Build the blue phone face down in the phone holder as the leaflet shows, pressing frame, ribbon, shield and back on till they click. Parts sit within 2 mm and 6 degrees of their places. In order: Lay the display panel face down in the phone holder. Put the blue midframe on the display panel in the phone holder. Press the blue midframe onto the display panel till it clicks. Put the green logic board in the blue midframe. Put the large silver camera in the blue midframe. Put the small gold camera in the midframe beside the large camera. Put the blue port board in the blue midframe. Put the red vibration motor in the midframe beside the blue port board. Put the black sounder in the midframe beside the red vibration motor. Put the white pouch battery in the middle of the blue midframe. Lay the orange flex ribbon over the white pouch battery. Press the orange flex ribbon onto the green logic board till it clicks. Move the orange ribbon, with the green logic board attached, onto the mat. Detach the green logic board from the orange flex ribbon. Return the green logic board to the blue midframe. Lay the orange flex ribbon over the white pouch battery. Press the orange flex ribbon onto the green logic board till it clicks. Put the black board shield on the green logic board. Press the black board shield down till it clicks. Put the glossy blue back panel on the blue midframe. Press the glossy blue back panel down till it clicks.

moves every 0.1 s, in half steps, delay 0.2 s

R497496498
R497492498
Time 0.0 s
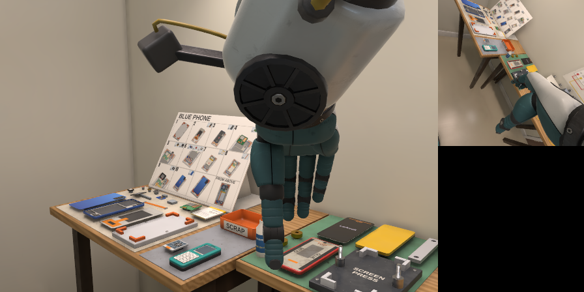C509 R516534339500600500518500598096t515488623i521606624m504606625r487607622l472604602e530445246

R497484498e505492496
R497472498e505480496
R497458498501500498500e504466498
R497450498e499456497
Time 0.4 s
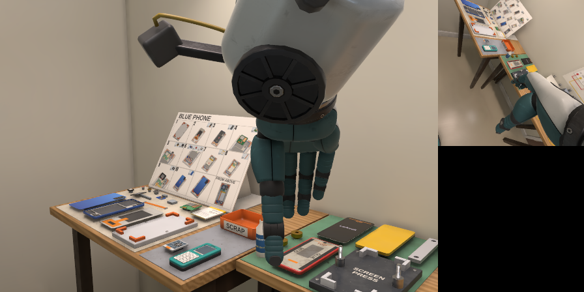C509 R516531339500600500518500598096t515488623i521606624m504606625r487607622l472604602e530442246

R497442498e493448496
R498438499500500500500e493446493
R497438498502500501500e499450490
R498440496503500499500e505454489
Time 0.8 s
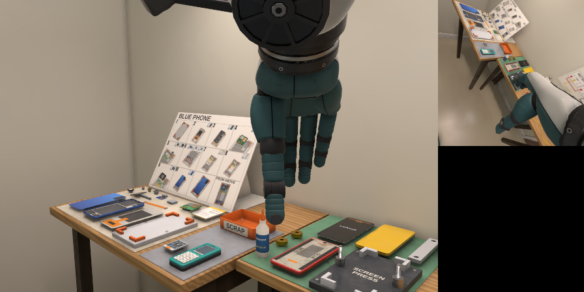C509 R516521339500600501518499598096t515488623i521606624m504606625r487607622l472604602e527431245

R497440493503500499500e507456486
R497438493503500499500e506454484
R496434495503500499500e505454482
R496434495504500498500e504452483
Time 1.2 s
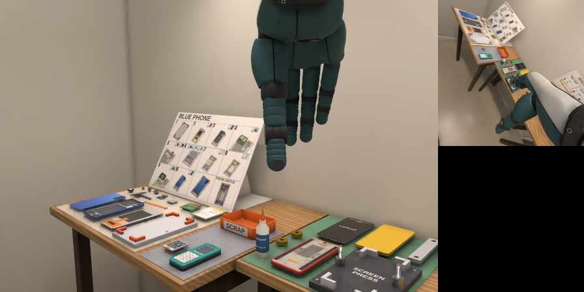C509 R516510338500600502518498598096t515488623i521606624m504606625r487607622l472604602e526424243

R496436495e506454484
R496438495503500499500e506454484
R496440495e507456486
R495442497503500499500e506456487
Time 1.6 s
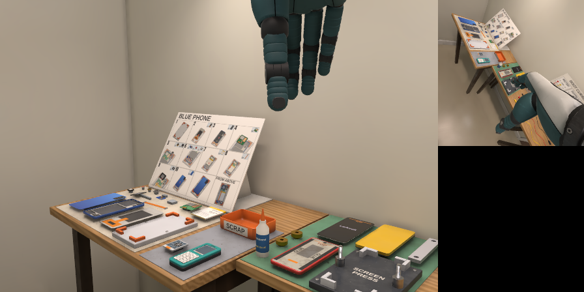C509 R516498337501600505518495598096t515488623i521606624m504606625r487607622l472604602e526414240

R495442497e506456487
R497444498e507456490
R497442498e506454492
R497444498e507454493
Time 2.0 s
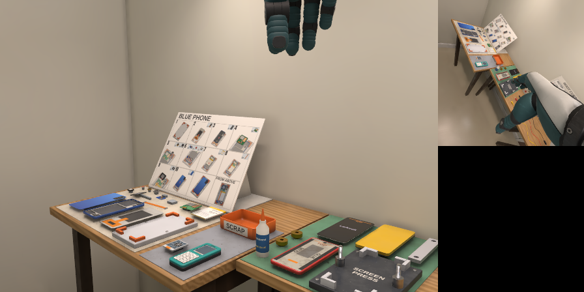C509 R515486336501600506518494598096t515488623i521606624m504606625r487607622l472604602e525401238

R496448499500500500500e509456497
R497456501e517462499
R497468501e521474502
R497480501e519488501
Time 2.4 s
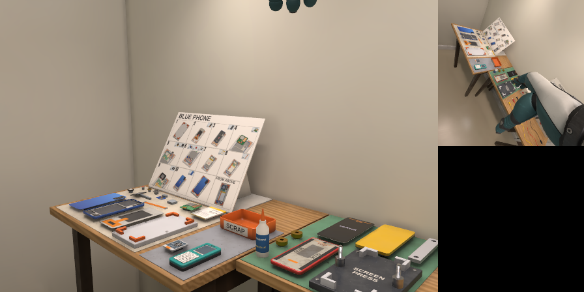C509 R515477336501600507518493598096t515488623i521606624m504606625r487607622l472604602e525394237

Re511500498
hold
hold
R494496501501500498500
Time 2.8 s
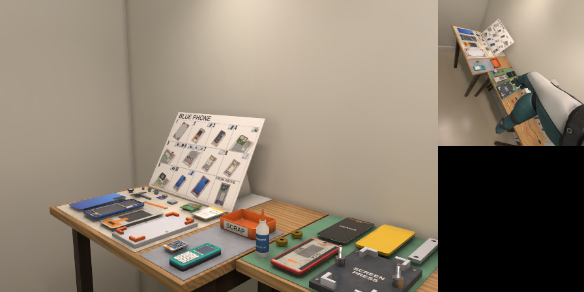C509 R515474336501600507518493598096t515488623i521606624m504606625r487607622l472604602e528389238

hold
R497496501
hold
R502498501
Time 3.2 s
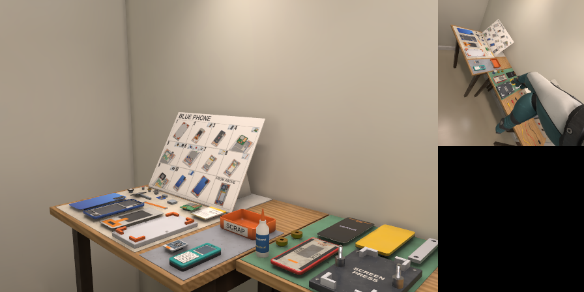C509 R515474336501600507518493598096t515488623i521606624m504606625r487607622l472604602e527390238

R506498499
R508500498
R514502497499502497500
R518506495
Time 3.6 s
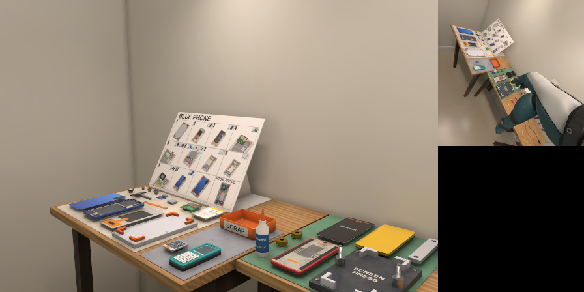C509 R516474336501600507518493598096t515488623i521606624m504606625r487607622l472604602e529390238

R522510496499502494500
R526512493
R529514493499502494500
R533518491
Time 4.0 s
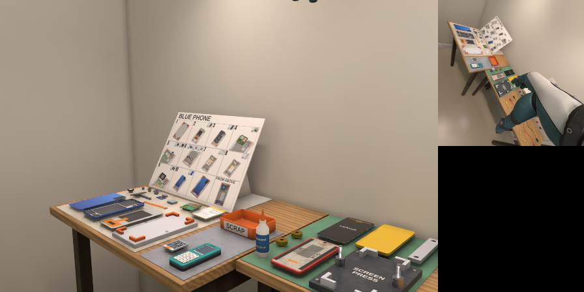C509 R521477334504600506519493598096t515488623i521606624m504606625r487607622l472604602e537397236

R534522489496502495500
R535526487496502495500
R536530486494502494500
R534534484494502494500
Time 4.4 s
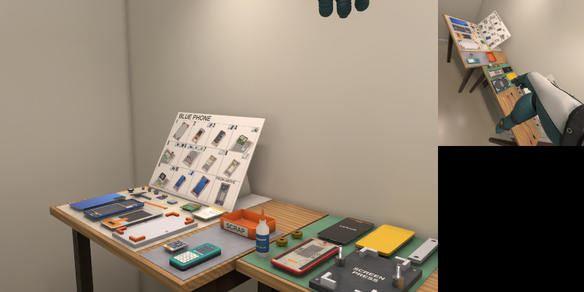C509 R529481332506600505520494598096t515488623i521606624m504606625r487607622l472604602e547408233

R534538482493504496500
R532542481493504496500
R530548477491504496500
R528550476488502497500
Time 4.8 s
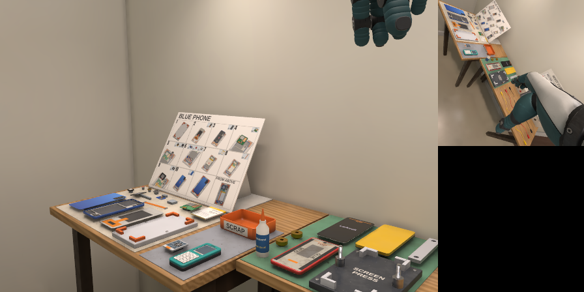C509 R535488329509600501522497598096t515488623i521606624m504606625r487607622l472604602e555420231

R524552475488502497500
R518554473487502498500
R512558472487502498500
R507558471486500500500
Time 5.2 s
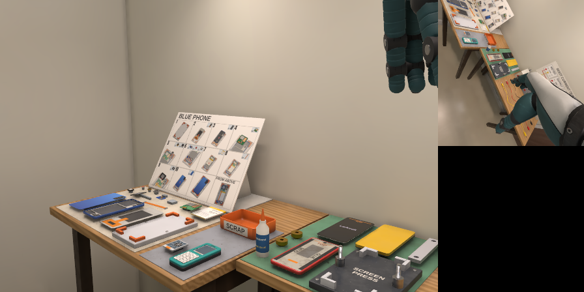C509 R541498323511599494523503597096t515488623i521606624m504606625r487607622l472604602e562441228

R504558472484500502500
R499556473484500502500
R494554472483500501500e487586494
R488552471483498503500e484586499
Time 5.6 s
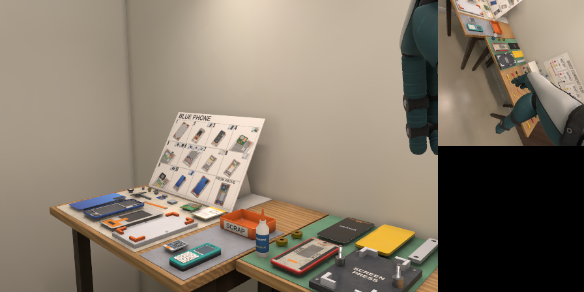C509 R544510317509598484524513596096t515488623i521606624m504606625r487607622l472604602e563465226

R484550473483498503500e475592498
R483544474485498504500e476584501
R482542476485498504500e473574501
R480538479487496506500
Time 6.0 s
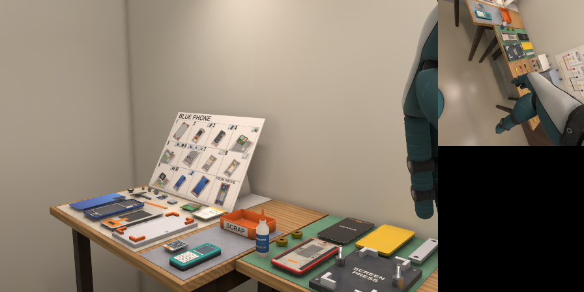C509 R542522310507596473522525594096t515488623i521606624m504606625r487607622l472604602e559487225

R479534481487496506500
R481528482488496504500
R480522487491498503500
R483518489493498503500
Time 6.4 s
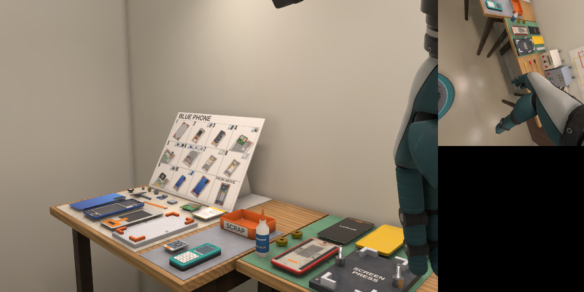C509 R539529306505594465519533592096t515488623i521606624m504606625r487607622l472604602e555496225

R486514493493498503500
R490510493
R491504499
R494500501497500501500
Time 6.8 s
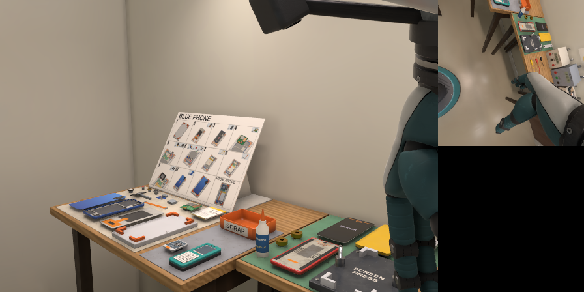C509 R536532303503592461517538591096t515488623i521606624m504606625r487607622l472604602e550504226

hold
hold
hold
hold
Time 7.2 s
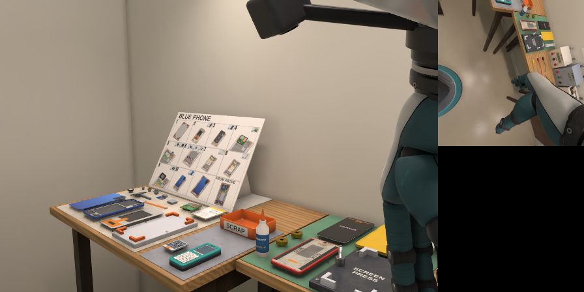C509 R536533302503591460517539590096t515488623i521606624m504606625r487607622l472604602e548507227

hold
R493496503
R492494504
hold
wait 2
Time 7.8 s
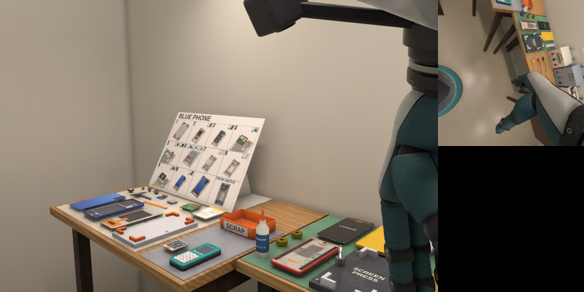C509 R535532303503591460517539590096t515488623i521606624m504606625r487607622l472604602e547509228

hold
B503501501
B506502502
B510503503
B515504504
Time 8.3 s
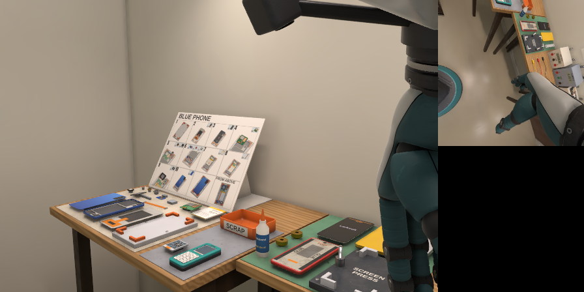C509 R535532303503592460517539590096t515488623i521606624m504606625r487607622l472604602e546509229

B519505506
R497500508500500500500 B523506507
B526508508
B529509509
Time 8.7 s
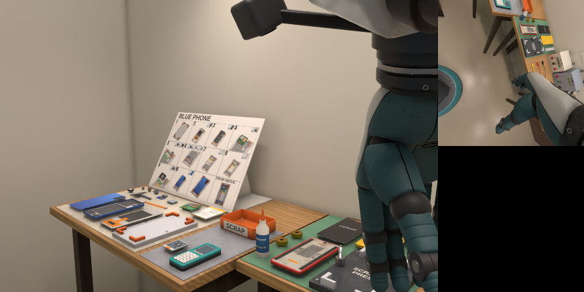C509 R533532313504592460515539591096t515488623i521606624m504606625r487607622l472604602e546509239

B533509511
B536510512
B539511512
B542513513
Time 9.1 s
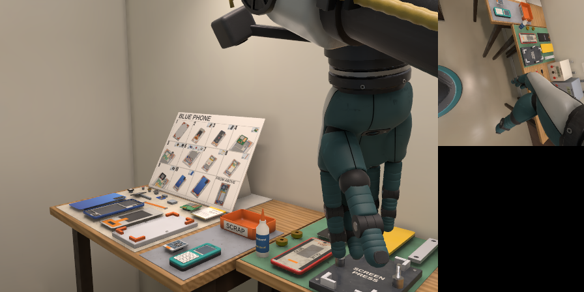C509 R529532330505592460513539591096t515488623i521606624m504606625r487607622l472604602e545508256

B545513514
B547514515
B549514516
B550515516
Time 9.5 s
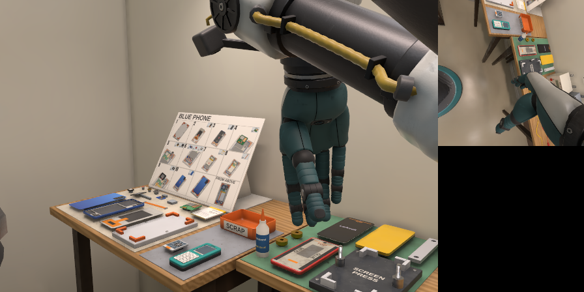C509 R524532353507592460509539592096t515488623i521606624m504606625r487607622l472604602e542508280

B552515516
R496498502 B554516517
B555516517
B555516517
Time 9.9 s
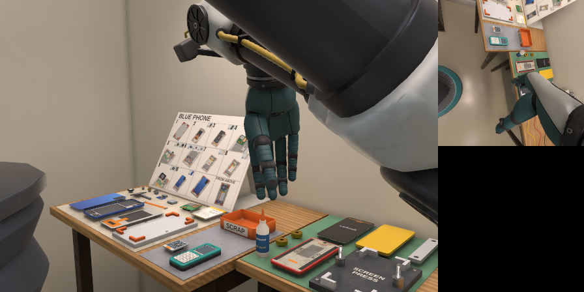C509 R516532380508592461504539592096t515488623i521606624m504606625r487607622l472604602e538508308

B556517518
B556517518
B556517518
B556516517
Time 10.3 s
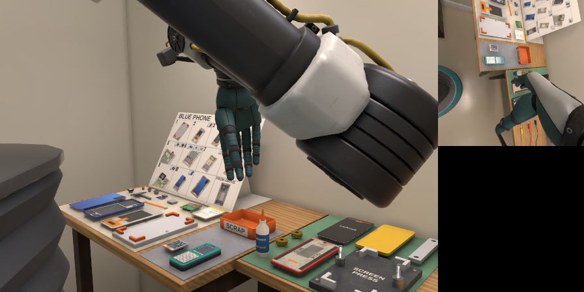C509 R507532406510592461500539592096t515488623i521606624m504606625r487607622l472604602e533509331

B554516517
B553516517
B552515517
B550514516
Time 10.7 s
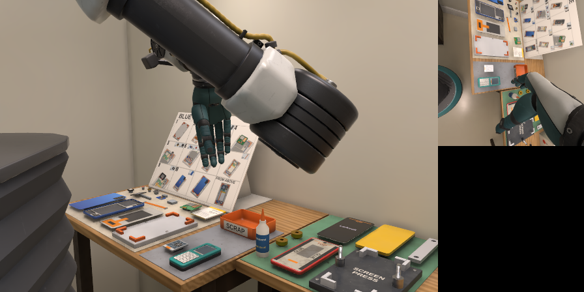C509 R494533437512592462495539592096t515488623i521606624m504606625r487607622l472604602e523509367

B548514515
B546514514
B544513514
B542512513
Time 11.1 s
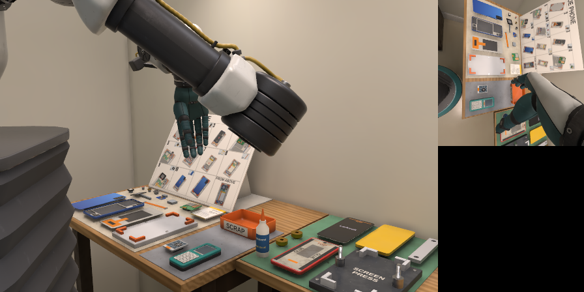C509 R484533459514592462491539592096t515488623i521606624m504606625r487607622l472604602e517508387

B539511512
B535510511
B532509510
B529508509
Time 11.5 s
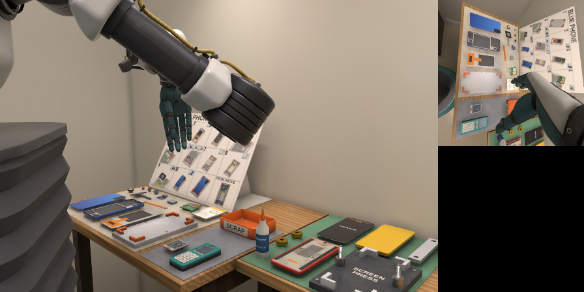C509 R472533480516591463487539591096t515488623i521606624m504606625r487607622l472604602e508508413

B525507508
B521506507
B518505506
B514504504
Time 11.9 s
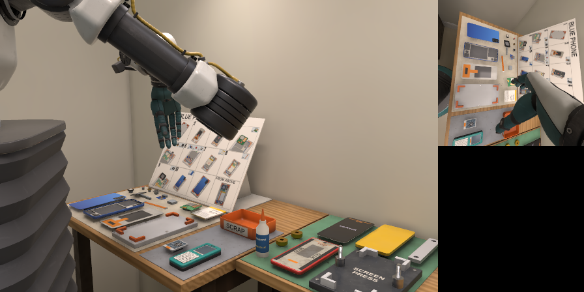C509 R466533492516591463485539591096t515488623i521606624m504606625r487607622l472604602e503508423

B510503503
B506502502
hold
hold
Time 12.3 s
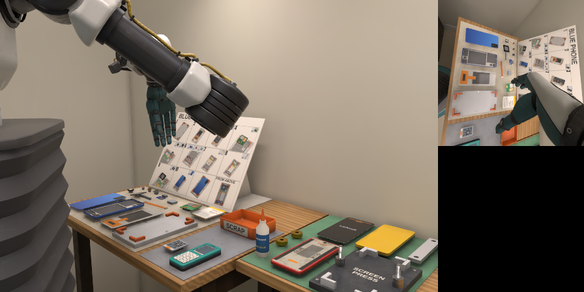C509 R462533498517591463484539591096t515488623i521606624m504606625r487607622l472604602e500508431

hold
hold
Ri501500500r500487501l500497502
Ri502500500m501500500r500460494l502476507
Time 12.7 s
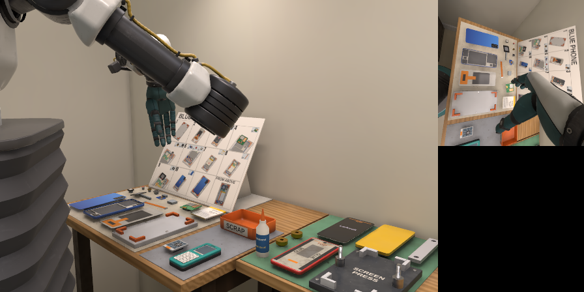C509 R462532497517592464484539591096t515488623i521606624m504606625r487607622l472604602e500508431

Ri502500500m502500500r502439468l506444494
Rm502500500r503449451l507439465
Rr502476453l504462454
Rr501496474l501491465
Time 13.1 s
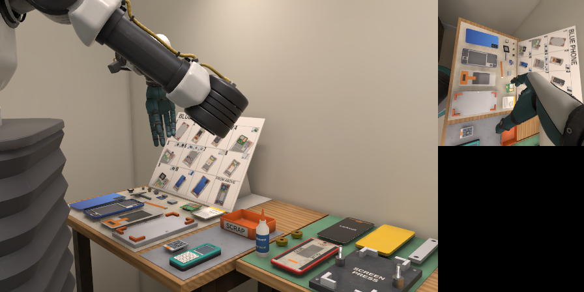C509 R462532497517592463484539591096t515488623i523606624m506606625r489544592l477548596e500508431

Rl500500488
Rt500502501i501497501m500498500l501501495
R492498504502498501500t500511501i501492501m500488500
R489498509503494502500
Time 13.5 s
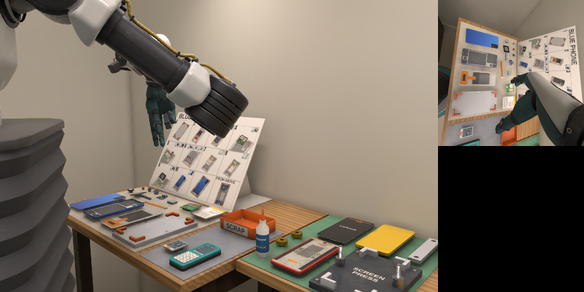C509 R462532497517592464484539591096t515488623i523605624m506606625r490540567l478538562e500508431

R482498517507488504500t500506500i500495500m500495500
R477496521509484508500t500502500i500499500m500499500
R468496522512478511500i500497500m500499500
R462496521516472513500
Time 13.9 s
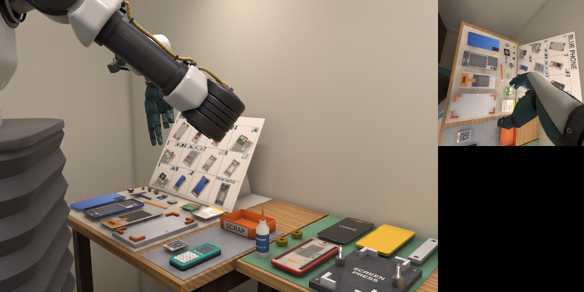C509 R460532500517593467478536591084t515498624i524597625m506596625r490540566l479539560e498510432

R457498517519470515500
R456500509518468517500
R456522497518468517500
R456550490518470517500
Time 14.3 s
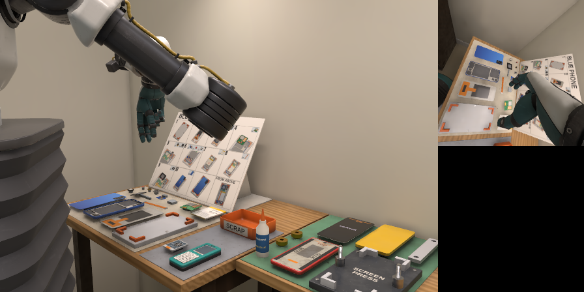C509 R454532504513597480459524588081t515499624i524594625m506595625r490540566l479539560e499510431

R464580486516474513500
R468600486512478511500
R474610485509484508500
R478614486507486507500
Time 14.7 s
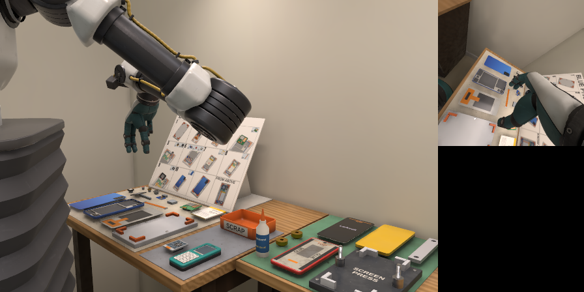C509 R447544502506600492441510580081t515499624i524594625m506595625r490540566l479539560e500510422

R483610486507490504500
R486606488507490504500
R489592491505492503500
R491576492503494502500
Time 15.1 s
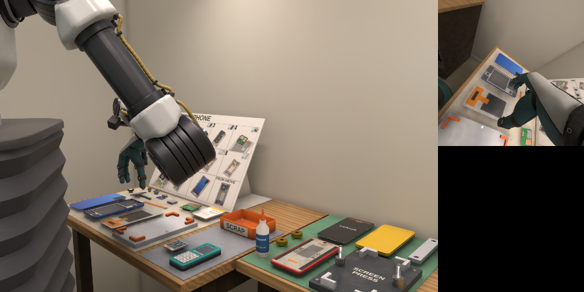C509 R443568499501600498433502574081t515499624i524594625m506595625r490540566l479539560e481528408

R493554493
R495534497502498501500
R496516499
R497506501
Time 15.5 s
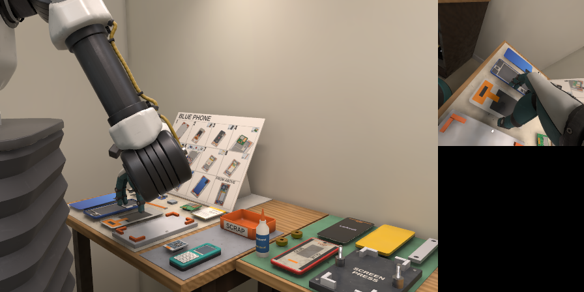C509 R442580498500600500431500572081t515499624i524594625m506595625r490540566l479539560e475531404

hold
hold
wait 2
R498510503
R499522504
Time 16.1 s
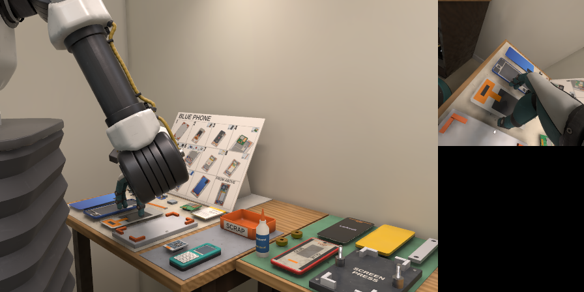C509 R441582498500600500430500572081t515499624i524594625m506595625r490540566l479539560e473532404

R499526504
R499520502
R497516501
R497512501
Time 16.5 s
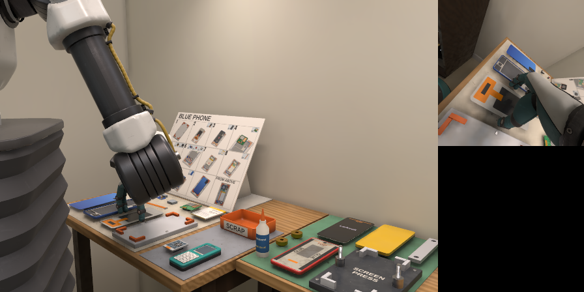C509 R442586498500600500430500572081t515499624i524594625m506595625r490540566l479539560e472533404

hold
R498504499
hold
R500504500
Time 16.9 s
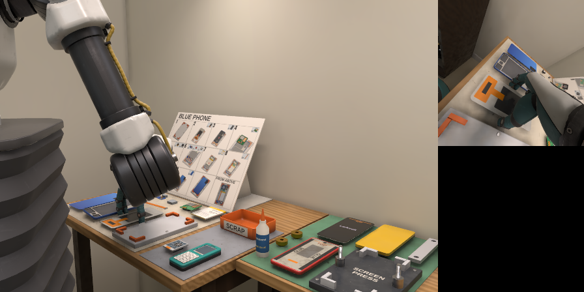C509 R441587499499600501431499572080t515499624i524594625m506593625r490540566l479539560e470533404

Rm501502500
hold
Rt499501500m500502501
R498502499
R498498499502500501500m500503501
R498496499t500505500i500495500m500495500
Rt500505500m500495500
Rt500505500i500495500m500496500
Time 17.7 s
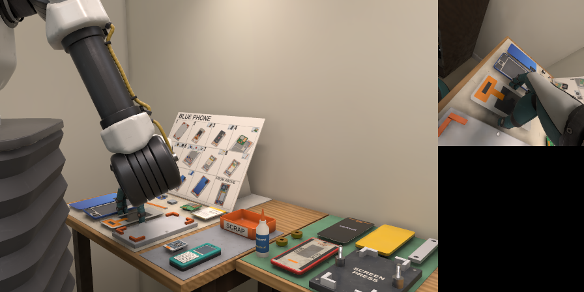C509 R442587498499600501431498572080t515499624i524594625m506594626r490540566l479539560e471533404

Rt500501500i500495500m500495500
Rt500504500i500498500m500498499r500500499l500500499
Rt500507500m500497499r500500497l500500497
Rt500508501m500499500l501500497
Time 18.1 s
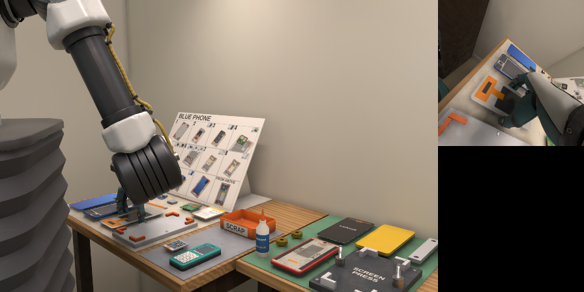C509 R442587498499600502431498572073t515502624i524589625m506589626r490540566l479539560e471533403

Rt500508500i499497500m500497500r500500497
Ri499496500m500496500r500500497l501500497
hold
hold
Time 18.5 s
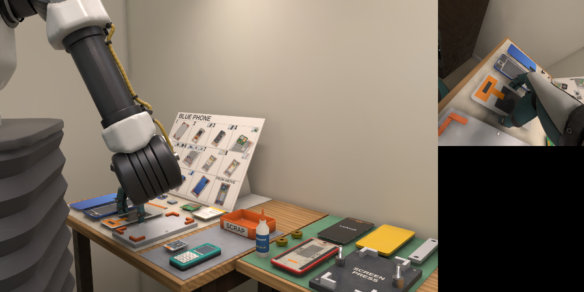C509 R442587498499600502431498572071t515504624i524590625m506590625r490540562l479539557e471533404

Rt501507501r500501498l500501499
hold
R500498500
Rl500501499
hold
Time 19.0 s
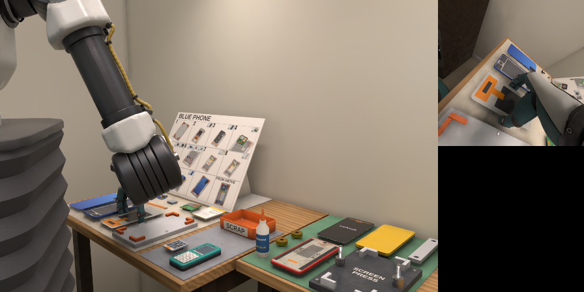C509 R442587498499600502431498572071t515503624i523589625m506590625r490541560l479540554e471533404

hold
R500488500
R502478497
R512468486
R523464472497498501500
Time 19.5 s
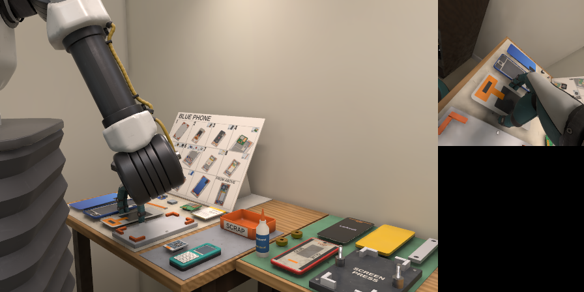C509 R442585498499600502431498572071t515503625i523589625m506590625r490541559l479541554e473532403

R542468456493498500500t499507500i500496500
R551476445491500499500
R555488438491500499500
R554496440493500500500
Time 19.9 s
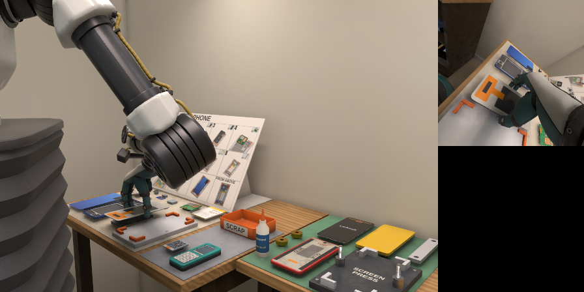C509 R450580490499600498430501572071t515503624i524589625m506590625r490541559l479541554e490519400

R546502449493498500500
R535506461493498500500
R522506474
R514506483
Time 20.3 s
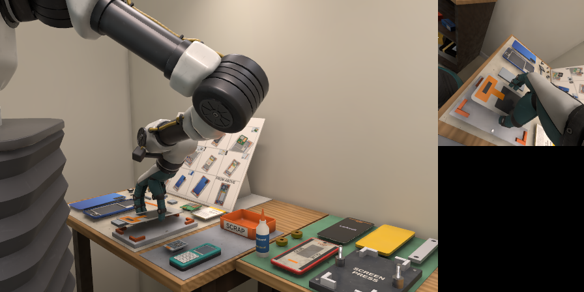C509 R459580480499600494430504571071t514503624i524589625m506589625r490541559l479541554e508498401

R506502492498500499500
hold
R499498502
hold
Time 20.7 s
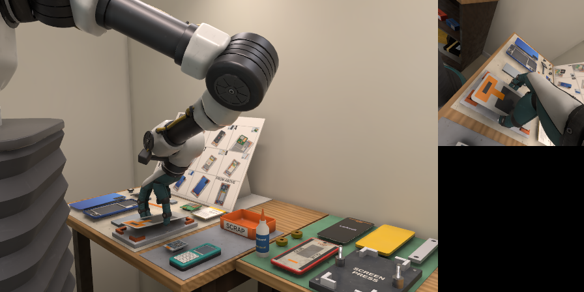C509 R461581477499600492430505571071t514503624i524589625m506589625r490541559l479541554e510493402

hold
R496502502501502498500
R496508502502504497500
R494510501502504497500t501507501i500497501
R494510501
R495504504
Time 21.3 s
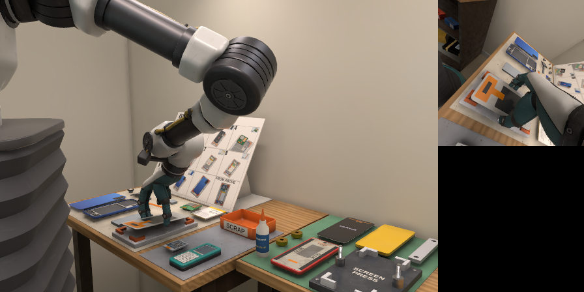C509 R461582478500600493430505572071t514503624i524589625m506589625r490541559l479541554e509496400

R494500506
R496498507
hold
R498500503502500501500
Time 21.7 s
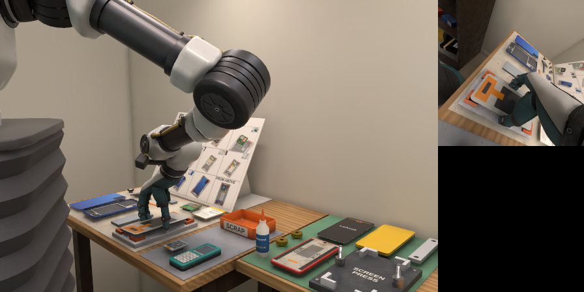C509 R461583478501600494431505572072t515503625i524589626m506589625r490541559l479541554e506500398

R498500499504502505500
R500502500506502509500
R501500498506500509500
R503500499
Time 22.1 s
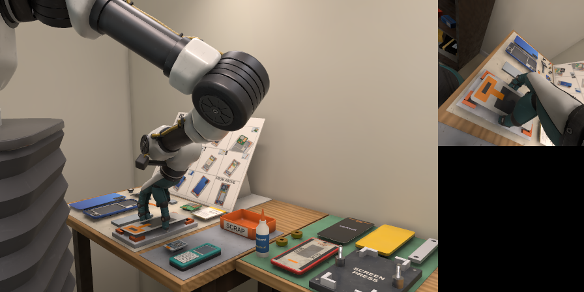C509 R461583478499600495431503573072t515503625i524589626m506589625r490541559l479541554e506500398

R504500501501498503500
R504500501
R503500499500498500500
R501500498500498500500
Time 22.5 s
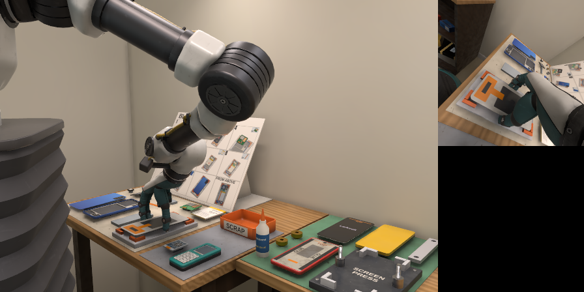C509 R461584478495600498431498572071t516503625i524589626m507589625r490541559l479541554e508496399

Rt499505500i500497500m499498500
Rt500502500i500499500m500499500
Rt500499500i500501500m500501500
R495498504t500498500i500502500m500502500
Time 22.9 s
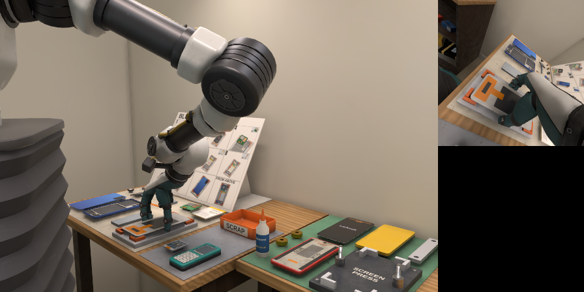C509 R462584478495600497430498572072t516503625i524589626m506589625r490541559l479541554e509495400

R494498508t500499500m500501500
R492498512
R492498509
R494498506
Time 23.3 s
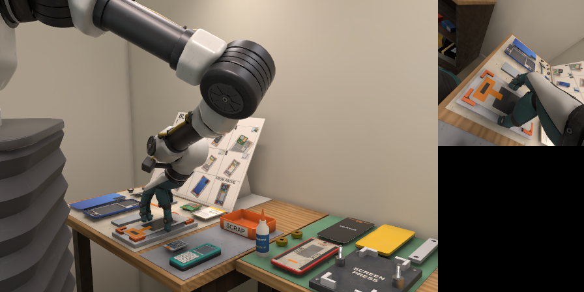C509 R462584479495600497430498572076t516501625i524591626m506591625r490541559l479541554e508497400

R495496504
R497494501
R499488497t500503501
R501482496t500501500i500501500m500502500r500500502l500500502
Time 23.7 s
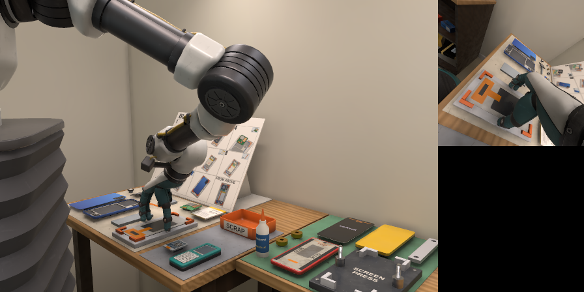C509 R461584480495600497430499572076t516500625i524591626m506591625r490541559l479541554e507498400

R501480496l500499504
R498486499t499499500i500501500m500502500
R498492499t499499500i500501500r500500502l501499503
Rl500500502
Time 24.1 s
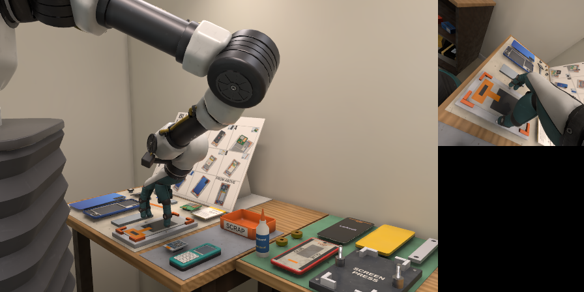C509 R462581479495600497430498572076t516502625i524592626m506593625r490541561l478540556e511492402

Rr500500502
Rr500500502l500500501
R491498506t500498500i500502500m500501500
R483496515r500500502
R471494529501500498500m500501500
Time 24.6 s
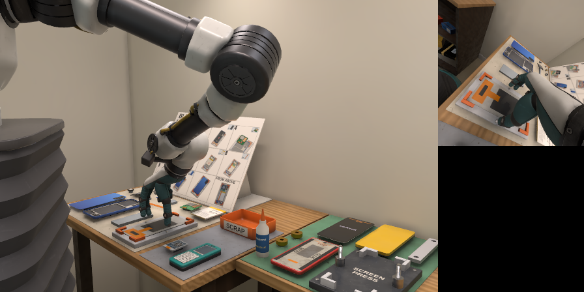C509 R462581479495600497430498572077t515501625i524593626m506593625r490541564l478539559e511491403

R458494542r500499501
R443494556502500497500
R429496570
R420498581502500497500
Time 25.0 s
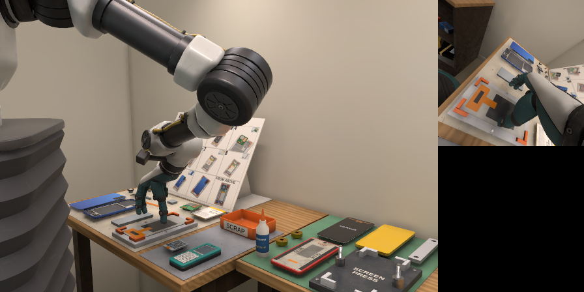C509 R457580483496600498430499572081t515499625i524595626m506594625r490541566l479539559e505502400

R415498588501500496500
R417498584501502496500
R420498581
R427500569502500497500
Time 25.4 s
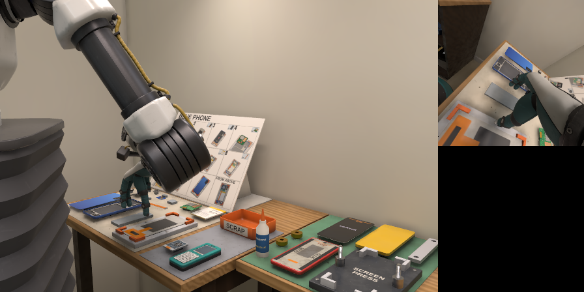C509 R443580498498600499430499572081t515499625i524595626m506594625r490540566l479539559e478529405

R440502558
R455504542
R471504529
R483502515501500498500
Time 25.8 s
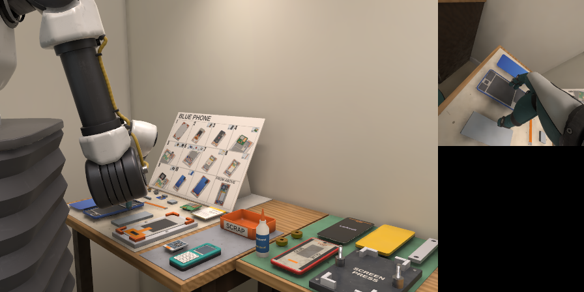C509 R428581513500600500431500572081t515499625i524595626m506594625r490540566l479539559e450540420

hold
hold
hold
hold
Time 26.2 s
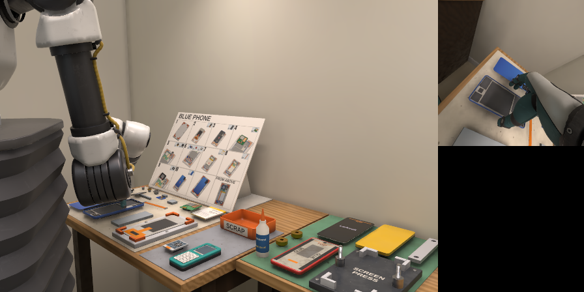C509 R425581516500600500430500572081t515499625i524595626m506594625r490540566l479539559e446541422

hold
R500498500
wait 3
R497504498
R495512497
R495518497
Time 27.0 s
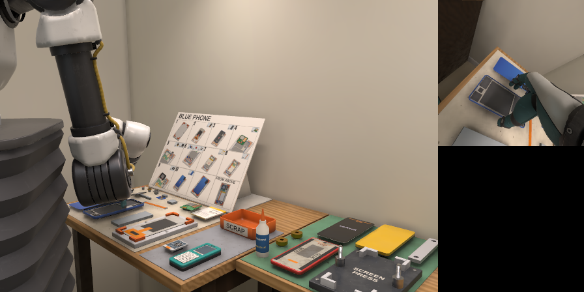C509 R425581516500600500430500572081t515499625i524595626m506594625r490540566l479539559e447540422

R498516499
R498514499
R497510501
R497504501
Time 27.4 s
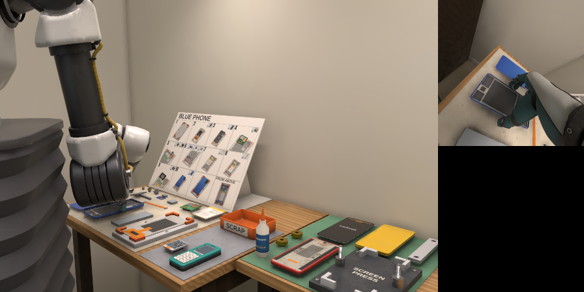C509 R425585516500600500430500572081t515499625i524595626m506594625r490540566l479539559e446541421

hold
hold
Rt500503500i500497500m500495500
hold
Ri500497499m500495500
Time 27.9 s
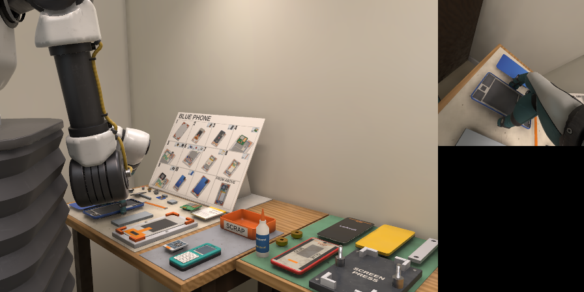C509 R425586516500600500430500572081t515499625i524595626m506594625r490540566l479539559e446541421

Rt500503499i500497499m500495500
Rt500500499i500496500m500499500
Rt500498500i500493500m500501500
Rm500501500
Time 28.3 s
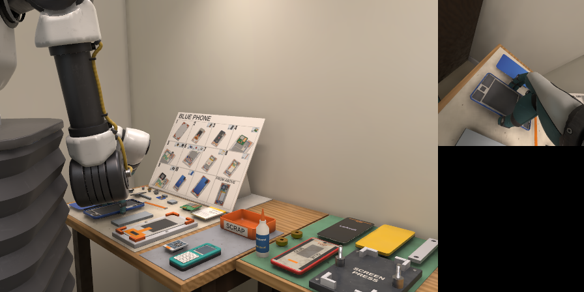C509 R425586516500600500430500572073t515501624i524590625m506589625r490540566l479539559e446541421

Rt500506501i500499500m500498500
Rt500514501i499500501m500496500r500500499l500500499
Rt501518500i499498500m500494499r500500497l501500497
Rt501514500i499494500
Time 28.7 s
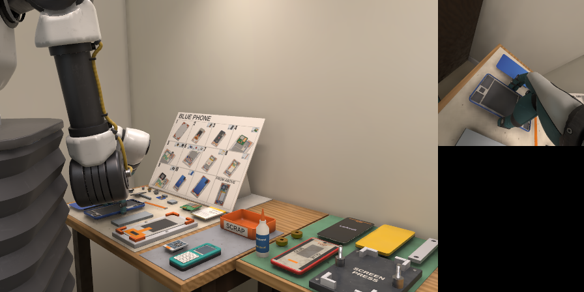C509 R425586516500600500430500572073t515500625i524587625m506589625r490540566l479539559e446541421

Ri500492500m500493499r500500497
Rr500500497l500500498
Rt500512500l500500498
Ri499493500r500500497l500501498
R498496499
R499488497m500494500r500500497l500501498
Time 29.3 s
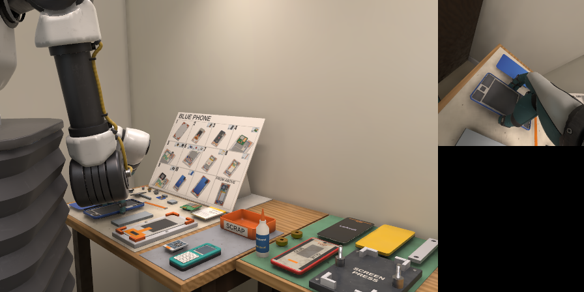C509 R425586516500600500430500572071t515503625i524588625m506589625r491540561l479539555e446541421

R504476493
R517468482
R529466467497500501500r499501499l500501498
R546472449
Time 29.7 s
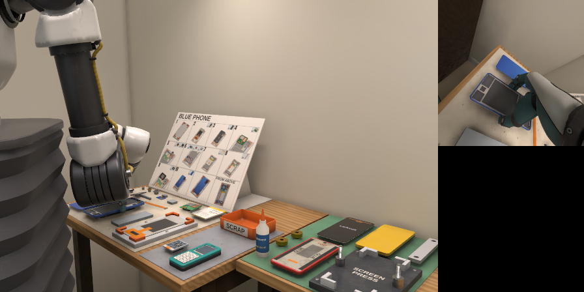C509 R425584515500600500430500572071t515503624i524588625m506589625r491540558l479541553e446541421

R560482435496500499500
R568490427496500499500r500502499
R570496427496500499500
R572498425496500499500
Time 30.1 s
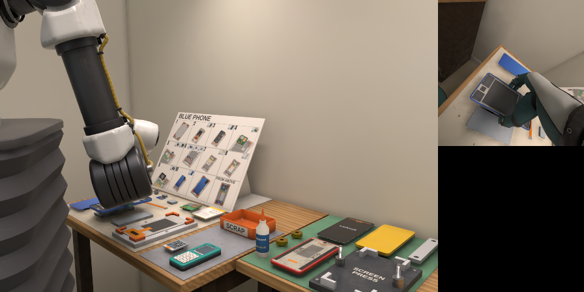C509 R434579507500600499431501572071t515503624i524588625m506589625r490541557l478542551e460538413

R569498426496500499500
R567498429496500499500
R562500433
R551502445496500499500
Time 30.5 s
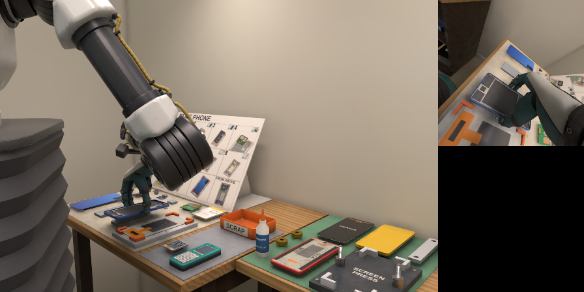C509 R448579492501600496431503572071t515503624i524588625m506589625r490542556l478542551e487523402

R542504456
R527504470
R517504482
R506500492
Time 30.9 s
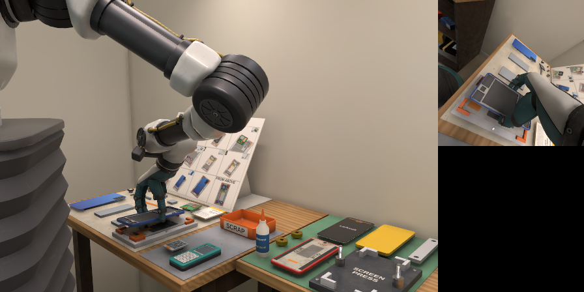C509 R459580480501600494431505572071t515503624i524588625m506589625r490542556l478542551e507499400

hold
hold
hold
hold
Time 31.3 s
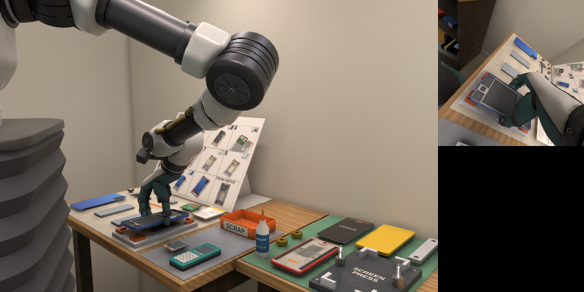C509 R462580478501600494431505572071t515503624i524588625m506589625r490542556l478542551e510493402

hold
R498500503
hold
R496498502
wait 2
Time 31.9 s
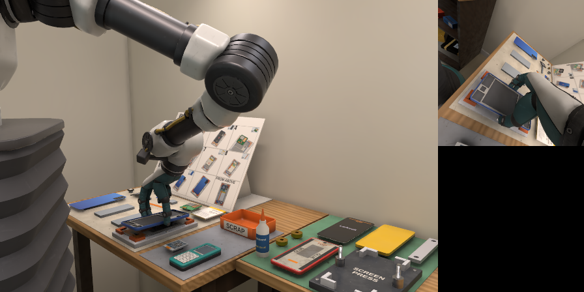C509 R462580478501600494431505572071t515503624i524588625m506589625r490542556l478542551e510493401

hold
R496504502499498497500
R495508504
R495510504
R496510502498500499500
R495506504
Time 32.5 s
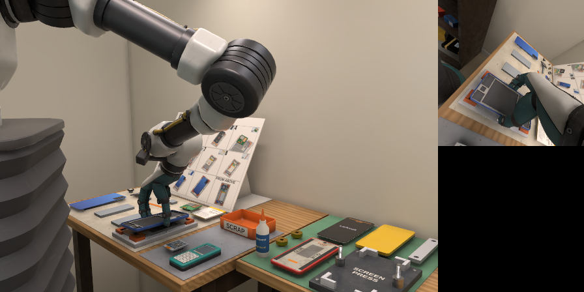C509 R461581478502600493430506571071t515503624i524588625m506589625r490542556l478542551e508497400

R494502506
R494498506
hold
R496498502503500502500
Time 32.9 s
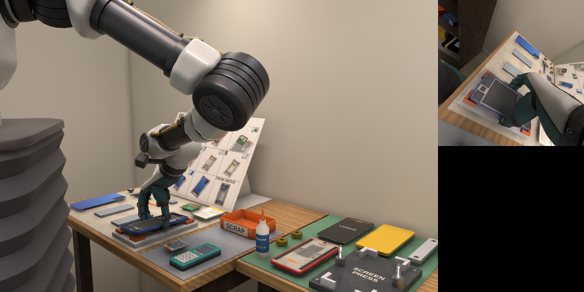C509 R461583478502600493430507571071t515503624i524588625m506588625r490542556l478542551e505501399

R499500502505500503500
R500500500506500506500
R500500500506500506500
R502500501
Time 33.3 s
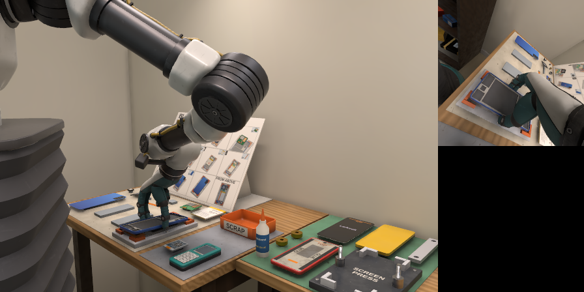C509 R461583479501600495430504572071t516503624i524588625m506588625r490542556l478542551e506500398

R503498502
hold
R501498503
R499500502502500497500
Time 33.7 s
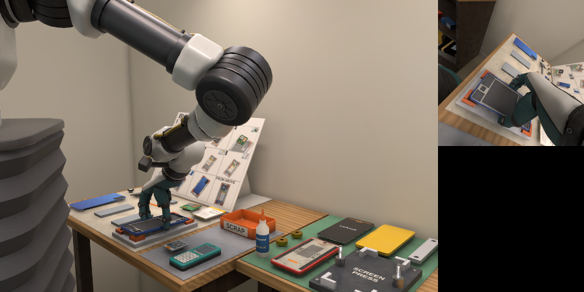C509 R461584479498600497430501572071t515503624i524588625m506588625r490542556l478542551e507498399

R497502501503500495500
R497502501503500495500
R497502501502500497500
hold
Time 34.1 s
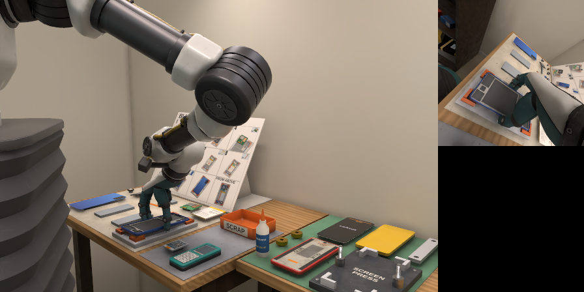C509 R461584479500600499430501572071t516503624i524588625m506588625r490542556l478542551e506499397

Rt499510500i500496500m499496499
Rt500503500i500499500m500499500
Rt500499500i500501500m500501500
Rt500497500i500504500m500503500
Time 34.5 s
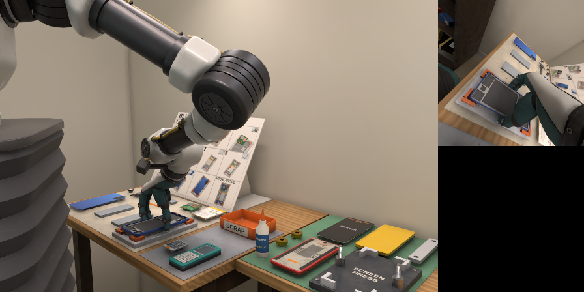C509 R461584479500600500430500571072t516501624i524588625m506589625r490542556l478542551e506500397

Rt500497500m500504500
hold
Rt500501500
hold
Rm500503501
R497496501m500504501
R497490501
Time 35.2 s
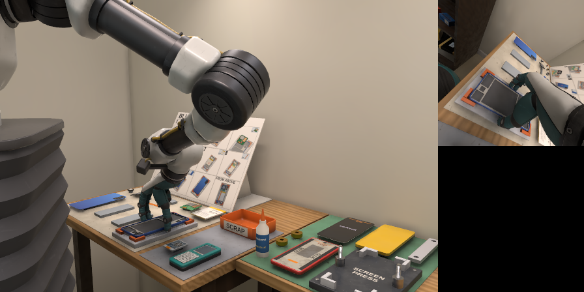C509 R461584479501600500430501571076t516500624i524592625m506590625r490542556l478542551e506500397

R499482502
R499476502i500502500r500498502l500499501
R497482501m500500499r500498506l500498505
Rl500499504
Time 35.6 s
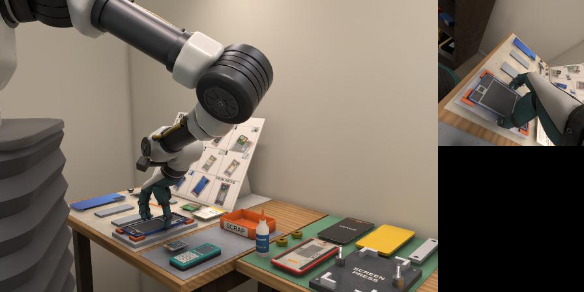C509 R462581479501600499430501572078t516500624i524592625m506594626r490542557l478541551e509495399

Rl500499503
Rr500500502l500500502
Rr500500502
R495498497t499513500i500487500m500488500r500500504l501499504
R493498493502502501500
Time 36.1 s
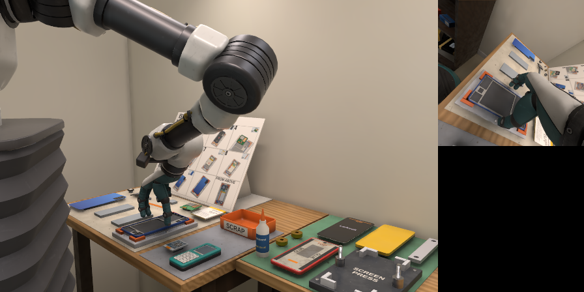C509 R462581479501600499430501572079t516500624i524593625m506594625r490540563l478540556e509494400

R491498492t500512500i500487500m500488500
Rt500511500i500488500m500488500
R496498499t500510500i500495500m500489500
R497500501t500508500i500495500m500495500
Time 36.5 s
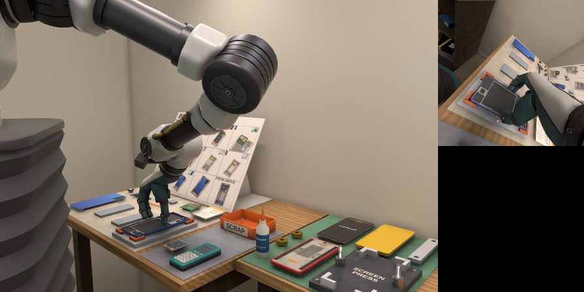C509 R461581477500600500431500572052t515513624i524579625m506581625r490540566l479539559e509494398

Rt500502500i500497500m500497500
Rt500499500i500499500m500499500
R499498502t501507499i500496500m500494499r500500499l500501499
Rt500501500i500501500m500499500r499500500l500501500
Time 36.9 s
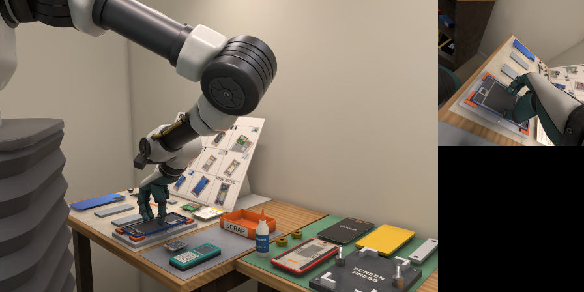C509 R461581477500600500431500572037t515521624i524573625m506573625r490540566l479539559e509495398

Rt500509498i500496499m500496499r500500499l500500499
Rt499498500i500501500m500502500r500500501l500500501
R497502501
R496504502i500501501m500503501
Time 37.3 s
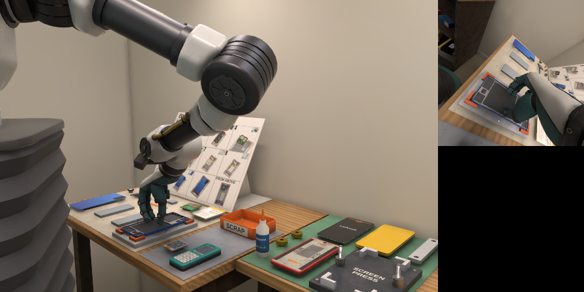C509 R461581477500600500431500572028t515526623i524570625m506569625r490540566l479539559e509494398

R496506502t500498501
R496506502
R499510502
R499512502
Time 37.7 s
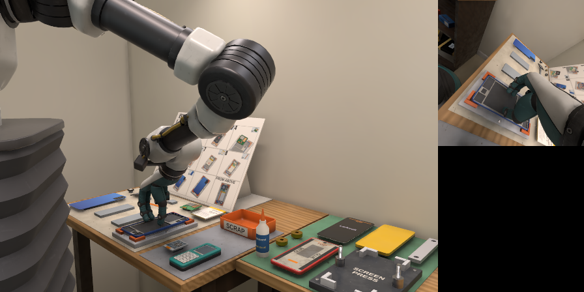C509 R461582477500600500431500572034t515523624i524571626m506572625r490540567l478539560e508496397

R499514502
R500520500i500501500
R501526498i500502500
R502528497
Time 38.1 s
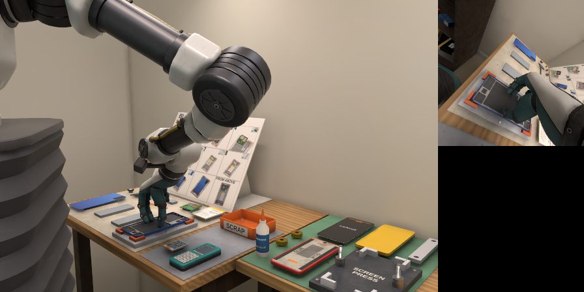C509 R460583478500600501431500572035t514521625i523569625m506571625r490540567l478539560e505500396

R504530498t501503500i501503501
Rt502504500i501504501
R499500504500500500500i501506501m500503501
Rt502505500i501507501m500504501
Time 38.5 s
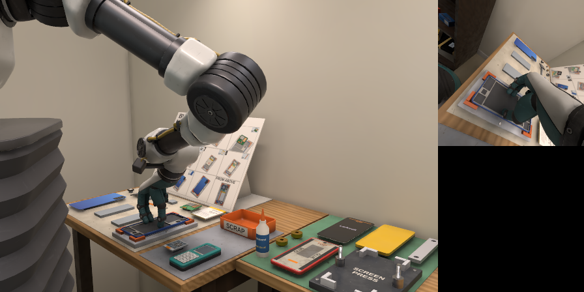C509 R460583478501600500430501572035t514519624i523568625m506570625r490540567l478539560e504501395

Rt501503500i501507501
Rt500499500i500506501m500504501
hold
R496500499t499498500
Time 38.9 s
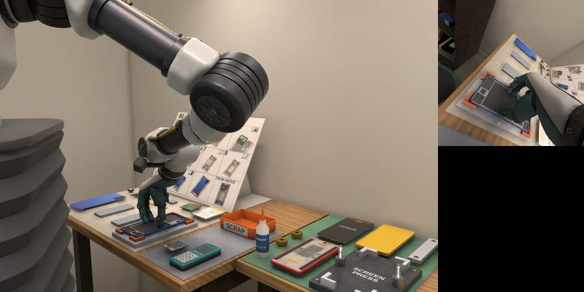C509 R460583478501600500430501572033t516523624i524570625m506570625r490540567l478539560e505501396

R497498501i500507501m500504501
R497496501t499497500i500508501m501506501
R496494502500502500500t500498500
R497488501
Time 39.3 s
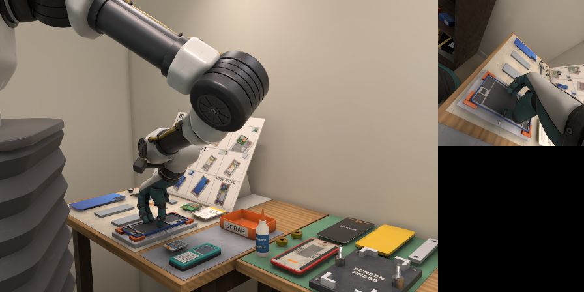C509 R460583478501600500430501572036t515522624i524572625m506572625r490540567l478539560e505500396

R498482499
R498480496m500501500
Ri500497499m499497499
Ri500495499
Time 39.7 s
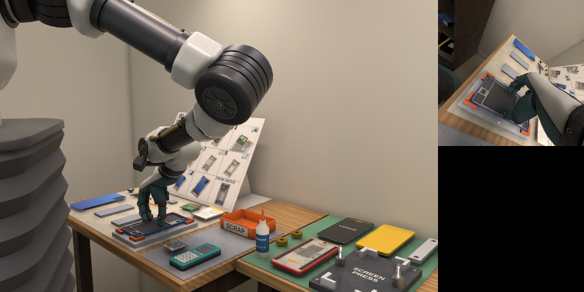C509 R460581478501600500431500572042t515520624i524578626m507577626r490540567l478539560e507497397

hold
Rm500499500
Ri500499500
hold
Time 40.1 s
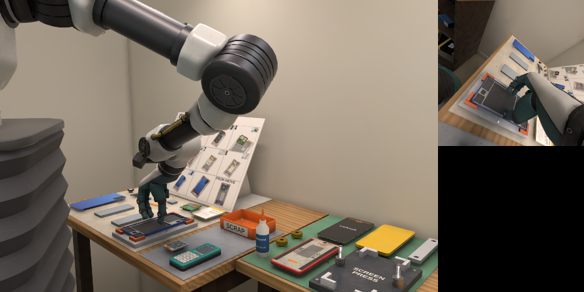C509 R460580477501600500431500572039t515520624i524574625m506574625r490540567l478539560e509494398

Ri500501501m500499500
Rt500493501i499509502m499491496
Rt500481501i496521501m499475478
Rt500473500i495527499m500474462
Rt500475498i494522497m500482459
Rm501494475
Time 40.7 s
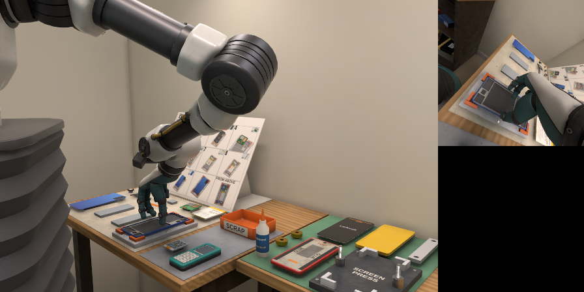C509 R460580477501600500431500572049t515508626i521589627m506555611r490540567l478539560e509494398

Ri496504498m501499488
Ri498501499m500499495
hold
R498498503500502500500t500512501i500493500
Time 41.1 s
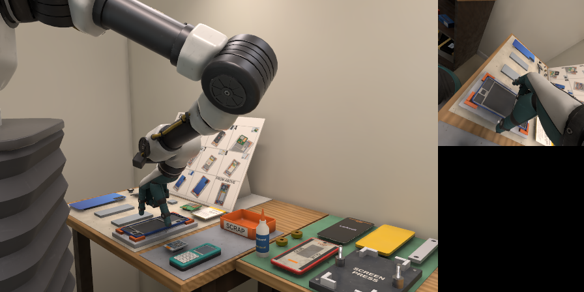C509 R460580477501600500431500572070t515488623i515603625m506544576r490540567l478539560e509494398

R500498507500506500500t500516500i500489500
R504498512500510500500t500514498i500489499
R507498519500516500500t500510493i500488490
R509498526500524500500t500511486i500489485
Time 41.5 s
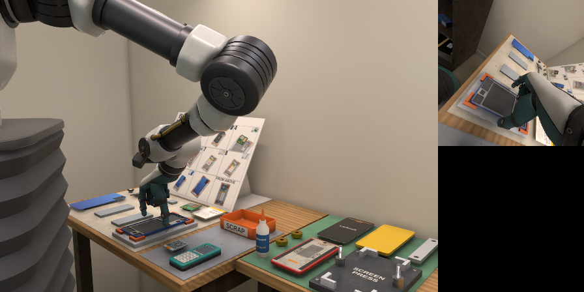C509 R461580478501600500434500575049t515503623i515591625m506543575r490540567l478539560e508495397

R514498533500532500500t501513494i500491498m500500499r500500499l501500499
R518498538500536500500t500500498i500502499l501500500
R517498543500538500500t500501496i500499496
R517498543500538500500t501511493i502487493m500500498r500500498l500500499
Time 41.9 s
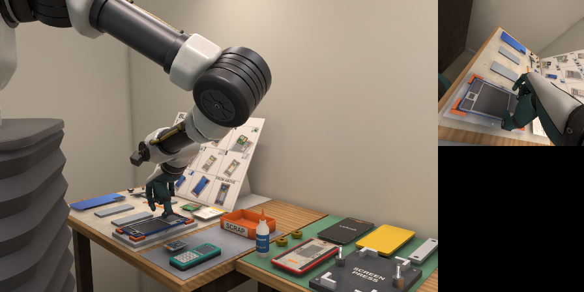C509 R464580484500600500449500586032t516515615i515581618m506543574r490540566l479539559e505501396

R517498543500540500500t500499497i500501498m500500499r500500499l500500499
R517498543500540500500t500503500i500497499
R517498543500540500500t499493501i499507498m500500501r500500501l500500501
R518498541501538498500t500502500i500498499
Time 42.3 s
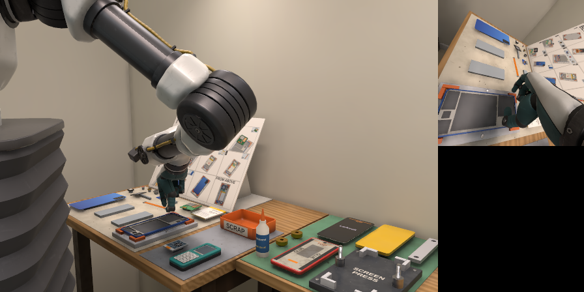C509 R468580492500600500474500596029t516517611i516577612m506543573r490540565l479539559e498510396

R518498541499538497500t500496499i500503499
R518498541498538499500t500498498
R517498543500540500500
R517498543501540498500i500501499
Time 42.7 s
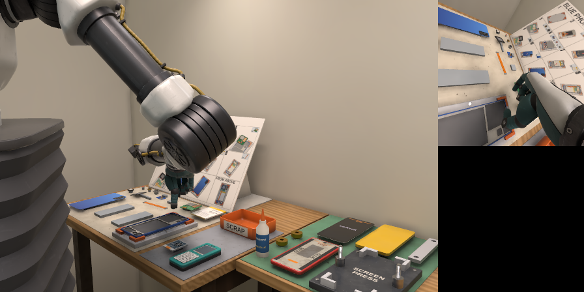C509 R471580499500600500496500600030t516515610i516578611m506543574r490540566l479539559e492517397

R517498543501540498500
R518498541501538498500
R518502541500538500500
R518506541500538500500
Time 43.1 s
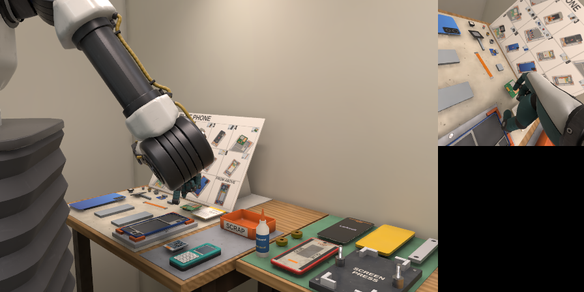C509 R475580507500600500523500597033t515514609i516580610m506543574r490540566l479539559e483526403

R517512540498538499500
R516516537499534497500
R513520531501530498500
R509520523501522498500
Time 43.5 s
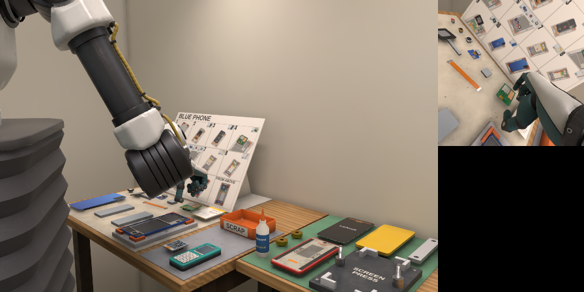C509 R479582515499600499547501588033t515514609i516580610m506543574r490540566l479539559e475532411

R506516516500516500500
R503510509500510500500
hold
hold
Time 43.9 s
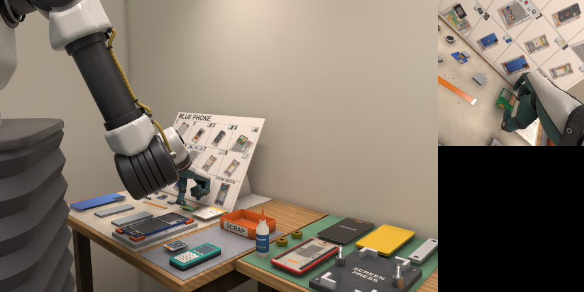C509 R481586519500600500559500581033t515514609i516580610m506543574r490540566l479539559e468535418

R497496501
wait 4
R501496498
hold
hold
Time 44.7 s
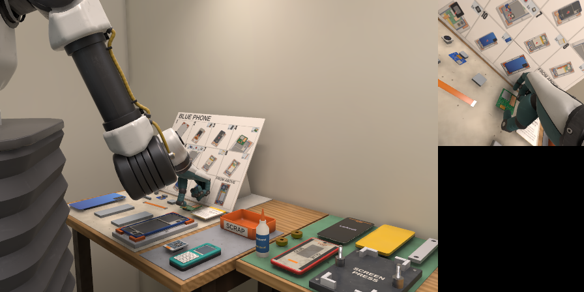C509 R481587520500600500560500580033t515514609i516580610m506543574r490540566l479539559e467535419

hold
R495504497500498500500
R493512496
R493514496
R496510499
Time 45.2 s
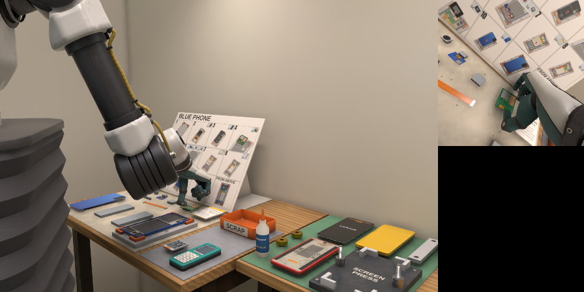C509 R481587519500600500560500580033t515514609i516580610m506543574r490540566l479539559e467535418

R497506501
hold
hold
hold
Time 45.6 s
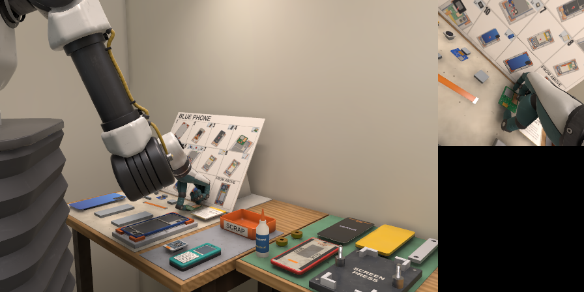C509 R481589519500600500559500580033t515514609i516580610m506543574r490540566l479539559e466536418

Rt501505498i501495498
hold
hold
Rt500501499i500500499
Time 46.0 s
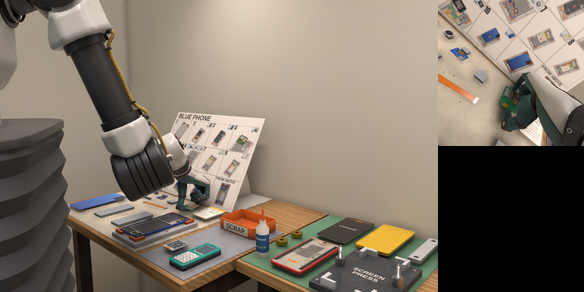C509 R481590519500600500559500580028t516517607i516576608m506543574r490540566l479539559e466536418

Rt500502499i500498499m501500498r500500498l500500498
Rm501500497r500500497
Rt500503499i500496499m500500497l501500497
Rm500500497r500500497
Rm500500497r500500497l501501498
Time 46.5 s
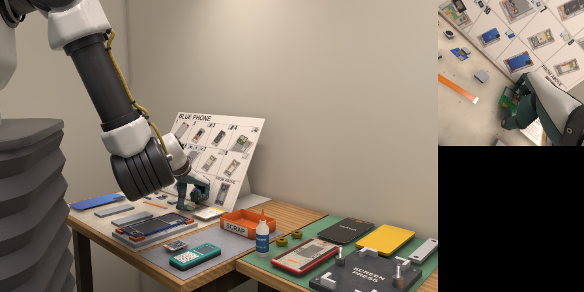C509 R481590519500600500559500580027t516518607i516576607m507543571r490540563l479539557e466536418

Rm500500497l500500498
Rr500501498l500501498
Rm500501498
R498490499
R497480493
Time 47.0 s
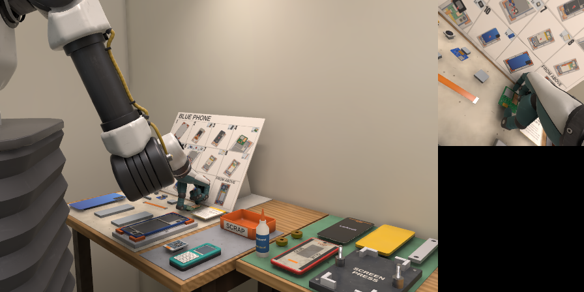C509 R481590519500600500559500580027t516518607i516576607m506543567r490541560l479540554e466536418

R489472476501502498500
R481470456503506499500
R472478433504510501500
R468486418506512502500
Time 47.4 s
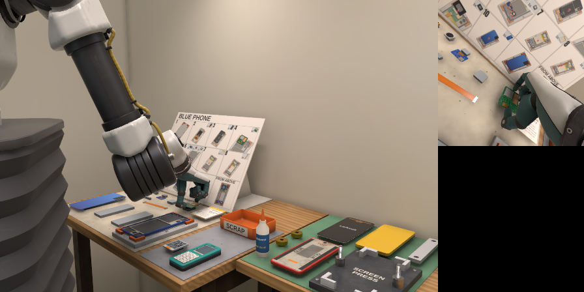C509 R480587517500600500560500580027t516518607i516576607m506544566r490541560l479541554e467535416

R465494412506514502500
R467496416506514502500
R471500428504512501500
R476502443503508499500
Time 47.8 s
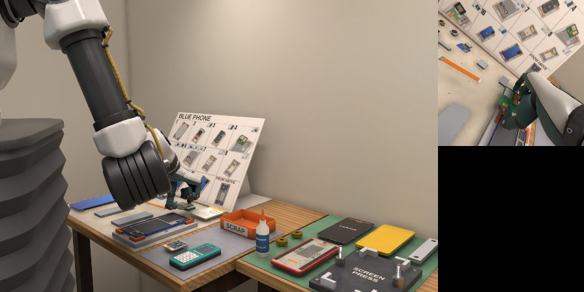C509 R475584503500600504566497575027t516518607i516576607m506544566r490541560l479541554e466535402

R482502462502506501500
R487502477
R492500490500502500500
hold
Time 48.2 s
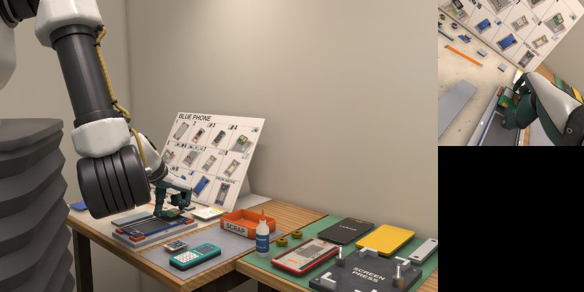C509 R470584491499600507571495571027t516518607i516576607m506544566r490541560l479541554e461534390

hold
R499498502
hold
hold
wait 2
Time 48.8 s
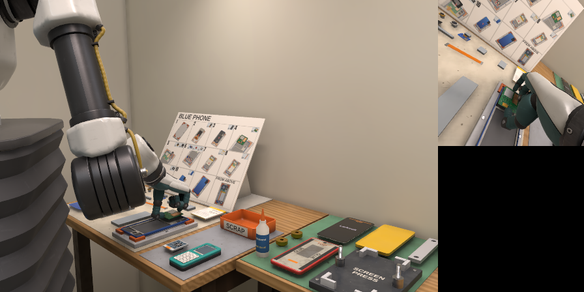C509 R470585489499600507571495570027t516518607i516576607m506544566r490541560l479541554e460534388

hold
R496504502504502505500
R496508499508502510500
R497510498506502509500
R499508497
hold
R498502499
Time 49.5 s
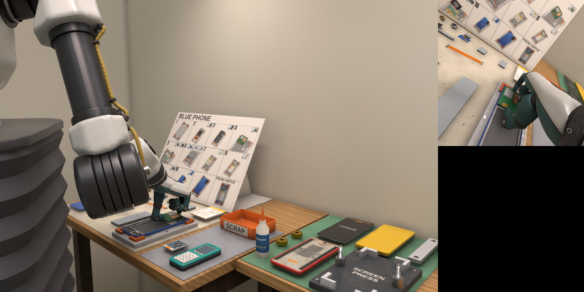C509 R469586489495599510572496569027t516518607i516576607m506544566r490541560l479541554e461533387

hold
R497500498
hold
R497500498
hold
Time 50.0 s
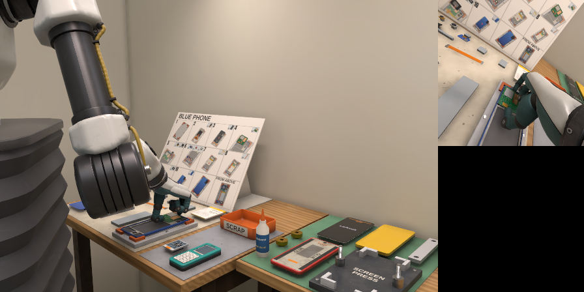C509 R469587489495599511572496569027t516518606i516577607m506544566r490541560l479541554e461532386

Rt499502500i501497500r500501499
Rt500501500i500499500r500500499
Rt500499500i500501500r500499500
Rt500497501i499503502r500500501
hold
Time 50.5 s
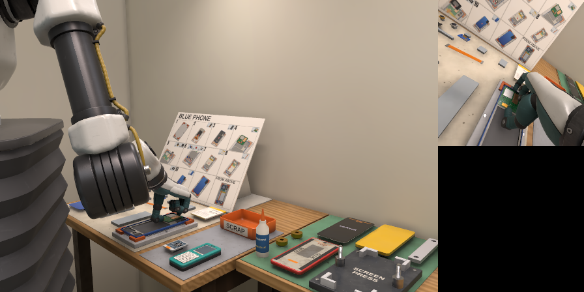C509 R469587488495599511572496569027t516518606i516577607m506544566r490541559l479541554e461532386

hold
R500502500
hold
Rt500498501i499503502
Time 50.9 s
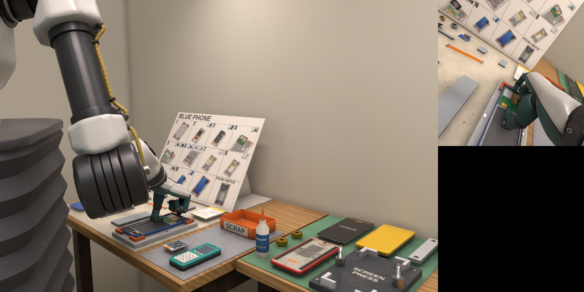C509 R469586488495599511572496569029t516517607i516578608m506544566r490541560l479541554e461532386

R499498502i499504502
R499494502
R499488502i499504502
R499484502i499504501
R499484502i500501499m500500501l500500501
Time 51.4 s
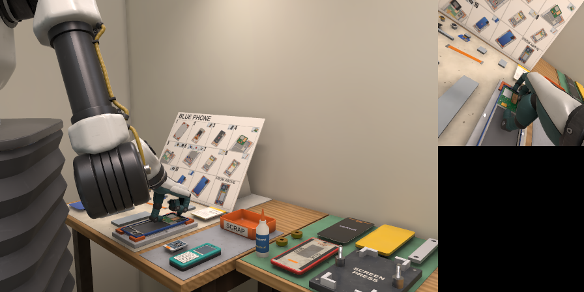C509 R469586488495599511572496569032t516515608i516579610m506544566r490541560l479541554e462532386

Rt499500500i500498498m500499504r500500502
R496496502m500500505r499500503l500499502
R496498502m500500505r499500503
Ri500499500m500500504l500500502
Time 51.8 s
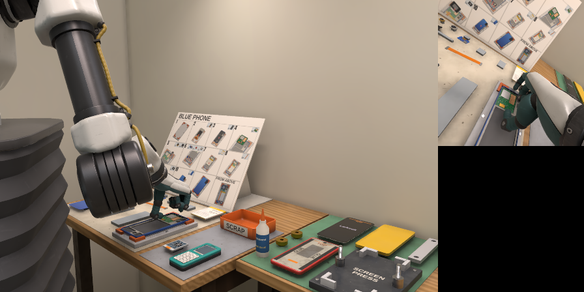C509 R469584488495599511572497569032t516515608i515580609m506544570r490541562l479540555e463532386

R499496504500498500500r500500502l500500502
R502496508498492499500
R507494514498486499500m500500501r500500502l500500502
R511494519497480498500r500499501
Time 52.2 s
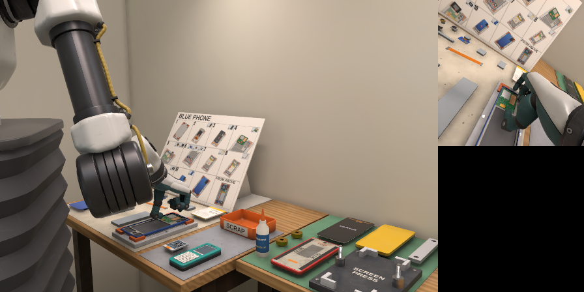C509 R470584489495599510571497570032t515515608i516579609m506544574r490541564l478540558e463532386

R516494527498474496500r500499501l501500501
R520494535496466495500
R523494537496462495500l501499500
R525494538496458495500
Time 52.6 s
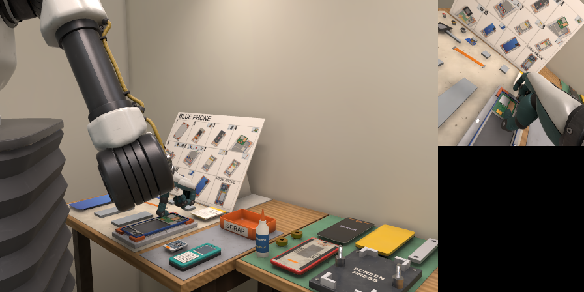C509 R473583493495600507558497582032t515515608i516579609m506544574r490540566l479540559e473529390

R524496540496458495500
R524496540496458495500
R522498539496460495500l500500501
R521498538496462495500
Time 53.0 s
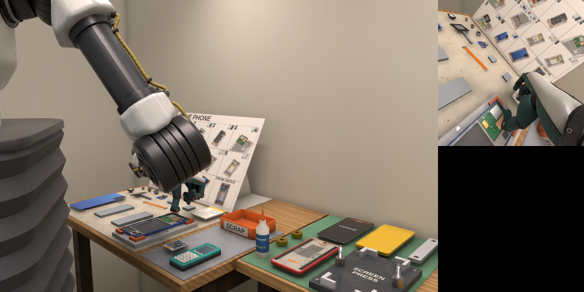C509 R477583500497600504536498593032t515515608i516579609m506544574r490540566l479539559e483524395

R518496534498466496500
R517496528498472496500
R513496521498478499500
R507498514498486499500
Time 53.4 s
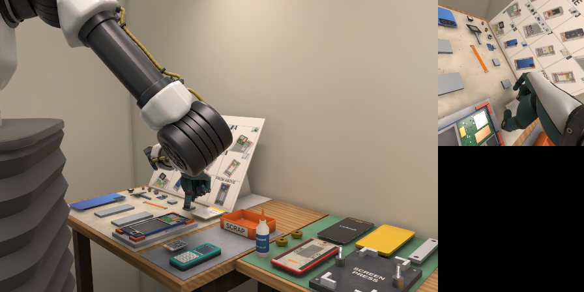C509 R482583507499600501512499599032t515515608i516579609m506544574r490540566l479539560e491520403

R503496509498492499500
hold
hold
hold
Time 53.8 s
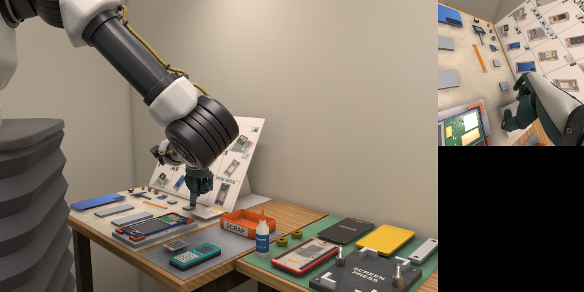C509 R484583509500600500503500600032t515515608i516579609m506544574r490540566l479539560e494517407

R492498509501504498500t501504499i501494499
R482498519501510498500t502511498i502488499
R470498538503518499500
R461498551502524501500t501510499
R449498569501530498500t500502500i500499499
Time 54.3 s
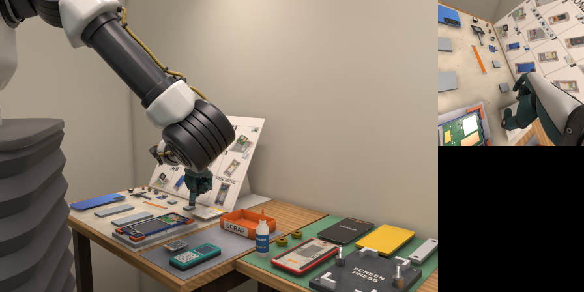C509 R483583511500600500505500600025t516519607i516573608m506544574r490540566l479539560e491520408

R441498581501536498500t499497500i500498499m500500498r500500498l500500498
R434498588502540497500t500498500i500498500m499500500r500501500l501500500
R433498590504542498500t500502500m500500501r500500501
R433498590504542498500t501504500m500500501r500500501l500500501
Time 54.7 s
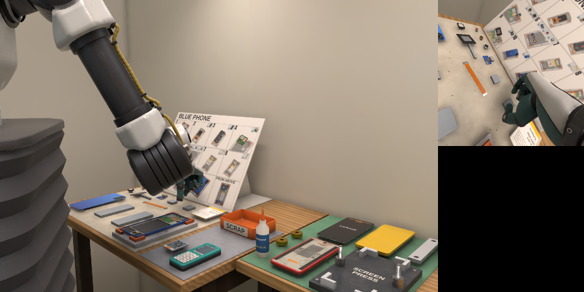C509 R474583523501600501524499597015t517526607i517567607m506544574r490540566l479539560e471534418

R434496588503542499500t500501499i500498499
R436498585501540498500t500502499i500496499m500500497r500500497l500500498
R440500580502538497500t500500499i500499500m500500499r500500499l501500500
R447506568504532498500t500502500i500498500m500500498r500500498l501500498
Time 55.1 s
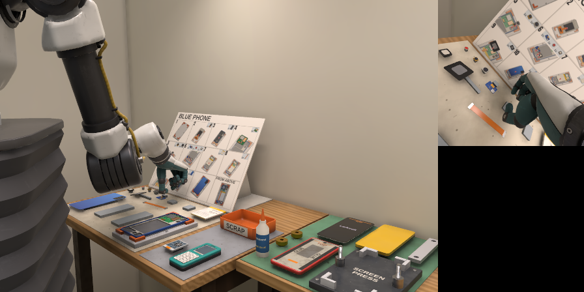C509 R461583540502600502551497586012t517527606i517565607m506543574r490540566l479539560e446537437

R457512553504524498500i500502501m500500502r500500502l500500501
R472514534503516499500
R484512521500512500500
hold
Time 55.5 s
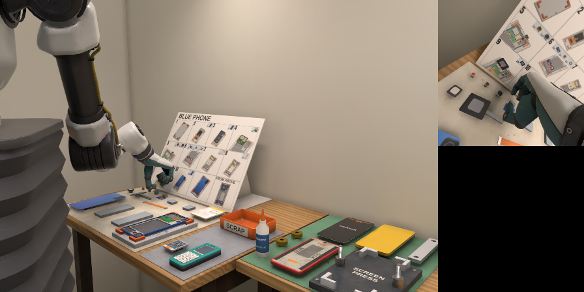C509 R450585556503600503569495572010t517529606i518564608m506543573r490540565l479539559e431530457

R496500502
hold
hold
hold
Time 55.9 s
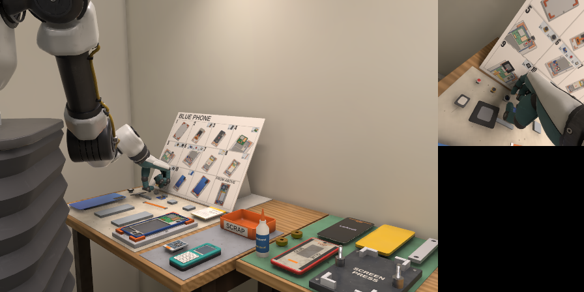C509 R449587558503600503572496569010t517530606i518565608m506543574r490540566l478539560e430528459

hold
R499496497
R499494494
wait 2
R499496497
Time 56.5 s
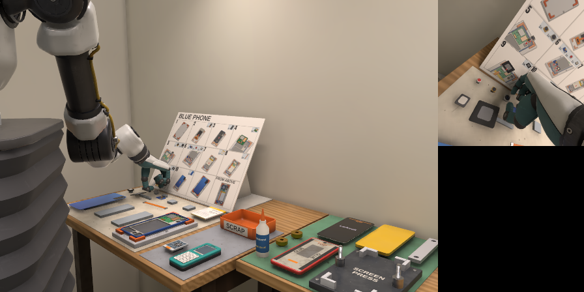C509 R449587557503600503572496569010t517530606i518565608m506543574r490540566l478539560e430528459

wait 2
R498500503501498498500
R497506508
R497508508
R498508503
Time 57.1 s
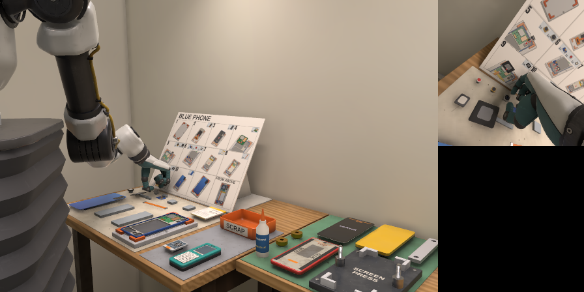C509 R449587558504600503571495570010t517530606i518565608m506543574r490540566l478539560e430528459

R497504501
R499502497
hold
hold
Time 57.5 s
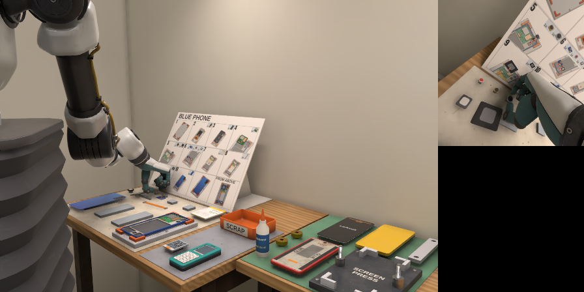C509 R449589559504600503571495570010t517530606i518565608m506543574r490540566l478539560e430527460

Rt500504501i500495500
hold
Ri500495500
Rt501502500i501495500
Ri501495500
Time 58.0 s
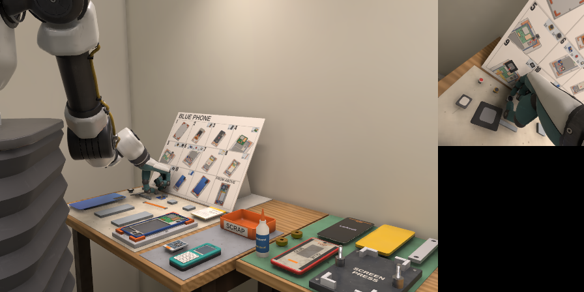C509 R449589559504600503571495570004t517533607i518561608m506543574r490540566l478539560e430527460

Rt500498499i500498499
Rt500500498i500498498m500500498r500500498l500500498
Rm500500497r500500497l501500497
Rt500504499i500497499m500500497
Rm500500497r500500497l501501498
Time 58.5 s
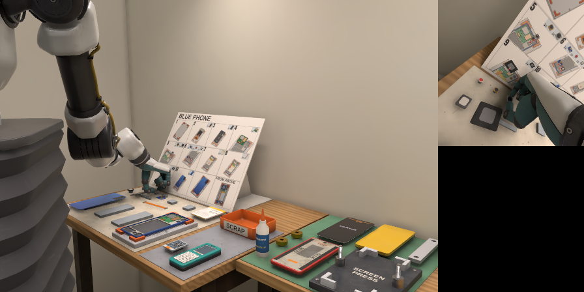C509 R449589559504600503571495570005t517532606i518559608m506543573r490540565l478539559e430527460

Rt500503499m500500497r500501498l500501498
Rr500501498
hold
hold
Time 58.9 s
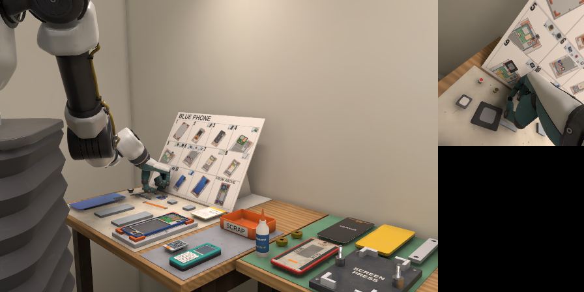C509 R449589559504600503571495570004t517532607i518559608m506543570r490540562l479540556e430527460

R499488494
R502478489502500501500
R510470471
R520472448503502499500
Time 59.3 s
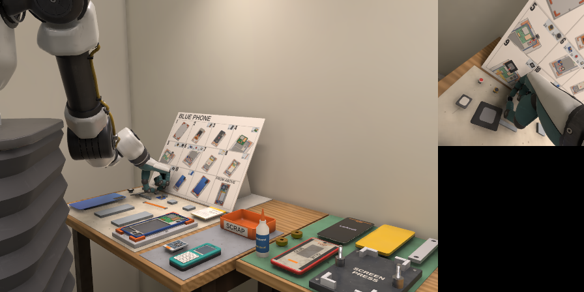C509 R449588558504600503571495570004t517532607i518559609m506543569r490541561l479540555e430528459

R530480422503502499500
R536488406
R540494397503502502500
R540496397
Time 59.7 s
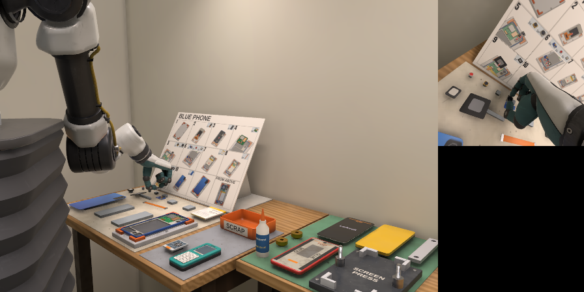C509 R453584548503600505572494569004t517532607i518559609m506543569r490541561l479540555e435536445

R540496397504502501500
R540496397503502499500
R539498394502502501500
R540498397502502501500
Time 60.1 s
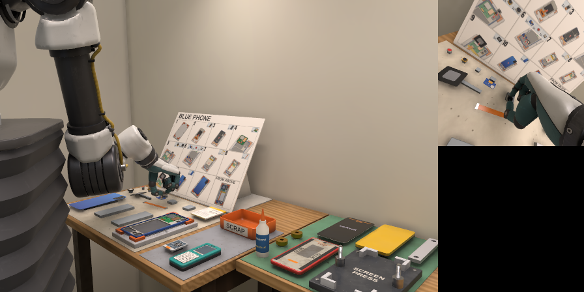C509 R461584530503600508573493568004t517532607i518559609m506543569r490541561l479540555e442540429

R541498395503502502500
R539498398504504501500
R538498400
R535498408502502501500
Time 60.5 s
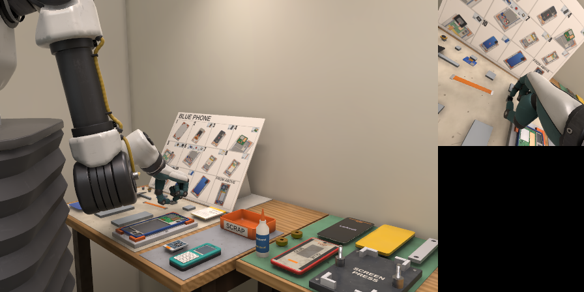C509 R469584510502600510574492567004t517532607i518559609m506543569r490541561l479540555e453539408

R530500422502502501500
R523502436
R516502458
R511502473500500500500
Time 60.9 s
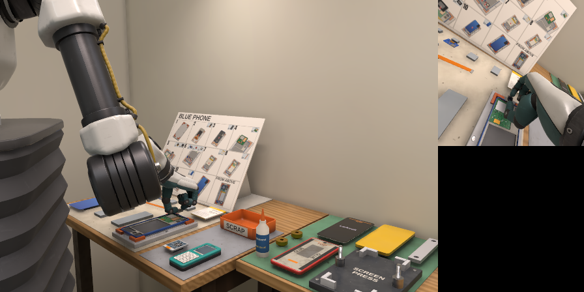C509 R476584492501599512575491566004t517532607i518559609m506543569r490541561l479540555e466532390

R503500488
hold
hold
hold
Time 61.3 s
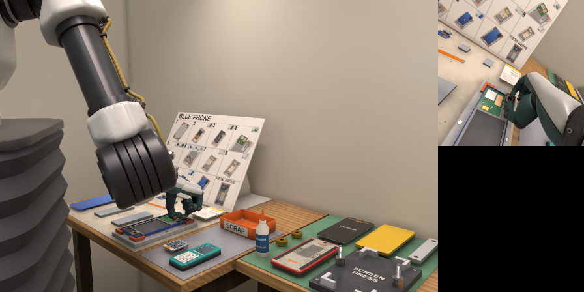C509 R479585485501599512575491565004t517532607i518559609m506543569r490541561l479540555e471527384

hold
hold
R497500505
hold
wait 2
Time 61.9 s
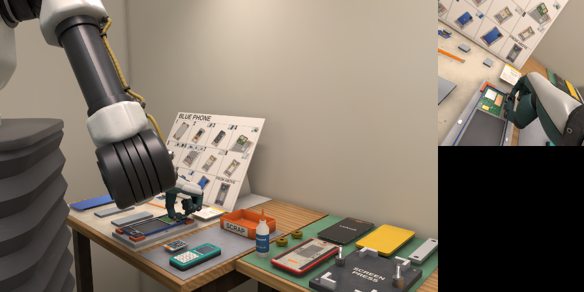C509 R479585485501599512575491565004t517532607i518559609m506543569r490541561l479540555e470528384

R498500503496500495500
R498504503494500491500
R498506503
R498508499
hold
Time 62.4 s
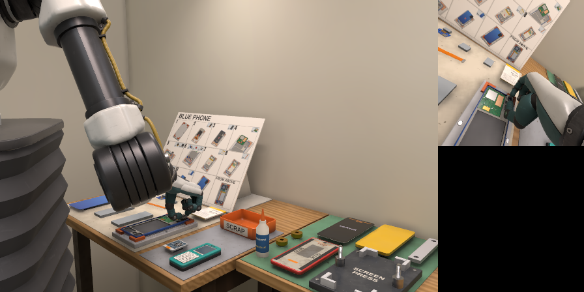C509 R479585486504599510575490566004t517532607i518559609m506543569r490541561l479540555e468530385

hold
R498498499
hold
R498498499
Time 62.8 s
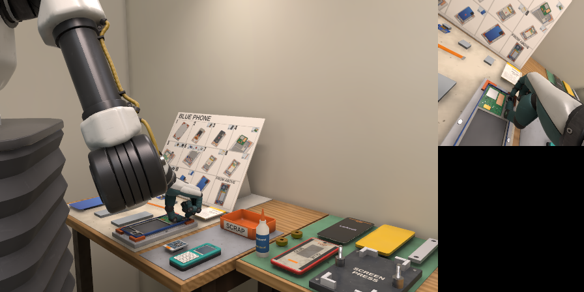C509 R479586485505599510575490566004t517532607i518559609m506543569r490541561l479540555e468530385

R497498501
R497498501
Rt500501499i501497498
Rt500501500i500499500
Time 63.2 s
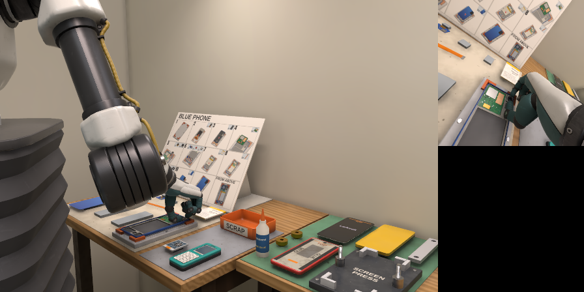C509 R479586485505599510575490566004t517532607i518559609m506543569r490541561l479540555e468529385

Rt500499500i500501500
Rt500497500i499503500
hold
Rt500499500
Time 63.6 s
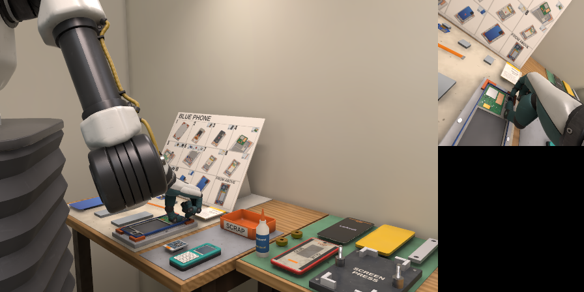C509 R479586485505599510575490566004t517532607i518559609m506543569r490541561l479540555e468529385

Ri500501500
R497494501
R498490499
R504484493i500501500m500500502r500500501l500500501
R512480486m500500504r500500502l500499502
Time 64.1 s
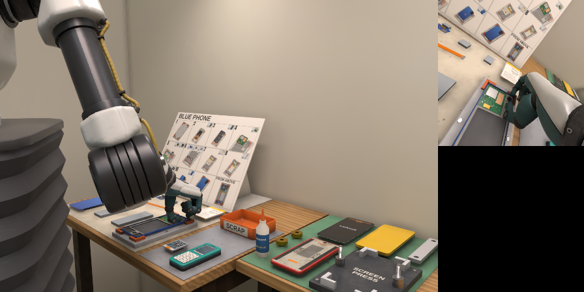C509 R479586485505599510575490566008t517530607i518562608m506543569r490541561l479540555e468529385

R511486488t500501500m500500504r500499503l500499503
Rm500500503r500500502
Ri500500499m500500502r500500502l500500502
Rr500500502
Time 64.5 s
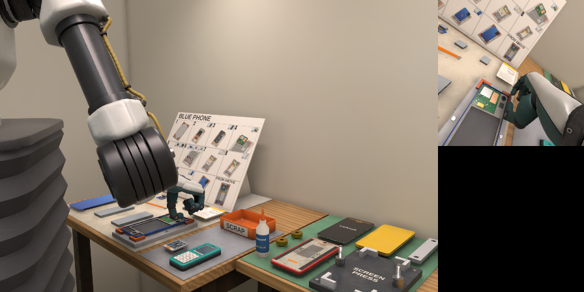C509 R481583483505599510575490566008t517530607i518563608m506543572r490540563l478539557e472526383

hold
R494498508l501500501
R489498519
R483498537
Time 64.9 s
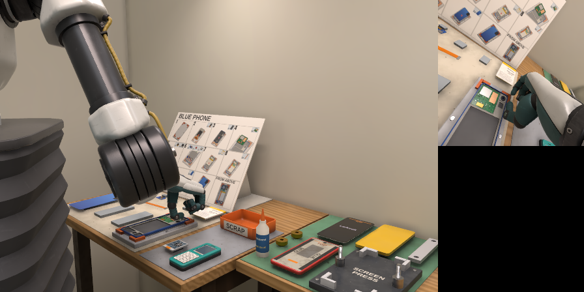C509 R481584483505599510575490566007t517531607i518563608m506543574r490540566l478539559e472527383

R473496554501500503500
R462496575
R454498594501500503500
R448498607501500503500
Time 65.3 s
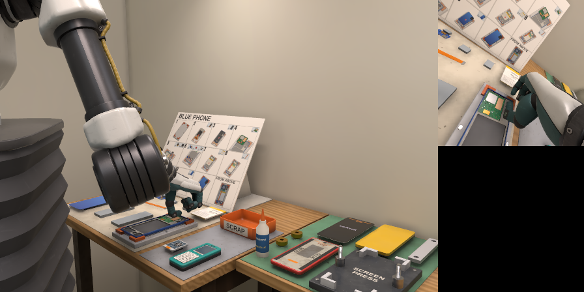C509 R478584489504599510575490566007t517531607i518563608m506543574r490540566l479539560e467531388

R446498613501500506500
R446496613501498506500
R446496613501498506500
R447496612501500506500
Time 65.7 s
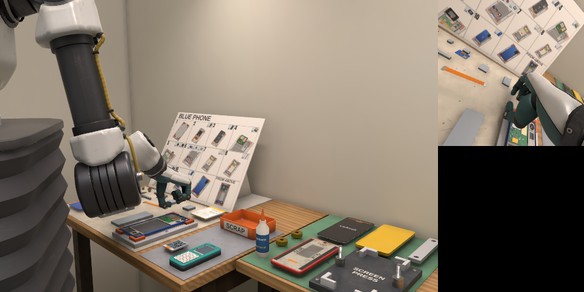C509 R467584511501599510575493565007t517531607i518563608m506543574r490540566l479539560e450540412

R446496610501500506500
R446496610501500506500
R445496612502498504500
R447496609502500504500
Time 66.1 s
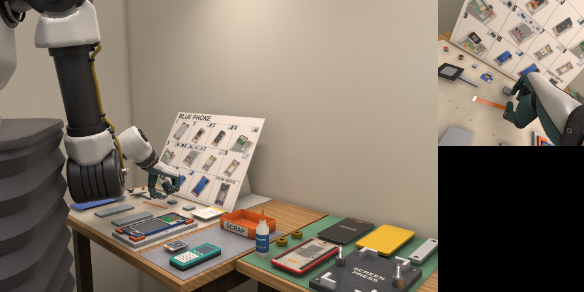C509 R458584530498599510575495566007t517531607i518563608m506543574r490540566l479539560e441540428

R450498604502500504500
R456502591502500504500
R463508574502498504500
R473512552
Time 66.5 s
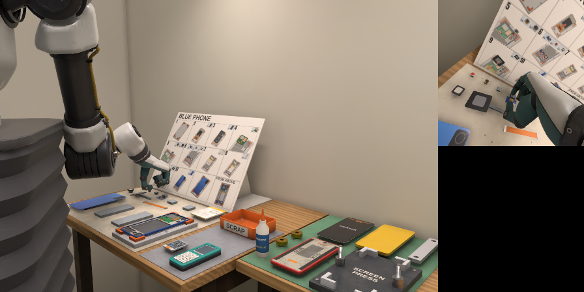C509 R448584552495599511575497566007t517531607i518563608m506543574r490540566l479539560e432534449

R483510532501500503500
R489506517
R494500506502500501500
hold
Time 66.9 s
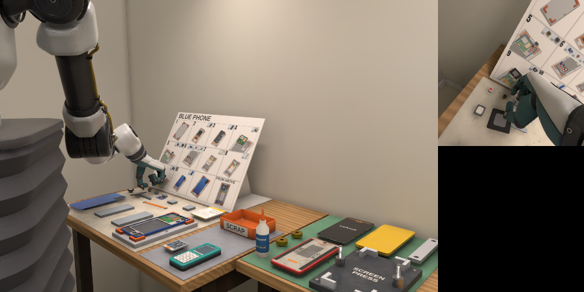C509 R442586564493599511575498567007t517531607i518563608m506543574r490540566l479539560e428526462

R499496497
hold
hold
hold
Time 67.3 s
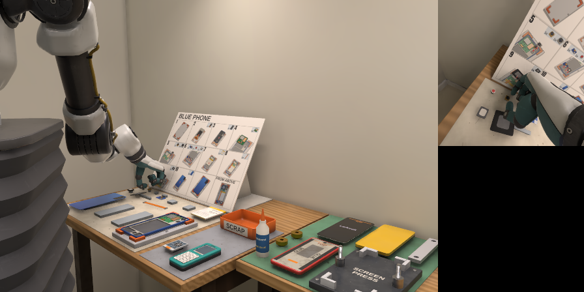C509 R442587565492599512575498567007t517531607i518563608m506543574r490540566l479539560e428525463

R499496497
R501496496
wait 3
R498500503501494498500
R496504509502488497500
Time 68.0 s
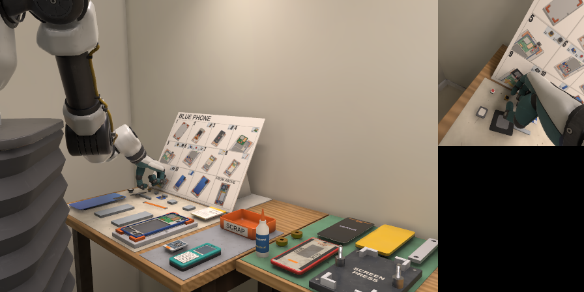C509 R442587565492599512575498567007t517531607i518563608m506543574r490540566l479539560e428526463

R497508508501488498500
R498508503
R497504501
R498500499
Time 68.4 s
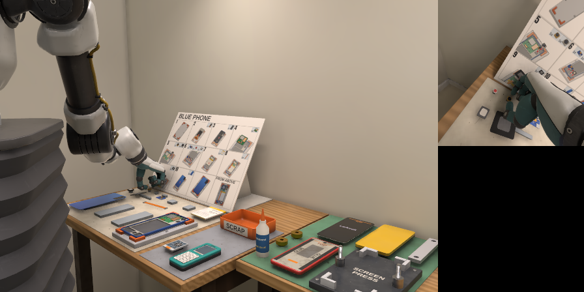C509 R442589566492599512570497571007t517531607i518563608m506543574r490540566l479539560e429525464

hold
hold
Rt500505499i500495500
hold
Rt500504500i501495500
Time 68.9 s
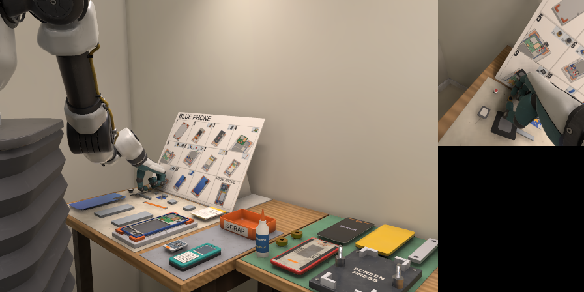C509 R442589566492599512570497571006t517532607i518562608m506543574r490540566l479539560e428525464

Ri501495500
Ri501495500
Rt500498499i500499499
Rt501500498i500499498m500500498r500500498l500500498
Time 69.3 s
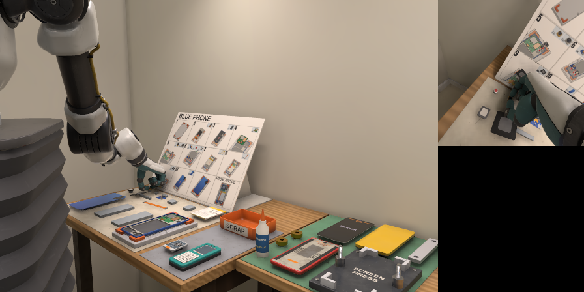C509 R442589566492599512570497571000t517535607i519557609m506543574r490540566l479539560e428525464

Rm500500497r500500497
Rt500502499i500497499m500500497l500500497
Rm500500497r500500497
Rr500501498l500501498
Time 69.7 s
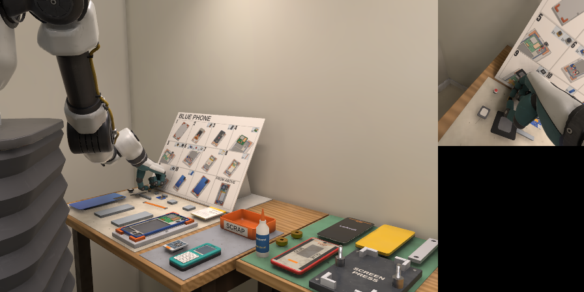C509 R442589566492599512570497571001t518534606i519557607m507543571r490540564l479539558e428525464

Rm500501498l500501498
Rr500501499
hold
R499486494
R503476485501500498500
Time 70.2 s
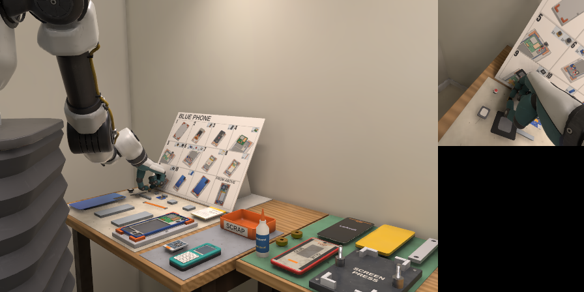C509 R442589566492599512570497571001t518534606i519556608m507544569r490541561l479540555e428525464

R513470463503500499500
R522472438504502501500
R533480411504502501500
R539488394507502500500
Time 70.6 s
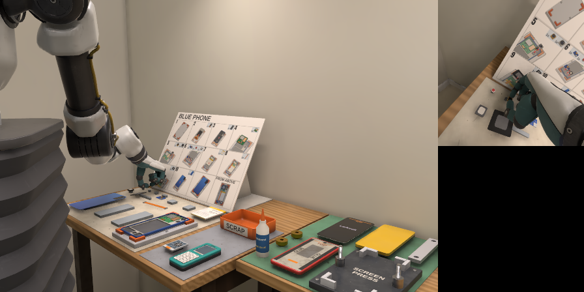C509 R443586564493599512570496571001t518534606i519556608m507544568r490541561l479540555e429528460

R544496383507502500500
R544496383507502500500
R544498383507502500500
R544498383507502500500
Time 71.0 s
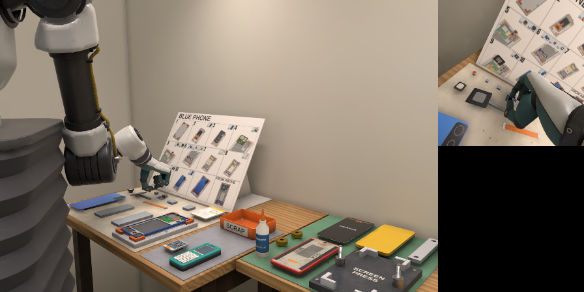C509 R451584542492598517571493570001t518534606i519556608m507544568r490541561l479540555e439540432

R545498381507502500500
R544496383507500500500
R543498385507500500500
R544500383506502502500
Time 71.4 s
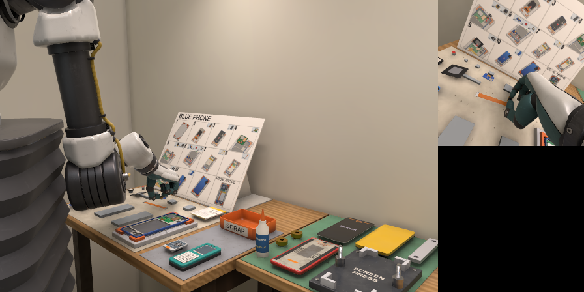C509 R461584519492597523572490568001t518534606i519556608m507544568r490541561l479540555e450540408

R543500389506502502500
R540498397506502499500
R533500411506502499500
R526502428
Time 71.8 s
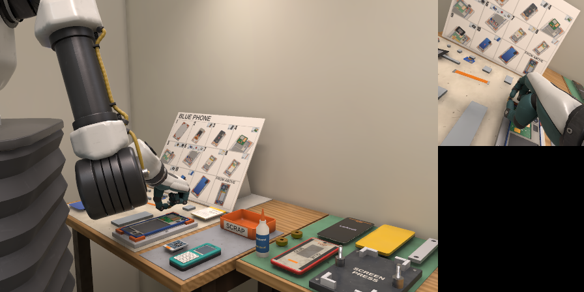C509 R469584497492596527573487567001t518534606i519556608m507544568r490541561l479540555e465531385

R518504452502500501500
R510502471502500501500
R503500488
hold
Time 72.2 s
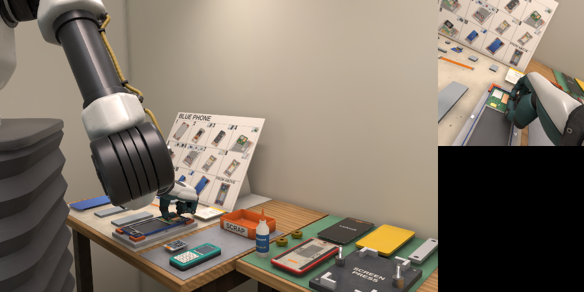C509 R475584484492595530573485566001t518534606i519556608m507544568r490541561l479540555e473522376

hold
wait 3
R498500503
hold
hold
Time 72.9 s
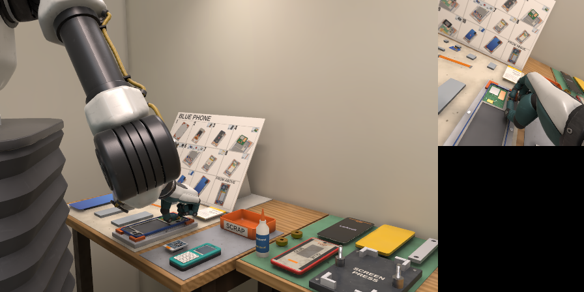C509 R475585483492595530574485566001t518534606i519556608m507544568r490541561l479540555e473522376

hold
R497498501501500498500
R497502501502502497500
R497504501
R497506501
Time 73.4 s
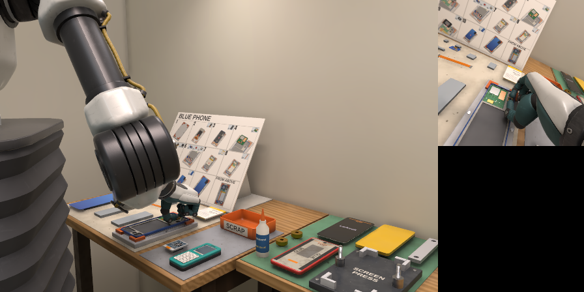C509 R475585483492595530573485566001t518534606i519556608m507544568r490541561l479540555e472522375

hold
R500502500
R498498499
hold
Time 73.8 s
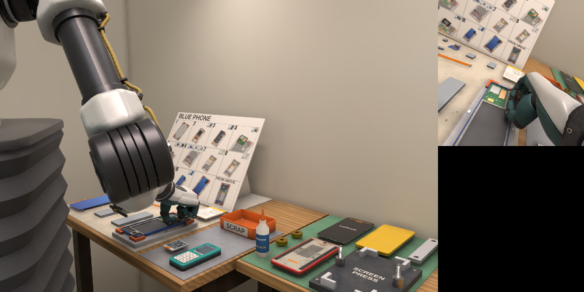C509 R475586483494595531574484565001t518534606i519556608m507544568r490541561l479540555e471523375

hold
R497498501
hold
Rt500501500
Ri500499500
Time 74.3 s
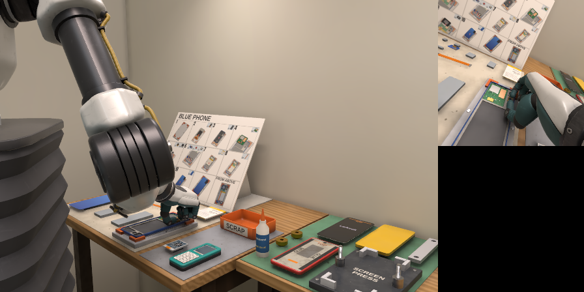C509 R475586482493595531574484565001t518534606i519556608m507544568r490541561l479540555e471523375

Rt500499500i500501500
Rt500497500i500503500
hold
Rt500499500i499504500m500500501r500500501l500500501
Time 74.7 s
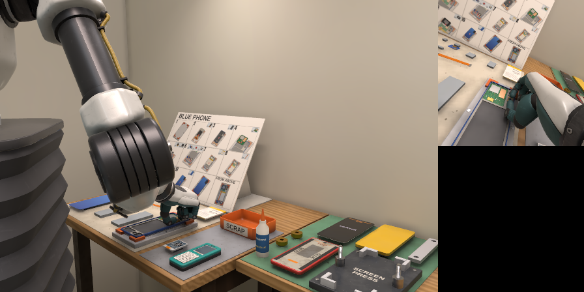C509 R475586482493595531574484565002t518534606i519556608m507544568r490541561l479540555e471522375

hold
R497494501
R500490500
R506484494m500500502r500500501l500499501
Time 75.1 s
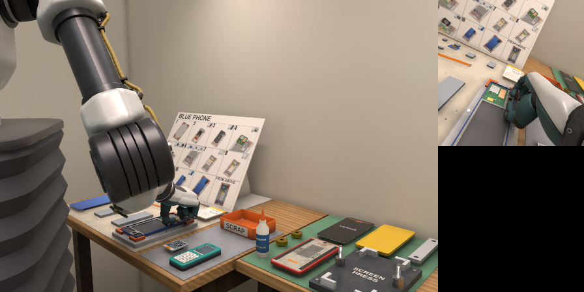C509 R475586482493595531574484565005t518532606i518561608m507544569r490541562l478540556e472522375

R512482486r500500502l500500502
R511486488m500500502l500500502
Rm500500502r499500502
Rl500500501
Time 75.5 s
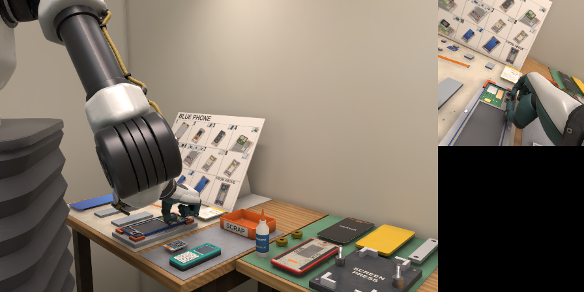C509 R476584481493595531574484565005t518532606i518561608m507544571r491541563l478540557e475520374

Rm500500502r500500502
R496496502r500499501
R498496503498500499500r500499501l501499501
R499496504494500498500
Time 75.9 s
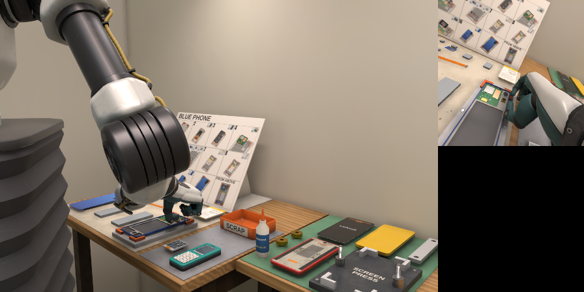C509 R477583480493595531574484565005t518532606i518561608m507544573r490541565l478540558e476519374

R503496507488500497500
R505494511482500498500
R507494514476500496500
R509496518471500493500
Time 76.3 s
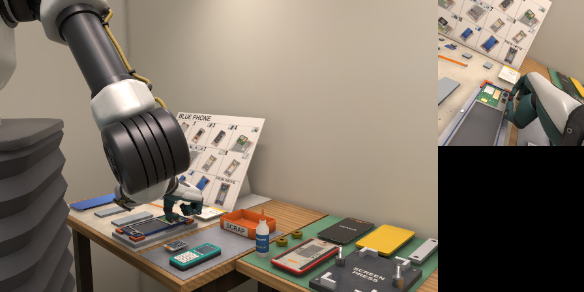C509 R478583481495596526574486566005t518532606i518561608m507544573r490540566l479539559e477520376

R508496517471500493500
R506498513474500495500
R503498509479500496500
R503498507485500497500
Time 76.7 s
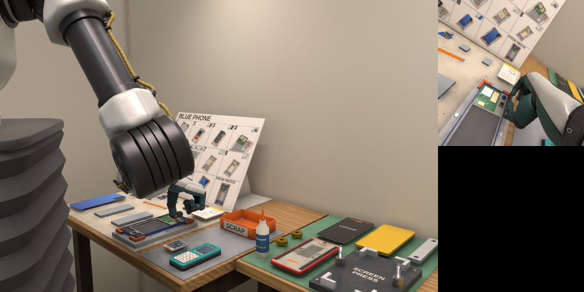C509 R480583483498600509573496568005t518532606i518561608m507544573r490540566l479539559e477524384

hold
hold
R499498502498500499500
hold
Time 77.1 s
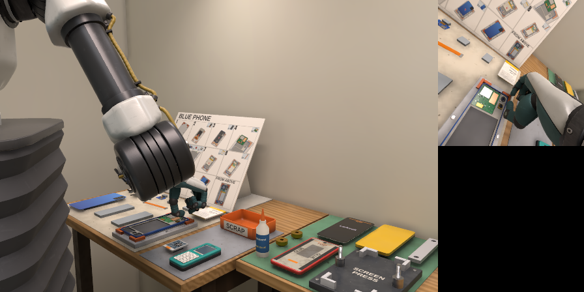C509 R481583483499600500573500568005t518532606i518561608m507544573r490540566l479539559e477525387

hold
R493498500502500497500t500497500i500503500
R490498501506500494500
R485498497509500489500
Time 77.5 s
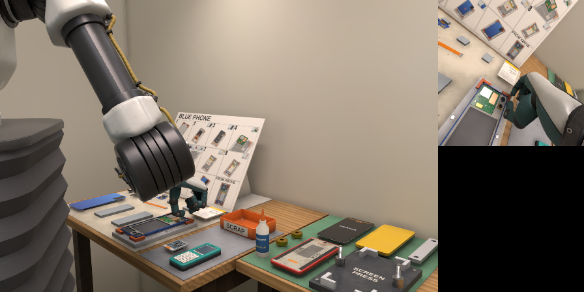C509 R481583483500600499573501568005t518532606i518561608m507544573r490540566l479539559e477526388

R481498497511498488500
R479502496512498486500
R481504497512498489500
R485506497509498489500
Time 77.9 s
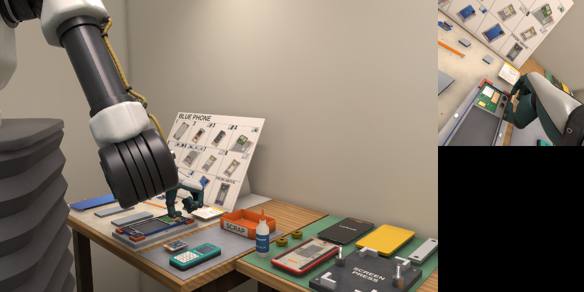C509 R479583483505600505573493568010t518530606i518564608m507544574r490540566l479539559e470528384

R488506499506498494500
R493508503503500495500
R496510502
R498508503
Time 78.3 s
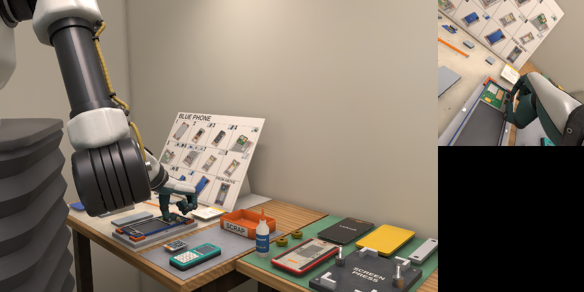C509 R476584483512599512571483568010t518529606i518564608m507544574r490540566l479539559e462530381

R498506503
R501502503
R501500503
R502498504
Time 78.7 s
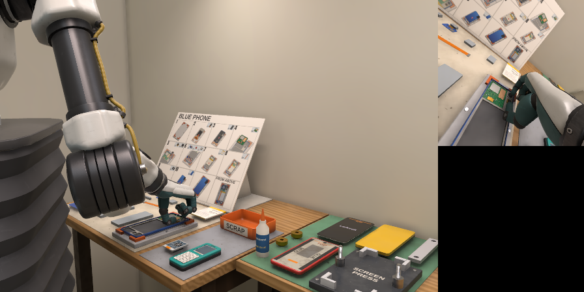C509 R476586483513598512571482568010t518529606i518564608m507544574r490540566l479539559e461531381

R501498506
hold
hold
R497496501
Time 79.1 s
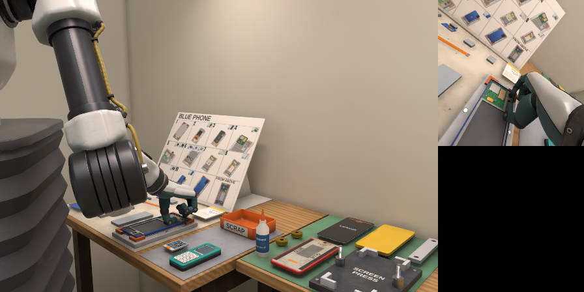C509 R477586483513598512571482568010t518529606i518564608m507544574r490540566l479539559e462531382

R496494499t500500501
R496486499
R496480499
R497482501
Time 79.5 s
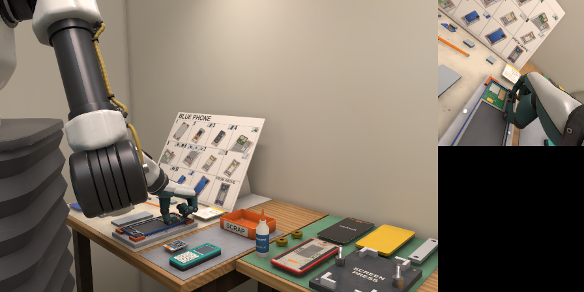C509 R477586483513598512571482568010t518529607i518564608m507544574r490540566l479539559e462530382

hold
R499496502500500500500t500500499
hold
hold
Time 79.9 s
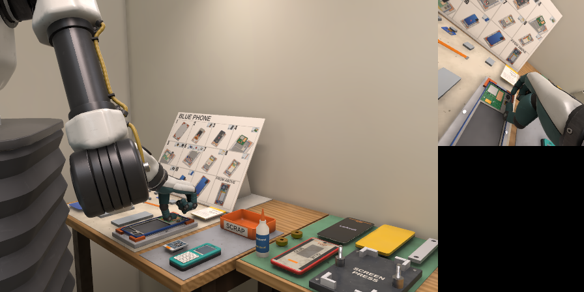C509 R477583483513598512571482568010t518529606i518564608m507544574r490540566l479539559e462530381

R501498506500496500500
R505496511497490501500
R511496517496482502500
R513494523496476502500
R518496531493470503500
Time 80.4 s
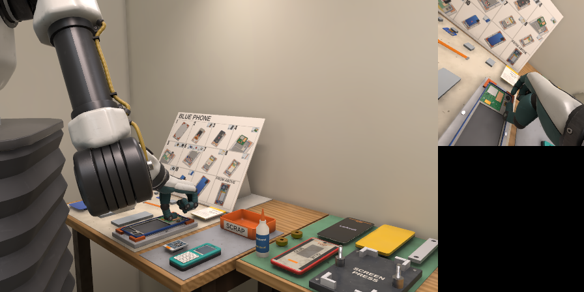C509 R478583484512599512568483571010t518529606i518564608m507544574r490540566l479539559e467529382

R523496537491464503500
R526496541491460503500
R526496541491458503500
R527496539492458504500
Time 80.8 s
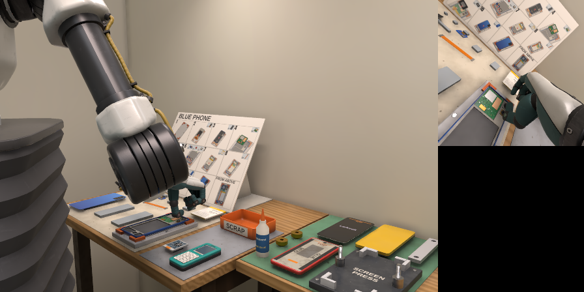C509 R481583489508599510555488583010t518529606i518564608m507544574r490540566l479539559e477525386

R525496538492460504500
R523498537492462504500
R521496538492462504500
R519496532493468503500
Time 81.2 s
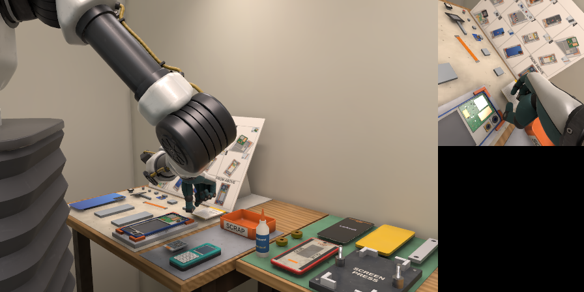C509 R486583497503600505530494595010t518529606i518564608m507544574r490540566l479539559e494515395

R516496527494474501500
R509498518497482501500
R504496512497488501500
R501496506
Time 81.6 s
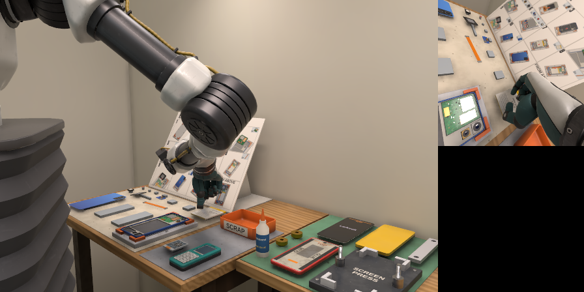C509 R491583503500600501506499600010t518529606i518564608m507544574r490540566l479539559e502508404

hold
hold
R492498509500496500500t499494501i499506500
R482498519500490500500t499491501i499509500
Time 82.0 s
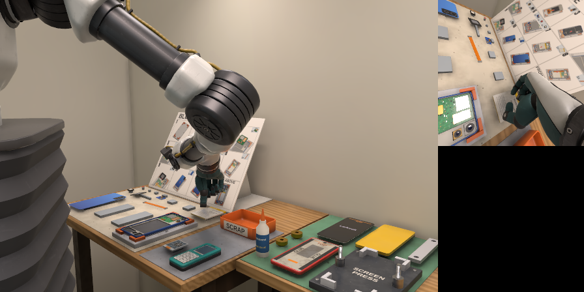C509 R491583504500600500503500600010t518529606i518564608m507544574r490540566l479539559e502507405

R470498535500484500500i499508500
R459498547500478500500
R446498563500470500500
R437498573500464500500
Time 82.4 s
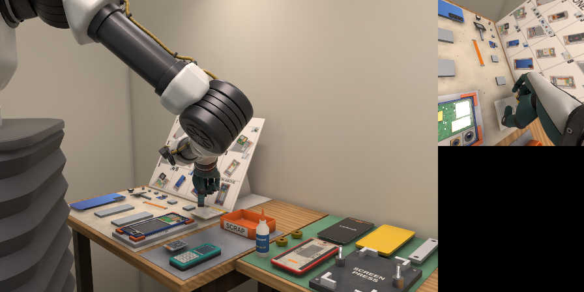C509 R488583508500600500495500600022t517521607i517573608m507544574r490540566l479539559e500511407

R428496582500462500500
R430496583500460500500
R430496583501460498500
R431496582501460498500
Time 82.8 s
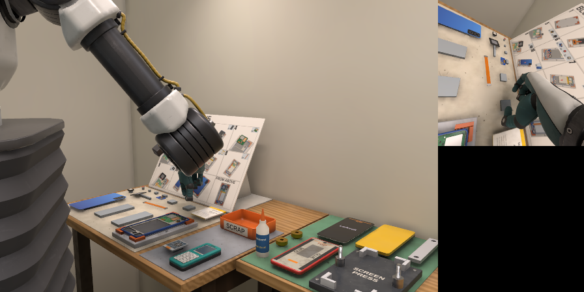C509 R476583523500600499472500596023t517521607i517573608m507544574r490540566l479539559e487523419

R432498577500462500500
R437500573500464500500
R446506563500468500500
R458512549501474498500
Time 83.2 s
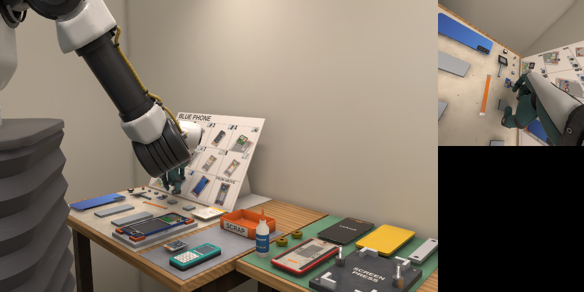C509 R462583539500600499448501585023t517521607i517573608m507544574r490540566l479539559e472529438

R469514532501482498500
R481510518503490499500
R490504508502496501500
hold
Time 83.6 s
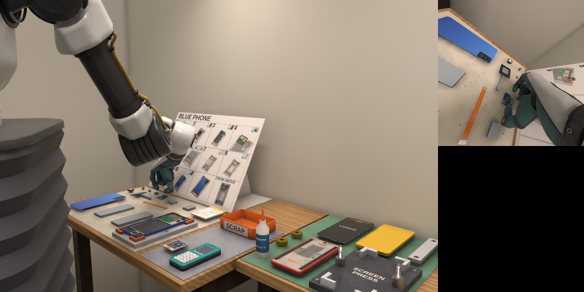C509 R454586548500600500434501575023t517521607i517573608m507544574r490540566l479539559e460527454

R498496499500500500500
hold
hold
hold
R498496496
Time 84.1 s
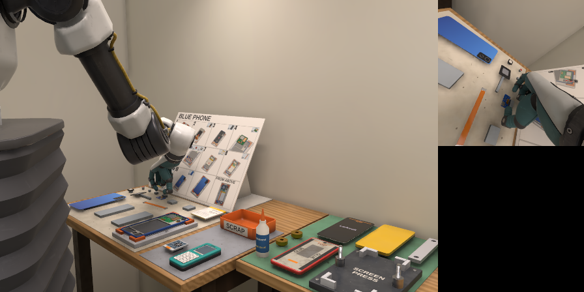C509 R454587549500600500434500575023t517521607i517573608m507544574r490540566l479539559e460527455

R499496494
R500496493
hold
hold
hold
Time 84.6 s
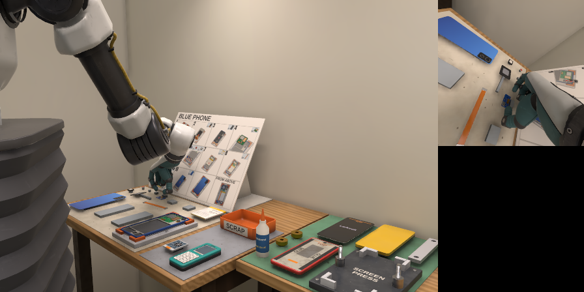C509 R454587548500600500434500575023t517521607i517573608m507544574r490540566l479539559e460527454

R497512501
R496526502500498500500
R496526502
R497512501
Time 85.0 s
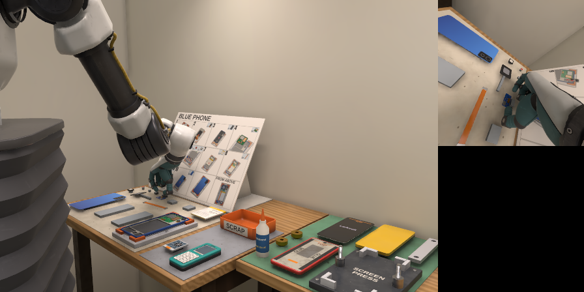C509 R454588548500600500434500575023t517521607i517573608m507544574r490540566l479539559e460527454

hold
R499498497
Rt500506500i500495500
hold
Rt501505499i501495500
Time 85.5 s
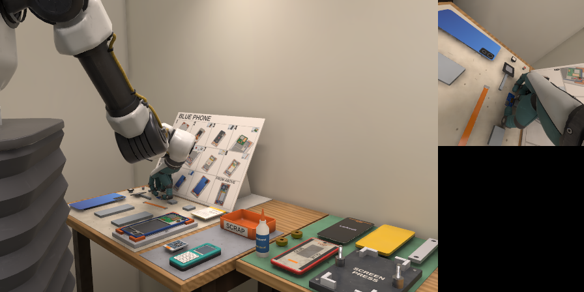C509 R454591549500600500433500575023t517521607i517573608m507544574r490540566l479539559e459527456

Ri501495500
Rt500498499i500498499
Rt499500499i500497498m500500498r500501498l500500498
Rm500500497r500500497
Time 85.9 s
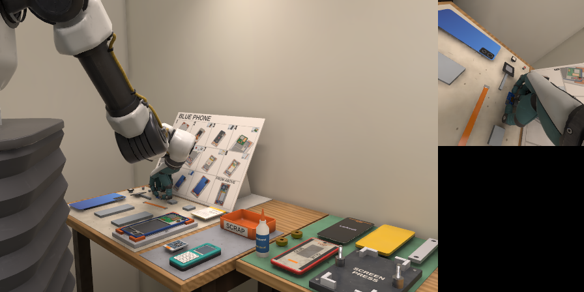C509 R454591549500600500433500575016t517525607i517569608m507544574r490540566l479539559e459527456

Rt500504499i500497499m500500497r500500497l501500497
Rm500500497r500500497
Rm500500497r500500497l501501498
Rt500502499m500500497l500501498
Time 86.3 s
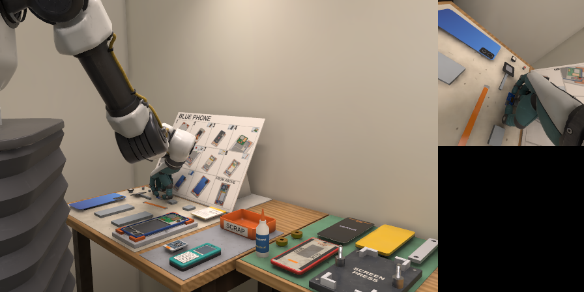C509 R454592549500600500433500575017t517524607i517568607m507544571r490540563l479539557e459527456

Rm500500497r500501498
R498490499
R498478499
R497466486r500501498l500500499
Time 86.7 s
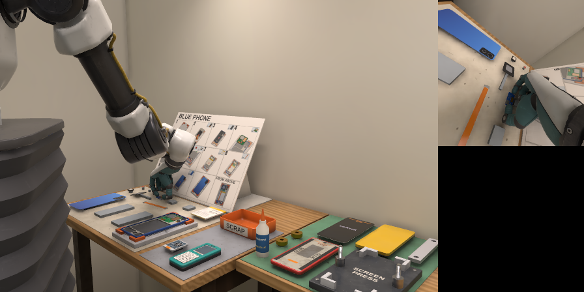C509 R454591549500600500433500575017t517524607i517568608m507544567r490540561l479540555e459527456

R494462465
R493468435501500503500
R491476410499500504500
R488486391499500504500
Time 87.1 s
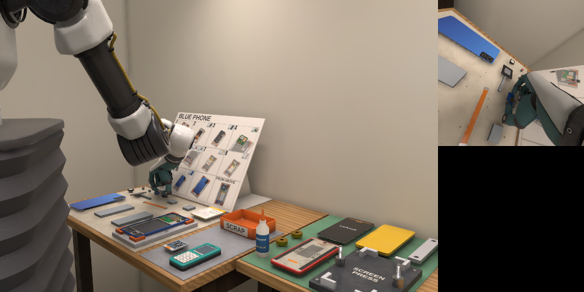C509 R454587546500600500433500575017t517525607i517568608m507544566r490541559l478540554e461528452

R487494386499500504500
R486498385498498506500
R486498385498498506500
R486498385
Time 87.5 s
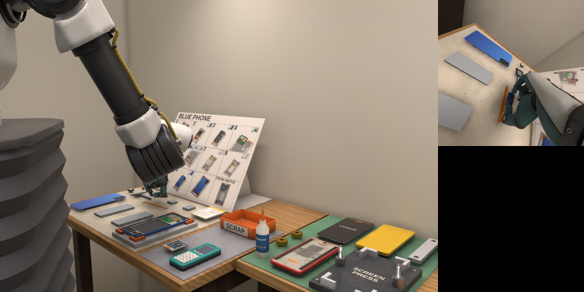C509 R452584527498600500434498575017t517525607i517568608m507544566r490542559l478540553e471532431

R486498385499500504500
R486498387498500506500
R487498386498500506500
R488500389498498506500
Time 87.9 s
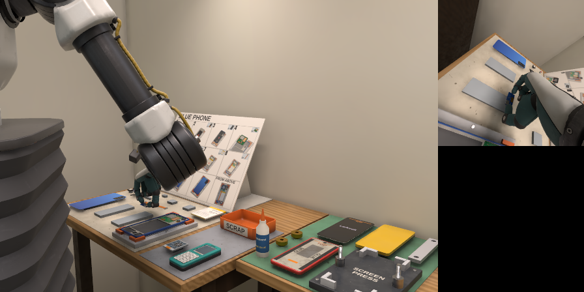C509 R449584502494600500433496574017t517525607i517568608m507544566r490542559l478540553e484525405

R487500393499498504500
R488500406499498504500
R487502422
R490502443499500502500
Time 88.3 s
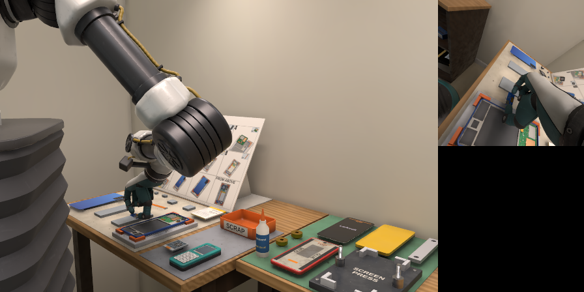C509 R447584480491600500433494574017t517525607i517568608m507544566r490542559l478540553e493514390

R494502462
R497502479
hold
hold
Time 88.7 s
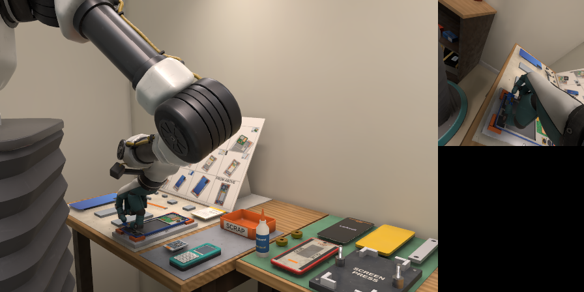C509 R446584469489599500433493574017t517525607i517568608m507544566r490542559l478540553e494509383

hold
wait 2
R496498502
R495500504
hold
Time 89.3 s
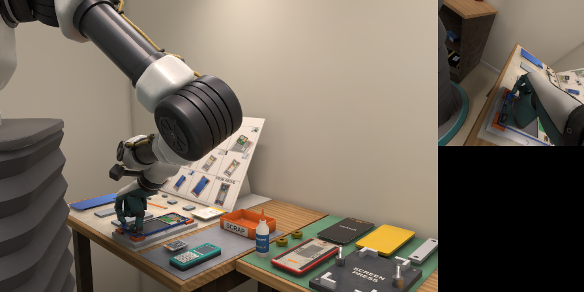C509 R446585469489599499433493574017t517525607i517568608m507544566r490542559l478540553e494509383

hold
R498498503
hold
hold
R499500502499500504500
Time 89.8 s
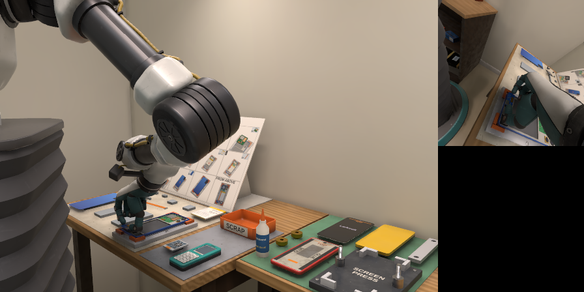C509 R446585469489599499433493574017t517525607i517568608m507544566r490542559l478540553e493510383

R501504503498498506500
R502506504
R501506506
R501504503
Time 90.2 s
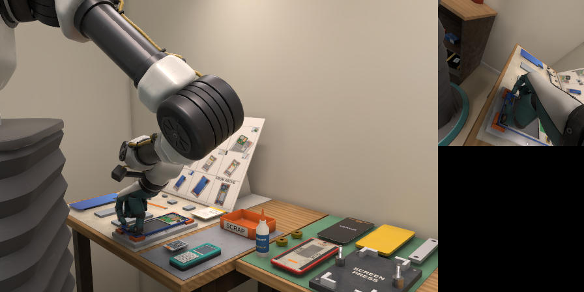C509 R446586469487599499432492573017t517525607i517568608m507544566r490542559l478540553e494509384

R499502502
R499498502
R501498503
hold
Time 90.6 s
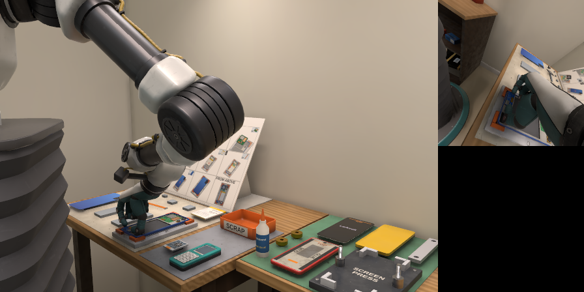C509 R446587470487599498432492573017t517525606i517568608m507544566r490542559l478540553e494510385

hold
hold
hold
Rt500501500i500498500
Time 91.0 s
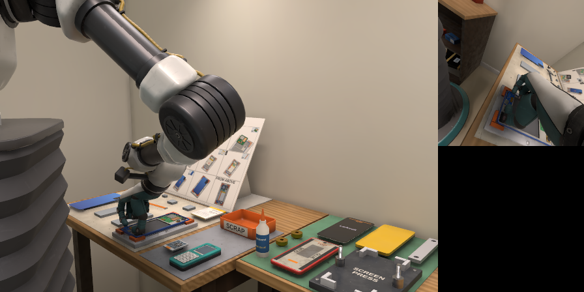C509 R447587470487599498432492573017t517525607i517568608m507544566r490542559l478540553e495509385

Rt500499500i500501500
Rt500497500i500503500
hold
R497498501
hold
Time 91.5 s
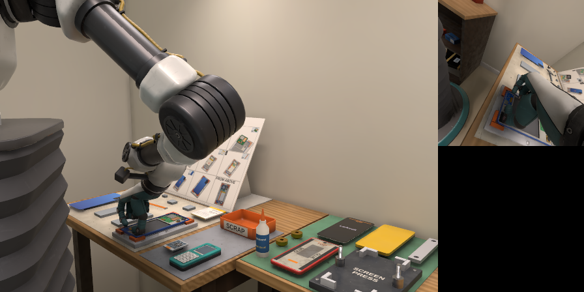C509 R447587470487599498432492573018t517524607i517569608m507544566r490542559l478540553e495509385

R497496501i500501500m500500502r500500502l500500501
R499492502
R504486508m500500504r500499503l500499502
R512480515m500499504r500498503l501499503
R512484515t499500500m500499505r500498503l501499503
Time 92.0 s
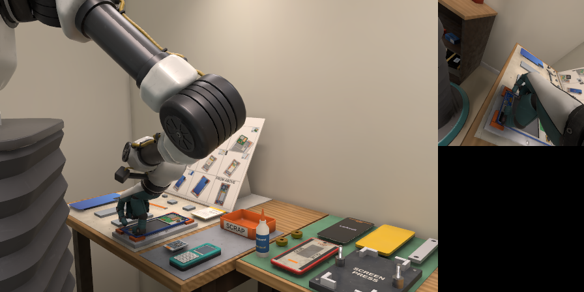C509 R447586470487599499432492573021t517522607i517572608m507544568r490541560l478540554e496508386

Rr500500502
Rr500500502l500500502
Rr500500502
Rm500501501r500500502l500500502
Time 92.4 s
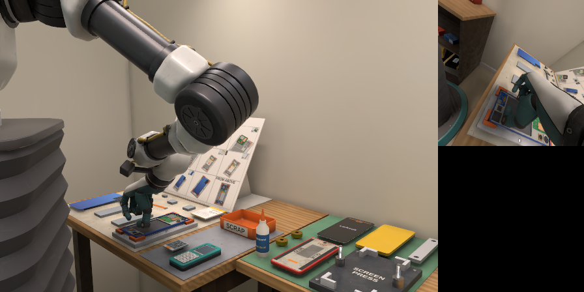C509 R449584472487599498432492573021t517522607i517572608m507543573r490540564l479539558e500505389

R497498505t501505500i500495500
R495498518500502500500
R493498536500506500500i500495500
R490498558500508500500t500502500i501495500
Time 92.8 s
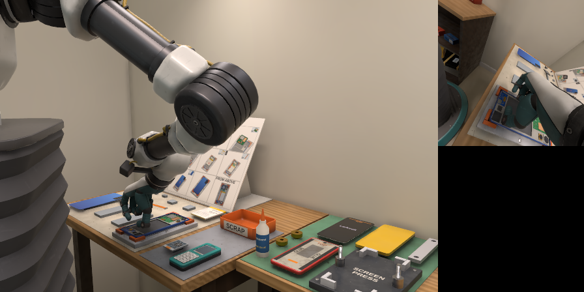C509 R449584472487599498432492573020t517523607i517571608m507544574r490540566l479539559e500505389

R487498578499510497500i501495500
R485498598499514497500t500502500
R482496613499516497500t500503500
R481496622499518497500t500504500
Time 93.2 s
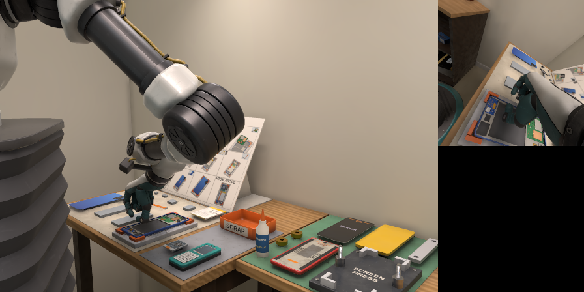C509 R447584484487599499437493577011t517527607i518563608m507544574r490540566l479539560e490519395

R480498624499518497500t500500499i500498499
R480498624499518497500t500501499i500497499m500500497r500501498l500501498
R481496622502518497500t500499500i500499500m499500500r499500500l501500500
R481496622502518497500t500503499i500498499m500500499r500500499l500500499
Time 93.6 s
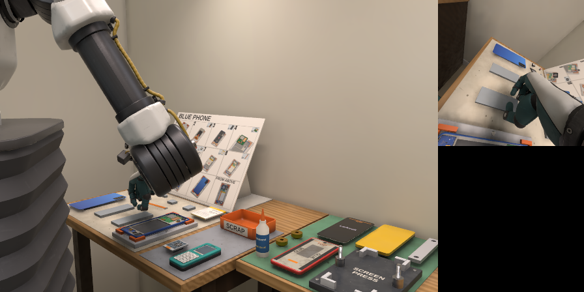C509 R444584507488599500446494584008t517530606i518561607m507544574r490540566l479539560e472533412

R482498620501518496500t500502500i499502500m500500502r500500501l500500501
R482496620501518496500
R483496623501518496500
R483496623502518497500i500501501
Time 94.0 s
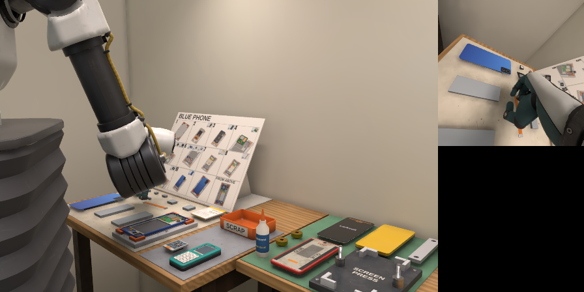C509 R441584531490599501457495590005t517532606i518561607m507544574r490540565l479539559e456537433

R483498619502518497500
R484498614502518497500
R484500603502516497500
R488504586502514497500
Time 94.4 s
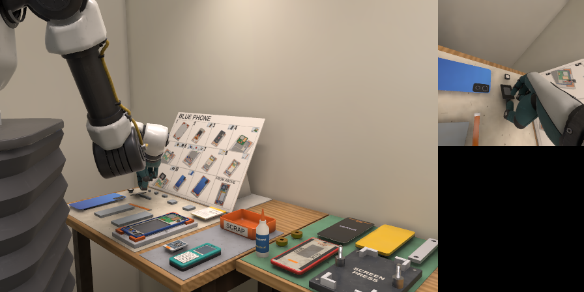C509 R438584553492600502466495594006t517532606i518563608m507544575r490540566l478539560e447532450

R491510564501510498500
R496510543501508498500
R497508522
hold
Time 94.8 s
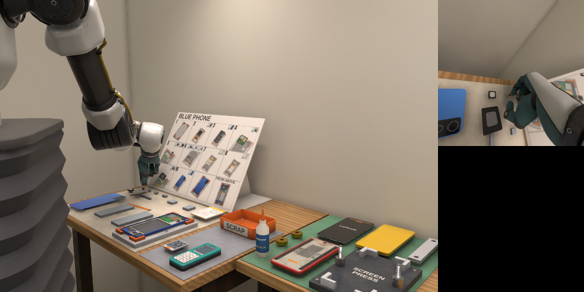C509 R435586572493600502475496597006t517532606i518563608m507544575r490540566l478539560e438519471

R500498500
hold
hold
hold
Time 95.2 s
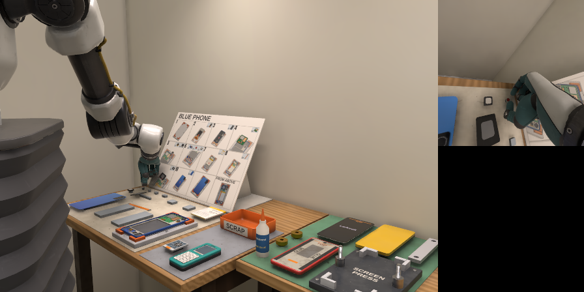C509 R435587574493600503476496597006t517532606i518563608m507544575r490540566l478539560e437517473

hold
R501496496
R500496493
hold
R501494496
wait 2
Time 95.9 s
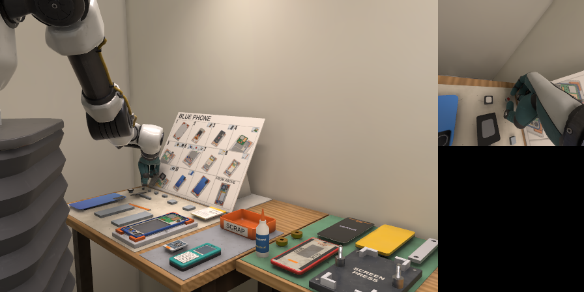C509 R435587573493600503476496597006t517532606i518563608m507544575r490540566l478539560e437518473

R497498498
R494502501501496498500
R492506504503494499500
R495508504503494499500
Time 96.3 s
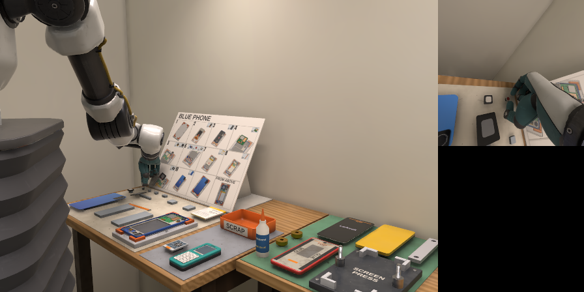C509 R435587573494600503476496597006t517532606i518563608m507544575r490540566l478539560e437518473

R498508499
R499504497
R498502496
hold
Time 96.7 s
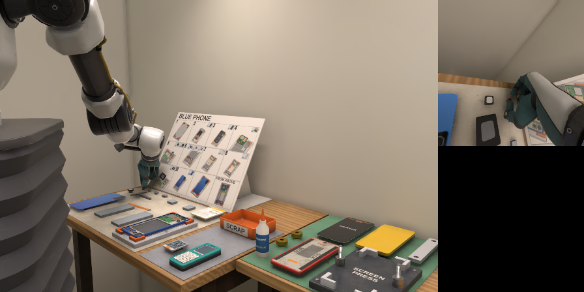C509 R435589574494600504473495596006t517532606i518563608m507544575r490540566l479539560e437515475

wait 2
Rt500505501i500495500
hold
Rt500504500i500494499
Rt501500500i501494500
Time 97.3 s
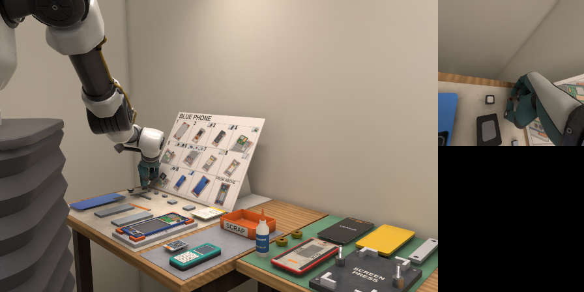C509 R435590574494600504473495596003t517534607i518560608m507544575r490540566l479539560e436514476

Rt501497500
Rt500499499i500499499m500500499
Rt500501498m500500497r500500498l500500498
Rt500504498i500498498r500500497
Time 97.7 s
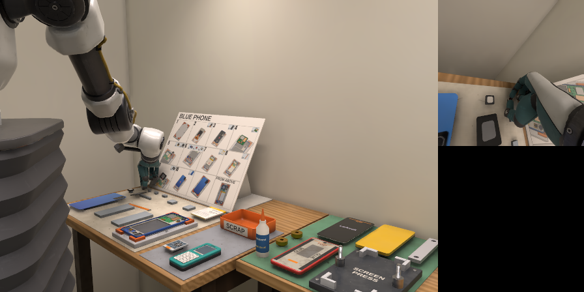C509 R435589574494600504473494596000t518535607i519555609m507544575r490540566l479539560e436514476

Rm500500497l501500497
Rm500500497r500500497
Rt500502500i500498500m500500497r500501498l500501498
Rr500501498
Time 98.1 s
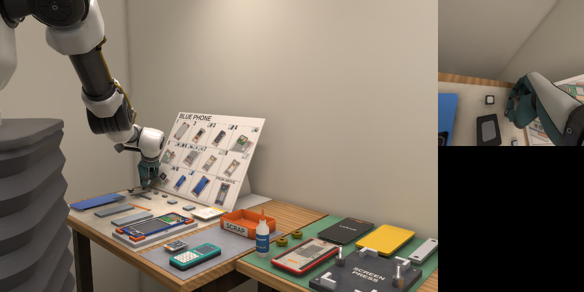C509 R435590574494600504473495596000t518535606i519555607m507544571r490540563l479539557e436514476

hold
R499496497
R500488493
R500478486
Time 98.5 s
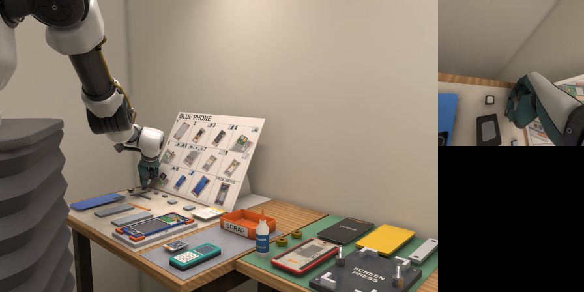C509 R435589574494600504473494596000t517535606i519555608m507544569r490541561l478540555e436514476

R503472466
R508470445499500502500
R511478418498500503500
R512484400498500506500
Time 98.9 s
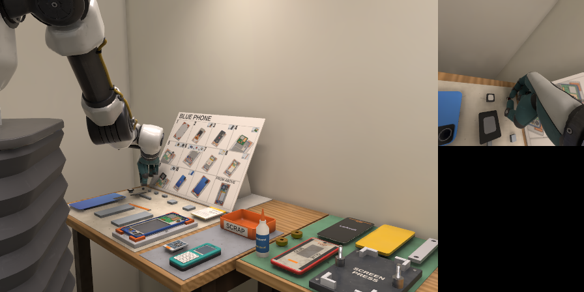C509 R435586571494600504473495596000t517535606i519555608m507544569r490541561l478540555e438520470

R513494386497502508500
R517496381
R515498380496500507500t500503499i500497499
R515498380496500507500
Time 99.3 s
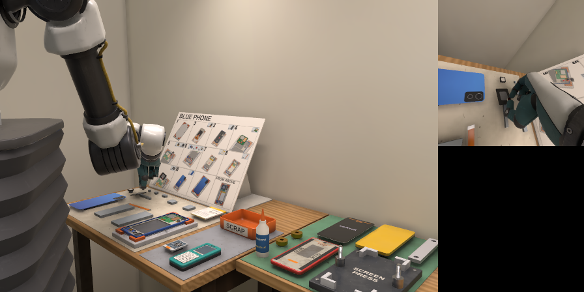C509 R438584551490599503474495596000t517535606i519555608m507544569r490541561l478540555e445533450

R516498379497500508500
R517498377497500508500
R516498379496500507500
R515498380496500507500
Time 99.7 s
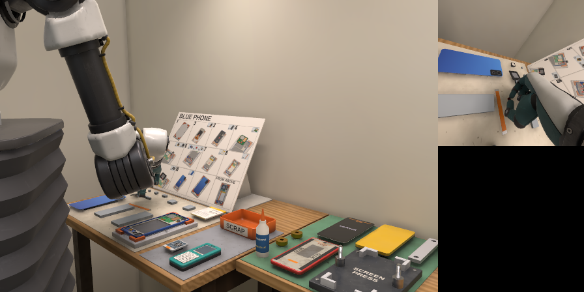C509 R442584528486599501475495597000t517535607i519555609m507544569r490541561l478540555e456538427

R515498380496500507500
R515498380496500507500
R517498381497500505500
R517500381498500506500
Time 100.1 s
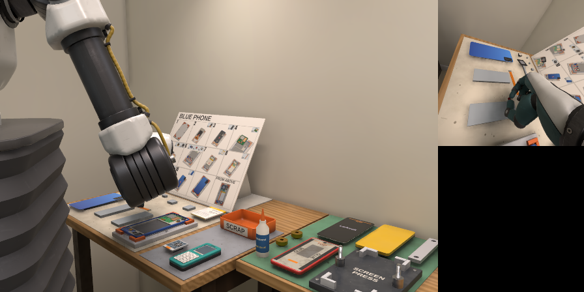C509 R445584504482598499475497597000t517535607i519555609m507544569r490541561l478540555e469534405

R514500385498502506500
R514500389496502507500
R510502406
R511504423497500505500
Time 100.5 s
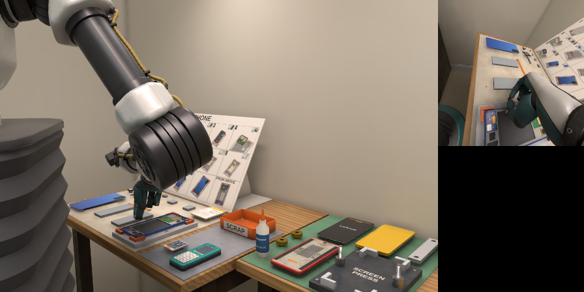C509 R448584481478598498476497597000t517536607i519555609m507544569r490541561l478540555e483520385

R505506446
R503506463
R501502481
R500500493
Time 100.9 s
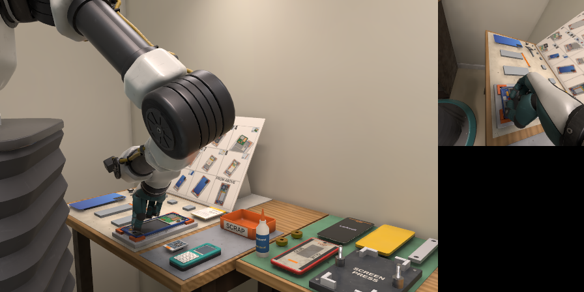C509 R450585466475597496477498597000t517536607i519555609m507544569r490541561l478540555e491507376

hold
hold
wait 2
R497500505
hold
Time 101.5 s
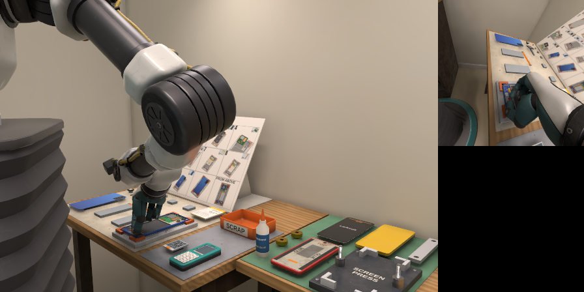C509 R451585464475597496477498597000t517536607i519555609m507544569r490541561l478540555e491506374

R497500505
hold
hold
hold
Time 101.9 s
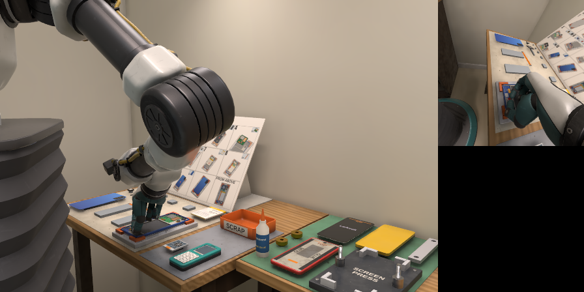C509 R451585465476597496476498597000t517536607i519555609m507544569r490541561l478540555e490506374

R498502503499500504500
R499506504497502508500
R501508506498502506500
R499506504
R499504502
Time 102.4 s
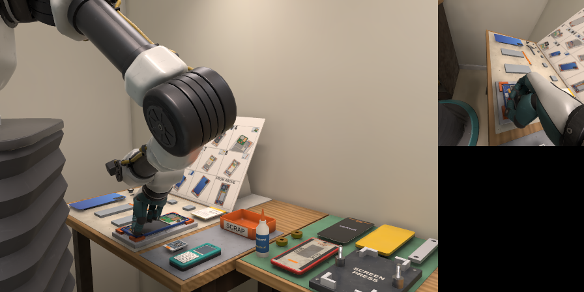C509 R451586465472596496477498597000t517536607i519555609m507544569r490541561l478540555e491506375

R499502502
R502502501
Rt501502500i501497498
hold
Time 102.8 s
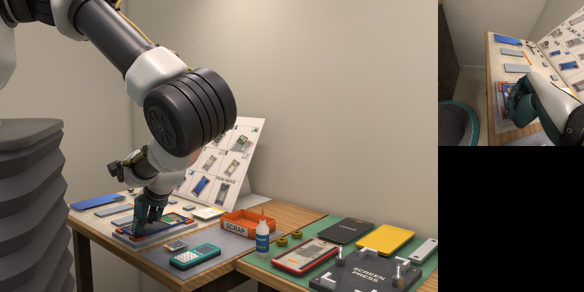C509 R451587466472596496477497597000t518536606i519555609m507544569r490541561l478540555e491507376

R500502500
hold
Rt499501500
Ri500499500
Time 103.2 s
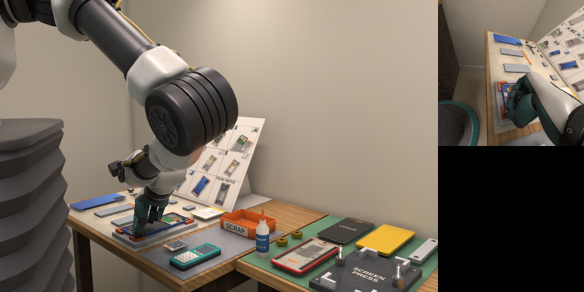C509 R451587466472596496477497597000t519536606i519555608m507544569r490541561l478540555e492506376

Rt500499500i500501500
Rt500497500i500503500
hold
hold
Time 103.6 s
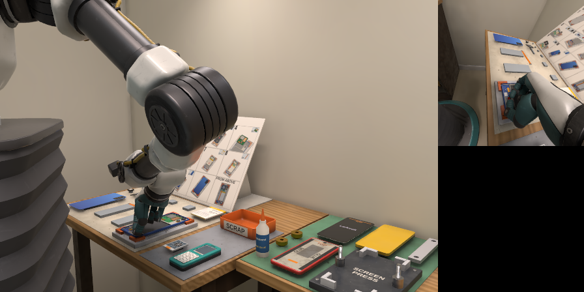C509 R451587466472596496477497597000t519536606i519555608m507544569r490541561l478540555e492506376

hold
R497496501
R499490502t500501500i499502501
R509484504t500502500
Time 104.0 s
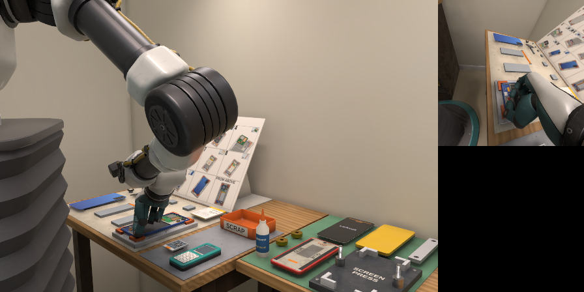C509 R451587466472596496477498597002t518533606i519556607m507544569r490541561l478540555e492506376

R517482507i499502500m500500502r500500502l500500501
R514486504m500500504l500500502
R505492503t499500500m500499504
Rt499500500r500500502l500500502
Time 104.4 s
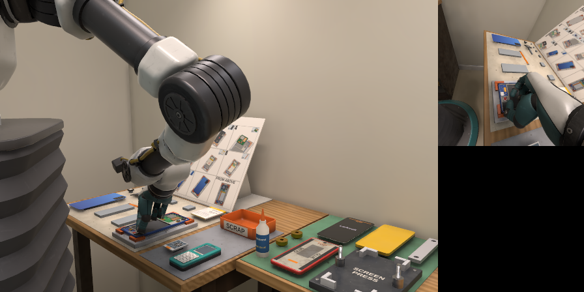C509 R454585466472596496477498597002t518535606i518559608m507544570r490541562l478540556e498501379

Rm500500502
Rr500500502
R494498508t500493502i499506500l501499501
R493498522500498500500r500499501
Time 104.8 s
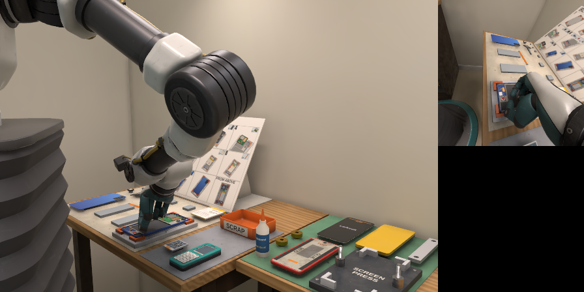C509 R454584466472596496477498597002t518535606i518560608m507543573r490541564l478540558e498501379

R488498540502494497500t500494500r500499501
R482500560502490494500t500498499l500499501
R475498582502488494500
R470498603503486492500i500500499
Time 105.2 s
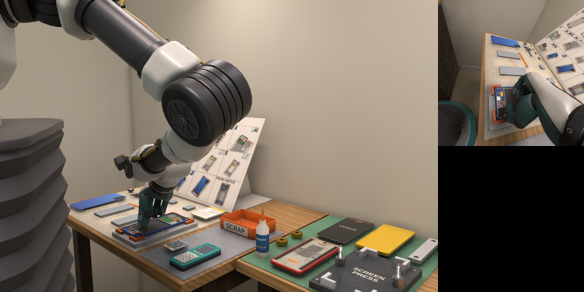C509 R453584471473596496475497597012t518528607i517566608m507543574r490540565l479539559e497504381

R467496615504482491500
R465496618504482491500
R463496620504482491500
R463496620504482491500
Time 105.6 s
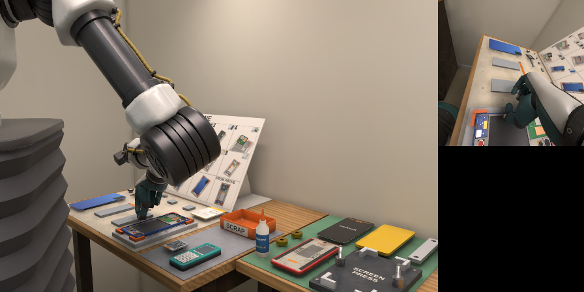C509 R448585491479598495465497594012t518528607i517566608m507543574r490540566l478539560e486521392

R465496621505482489500
R465496621505482489500
R463496620504482491500
R462496621504482491500
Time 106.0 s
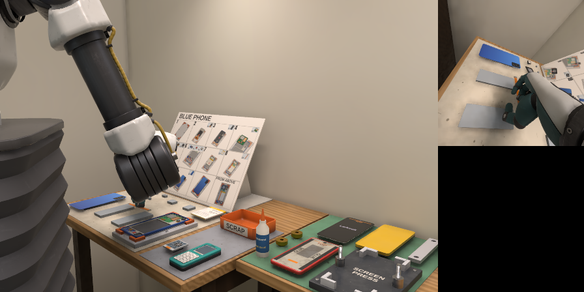C509 R440585517486599496452497588012t518528607i517566607m507543574r490540566l478539560e465536419

R463496620504482491500
R465496618507482490500
R467494615507482490500
R467496610507484490500
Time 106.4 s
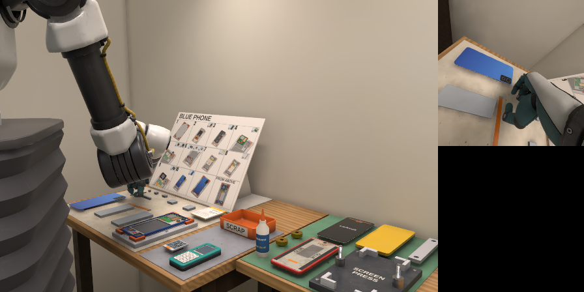C509 R434585538492600496442499582012t518528607i517566607m507543574r490540566l478539560e454536438

R471498598506486492500
R476504580504488493500
R483506558502490494500
R487506537
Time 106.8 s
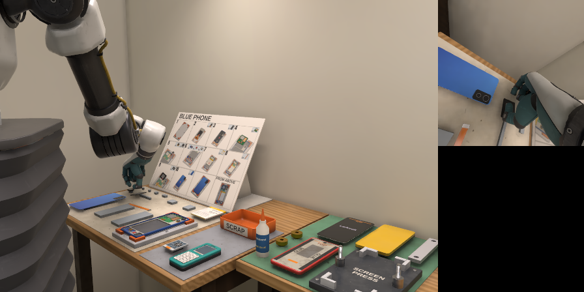C509 R429585559498600499434499575012t518528607i517566607m507543574r490540566l478539560e442526462

R492504519502498497500
hold
hold
hold
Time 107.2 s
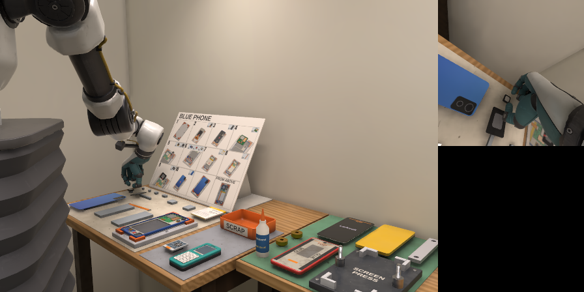C509 R427587566500600499431501572012t518528607i517566607m507543574r490540566l478539560e437515475

R499496497500500500500
hold
hold
hold
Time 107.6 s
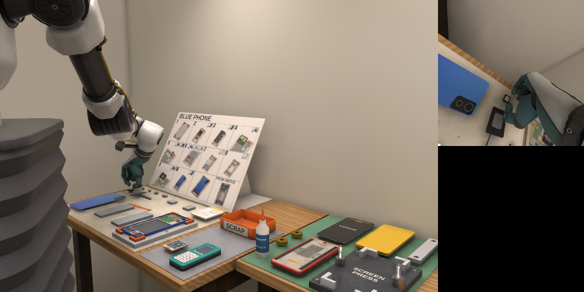C509 R427587566500600500431500572012t518528607i517566607m507543574r490540566l478539560e437515475

hold
R499496494
R500494493
R500494493
hold
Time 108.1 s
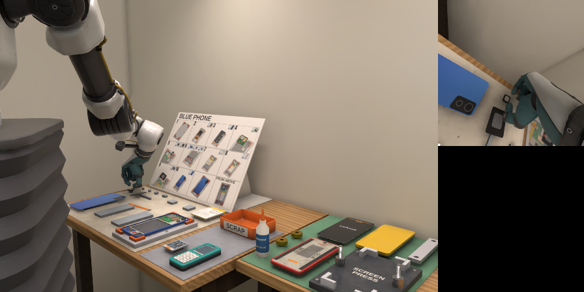C509 R427587566500600500431501572012t518528607i517566607m507543574r490540566l478539560e437516474

hold
hold
R492502497500502500500
R488508497502504501500
R489512495
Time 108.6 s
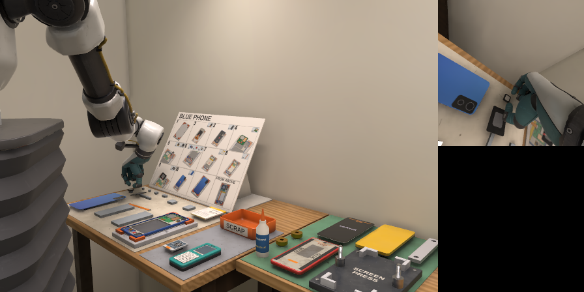C509 R427586566500600500431500572012t518528607i517566607m507543574r490540566l478539560e437516474

R495510497
R498504499500500500500
R498500499
hold
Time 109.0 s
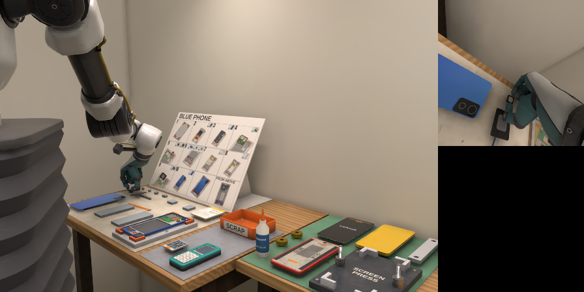C509 R426589566500600500432500573012t518528607i517566607m507543574r490540566l478539560e437516474

hold
Rt500505500i501495501
hold
Ri501495500
Rt500502500i500494500
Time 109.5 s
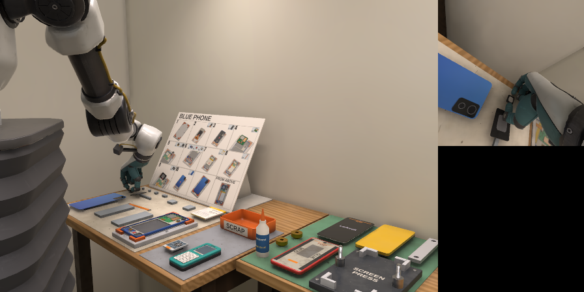C509 R426590566500600500432500573011t518529607i518565608m507543574r490540566l478539560e436516475

Rt500499499i500498499
Ri500498498m500500498r500500498l501501498
Rt500503498i501496498m500500497r500500497l501500497
Ri500497499m500500497l501500497
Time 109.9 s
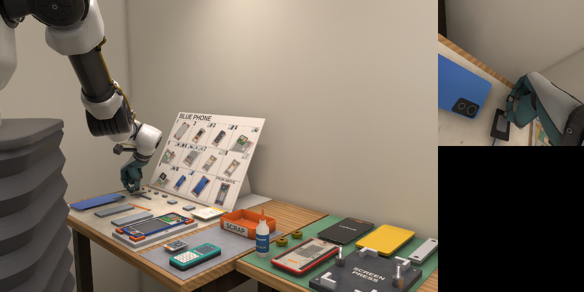C509 R425589566500600500432500573006t517531607i518560608m507543574r490540566l479539560e436516475

Rt500503499m500500497r500500497l500500498
Rm500500497r500501498
R499498497i501496498l500501499
Rl500501499
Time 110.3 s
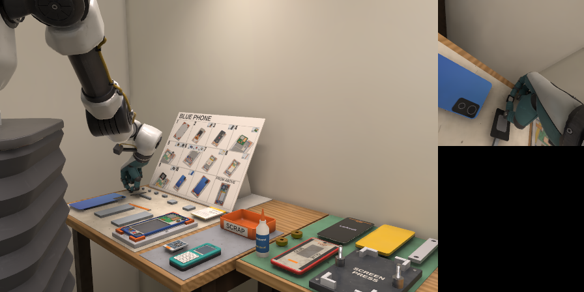C509 R426589566500600500432500573005t518532606i518560609m507544570r490540562l479539556e436516475

R501492496
R501482491
R504474476
R508470455
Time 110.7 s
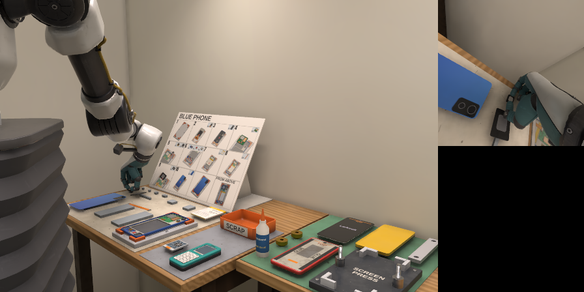C509 R426589566500600500432500573005t518532607i518560608m507544568r491541561l479540555e436516474

R517474427501500503500
R523482405
R528490389499498504500
R529496385
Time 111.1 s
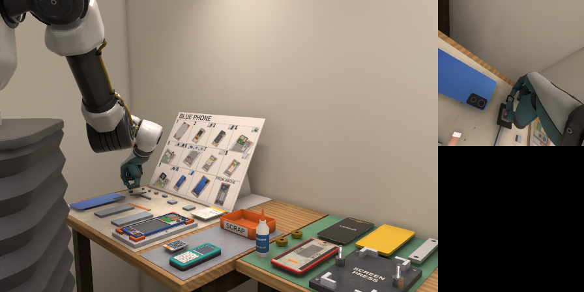C509 R428585558500600500432499574005t518532607i518560608m507544568r491541561l479540555e440525463

R529498385497498505500
R527498384
R527498384498500506500
R527498384
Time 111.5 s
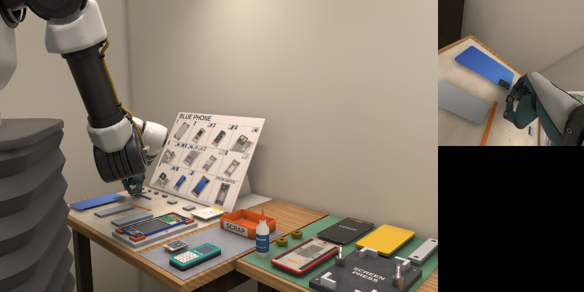C509 R434584534497600500432498573005t518532607i518560608m507544568r491541561l479540555e455536436

R529498385499498504500
R529498385499498504500
R530500386
R529500387498500503500
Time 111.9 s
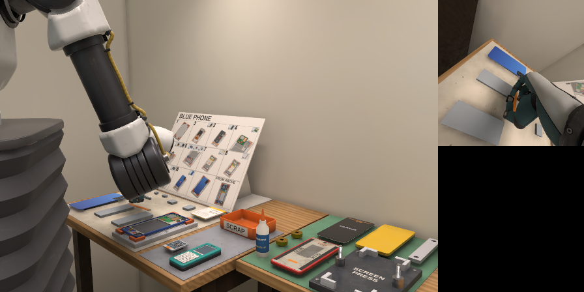C509 R439584514495600500432496573005t518532607i518560608m507544568r491541561l479540555e466536419

R529498387498498503500
R528498386499498504500
R527498388499498504500
R524500391
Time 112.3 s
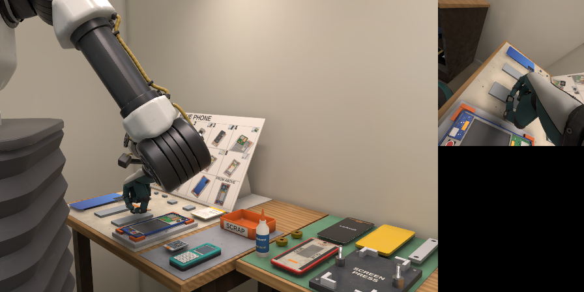C509 R445584491492600499431495572005t518532607i518560608m507544568r491541561l479540555e485524399

R523500405498500503500
R518502423498500503500
R513504444
R508504462
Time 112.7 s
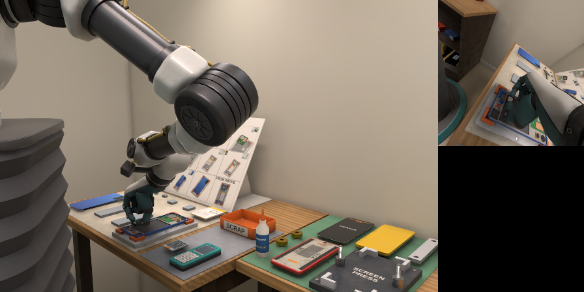C509 R451584470490599499431493572005t518532607i518560608m507544568r491541561l479540555e501503389

R503502478
hold
hold
hold
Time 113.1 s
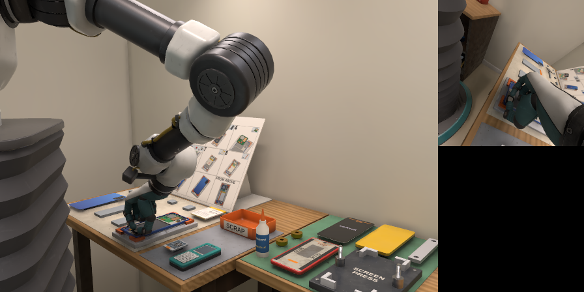C509 R453585461489599499431493572005t518532607i518560608m507544568r491541561l479540555e506494387

hold
R499498502
R499500504496500507500
R499506509489500517500
R498508513488500518500
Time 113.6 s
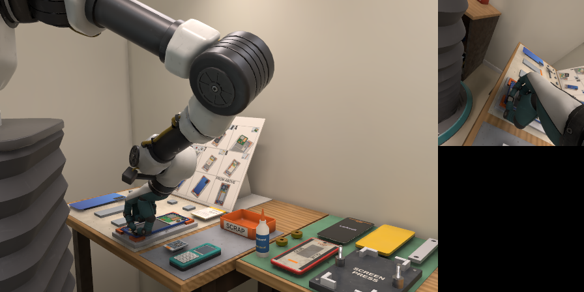C509 R453585461488599499431493572005t518532607i518560608m507544568r491541561l479540555e506494387

R499508512
R498504506
hold
R500502500
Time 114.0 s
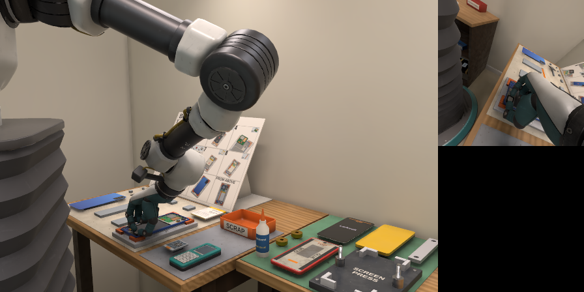C509 R453586463479598493432491572005t519532606i518561608m507544568r491541561l479540555e509493394

hold
hold
hold
R500502500
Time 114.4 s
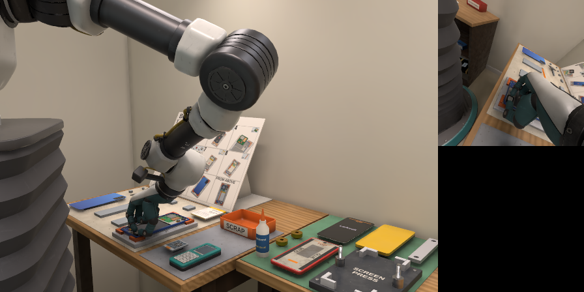C509 R453586463479598493432491572005t519532606i518561609m507544568r491541561l479540555e509492394

hold
Rt499500500i500497499
Rt500500501i500499500
Rt500497500i500502500
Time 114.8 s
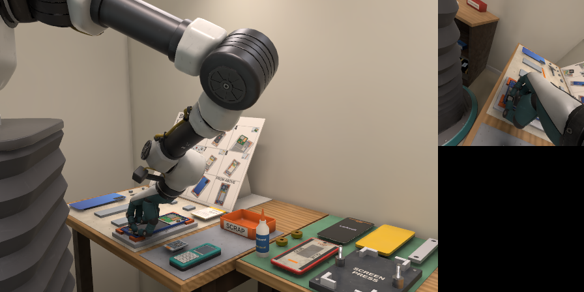C509 R453586463479598493432491573005t519533605i518561609m507544568r491541561l479540555e509492394

Rt500497501i500503500
hold
Rt499497501
R497498501
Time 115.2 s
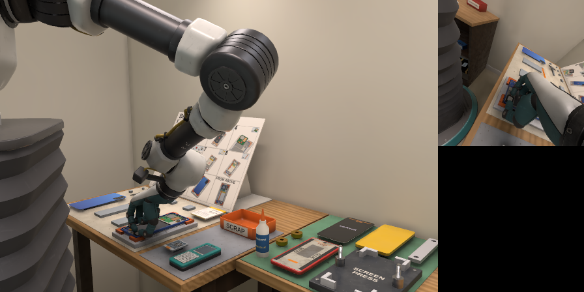C509 R454587463479598493432491572007t520532605i518564609m507544568r491541561l479540555e509492394

R497494501
R504480505t499497502
R513462513t499499501i500501500m500500501
R510460514t499501500i500500499m500500503r500500502l500500502
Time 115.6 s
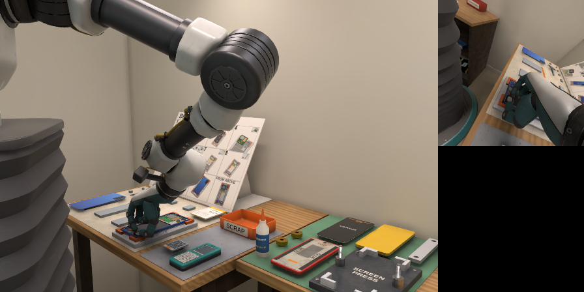C509 R454586463479598493432491573010t519529605i518564609m507544568r491541561l479540555e509492394

R502474508t499501500m500500504r500499503l500499503
Rt499501500m500500504
R496496499r499500502l500499502
Rm499500502r499500502
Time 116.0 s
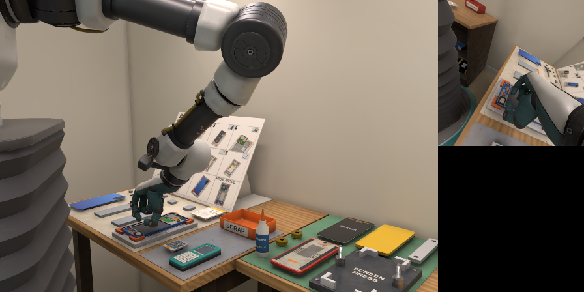C509 R456581465479598492432491572009t518530606i518564608m507543572r491540564l478539558e515480405

Rr500500502
Rt500498500i500502500
R497498501498500496500l501500501
R496496499498500492500
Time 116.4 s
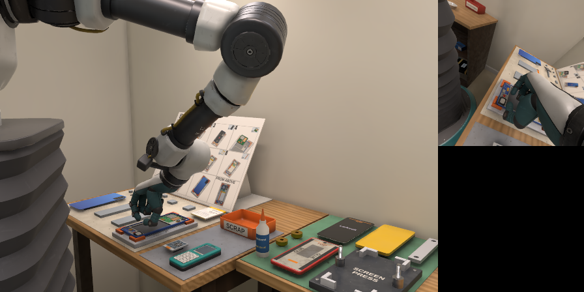C509 R456581464479598493432491572009t518530606i518564608m506543574r490540566l478539559e515480404

R492496497498498484500
R492498494497498479500
R490500493496498473500
R490502493494498469500
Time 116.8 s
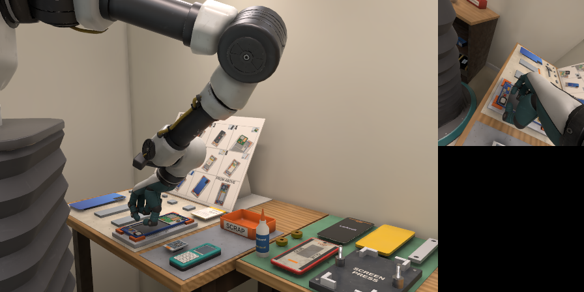C509 R455581464488599491430498572012t518528606i518566608m506543574r490540566l479539560e513484399

R489506495496498471500
R491512496497500476500
R492516497497500483500
R494514498498498489500
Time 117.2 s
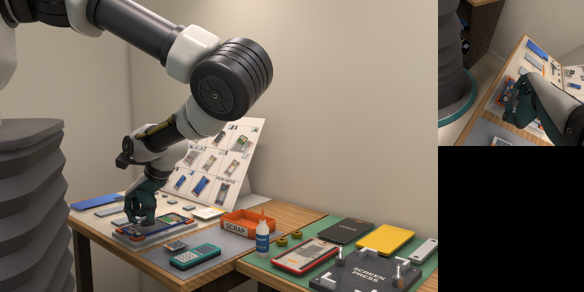C509 R455582462505599489431512571012t518528606i518566608m506543574r490540566l479539560e506496389

R496512499
R497512501499500497500
R497510501
R497506501
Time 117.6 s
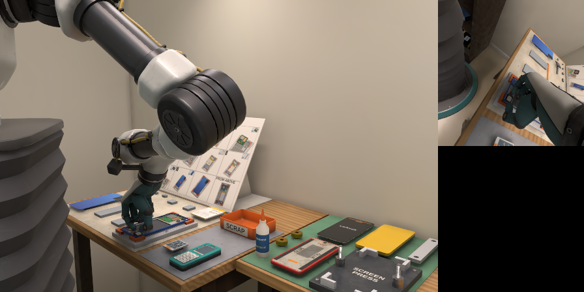C509 R454585462512599488431517571012t518528606i518566608m506543574r490540566l479539560e495507382

R498502499
R501500498
R502500497i499500500
R502498497
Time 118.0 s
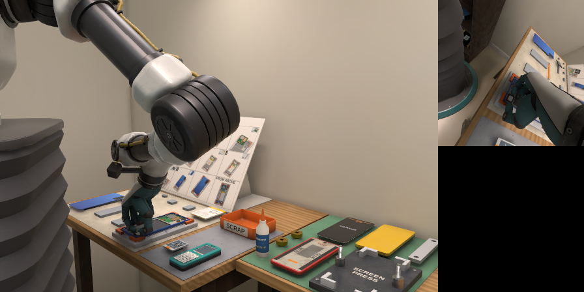C509 R455586461512599488432517571012t518528606i518566608m506543574r490540566l479539560e493509381

hold
hold
R496498502
R495494504
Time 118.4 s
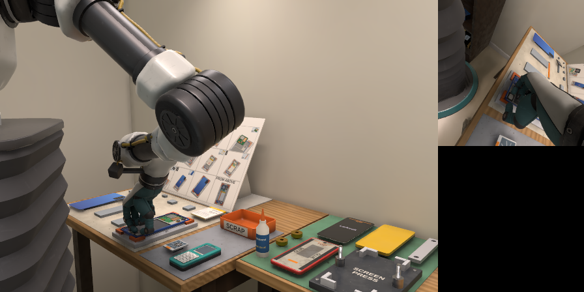C509 R455586461512599488432517571012t518528606i517566607m506543574r490540566l479539560e494507381

R495486504
R497478505
hold
R496492502
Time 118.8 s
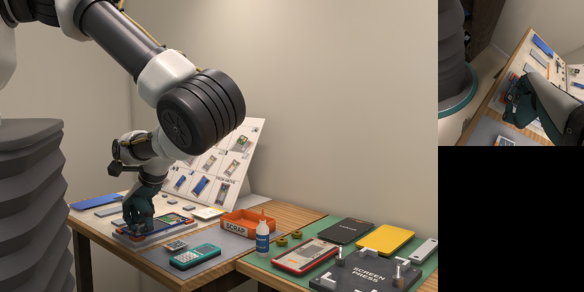C509 R455584461512599488432517571012t518528606i517566608m506543574r490540566l479539560e495507382

hold
hold
R497498501
R497492501
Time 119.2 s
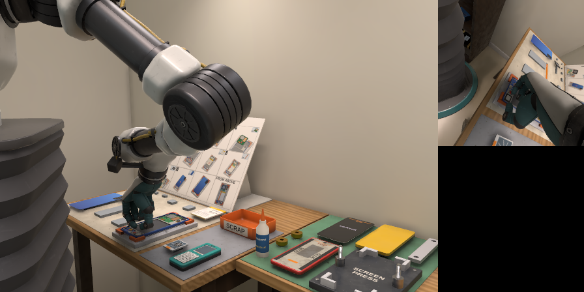C509 R455583461512599488432517571012t518528606i517566608m506543574r490540566l479539560e497505383

R499480502
R498476503
hold
hold
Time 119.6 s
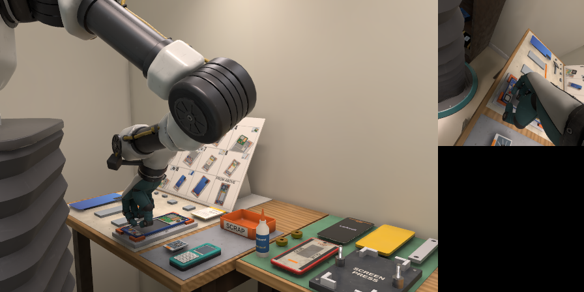C509 R455580461512599488432517571012t518528606i517566608m506543574r490540566l479539560e501501385

R497498501
hold
hold
hold
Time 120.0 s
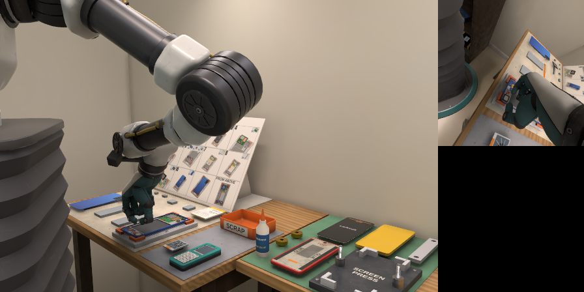C509 R455580461512599488432517571012t518528606i517566608m506543574r490540566l479539560e501501385

hold
R495500504
R494500506
R494500506
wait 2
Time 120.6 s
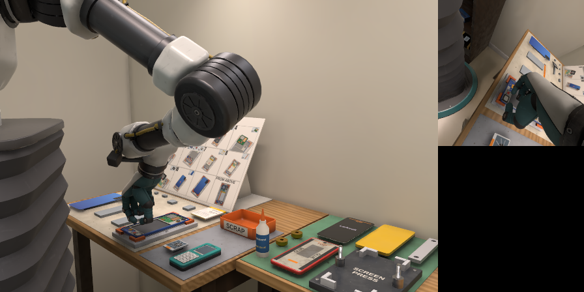C509 R455580462512599488432517571012t518528606i517566608m506543574r490540566l479539560e500502385

hold
Rt500499502i500501502m500500501
Rt500493509i499509511m500501512
Rt501479517i501523517m499511532
Rt500469515i504533513m498540546
Rt498469508i504526505m501559537
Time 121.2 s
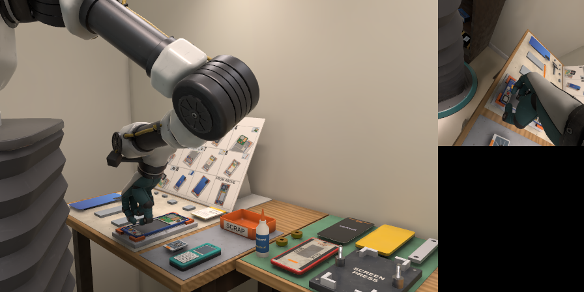C509 R454580462512599488432517571015t518526609i517569612m506543577r490540566l479539560e500502385

Ri506513501m502546518
Rt498490498i504506499m502527502
Rm501512499
Rm500510499
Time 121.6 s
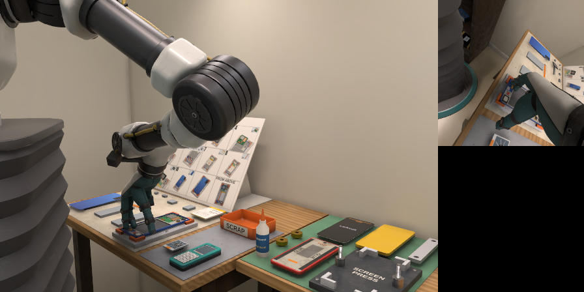C509 R454580462512599488432517571093t516491624i521603625m506595626r490540566l479539560e500502385

R501500506t499514501i500491500m500490500
R509500516500500500500t500517501i500488500m500488500
R522500529502500501500t500514501i500489500m500488500
R536498543502500504500t500506500m500495500
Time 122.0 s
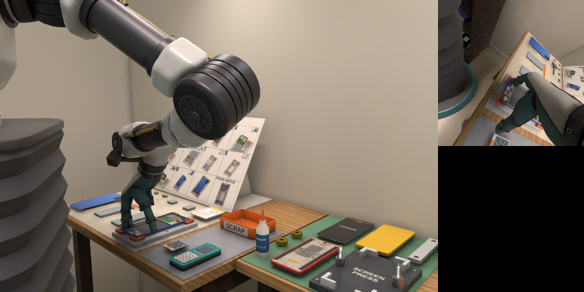C509 R455580462512599488432517571096t515491623i524602625m507603625r490540566l479539560e500502385

R552498556504500505500t500504500
R565500572506500506500t500501500i500497500m500497500
R573500582507500507500
R575498586507500507500
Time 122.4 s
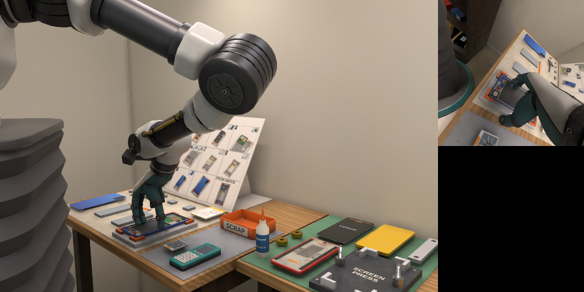C509 R461580469509599489431514571071t515505624i524591625m506591625r490540566l479539560e510492398

R576496584508500506500
R574496583508500506500
R569498577508500506500
R558500565507500507500
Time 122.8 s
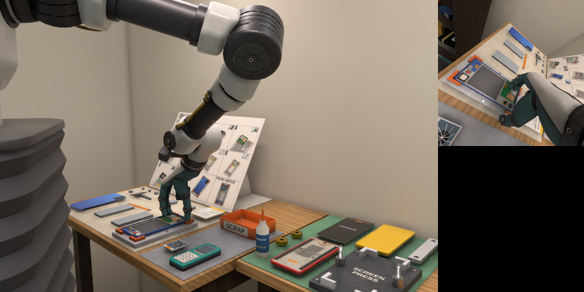C509 R478581488504600495430507572068t515505624i524589625m506589625r490540566l479539560e516480417

R545504552506500506500
R531504537
R516504523502500501500
R508502510
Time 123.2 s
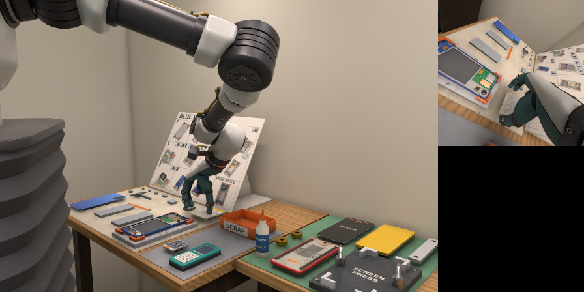C509 R489581499500600499430501572068t515505624i524589625m506589625r490540566l479539560e513487418

R501500503
hold
hold
hold
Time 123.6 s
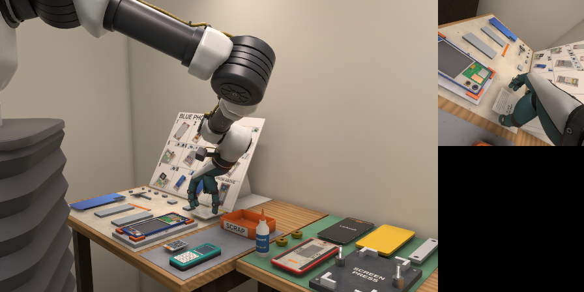C509 R491582502499600499430500572068t515505624i524589625m506589625r490540566l479539560e511492418

hold
R497496498
hold
hold
hold
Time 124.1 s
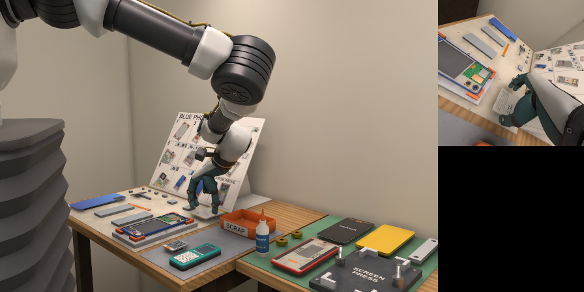C509 R491582502500600499430500572068t515505624i524589625m506589625r490540566l479539560e512492418

R496502495501498498500
R494506494
R494514494
R497518498
R498516499
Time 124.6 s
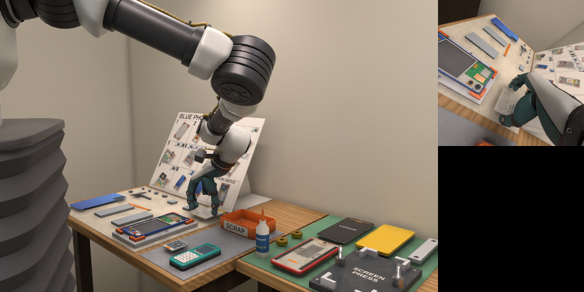C509 R491583501500600500430500571068t515505624i524589625m506589625r490540566l479539560e512492418

R497510501
hold
hold
hold
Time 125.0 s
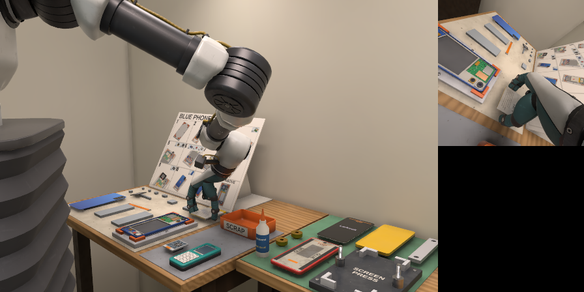C509 R491586501500600500430500571068t515505624i524589625m506589625r490540566l479539560e509497417

Rt500506500i500495500m500495500
hold
Ri500495500m500495500
Rt500501500i500499500m500499500
Rt500505500i500498500m500498500r500500499l500500499
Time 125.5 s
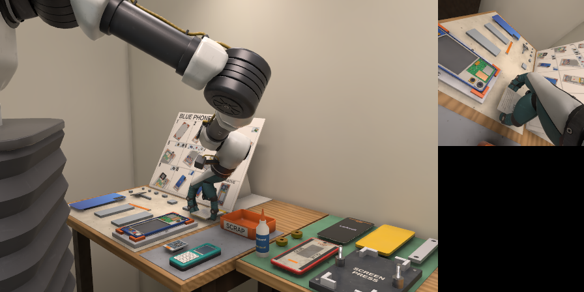C509 R491587501500600500430500571061t515509624i524585625m506585625r490540566l479539560e509498416

Rt500510500i500496500m500496500r500500497l500500498
Rt500513499i500495500m500495499l501500497
Rr500500497
Rt501512499i499493500m500493499r500500497l501500497
Rr500500497
Rr500500497l500500498
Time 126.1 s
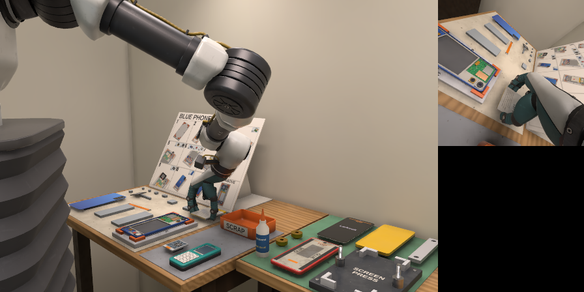C509 R491587501500600500430500571059t515511624i524585625m506585625r490540563l480539557e509498416

Rr500500497l500500498
hold
R496496499t500512499r499501498l500501498
R496486499
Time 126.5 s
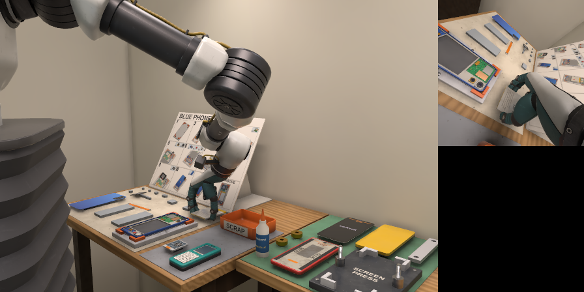C509 R491587501500600500430500571059t516511624i523584626m506584625r491540559l479539554e509498416

R489474498
R473462494499500502500r500501498l500501499
R450458488495500504500
R426464477491500506500
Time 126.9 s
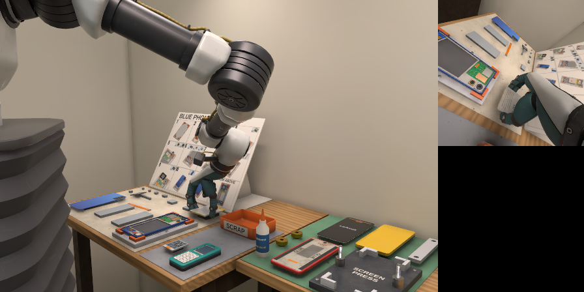C509 R490584501500600500430500571059t515511624i523584626m506584625r490541558l479540552e510495417

R409476463488500507500r500502499l500501499
R401488446487502508500
R406494435486502510500
R418496424486502510500
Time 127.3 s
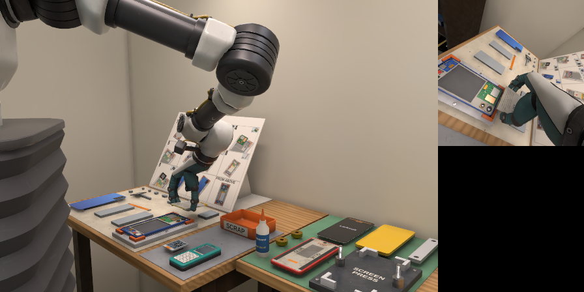C509 R473578494496600493430502571059t515511624i523584626m506584625r490543556l478542551e513488415

R432498421487500508500
R447500428490500508500
R462502441491500506500
R476502457
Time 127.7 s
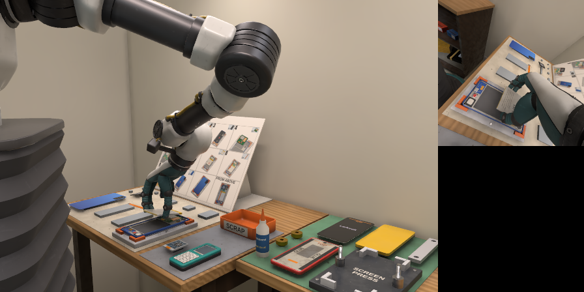C509 R459578479490598485430504572059t515511624i523584626m506584625r490543556l478542551e513488410

R484500473496500502500
R492498487
hold
R497498501
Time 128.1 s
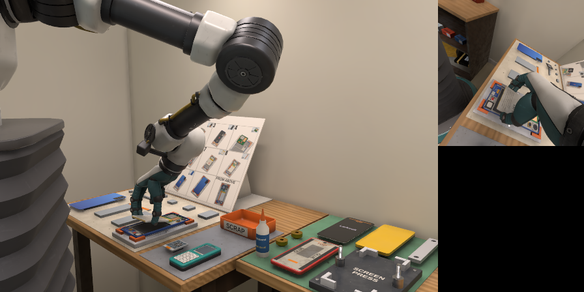C509 R456578472488598482430504572059t515511624i523584626m506584625r490543556l478542551e514486407

hold
hold
R497504501501500498500
R496510502504498498500
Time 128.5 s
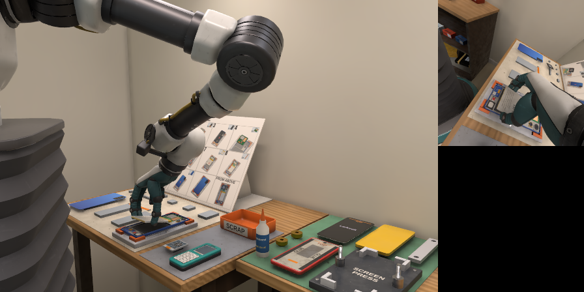C509 R456579472488598482430504572059t515511624i523584626m506584625r490543556l478542551e514486407

R495512504
R495510504
hold
R497500505
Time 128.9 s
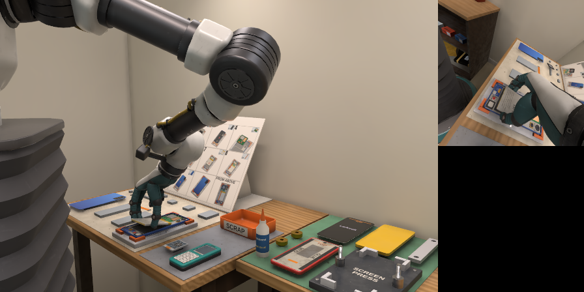C509 R456581472489598484430504571059t515511624i523584626m506584625r490543556l478542551e511492403

hold
R497500505
hold
R498500503
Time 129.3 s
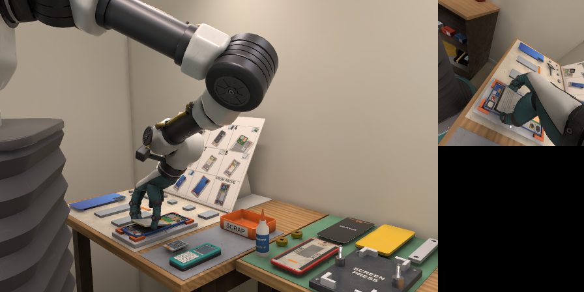C509 R456581473489598484430503571058t515510624i523584626m507583625r490543556l478542551e510493403

Ri500495500m499496500
Rt501510500i500496500m499497500
Rt500503500i500499500m500499500
Rt500499500i500501500m500501500
Rt500497500i500504500m500504500
hold
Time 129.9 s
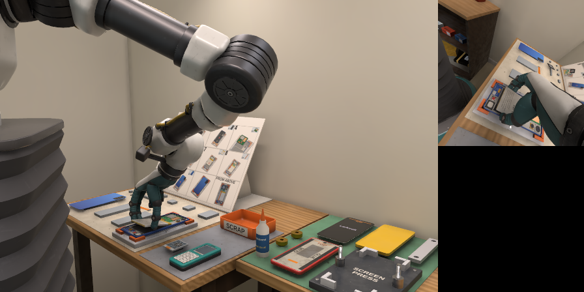C509 R456581473488598484430503571059t515509624i524583626m507583625r490543556l478542551e510494403

hold
R498498503m500505501
R498494503
R498490503m499506501
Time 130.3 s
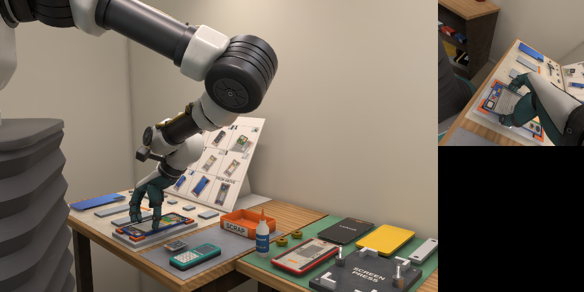C509 R456581473489598484430503571064t515506624i524587626m507583624r490543556l478542551e510494403

R497486501
R497482501m499501500r500498504l500498504
Rm500499500r500499504l500499503
R497492501r500498507l501498506
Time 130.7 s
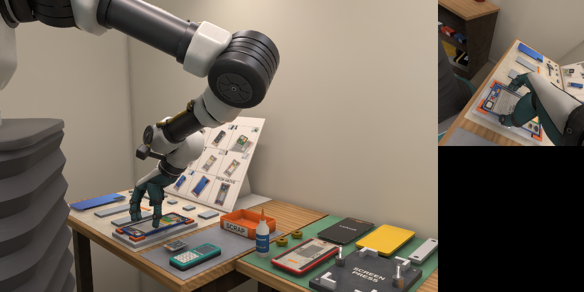C509 R456580473489598484430504571067t515506624i524587626m507588625r490543556l478542551e511491404

hold
Rr500500504l500500503
Rr500500502l500500502
R496498507r500500502
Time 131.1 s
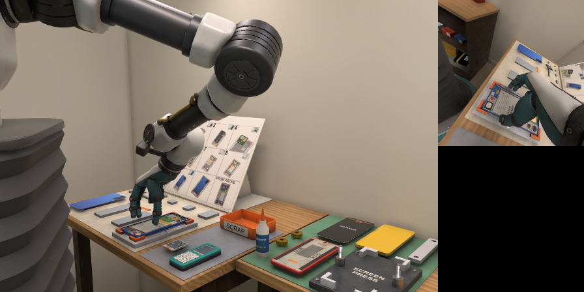C509 R456578473489598484430504571067t515506624i524587626m506588625r490540563l479539557e513487407

R496498517501500498500
R497496534504500498500l501500501
R498496549508500496500r500500501
R498496568510500492500
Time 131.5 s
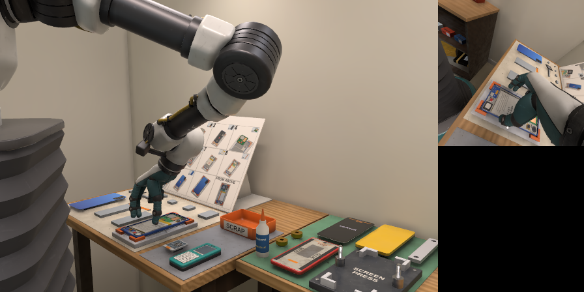C509 R456578474489598484430504571067t515506624i524587626m507588625r490541565l478539559e512489406

R498498583511500491500
R498498593513500492500
R498498593513500492500
R498498585513500492500
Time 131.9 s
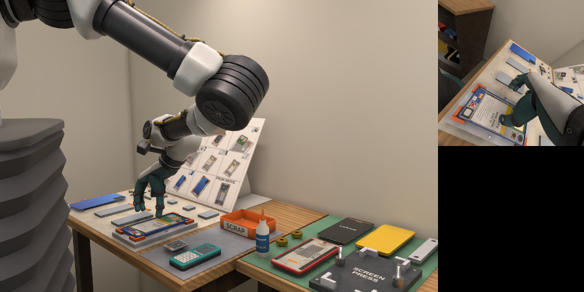C509 R456578487493599490430502571067t515506624i524587626m507588625r490541566l479539559e505504405

R497498570510500492500
R499498552507500493500
R498496535506500494500
R498496521
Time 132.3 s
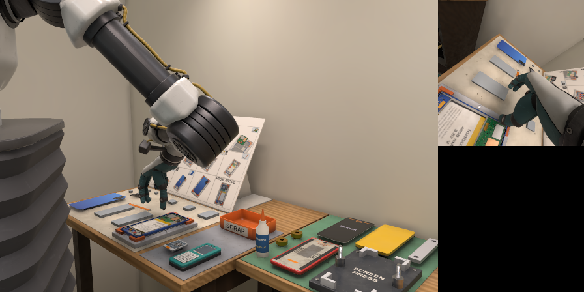C509 R456578505498600498430500571067t515506624i524587626m507588625r490541566l479539559e491521413

hold
hold
hold
hold
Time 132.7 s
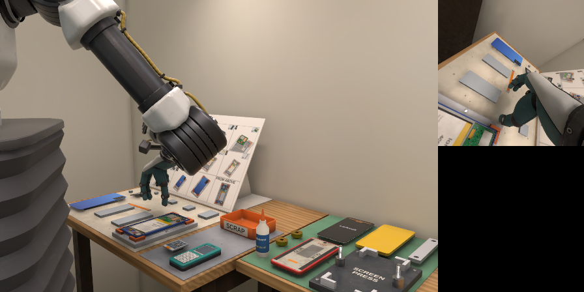C509 R456578508500600500430500571067t515506624i524587626m507588625r490541566l479539559e489522415

R497498501t499499500i499503500m499495499
Rt500493501i497509501m498478490
Rt500487500i494515499m499463472
Rt500485499i493514498m500464460
Rt500489498m503479462
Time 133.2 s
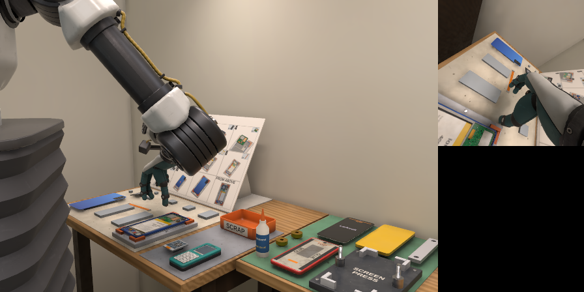C509 R456578508500600500430500571067t515501625i522594626m505572619r490541566l479539559e489522415

Ri497504499
Rm500499491
Rm500500496
R498498499t500505501i500495501m500500498
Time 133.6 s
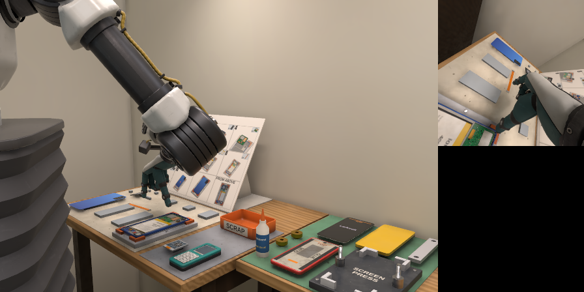C509 R456578508500600500430500571071t515488623i515605624m506543577r490541566l479539559e489522415

R499498494500498500500t500512501i500488501
R500498486502496501500t500513501i500488500
R499498476502492504500t500511498
R499498466502490504500t500510492i500491488
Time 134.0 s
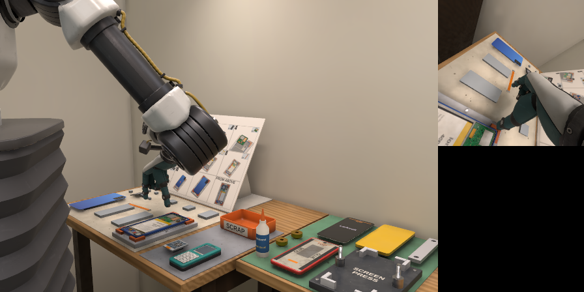C509 R457578508500600500429500571058t515496624i515594626m506543574r490541566l479539559e489522414

R501498455504486505500t501513484i501488482
R502498446504482505500t501511485i501490484
R503496442503480507500t500509491i500498495
R501496441504480508500t499503498i500499500m500500499r500500499
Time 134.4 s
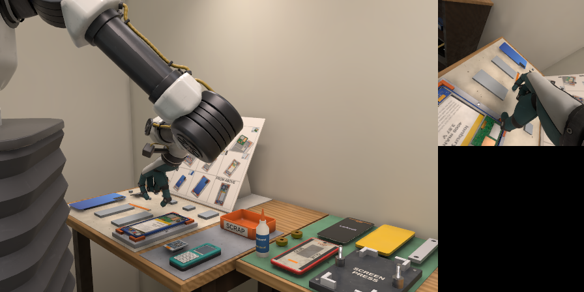C509 R457578501497600503424496565034t516512613i516579611m506543574r490541566l479539559e496516410

R501498441504480508500t500502498i500497499m500501500r500499500
R501500441504480508500t500499500i500500499m500501500
R503500442503480507500t500501499i500498499m500500499r500500499l500500499
R502500443503480507500t500501499m500499500r499500500l500500501
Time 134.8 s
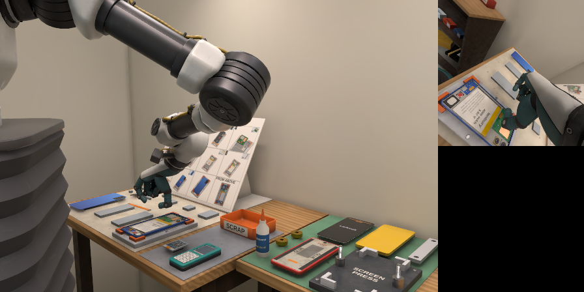C509 R458578489492600505416490554027t516518607i516576608m506544574r490540566l479539559e508500408

R501506445504482505500t501504499i501495499m500499499r500501499l500500499
R500514450504484505500t501506498i501494498m500500497r500500497l500500497
R500518457502486504500t500501500i500500499m500500501r500500501l500500501
R499516468502488504500t500498500i500502500l500500501
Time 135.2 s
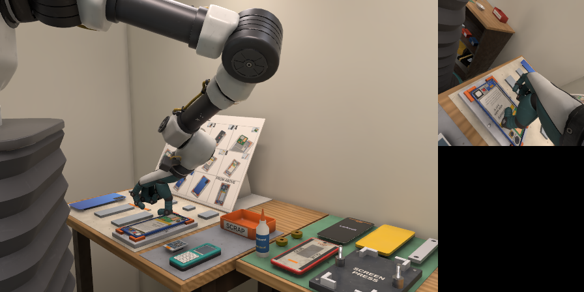C509 R458580476486599507410485541022t517521606i517572607m506543573r490540564l479539558e516480416

R497514479501492503500r500500502
R496510488i500501501
R496510495499498502500
R496512499
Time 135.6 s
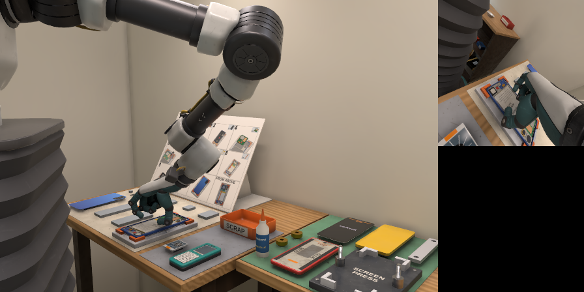C509 R459583471484598507408482536025t516519606i517574607m506543574r490540566l479539559e515482414

R496512502
hold
R495502504
R494502506t501500500
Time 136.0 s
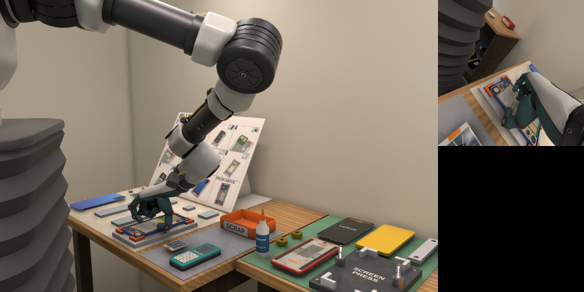C509 R459585471483598507408482536025t516519606i517574608m506543574r490540566l479539559e514487410

R493500507
R491500506t500500501
R492500504
hold
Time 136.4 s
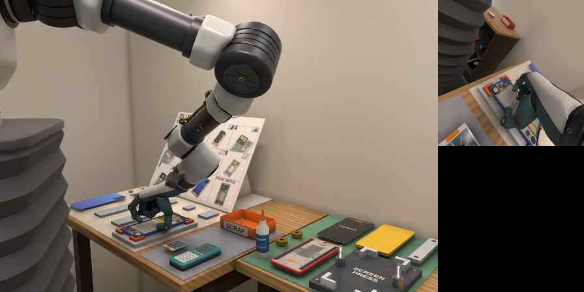C509 R458585472484598506408482536025t517519606i517574608m506543574r490540566l479539559e513489409

R497498501
R500496500
R500486500
R497480501
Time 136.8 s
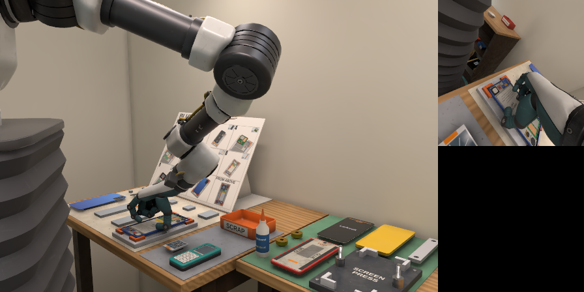C509 R458585472483598507408482536024t517520607i517574608m506543574r490540566l479539559e513489409

R496482502
hold
hold
R496498499
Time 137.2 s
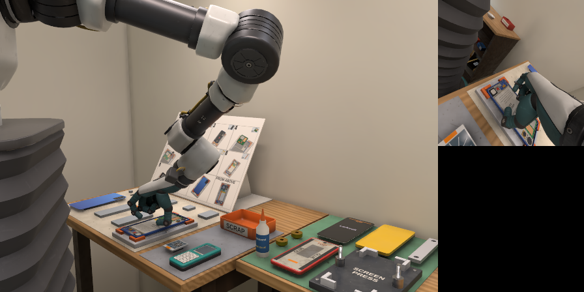C509 R458582472483598507408482536024t517519607i517574608m506543574r490540566l479539559e515482414

hold
R496498502498502499500t500511499i501488500
R496498507498506499500
R494498513499512502500t501510500i501493500
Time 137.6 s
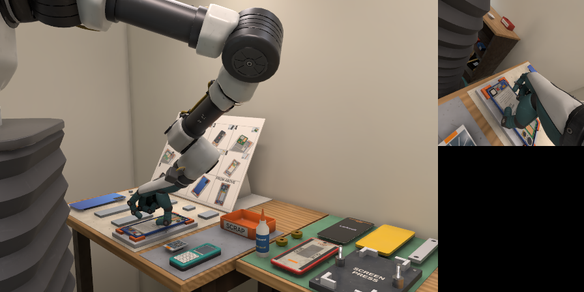C509 R458582472483598506408482536021t517521607i517572608m506543574r490540566l479539559e515482414

R495498518498520503500t500502500
R493498524498528503500t500496500i500498499m500500499r500500499
R493498529495534504500t500497500i500498500m500501500r499500500
R491498532495538504500t500502500i500498500r500500501
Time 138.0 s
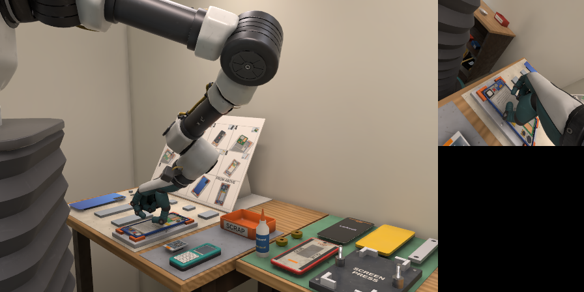C509 R458582474483598507412482545009t517530607i518565608m506543574r490540566l479539559e515483412

R491498535495540504500m500500501r500500501
R491498535497540505500t500501499i500499499
R491496535496542507500t501502499i501496499m500500499r500500498l500500499
R491498535496542507500t500500499i500499500m500500499r500500499l501500500
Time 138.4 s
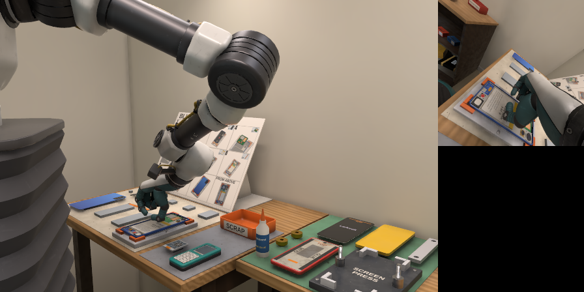C509 R457583480482598508427481566008t517530607i518563608m506544574r490540566l479539559e511492404

R493498536497542505500t500503499i500497499m500500498l500500499
R493498536495540504500t500501501i500502501m500500501r500500501l500500501
R493498536495540504500
R493498536495540504500
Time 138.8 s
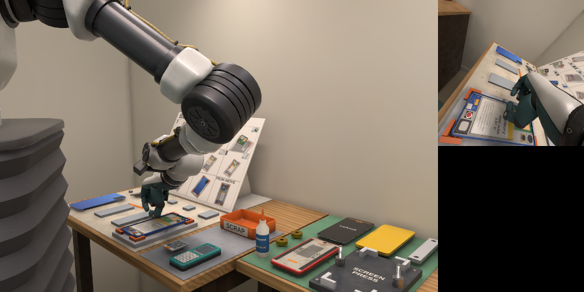C509 R456582488480597510452481585005t517532606i518560607m506543573r490540565l479539559e499508393

R492498533495540504500
R492498533497540505500
R491498535496540507500
R493498536496540507500
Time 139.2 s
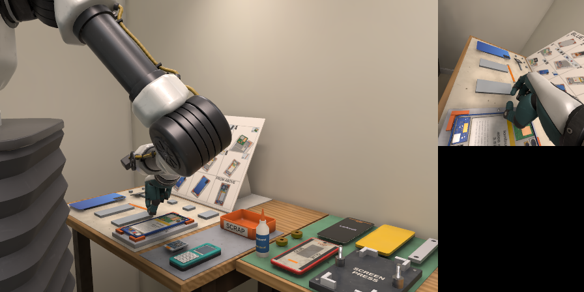C509 R455582494480597512474483595006t518532607i518562608m506544575r490540566l478539560e490517391

R493498536495540504500
R494498534495540504500
R491498535495540504500
R491500535494540506500
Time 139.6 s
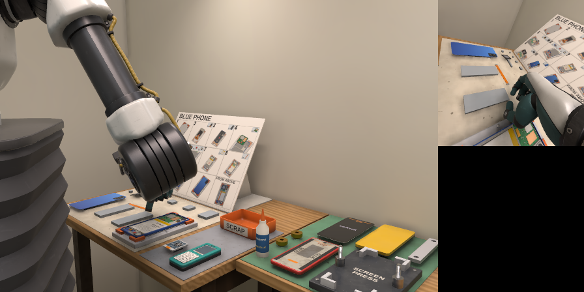C509 R453582501479597515504486599006t518532607i518562608m506544575r490540566l478539560e474529392

R491500535495540504500
R494500534495540504500
R494502534495542504500
R494506534495540504500
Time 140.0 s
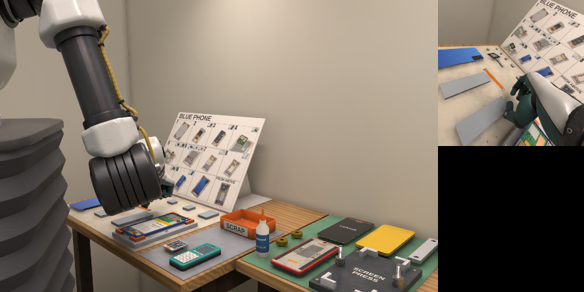C509 R452583507480597517528489595006t518532607i518562608m506544575r490540566l478539560e464534395

R491508532495538504500
R493510529497532505500
R493510524497528505500
R495510518498522503500
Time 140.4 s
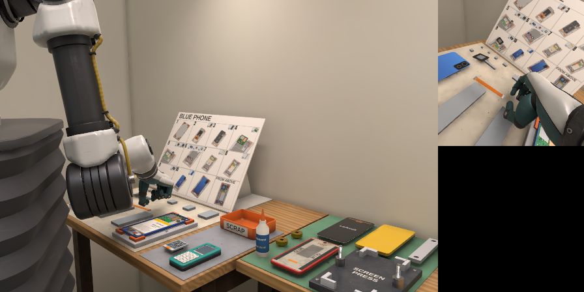C509 R451584514481596519555494584006t518532607i518562608m506544575r490540566l478539560e450540404

R497506512497514501500
R498502506498508499500
hold
R497498501
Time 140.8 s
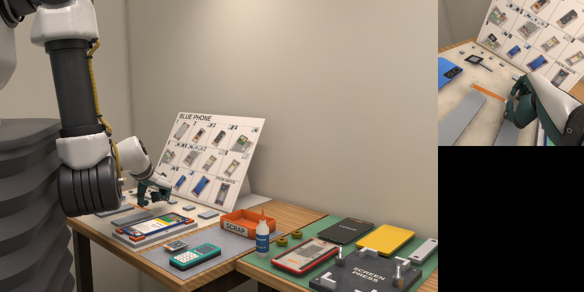C509 R451586517482596519564496577006t518532607i518562608m506544575r490540566l478539560e445541408

hold
hold
R493518503501498503500
R491534503
R492532504501498503500
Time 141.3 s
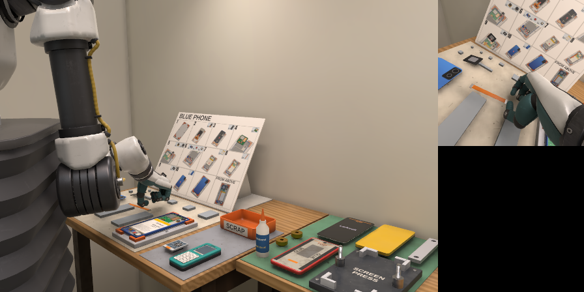C509 R451587517482596520564496577006t518532607i518562608m506544575r490540566l478539560e445541408

R495514504
R496506502
R497504501
hold
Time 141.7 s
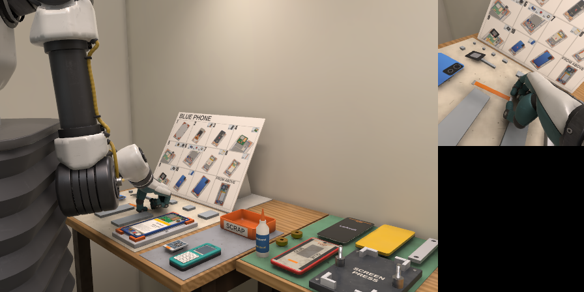C509 R450592518480596520563497577006t518532607i518562608m506544575r490540566l478539560e444541409

Rt500504500i500495500
hold
Ri500495499
Rt499503500i500495499
Ri500495500
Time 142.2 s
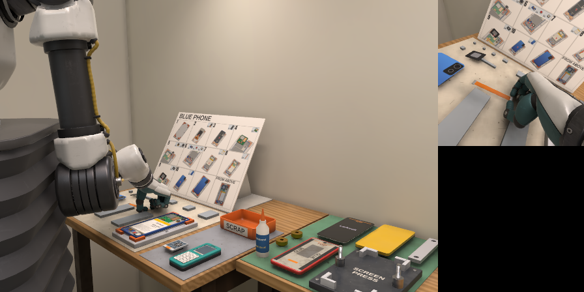C509 R449592518480596520563497577002t518534606i518559608m506544575r490540566l478539560e444541409

Rt499500500i500498499m500500499r500500499l501500499
Rt500500499m500500497r500500497l501500498
Rl500500497
Rt500502499i501497498m500500497r500500497
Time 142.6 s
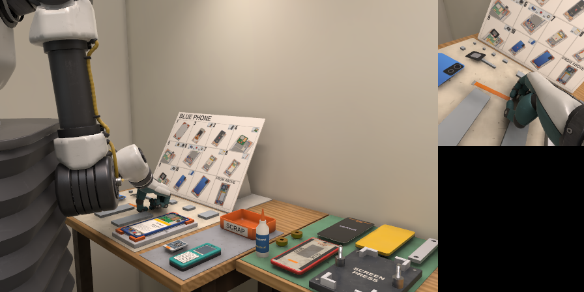C509 R450592518480596520563497577001t518534606i518557608m506544574r490540566l479539559e444541409

Ri501497499m500500497r500501498l500501498
hold
hold
R497488501m500500499r500501499l500500499
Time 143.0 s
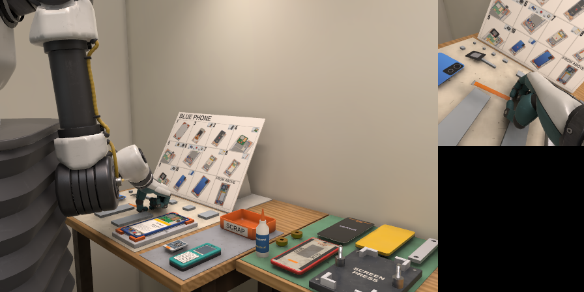C509 R450592518480596520563497577001t518534606i519557608m506544570r490540562l479540556e444541409

R498474499500498500500
R501462496501492498500
R504460491501486498500
R508464481501474498500
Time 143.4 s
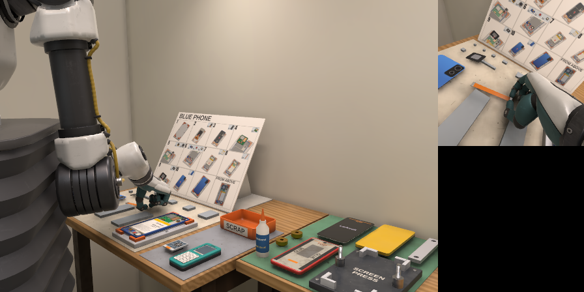C509 R450589518480596520563497578001t518534606i519557608m506544569r490541561l478540555e445541409

R512470474499464497500
R513478470499458497500
R513484470499458497500
R513490470501458498500
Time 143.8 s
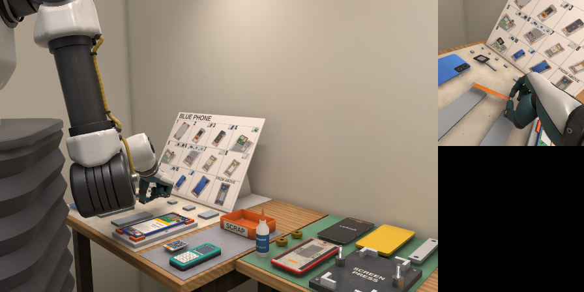C509 R452583513478596515544496590001t518534606i519557608m506544569r490541561l478540555e456538403

R513492470499456497500
R513494470498456499500
R513496470498458499500
R513498470501458498500
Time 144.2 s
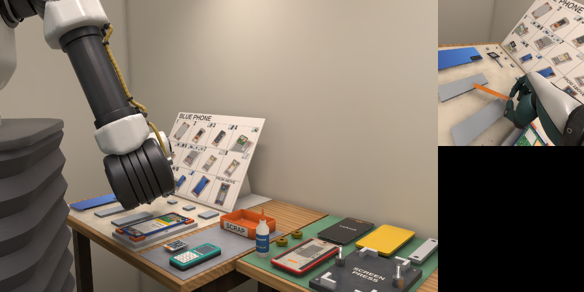C509 R454581508477597509519495598001t518534606i519557608m506544569r490541561l478540555e469533400

R513498470501458498500
R513498470499456497500
R512498472499458497500
R512498472499458497500
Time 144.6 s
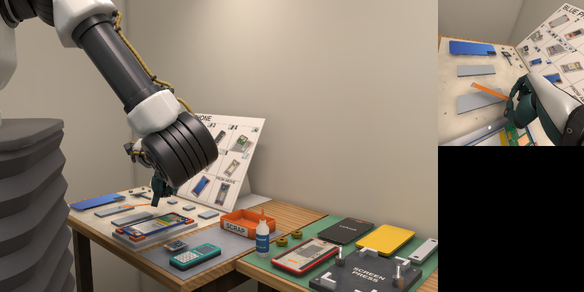C509 R457581501476597503491495599001t518534606i519557608m506544569r490541561l478540555e485523398

R510498471499458497500
R510498471498456499500
R510500471498456499500
R512502472499458497500
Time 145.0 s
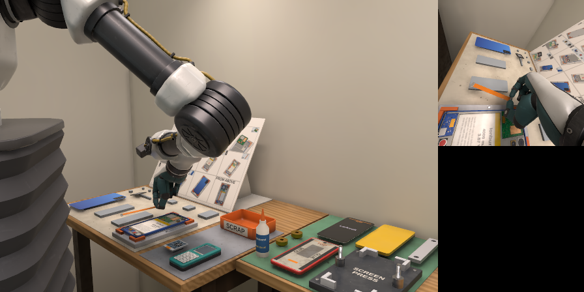C509 R460582494479598495459496591001t518534606i519557608m506544569r490541561l478540555e501508403

R511504473501462498500
R508502477500468500500
R505502482500474500500
R502506489498482499500
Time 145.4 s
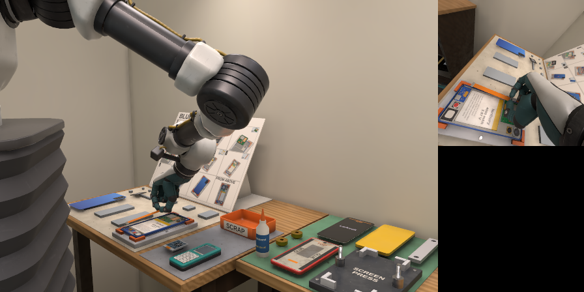C509 R463582489482598491439496579001t518534606i519557608m506544569r490541561l478540555e507501407

R501512496
R497510498
hold
R497498501
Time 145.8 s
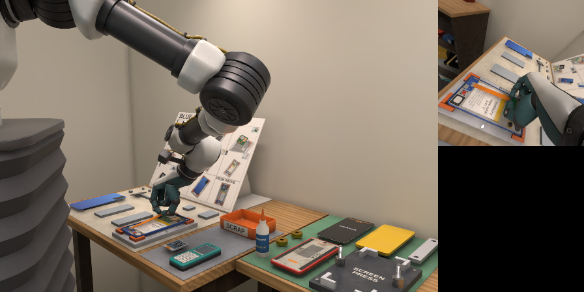C509 R464584487483598488431497572001t518534606i519557608m506544569r490541561l478540555e508500409

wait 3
R497500501
Rt500502500
R497500501
Rt500501500i500498499m500500501l501500501
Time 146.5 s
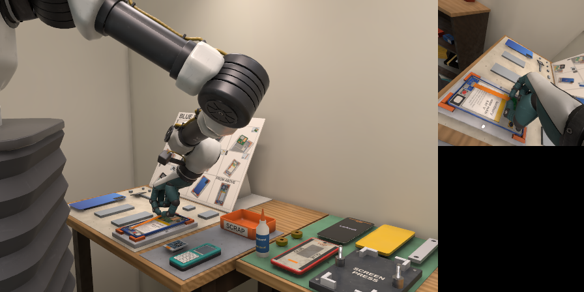C509 R464585487483598488431497573001t518534606i519557608m506544569r490541561l478540555e507501408

Rr500499501
Rm500500502
Rr500500501l500499501
R497498501r500500501
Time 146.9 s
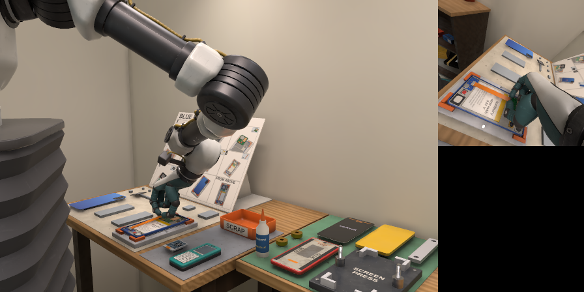C509 R464585487483598488431497573001t518534607i519556608m506544569r490541561l479540556e507501408

hold
R499500502497498501500m500500501l500500501
R499504504491496506500
R499506504489496509500r500500501
R498504503
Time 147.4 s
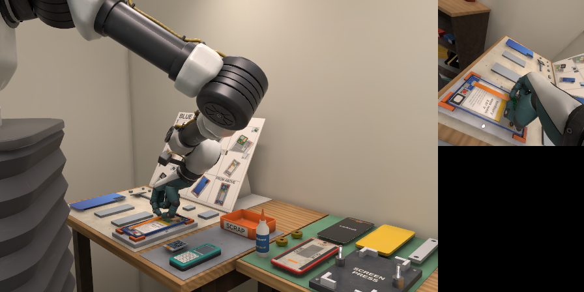C509 R464585487483598487431497572001t518534607i519556608m507544571r490541563l479539557e506502409

R499502502496500502500
R497500501
R497500501
hold
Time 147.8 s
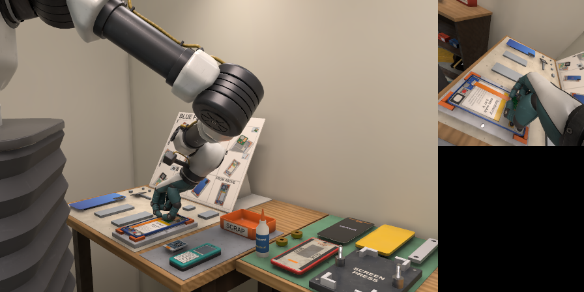C509 R464587487479596482430498571001t518534607i519556608m507544571r490541564l479539557e505505411

Ri500499500
R499498502t500501500i500500501
Rt500498500i500502500
Rt500497500i500503499
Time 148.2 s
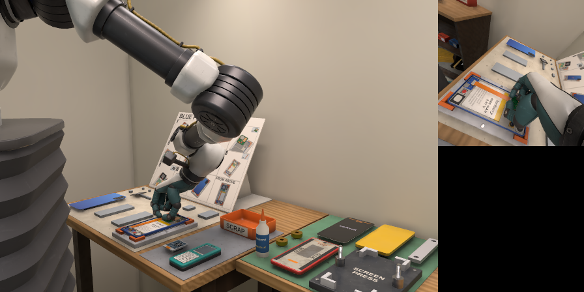C509 R464587487479596482430498571001t518534607i519556608m507544571r490541564l479539557e504505410

Ri500503500
Rt500499500
R497496501t500501500
R497492501
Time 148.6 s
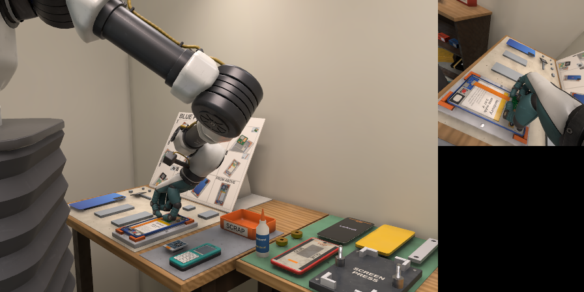C509 R464587488479596482430498571005t518531607i519559608m507544571r490541564l479539557e504505411

R497488501i499501500
R497482501i499502500m500500501r500500501l500500501
R497482501m500500502r500500502
Rl500500502
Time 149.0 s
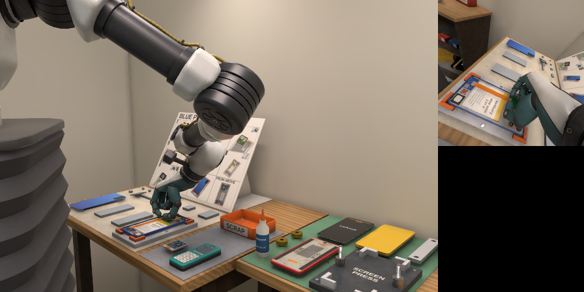C509 R464585488479596482430498571004t518532607i518560608m507544572r490541564l478539558e506503411

R497494501t499501500m500500502
hold
hold
hold
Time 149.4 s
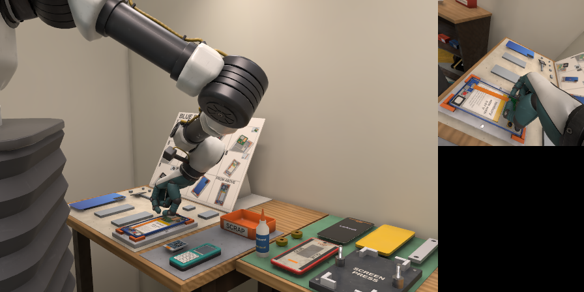C509 R464584488479596482430498571004t518533607i518561608m507543574r490541566l478539559e507501411

R497496501500504500500t499488499i498511499
R497496501501510498500t498480506i497522507
R498494499499518497500t498478514i497528517
R498492499499522497500t501480516i499519515
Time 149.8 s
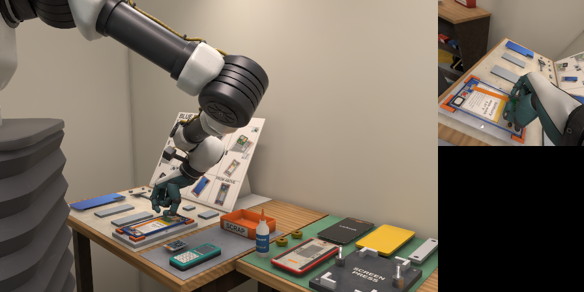C509 R464584488479596482431498573013t517527607i517567608m507544574r490541566l478539559e507501411

R497492498499524497500
R497492498499522497500t500493505i501501502
R498496496499522497500t501495501
R498498496499522497500t502495500
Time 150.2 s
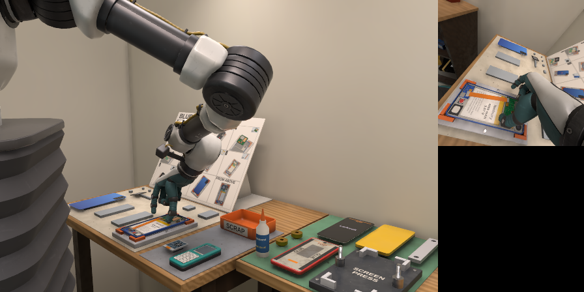C509 R464582488478596486444500583047t516505624i515591625m507544574r490541566l478539559e509497408

R498498496499522497500
R497496498499520497500t499499500
R497494501499520497500t498501500
R497494501499522497500
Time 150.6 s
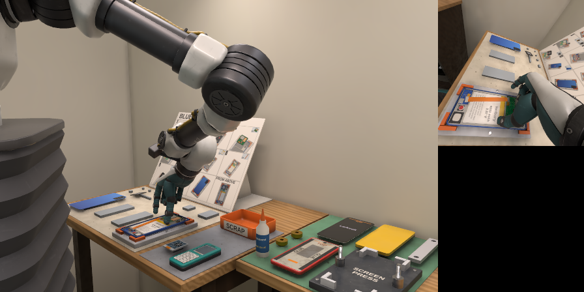C509 R464582487478597488455501589052t518501624i515591626m507544574r490541566l478539559e509497405

R498496499499522497500t499501500
R497496498499522497500
R497496498499520497500
R498496499499520497500
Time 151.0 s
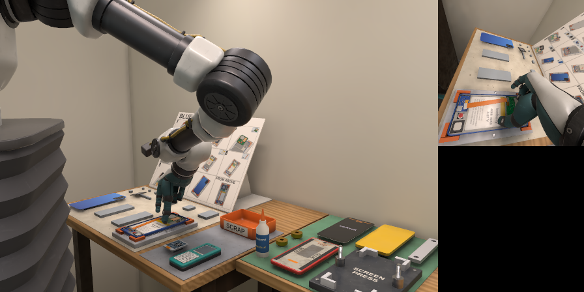C509 R464581487478597491468502595051t516502624i515591626m507544574r490541566l478539559e507499401

R498498499499520497500
R497498501499522497500
R497498501498522496500
R497496501499522497500
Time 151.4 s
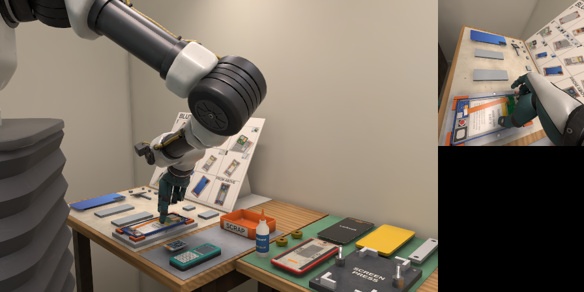C509 R464581486478597494483503599051t516502624i515591626m507544574r490541566l478539559e503503395

R497496501498522499500
R498498499499520497500
R497498501499520497500
R496498499499520497500
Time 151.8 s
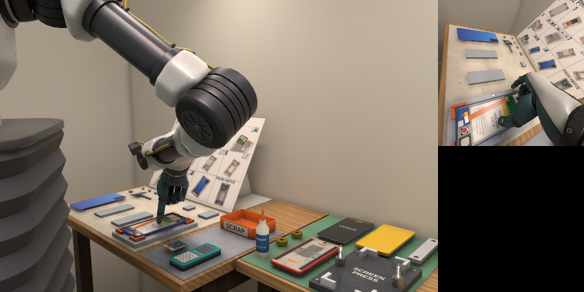C509 R464581486479598496496504600051t516502624i515591626m507544574r490541566l478539559e500506392

R496498499499522497500
R497498501498522496500
R497498501498520496500
R497498501499520497500
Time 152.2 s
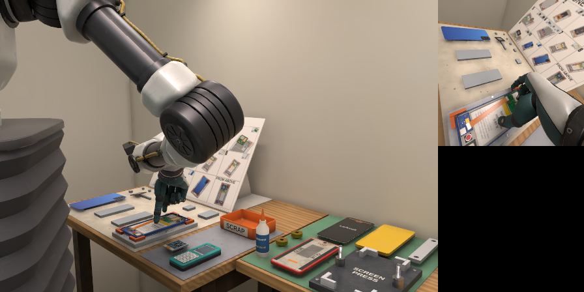C509 R464581486480598498511504599051t516502624i515591626m507544574r490541566l478539559e495511389

R498500499499520497500
R498498499499522497500
R497498501499522497500
R497498501499522497500
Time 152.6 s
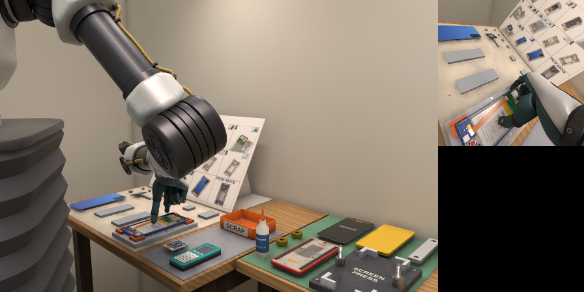C509 R464581486482598501526504596051t516502624i515591626m507544574r490541566l478539559e487517385

R496498499498520496500
R496498499498520496500
R497498501499520497500
R497498501499522497500
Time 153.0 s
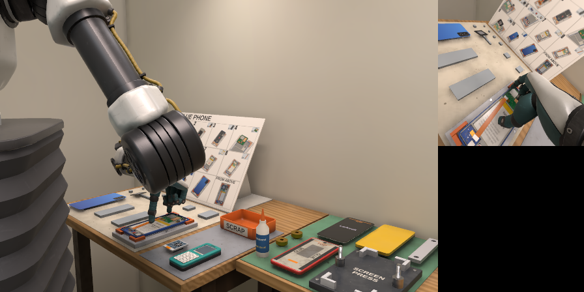C509 R464581485484599502538504592051t516502624i515591626m507544574r490541566l478539559e481521384

R498498499499522497500
R497498501499522497500
R497498501499520497500
R497500501497522498500
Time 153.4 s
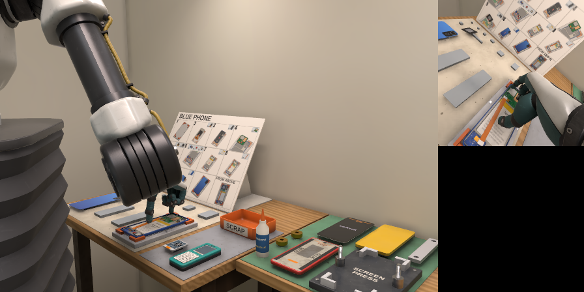C509 R464581485486599504552504586051t516502624i515591626m507544574r490541566l478539559e473526383

R496498499498526496500
R496498499498532496500
R496498499498532496500
R497498501499526497500
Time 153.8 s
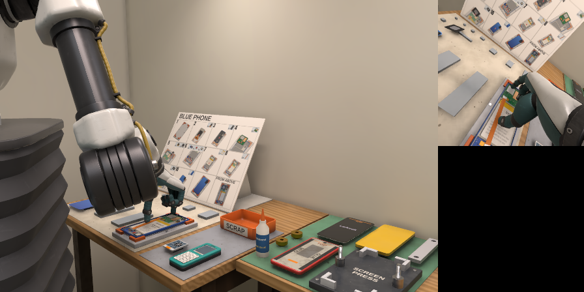C509 R464581485489599506567503574051t516502624i515591626m507544574r490541566l478539559e462531384

R497498501499518497500
R499498502499512497500
R497500501
R499502502
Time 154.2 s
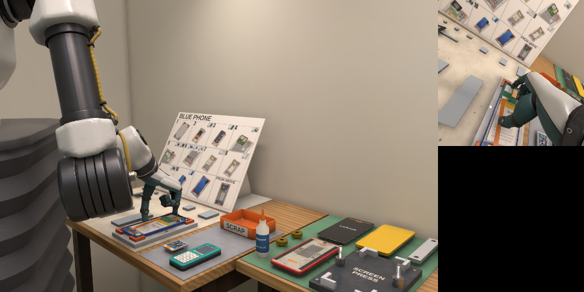C509 R464581485491599507577503564051t516502624i515591626m507544574r490541566l478539559e456534385

R497504501
R497506501
R496508502
R496512502
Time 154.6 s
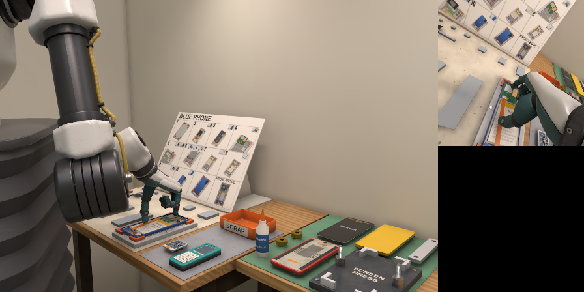C509 R464582485492599507578502563051t516502624i515591626m507544574r490541566l478539559e454534386

R497518501
R496526499
R496532499i500500499
R495538497t501502501
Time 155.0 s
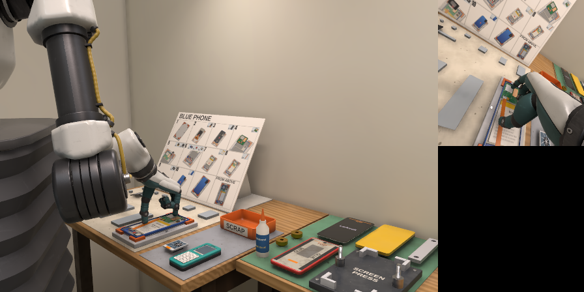C509 R463582485492599508577502563051t514501624i515591626m507544574r490541566l478539559e454534386

R496538495
R497536493t504503501
R500526493
R500514493t505502501i501501501
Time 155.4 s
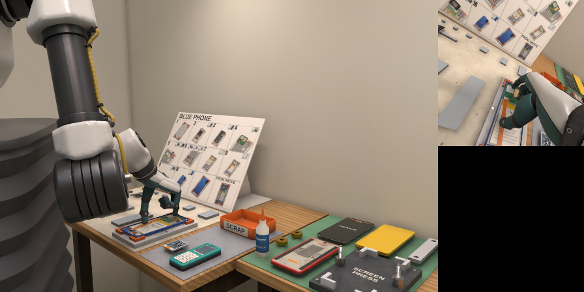C509 R463583486491599507577503564052t512501624i514592624m507544574r490541566l478539559e454535387

R502500494
R502490497
R504482505i500499501
R508478517t499500500
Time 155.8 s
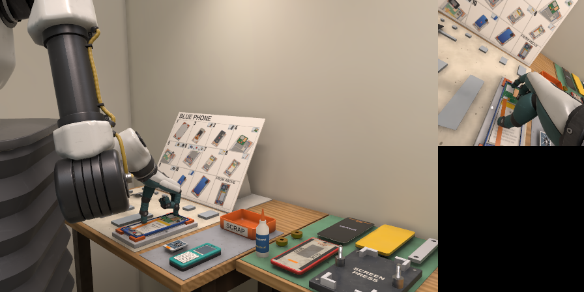C509 R464582485491599506577503563052t517502625i515593625m507544574r490541566l478539559e455534386

R513480535t498499500
R518488545
R514494536
R506498516
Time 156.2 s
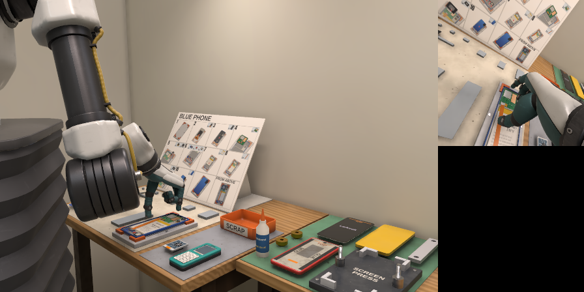C509 R466579491492599507577502563052t515501625i516593626m507544574r490541566l478539559e459535392

hold
R497496501
hold
R497498501500498500500t500504497i499494494
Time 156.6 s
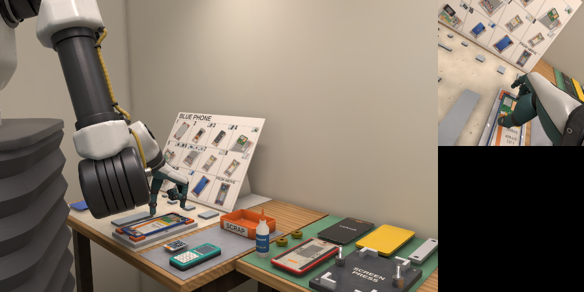C509 R467579493492599506578502563052t515501625i516593626m507544574r490541566l478539559e460535394

R497500501500494500500t500509491i499490488
R499498502501486498500t500511485i500489484
R501498503499480497500t501511492i501496500
R502498501499472497500t501517496i502485497m500500498r500500498l501500498
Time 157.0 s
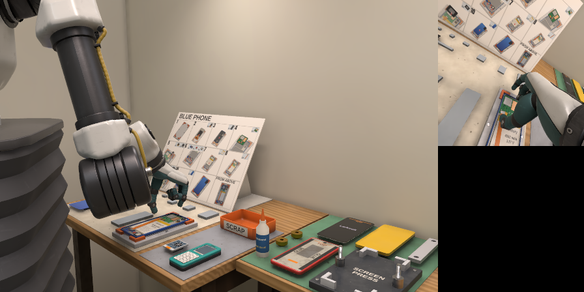C509 R467579493491599506576502565040t515508619i515583617m507544574r490541566l478539559e461535393

R502498501499464497500t500501496i500499497m499500500r500500501l501500500
R502498501501458496500t500508495i501490494m500500499r500500499l500500499
R502496501501458496500t501516492i502486493m500500497r499500497l500500498
R502498501499458497500t500497501i500502500m500500501r500500501l500500501
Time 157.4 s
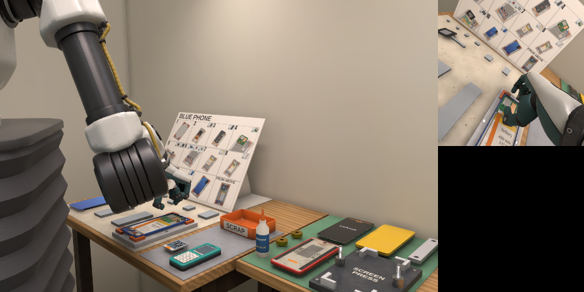C509 R468579493493600504558501581024t516520610i516574611m506544574r491541565l479539559e470530391

R502498501499456497500t500490499i499510498r500500502
R502498501501456498500t499485501i498515500m500500502r500500502l500500502
R502498501502458497500m500500501r500500501
R502498501501458496500t500497500
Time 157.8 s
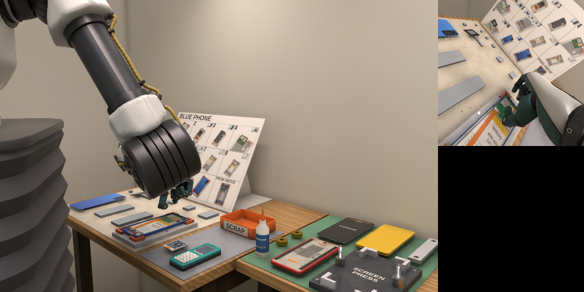C509 R469579493494600502532500595028t516517608i516577609m506543574r490540566l479539560e482523390

R502498501501458496500
R502498501499456497500
R501498503499456497500
R501498503499458497500
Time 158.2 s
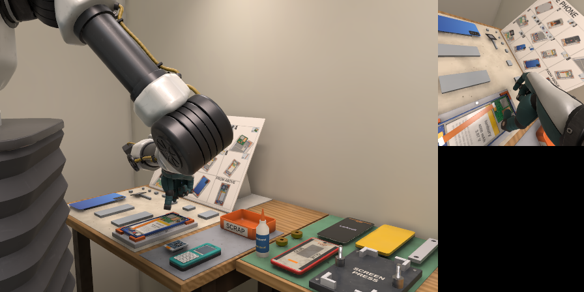C509 R470579492496600502507499600032t516515608i516580609m506543574r490540566l478539560e491516391

R502498501501458496500
R502498501501458496500
R502498501499460497500
R502498501499464497500
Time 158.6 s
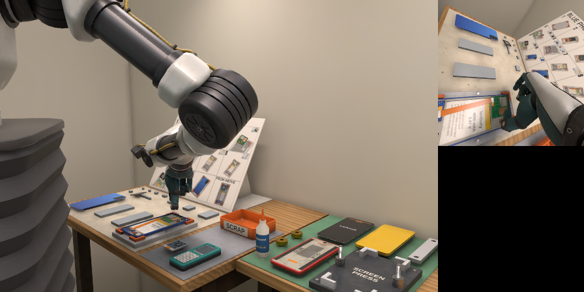C509 R471579493498600501475499597032t516515608i516580609m506543574r490540566l478539560e503505397

R502498501499470497500
R499498502501478498500
R499498502500486500500
R497498501500492500500
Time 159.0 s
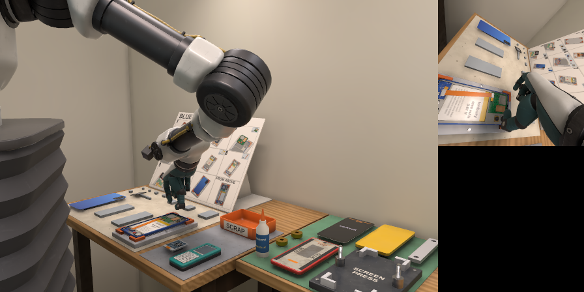C509 R471579493500600500456500590032t516515608i516580609m506543574r490540566l478539560e507499402

hold
hold
hold
Rt500499501i500501502
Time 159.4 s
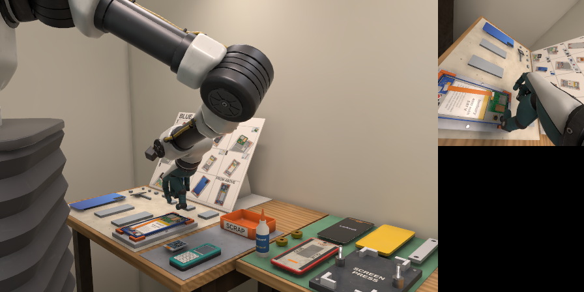C509 R471579493500600500452499588032t516515608i516580609m506543574r490540566l478539560e508497403

Rt501495507i499506509
Rt503487514i499516515
Rt500479513i500520512
Rt499480508i501515506
Ri501509500
Rt498494499
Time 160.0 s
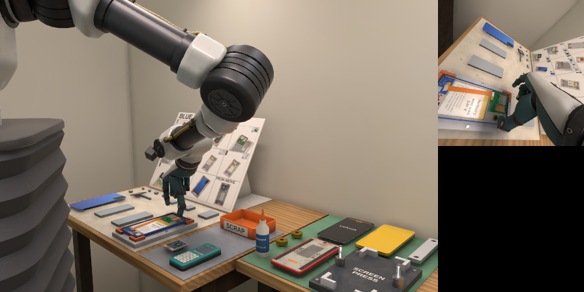C509 R471579493500600500452499588059t517497623i514600624m506543574r490540566l478539560e508498403

hold
hold
R496498499500504500500t500510502i500489502
R493498496499508502500t500511502
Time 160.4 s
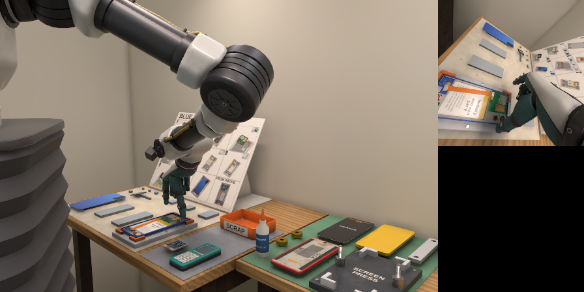C509 R471579493500600500452499588071t515488623i515605624m506543574r490540566l478539560e508498403

R490498493501516503500
R487496491501522503500t500505500i500495500
R484496487501530506500t500503500
R482496483500536507500t500499500i499500500
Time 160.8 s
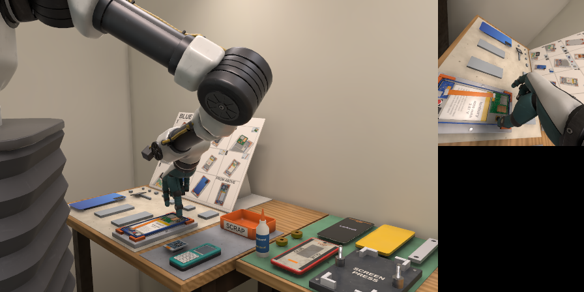C509 R470579492498600501458499591055t515499625i515595626m506543574r490540566l478539560e507499402

R481498482500540507500t500501500i500499500m500500499r500500499l500500499
R479498484502540508500t500499500i500501500m500500499r499500500l501500500
R479500484503540507500t500501500i500498500r500500499
R479498484500540507500i500499500m500500499r500500499l500500499
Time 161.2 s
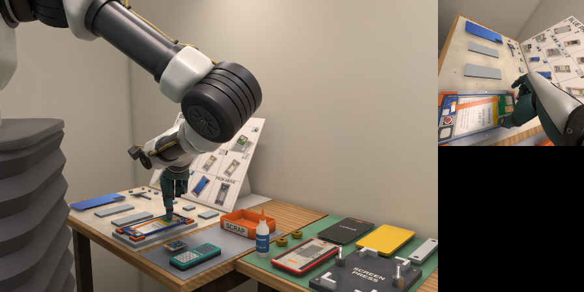C509 R467579488493600502485497599052t515500625i515592626m506543574r490540566l479539559e499507391

R479498484500540507500i500499500l500500499
R481498485500538507500t500501500m500500499
R479500484500538507500
R479500484500540507500
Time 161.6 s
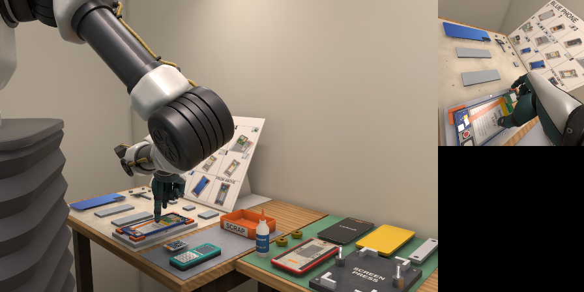C509 R464579485490599505509496600052t515500625i515591626m506543573r490540565l479539559e491513385

R478500483500540507500i500499500
R479500484501540506500r500500499
R478500486501538506500
R480502487501536506500t500499500m500500502r500500501l500500501
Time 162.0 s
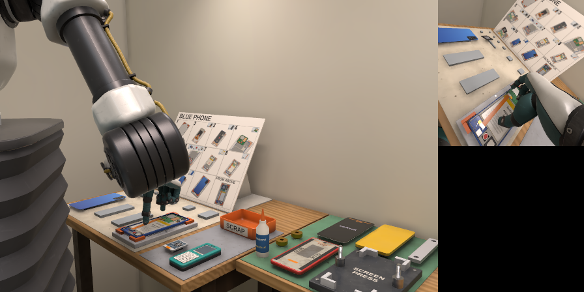C509 R459579481486599509538497592051t515501625i515591626m506543573r490540565l479539558e471523376

R483502489501530506500t500501500i500499500m500500501
R488502489499524504500r500500501l501500500
R490502493499516504500t500501500m500500499r500500499l500500499
R493502496501512503500i500501500m500500501r500500501l500500501
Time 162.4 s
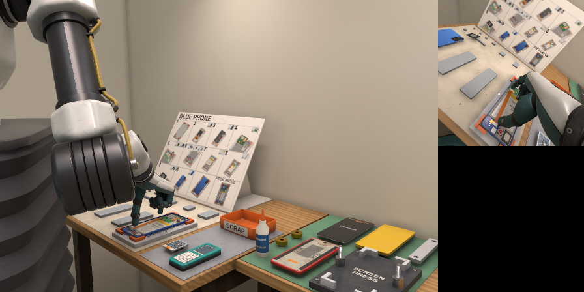C509 R456580479485598513557498582050t515502625i515590626m506543574r490540565l479539559e458527372

R494504501500506500500m500500501l500500501
R496508502t500499500i500503500
R495510504
R497508501
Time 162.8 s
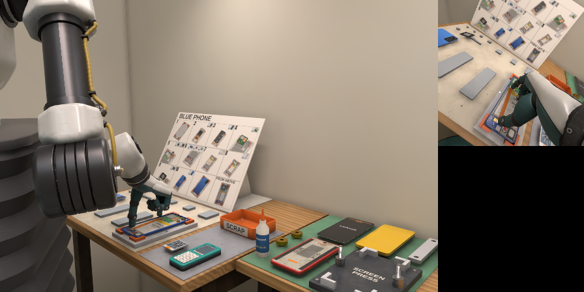C509 R456581478485598514561499579051t515502625i515591626m506543574r490540566l479539560e454528372

R497504501500508500500
R497504501500516500500
R497504501500520500500
R496504502498520499500t501499500
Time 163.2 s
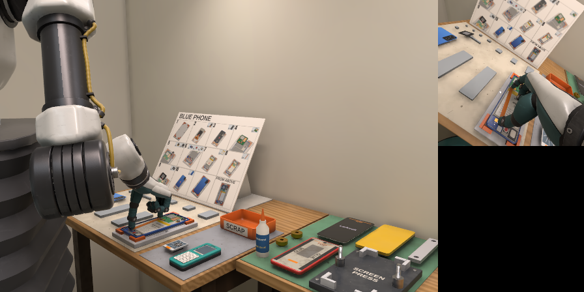C509 R456582478485598514564499577052t514501625i515593626m506543574r490540566l479539560e453528372

hold
R496502502501508498500t503499500
hold
hold
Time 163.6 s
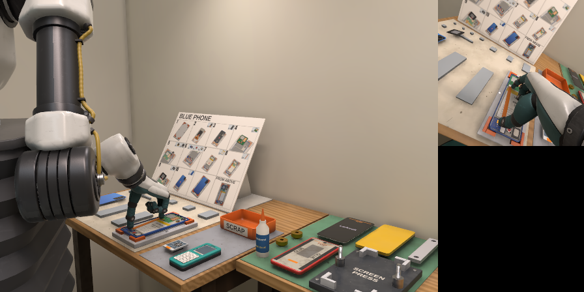C509 R456582479486598515571500570053t514500624i515593626m506543574r490540566l479539560e448530374

R497498501t502500500
R497494501
R497488501
R499484502
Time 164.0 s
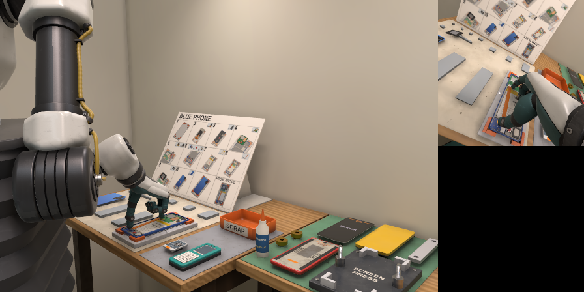C509 R455582478486598515572499569053t516500624i515593626m506543574r490540566l479539560e447530374

Rt499500500
hold
hold
R497498501
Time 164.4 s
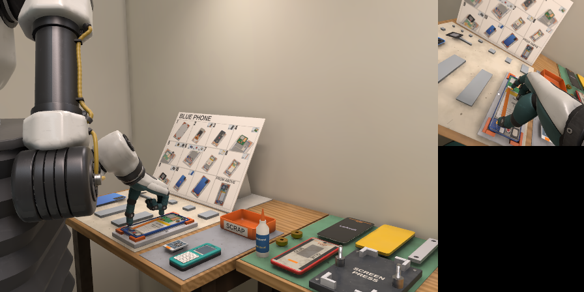C509 R456580478487598516572499569053t515500624i515593626m506543574r490540566l479539560e447530373

hold
R496498502500494500500
R496502502500482500500
R494506501499478502500
R496508502
R496508502
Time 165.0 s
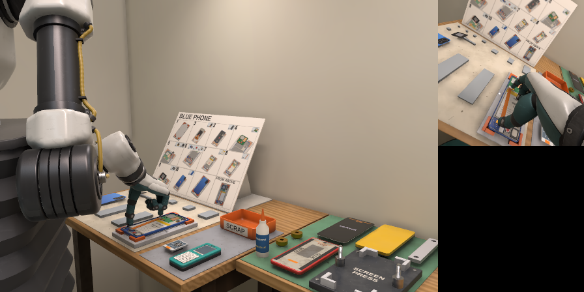C509 R455581478485598514566499575053t515500624i515593626m506543574r490540566l479539560e450529373

R496508502
R496506502
hold
R499504502500500500500
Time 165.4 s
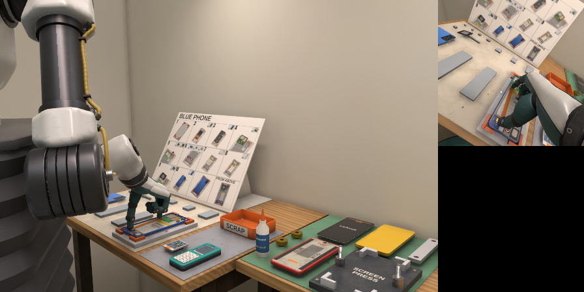C509 R455582478485598514564499577053t515500624i515593625m506543574r490540566l479539560e451529373

Rt500501500
hold
hold
Ri501501500
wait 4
Rt500502500
hold
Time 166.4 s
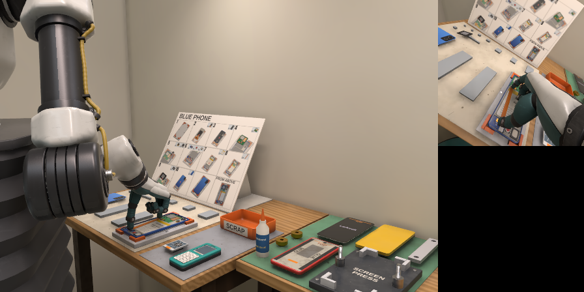C509 R455582478485598515564498577053t515500624i515593625m506543574r490540566l479539560e451529373

hold
hold
Ri501501500
hold
hold
hold
hold
hold
hold
Rt499502501i500502500
hold
hold
Rt500501500i501500500
Ri500499500m500500499r500500499l500500499
hold
Rm500500498r500500498
Ri500499500
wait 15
R497504501498504499500
R498504499498508499500
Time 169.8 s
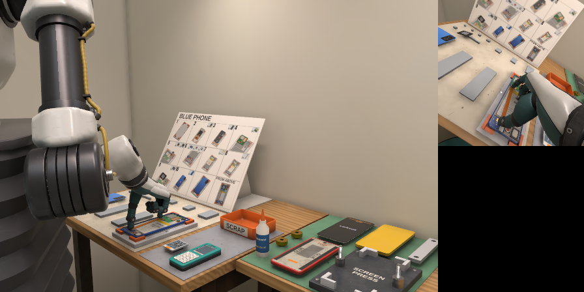C509 R455582479485598514564499577053t515501625i515594625m506543572r490540564l478539559e451529373

R498504499499512502500
R498504499499514502500
R498504499500514500500
R499504497498514499500
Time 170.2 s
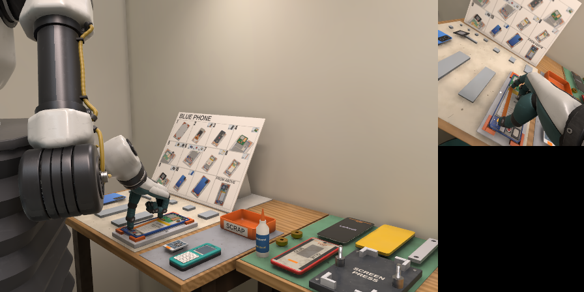C509 R455582479485598515568499573053t514501625i516594625m506543572r490540564l478539559e449529373

hold
R497502501i500498500l501500499
hold
R497502501500502500500
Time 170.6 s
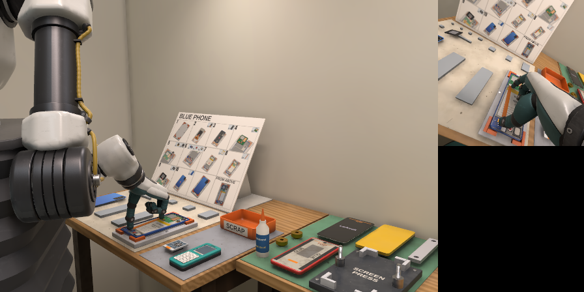C509 R455582478486598516573499569053t513501624i515593625m506543572r490540564l479539559e446530374

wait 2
R497498501
R497492501
R497486501
R497480501t501499500i500501500m500500502r500500502l500500502
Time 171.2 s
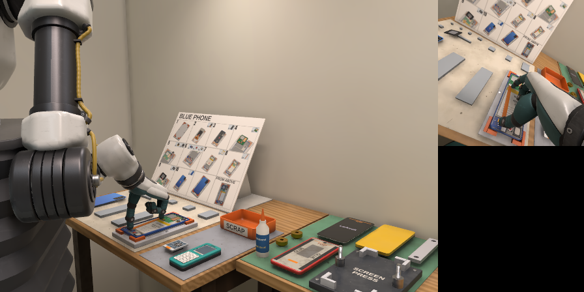C509 R455582478486598516573499568052t513501625i515592625m506543572r490540564l479539558e446530373

hold
hold
hold
hold
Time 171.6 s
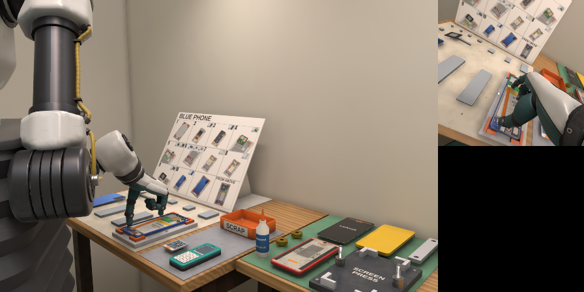C509 R455580478486598516573499568052t515501625i515593625m506543574r490540566l479539560e446530373

hold
R498498503
hold
R498498503
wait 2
Ri500501500
Rt500497500i500503500
Rt500493500i500506500
Rt501494500i500511499
Rt500492499
Rt500493498
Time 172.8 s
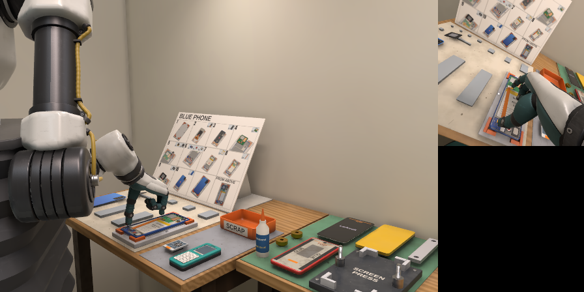C509 R455580478486598516573499568060t515496625i515598625m506543574r490540566l479539560e446530373

Ri500502500
hold
Rt500499500
Rt500514501i500493501
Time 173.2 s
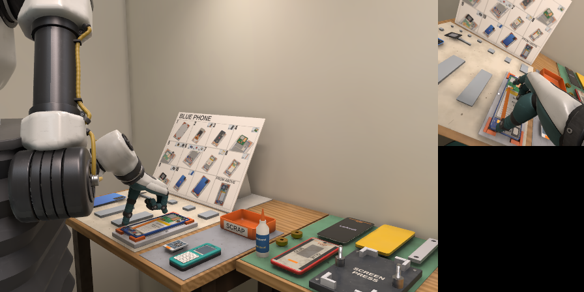C509 R455580478486598516573499568071t515489623i515605624m506543574r490540566l479539560e446530373

R497498501498496499500t500517500i500488501
R497498501499490497500t500515498i500488500
R496498499499482497500t500510493
R495498497502476497500t501511485i500491488
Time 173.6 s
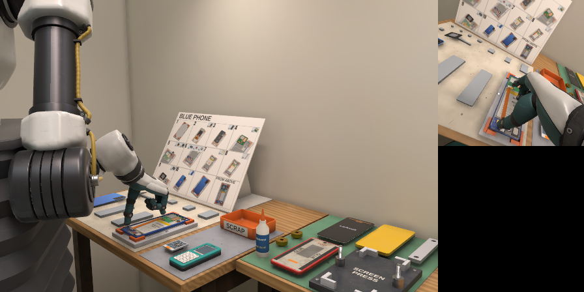C509 R455580478486598516573499569056t515499624i515597626m506543574r490540566l479539560e446530373

R493498496502468497500t501510485i501488482
R492498494501464496500t501511489i501490484
R492496497501460496500t501511496i501491492
R492496497502460494500t501513499i501490499
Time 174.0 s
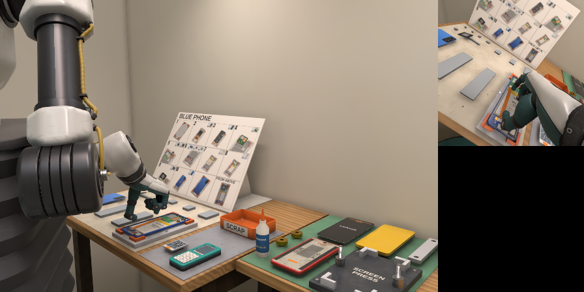C509 R455580477486598514559497581031t516515609i516579611m506543574r490540566l479539560e453527370

R492498494502460494500t501510500i501488500
R492498494502460494500i502489500
R492498494501460496500i501495500
R491498496501460496500t500502500i500498500
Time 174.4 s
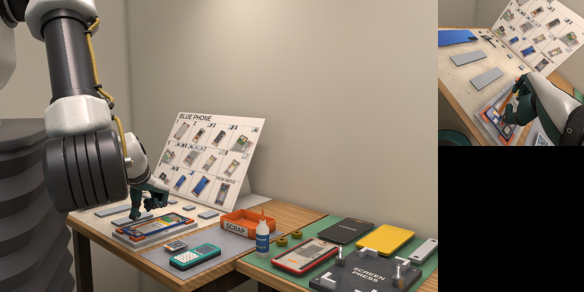C509 R453580476487599511535494594011t517529607i517567608m506543574r490540566l479539560e462523369

R491498496501460496500t500494500i500499500m500500499r500500499l500500499
R491498496502460494500t500501500i500498500m500501500r499500500l500500499
R492498494502460494500t500499499i500499499m500501500
R492498494500460493500m500500499r500500499
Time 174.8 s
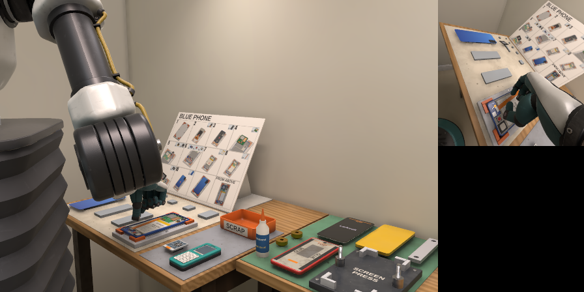C509 R452580475488599508511493599008t517530607i518563608m506543574r490540566l479539560e470520369

R492498494499460494500t500503500i500499500m500499500r501500500l500500501
R491498496501460496500t500499500l501500500
R492500494501460496500t500499500m500500499r500500499l500500499
R491502496501460496500t500501500m500500501r499500501l501500500
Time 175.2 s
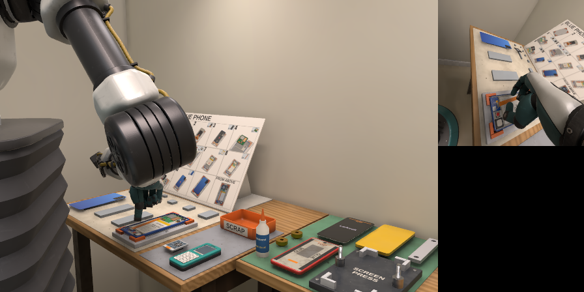C509 R451580473490599505481493598007t517531606i518562607m506543574r490540565l479539559e483513373

R492504494502460494500t500501500m500501500r499500500
R491504496502460494500l500500499
R492506494501460496500m500500501l500500501
R491508496499460494500i500499500m500499500l500500499
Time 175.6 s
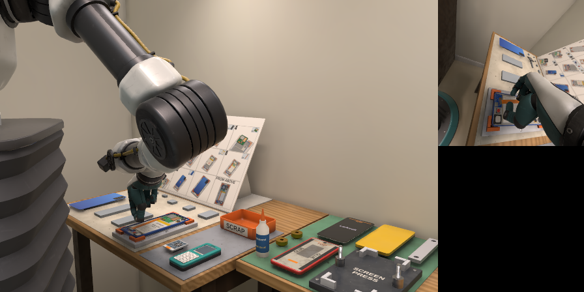C509 R450580472492600504458493590006t517531606i518561608m506543574r490540566l479539559e489510377

R492510494499462494500t500501500m500500499r500500499
R491510496501466496500
R493510496501472496500m500500501r500500501l500500501
R495508497501478496500t500501500
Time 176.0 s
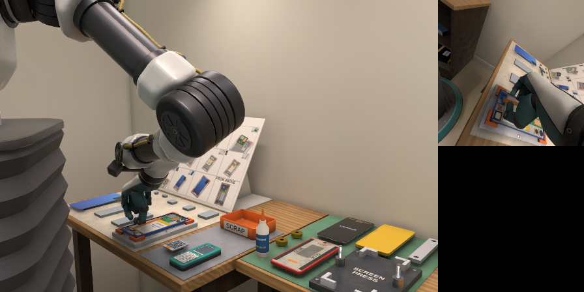C509 R449583471495600502433495574005t517532606i518561608m506543573r490540565l479539558e496507384

R496506499501484498500
R496502499500490500500
hold
R497498501498498499500
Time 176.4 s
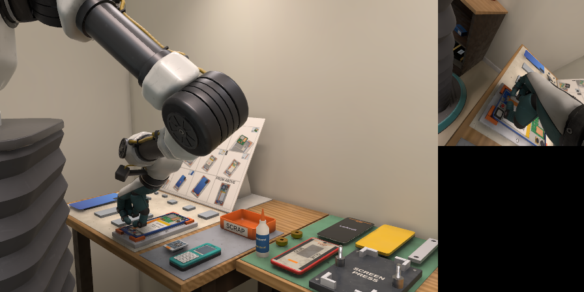C509 R448584470497600503424496564004t517532606i518560608m506543574r490540566l478539560e496508386

hold
hold
R495504504
R494510506
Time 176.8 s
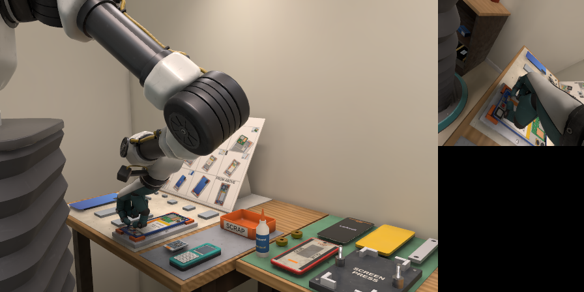C509 R448585470497600502422496563004t517533606i518560608m506543574r490540566l478539560e496508386

R495512504
R496508502
R497506501
hold
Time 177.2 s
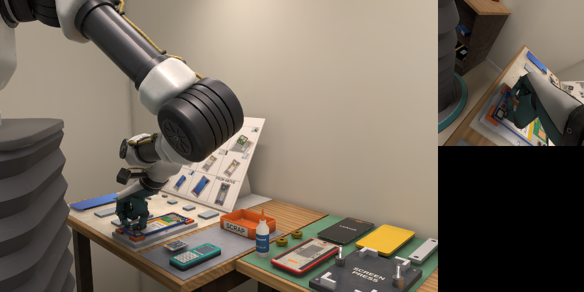C509 R448586470497600502422496563004t517533606i518560608m506543574r490540566l478539560e494510386

R499502502i500501500
Rt500505500i500495500
hold
hold
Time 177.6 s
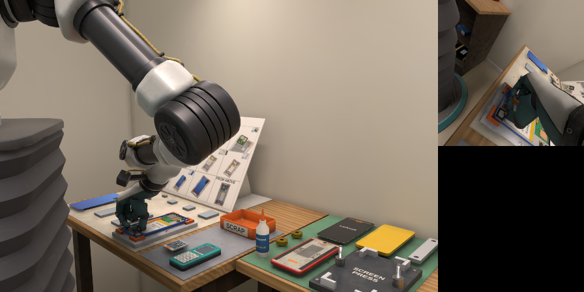C509 R448587470497600502422496563004t517533606i518560608m506543574r490540566l478539560e493511385

Rt500499500i500499500
Rt501502498i501497498m500501499r500500499l501500499
Rt501505497i501494497m500500497r500500497l501500497
Rt501507496i501493496
Rt501507497m500500497r500500497l501500497
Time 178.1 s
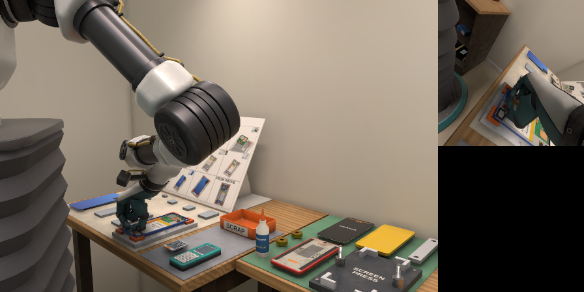C509 R448587470497600502422496563001t518534606i519557607m506543574r490540566l479539559e493511386

Rt501508497m500500497r500500497l501501497
Rm500500497
Rm500500497r500500497l500500498
Rm500500497r500501497l500500498
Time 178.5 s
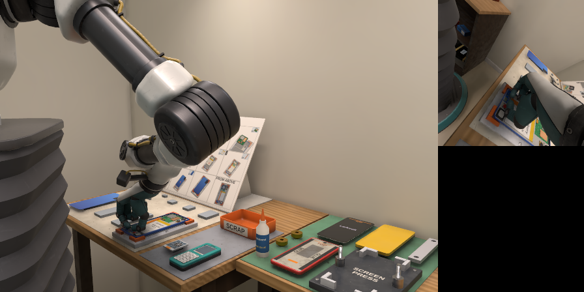C509 R448587470497600502422496563001t517535606i518557608m507543569r490540561l479540555e493511386

R497500501
R497496501m500500497r500501498l500501498
R497492501
R497486501
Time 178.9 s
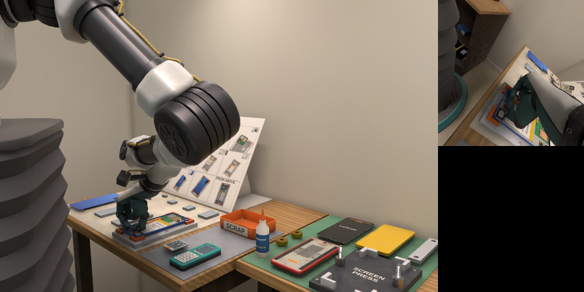C509 R448587470497600502422496563001t517535606i518557608m507543566r490541558l479540553e493511386

R497484501t501505497i501495497m500501498r500501499l500501499
R497482501t501503498i501496498
R497484501t500503498m500501500r500502499
R499486502r500501500l501500501
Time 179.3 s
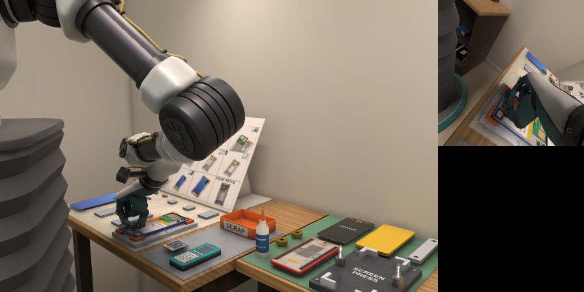C509 R448585470497600502422496563001t517535606i519557607m507544563r490541557l478541551e495509386

Ri500497499m500500502
hold
R496496502
hold
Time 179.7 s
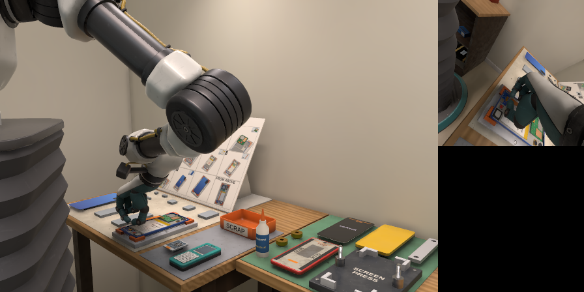C509 R448583470497600502422496563001t517534606i518557608m507545564r490542557l479541552e497507387

hold
hold
Rt501506497i501495497r500500501
Rt501508496i501492496r499500500
Rt501509496m500500499l500500499
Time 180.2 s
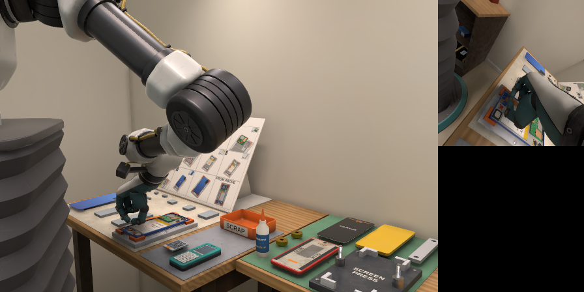C509 R448583470497600502422496563001t517534606i518557608m507544565r490542557l479541552e497507387

R497496501i502492496m500500498r500501498
R497490501
R497486501m500501499r500501499
R496484502
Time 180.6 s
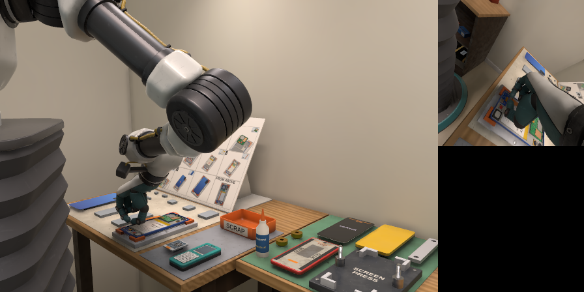C509 R448582470497600502422496563001t518535606i519557608m507544563r490543556l478541551e498506387

R498486503
R498488503t501509495i501491495
R497492501t501510495
hold
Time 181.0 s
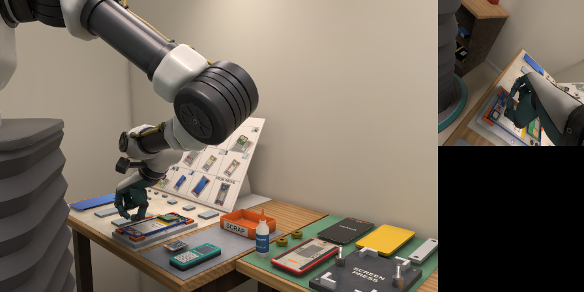C509 R448580470497600502422496563001t518535606i520557608m507545563r490543556l478541551e500504388

Ri501490494
Rt501511494
Ri501489494
R498494503t500512493i500489493
R498488503t500513493i500488493
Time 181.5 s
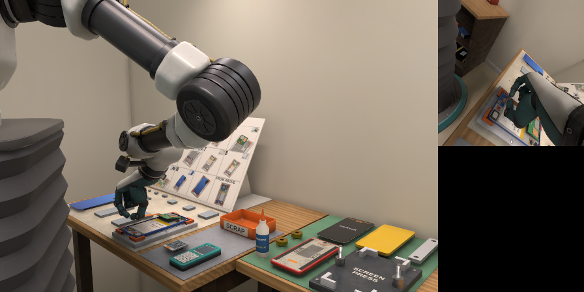C509 R448580470497600502422496563001t519535607i520557608m507545563r490543556l478541551e501503389

R493486510501502498500t501515491i501486491
R486490524504504498500
R481492540505506496500
R478496548506508494500
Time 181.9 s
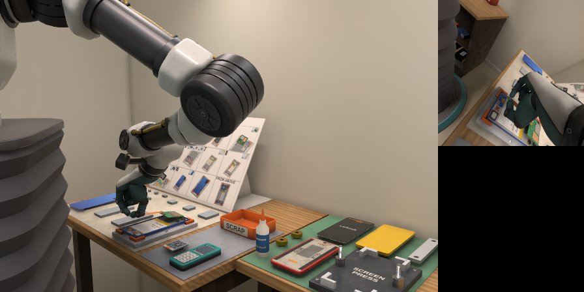C509 R448578471497600502422496563001t518535607i519557608m507545563r490543556l478541551e502502389

R477498552506508494500
R476500551506508494500
R477502549506508494500t502516490
R478506548506508494500t502517490i502485490
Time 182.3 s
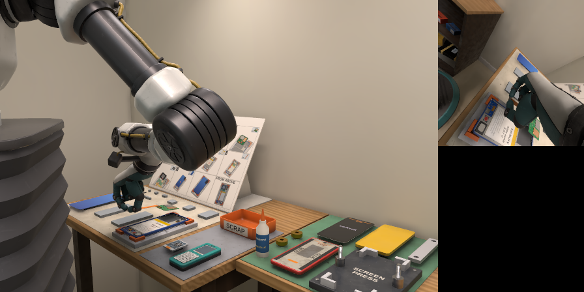C509 R444577479500600506425496567001t518535607i520557608m507545563r490543556l478541551e490516388

R480514544506508494500
R481522540505506496500t502517489
R486530529502504497500t502518489
R492538516
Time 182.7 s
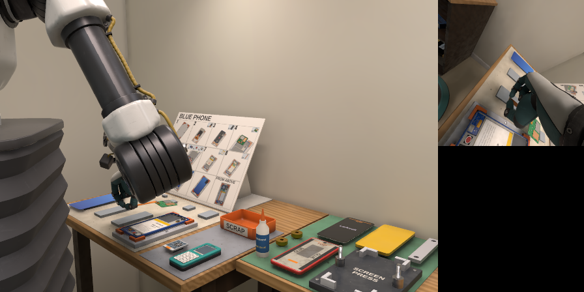C509 R441579488504599510429496570001t518535607i519557608m507545563r490543556l478541551e474528391

R497534505
R498524499
R498510499
hold
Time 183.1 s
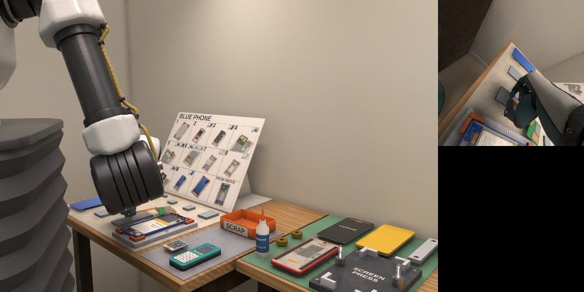C509 R439587492506599511430496571001t518535607i519557608m507545563r490543556l478541551e465533393

hold
hold
R497492501
R497488501
R499484502500496500500
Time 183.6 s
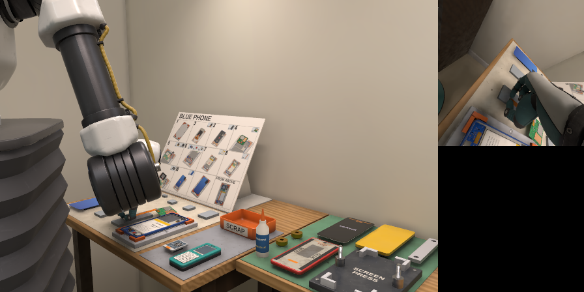C509 R439588492506599511430496571001t518535607i518557608m507545563r490543556l478541551e464533393

R497484501500492500500
R496488502500488500500
R493494503500484500500
R495500504500486500500
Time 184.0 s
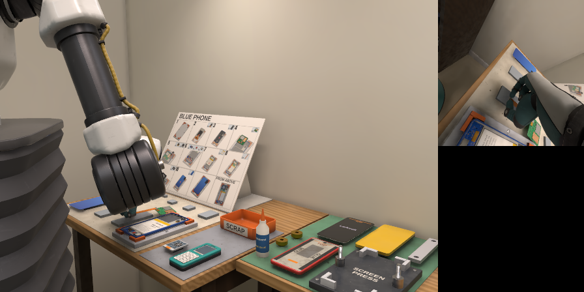C509 R439585492505599511428496570001t518535607i519557608m507545563r490543556l478541551e466533393

R496506502500488500500
R497512501
R497516501
R497514501
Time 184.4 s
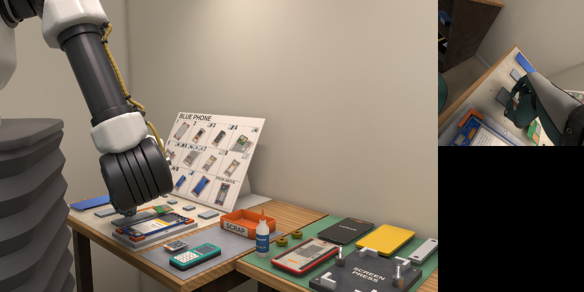C509 R438586492504599512422496562001t518535607i519557608m507545563r490543556l478541551e469532395

R497510501
hold
hold
hold
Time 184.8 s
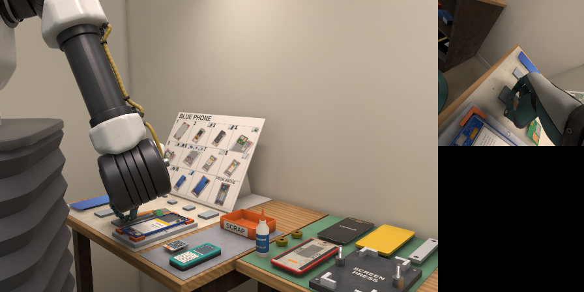C509 R438589492504599512422495562001t518535607i519557608m507545563r490543556l478541551e467533395

Rt501516490i503487492
Rt500512492i502490494m500500499r500500499
Rt500509494i502493496
Rt500507495i501494497
Rt500506497i501496498
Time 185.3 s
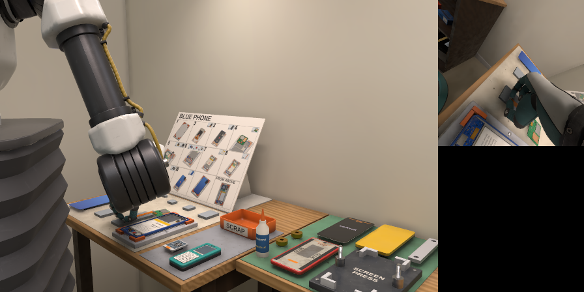C509 R438589492504599512422495562002t518535607i518557608m507545563r490543556l478541551e467533395

Rt500505497m500500501
Rt500503498i500498499m500499502r500500501l500500501
Rm500499503r500499503l500499502
Rm500499503l501499503
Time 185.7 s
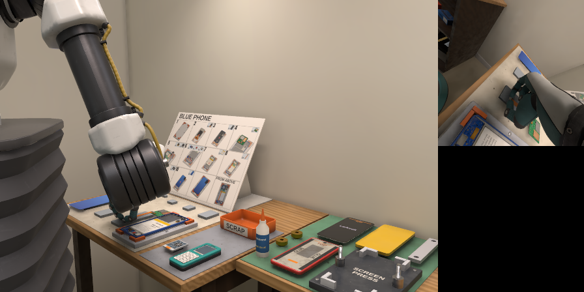C509 R438589492504599512422496562002t517534606i519557608m507545563r490543556l478541551e467533395

Rt500502499i500499499l500500501
Rt500501500i500499500m500500499r500501498l500501499
Rt500498500i500501500r500500498
Rt500496501i500503500r500500498
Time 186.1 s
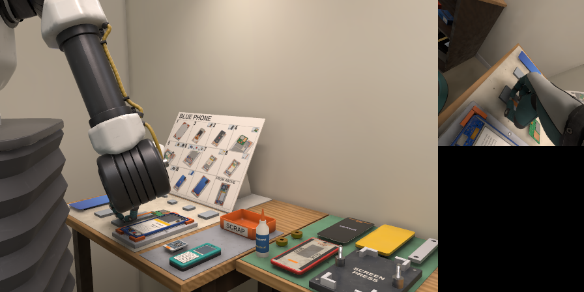C509 R438589492504599512422496562001t517534606i518557608m507544566r490542559l478541553e467533395

Rt500497500i500504500
Rt500499500m500500504r500499502l501498503
Rt500501500m500500506r500498507l500499503
R499492502m500499507l501498505
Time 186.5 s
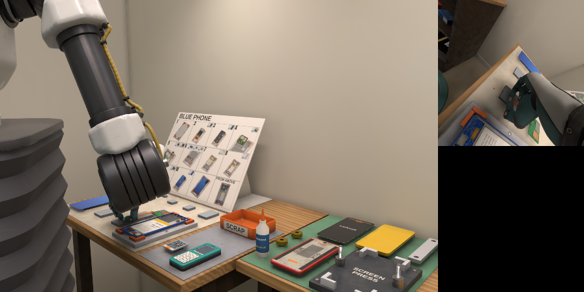C509 R438589492504599512422496562005t517532607i518560608m507544564r490542557l478542552e467533395

R499486502m500500506r500500503
R497480501r500500502l501499504
R497478501t500492500i499508499r500500502l500500502
R499482502500504500500t499482504i497520503l500500502
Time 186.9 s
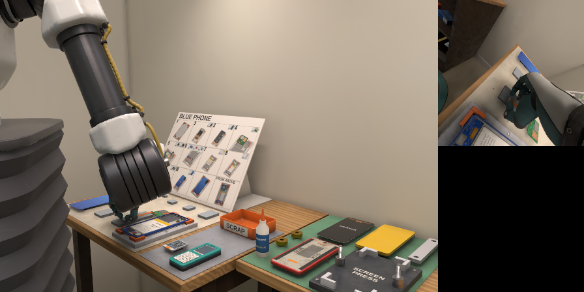C509 R438588492504599512422496562005t517532607i518561608m507543572r490540563l479539557e468533395

R501488506499512502500t498480512i497526515m500500501r500500502
R503490507499520502500t498479516i498519516
R503490509498526503500t500485512
R506488509497532505500t500493505i500504503
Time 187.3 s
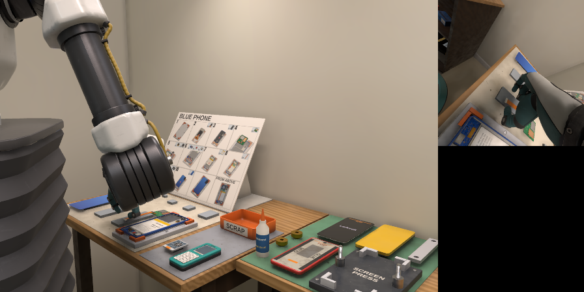C509 R439585492504599512424495565030t516517612i515580615m507544574r490540565l479539559e469532395

R507488512497538505500t500498501
R507490512497542505500t501499501
R507492512498542506500
R507492512498542506500t499499500
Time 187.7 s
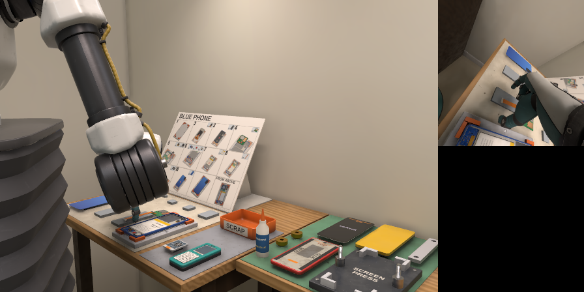C509 R440583494503600509439495579049t516504624i515591625m507544574r490540566l479539560e466533393

R508494510497542505500
R507494512497542505500
R508496513497542505500
R508496513497542505500
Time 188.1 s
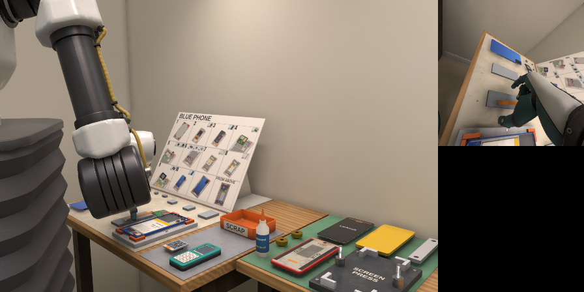C509 R442582496500600506467494594050t515502624i515592625m507544574r490540566l479539560e458535392

R509498511497542505500
R508498510497542505500
R507498512497542505500
R507498512497542505500
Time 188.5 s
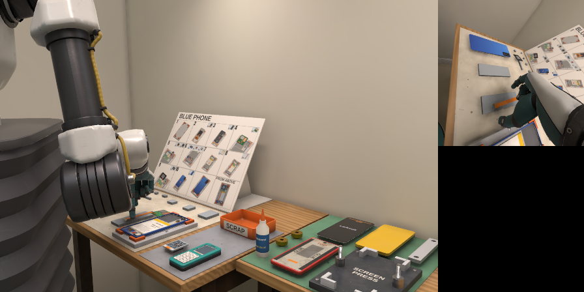C509 R444581498498600504496496600051t515502624i515592625m507544574r490540566l479539560e451537393

R507500512497542505500
R508498513497542505500
R508498513496542507500
R509500511496542507500
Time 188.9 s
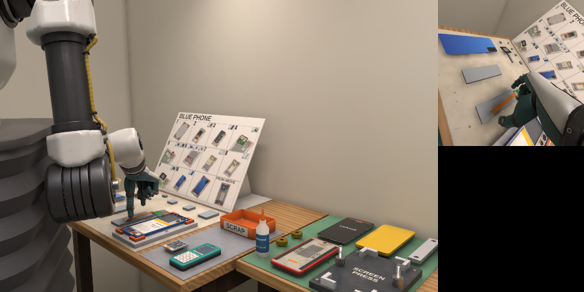C509 R446581500495600503524498597051t515502624i515592625m507544574r490540566l479539560e445539396

R508500510497542505500
R508500510497540505500
R506498509498536503500
R504498508498528503500
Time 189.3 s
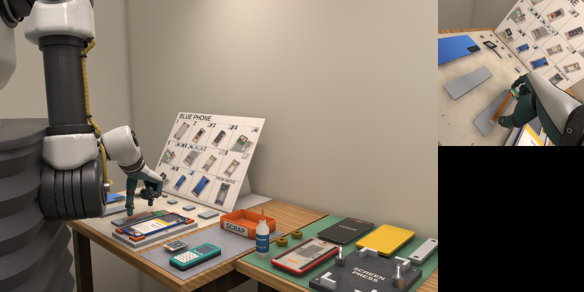C509 R447582502491600503548502588051t515502624i515592625m507544574r490540566l479539560e442540399

hold
hold
hold
R498498499
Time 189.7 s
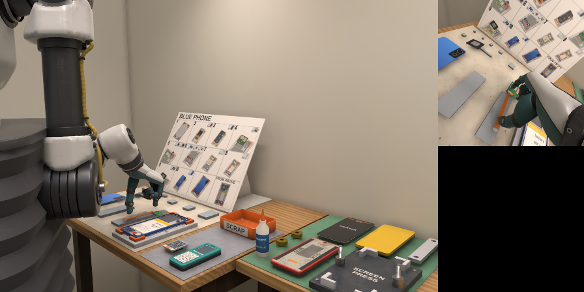C509 R449582503489599503563504577051t515502624i515592625m507544574r490540566l479539560e439541403

hold
R498498499
R498498499
hold
R498498499
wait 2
R500502500505502511500
R502506501509504518500
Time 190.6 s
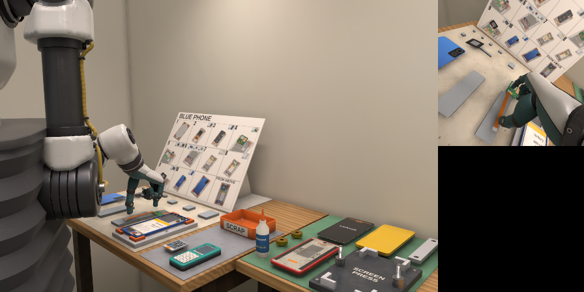C509 R449582503489599503563504577051t515502624i515592625m507544574r490540566l479539560e439541402

R503510499509504516500
R500512500
R497514501
R496512502
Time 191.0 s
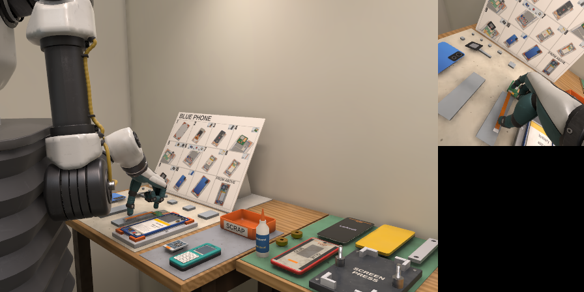C509 R449583503481598508564506576051t515502624i515592625m507544574r490540566l479539560e444540400

R496510502
R496512499
R496516499
R496522499499500502500
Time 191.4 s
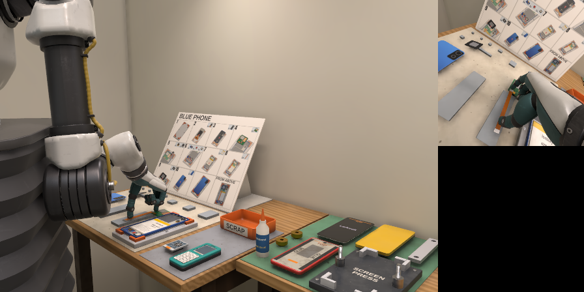C509 R449585503481598509564505576051t515502624i514591625m507544574r490540566l479539560e444540400

R494526498i501500501
R494532498t501501501
R492534497t501502501i502501501
R493536496
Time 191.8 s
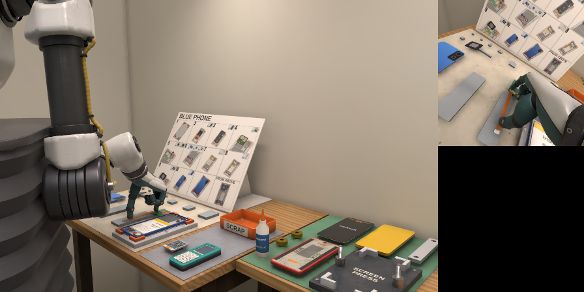C509 R449585504481598510564504576051t514501624i514590625m507544574r490540566l479539560e444540400

R493538496t502503501i503502500
R493536496
R493528496t502504501i503503500
R494518494t503504501
R496506495t502504500i503503500
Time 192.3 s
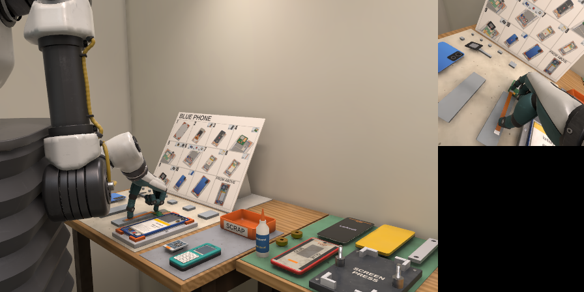C509 R449585504481598510565504576052t514500624i514590625m507544574r490540566l479539560e444540400

R497496498t502504500
R497486501
R497476501
R497478498t499498500i499499500
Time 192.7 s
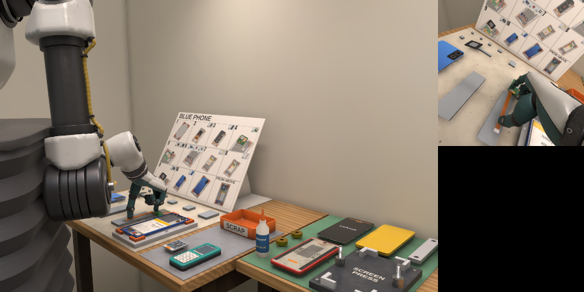C509 R449585503481598509565506576050t516503625i516592625m507544574r490540566l479539560e444540400

R497488498i498499500
hold
Ri499499500
hold
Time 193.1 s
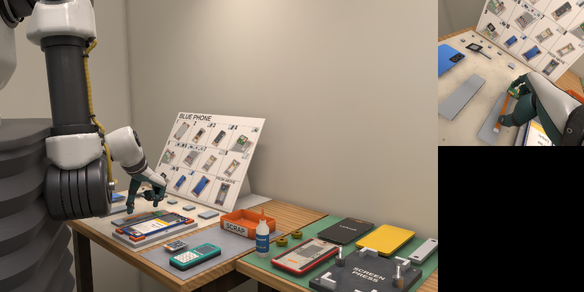C509 R449582503480598509564506576050t516504625i516592625m507544574r490540566l479539560e444540400

hold
hold
R498498503
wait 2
R499498502
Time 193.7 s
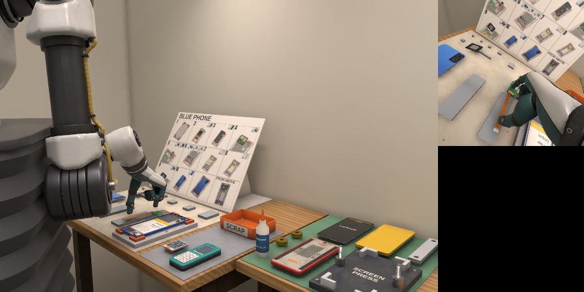C509 R449582503480598509564506576050t515503625i515591625m507544574r490540566l479539560e444540400

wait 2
R497506501
R497514501500502500500
R497516501
R497514501
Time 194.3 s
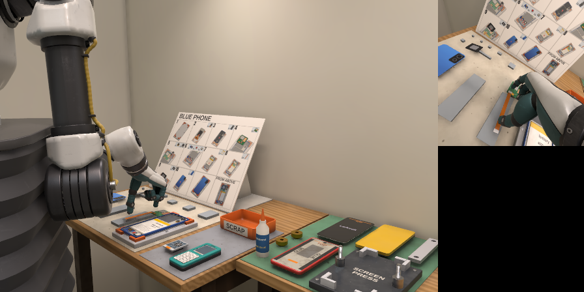C509 R449582504480598509564506576050t515503625i515591625m507544574r490540566l479539560e444540400

R497510501
R497510501
R497512498
R497514498
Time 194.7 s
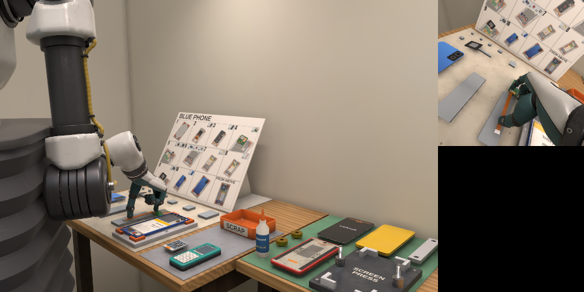C509 R449585504481598509565506576050t515503625i515591625m507544574r490540566l479539560e444540400

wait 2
R496520499
R494524498
R495528497
R493534496t500501500i501502501
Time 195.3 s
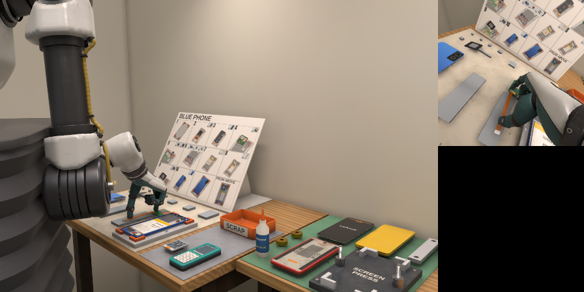C509 R449585504481598510565505576051t515502624i515590625m507544574r490540566l479539560e444540400

R493536496
hold
R493538496t501502500i502503500
hold
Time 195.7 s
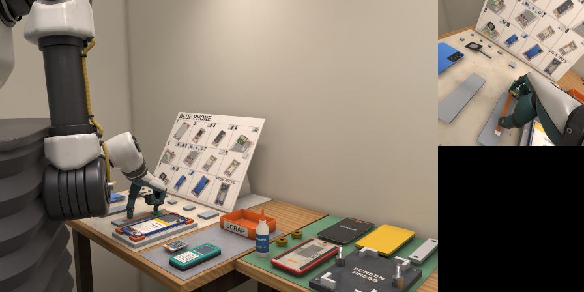C509 R449585504481598511565504576051t514501624i514590626m507544574r490540566l479539560e443540401

hold
Rt501503501i503504500
hold
Rt501504501i503505499
R493542496
R492544494i503505500
R493546493494500501500t502505501i502503500
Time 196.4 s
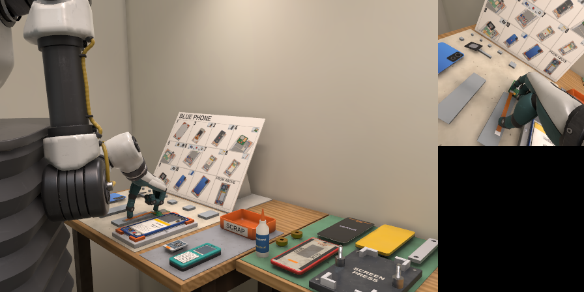C509 R449585504481598510565505576052t514501624i515591625m507544574r490540566l479539560e444540401

R499500502500500500500t503507501i501500500
Rt504508501i500497500
Rt503507501
Rt501501500i499496500
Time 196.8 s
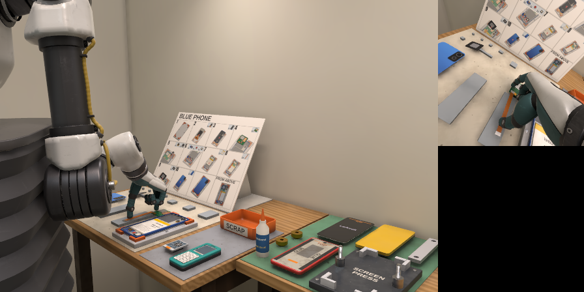C509 R448585504480598509565506576054t514501624i517597624m507544574r490540566l479539560e444540402

Rt500502500i498497501
R497498498t499499500i498498501
R497494501t499498500
R497488498497502501500
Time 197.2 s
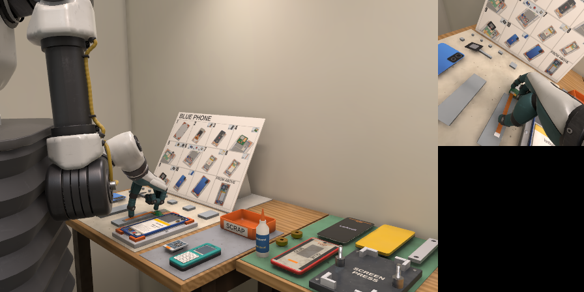C509 R449585505480598510565505576047t517505625i516591625m507544574r490540566l479539560e444540401

R498484492495502504500t499498500
R498484489491500506500i500501500
R498490492
hold
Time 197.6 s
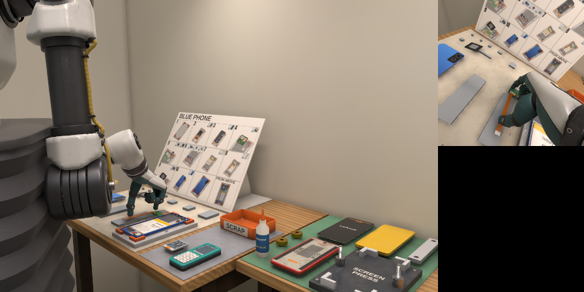C509 R449583504479597508565508575049t515503625i515590626m507544574r490540566l479539560e445540401

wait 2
Rt500499500i500502500
Rt500495500i500506500
Rt500490499i500510499
Rt500487498i500511498
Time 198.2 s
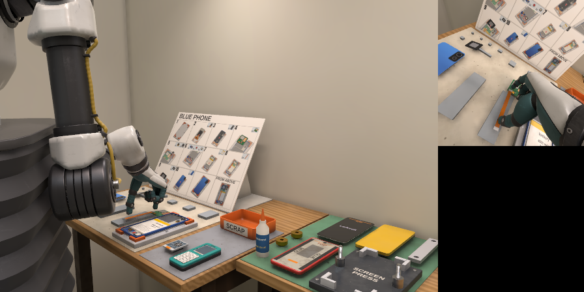C509 R448583503478597506565511575050t515502625i515592626m507544574r490540566l479539560e445540401

hold
Rt500494499
hold
hold
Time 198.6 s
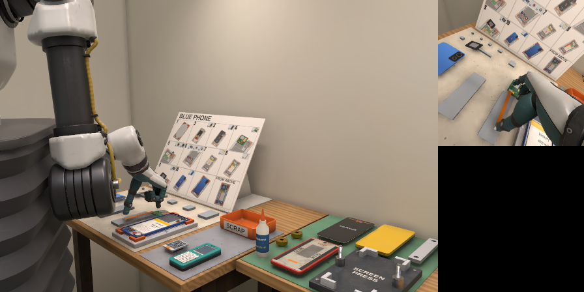C509 R448583503478597506565510575072t515488623i515605624m507544574r490540566l479539560e445540401

R498500499t500505501i500497501
R498502499t500510502i500490502
Rt500509501
R497500501t500507500
Rt500504500i500496500
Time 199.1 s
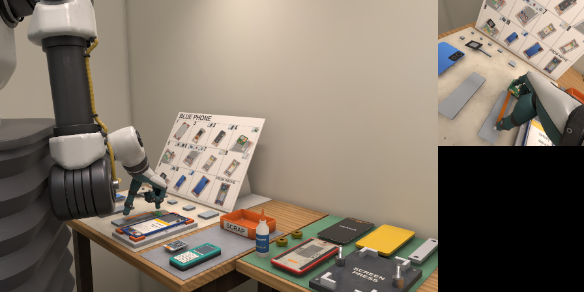C509 R449583503478597506565510575062t515494624i515598625m507544574r490540566l479539560e445540401

Rt500505500
Rt500503500i500497499
Rt500510501i500494501m500500499r500500499l500500499
Rt500501500i501500500m499500500r499500500l501500500
Ri500501500l500500501
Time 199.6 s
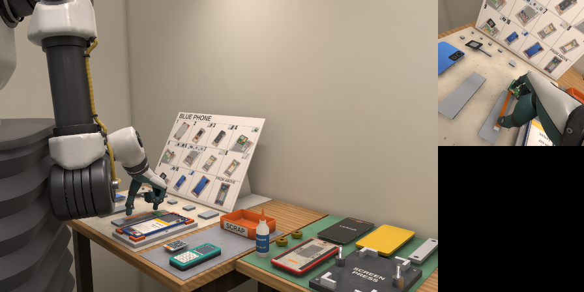C509 R448583503478597506565510575051t515502624i515591625m507544574r490540566l479539559e445540401

Rr500500501l500500501
hold
hold
R500492500
R500486500501500498500
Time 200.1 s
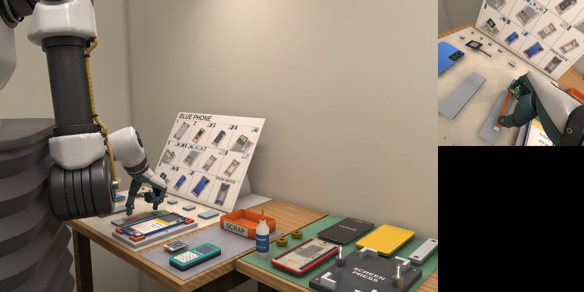C509 R448583503478597506565510575050t515503624i515591626m506544574r490540566l479539560e445540401

R503484502508490491500
R507486504517480485500
R511488505521476480500
R514488504522476481500
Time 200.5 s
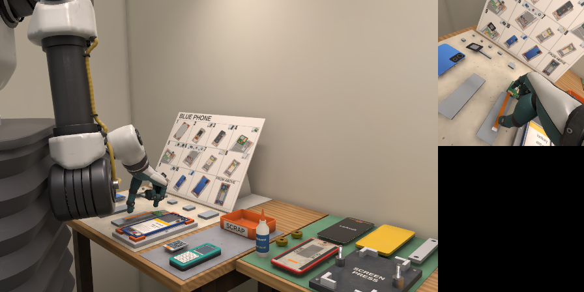C509 R450581503482598509560503580050t515503624i515591626m506544574r490540566l479539560e446539399

R508492503514484486500
hold
hold
hold
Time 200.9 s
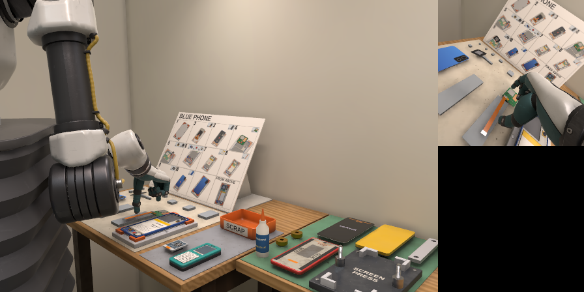C509 R452580504490598518551490586050t515503624i515591626m506544574r490540566l479539560e448538394

hold
hold
Rt515508501i501509498m500500505r500500501
Rt544532495i504522494m499510532r500498514l500500504
Rt556558478i508541481m498554551r496523546l496508529
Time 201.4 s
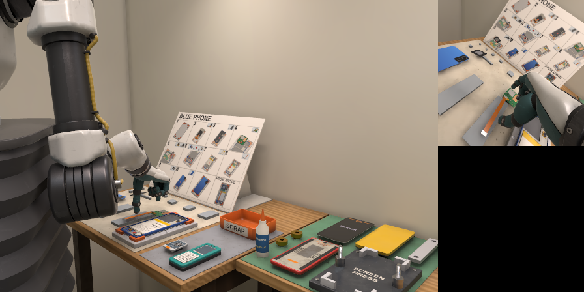C509 R452580504490598518551490586050t516503624i515592625m506544574r490540566l479539560e448538394

Rt538575460i509539477m498597529r493575548l487543544
Rt500572455i508525482m500597494r492604513l478575524
Rt484546469r496581485l484571498
Rt485520486i502505494m501511492r500527487l494534489
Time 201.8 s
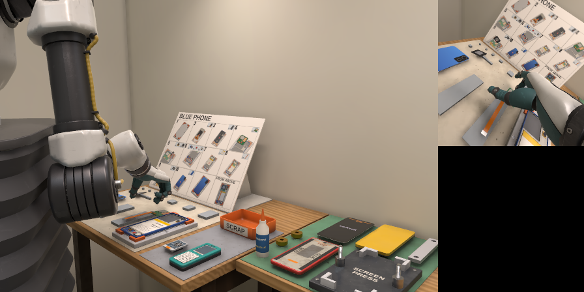C509 R452580504490598518551490585041t575556605i522630609m504594627r487563614l475548591e448538394

Rt495502500i497493507m500492506r501502498l500510493
Rt496488509i491463524m499455520r501474515l501495504
Rt489473513i491430528m500414500r504433511l506466512
Rt477461508i496419514m502410463r506409477l515431494
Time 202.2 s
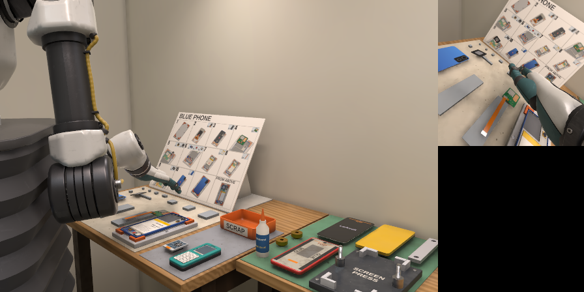C509 R452580504490598518551490585027t560601575i526640601m504645610r483637605l459614593e448538394

Rt468458496i499447502m502443454r506430452l517433466
Rt476471492m502483469r503471453l506461460
Rt485483496i499494499m501497491l505491472
Rt495494498i499499500m500499494r500500492l503500493
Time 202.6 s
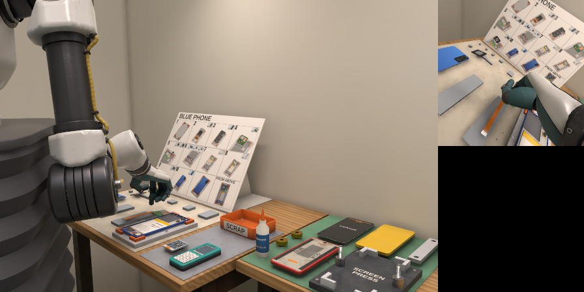C509 R452580504490598518551490585000t532557585i517554626m506545583r489541581l473540578e448538394

R499498502501498498500t497496499i500496499m500500495l501500495
R506504502507492493500i501495499
R513512502514484486500
R517518499518478483500
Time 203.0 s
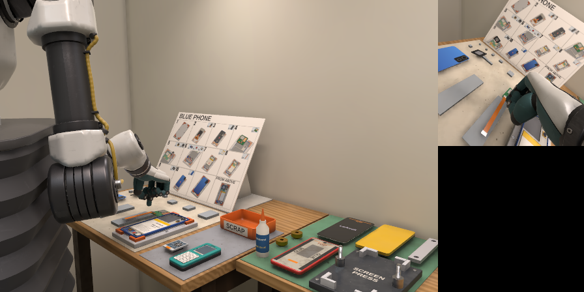C509 R452580504490598518551489586000t522546581i516552626m506543576r490540567l477538562e448538394

R516518498519476482500
R508516498518478483500
R501516498516482487500
R497510501510488492500
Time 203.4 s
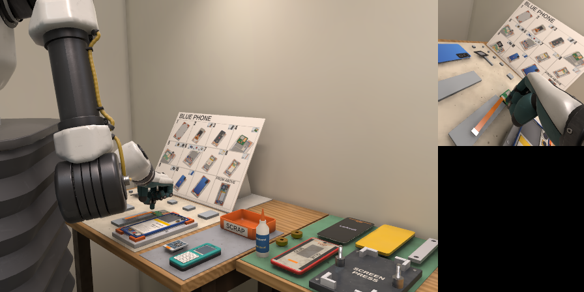C509 R455583505497596528537475589000t521545581i517548624m506544575r490540566l478538559e453536390

hold
hold
hold
R500498507
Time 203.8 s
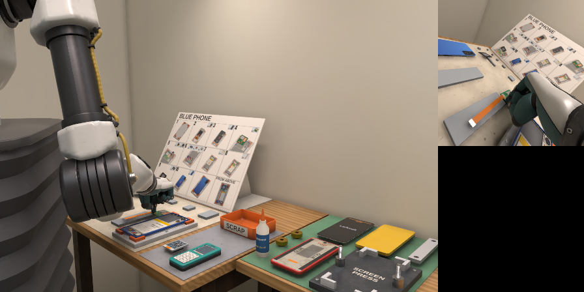C509 R456585505500594535527467590000t521545581i517548624m506544575r490540566l478538559e455535388

R502500516
R502502516498500499500
R499504509
R499506502
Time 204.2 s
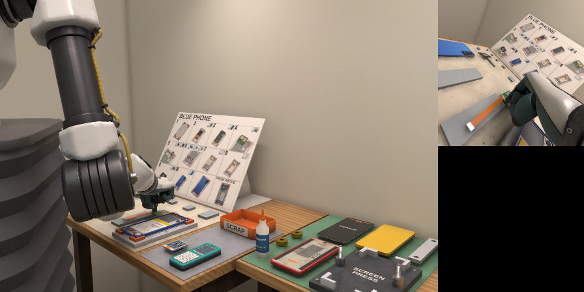C509 R456586507500594534528467590000t521545581i517548624m506544575r490540566l478538559e456535390

R497506501
R499506502i500499500
R499510502
R498514503i499500500
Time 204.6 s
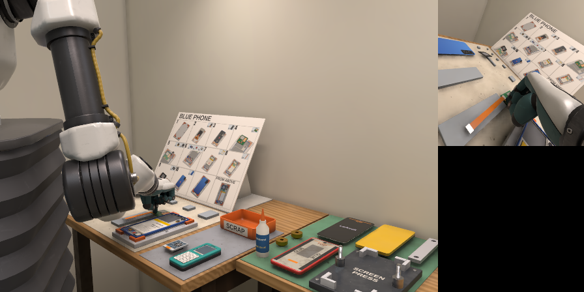C509 R456586507501594534527467590000t521545581i517547624m506544575r490540566l478538559e455536390

R498518503i500501500
hold
hold
Ri499503501
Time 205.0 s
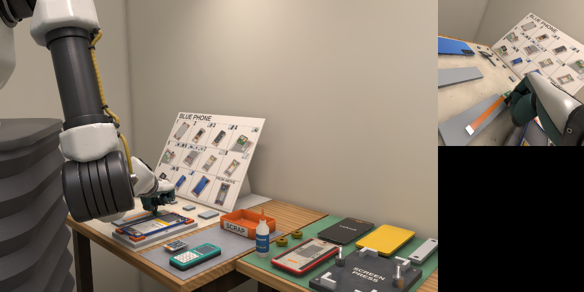C509 R456587507501594535527466590000t521544580i518546624m506544575r490540566l478538559e455536391

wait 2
R497508501
R497504501
R500502500i499504501
R504502501
R510502499i499504501
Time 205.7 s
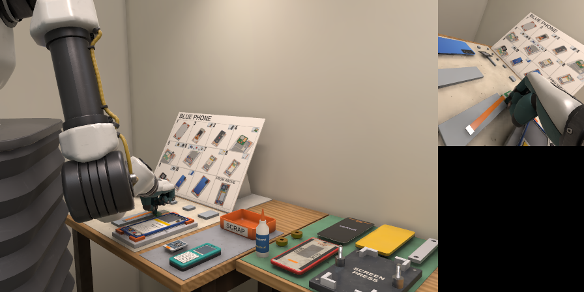C509 R456587507501594535527467590000t521544580i517546624m506544575r490540566l478538559e455536391

R514502500
R516502498i499505502
R517502499
R514502497i499505501
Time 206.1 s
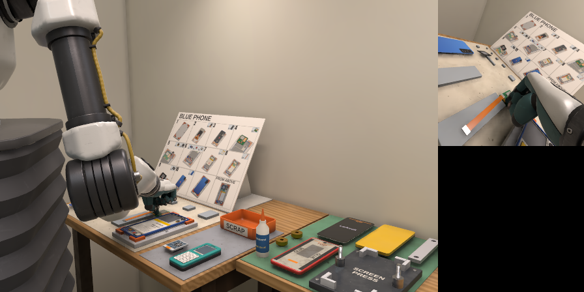C509 R458587507500594534527467590000t521544580i517546624m506544575r490540566l478538559e457535391

R510502499
Ri499504501
Ri500500501
R498498499
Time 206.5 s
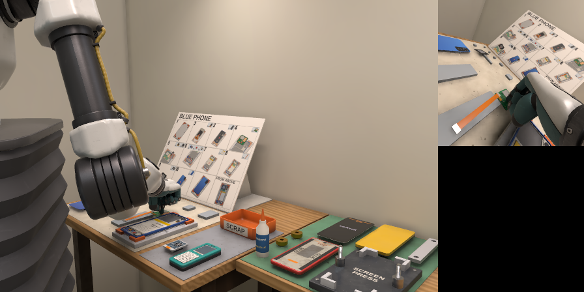C509 R461587507500594534527467590000t521544581i517551625m506544575r490540566l478538559e460534391

R497492498i500498500
R497484498
R497478501499502502500i500498500
R499480504492512502500
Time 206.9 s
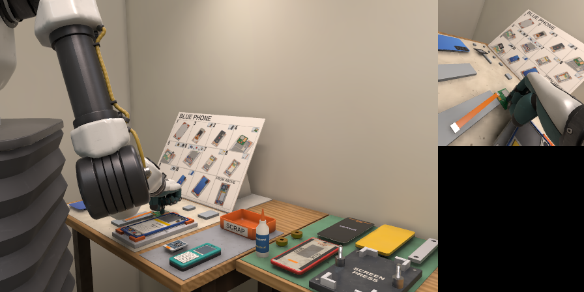C509 R461587507501594534527467590000t521544581i517550625m506544575r490540566l478538559e461534390

R501482510482524502500
R499484512475530505500i500499500
R501486510474532507500
R502486508474532507500
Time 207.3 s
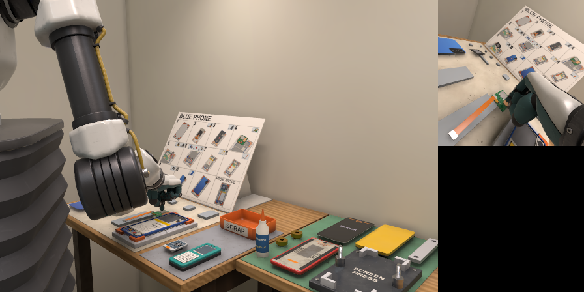C509 R461583507502596527537474589000t521544581i517547624m506544575r490540566l478538559e457536394

R502486508473532504500
R501486510473532504500
R502488508475530505500
R501490506483520503500
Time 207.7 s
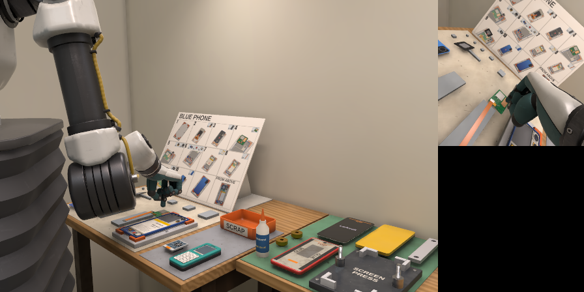C509 R462581508502599512554489583000t521544581i517548624m506544575r490540566l478538559e453539401

hold
hold
hold
hold
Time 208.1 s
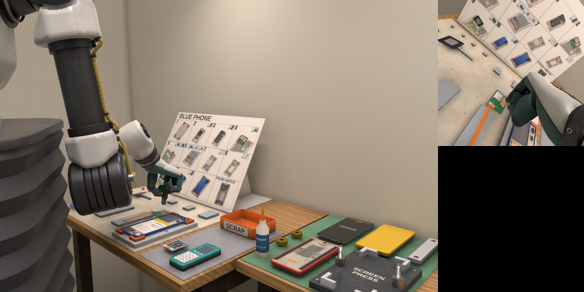C509 R462580509500600500566500575000t521544581i517548624m506544575r490540566l478538559e450540410

hold
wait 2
Rt500500502i500503501
Rt499498517i498517504
Rt497481538i497538504
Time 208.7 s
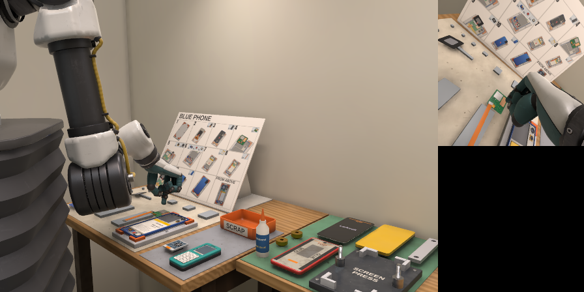C509 R462580508500600500566500576000t521544581i517548624m506544575r490540566l478538559e450540410

Rt495458540i498549499l501501500
Rt495448524i500540495
hold
Rt499481499
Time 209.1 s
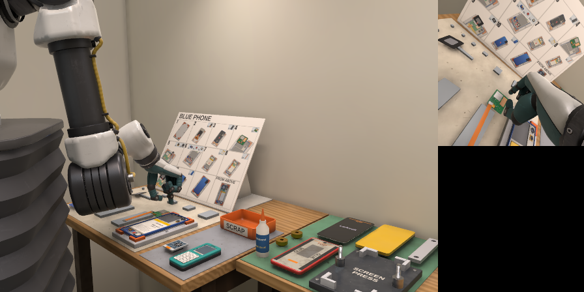C509 R462580508500600500566500576035t517517622i515590628m506544575r490540566l478539559e450540410

Rt500493499
hold
Rt500513501i500492500
R498496499500502500500t500511501i500489500
Rt500512500
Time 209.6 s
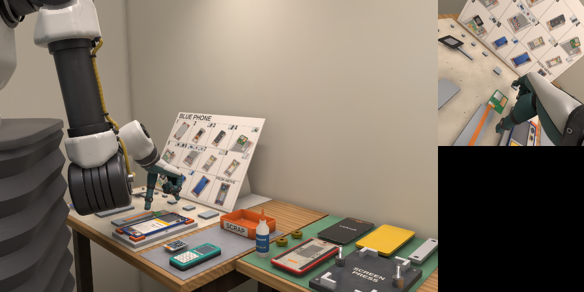C509 R462580508500600500566500576068t515489623i515601625m506544575r490540566l478539559e450540410

R497498498500504500500t500508495i500490489
R497498498500504500500t500511489i500489484
R498498499500506500500t501512488i500493492
R498496499500506500500t501517496i501490500m500500498r500500498l501500499
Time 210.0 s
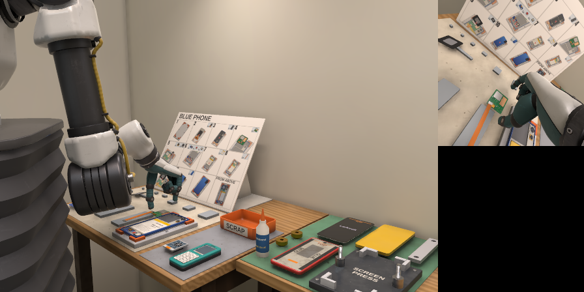C509 R462580508500600500567500575047t515504624i515587624m506544575r490540566l478539559e449540410

R498498499500506500500t500502495i500500497m500500499r500500499l501500500
R498498499501506498500t500506496i501494496m500500499
R499498497499506497500t499493497i499506497m500500501r500500501l500500501
R499500497500508500500t499502499i500499500m500499500r500501500l500499500
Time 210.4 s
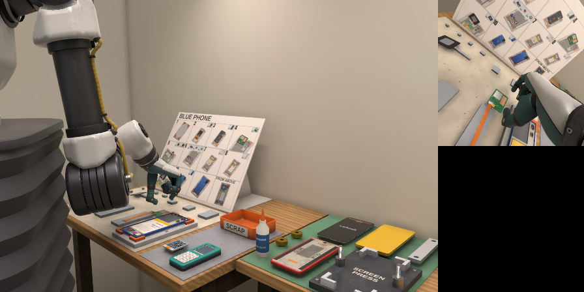C509 R462580508500600500569500572025t516519614i516575615m506544573r490540565l479539559e448540410

R498504499500508500500t499495498i499504498m500500501r500500501l500500501
R498510499500506500500t500503499i500497499m500500499r500500499l500500499
R498514499500506500500t501508498i501492497m500500497r500500497l501500498
R499516497t500498499i500502499m500500501r501500500l501500500
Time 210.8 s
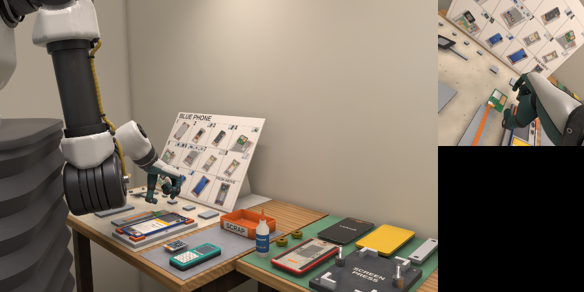C509 R462581507500600500573500568028t515517610i516577611m506543574r490540566l479539559e447541410

R498516499500504500500i499505500r500500501l500500501
R498514499m500500502
R498510499500502500500t500497500
R498508499
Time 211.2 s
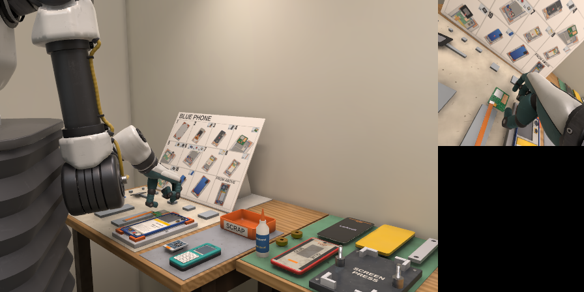C509 R463584507500600500575500566030t515516609i516579610m506543574r490540566l479539559e446541410

R498506499500502500500
hold
hold
R499516502
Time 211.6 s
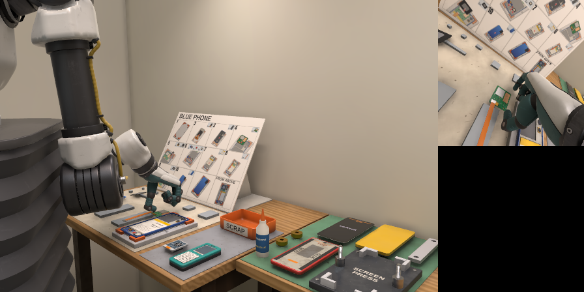C509 R463586507500600500576500565033t515514609i515580610m506543574r490540566l478539560e446541410

R500530500
R498530499
R498514499
R497504501
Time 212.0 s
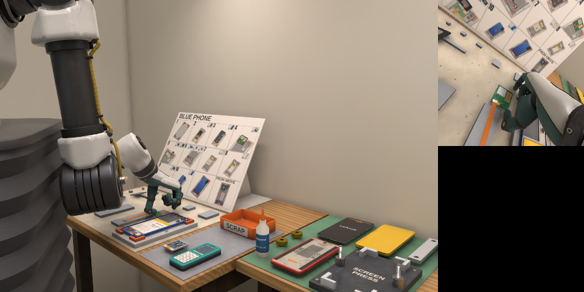C509 R463589507500600500576500565033t515514609i515580610m506543574r490540566l478539560e446541410

R498504499
hold
hold
Rt501504498i501495498
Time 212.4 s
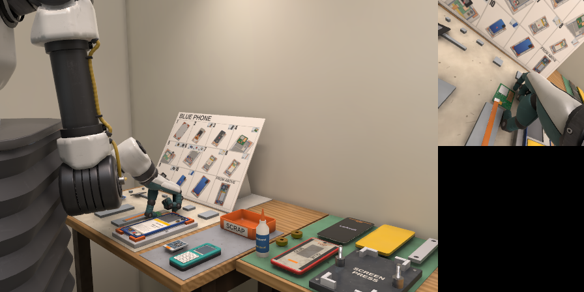C509 R463591507500600501576499565033t515514608i515580609m506543574r490540566l478539560e445541410

Rt501505498
hold
R497500501t501506500i501495500
Rt500502500i500498500
Rt500504499i500496499m500500497r500500497l501501498
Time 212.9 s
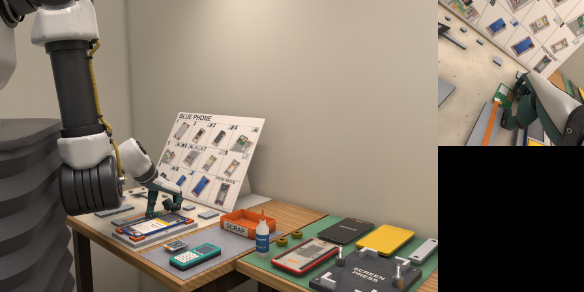C509 R463591507500600500576500565027t516518607i516576608m506543574r490540566l478539560e446541410

hold
Rm500500497r500500497l501500497
Rt500505499i501495499m500500497r500500497l500500498
hold
Rm500500497r500500497l500500498
hold
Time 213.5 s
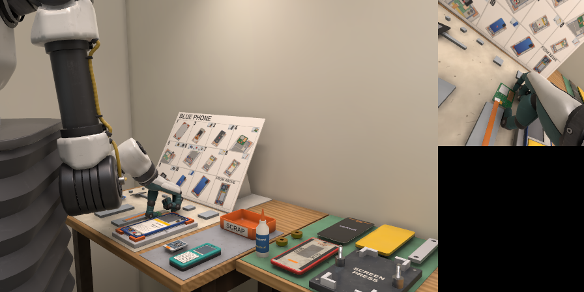C509 R463592507500600500576500565027t516518607i516576607m506543570r490540562l479540556e445541410

R499498502m500500497r500501497l501501498
R501496503
R506496506m500500497r500501498l500501498
R509494508
R511494509m500501498r500501498l500500498
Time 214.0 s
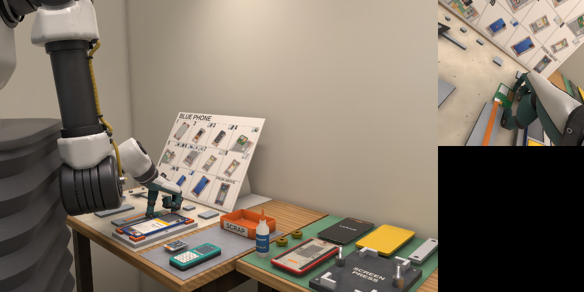C509 R463591507500600500576500565027t516518607i516576608m506543566r490541559l479541554e446541410

R510492507
R508490506
R506484502m500501499r499501499l500501499
R504476498
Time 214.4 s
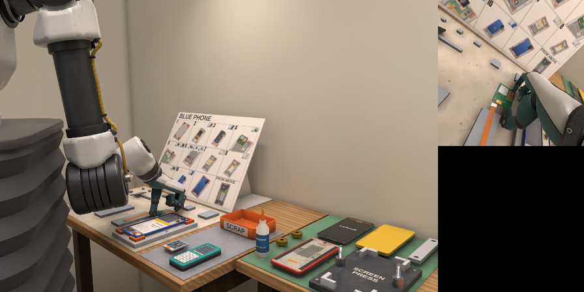C509 R465591509500600500576500565027t516518607i516576608m506544564r490542557l478541551e448541412

R502472494
R500476493
R499486494
hold
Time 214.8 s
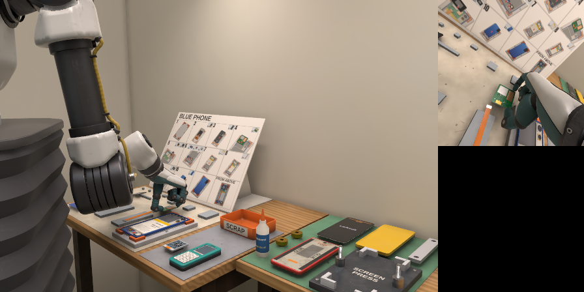C509 R466587508500600500576500565028t516518607i516576608m506545563r490542556l478542551e450540411

hold
R499490497
R501482488
R507480468506498502500
R512484450509496504500
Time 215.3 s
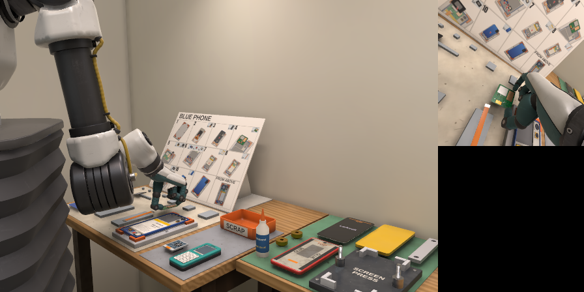C509 R466585508500600500576500565028t516518607i516576608m506545563r490542556l478542551e450540411

R519490431514494504500
R521494422516494506500
R518502426514494504500
R514506440511496505500
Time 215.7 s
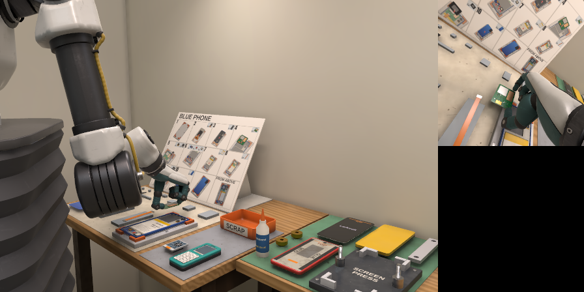C509 R470583497498600507574497567028t516518607i516576608m506545563r490542556l478542551e460535394

R509506461508496503500
R504506476505498503500
R499502490
hold
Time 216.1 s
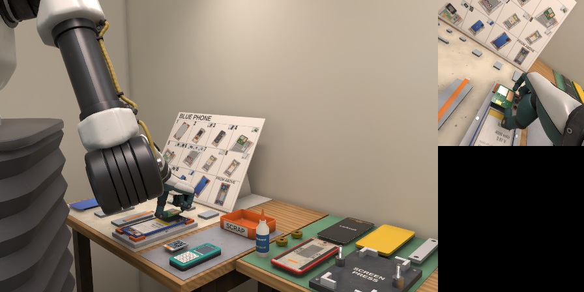C509 R472584487495599514572494569028t516518607i516576608m506545563r490542556l478542551e467529384

hold
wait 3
R498500503
R499500504
hold
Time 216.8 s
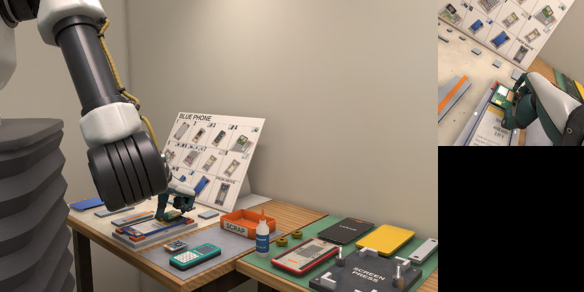C509 R472584486494599515572494569028t516518607i516576608m506545563r490542556l478542551e468528382

hold
hold
R494500501494502494500
R493504500488502489500
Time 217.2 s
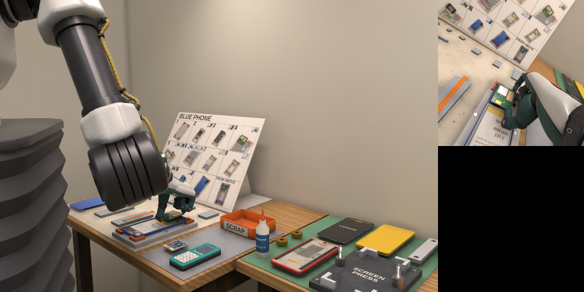C509 R473585486494599515572494569028t516518607i516576608m506545563r490542556l478542551e468528382

R493506503489502491500
R496508502
hold
R497502501
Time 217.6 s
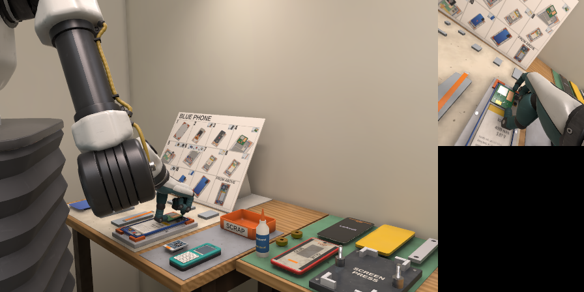C509 R472586486499600509573495568028t516518607i516576608m506545563r490542556l478542551e464531384

hold
R494500501
hold
hold
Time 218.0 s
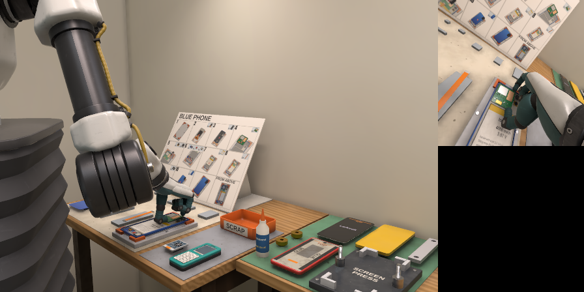C509 R472586486499600509573495568028t516518607i516577608m506545563r490542556l478542551e463531385

Rt502504499r500501500
Rt501503500i500496499
R497498501t500501500i500499500r500500499
Rt499499500i500501500r500499500
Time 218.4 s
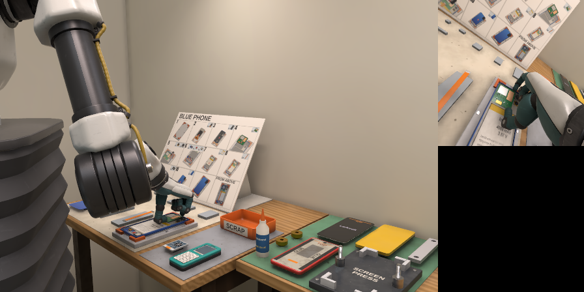C509 R472586486499600509573495568028t516518606i516577608m506545563r490543556l478542551e463531385

Rt499497501i500503501
hold
hold
hold
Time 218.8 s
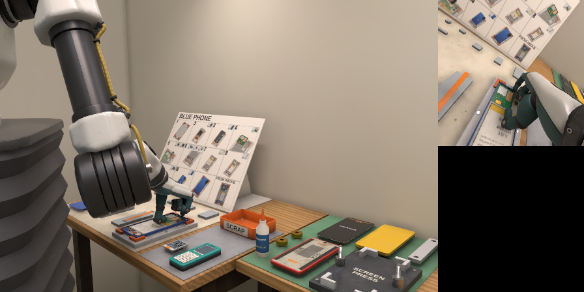C509 R472586486499600509573495568030t515517607i516578608m506545563r490542556l478542551e462531385

R497496501t500498501
R497492501
R497484501
R499478502m500499503r500499502l500499501
R499482502m500499507r500499504l500499503
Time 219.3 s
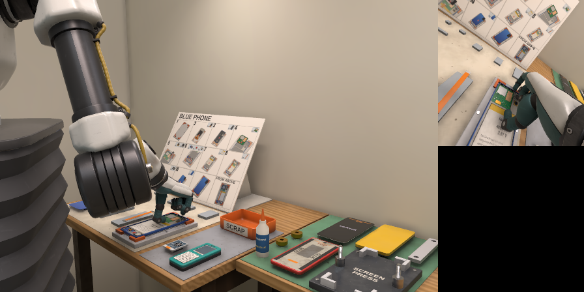C509 R472585486499600509573495568032t515515608i516579609m506545563r490542556l478542551e462531384

Rm500498507l501498506
Rm500499507r500499506
Rl500500502
Rm500500503r500500504l500500502
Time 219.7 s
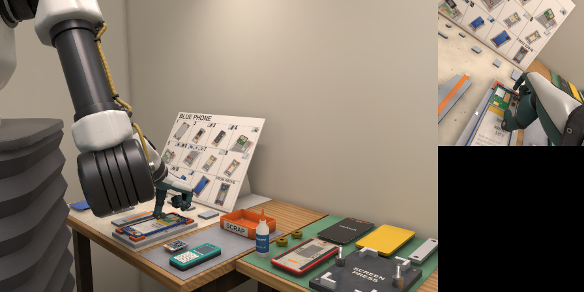C509 R472583486499600509573494568032t515515608i516579609m506543571r490541561l478540556e464531384

R496498502500498500500t502511498i501488499m500500502r500500503l500499503
R494498506500492500500t502512498l501499503
R492496509499486497500
R491496513499480497500t501507499i501494499
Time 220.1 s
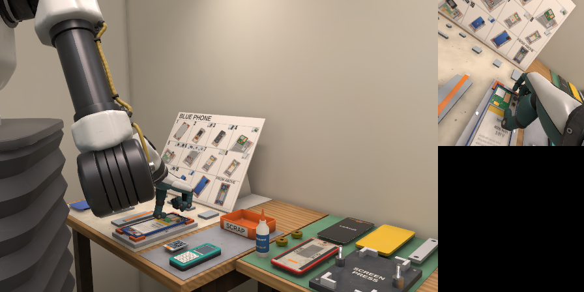C509 R472583486499600509572495569023t516520607i517573609m506543574r490540565l478539558e464531384

R487498516498472499500i500495500
R485498519500464500500t500503500i500495500
R483498522501460498500t499495500i500498499
R482498524499458497500t500499499i501495498m500500498r500500498l500501498
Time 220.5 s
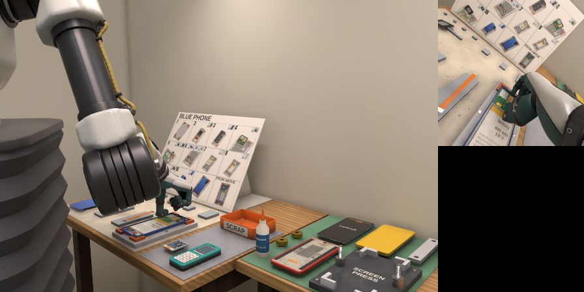C509 R469583488498600508558494581009t518530606i518564608m506543574r490540566l479539559e467530385

R482498524499456497500t500502500i500499500m500501500r500500501l500500501
R482496524498456499500r500500501l500500501
R482496524500458500500
R482496524500458500500t500501499i500498499r500500499l500500499
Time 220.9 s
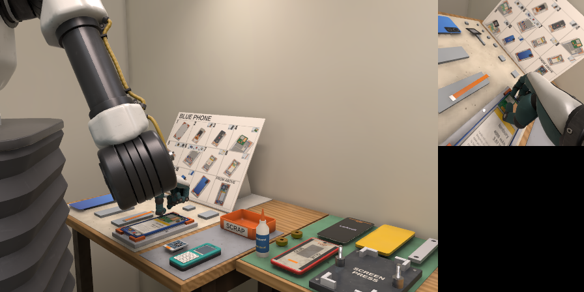C509 R467583492498600508535493593008t517529606i518562607m506543573r490540566l479539559e471528386

R482498524499456497500t500501500i500499500r500500499l501500500
R483498522499456497500i500498499
R482498524499458497500t501504499i501496499m500500497r500500497l500501498
R482498524500458500500t500501500i500501500m500500501r500500501l500500501
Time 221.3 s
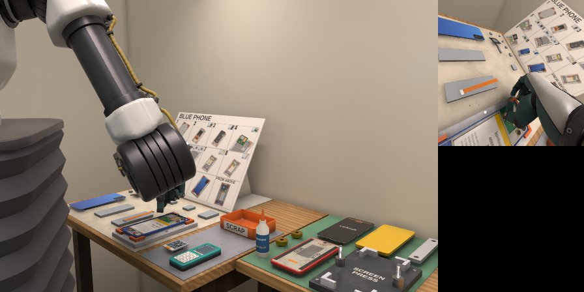C509 R463583497497600506507494600006t517531606i518561607m506544574r490540566l479539559e477526390

R482498524500456500500m500500501r500500501l500500501
R483498522498456499500
R482498524499458497500t500499501
R482500524499458497500
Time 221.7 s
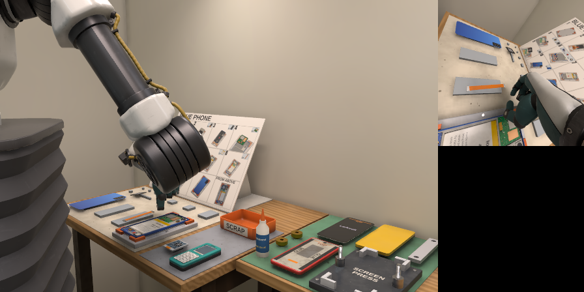C509 R460583501496600505474494596005t518533606i518562607m506544574r490540566l479539560e484525398

R483502522498458499500
R482502524500456500500
R483504522498458499500
R483506522499460497500
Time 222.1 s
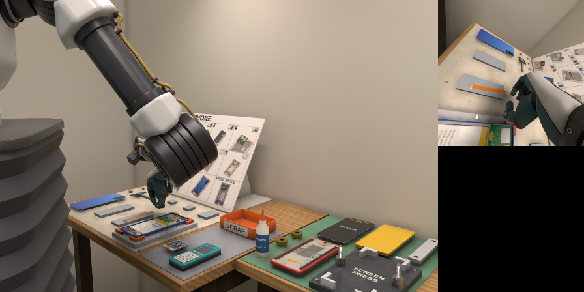C509 R457584506496600503448495585006t518532607i518562607m506544574r490540566l479539560e485525407

R483508518499464497500
R484508516500468500500
R489504512500476500500
R492502509500484500500
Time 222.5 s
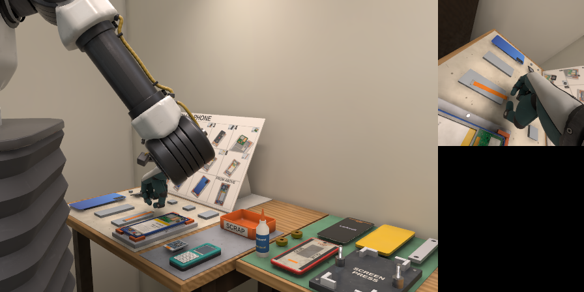C509 R454585509497600502430496571006t518532607i518562607m506544574r490540566l479539560e484526413

R495500504500492500500
R497500501
hold
hold
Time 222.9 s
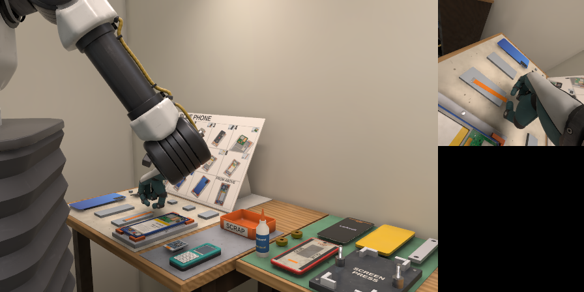C509 R453586510496600501423496564006t518532607i518562607m506544574r490540566l479539560e482527418

R499510502500498500500
R498520503498498499500
R498520503
R497510501
R498504499
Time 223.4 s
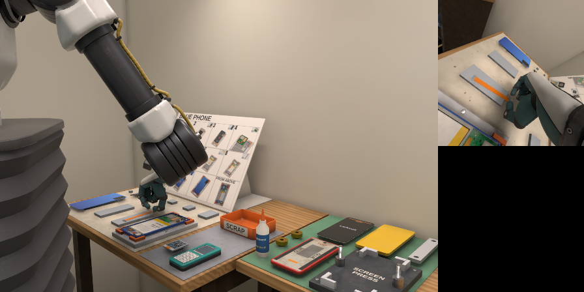C509 R453590511496600501423497563006t518532607i518562607m506544574r490540566l479539560e480529419

R498502499
hold
hold
Rt500505500i500495501
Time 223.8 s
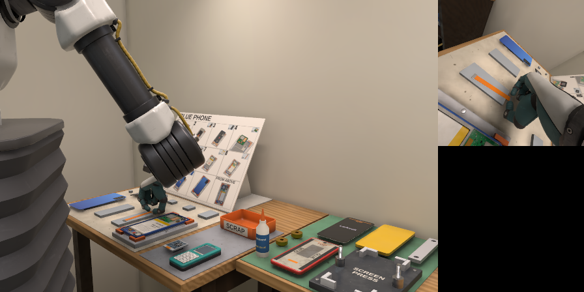C509 R453591511496600501423497563006t518532607i518562607m506544574r490540566l479539560e479529419

hold
Ri501495500
Rt500498499i500499499
Rt500499498i500497498m500500499r500500499l500500499
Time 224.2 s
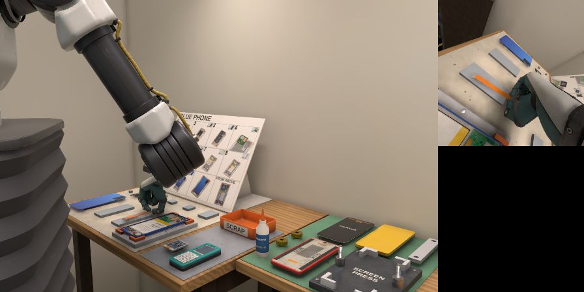C509 R453591511496600501423497563001t518536607i518559609m506544574r490540566l479539560e479529419

Ri500498498m500500497r500500497l500500497
Rt500501499i500498499
Rm500500497r500500497l501500497
Rm500500497r500501498l500501498
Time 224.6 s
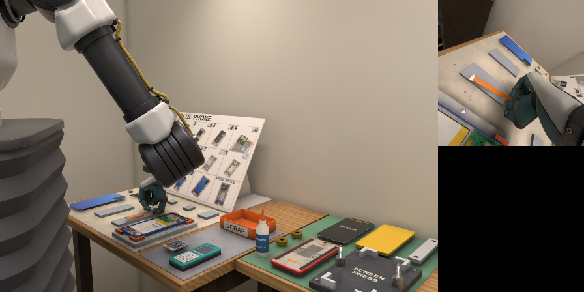C509 R453591511496600501423497563002t517534606i518557607m506544572r490540564l479539558e479529419

Rt500502500r500501498
Ri500498499
Rm500500499
R497492501
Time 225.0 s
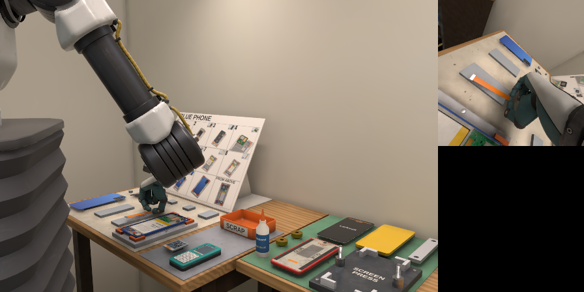C509 R453591511496600501423497563001t517534606i518557607m506544569r490541561l478540555e479529419

R497482501
R502470494501500498500
R507460483501502498500
R517460463502508497500
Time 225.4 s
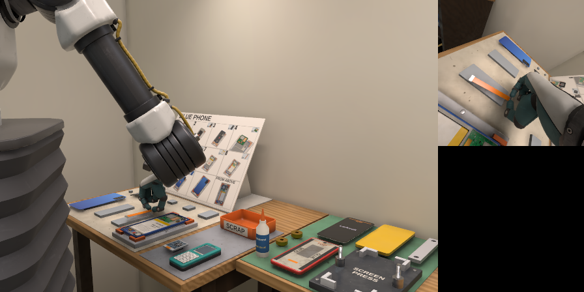C509 R453589511497600501423497564001t517534606i518557607m507544568r490541561l478540555e480529419

R527468441505512496500
R532480423506514494500
R533492418506514494500
R530502426505514496500
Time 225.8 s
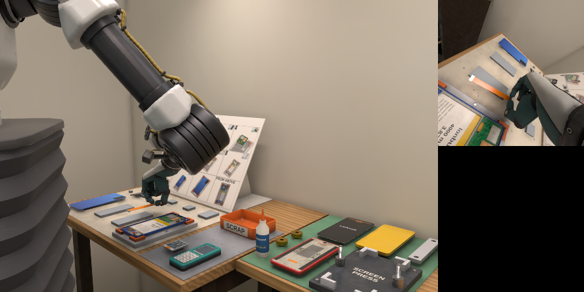C509 R458582503499600503426497568001t517534606i518557607m507544568r490541561l478540555e490521412

R525508440502512497500
R517512461501508498500
R507516483
R501514496
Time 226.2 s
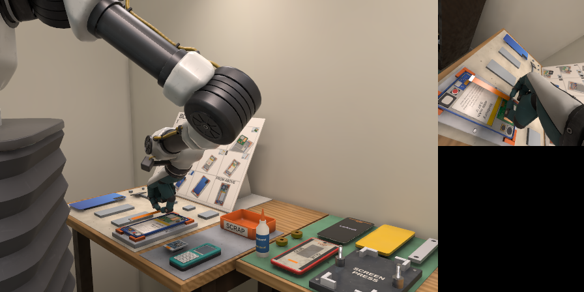C509 R464583489502600506433497574001t517534606i518557607m507544568r490541561l478540555e502506400

hold
R497500501
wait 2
Rt500502498i500499500
R497500501m500500501
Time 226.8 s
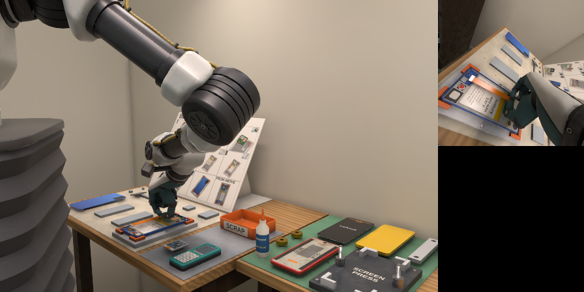C509 R464585488502600506433497574001t517534606i518557607m507544568r490541561l478540555e502506398

Rt500501499r500500501
R499500502l501500501
R499500502m500500501
Rm500500502r500500501
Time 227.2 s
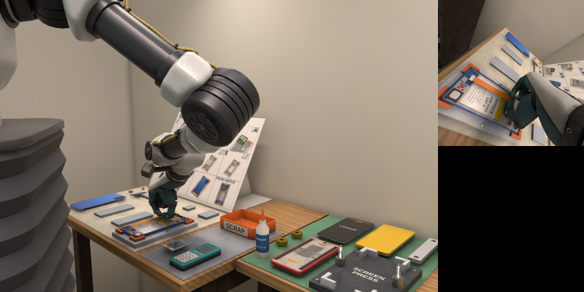C509 R464586488502600506433497574001t517535606i518558608m507544569r490541561l478540555e501507398

R497498501l500499501
hold
Rr500500501
R497498501501502498500
R497498501501508498500
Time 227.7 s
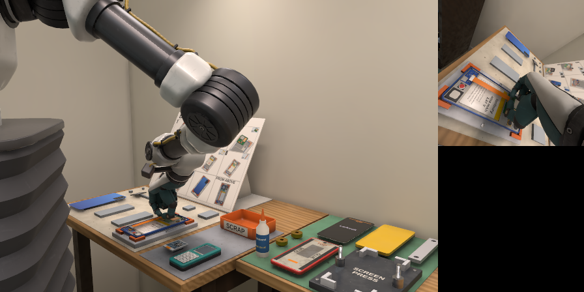C509 R464586488502600506433497574001t517535606i518557608m507544571r490541563l479539557e501507398

R496500499500510500500
R496502502501506498500
R496504502
R496504502
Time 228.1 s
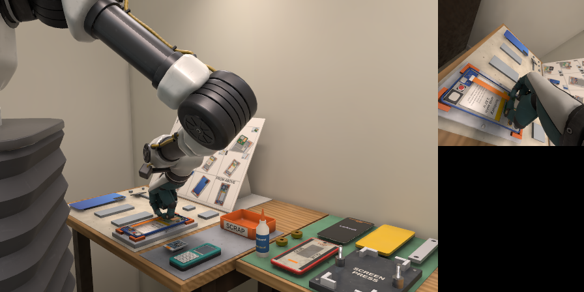C509 R464586488503600507436497577001t517535606i518557608m507544571r490541563l479539557e500508396

R497502501501500498500
hold
hold
hold
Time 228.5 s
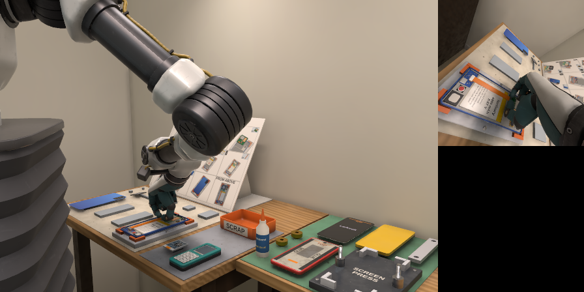C509 R464587488504600507437497577001t517534606i518557608m507544571r490541563l479539557e498510395

Ri500499500
Rt500501500i500500501
Rt500498500i500502500
Rt500497501i500503500
Rt500497500
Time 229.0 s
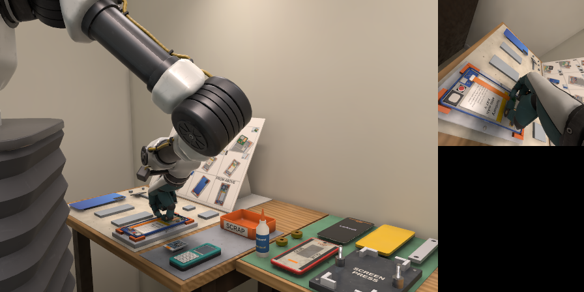C509 R464587488504600508437496577001t517534606i518557608m507544571r490541563l479539557e498510395

Rt500499500
Ri499503501
R498494503
R498486503i499503501
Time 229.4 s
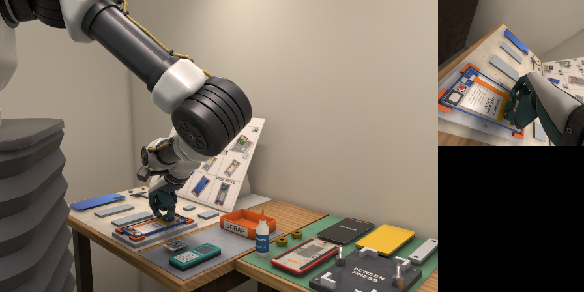C509 R464587488504600508437497577005t517532606i519559607m507544571r490541563l479539557e498510395

R499478502
R497478501i500502500m500500501
Ri500501500m500500502r500500502l500500501
Rl500500502
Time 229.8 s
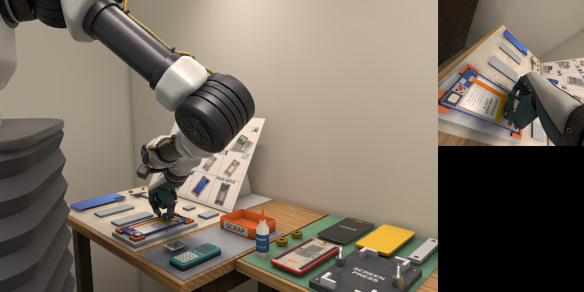C509 R464585488504600508437497577006t517532606i518561608m507544571r490541563l479539557e500508396

Rm500500502
Ri500499500r500500501
R497496501t500495500i499505500
R499486502500510500500t499488500i498512500
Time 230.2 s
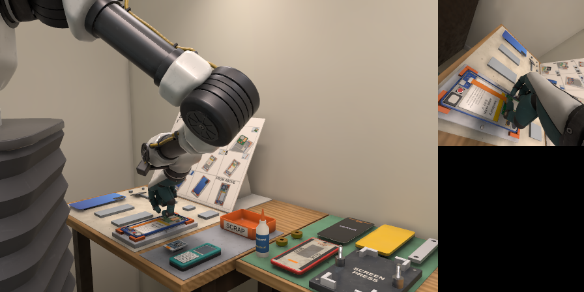C509 R464584488504600508437497577006t517532606i518562608m507544573r490541565l478539559e501506396

R499474502500520500500t499488501
R497476501500520500500t499492500
hold
Rt500499500
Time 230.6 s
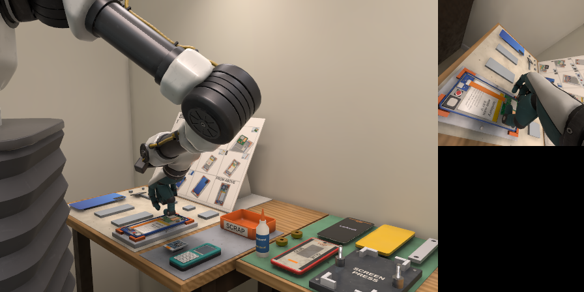C509 R465581488504600507442497581021t517522606i517572608m507544574r490541566l478539559e502505395

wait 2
Rt500500501i500501501
Rt501496507i499506509
Rt502487515i498518516
Rt501476516i499523514
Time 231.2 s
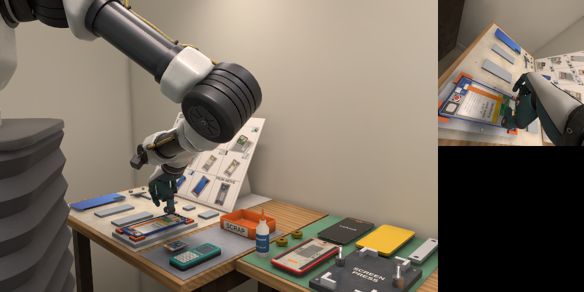C509 R464580488505600507445497584025t516519607i516574608m507544574r490541566l478539559e502505395

Rt498474509i500522506
Rt498482502i501513500
Rt498492499
Rt499497499
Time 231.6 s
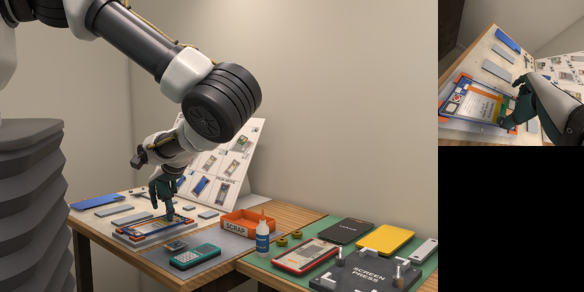C509 R464580488505600507445497584066t517493624i515603624m507544574r490541566l478539559e502505395

hold
R499498502500502500500t500511501i500490502
R497498501500506500500t500514502i500488502
R497498501500512500500t500508501i500492501
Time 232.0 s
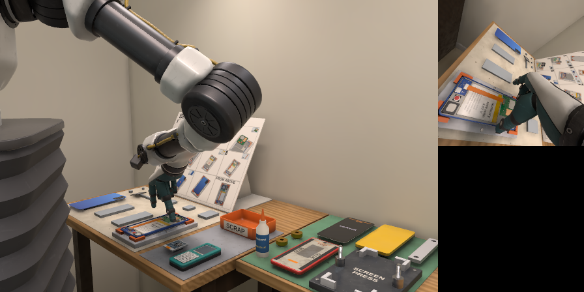C509 R464580488505600507445497584072t515488623i515605624m507544574r490541566l478539559e502505395

R494498501499520502500t500504500i500496500
R496498502499528502500t499500500i500499500
R496498499499534502500t500501500m500500499r500500499
R496498499499540502500i500499500m499500500r500499500
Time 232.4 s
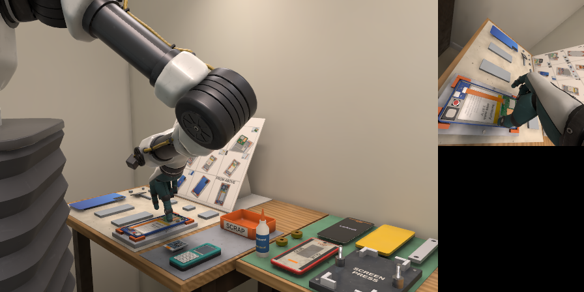C509 R464580488505600506454496589054t515500625i515594626m507544574r490541566l478539559e500507393

R496498499499542502500t500501500r500500499
R496498502499544502500m500500499l501500499
R496498499498542503500t500502500i500499500m500500501r500500501l500500501
R496498499498542503500t500501500m501500500r500500501l501500500
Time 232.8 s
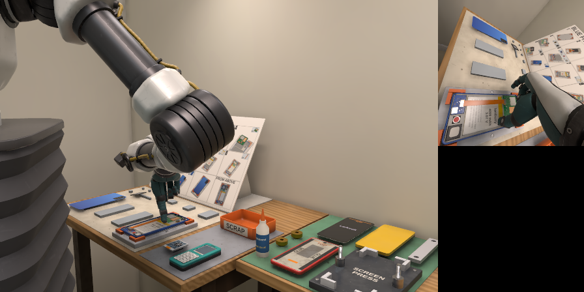C509 R464580487505600504479497598053t515501625i515593626m506544574r490540565l478539559e491514387

R496498499499542502500i500499500r499500500
R497498501499542502500r499500500
R497498501499542502500r500500499
R496498499496542502500i500499500m499500499l500500499
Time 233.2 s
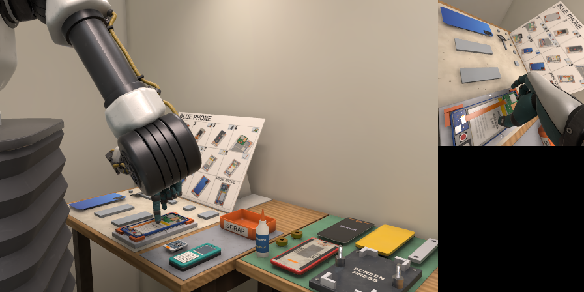C509 R464580487503600502508497600051t515502625i515592626m507544574r490540565l479539559e479522384

R496498499496544502500m499500500r500500501l500500501
R496500499498542503500r499500500l499500500
R497502501499542502500t500501500m500500499r500500499l500500499
R497502501499542502500
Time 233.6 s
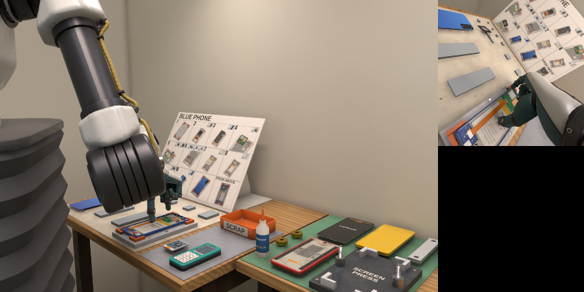C509 R463580486501600500539500592051t515502625i515591626m506544573r490540566l479539559e464530384

R496500499497540501500
R496500499499536502500i500499500m500500502r500500501l500500501
R497502501499530502500m500500501r500500501
R497502501499524502500i500501500m500500502r500500502
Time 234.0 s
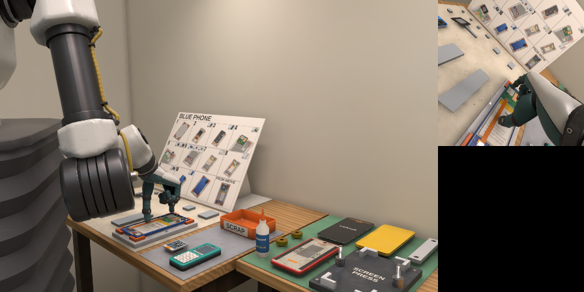C509 R463581486500600499560501580050t515502625i515591626m506544572r490540564l479539558e456534386

R497500501497516501500r500500501
hold
R499498502500504500500
hold
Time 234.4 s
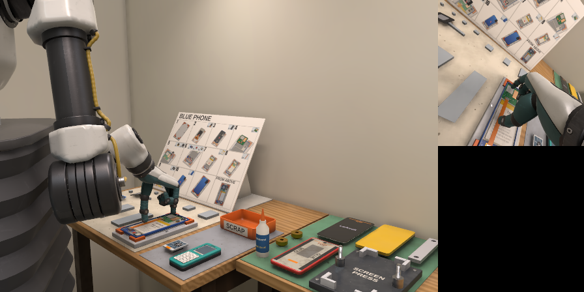C509 R463581486498600498571502570050t515502625i515591626m506544574r490540566l478539559e451536389

R497498501500500500500
R497498501
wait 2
R497500501
R496502499
R496504499499498502500
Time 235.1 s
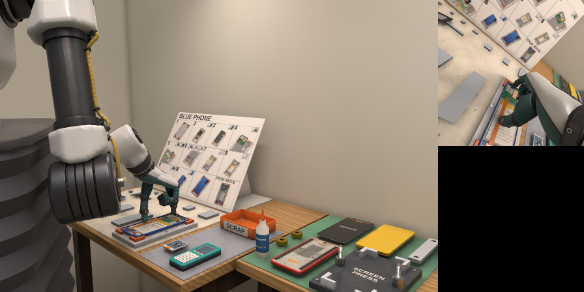C509 R463581486498600498572502570050t515502625i515591626m506544574r490540566l478539559e451536389

R496506502
R497506501
R497506501
R497510501
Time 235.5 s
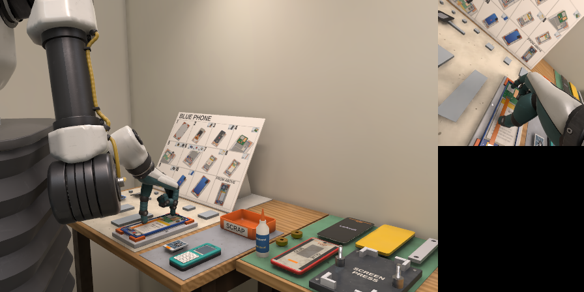C509 R462582486498600498571503570050t515502625i515591626m506544574r490540566l478539559e451536389

R497514501498500499500
hold
hold
hold
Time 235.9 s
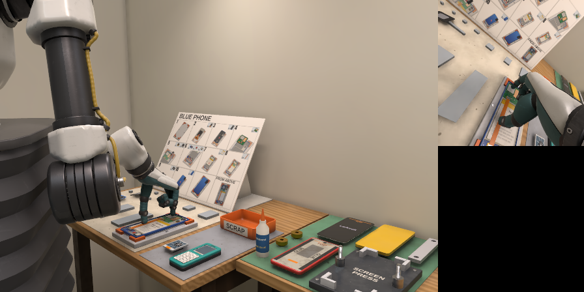C509 R462582486498600499571503570051t515502625i515591626m506544574r490540566l478539559e451536389

R497520498t501501500
R497524498
R497528498
R496532495i501501500
R496536495t502502500
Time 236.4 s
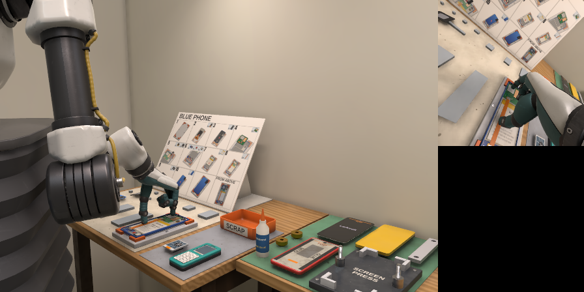C509 R462582486498600499571502570051t514501624i514591625m506544574r490540566l478539559e450536389

R496540495
Ri502501500
R497538493t503503501i503502500
R499528494t504503501
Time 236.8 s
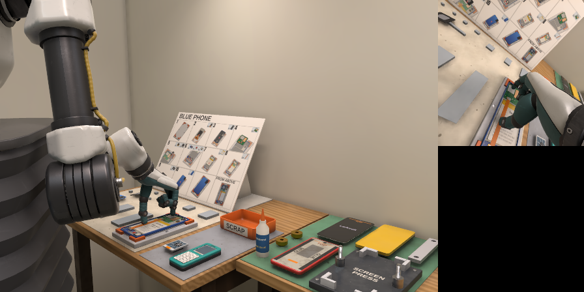C509 R462582486498600499571502570051t513501624i513591625m506544574r490540566l478539559e450536389

R499516494t504501501i503503501
R499504497t504501501i503503501
R500492500i503503501
R502486508
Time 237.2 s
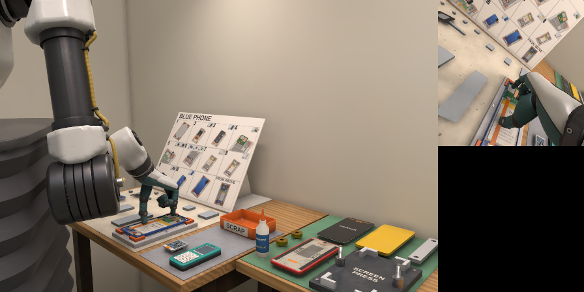C509 R462582486498600499571502570051t515502624i515592625m506544574r490540566l478539559e450536389

R507480519500500500500t499499500i501501500
R513482535t498498500i498499500
R518486545
R514492536i498499500
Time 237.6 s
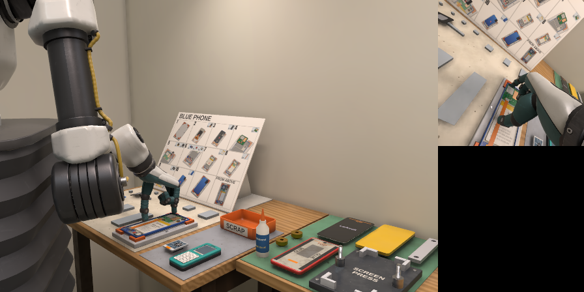C509 R463581487498600498571503570052t517502625i517594626m506544574r490540566l478539559e452537391

hold
hold
hold
hold
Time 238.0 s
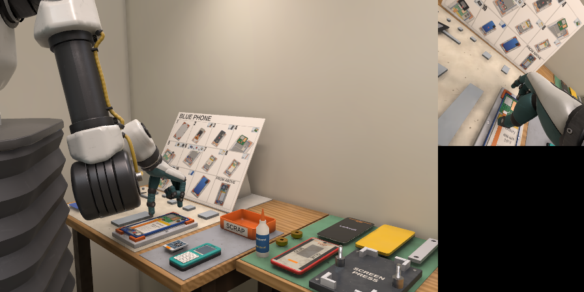C509 R466579494498600498571503570053t516500625i515593626m506544574r490540566l478539559e456537397

hold
R497500501
hold
hold
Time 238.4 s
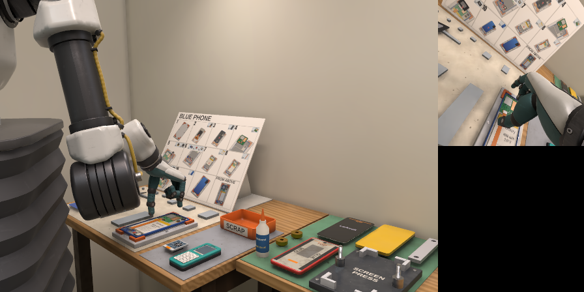C509 R466579493498600498571503570053t515500625i515593626m506544574r490540566l478539559e456537397

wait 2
R497498501t500499500i500501500
Rt499495500i500506500
Rt499491499i500510499
Rt500489498i500510498
hold
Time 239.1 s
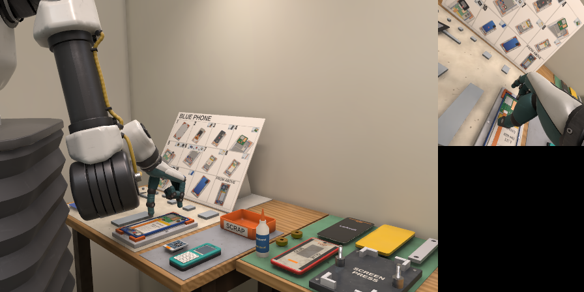C509 R466579493498600498571503570056t515499625i515596626m506544574r490540566l478539559e456537397

hold
hold
hold
R497498501500496500500t500506502i500494502
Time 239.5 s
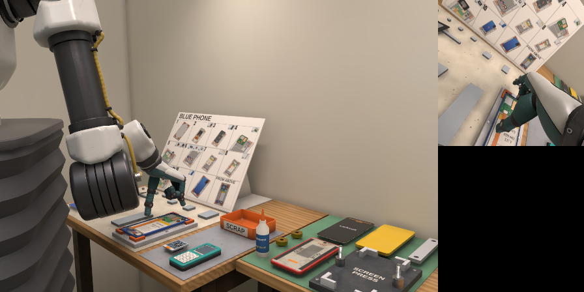C509 R466579493498600498571503570072t515488623i515606624m506544574r490540566l478539559e456537397

R497498501500492500500t500516501i500489502
R497498501500484500500t500516498i500485500
R497498501501478498500i500488497
R498498499501470498500t500508492i500490490
R497498498500464500500t500510486i500490485
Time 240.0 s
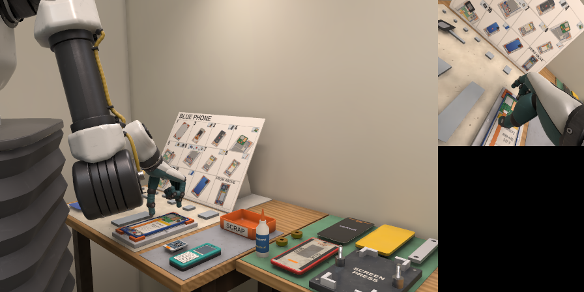C509 R466579493499600498564502577047t515505622i515589624m506544574r490540566l478539559e458536395

R497496501500460500500t501516495i501489498m500500499r500500499
R497498501500460500500t500499499i500499496m501500500r499500500
R498498499502460501500t500500495i500500497m500499500r500500501
R497498498502460501500t500496495i500501493m500500501r500500501
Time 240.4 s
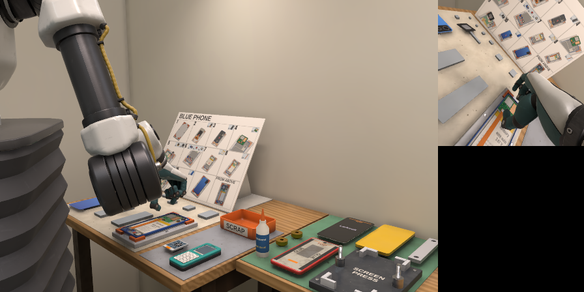C509 R466579493499600498546502589028t516518614i515578616m506544574r490540566l478539559e465533393

R496496499502462501500
R497498501500462500500t500499498
R497498501500460500500t500500498
R497498501500460500500m500500499
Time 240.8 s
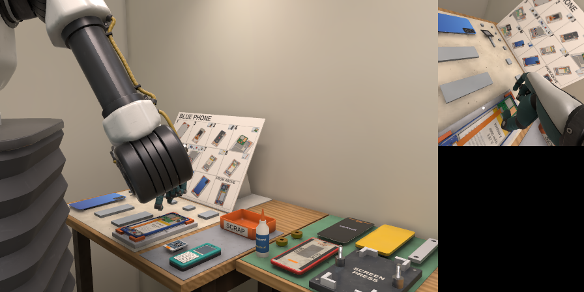C509 R466579493499600499517501598032t516514610i515579609m506544575r490540566l478539559e479526391

R497498501502460501500
R497498501502462501500
R497498501500462500500
R496498499500460500500
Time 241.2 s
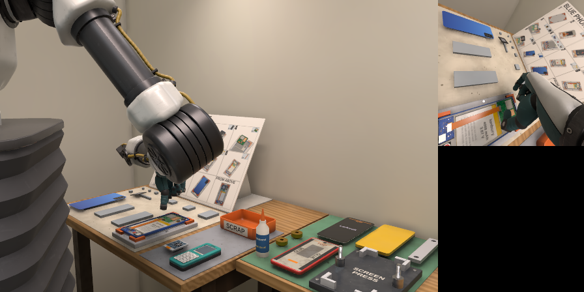C509 R466579492499600499490501600032t516514608i515579609m506544574r490540566l478539559e490518393

R497498501501460498500
R497498501502460501500
R497498501502460501500
R497498501500460500500
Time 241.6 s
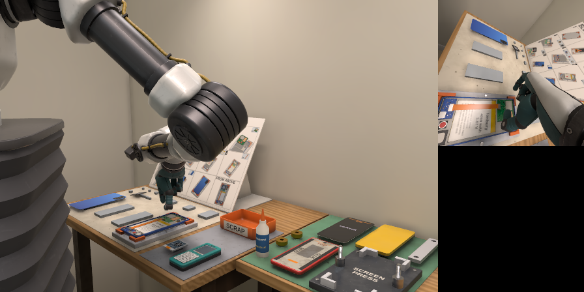C509 R465579492500600500464500593032t516514608i515579609m506544574r490540566l478539559e499510397

R497498501500462500500
R497498501500464500500
R497498501500470500500
R497498501500476500500
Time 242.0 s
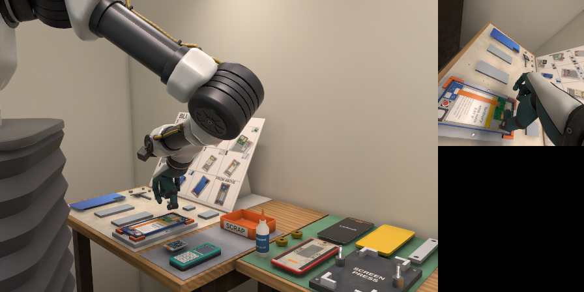C509 R465580492500600500441500581032t516514608i515579609m506544574r490540566l478539559e505503403

R497498501500484500500
R497498501500488500500
hold
hold
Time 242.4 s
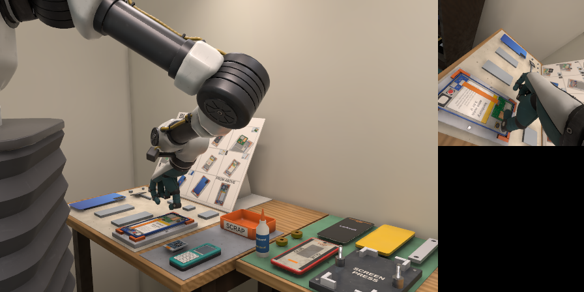C509 R465580492500600500432500573032t516514608i515579609m506544574r490540566l478539559e507501406

hold
R493496507500504500500t500503500i500498500
R490496515501510498500t500510499i501491498m500500498r500500498l501500499
R485498526501518496500t500503499i500497499m500499500r500500499l501500500
R479498534499524494500t501509498i502491497m500500498r500501498l501500499
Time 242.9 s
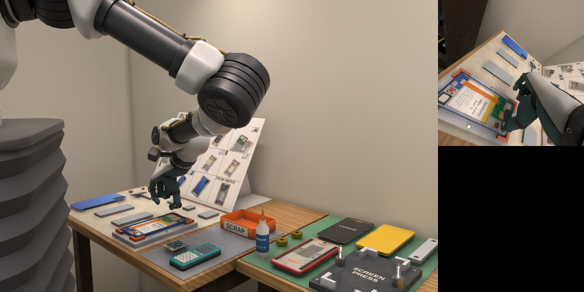C509 R465579493500600500432500573030t516516608i516578609m506544574r490540566l478539559e506503406

R473498547499532494500t501497499i500503499m500500501r500500501l500500501
R470498557500536493500
R468498563501540491500t500495500m500500502
R467498564501542491500
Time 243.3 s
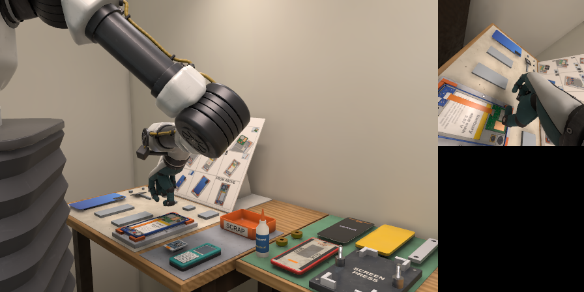C509 R462580498503600500443502582020t516523606i517571607m506543573r490540565l479539558e496515404

R465498563500542493500
R466498562500542493500
R468498563501542491500
R468498563501542491500
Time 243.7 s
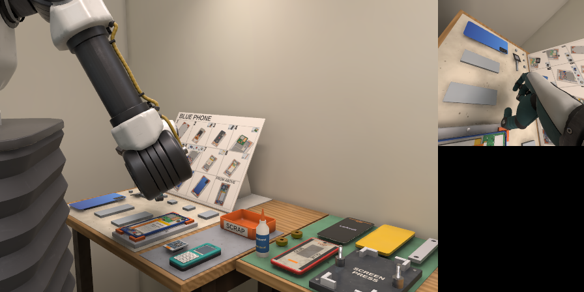C509 R455580512507600498471504596027t516518606i516576607m506543574r490540566l479539559e465536413

R468498563501540491500
R468498563501540491500
R468498563501542491500
R468498563501542491500
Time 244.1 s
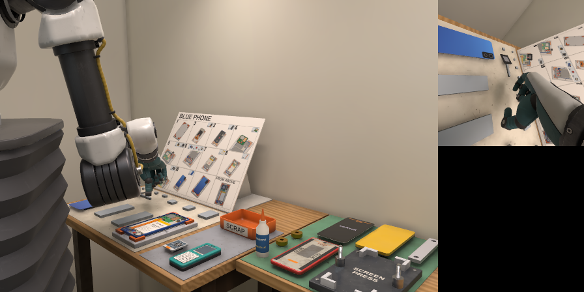C509 R450580523511599496496504600027t516518606i516576607m506543574r490540566l479539559e449540422

R466496562501542491500
R468496563501540491500
R469496561500540493500
R469498561500540493500
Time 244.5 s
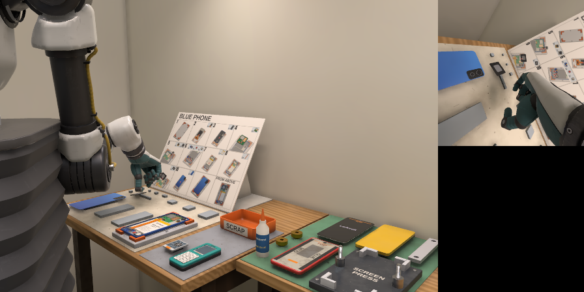C509 R443580537515599492527504596027t516518607i516576607m506543574r490540566l479539559e430537439

R468504558500540493500
R471512555501538491500
R474522545500532493500
R480526537501526496500
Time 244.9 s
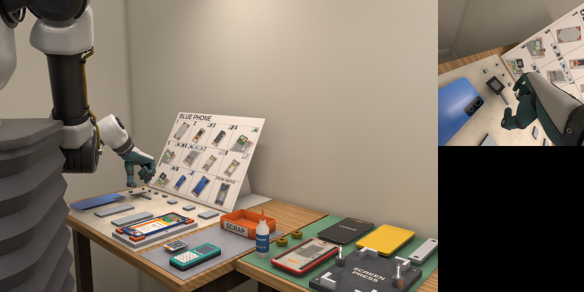C509 R438580547517598488549502587027t516518607i516576607m506543574r490540566l479539559e423532451

R486524524501518498500
R491518513501512498500
R495510504
hold
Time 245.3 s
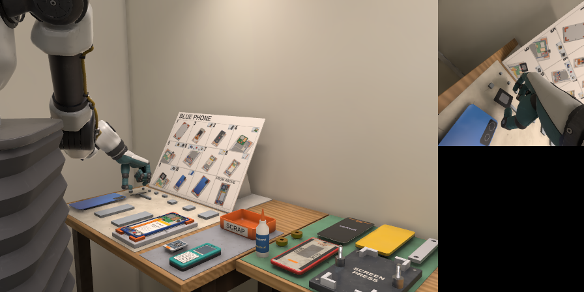C509 R434585555518597485565500576027t516518607i516576607m506543574r490540566l479539559e418522465

hold
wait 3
R501494496
hold
hold
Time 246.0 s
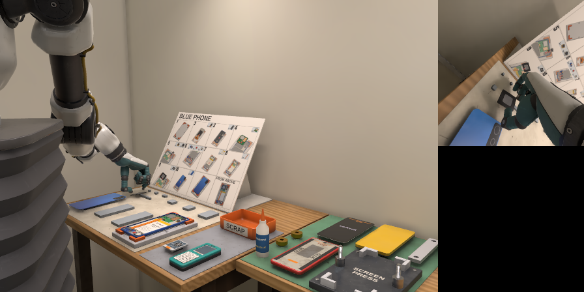C509 R434587556518597484567500575027t516518607i516576607m506543574r490540566l479539559e418520467

hold
R501508496501500503500
R503520495499500504500
R503520495
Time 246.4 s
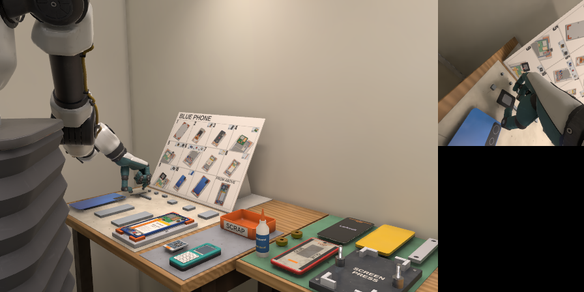C509 R434586556518597484567500575027t516518607i516576607m506543574r490540566l479539559e418520467

R499510497
hold
R499498497
R499498497
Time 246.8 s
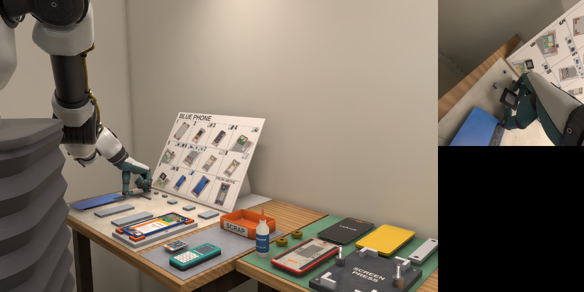C509 R434590555516597484567501575027t516518607i516576607m506543574r490540566l479539559e419520467

R499498497t500505500i500495501
hold
Ri500495500
Ri501495500
Rt500498500i500499499
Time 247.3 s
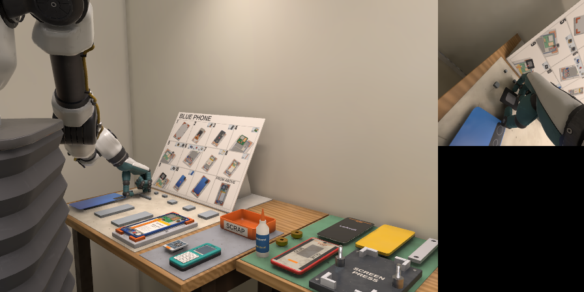C509 R435591555516597484567501575022t516521607i517572608m506543574r490540566l479539559e419520467

Rt500500499i500497499m500500498r500500498l500500499
Rm500500497r500500497l501500497
Rt500503499i500496499m500500497
Rm500500497r500500497l501500497
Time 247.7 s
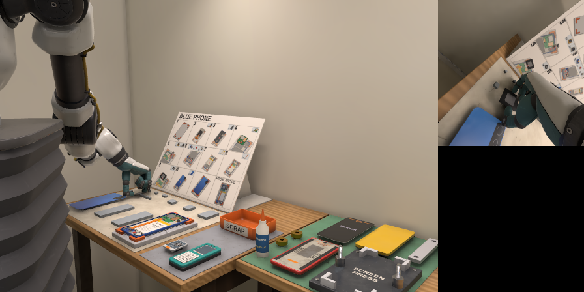C509 R435590555516597484567501575021t516521607i517570607m506544574r490540566l479539559e419520467

Rm500500497r500500497
Rm500500497l500500498
R499496497m500500497r500501498l500501498
R499484497
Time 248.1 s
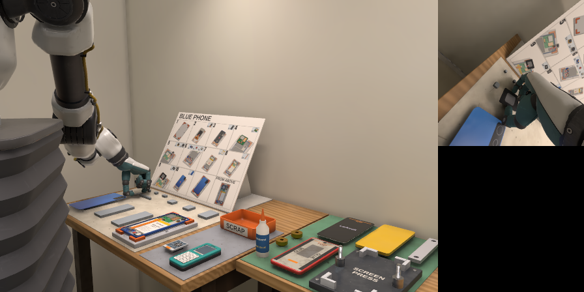C509 R434590555516597484567501575020t516522607i517570608m506544569r490540562l479539555e419520467

R504472493502500501500
R520466477503500502500i501496499m500501499r500501499
R542468456503502502500
R563476431504502505500
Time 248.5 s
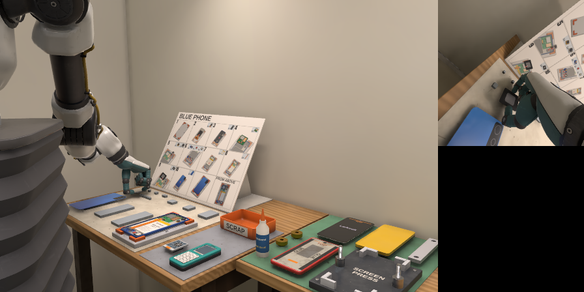C509 R435587555515598485566501575020t516522607i517570608m506544567r490541560l479540554e420523464

R574484415506504506500
R577494400507504507500
R573494397508504506500
R568496394508504506500
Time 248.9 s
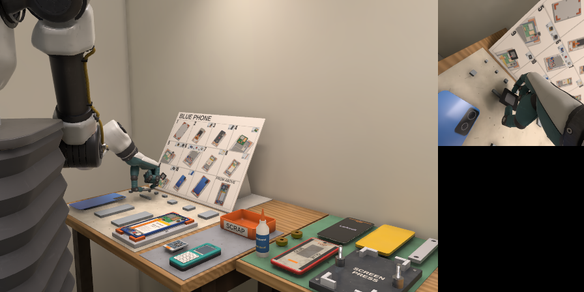C509 R445584544512598487568501574020t516522607i517570608m506545566r490541559l479540554e426532451

R562494392507504507500
R555496388507504507500
R549496386507504507500
R542498386506504506500
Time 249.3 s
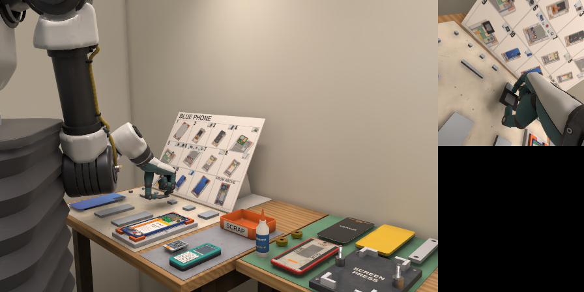C509 R461584521506600493570500572020t516522607i517570608m506545566r490541559l479540554e443541423

R536498392506502506500
R526498407506502506500
R518500426504502505500
R510502449
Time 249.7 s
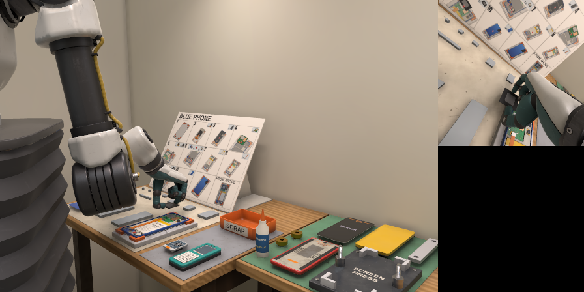C509 R468584502502600497571500571020t516522607i517570608m506545566r490541559l479540554e454539405

R505502467502502501500
R500500486
R498498496500500500500
hold
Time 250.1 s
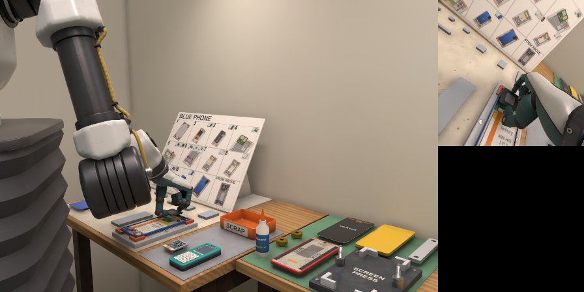C509 R471584489500600500572500570020t516522607i517570608m506545566r490541559l479540554e461534392

R499498502
hold
R496502502
R495508504501500498500
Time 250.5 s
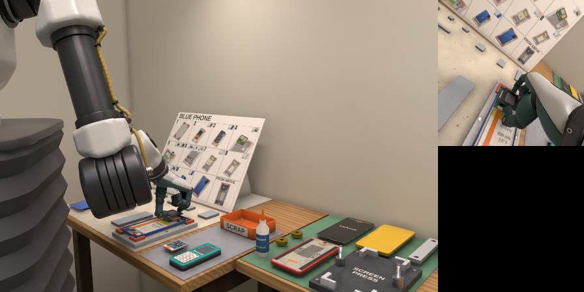C509 R471584489500600500572500570020t516522607i517570608m506545566r490541559l479540554e461534392

R495510504
R496508502
hold
R497500501
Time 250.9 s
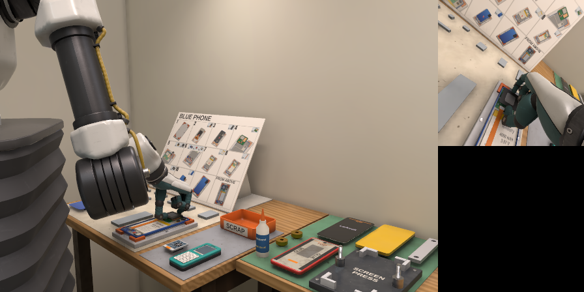C509 R471586490500600500572500570020t516522607i517570608m506545566r490541559l479540554e460535392

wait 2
Rt500501500i500498499
Rt500499500i500499500
Rt500498500i500502500
R499500502t500497499i500503500
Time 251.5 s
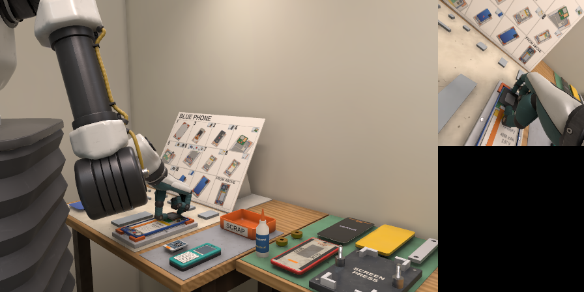C509 R471586490500600500572499570020t516522607i517570608m506545566r490541559l479540554e460535392

Rt500499500
hold
hold
R499494502i500503501
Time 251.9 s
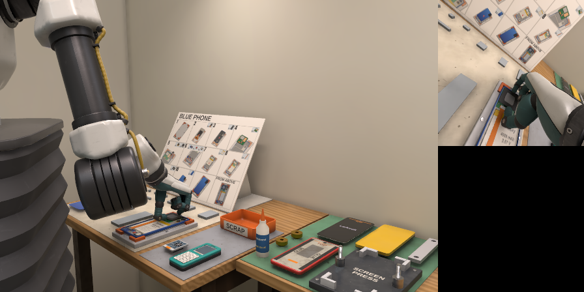C509 R471587489500600500572499570023t516520607i517571607m506545566r490541559l479540554e460535392

R497488501i499503502
R496480502i499503501
R496482502i499500500m500499504r500500502l500500502
Rm500499505r500499505
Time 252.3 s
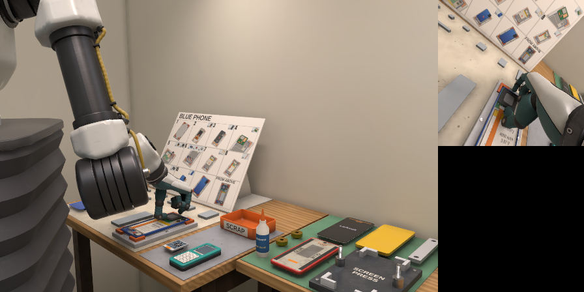C509 R471585490500600500572500570024t516520607i517574608m506545566r490541559l479540554e460535392

Rm500500506
Rm500500504r500499503l500500502
Rr499500502
Rl500500502
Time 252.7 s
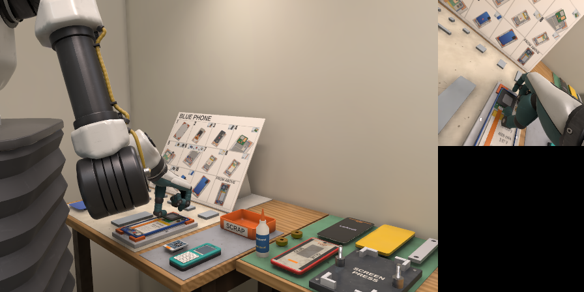C509 R471584490500600500572500570024t516520607i516574608m506544572r491540564l479540556e460535392

Rm500500501l500500502
R498498503r500500501
hold
R498498503l500499501
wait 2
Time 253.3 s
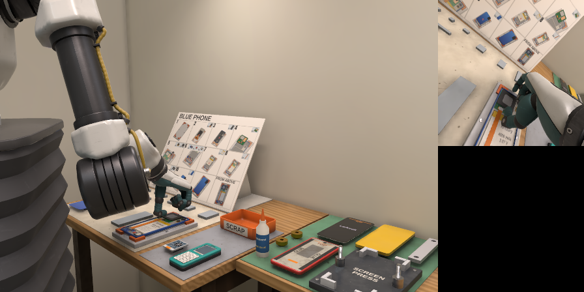C509 R471584490500600500572500570024t516520607i516574608m506544574r490540566l478539559e460535392

R496500499500504500500t501512500i502488500l501500500
R494502498500506500500
R494504498500506500500t501509500i501492500
R496504499t500504498i500496497m500500499r500500499l500500499
R497504501t500496500i500498500m500500501r501500500l500499500
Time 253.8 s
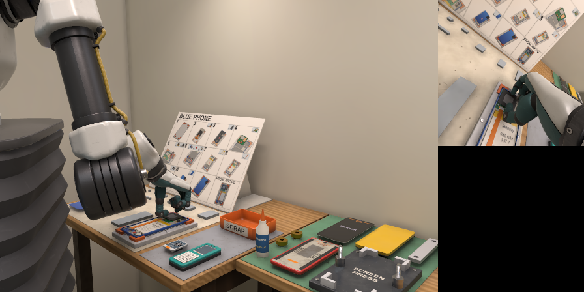C509 R470585490500600500574500568008t517531607i518563608m506544574r490540566l479539559e459535392

R497504501t500497500m500500501r501500500
R499504502t500501500i500499501m500500501r500500501l500500501
R499506502r499500500
R497504501t501508497i502492496m500500498r499500499l500501499
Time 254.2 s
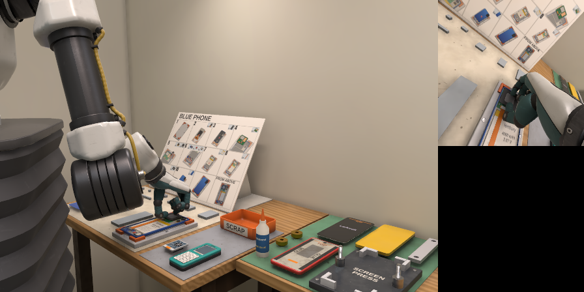C509 R470586490500600500574500567008t517529607i518561608m506543575r491540566l479539559e458535392

R497504501498498499500t502515493i503485492m500500497r500500497l501500497
R498504499498496499500t502514493i503486492m500500497r500500497l501500497
R499502502500494500500t499495503i498507504m500500501r500500501l500500501
R497500501500494500500l500500502
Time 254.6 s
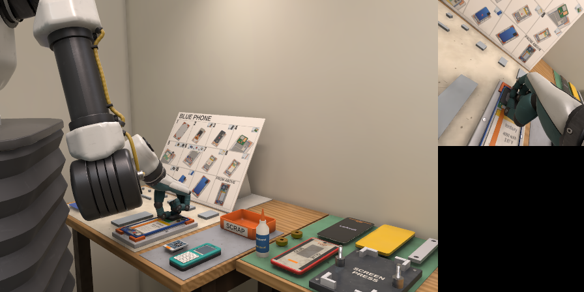C509 R470587490501600500573500568000t518540603i520552603m506543572r490540564l479539557e458536392

R497500501i498509505
Rt500495502i499508503m500500501
Rt500496502i499507503
Rt500496502i499507503
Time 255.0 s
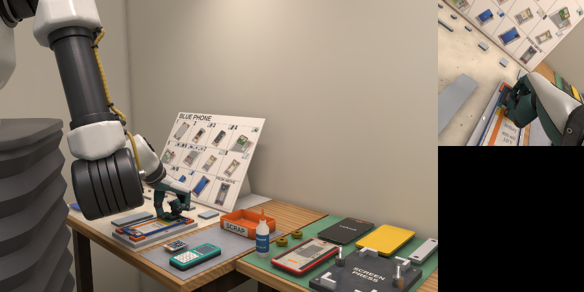C509 R470587490501600500571499570000t518535605i519557606m506543574r490540566l479539559e458535392

Ri498506503
Rt500496502i498506503
R500508500t500497502i499504503
R500512500t500501500i500499500m500500499r500500499
R498518499t501505499i501495499m500500497r500500497l500500498
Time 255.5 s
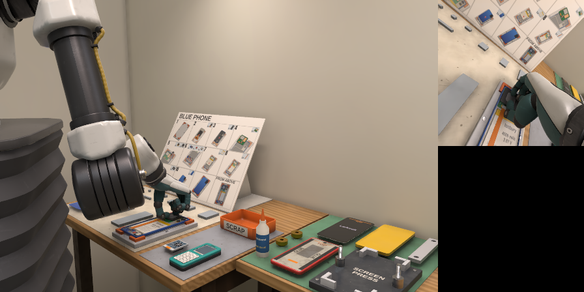C509 R470587490501600501571499570004t518533606i518561607m506543574r490540566l479539559e459535392

R498522499t501508497i501493497l501500497
R499526497t501506498i501494498m500500497r500500497
R498526496i500496500m500500497r500500497l501501498
R498524496t500500502i500499502m500500497r500500497l501500498
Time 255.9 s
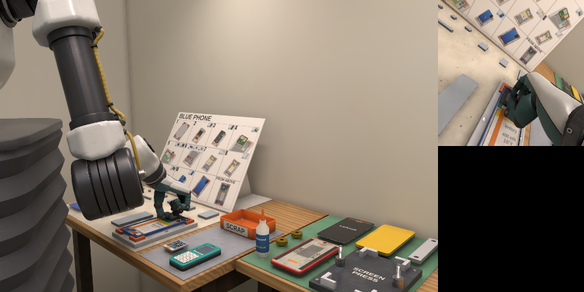C509 R470587490501600501571498570000t518538603i519557604m506543571r490540563l479539557e459535392

Rt500498503i499500503m500500497r500500497l500500498
R496516495t500497503i499502504m500500497r500500497l500500498
R496506495t500496503m500500497r500501498l500501498
R496498495i499503504m500500499l500500499
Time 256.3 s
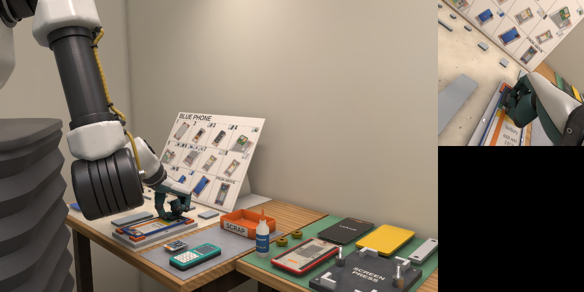C509 R470588490501600502571498570000t518540602i519556603m507544568r490540560l479540554e459535392

R498488496t500494504i499504504m500500502r500500502l500500502
R497474498497500501500t500493504i499506504m500500507r500501505l500499506
R497454501t500495502i499505502m500499507r500500506
R497454501m500500506
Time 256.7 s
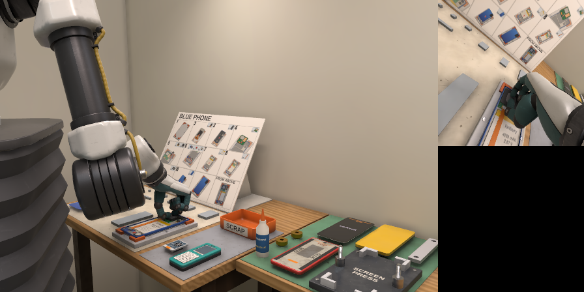C509 R470587490500600500571500570000t518536605i519558606m507543566r490540559l479540553e459535392

R497472501l500500502
R497490501r500500502
hold
hold
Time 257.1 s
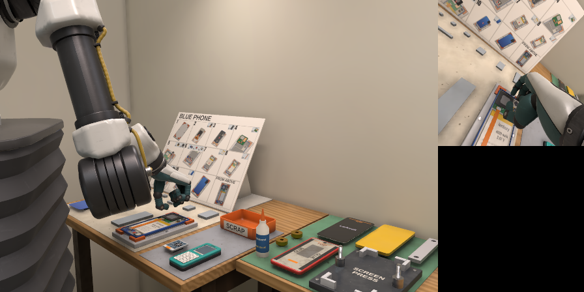C509 R470580489500600500571500570007t518531607i518563608m507543574r490540565l478539559e461534392

Ri500501500
Rt500497504i499505506m499500504
Rt500485514i498517515m499503520
Rt501469518i502531517m498523542
Rt499465512i503535509m499555544
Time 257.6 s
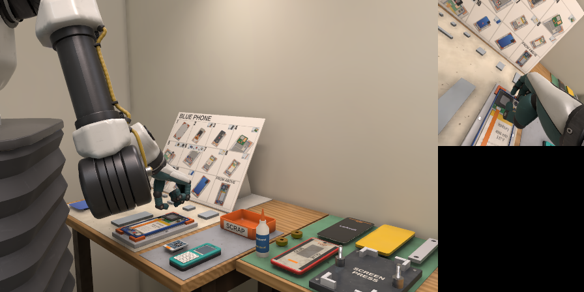C509 R470580489500600500571500570015t518527612i516570616m506543581r490540566l478539560e461534392

Rt498473503i506523501m500551529
Rt497485498i506511498m502540508
Rm502518500
hold
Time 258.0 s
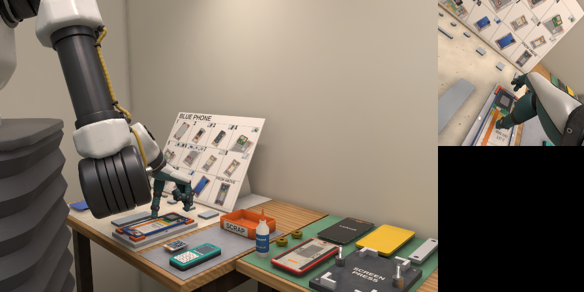C509 R470580489500600500571500570096t516490624i522604625m505597626r490540566l478539560e461534392

Rt499505501i500496501m500497500
R499498502500496500500t500509501i500491501m500489500
R498496503500492500500
R498496503500484500500t500506500i500494500m500496500
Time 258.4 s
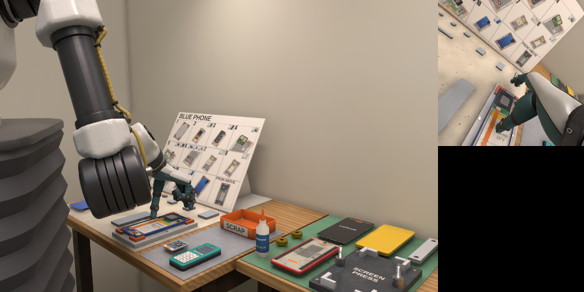C509 R470580489500600500571500570096t515491624i524603625m506603626r490540566l478539560e461534392

R496494502500478500500t500504501m500499500r500500499
R496496502500470500500t500511501i500494501m500495500r500500498l501500498
R497494505500462500500t500501500i500499500m500499500r499500500l501500500
R497496505500458500500t500498499r500500501
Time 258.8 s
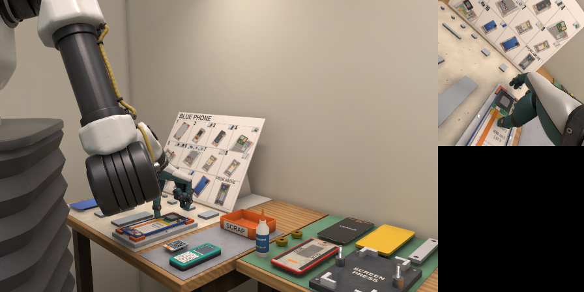C509 R470579490500600500563500578081t515499625i524595625m506595626r490540566l478539560e464533391

R497494505500456500500r500500501l500500501
R495496504500456500500
R495496504500458500500t500499500
R497498505500458500500
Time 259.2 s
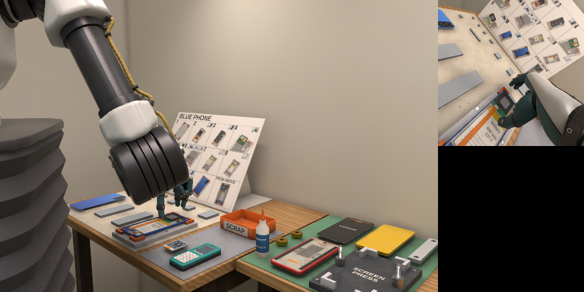C509 R470579490500600500535500594080t515499624i524594625m506594626r490540566l479539560e478526389

R497498505500458500500
R497498505500456500500
R495498504500458500500
R497498505500458500500
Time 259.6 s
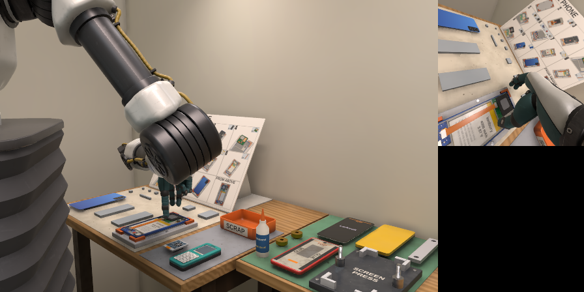C509 R469579491501600500506500600081t515499624i524594625m506594626r490540566l479539560e489517391

R497498505502458501500
R497498505502458501500
R497498505500460500500
R497498505500466500500
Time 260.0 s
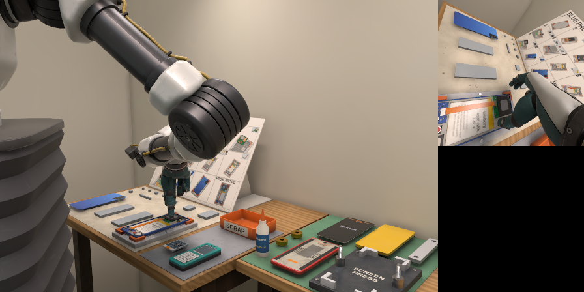C509 R469579492500600501478499598081t515499624i524594625m506594626r490540566l479539560e499508395

R495496504500472500500
R496498502500480500500
R496498502500486500500
hold
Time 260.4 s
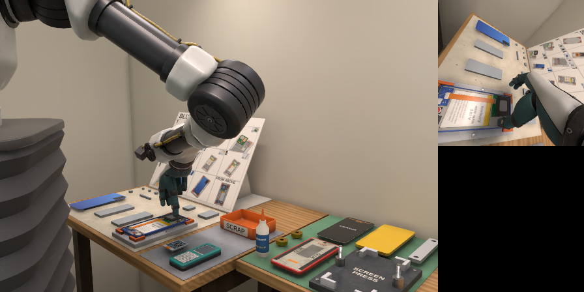C509 R469579492500600501460499592081t515499624i524594625m506594626r490540566l479539560e504504399

hold
hold
R498498499498490499500t500510500i500490500m500491500
R499500497498482499500t500513500i500487500m500488500
R501502498497478501500t500512500i500488500m500488500
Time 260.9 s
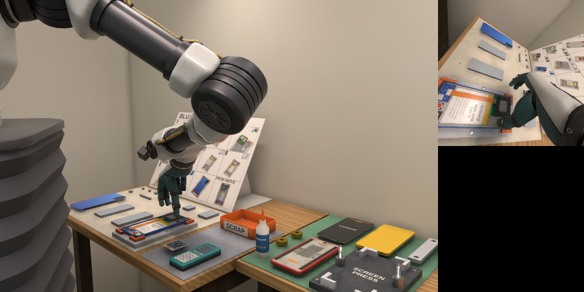C509 R469579492500600501456499590081t515499624i524594625m506594626r490540566l479539560e505502400

R501502498499478502500t500511500i500488500m500488500
R499500497500476500500t500511500i500488500m500488500
R498500496500476500500t500510500i500488500m500487500
R498500496500478500500t500509500i500493500m500492500
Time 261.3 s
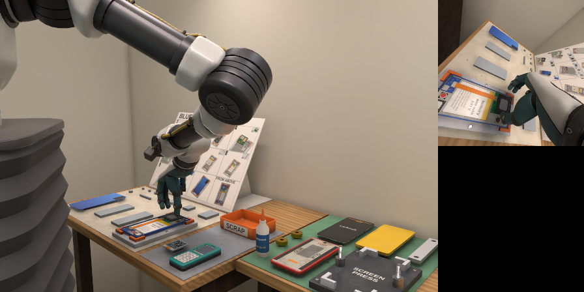C509 R469580492500600500443500582048t515514624i524577625m506578626r490540566l479539560e509497405

R499500497500480500500t500509500i500495500m500494500
R501502496498486499500t500503499m500497499
Rt502518495i499488497m500488496r500500498l500500498
R499500497t500505499i500497499m500497499r500500499l500500499
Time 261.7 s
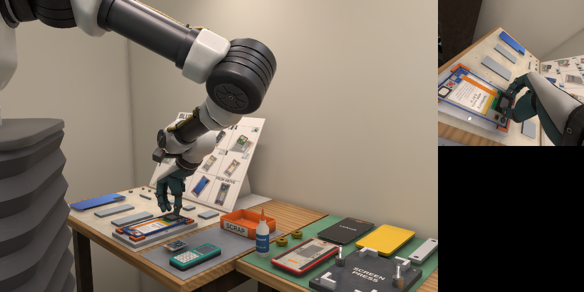C509 R469580491500600500433500574028t515525624i524568625m506568626r490540566l479539560e510494408

R499500497t501516496i499493498m500493498r500500498l500500498
R499500497t499493503i500505502m500505502r500500501l500500501
hold
hold
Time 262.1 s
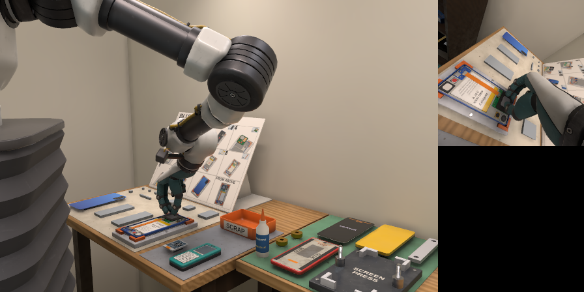C509 R470581490500600500431500572007t516539621i523560624m506560623r490540564l478539558e511494408

hold
R497500501
R497504501
R497506501
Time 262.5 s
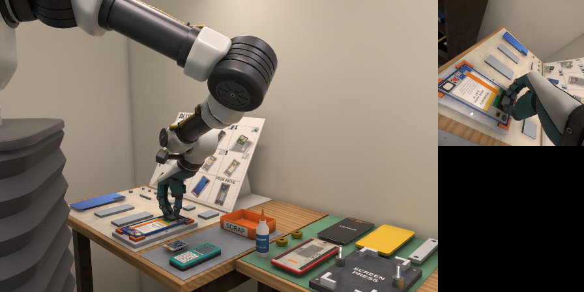C509 R470581490500600500431500572021t515529625i523565626m506565625r490540566l478539560e511494408

R497506501
hold
Ri501501500
Rt500500499
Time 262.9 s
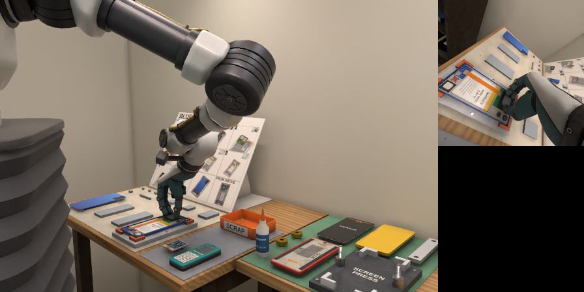C509 R470582490500600500431500572022t515528625i523565625m506565625r490540566l478539560e510496407

hold
hold
R498504499502500504500
R499504497504500505500i500502500m500501500
hold
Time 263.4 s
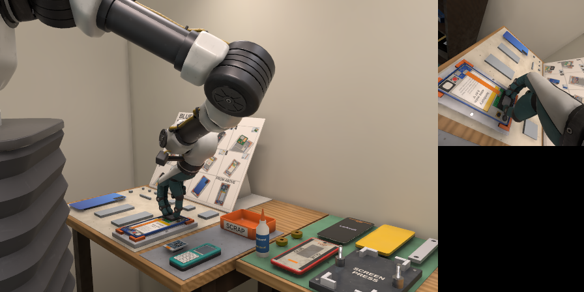C509 R470582490499600500430500572022t515527624i524564625m506565625r490540566l478539560e510495407

Rt500502500i499498500m500499500
Rt501508499i499495499m500495499r500500498l501500498
Rt501515496i499491498m500492497r500500497l501500497
R497504501502500501500t502517496i499492498m500493497
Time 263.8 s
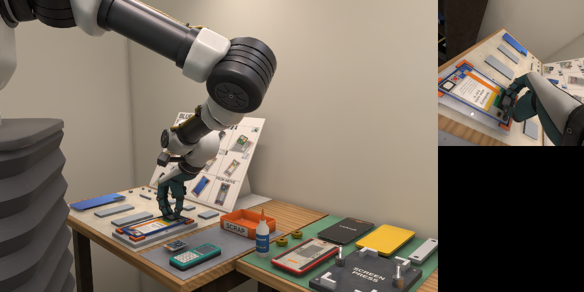C509 R470582490498600501430498572022t515528624i524565625m506565625r490540566l478539559e510494408

Rt500496501i501504501m500505501r500500502l500500502
Ri501508502m500507503r500500502l500500502
R500502500i501511503r500500502
R501510498t499489503i501508502l500500501
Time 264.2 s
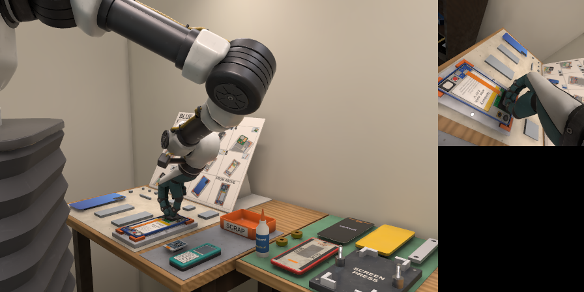C509 R470582490498600502430497572006t516539621i523559624m506562624r490540565l479539558e510495407

R501516498t499489503i501507502m500502501
R501522498t498488503i501507501m500503501
R502528497t498487503i501507501
R502532497t498487503i501507501
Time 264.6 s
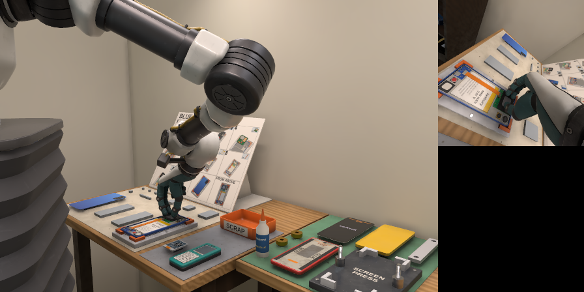C509 R470582490497600503430496572015t516534623i523564625m506564625r490540566l479539560e510495407

R503536495t498486503
Rt498485504
R499500504500500500500m500503501
Rt498484504
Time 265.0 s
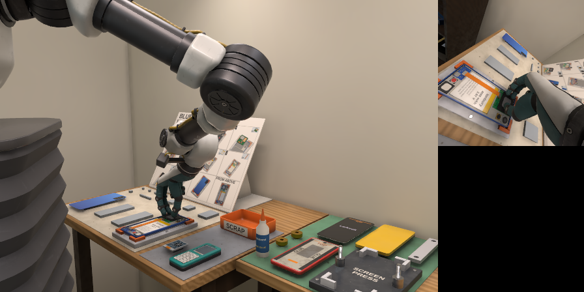C509 R469582491498600502430497571018t515532623i524565625m506565625r490540566l479539560e509498407

Rm500501500
Ri500497500m500499500
Rt497493500i499495499
Rt497494500
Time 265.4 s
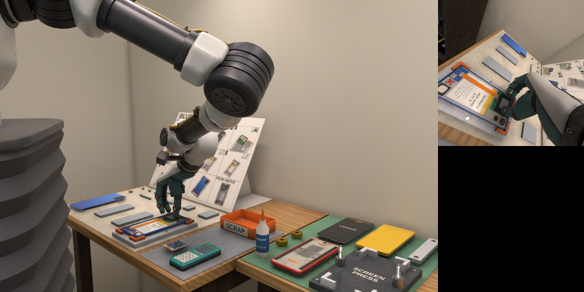C509 R469581492498600502430497571030t516524626i524570626m506567626r490540566l479539560e510496408

R499504497t497495500
Rt498495500
R498500499t498496499
R498498499t498497499
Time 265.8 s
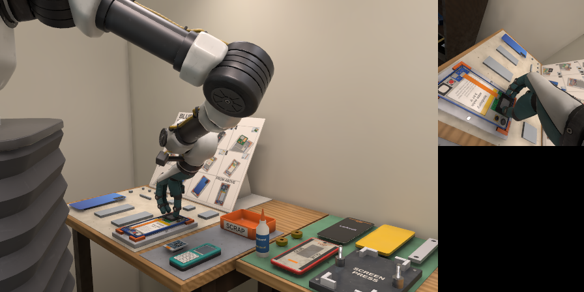C509 R469581492498600502430497571027t515524626i523566625m506566626r490540566l479539560e509496407

hold
R497494501t499501500
R501492496497500498500t500502500
R513490480487500487500t501505500
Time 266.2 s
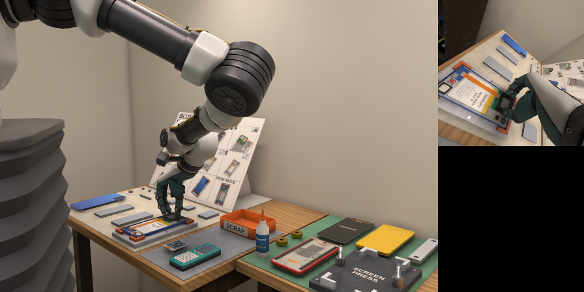C509 R469581491498600502430497571029t513522625i523566625m506566626r490540566l479539560e510496407

R523492469481500482500t502505500
R518498476484500484500
R506504492
R498506499
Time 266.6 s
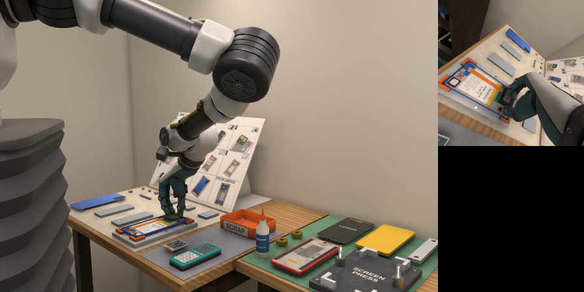C509 R473580487506600494430508571024t514527625i523566625m506566626r490540566l479539560e512490410

R497506501t500501500
Rm500499500
hold
hold
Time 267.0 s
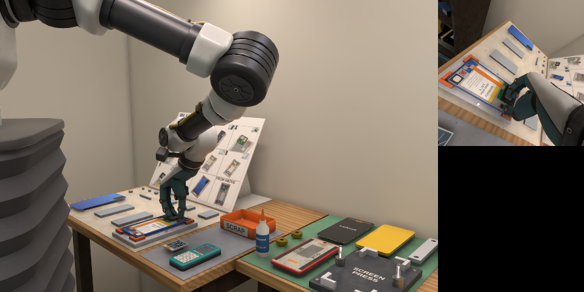C509 R473581487507599493430510571022t515528625i523565625m506565625r490540566l479539560e512492409

R496492502t500492500i501510501m500510500
R488486507t500480500i501525500m501525499
R471482522502500501500t500472500i500533499m500533499
R450486536i500521499m500521499
R428490550503500502500i499507500m500508500
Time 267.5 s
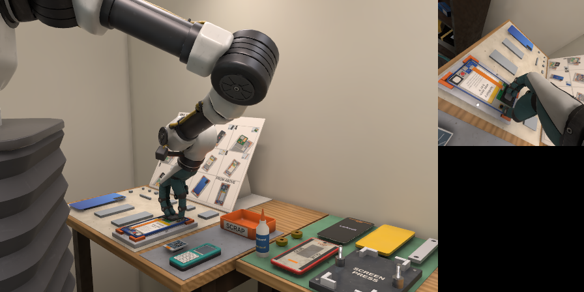C509 R472581487507599492430511571040t515521625i524575626m506575625r490540566l479539560e512491409

R413494562503498502500
R406496569m500499501
R403498570501496503500
R403498570502498504500m500499500
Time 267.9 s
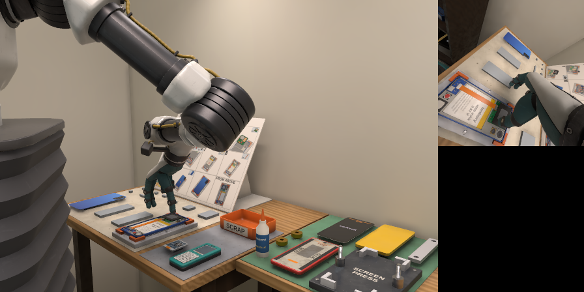C509 R461579496506600494430508571081t515499625i523595625m507596625r490540566l479539560e497514408

R404498568502498504500
R404498568503498502500
R404498568503496502500
R404498568503498502500
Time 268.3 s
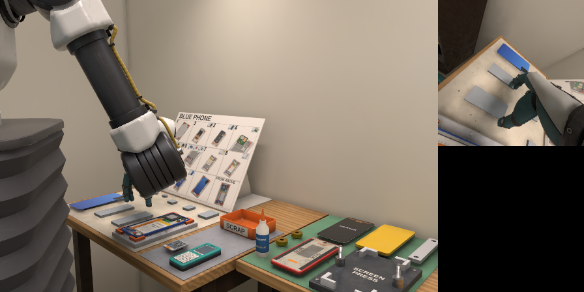C509 R440579511503600496429506570081t515499625i523595626m506594625r490540566l479539560e461537421

R407498568503498502500
R408498566505498503500
R416498562
R428504550503498502500
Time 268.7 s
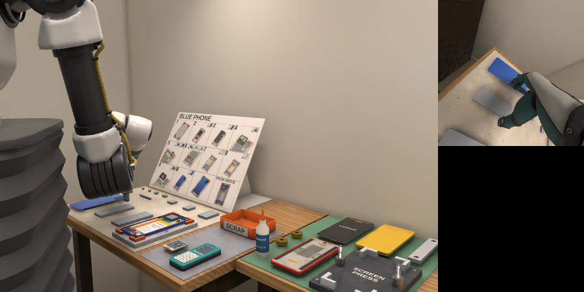C509 R423579523502600497427503569081t515499625i523595626m506594625r490540566l479539560e443539431

R443510539
R462512525
R476508515502500501500
R488504507
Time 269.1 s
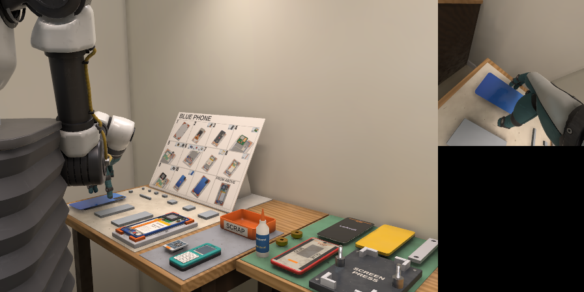C509 R408581534500600499426501568081t515499625i523595626m506594625r490540566l479539560e428536442

hold
hold
hold
hold
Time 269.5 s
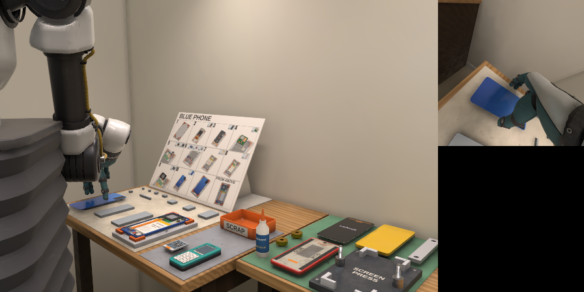C509 R406582536500600499426500568081t515499625i523595626m506594625r490540566l479539560e427536443

hold
R501496496
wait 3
R498508499503500502500
R500518500505500503500
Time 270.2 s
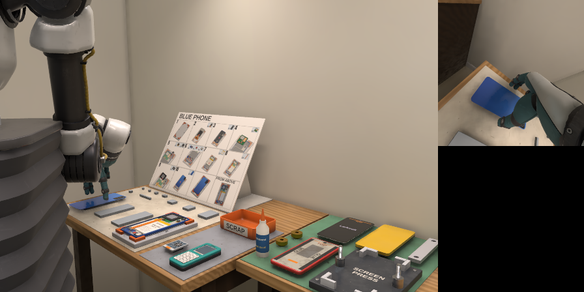C509 R406582536500600499426500568081t515499625i523595626m506594625r490540566l479539560e427536443

R500522500505500503500
R500518500
R498514499
R498510499
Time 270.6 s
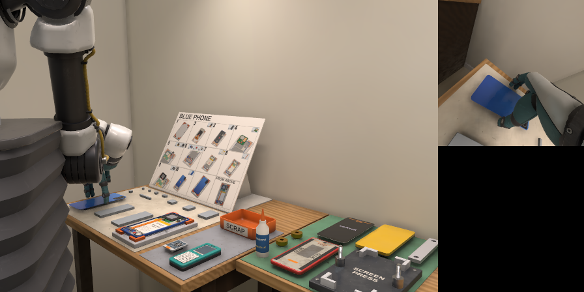C509 R406585536498600502426497568081t515499625i523595626m506594625r490540566l479539560e428536442

hold
hold
hold
Rt500504500i500496500m500495500
hold
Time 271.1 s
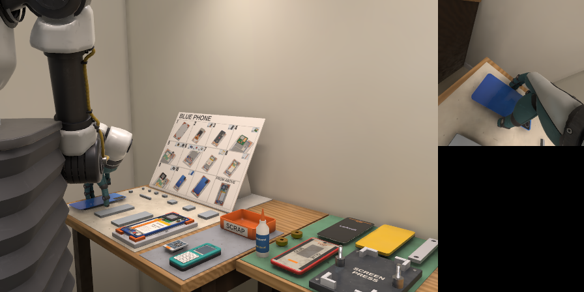C509 R406587536498600502426497568081t515498625i523595626m506594625r490540566l479539560e428536442

Ri500496500m500495500
Rt500505500i500496500m500495500
Rt500506500i500496500m500495500
Ri500496500m500495500
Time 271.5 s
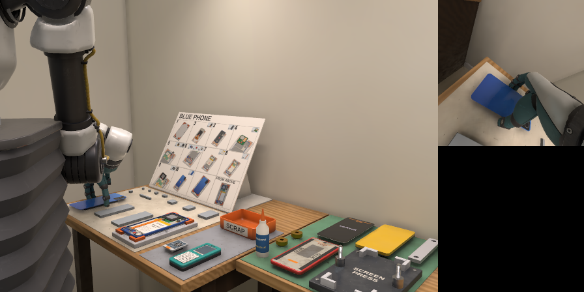C509 R406587536498600502426497568076t515499624i523590626m506589625r490540566l479539560e428536442

Rt500502500i500496500m500501500
Ri500495500m500501500
Rt500507501i500499500m500498500l500500499
Rt500508501r500500498l500500498
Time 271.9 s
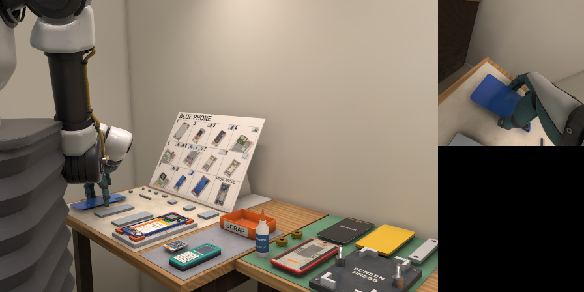C509 R406587536498600502426497568073t515499624i523586625m506587625r490540566l479539560e428536442

Rm500497500r500500497l501500497
hold
Rr500501498l500501498
hold
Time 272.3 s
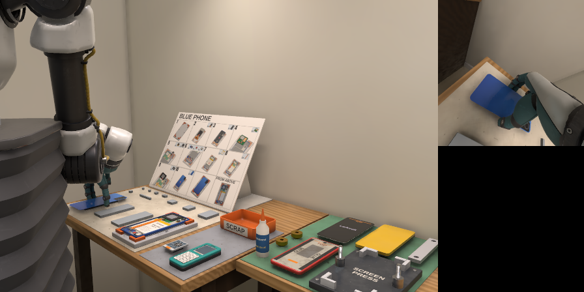C509 R406587536498600502426497568072t515499624i523587625m506586625r490540563l479539557e428536442

hold
R499488497r499500498l500500499
R503476492
R516464479
R532460463
R550466442
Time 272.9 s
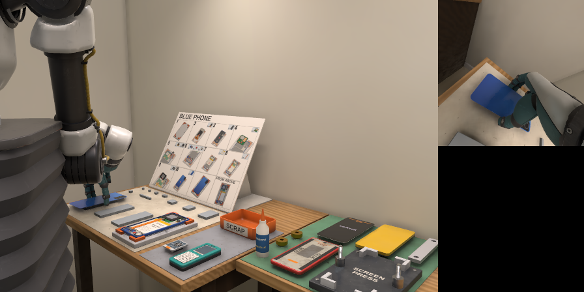C509 R407585536498600502426497568072t515500624i523587625m506587626r490541561l478540555e429537441

R565478428500502500500
R573490419
R575494416498502499500
R575498416498502499500
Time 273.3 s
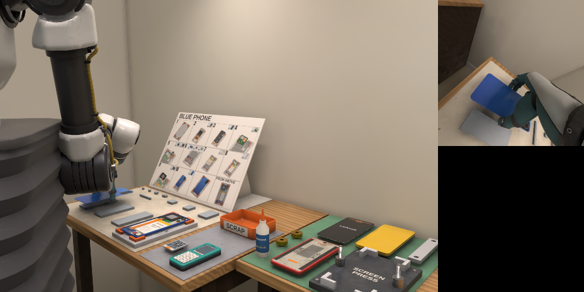C509 R416580526498600503427497568072t515500624i523587625m506587626r490541560l478540555e437540432

R577498417
R577498417500502500500
R576498418500502500500
R574500417
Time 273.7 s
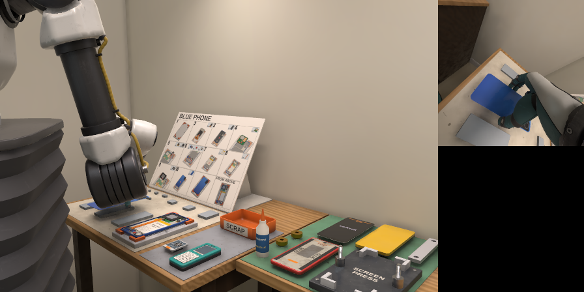C509 R431579510499600502428498569072t515500624i523587625m506587626r490541560l478540555e458539415

R574498417498502499500
R572498421
R568500427500502500500
R554504440
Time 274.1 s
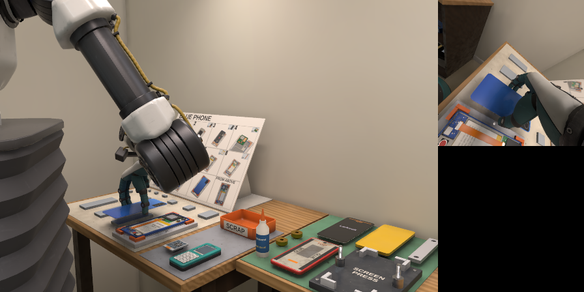C509 R448579492499600502429498570072t515500624i523587625m506587626r490541560l478540555e493517399

R544508452
R528508468
R519508479498500499500
hold
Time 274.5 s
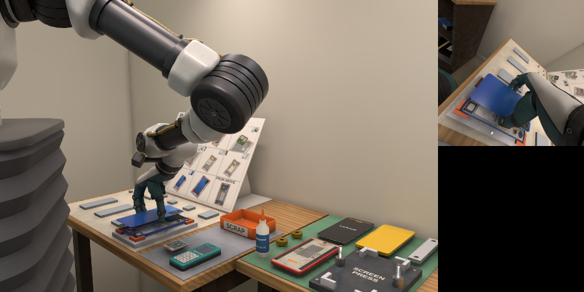C509 R459580480499600503429497571072t515500624i523587625m506587626r490541560l478540555e508496398

hold
R497498501
hold
hold
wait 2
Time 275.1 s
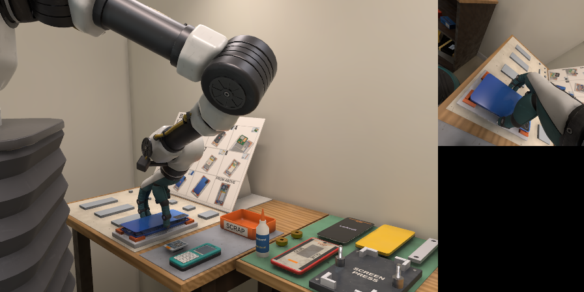C509 R461581478499600502429498571072t515500624i523587625m506587626r490541560l478540555e509494398

R497498505
hold
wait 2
R497504501501500498500
R494510501
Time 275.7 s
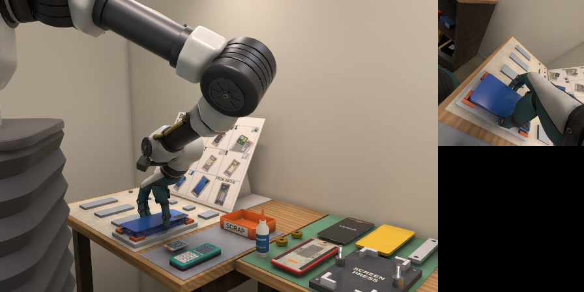C509 R461581478499600502429498571072t515500624i523587625m506587626r490541560l478540555e509495398

R493510500
R494506501
hold
R496502502
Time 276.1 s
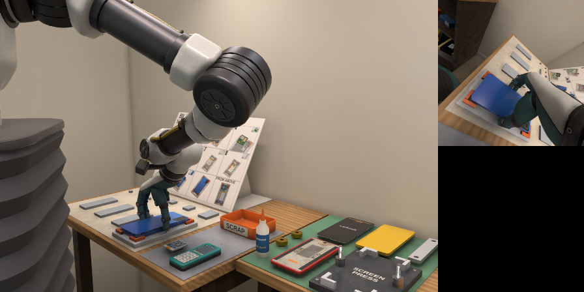C509 R460583478500600503429498571072t515500624i523587625m506587626r490541560l478540555e506499396

hold
R497500501t501504500i500498500
Rt500502500i500499500m500499500
Rt500499500i500501500m500501500
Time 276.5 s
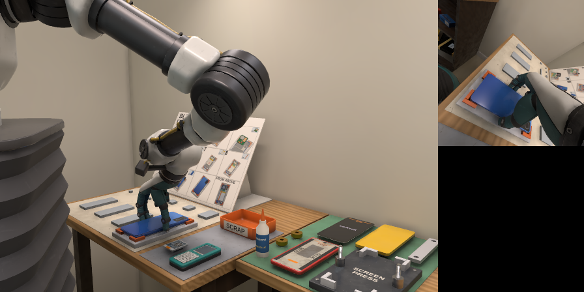C509 R460584478500600503429498571072t515500624i523587625m506587626r490541560l478540555e505500395

Rt500497500i500504500m500504500
Ri500504500
hold
hold
Rm500501500
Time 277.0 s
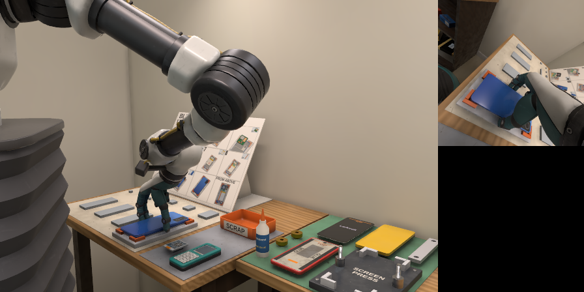C509 R460584478500600503429498571078t515497624i523591625m506590625r490541560l478540555e505500395

hold
R496494502
R498488503
R499480502t500501500i500503500m500503500r500500501l500500501
R499474502t500503500r500500502l500500502
R497480501i500502500r500499503l501499503
Rr500499503l501499503
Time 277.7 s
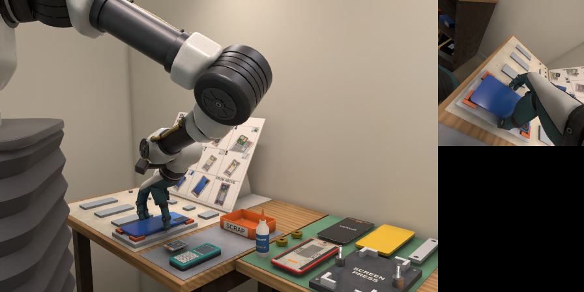C509 R460582478500600503429498571080t515497624i523592625m506591625r490541561l478540555e507497397

Rr500500502
Rr500500502
Rl500500501
R499498502t500514501i500488500m500488500
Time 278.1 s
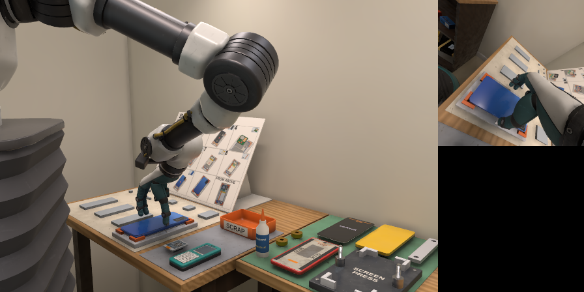C509 R460580478500600503429498571079t515500624i523594625m506594625r490540565l479539559e510493399

R502498501496502499500r500500501
R503500499t500512500i500489500m500488500
R502500501496502499500t500508500
Rt500502500i500495500m500495500
Rt500502500i500495500m500496500
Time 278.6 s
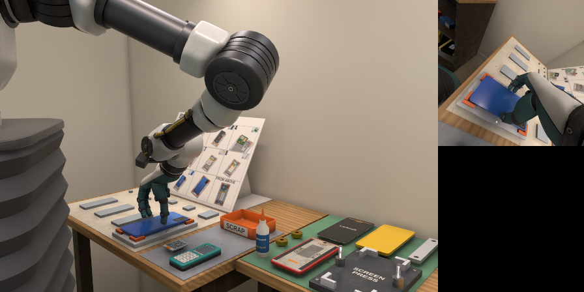C509 R461580478500600501430499571055t515512625i523582625m506582626r490540566l478539559e510492400

R497500501t500503499i500498499m500497499
Rt501515497i500493499m500492498r500501498l501501498
R497502501t500504500i500497500m500498500r500501500l501500500
R497504501t500497501i500500501m500502501
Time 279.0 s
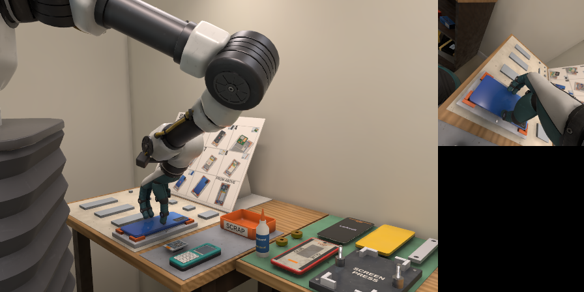C509 R461580478500600500430500572045t515516625i523577625m506577625r490540566l478539560e510493400

R499506502m500504501r500500501
R499510502i500502500
R499514502t500497500
R500520500t500497500i500503500
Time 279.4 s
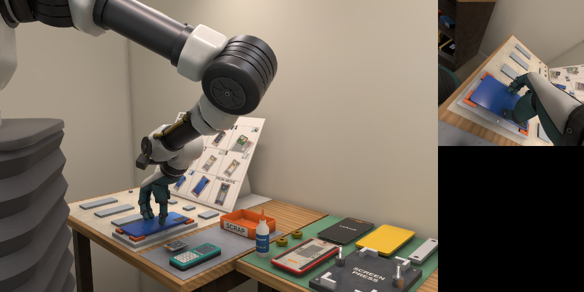C509 R461581478500600500430500572040t515520624i523575626m506575625r490541566l479539559e509494399

R501526498m500502501
R502528497i501505500
R503530495i501506501m500504501
Ri501507501
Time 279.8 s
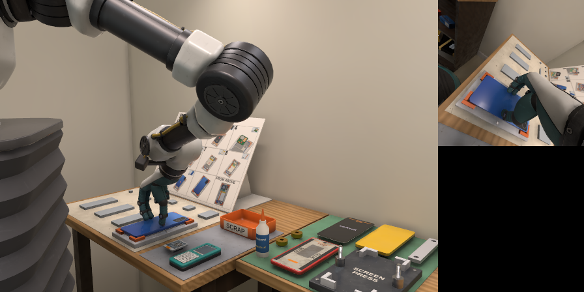C509 R460582479500600500430500571042t515517624i523573625m506574625r490540566l479539559e507497398

R506526494t501501501i502508502
R506518494i502509502m500506502
R506512494i502510502m500506502
R505506496t501501501m500506502
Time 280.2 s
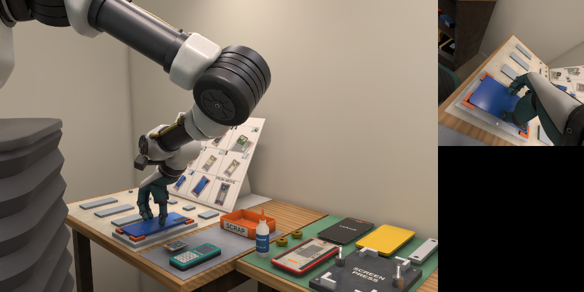C509 R460582479500600500430500571042t514516624i523572624m506574624r490540566l479539559e507498398

R502504497i501510501
hold
Rt500498500
Ri500502500m500503501
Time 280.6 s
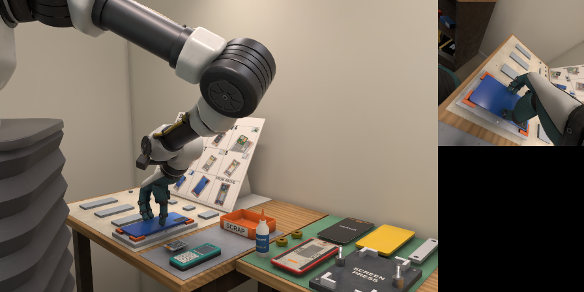C509 R461581478500600500430500571044t515519625i525580626m506577626r490540566l479539559e509495399

Rt500499500i499502499m500501500
Rt500502500i499500499m501500500
R501494498t500497500i499502499m500504500
R500482500t500488500i500507500m500511500
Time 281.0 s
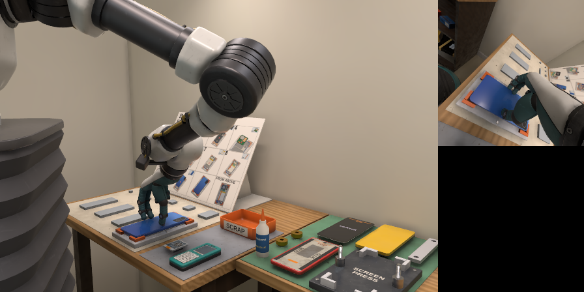C509 R461581478500600500430500571047t515519624i524584626m506577625r490540566l479539559e508495398

R490462508t500481500i500510500m500516500
R481448518t500484500
R468436534i500504500
R467436550501500498500
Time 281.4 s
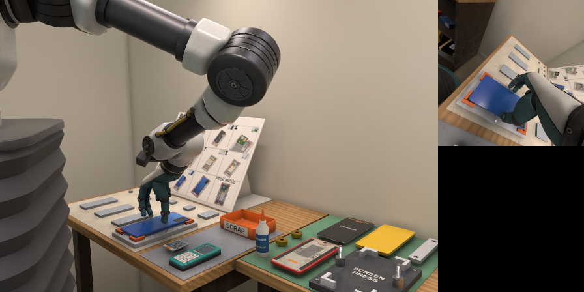C509 R461578478500600500430500572065t515509625i524590625m506587626r490540566l479539559e512490402

R479454560
R496478564
R505492561
R515496553
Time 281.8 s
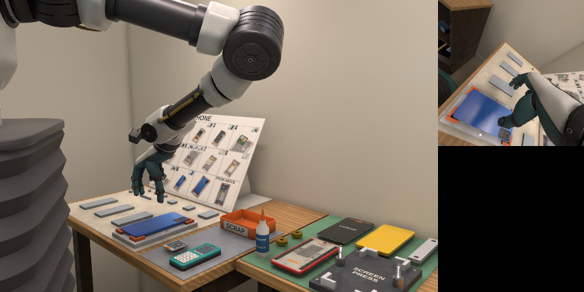C509 R456567488501600500430500572080t515499624i524594625m506594625r490540566l479539559e514486412

R523496542
R522498529
R513498516500500500500
R504498508
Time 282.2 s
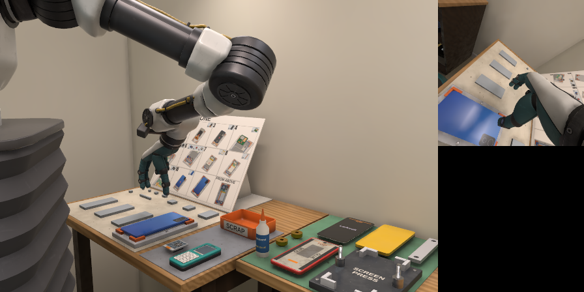C509 R459566497500600500430500572080t515499624i524594625m506594625r490540566l479539559e511493413

hold
hold
hold
hold
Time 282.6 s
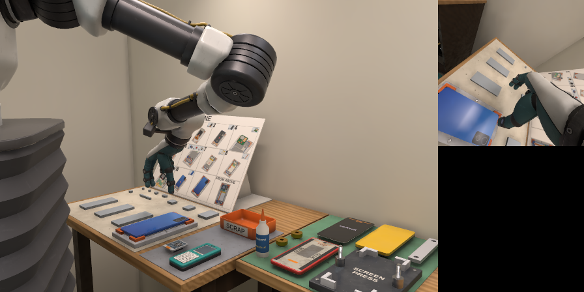C509 R461566499500600500430500571080t515499624i524594625m506594625r490540566l479539559e512492415

R489500495t500504500i500495500m500495500
R479500488498500499500t500512500i500488500m500488500
R465498477i500488500m500488500
R457496467497500498500t500511500i500488500m500488500
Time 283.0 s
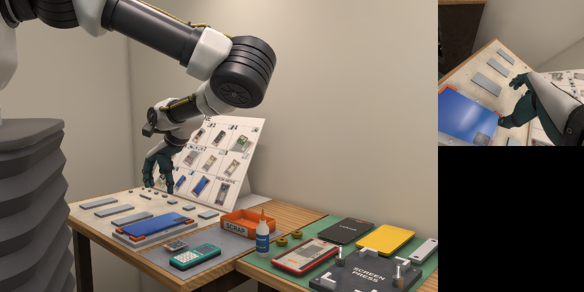C509 R460567499500600500430500572075t515501624i524591625m506591625r490540566l479539559e511493414

R452498449496500495500t500510500i500488500m500488500
R456500437494500494500t500510500i500488500m500488500
R484508430494500494500t500510500i500488500m500488500
R517520432493500493500t500510500i500495500m500494500
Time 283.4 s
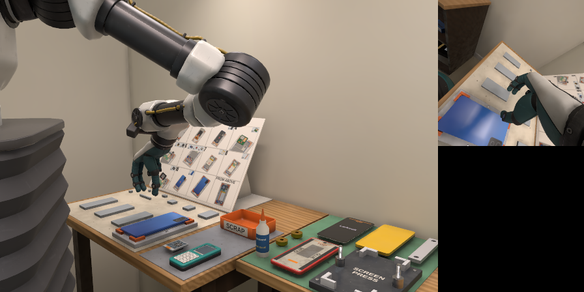C509 R453566491502600498430503572044t515516625i524575626m506575626r490540566l479539559e507500408

R539536445t500499500i500499500m500499500
R545546461495500497500t501512497i499492498m500493497r500500499l500500499
R543546476t500504500i500498500m500498500r500499500l500500501
R534540484497500498500t501512498i499495499m500495499r500500499l500500499
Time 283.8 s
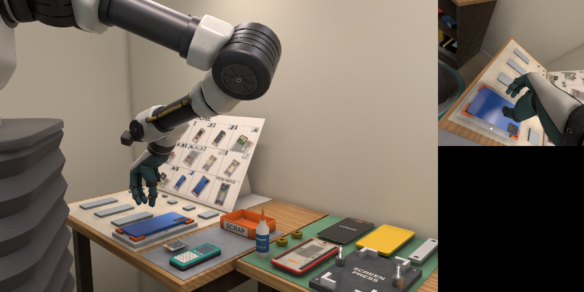C509 R458573477506600494430508571027t515524624i524566625m506566625r490540566l479539559e514486406

R523528491t499499501i500503501m500502501r500500501l500500501
R512516496
R503506499
R499502502
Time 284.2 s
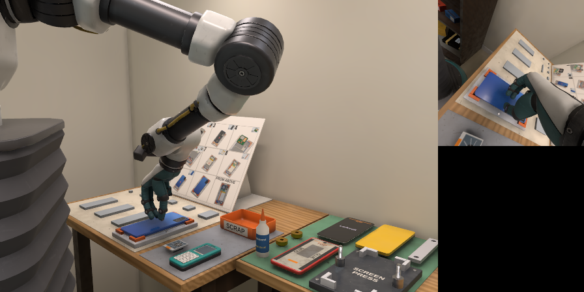C509 R464579475507600493431510571019t515530624i523565625m506564625r490540566l479539560e513487404

Rt500499500
hold
hold
R499502502
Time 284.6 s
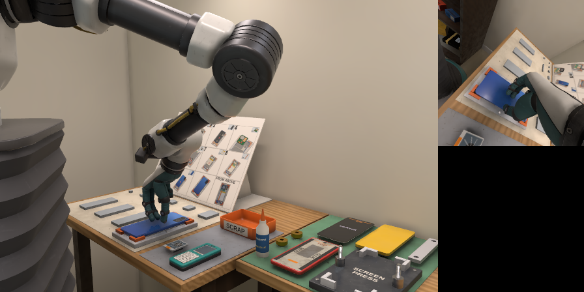C509 R464579475507600493430510571022t515529624i523566626m506565625r490540566l479539560e513488403

R499506502498502499500
R500508500
R499508502
hold
hold
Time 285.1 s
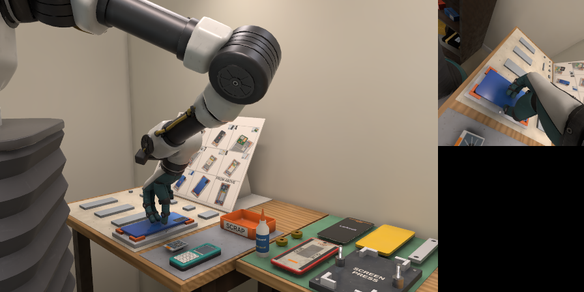C509 R464581475507599492431511572022t515528624i523566626m506565625r490540566l479539560e511491401

R500502500i501501500
Ri501502500
hold
R501496498t500488500i500516501m500514500
R501488498t500476500i502531500m500529500
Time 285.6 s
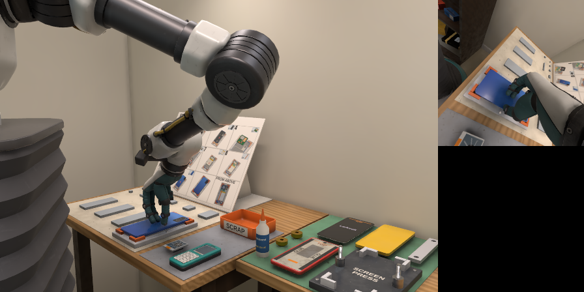C509 R464581475507599493431510572021t515528624i524564625m506565625r490540566l479539560e510492400

R492476502t500473500i501540497m499536498
R480466508i499529497m500519500
R466458516502500501500i498505500m500504500
R453452519i499492502m500496501
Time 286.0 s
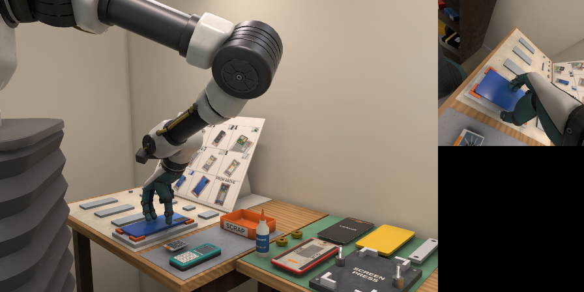C509 R464579475507599492431511572069t515508625i525593625m506591625r490540566l479539560e513487404

R448452528503500502500i500490502
R446454538505500503500
R456466552506498506500
R477480564506498506500
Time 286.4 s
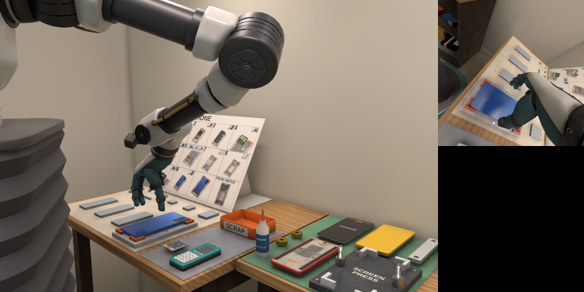C509 R457571478507600494431509572081t515499624i524596625m506595625r490540566l479539560e514486407

R504492570506498506500
R529498565506500506500
R541500554
R539498538503500502500
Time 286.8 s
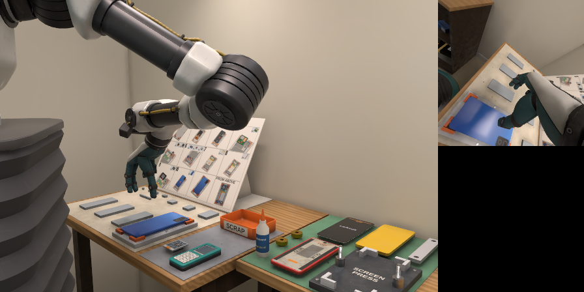C509 R453566491502600498430503571081t515499624i524595625m506595625r490540566l479539560e507500409

R531498526
R521498516
R511498509
hold
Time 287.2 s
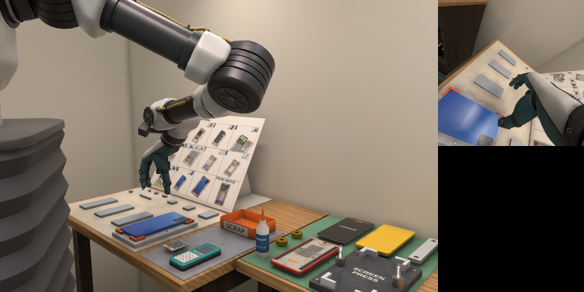C509 R460566498500600500430500571081t515499624i524595625m506595625r490540566l479539560e511493414

hold
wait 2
R496498499502500501500
hold
R496498499
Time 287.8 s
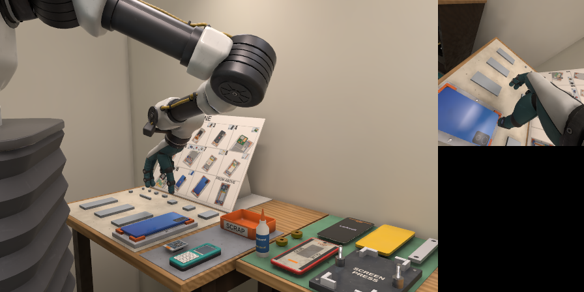C509 R462566499500600500430500571081t515499624i524595625m506595625r490540566l479539560e512492415

hold
hold
hold
hold
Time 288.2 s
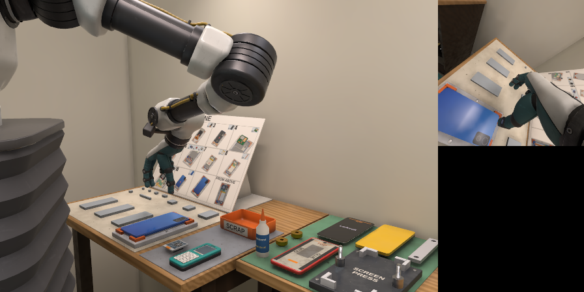C509 R461566499500600501430499571081t515499624i524595625m506595625r490540566l479539560e512492415

hold
hold
hold
hold
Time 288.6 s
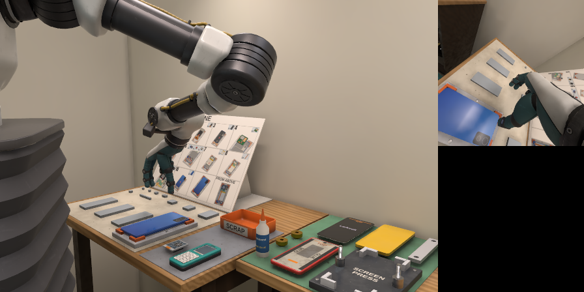C509 R461566499500600501430499571081t515499624i524595625m506595625r490540566l479539560e512492415

hold
hold
hold
hold
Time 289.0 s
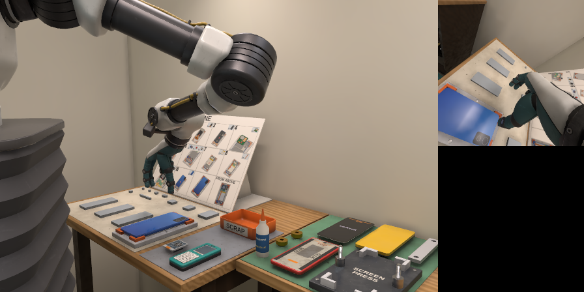C509 R461566499500600501430499571081t515499624i524595625m506595625r490540566l479539560e512492415

done
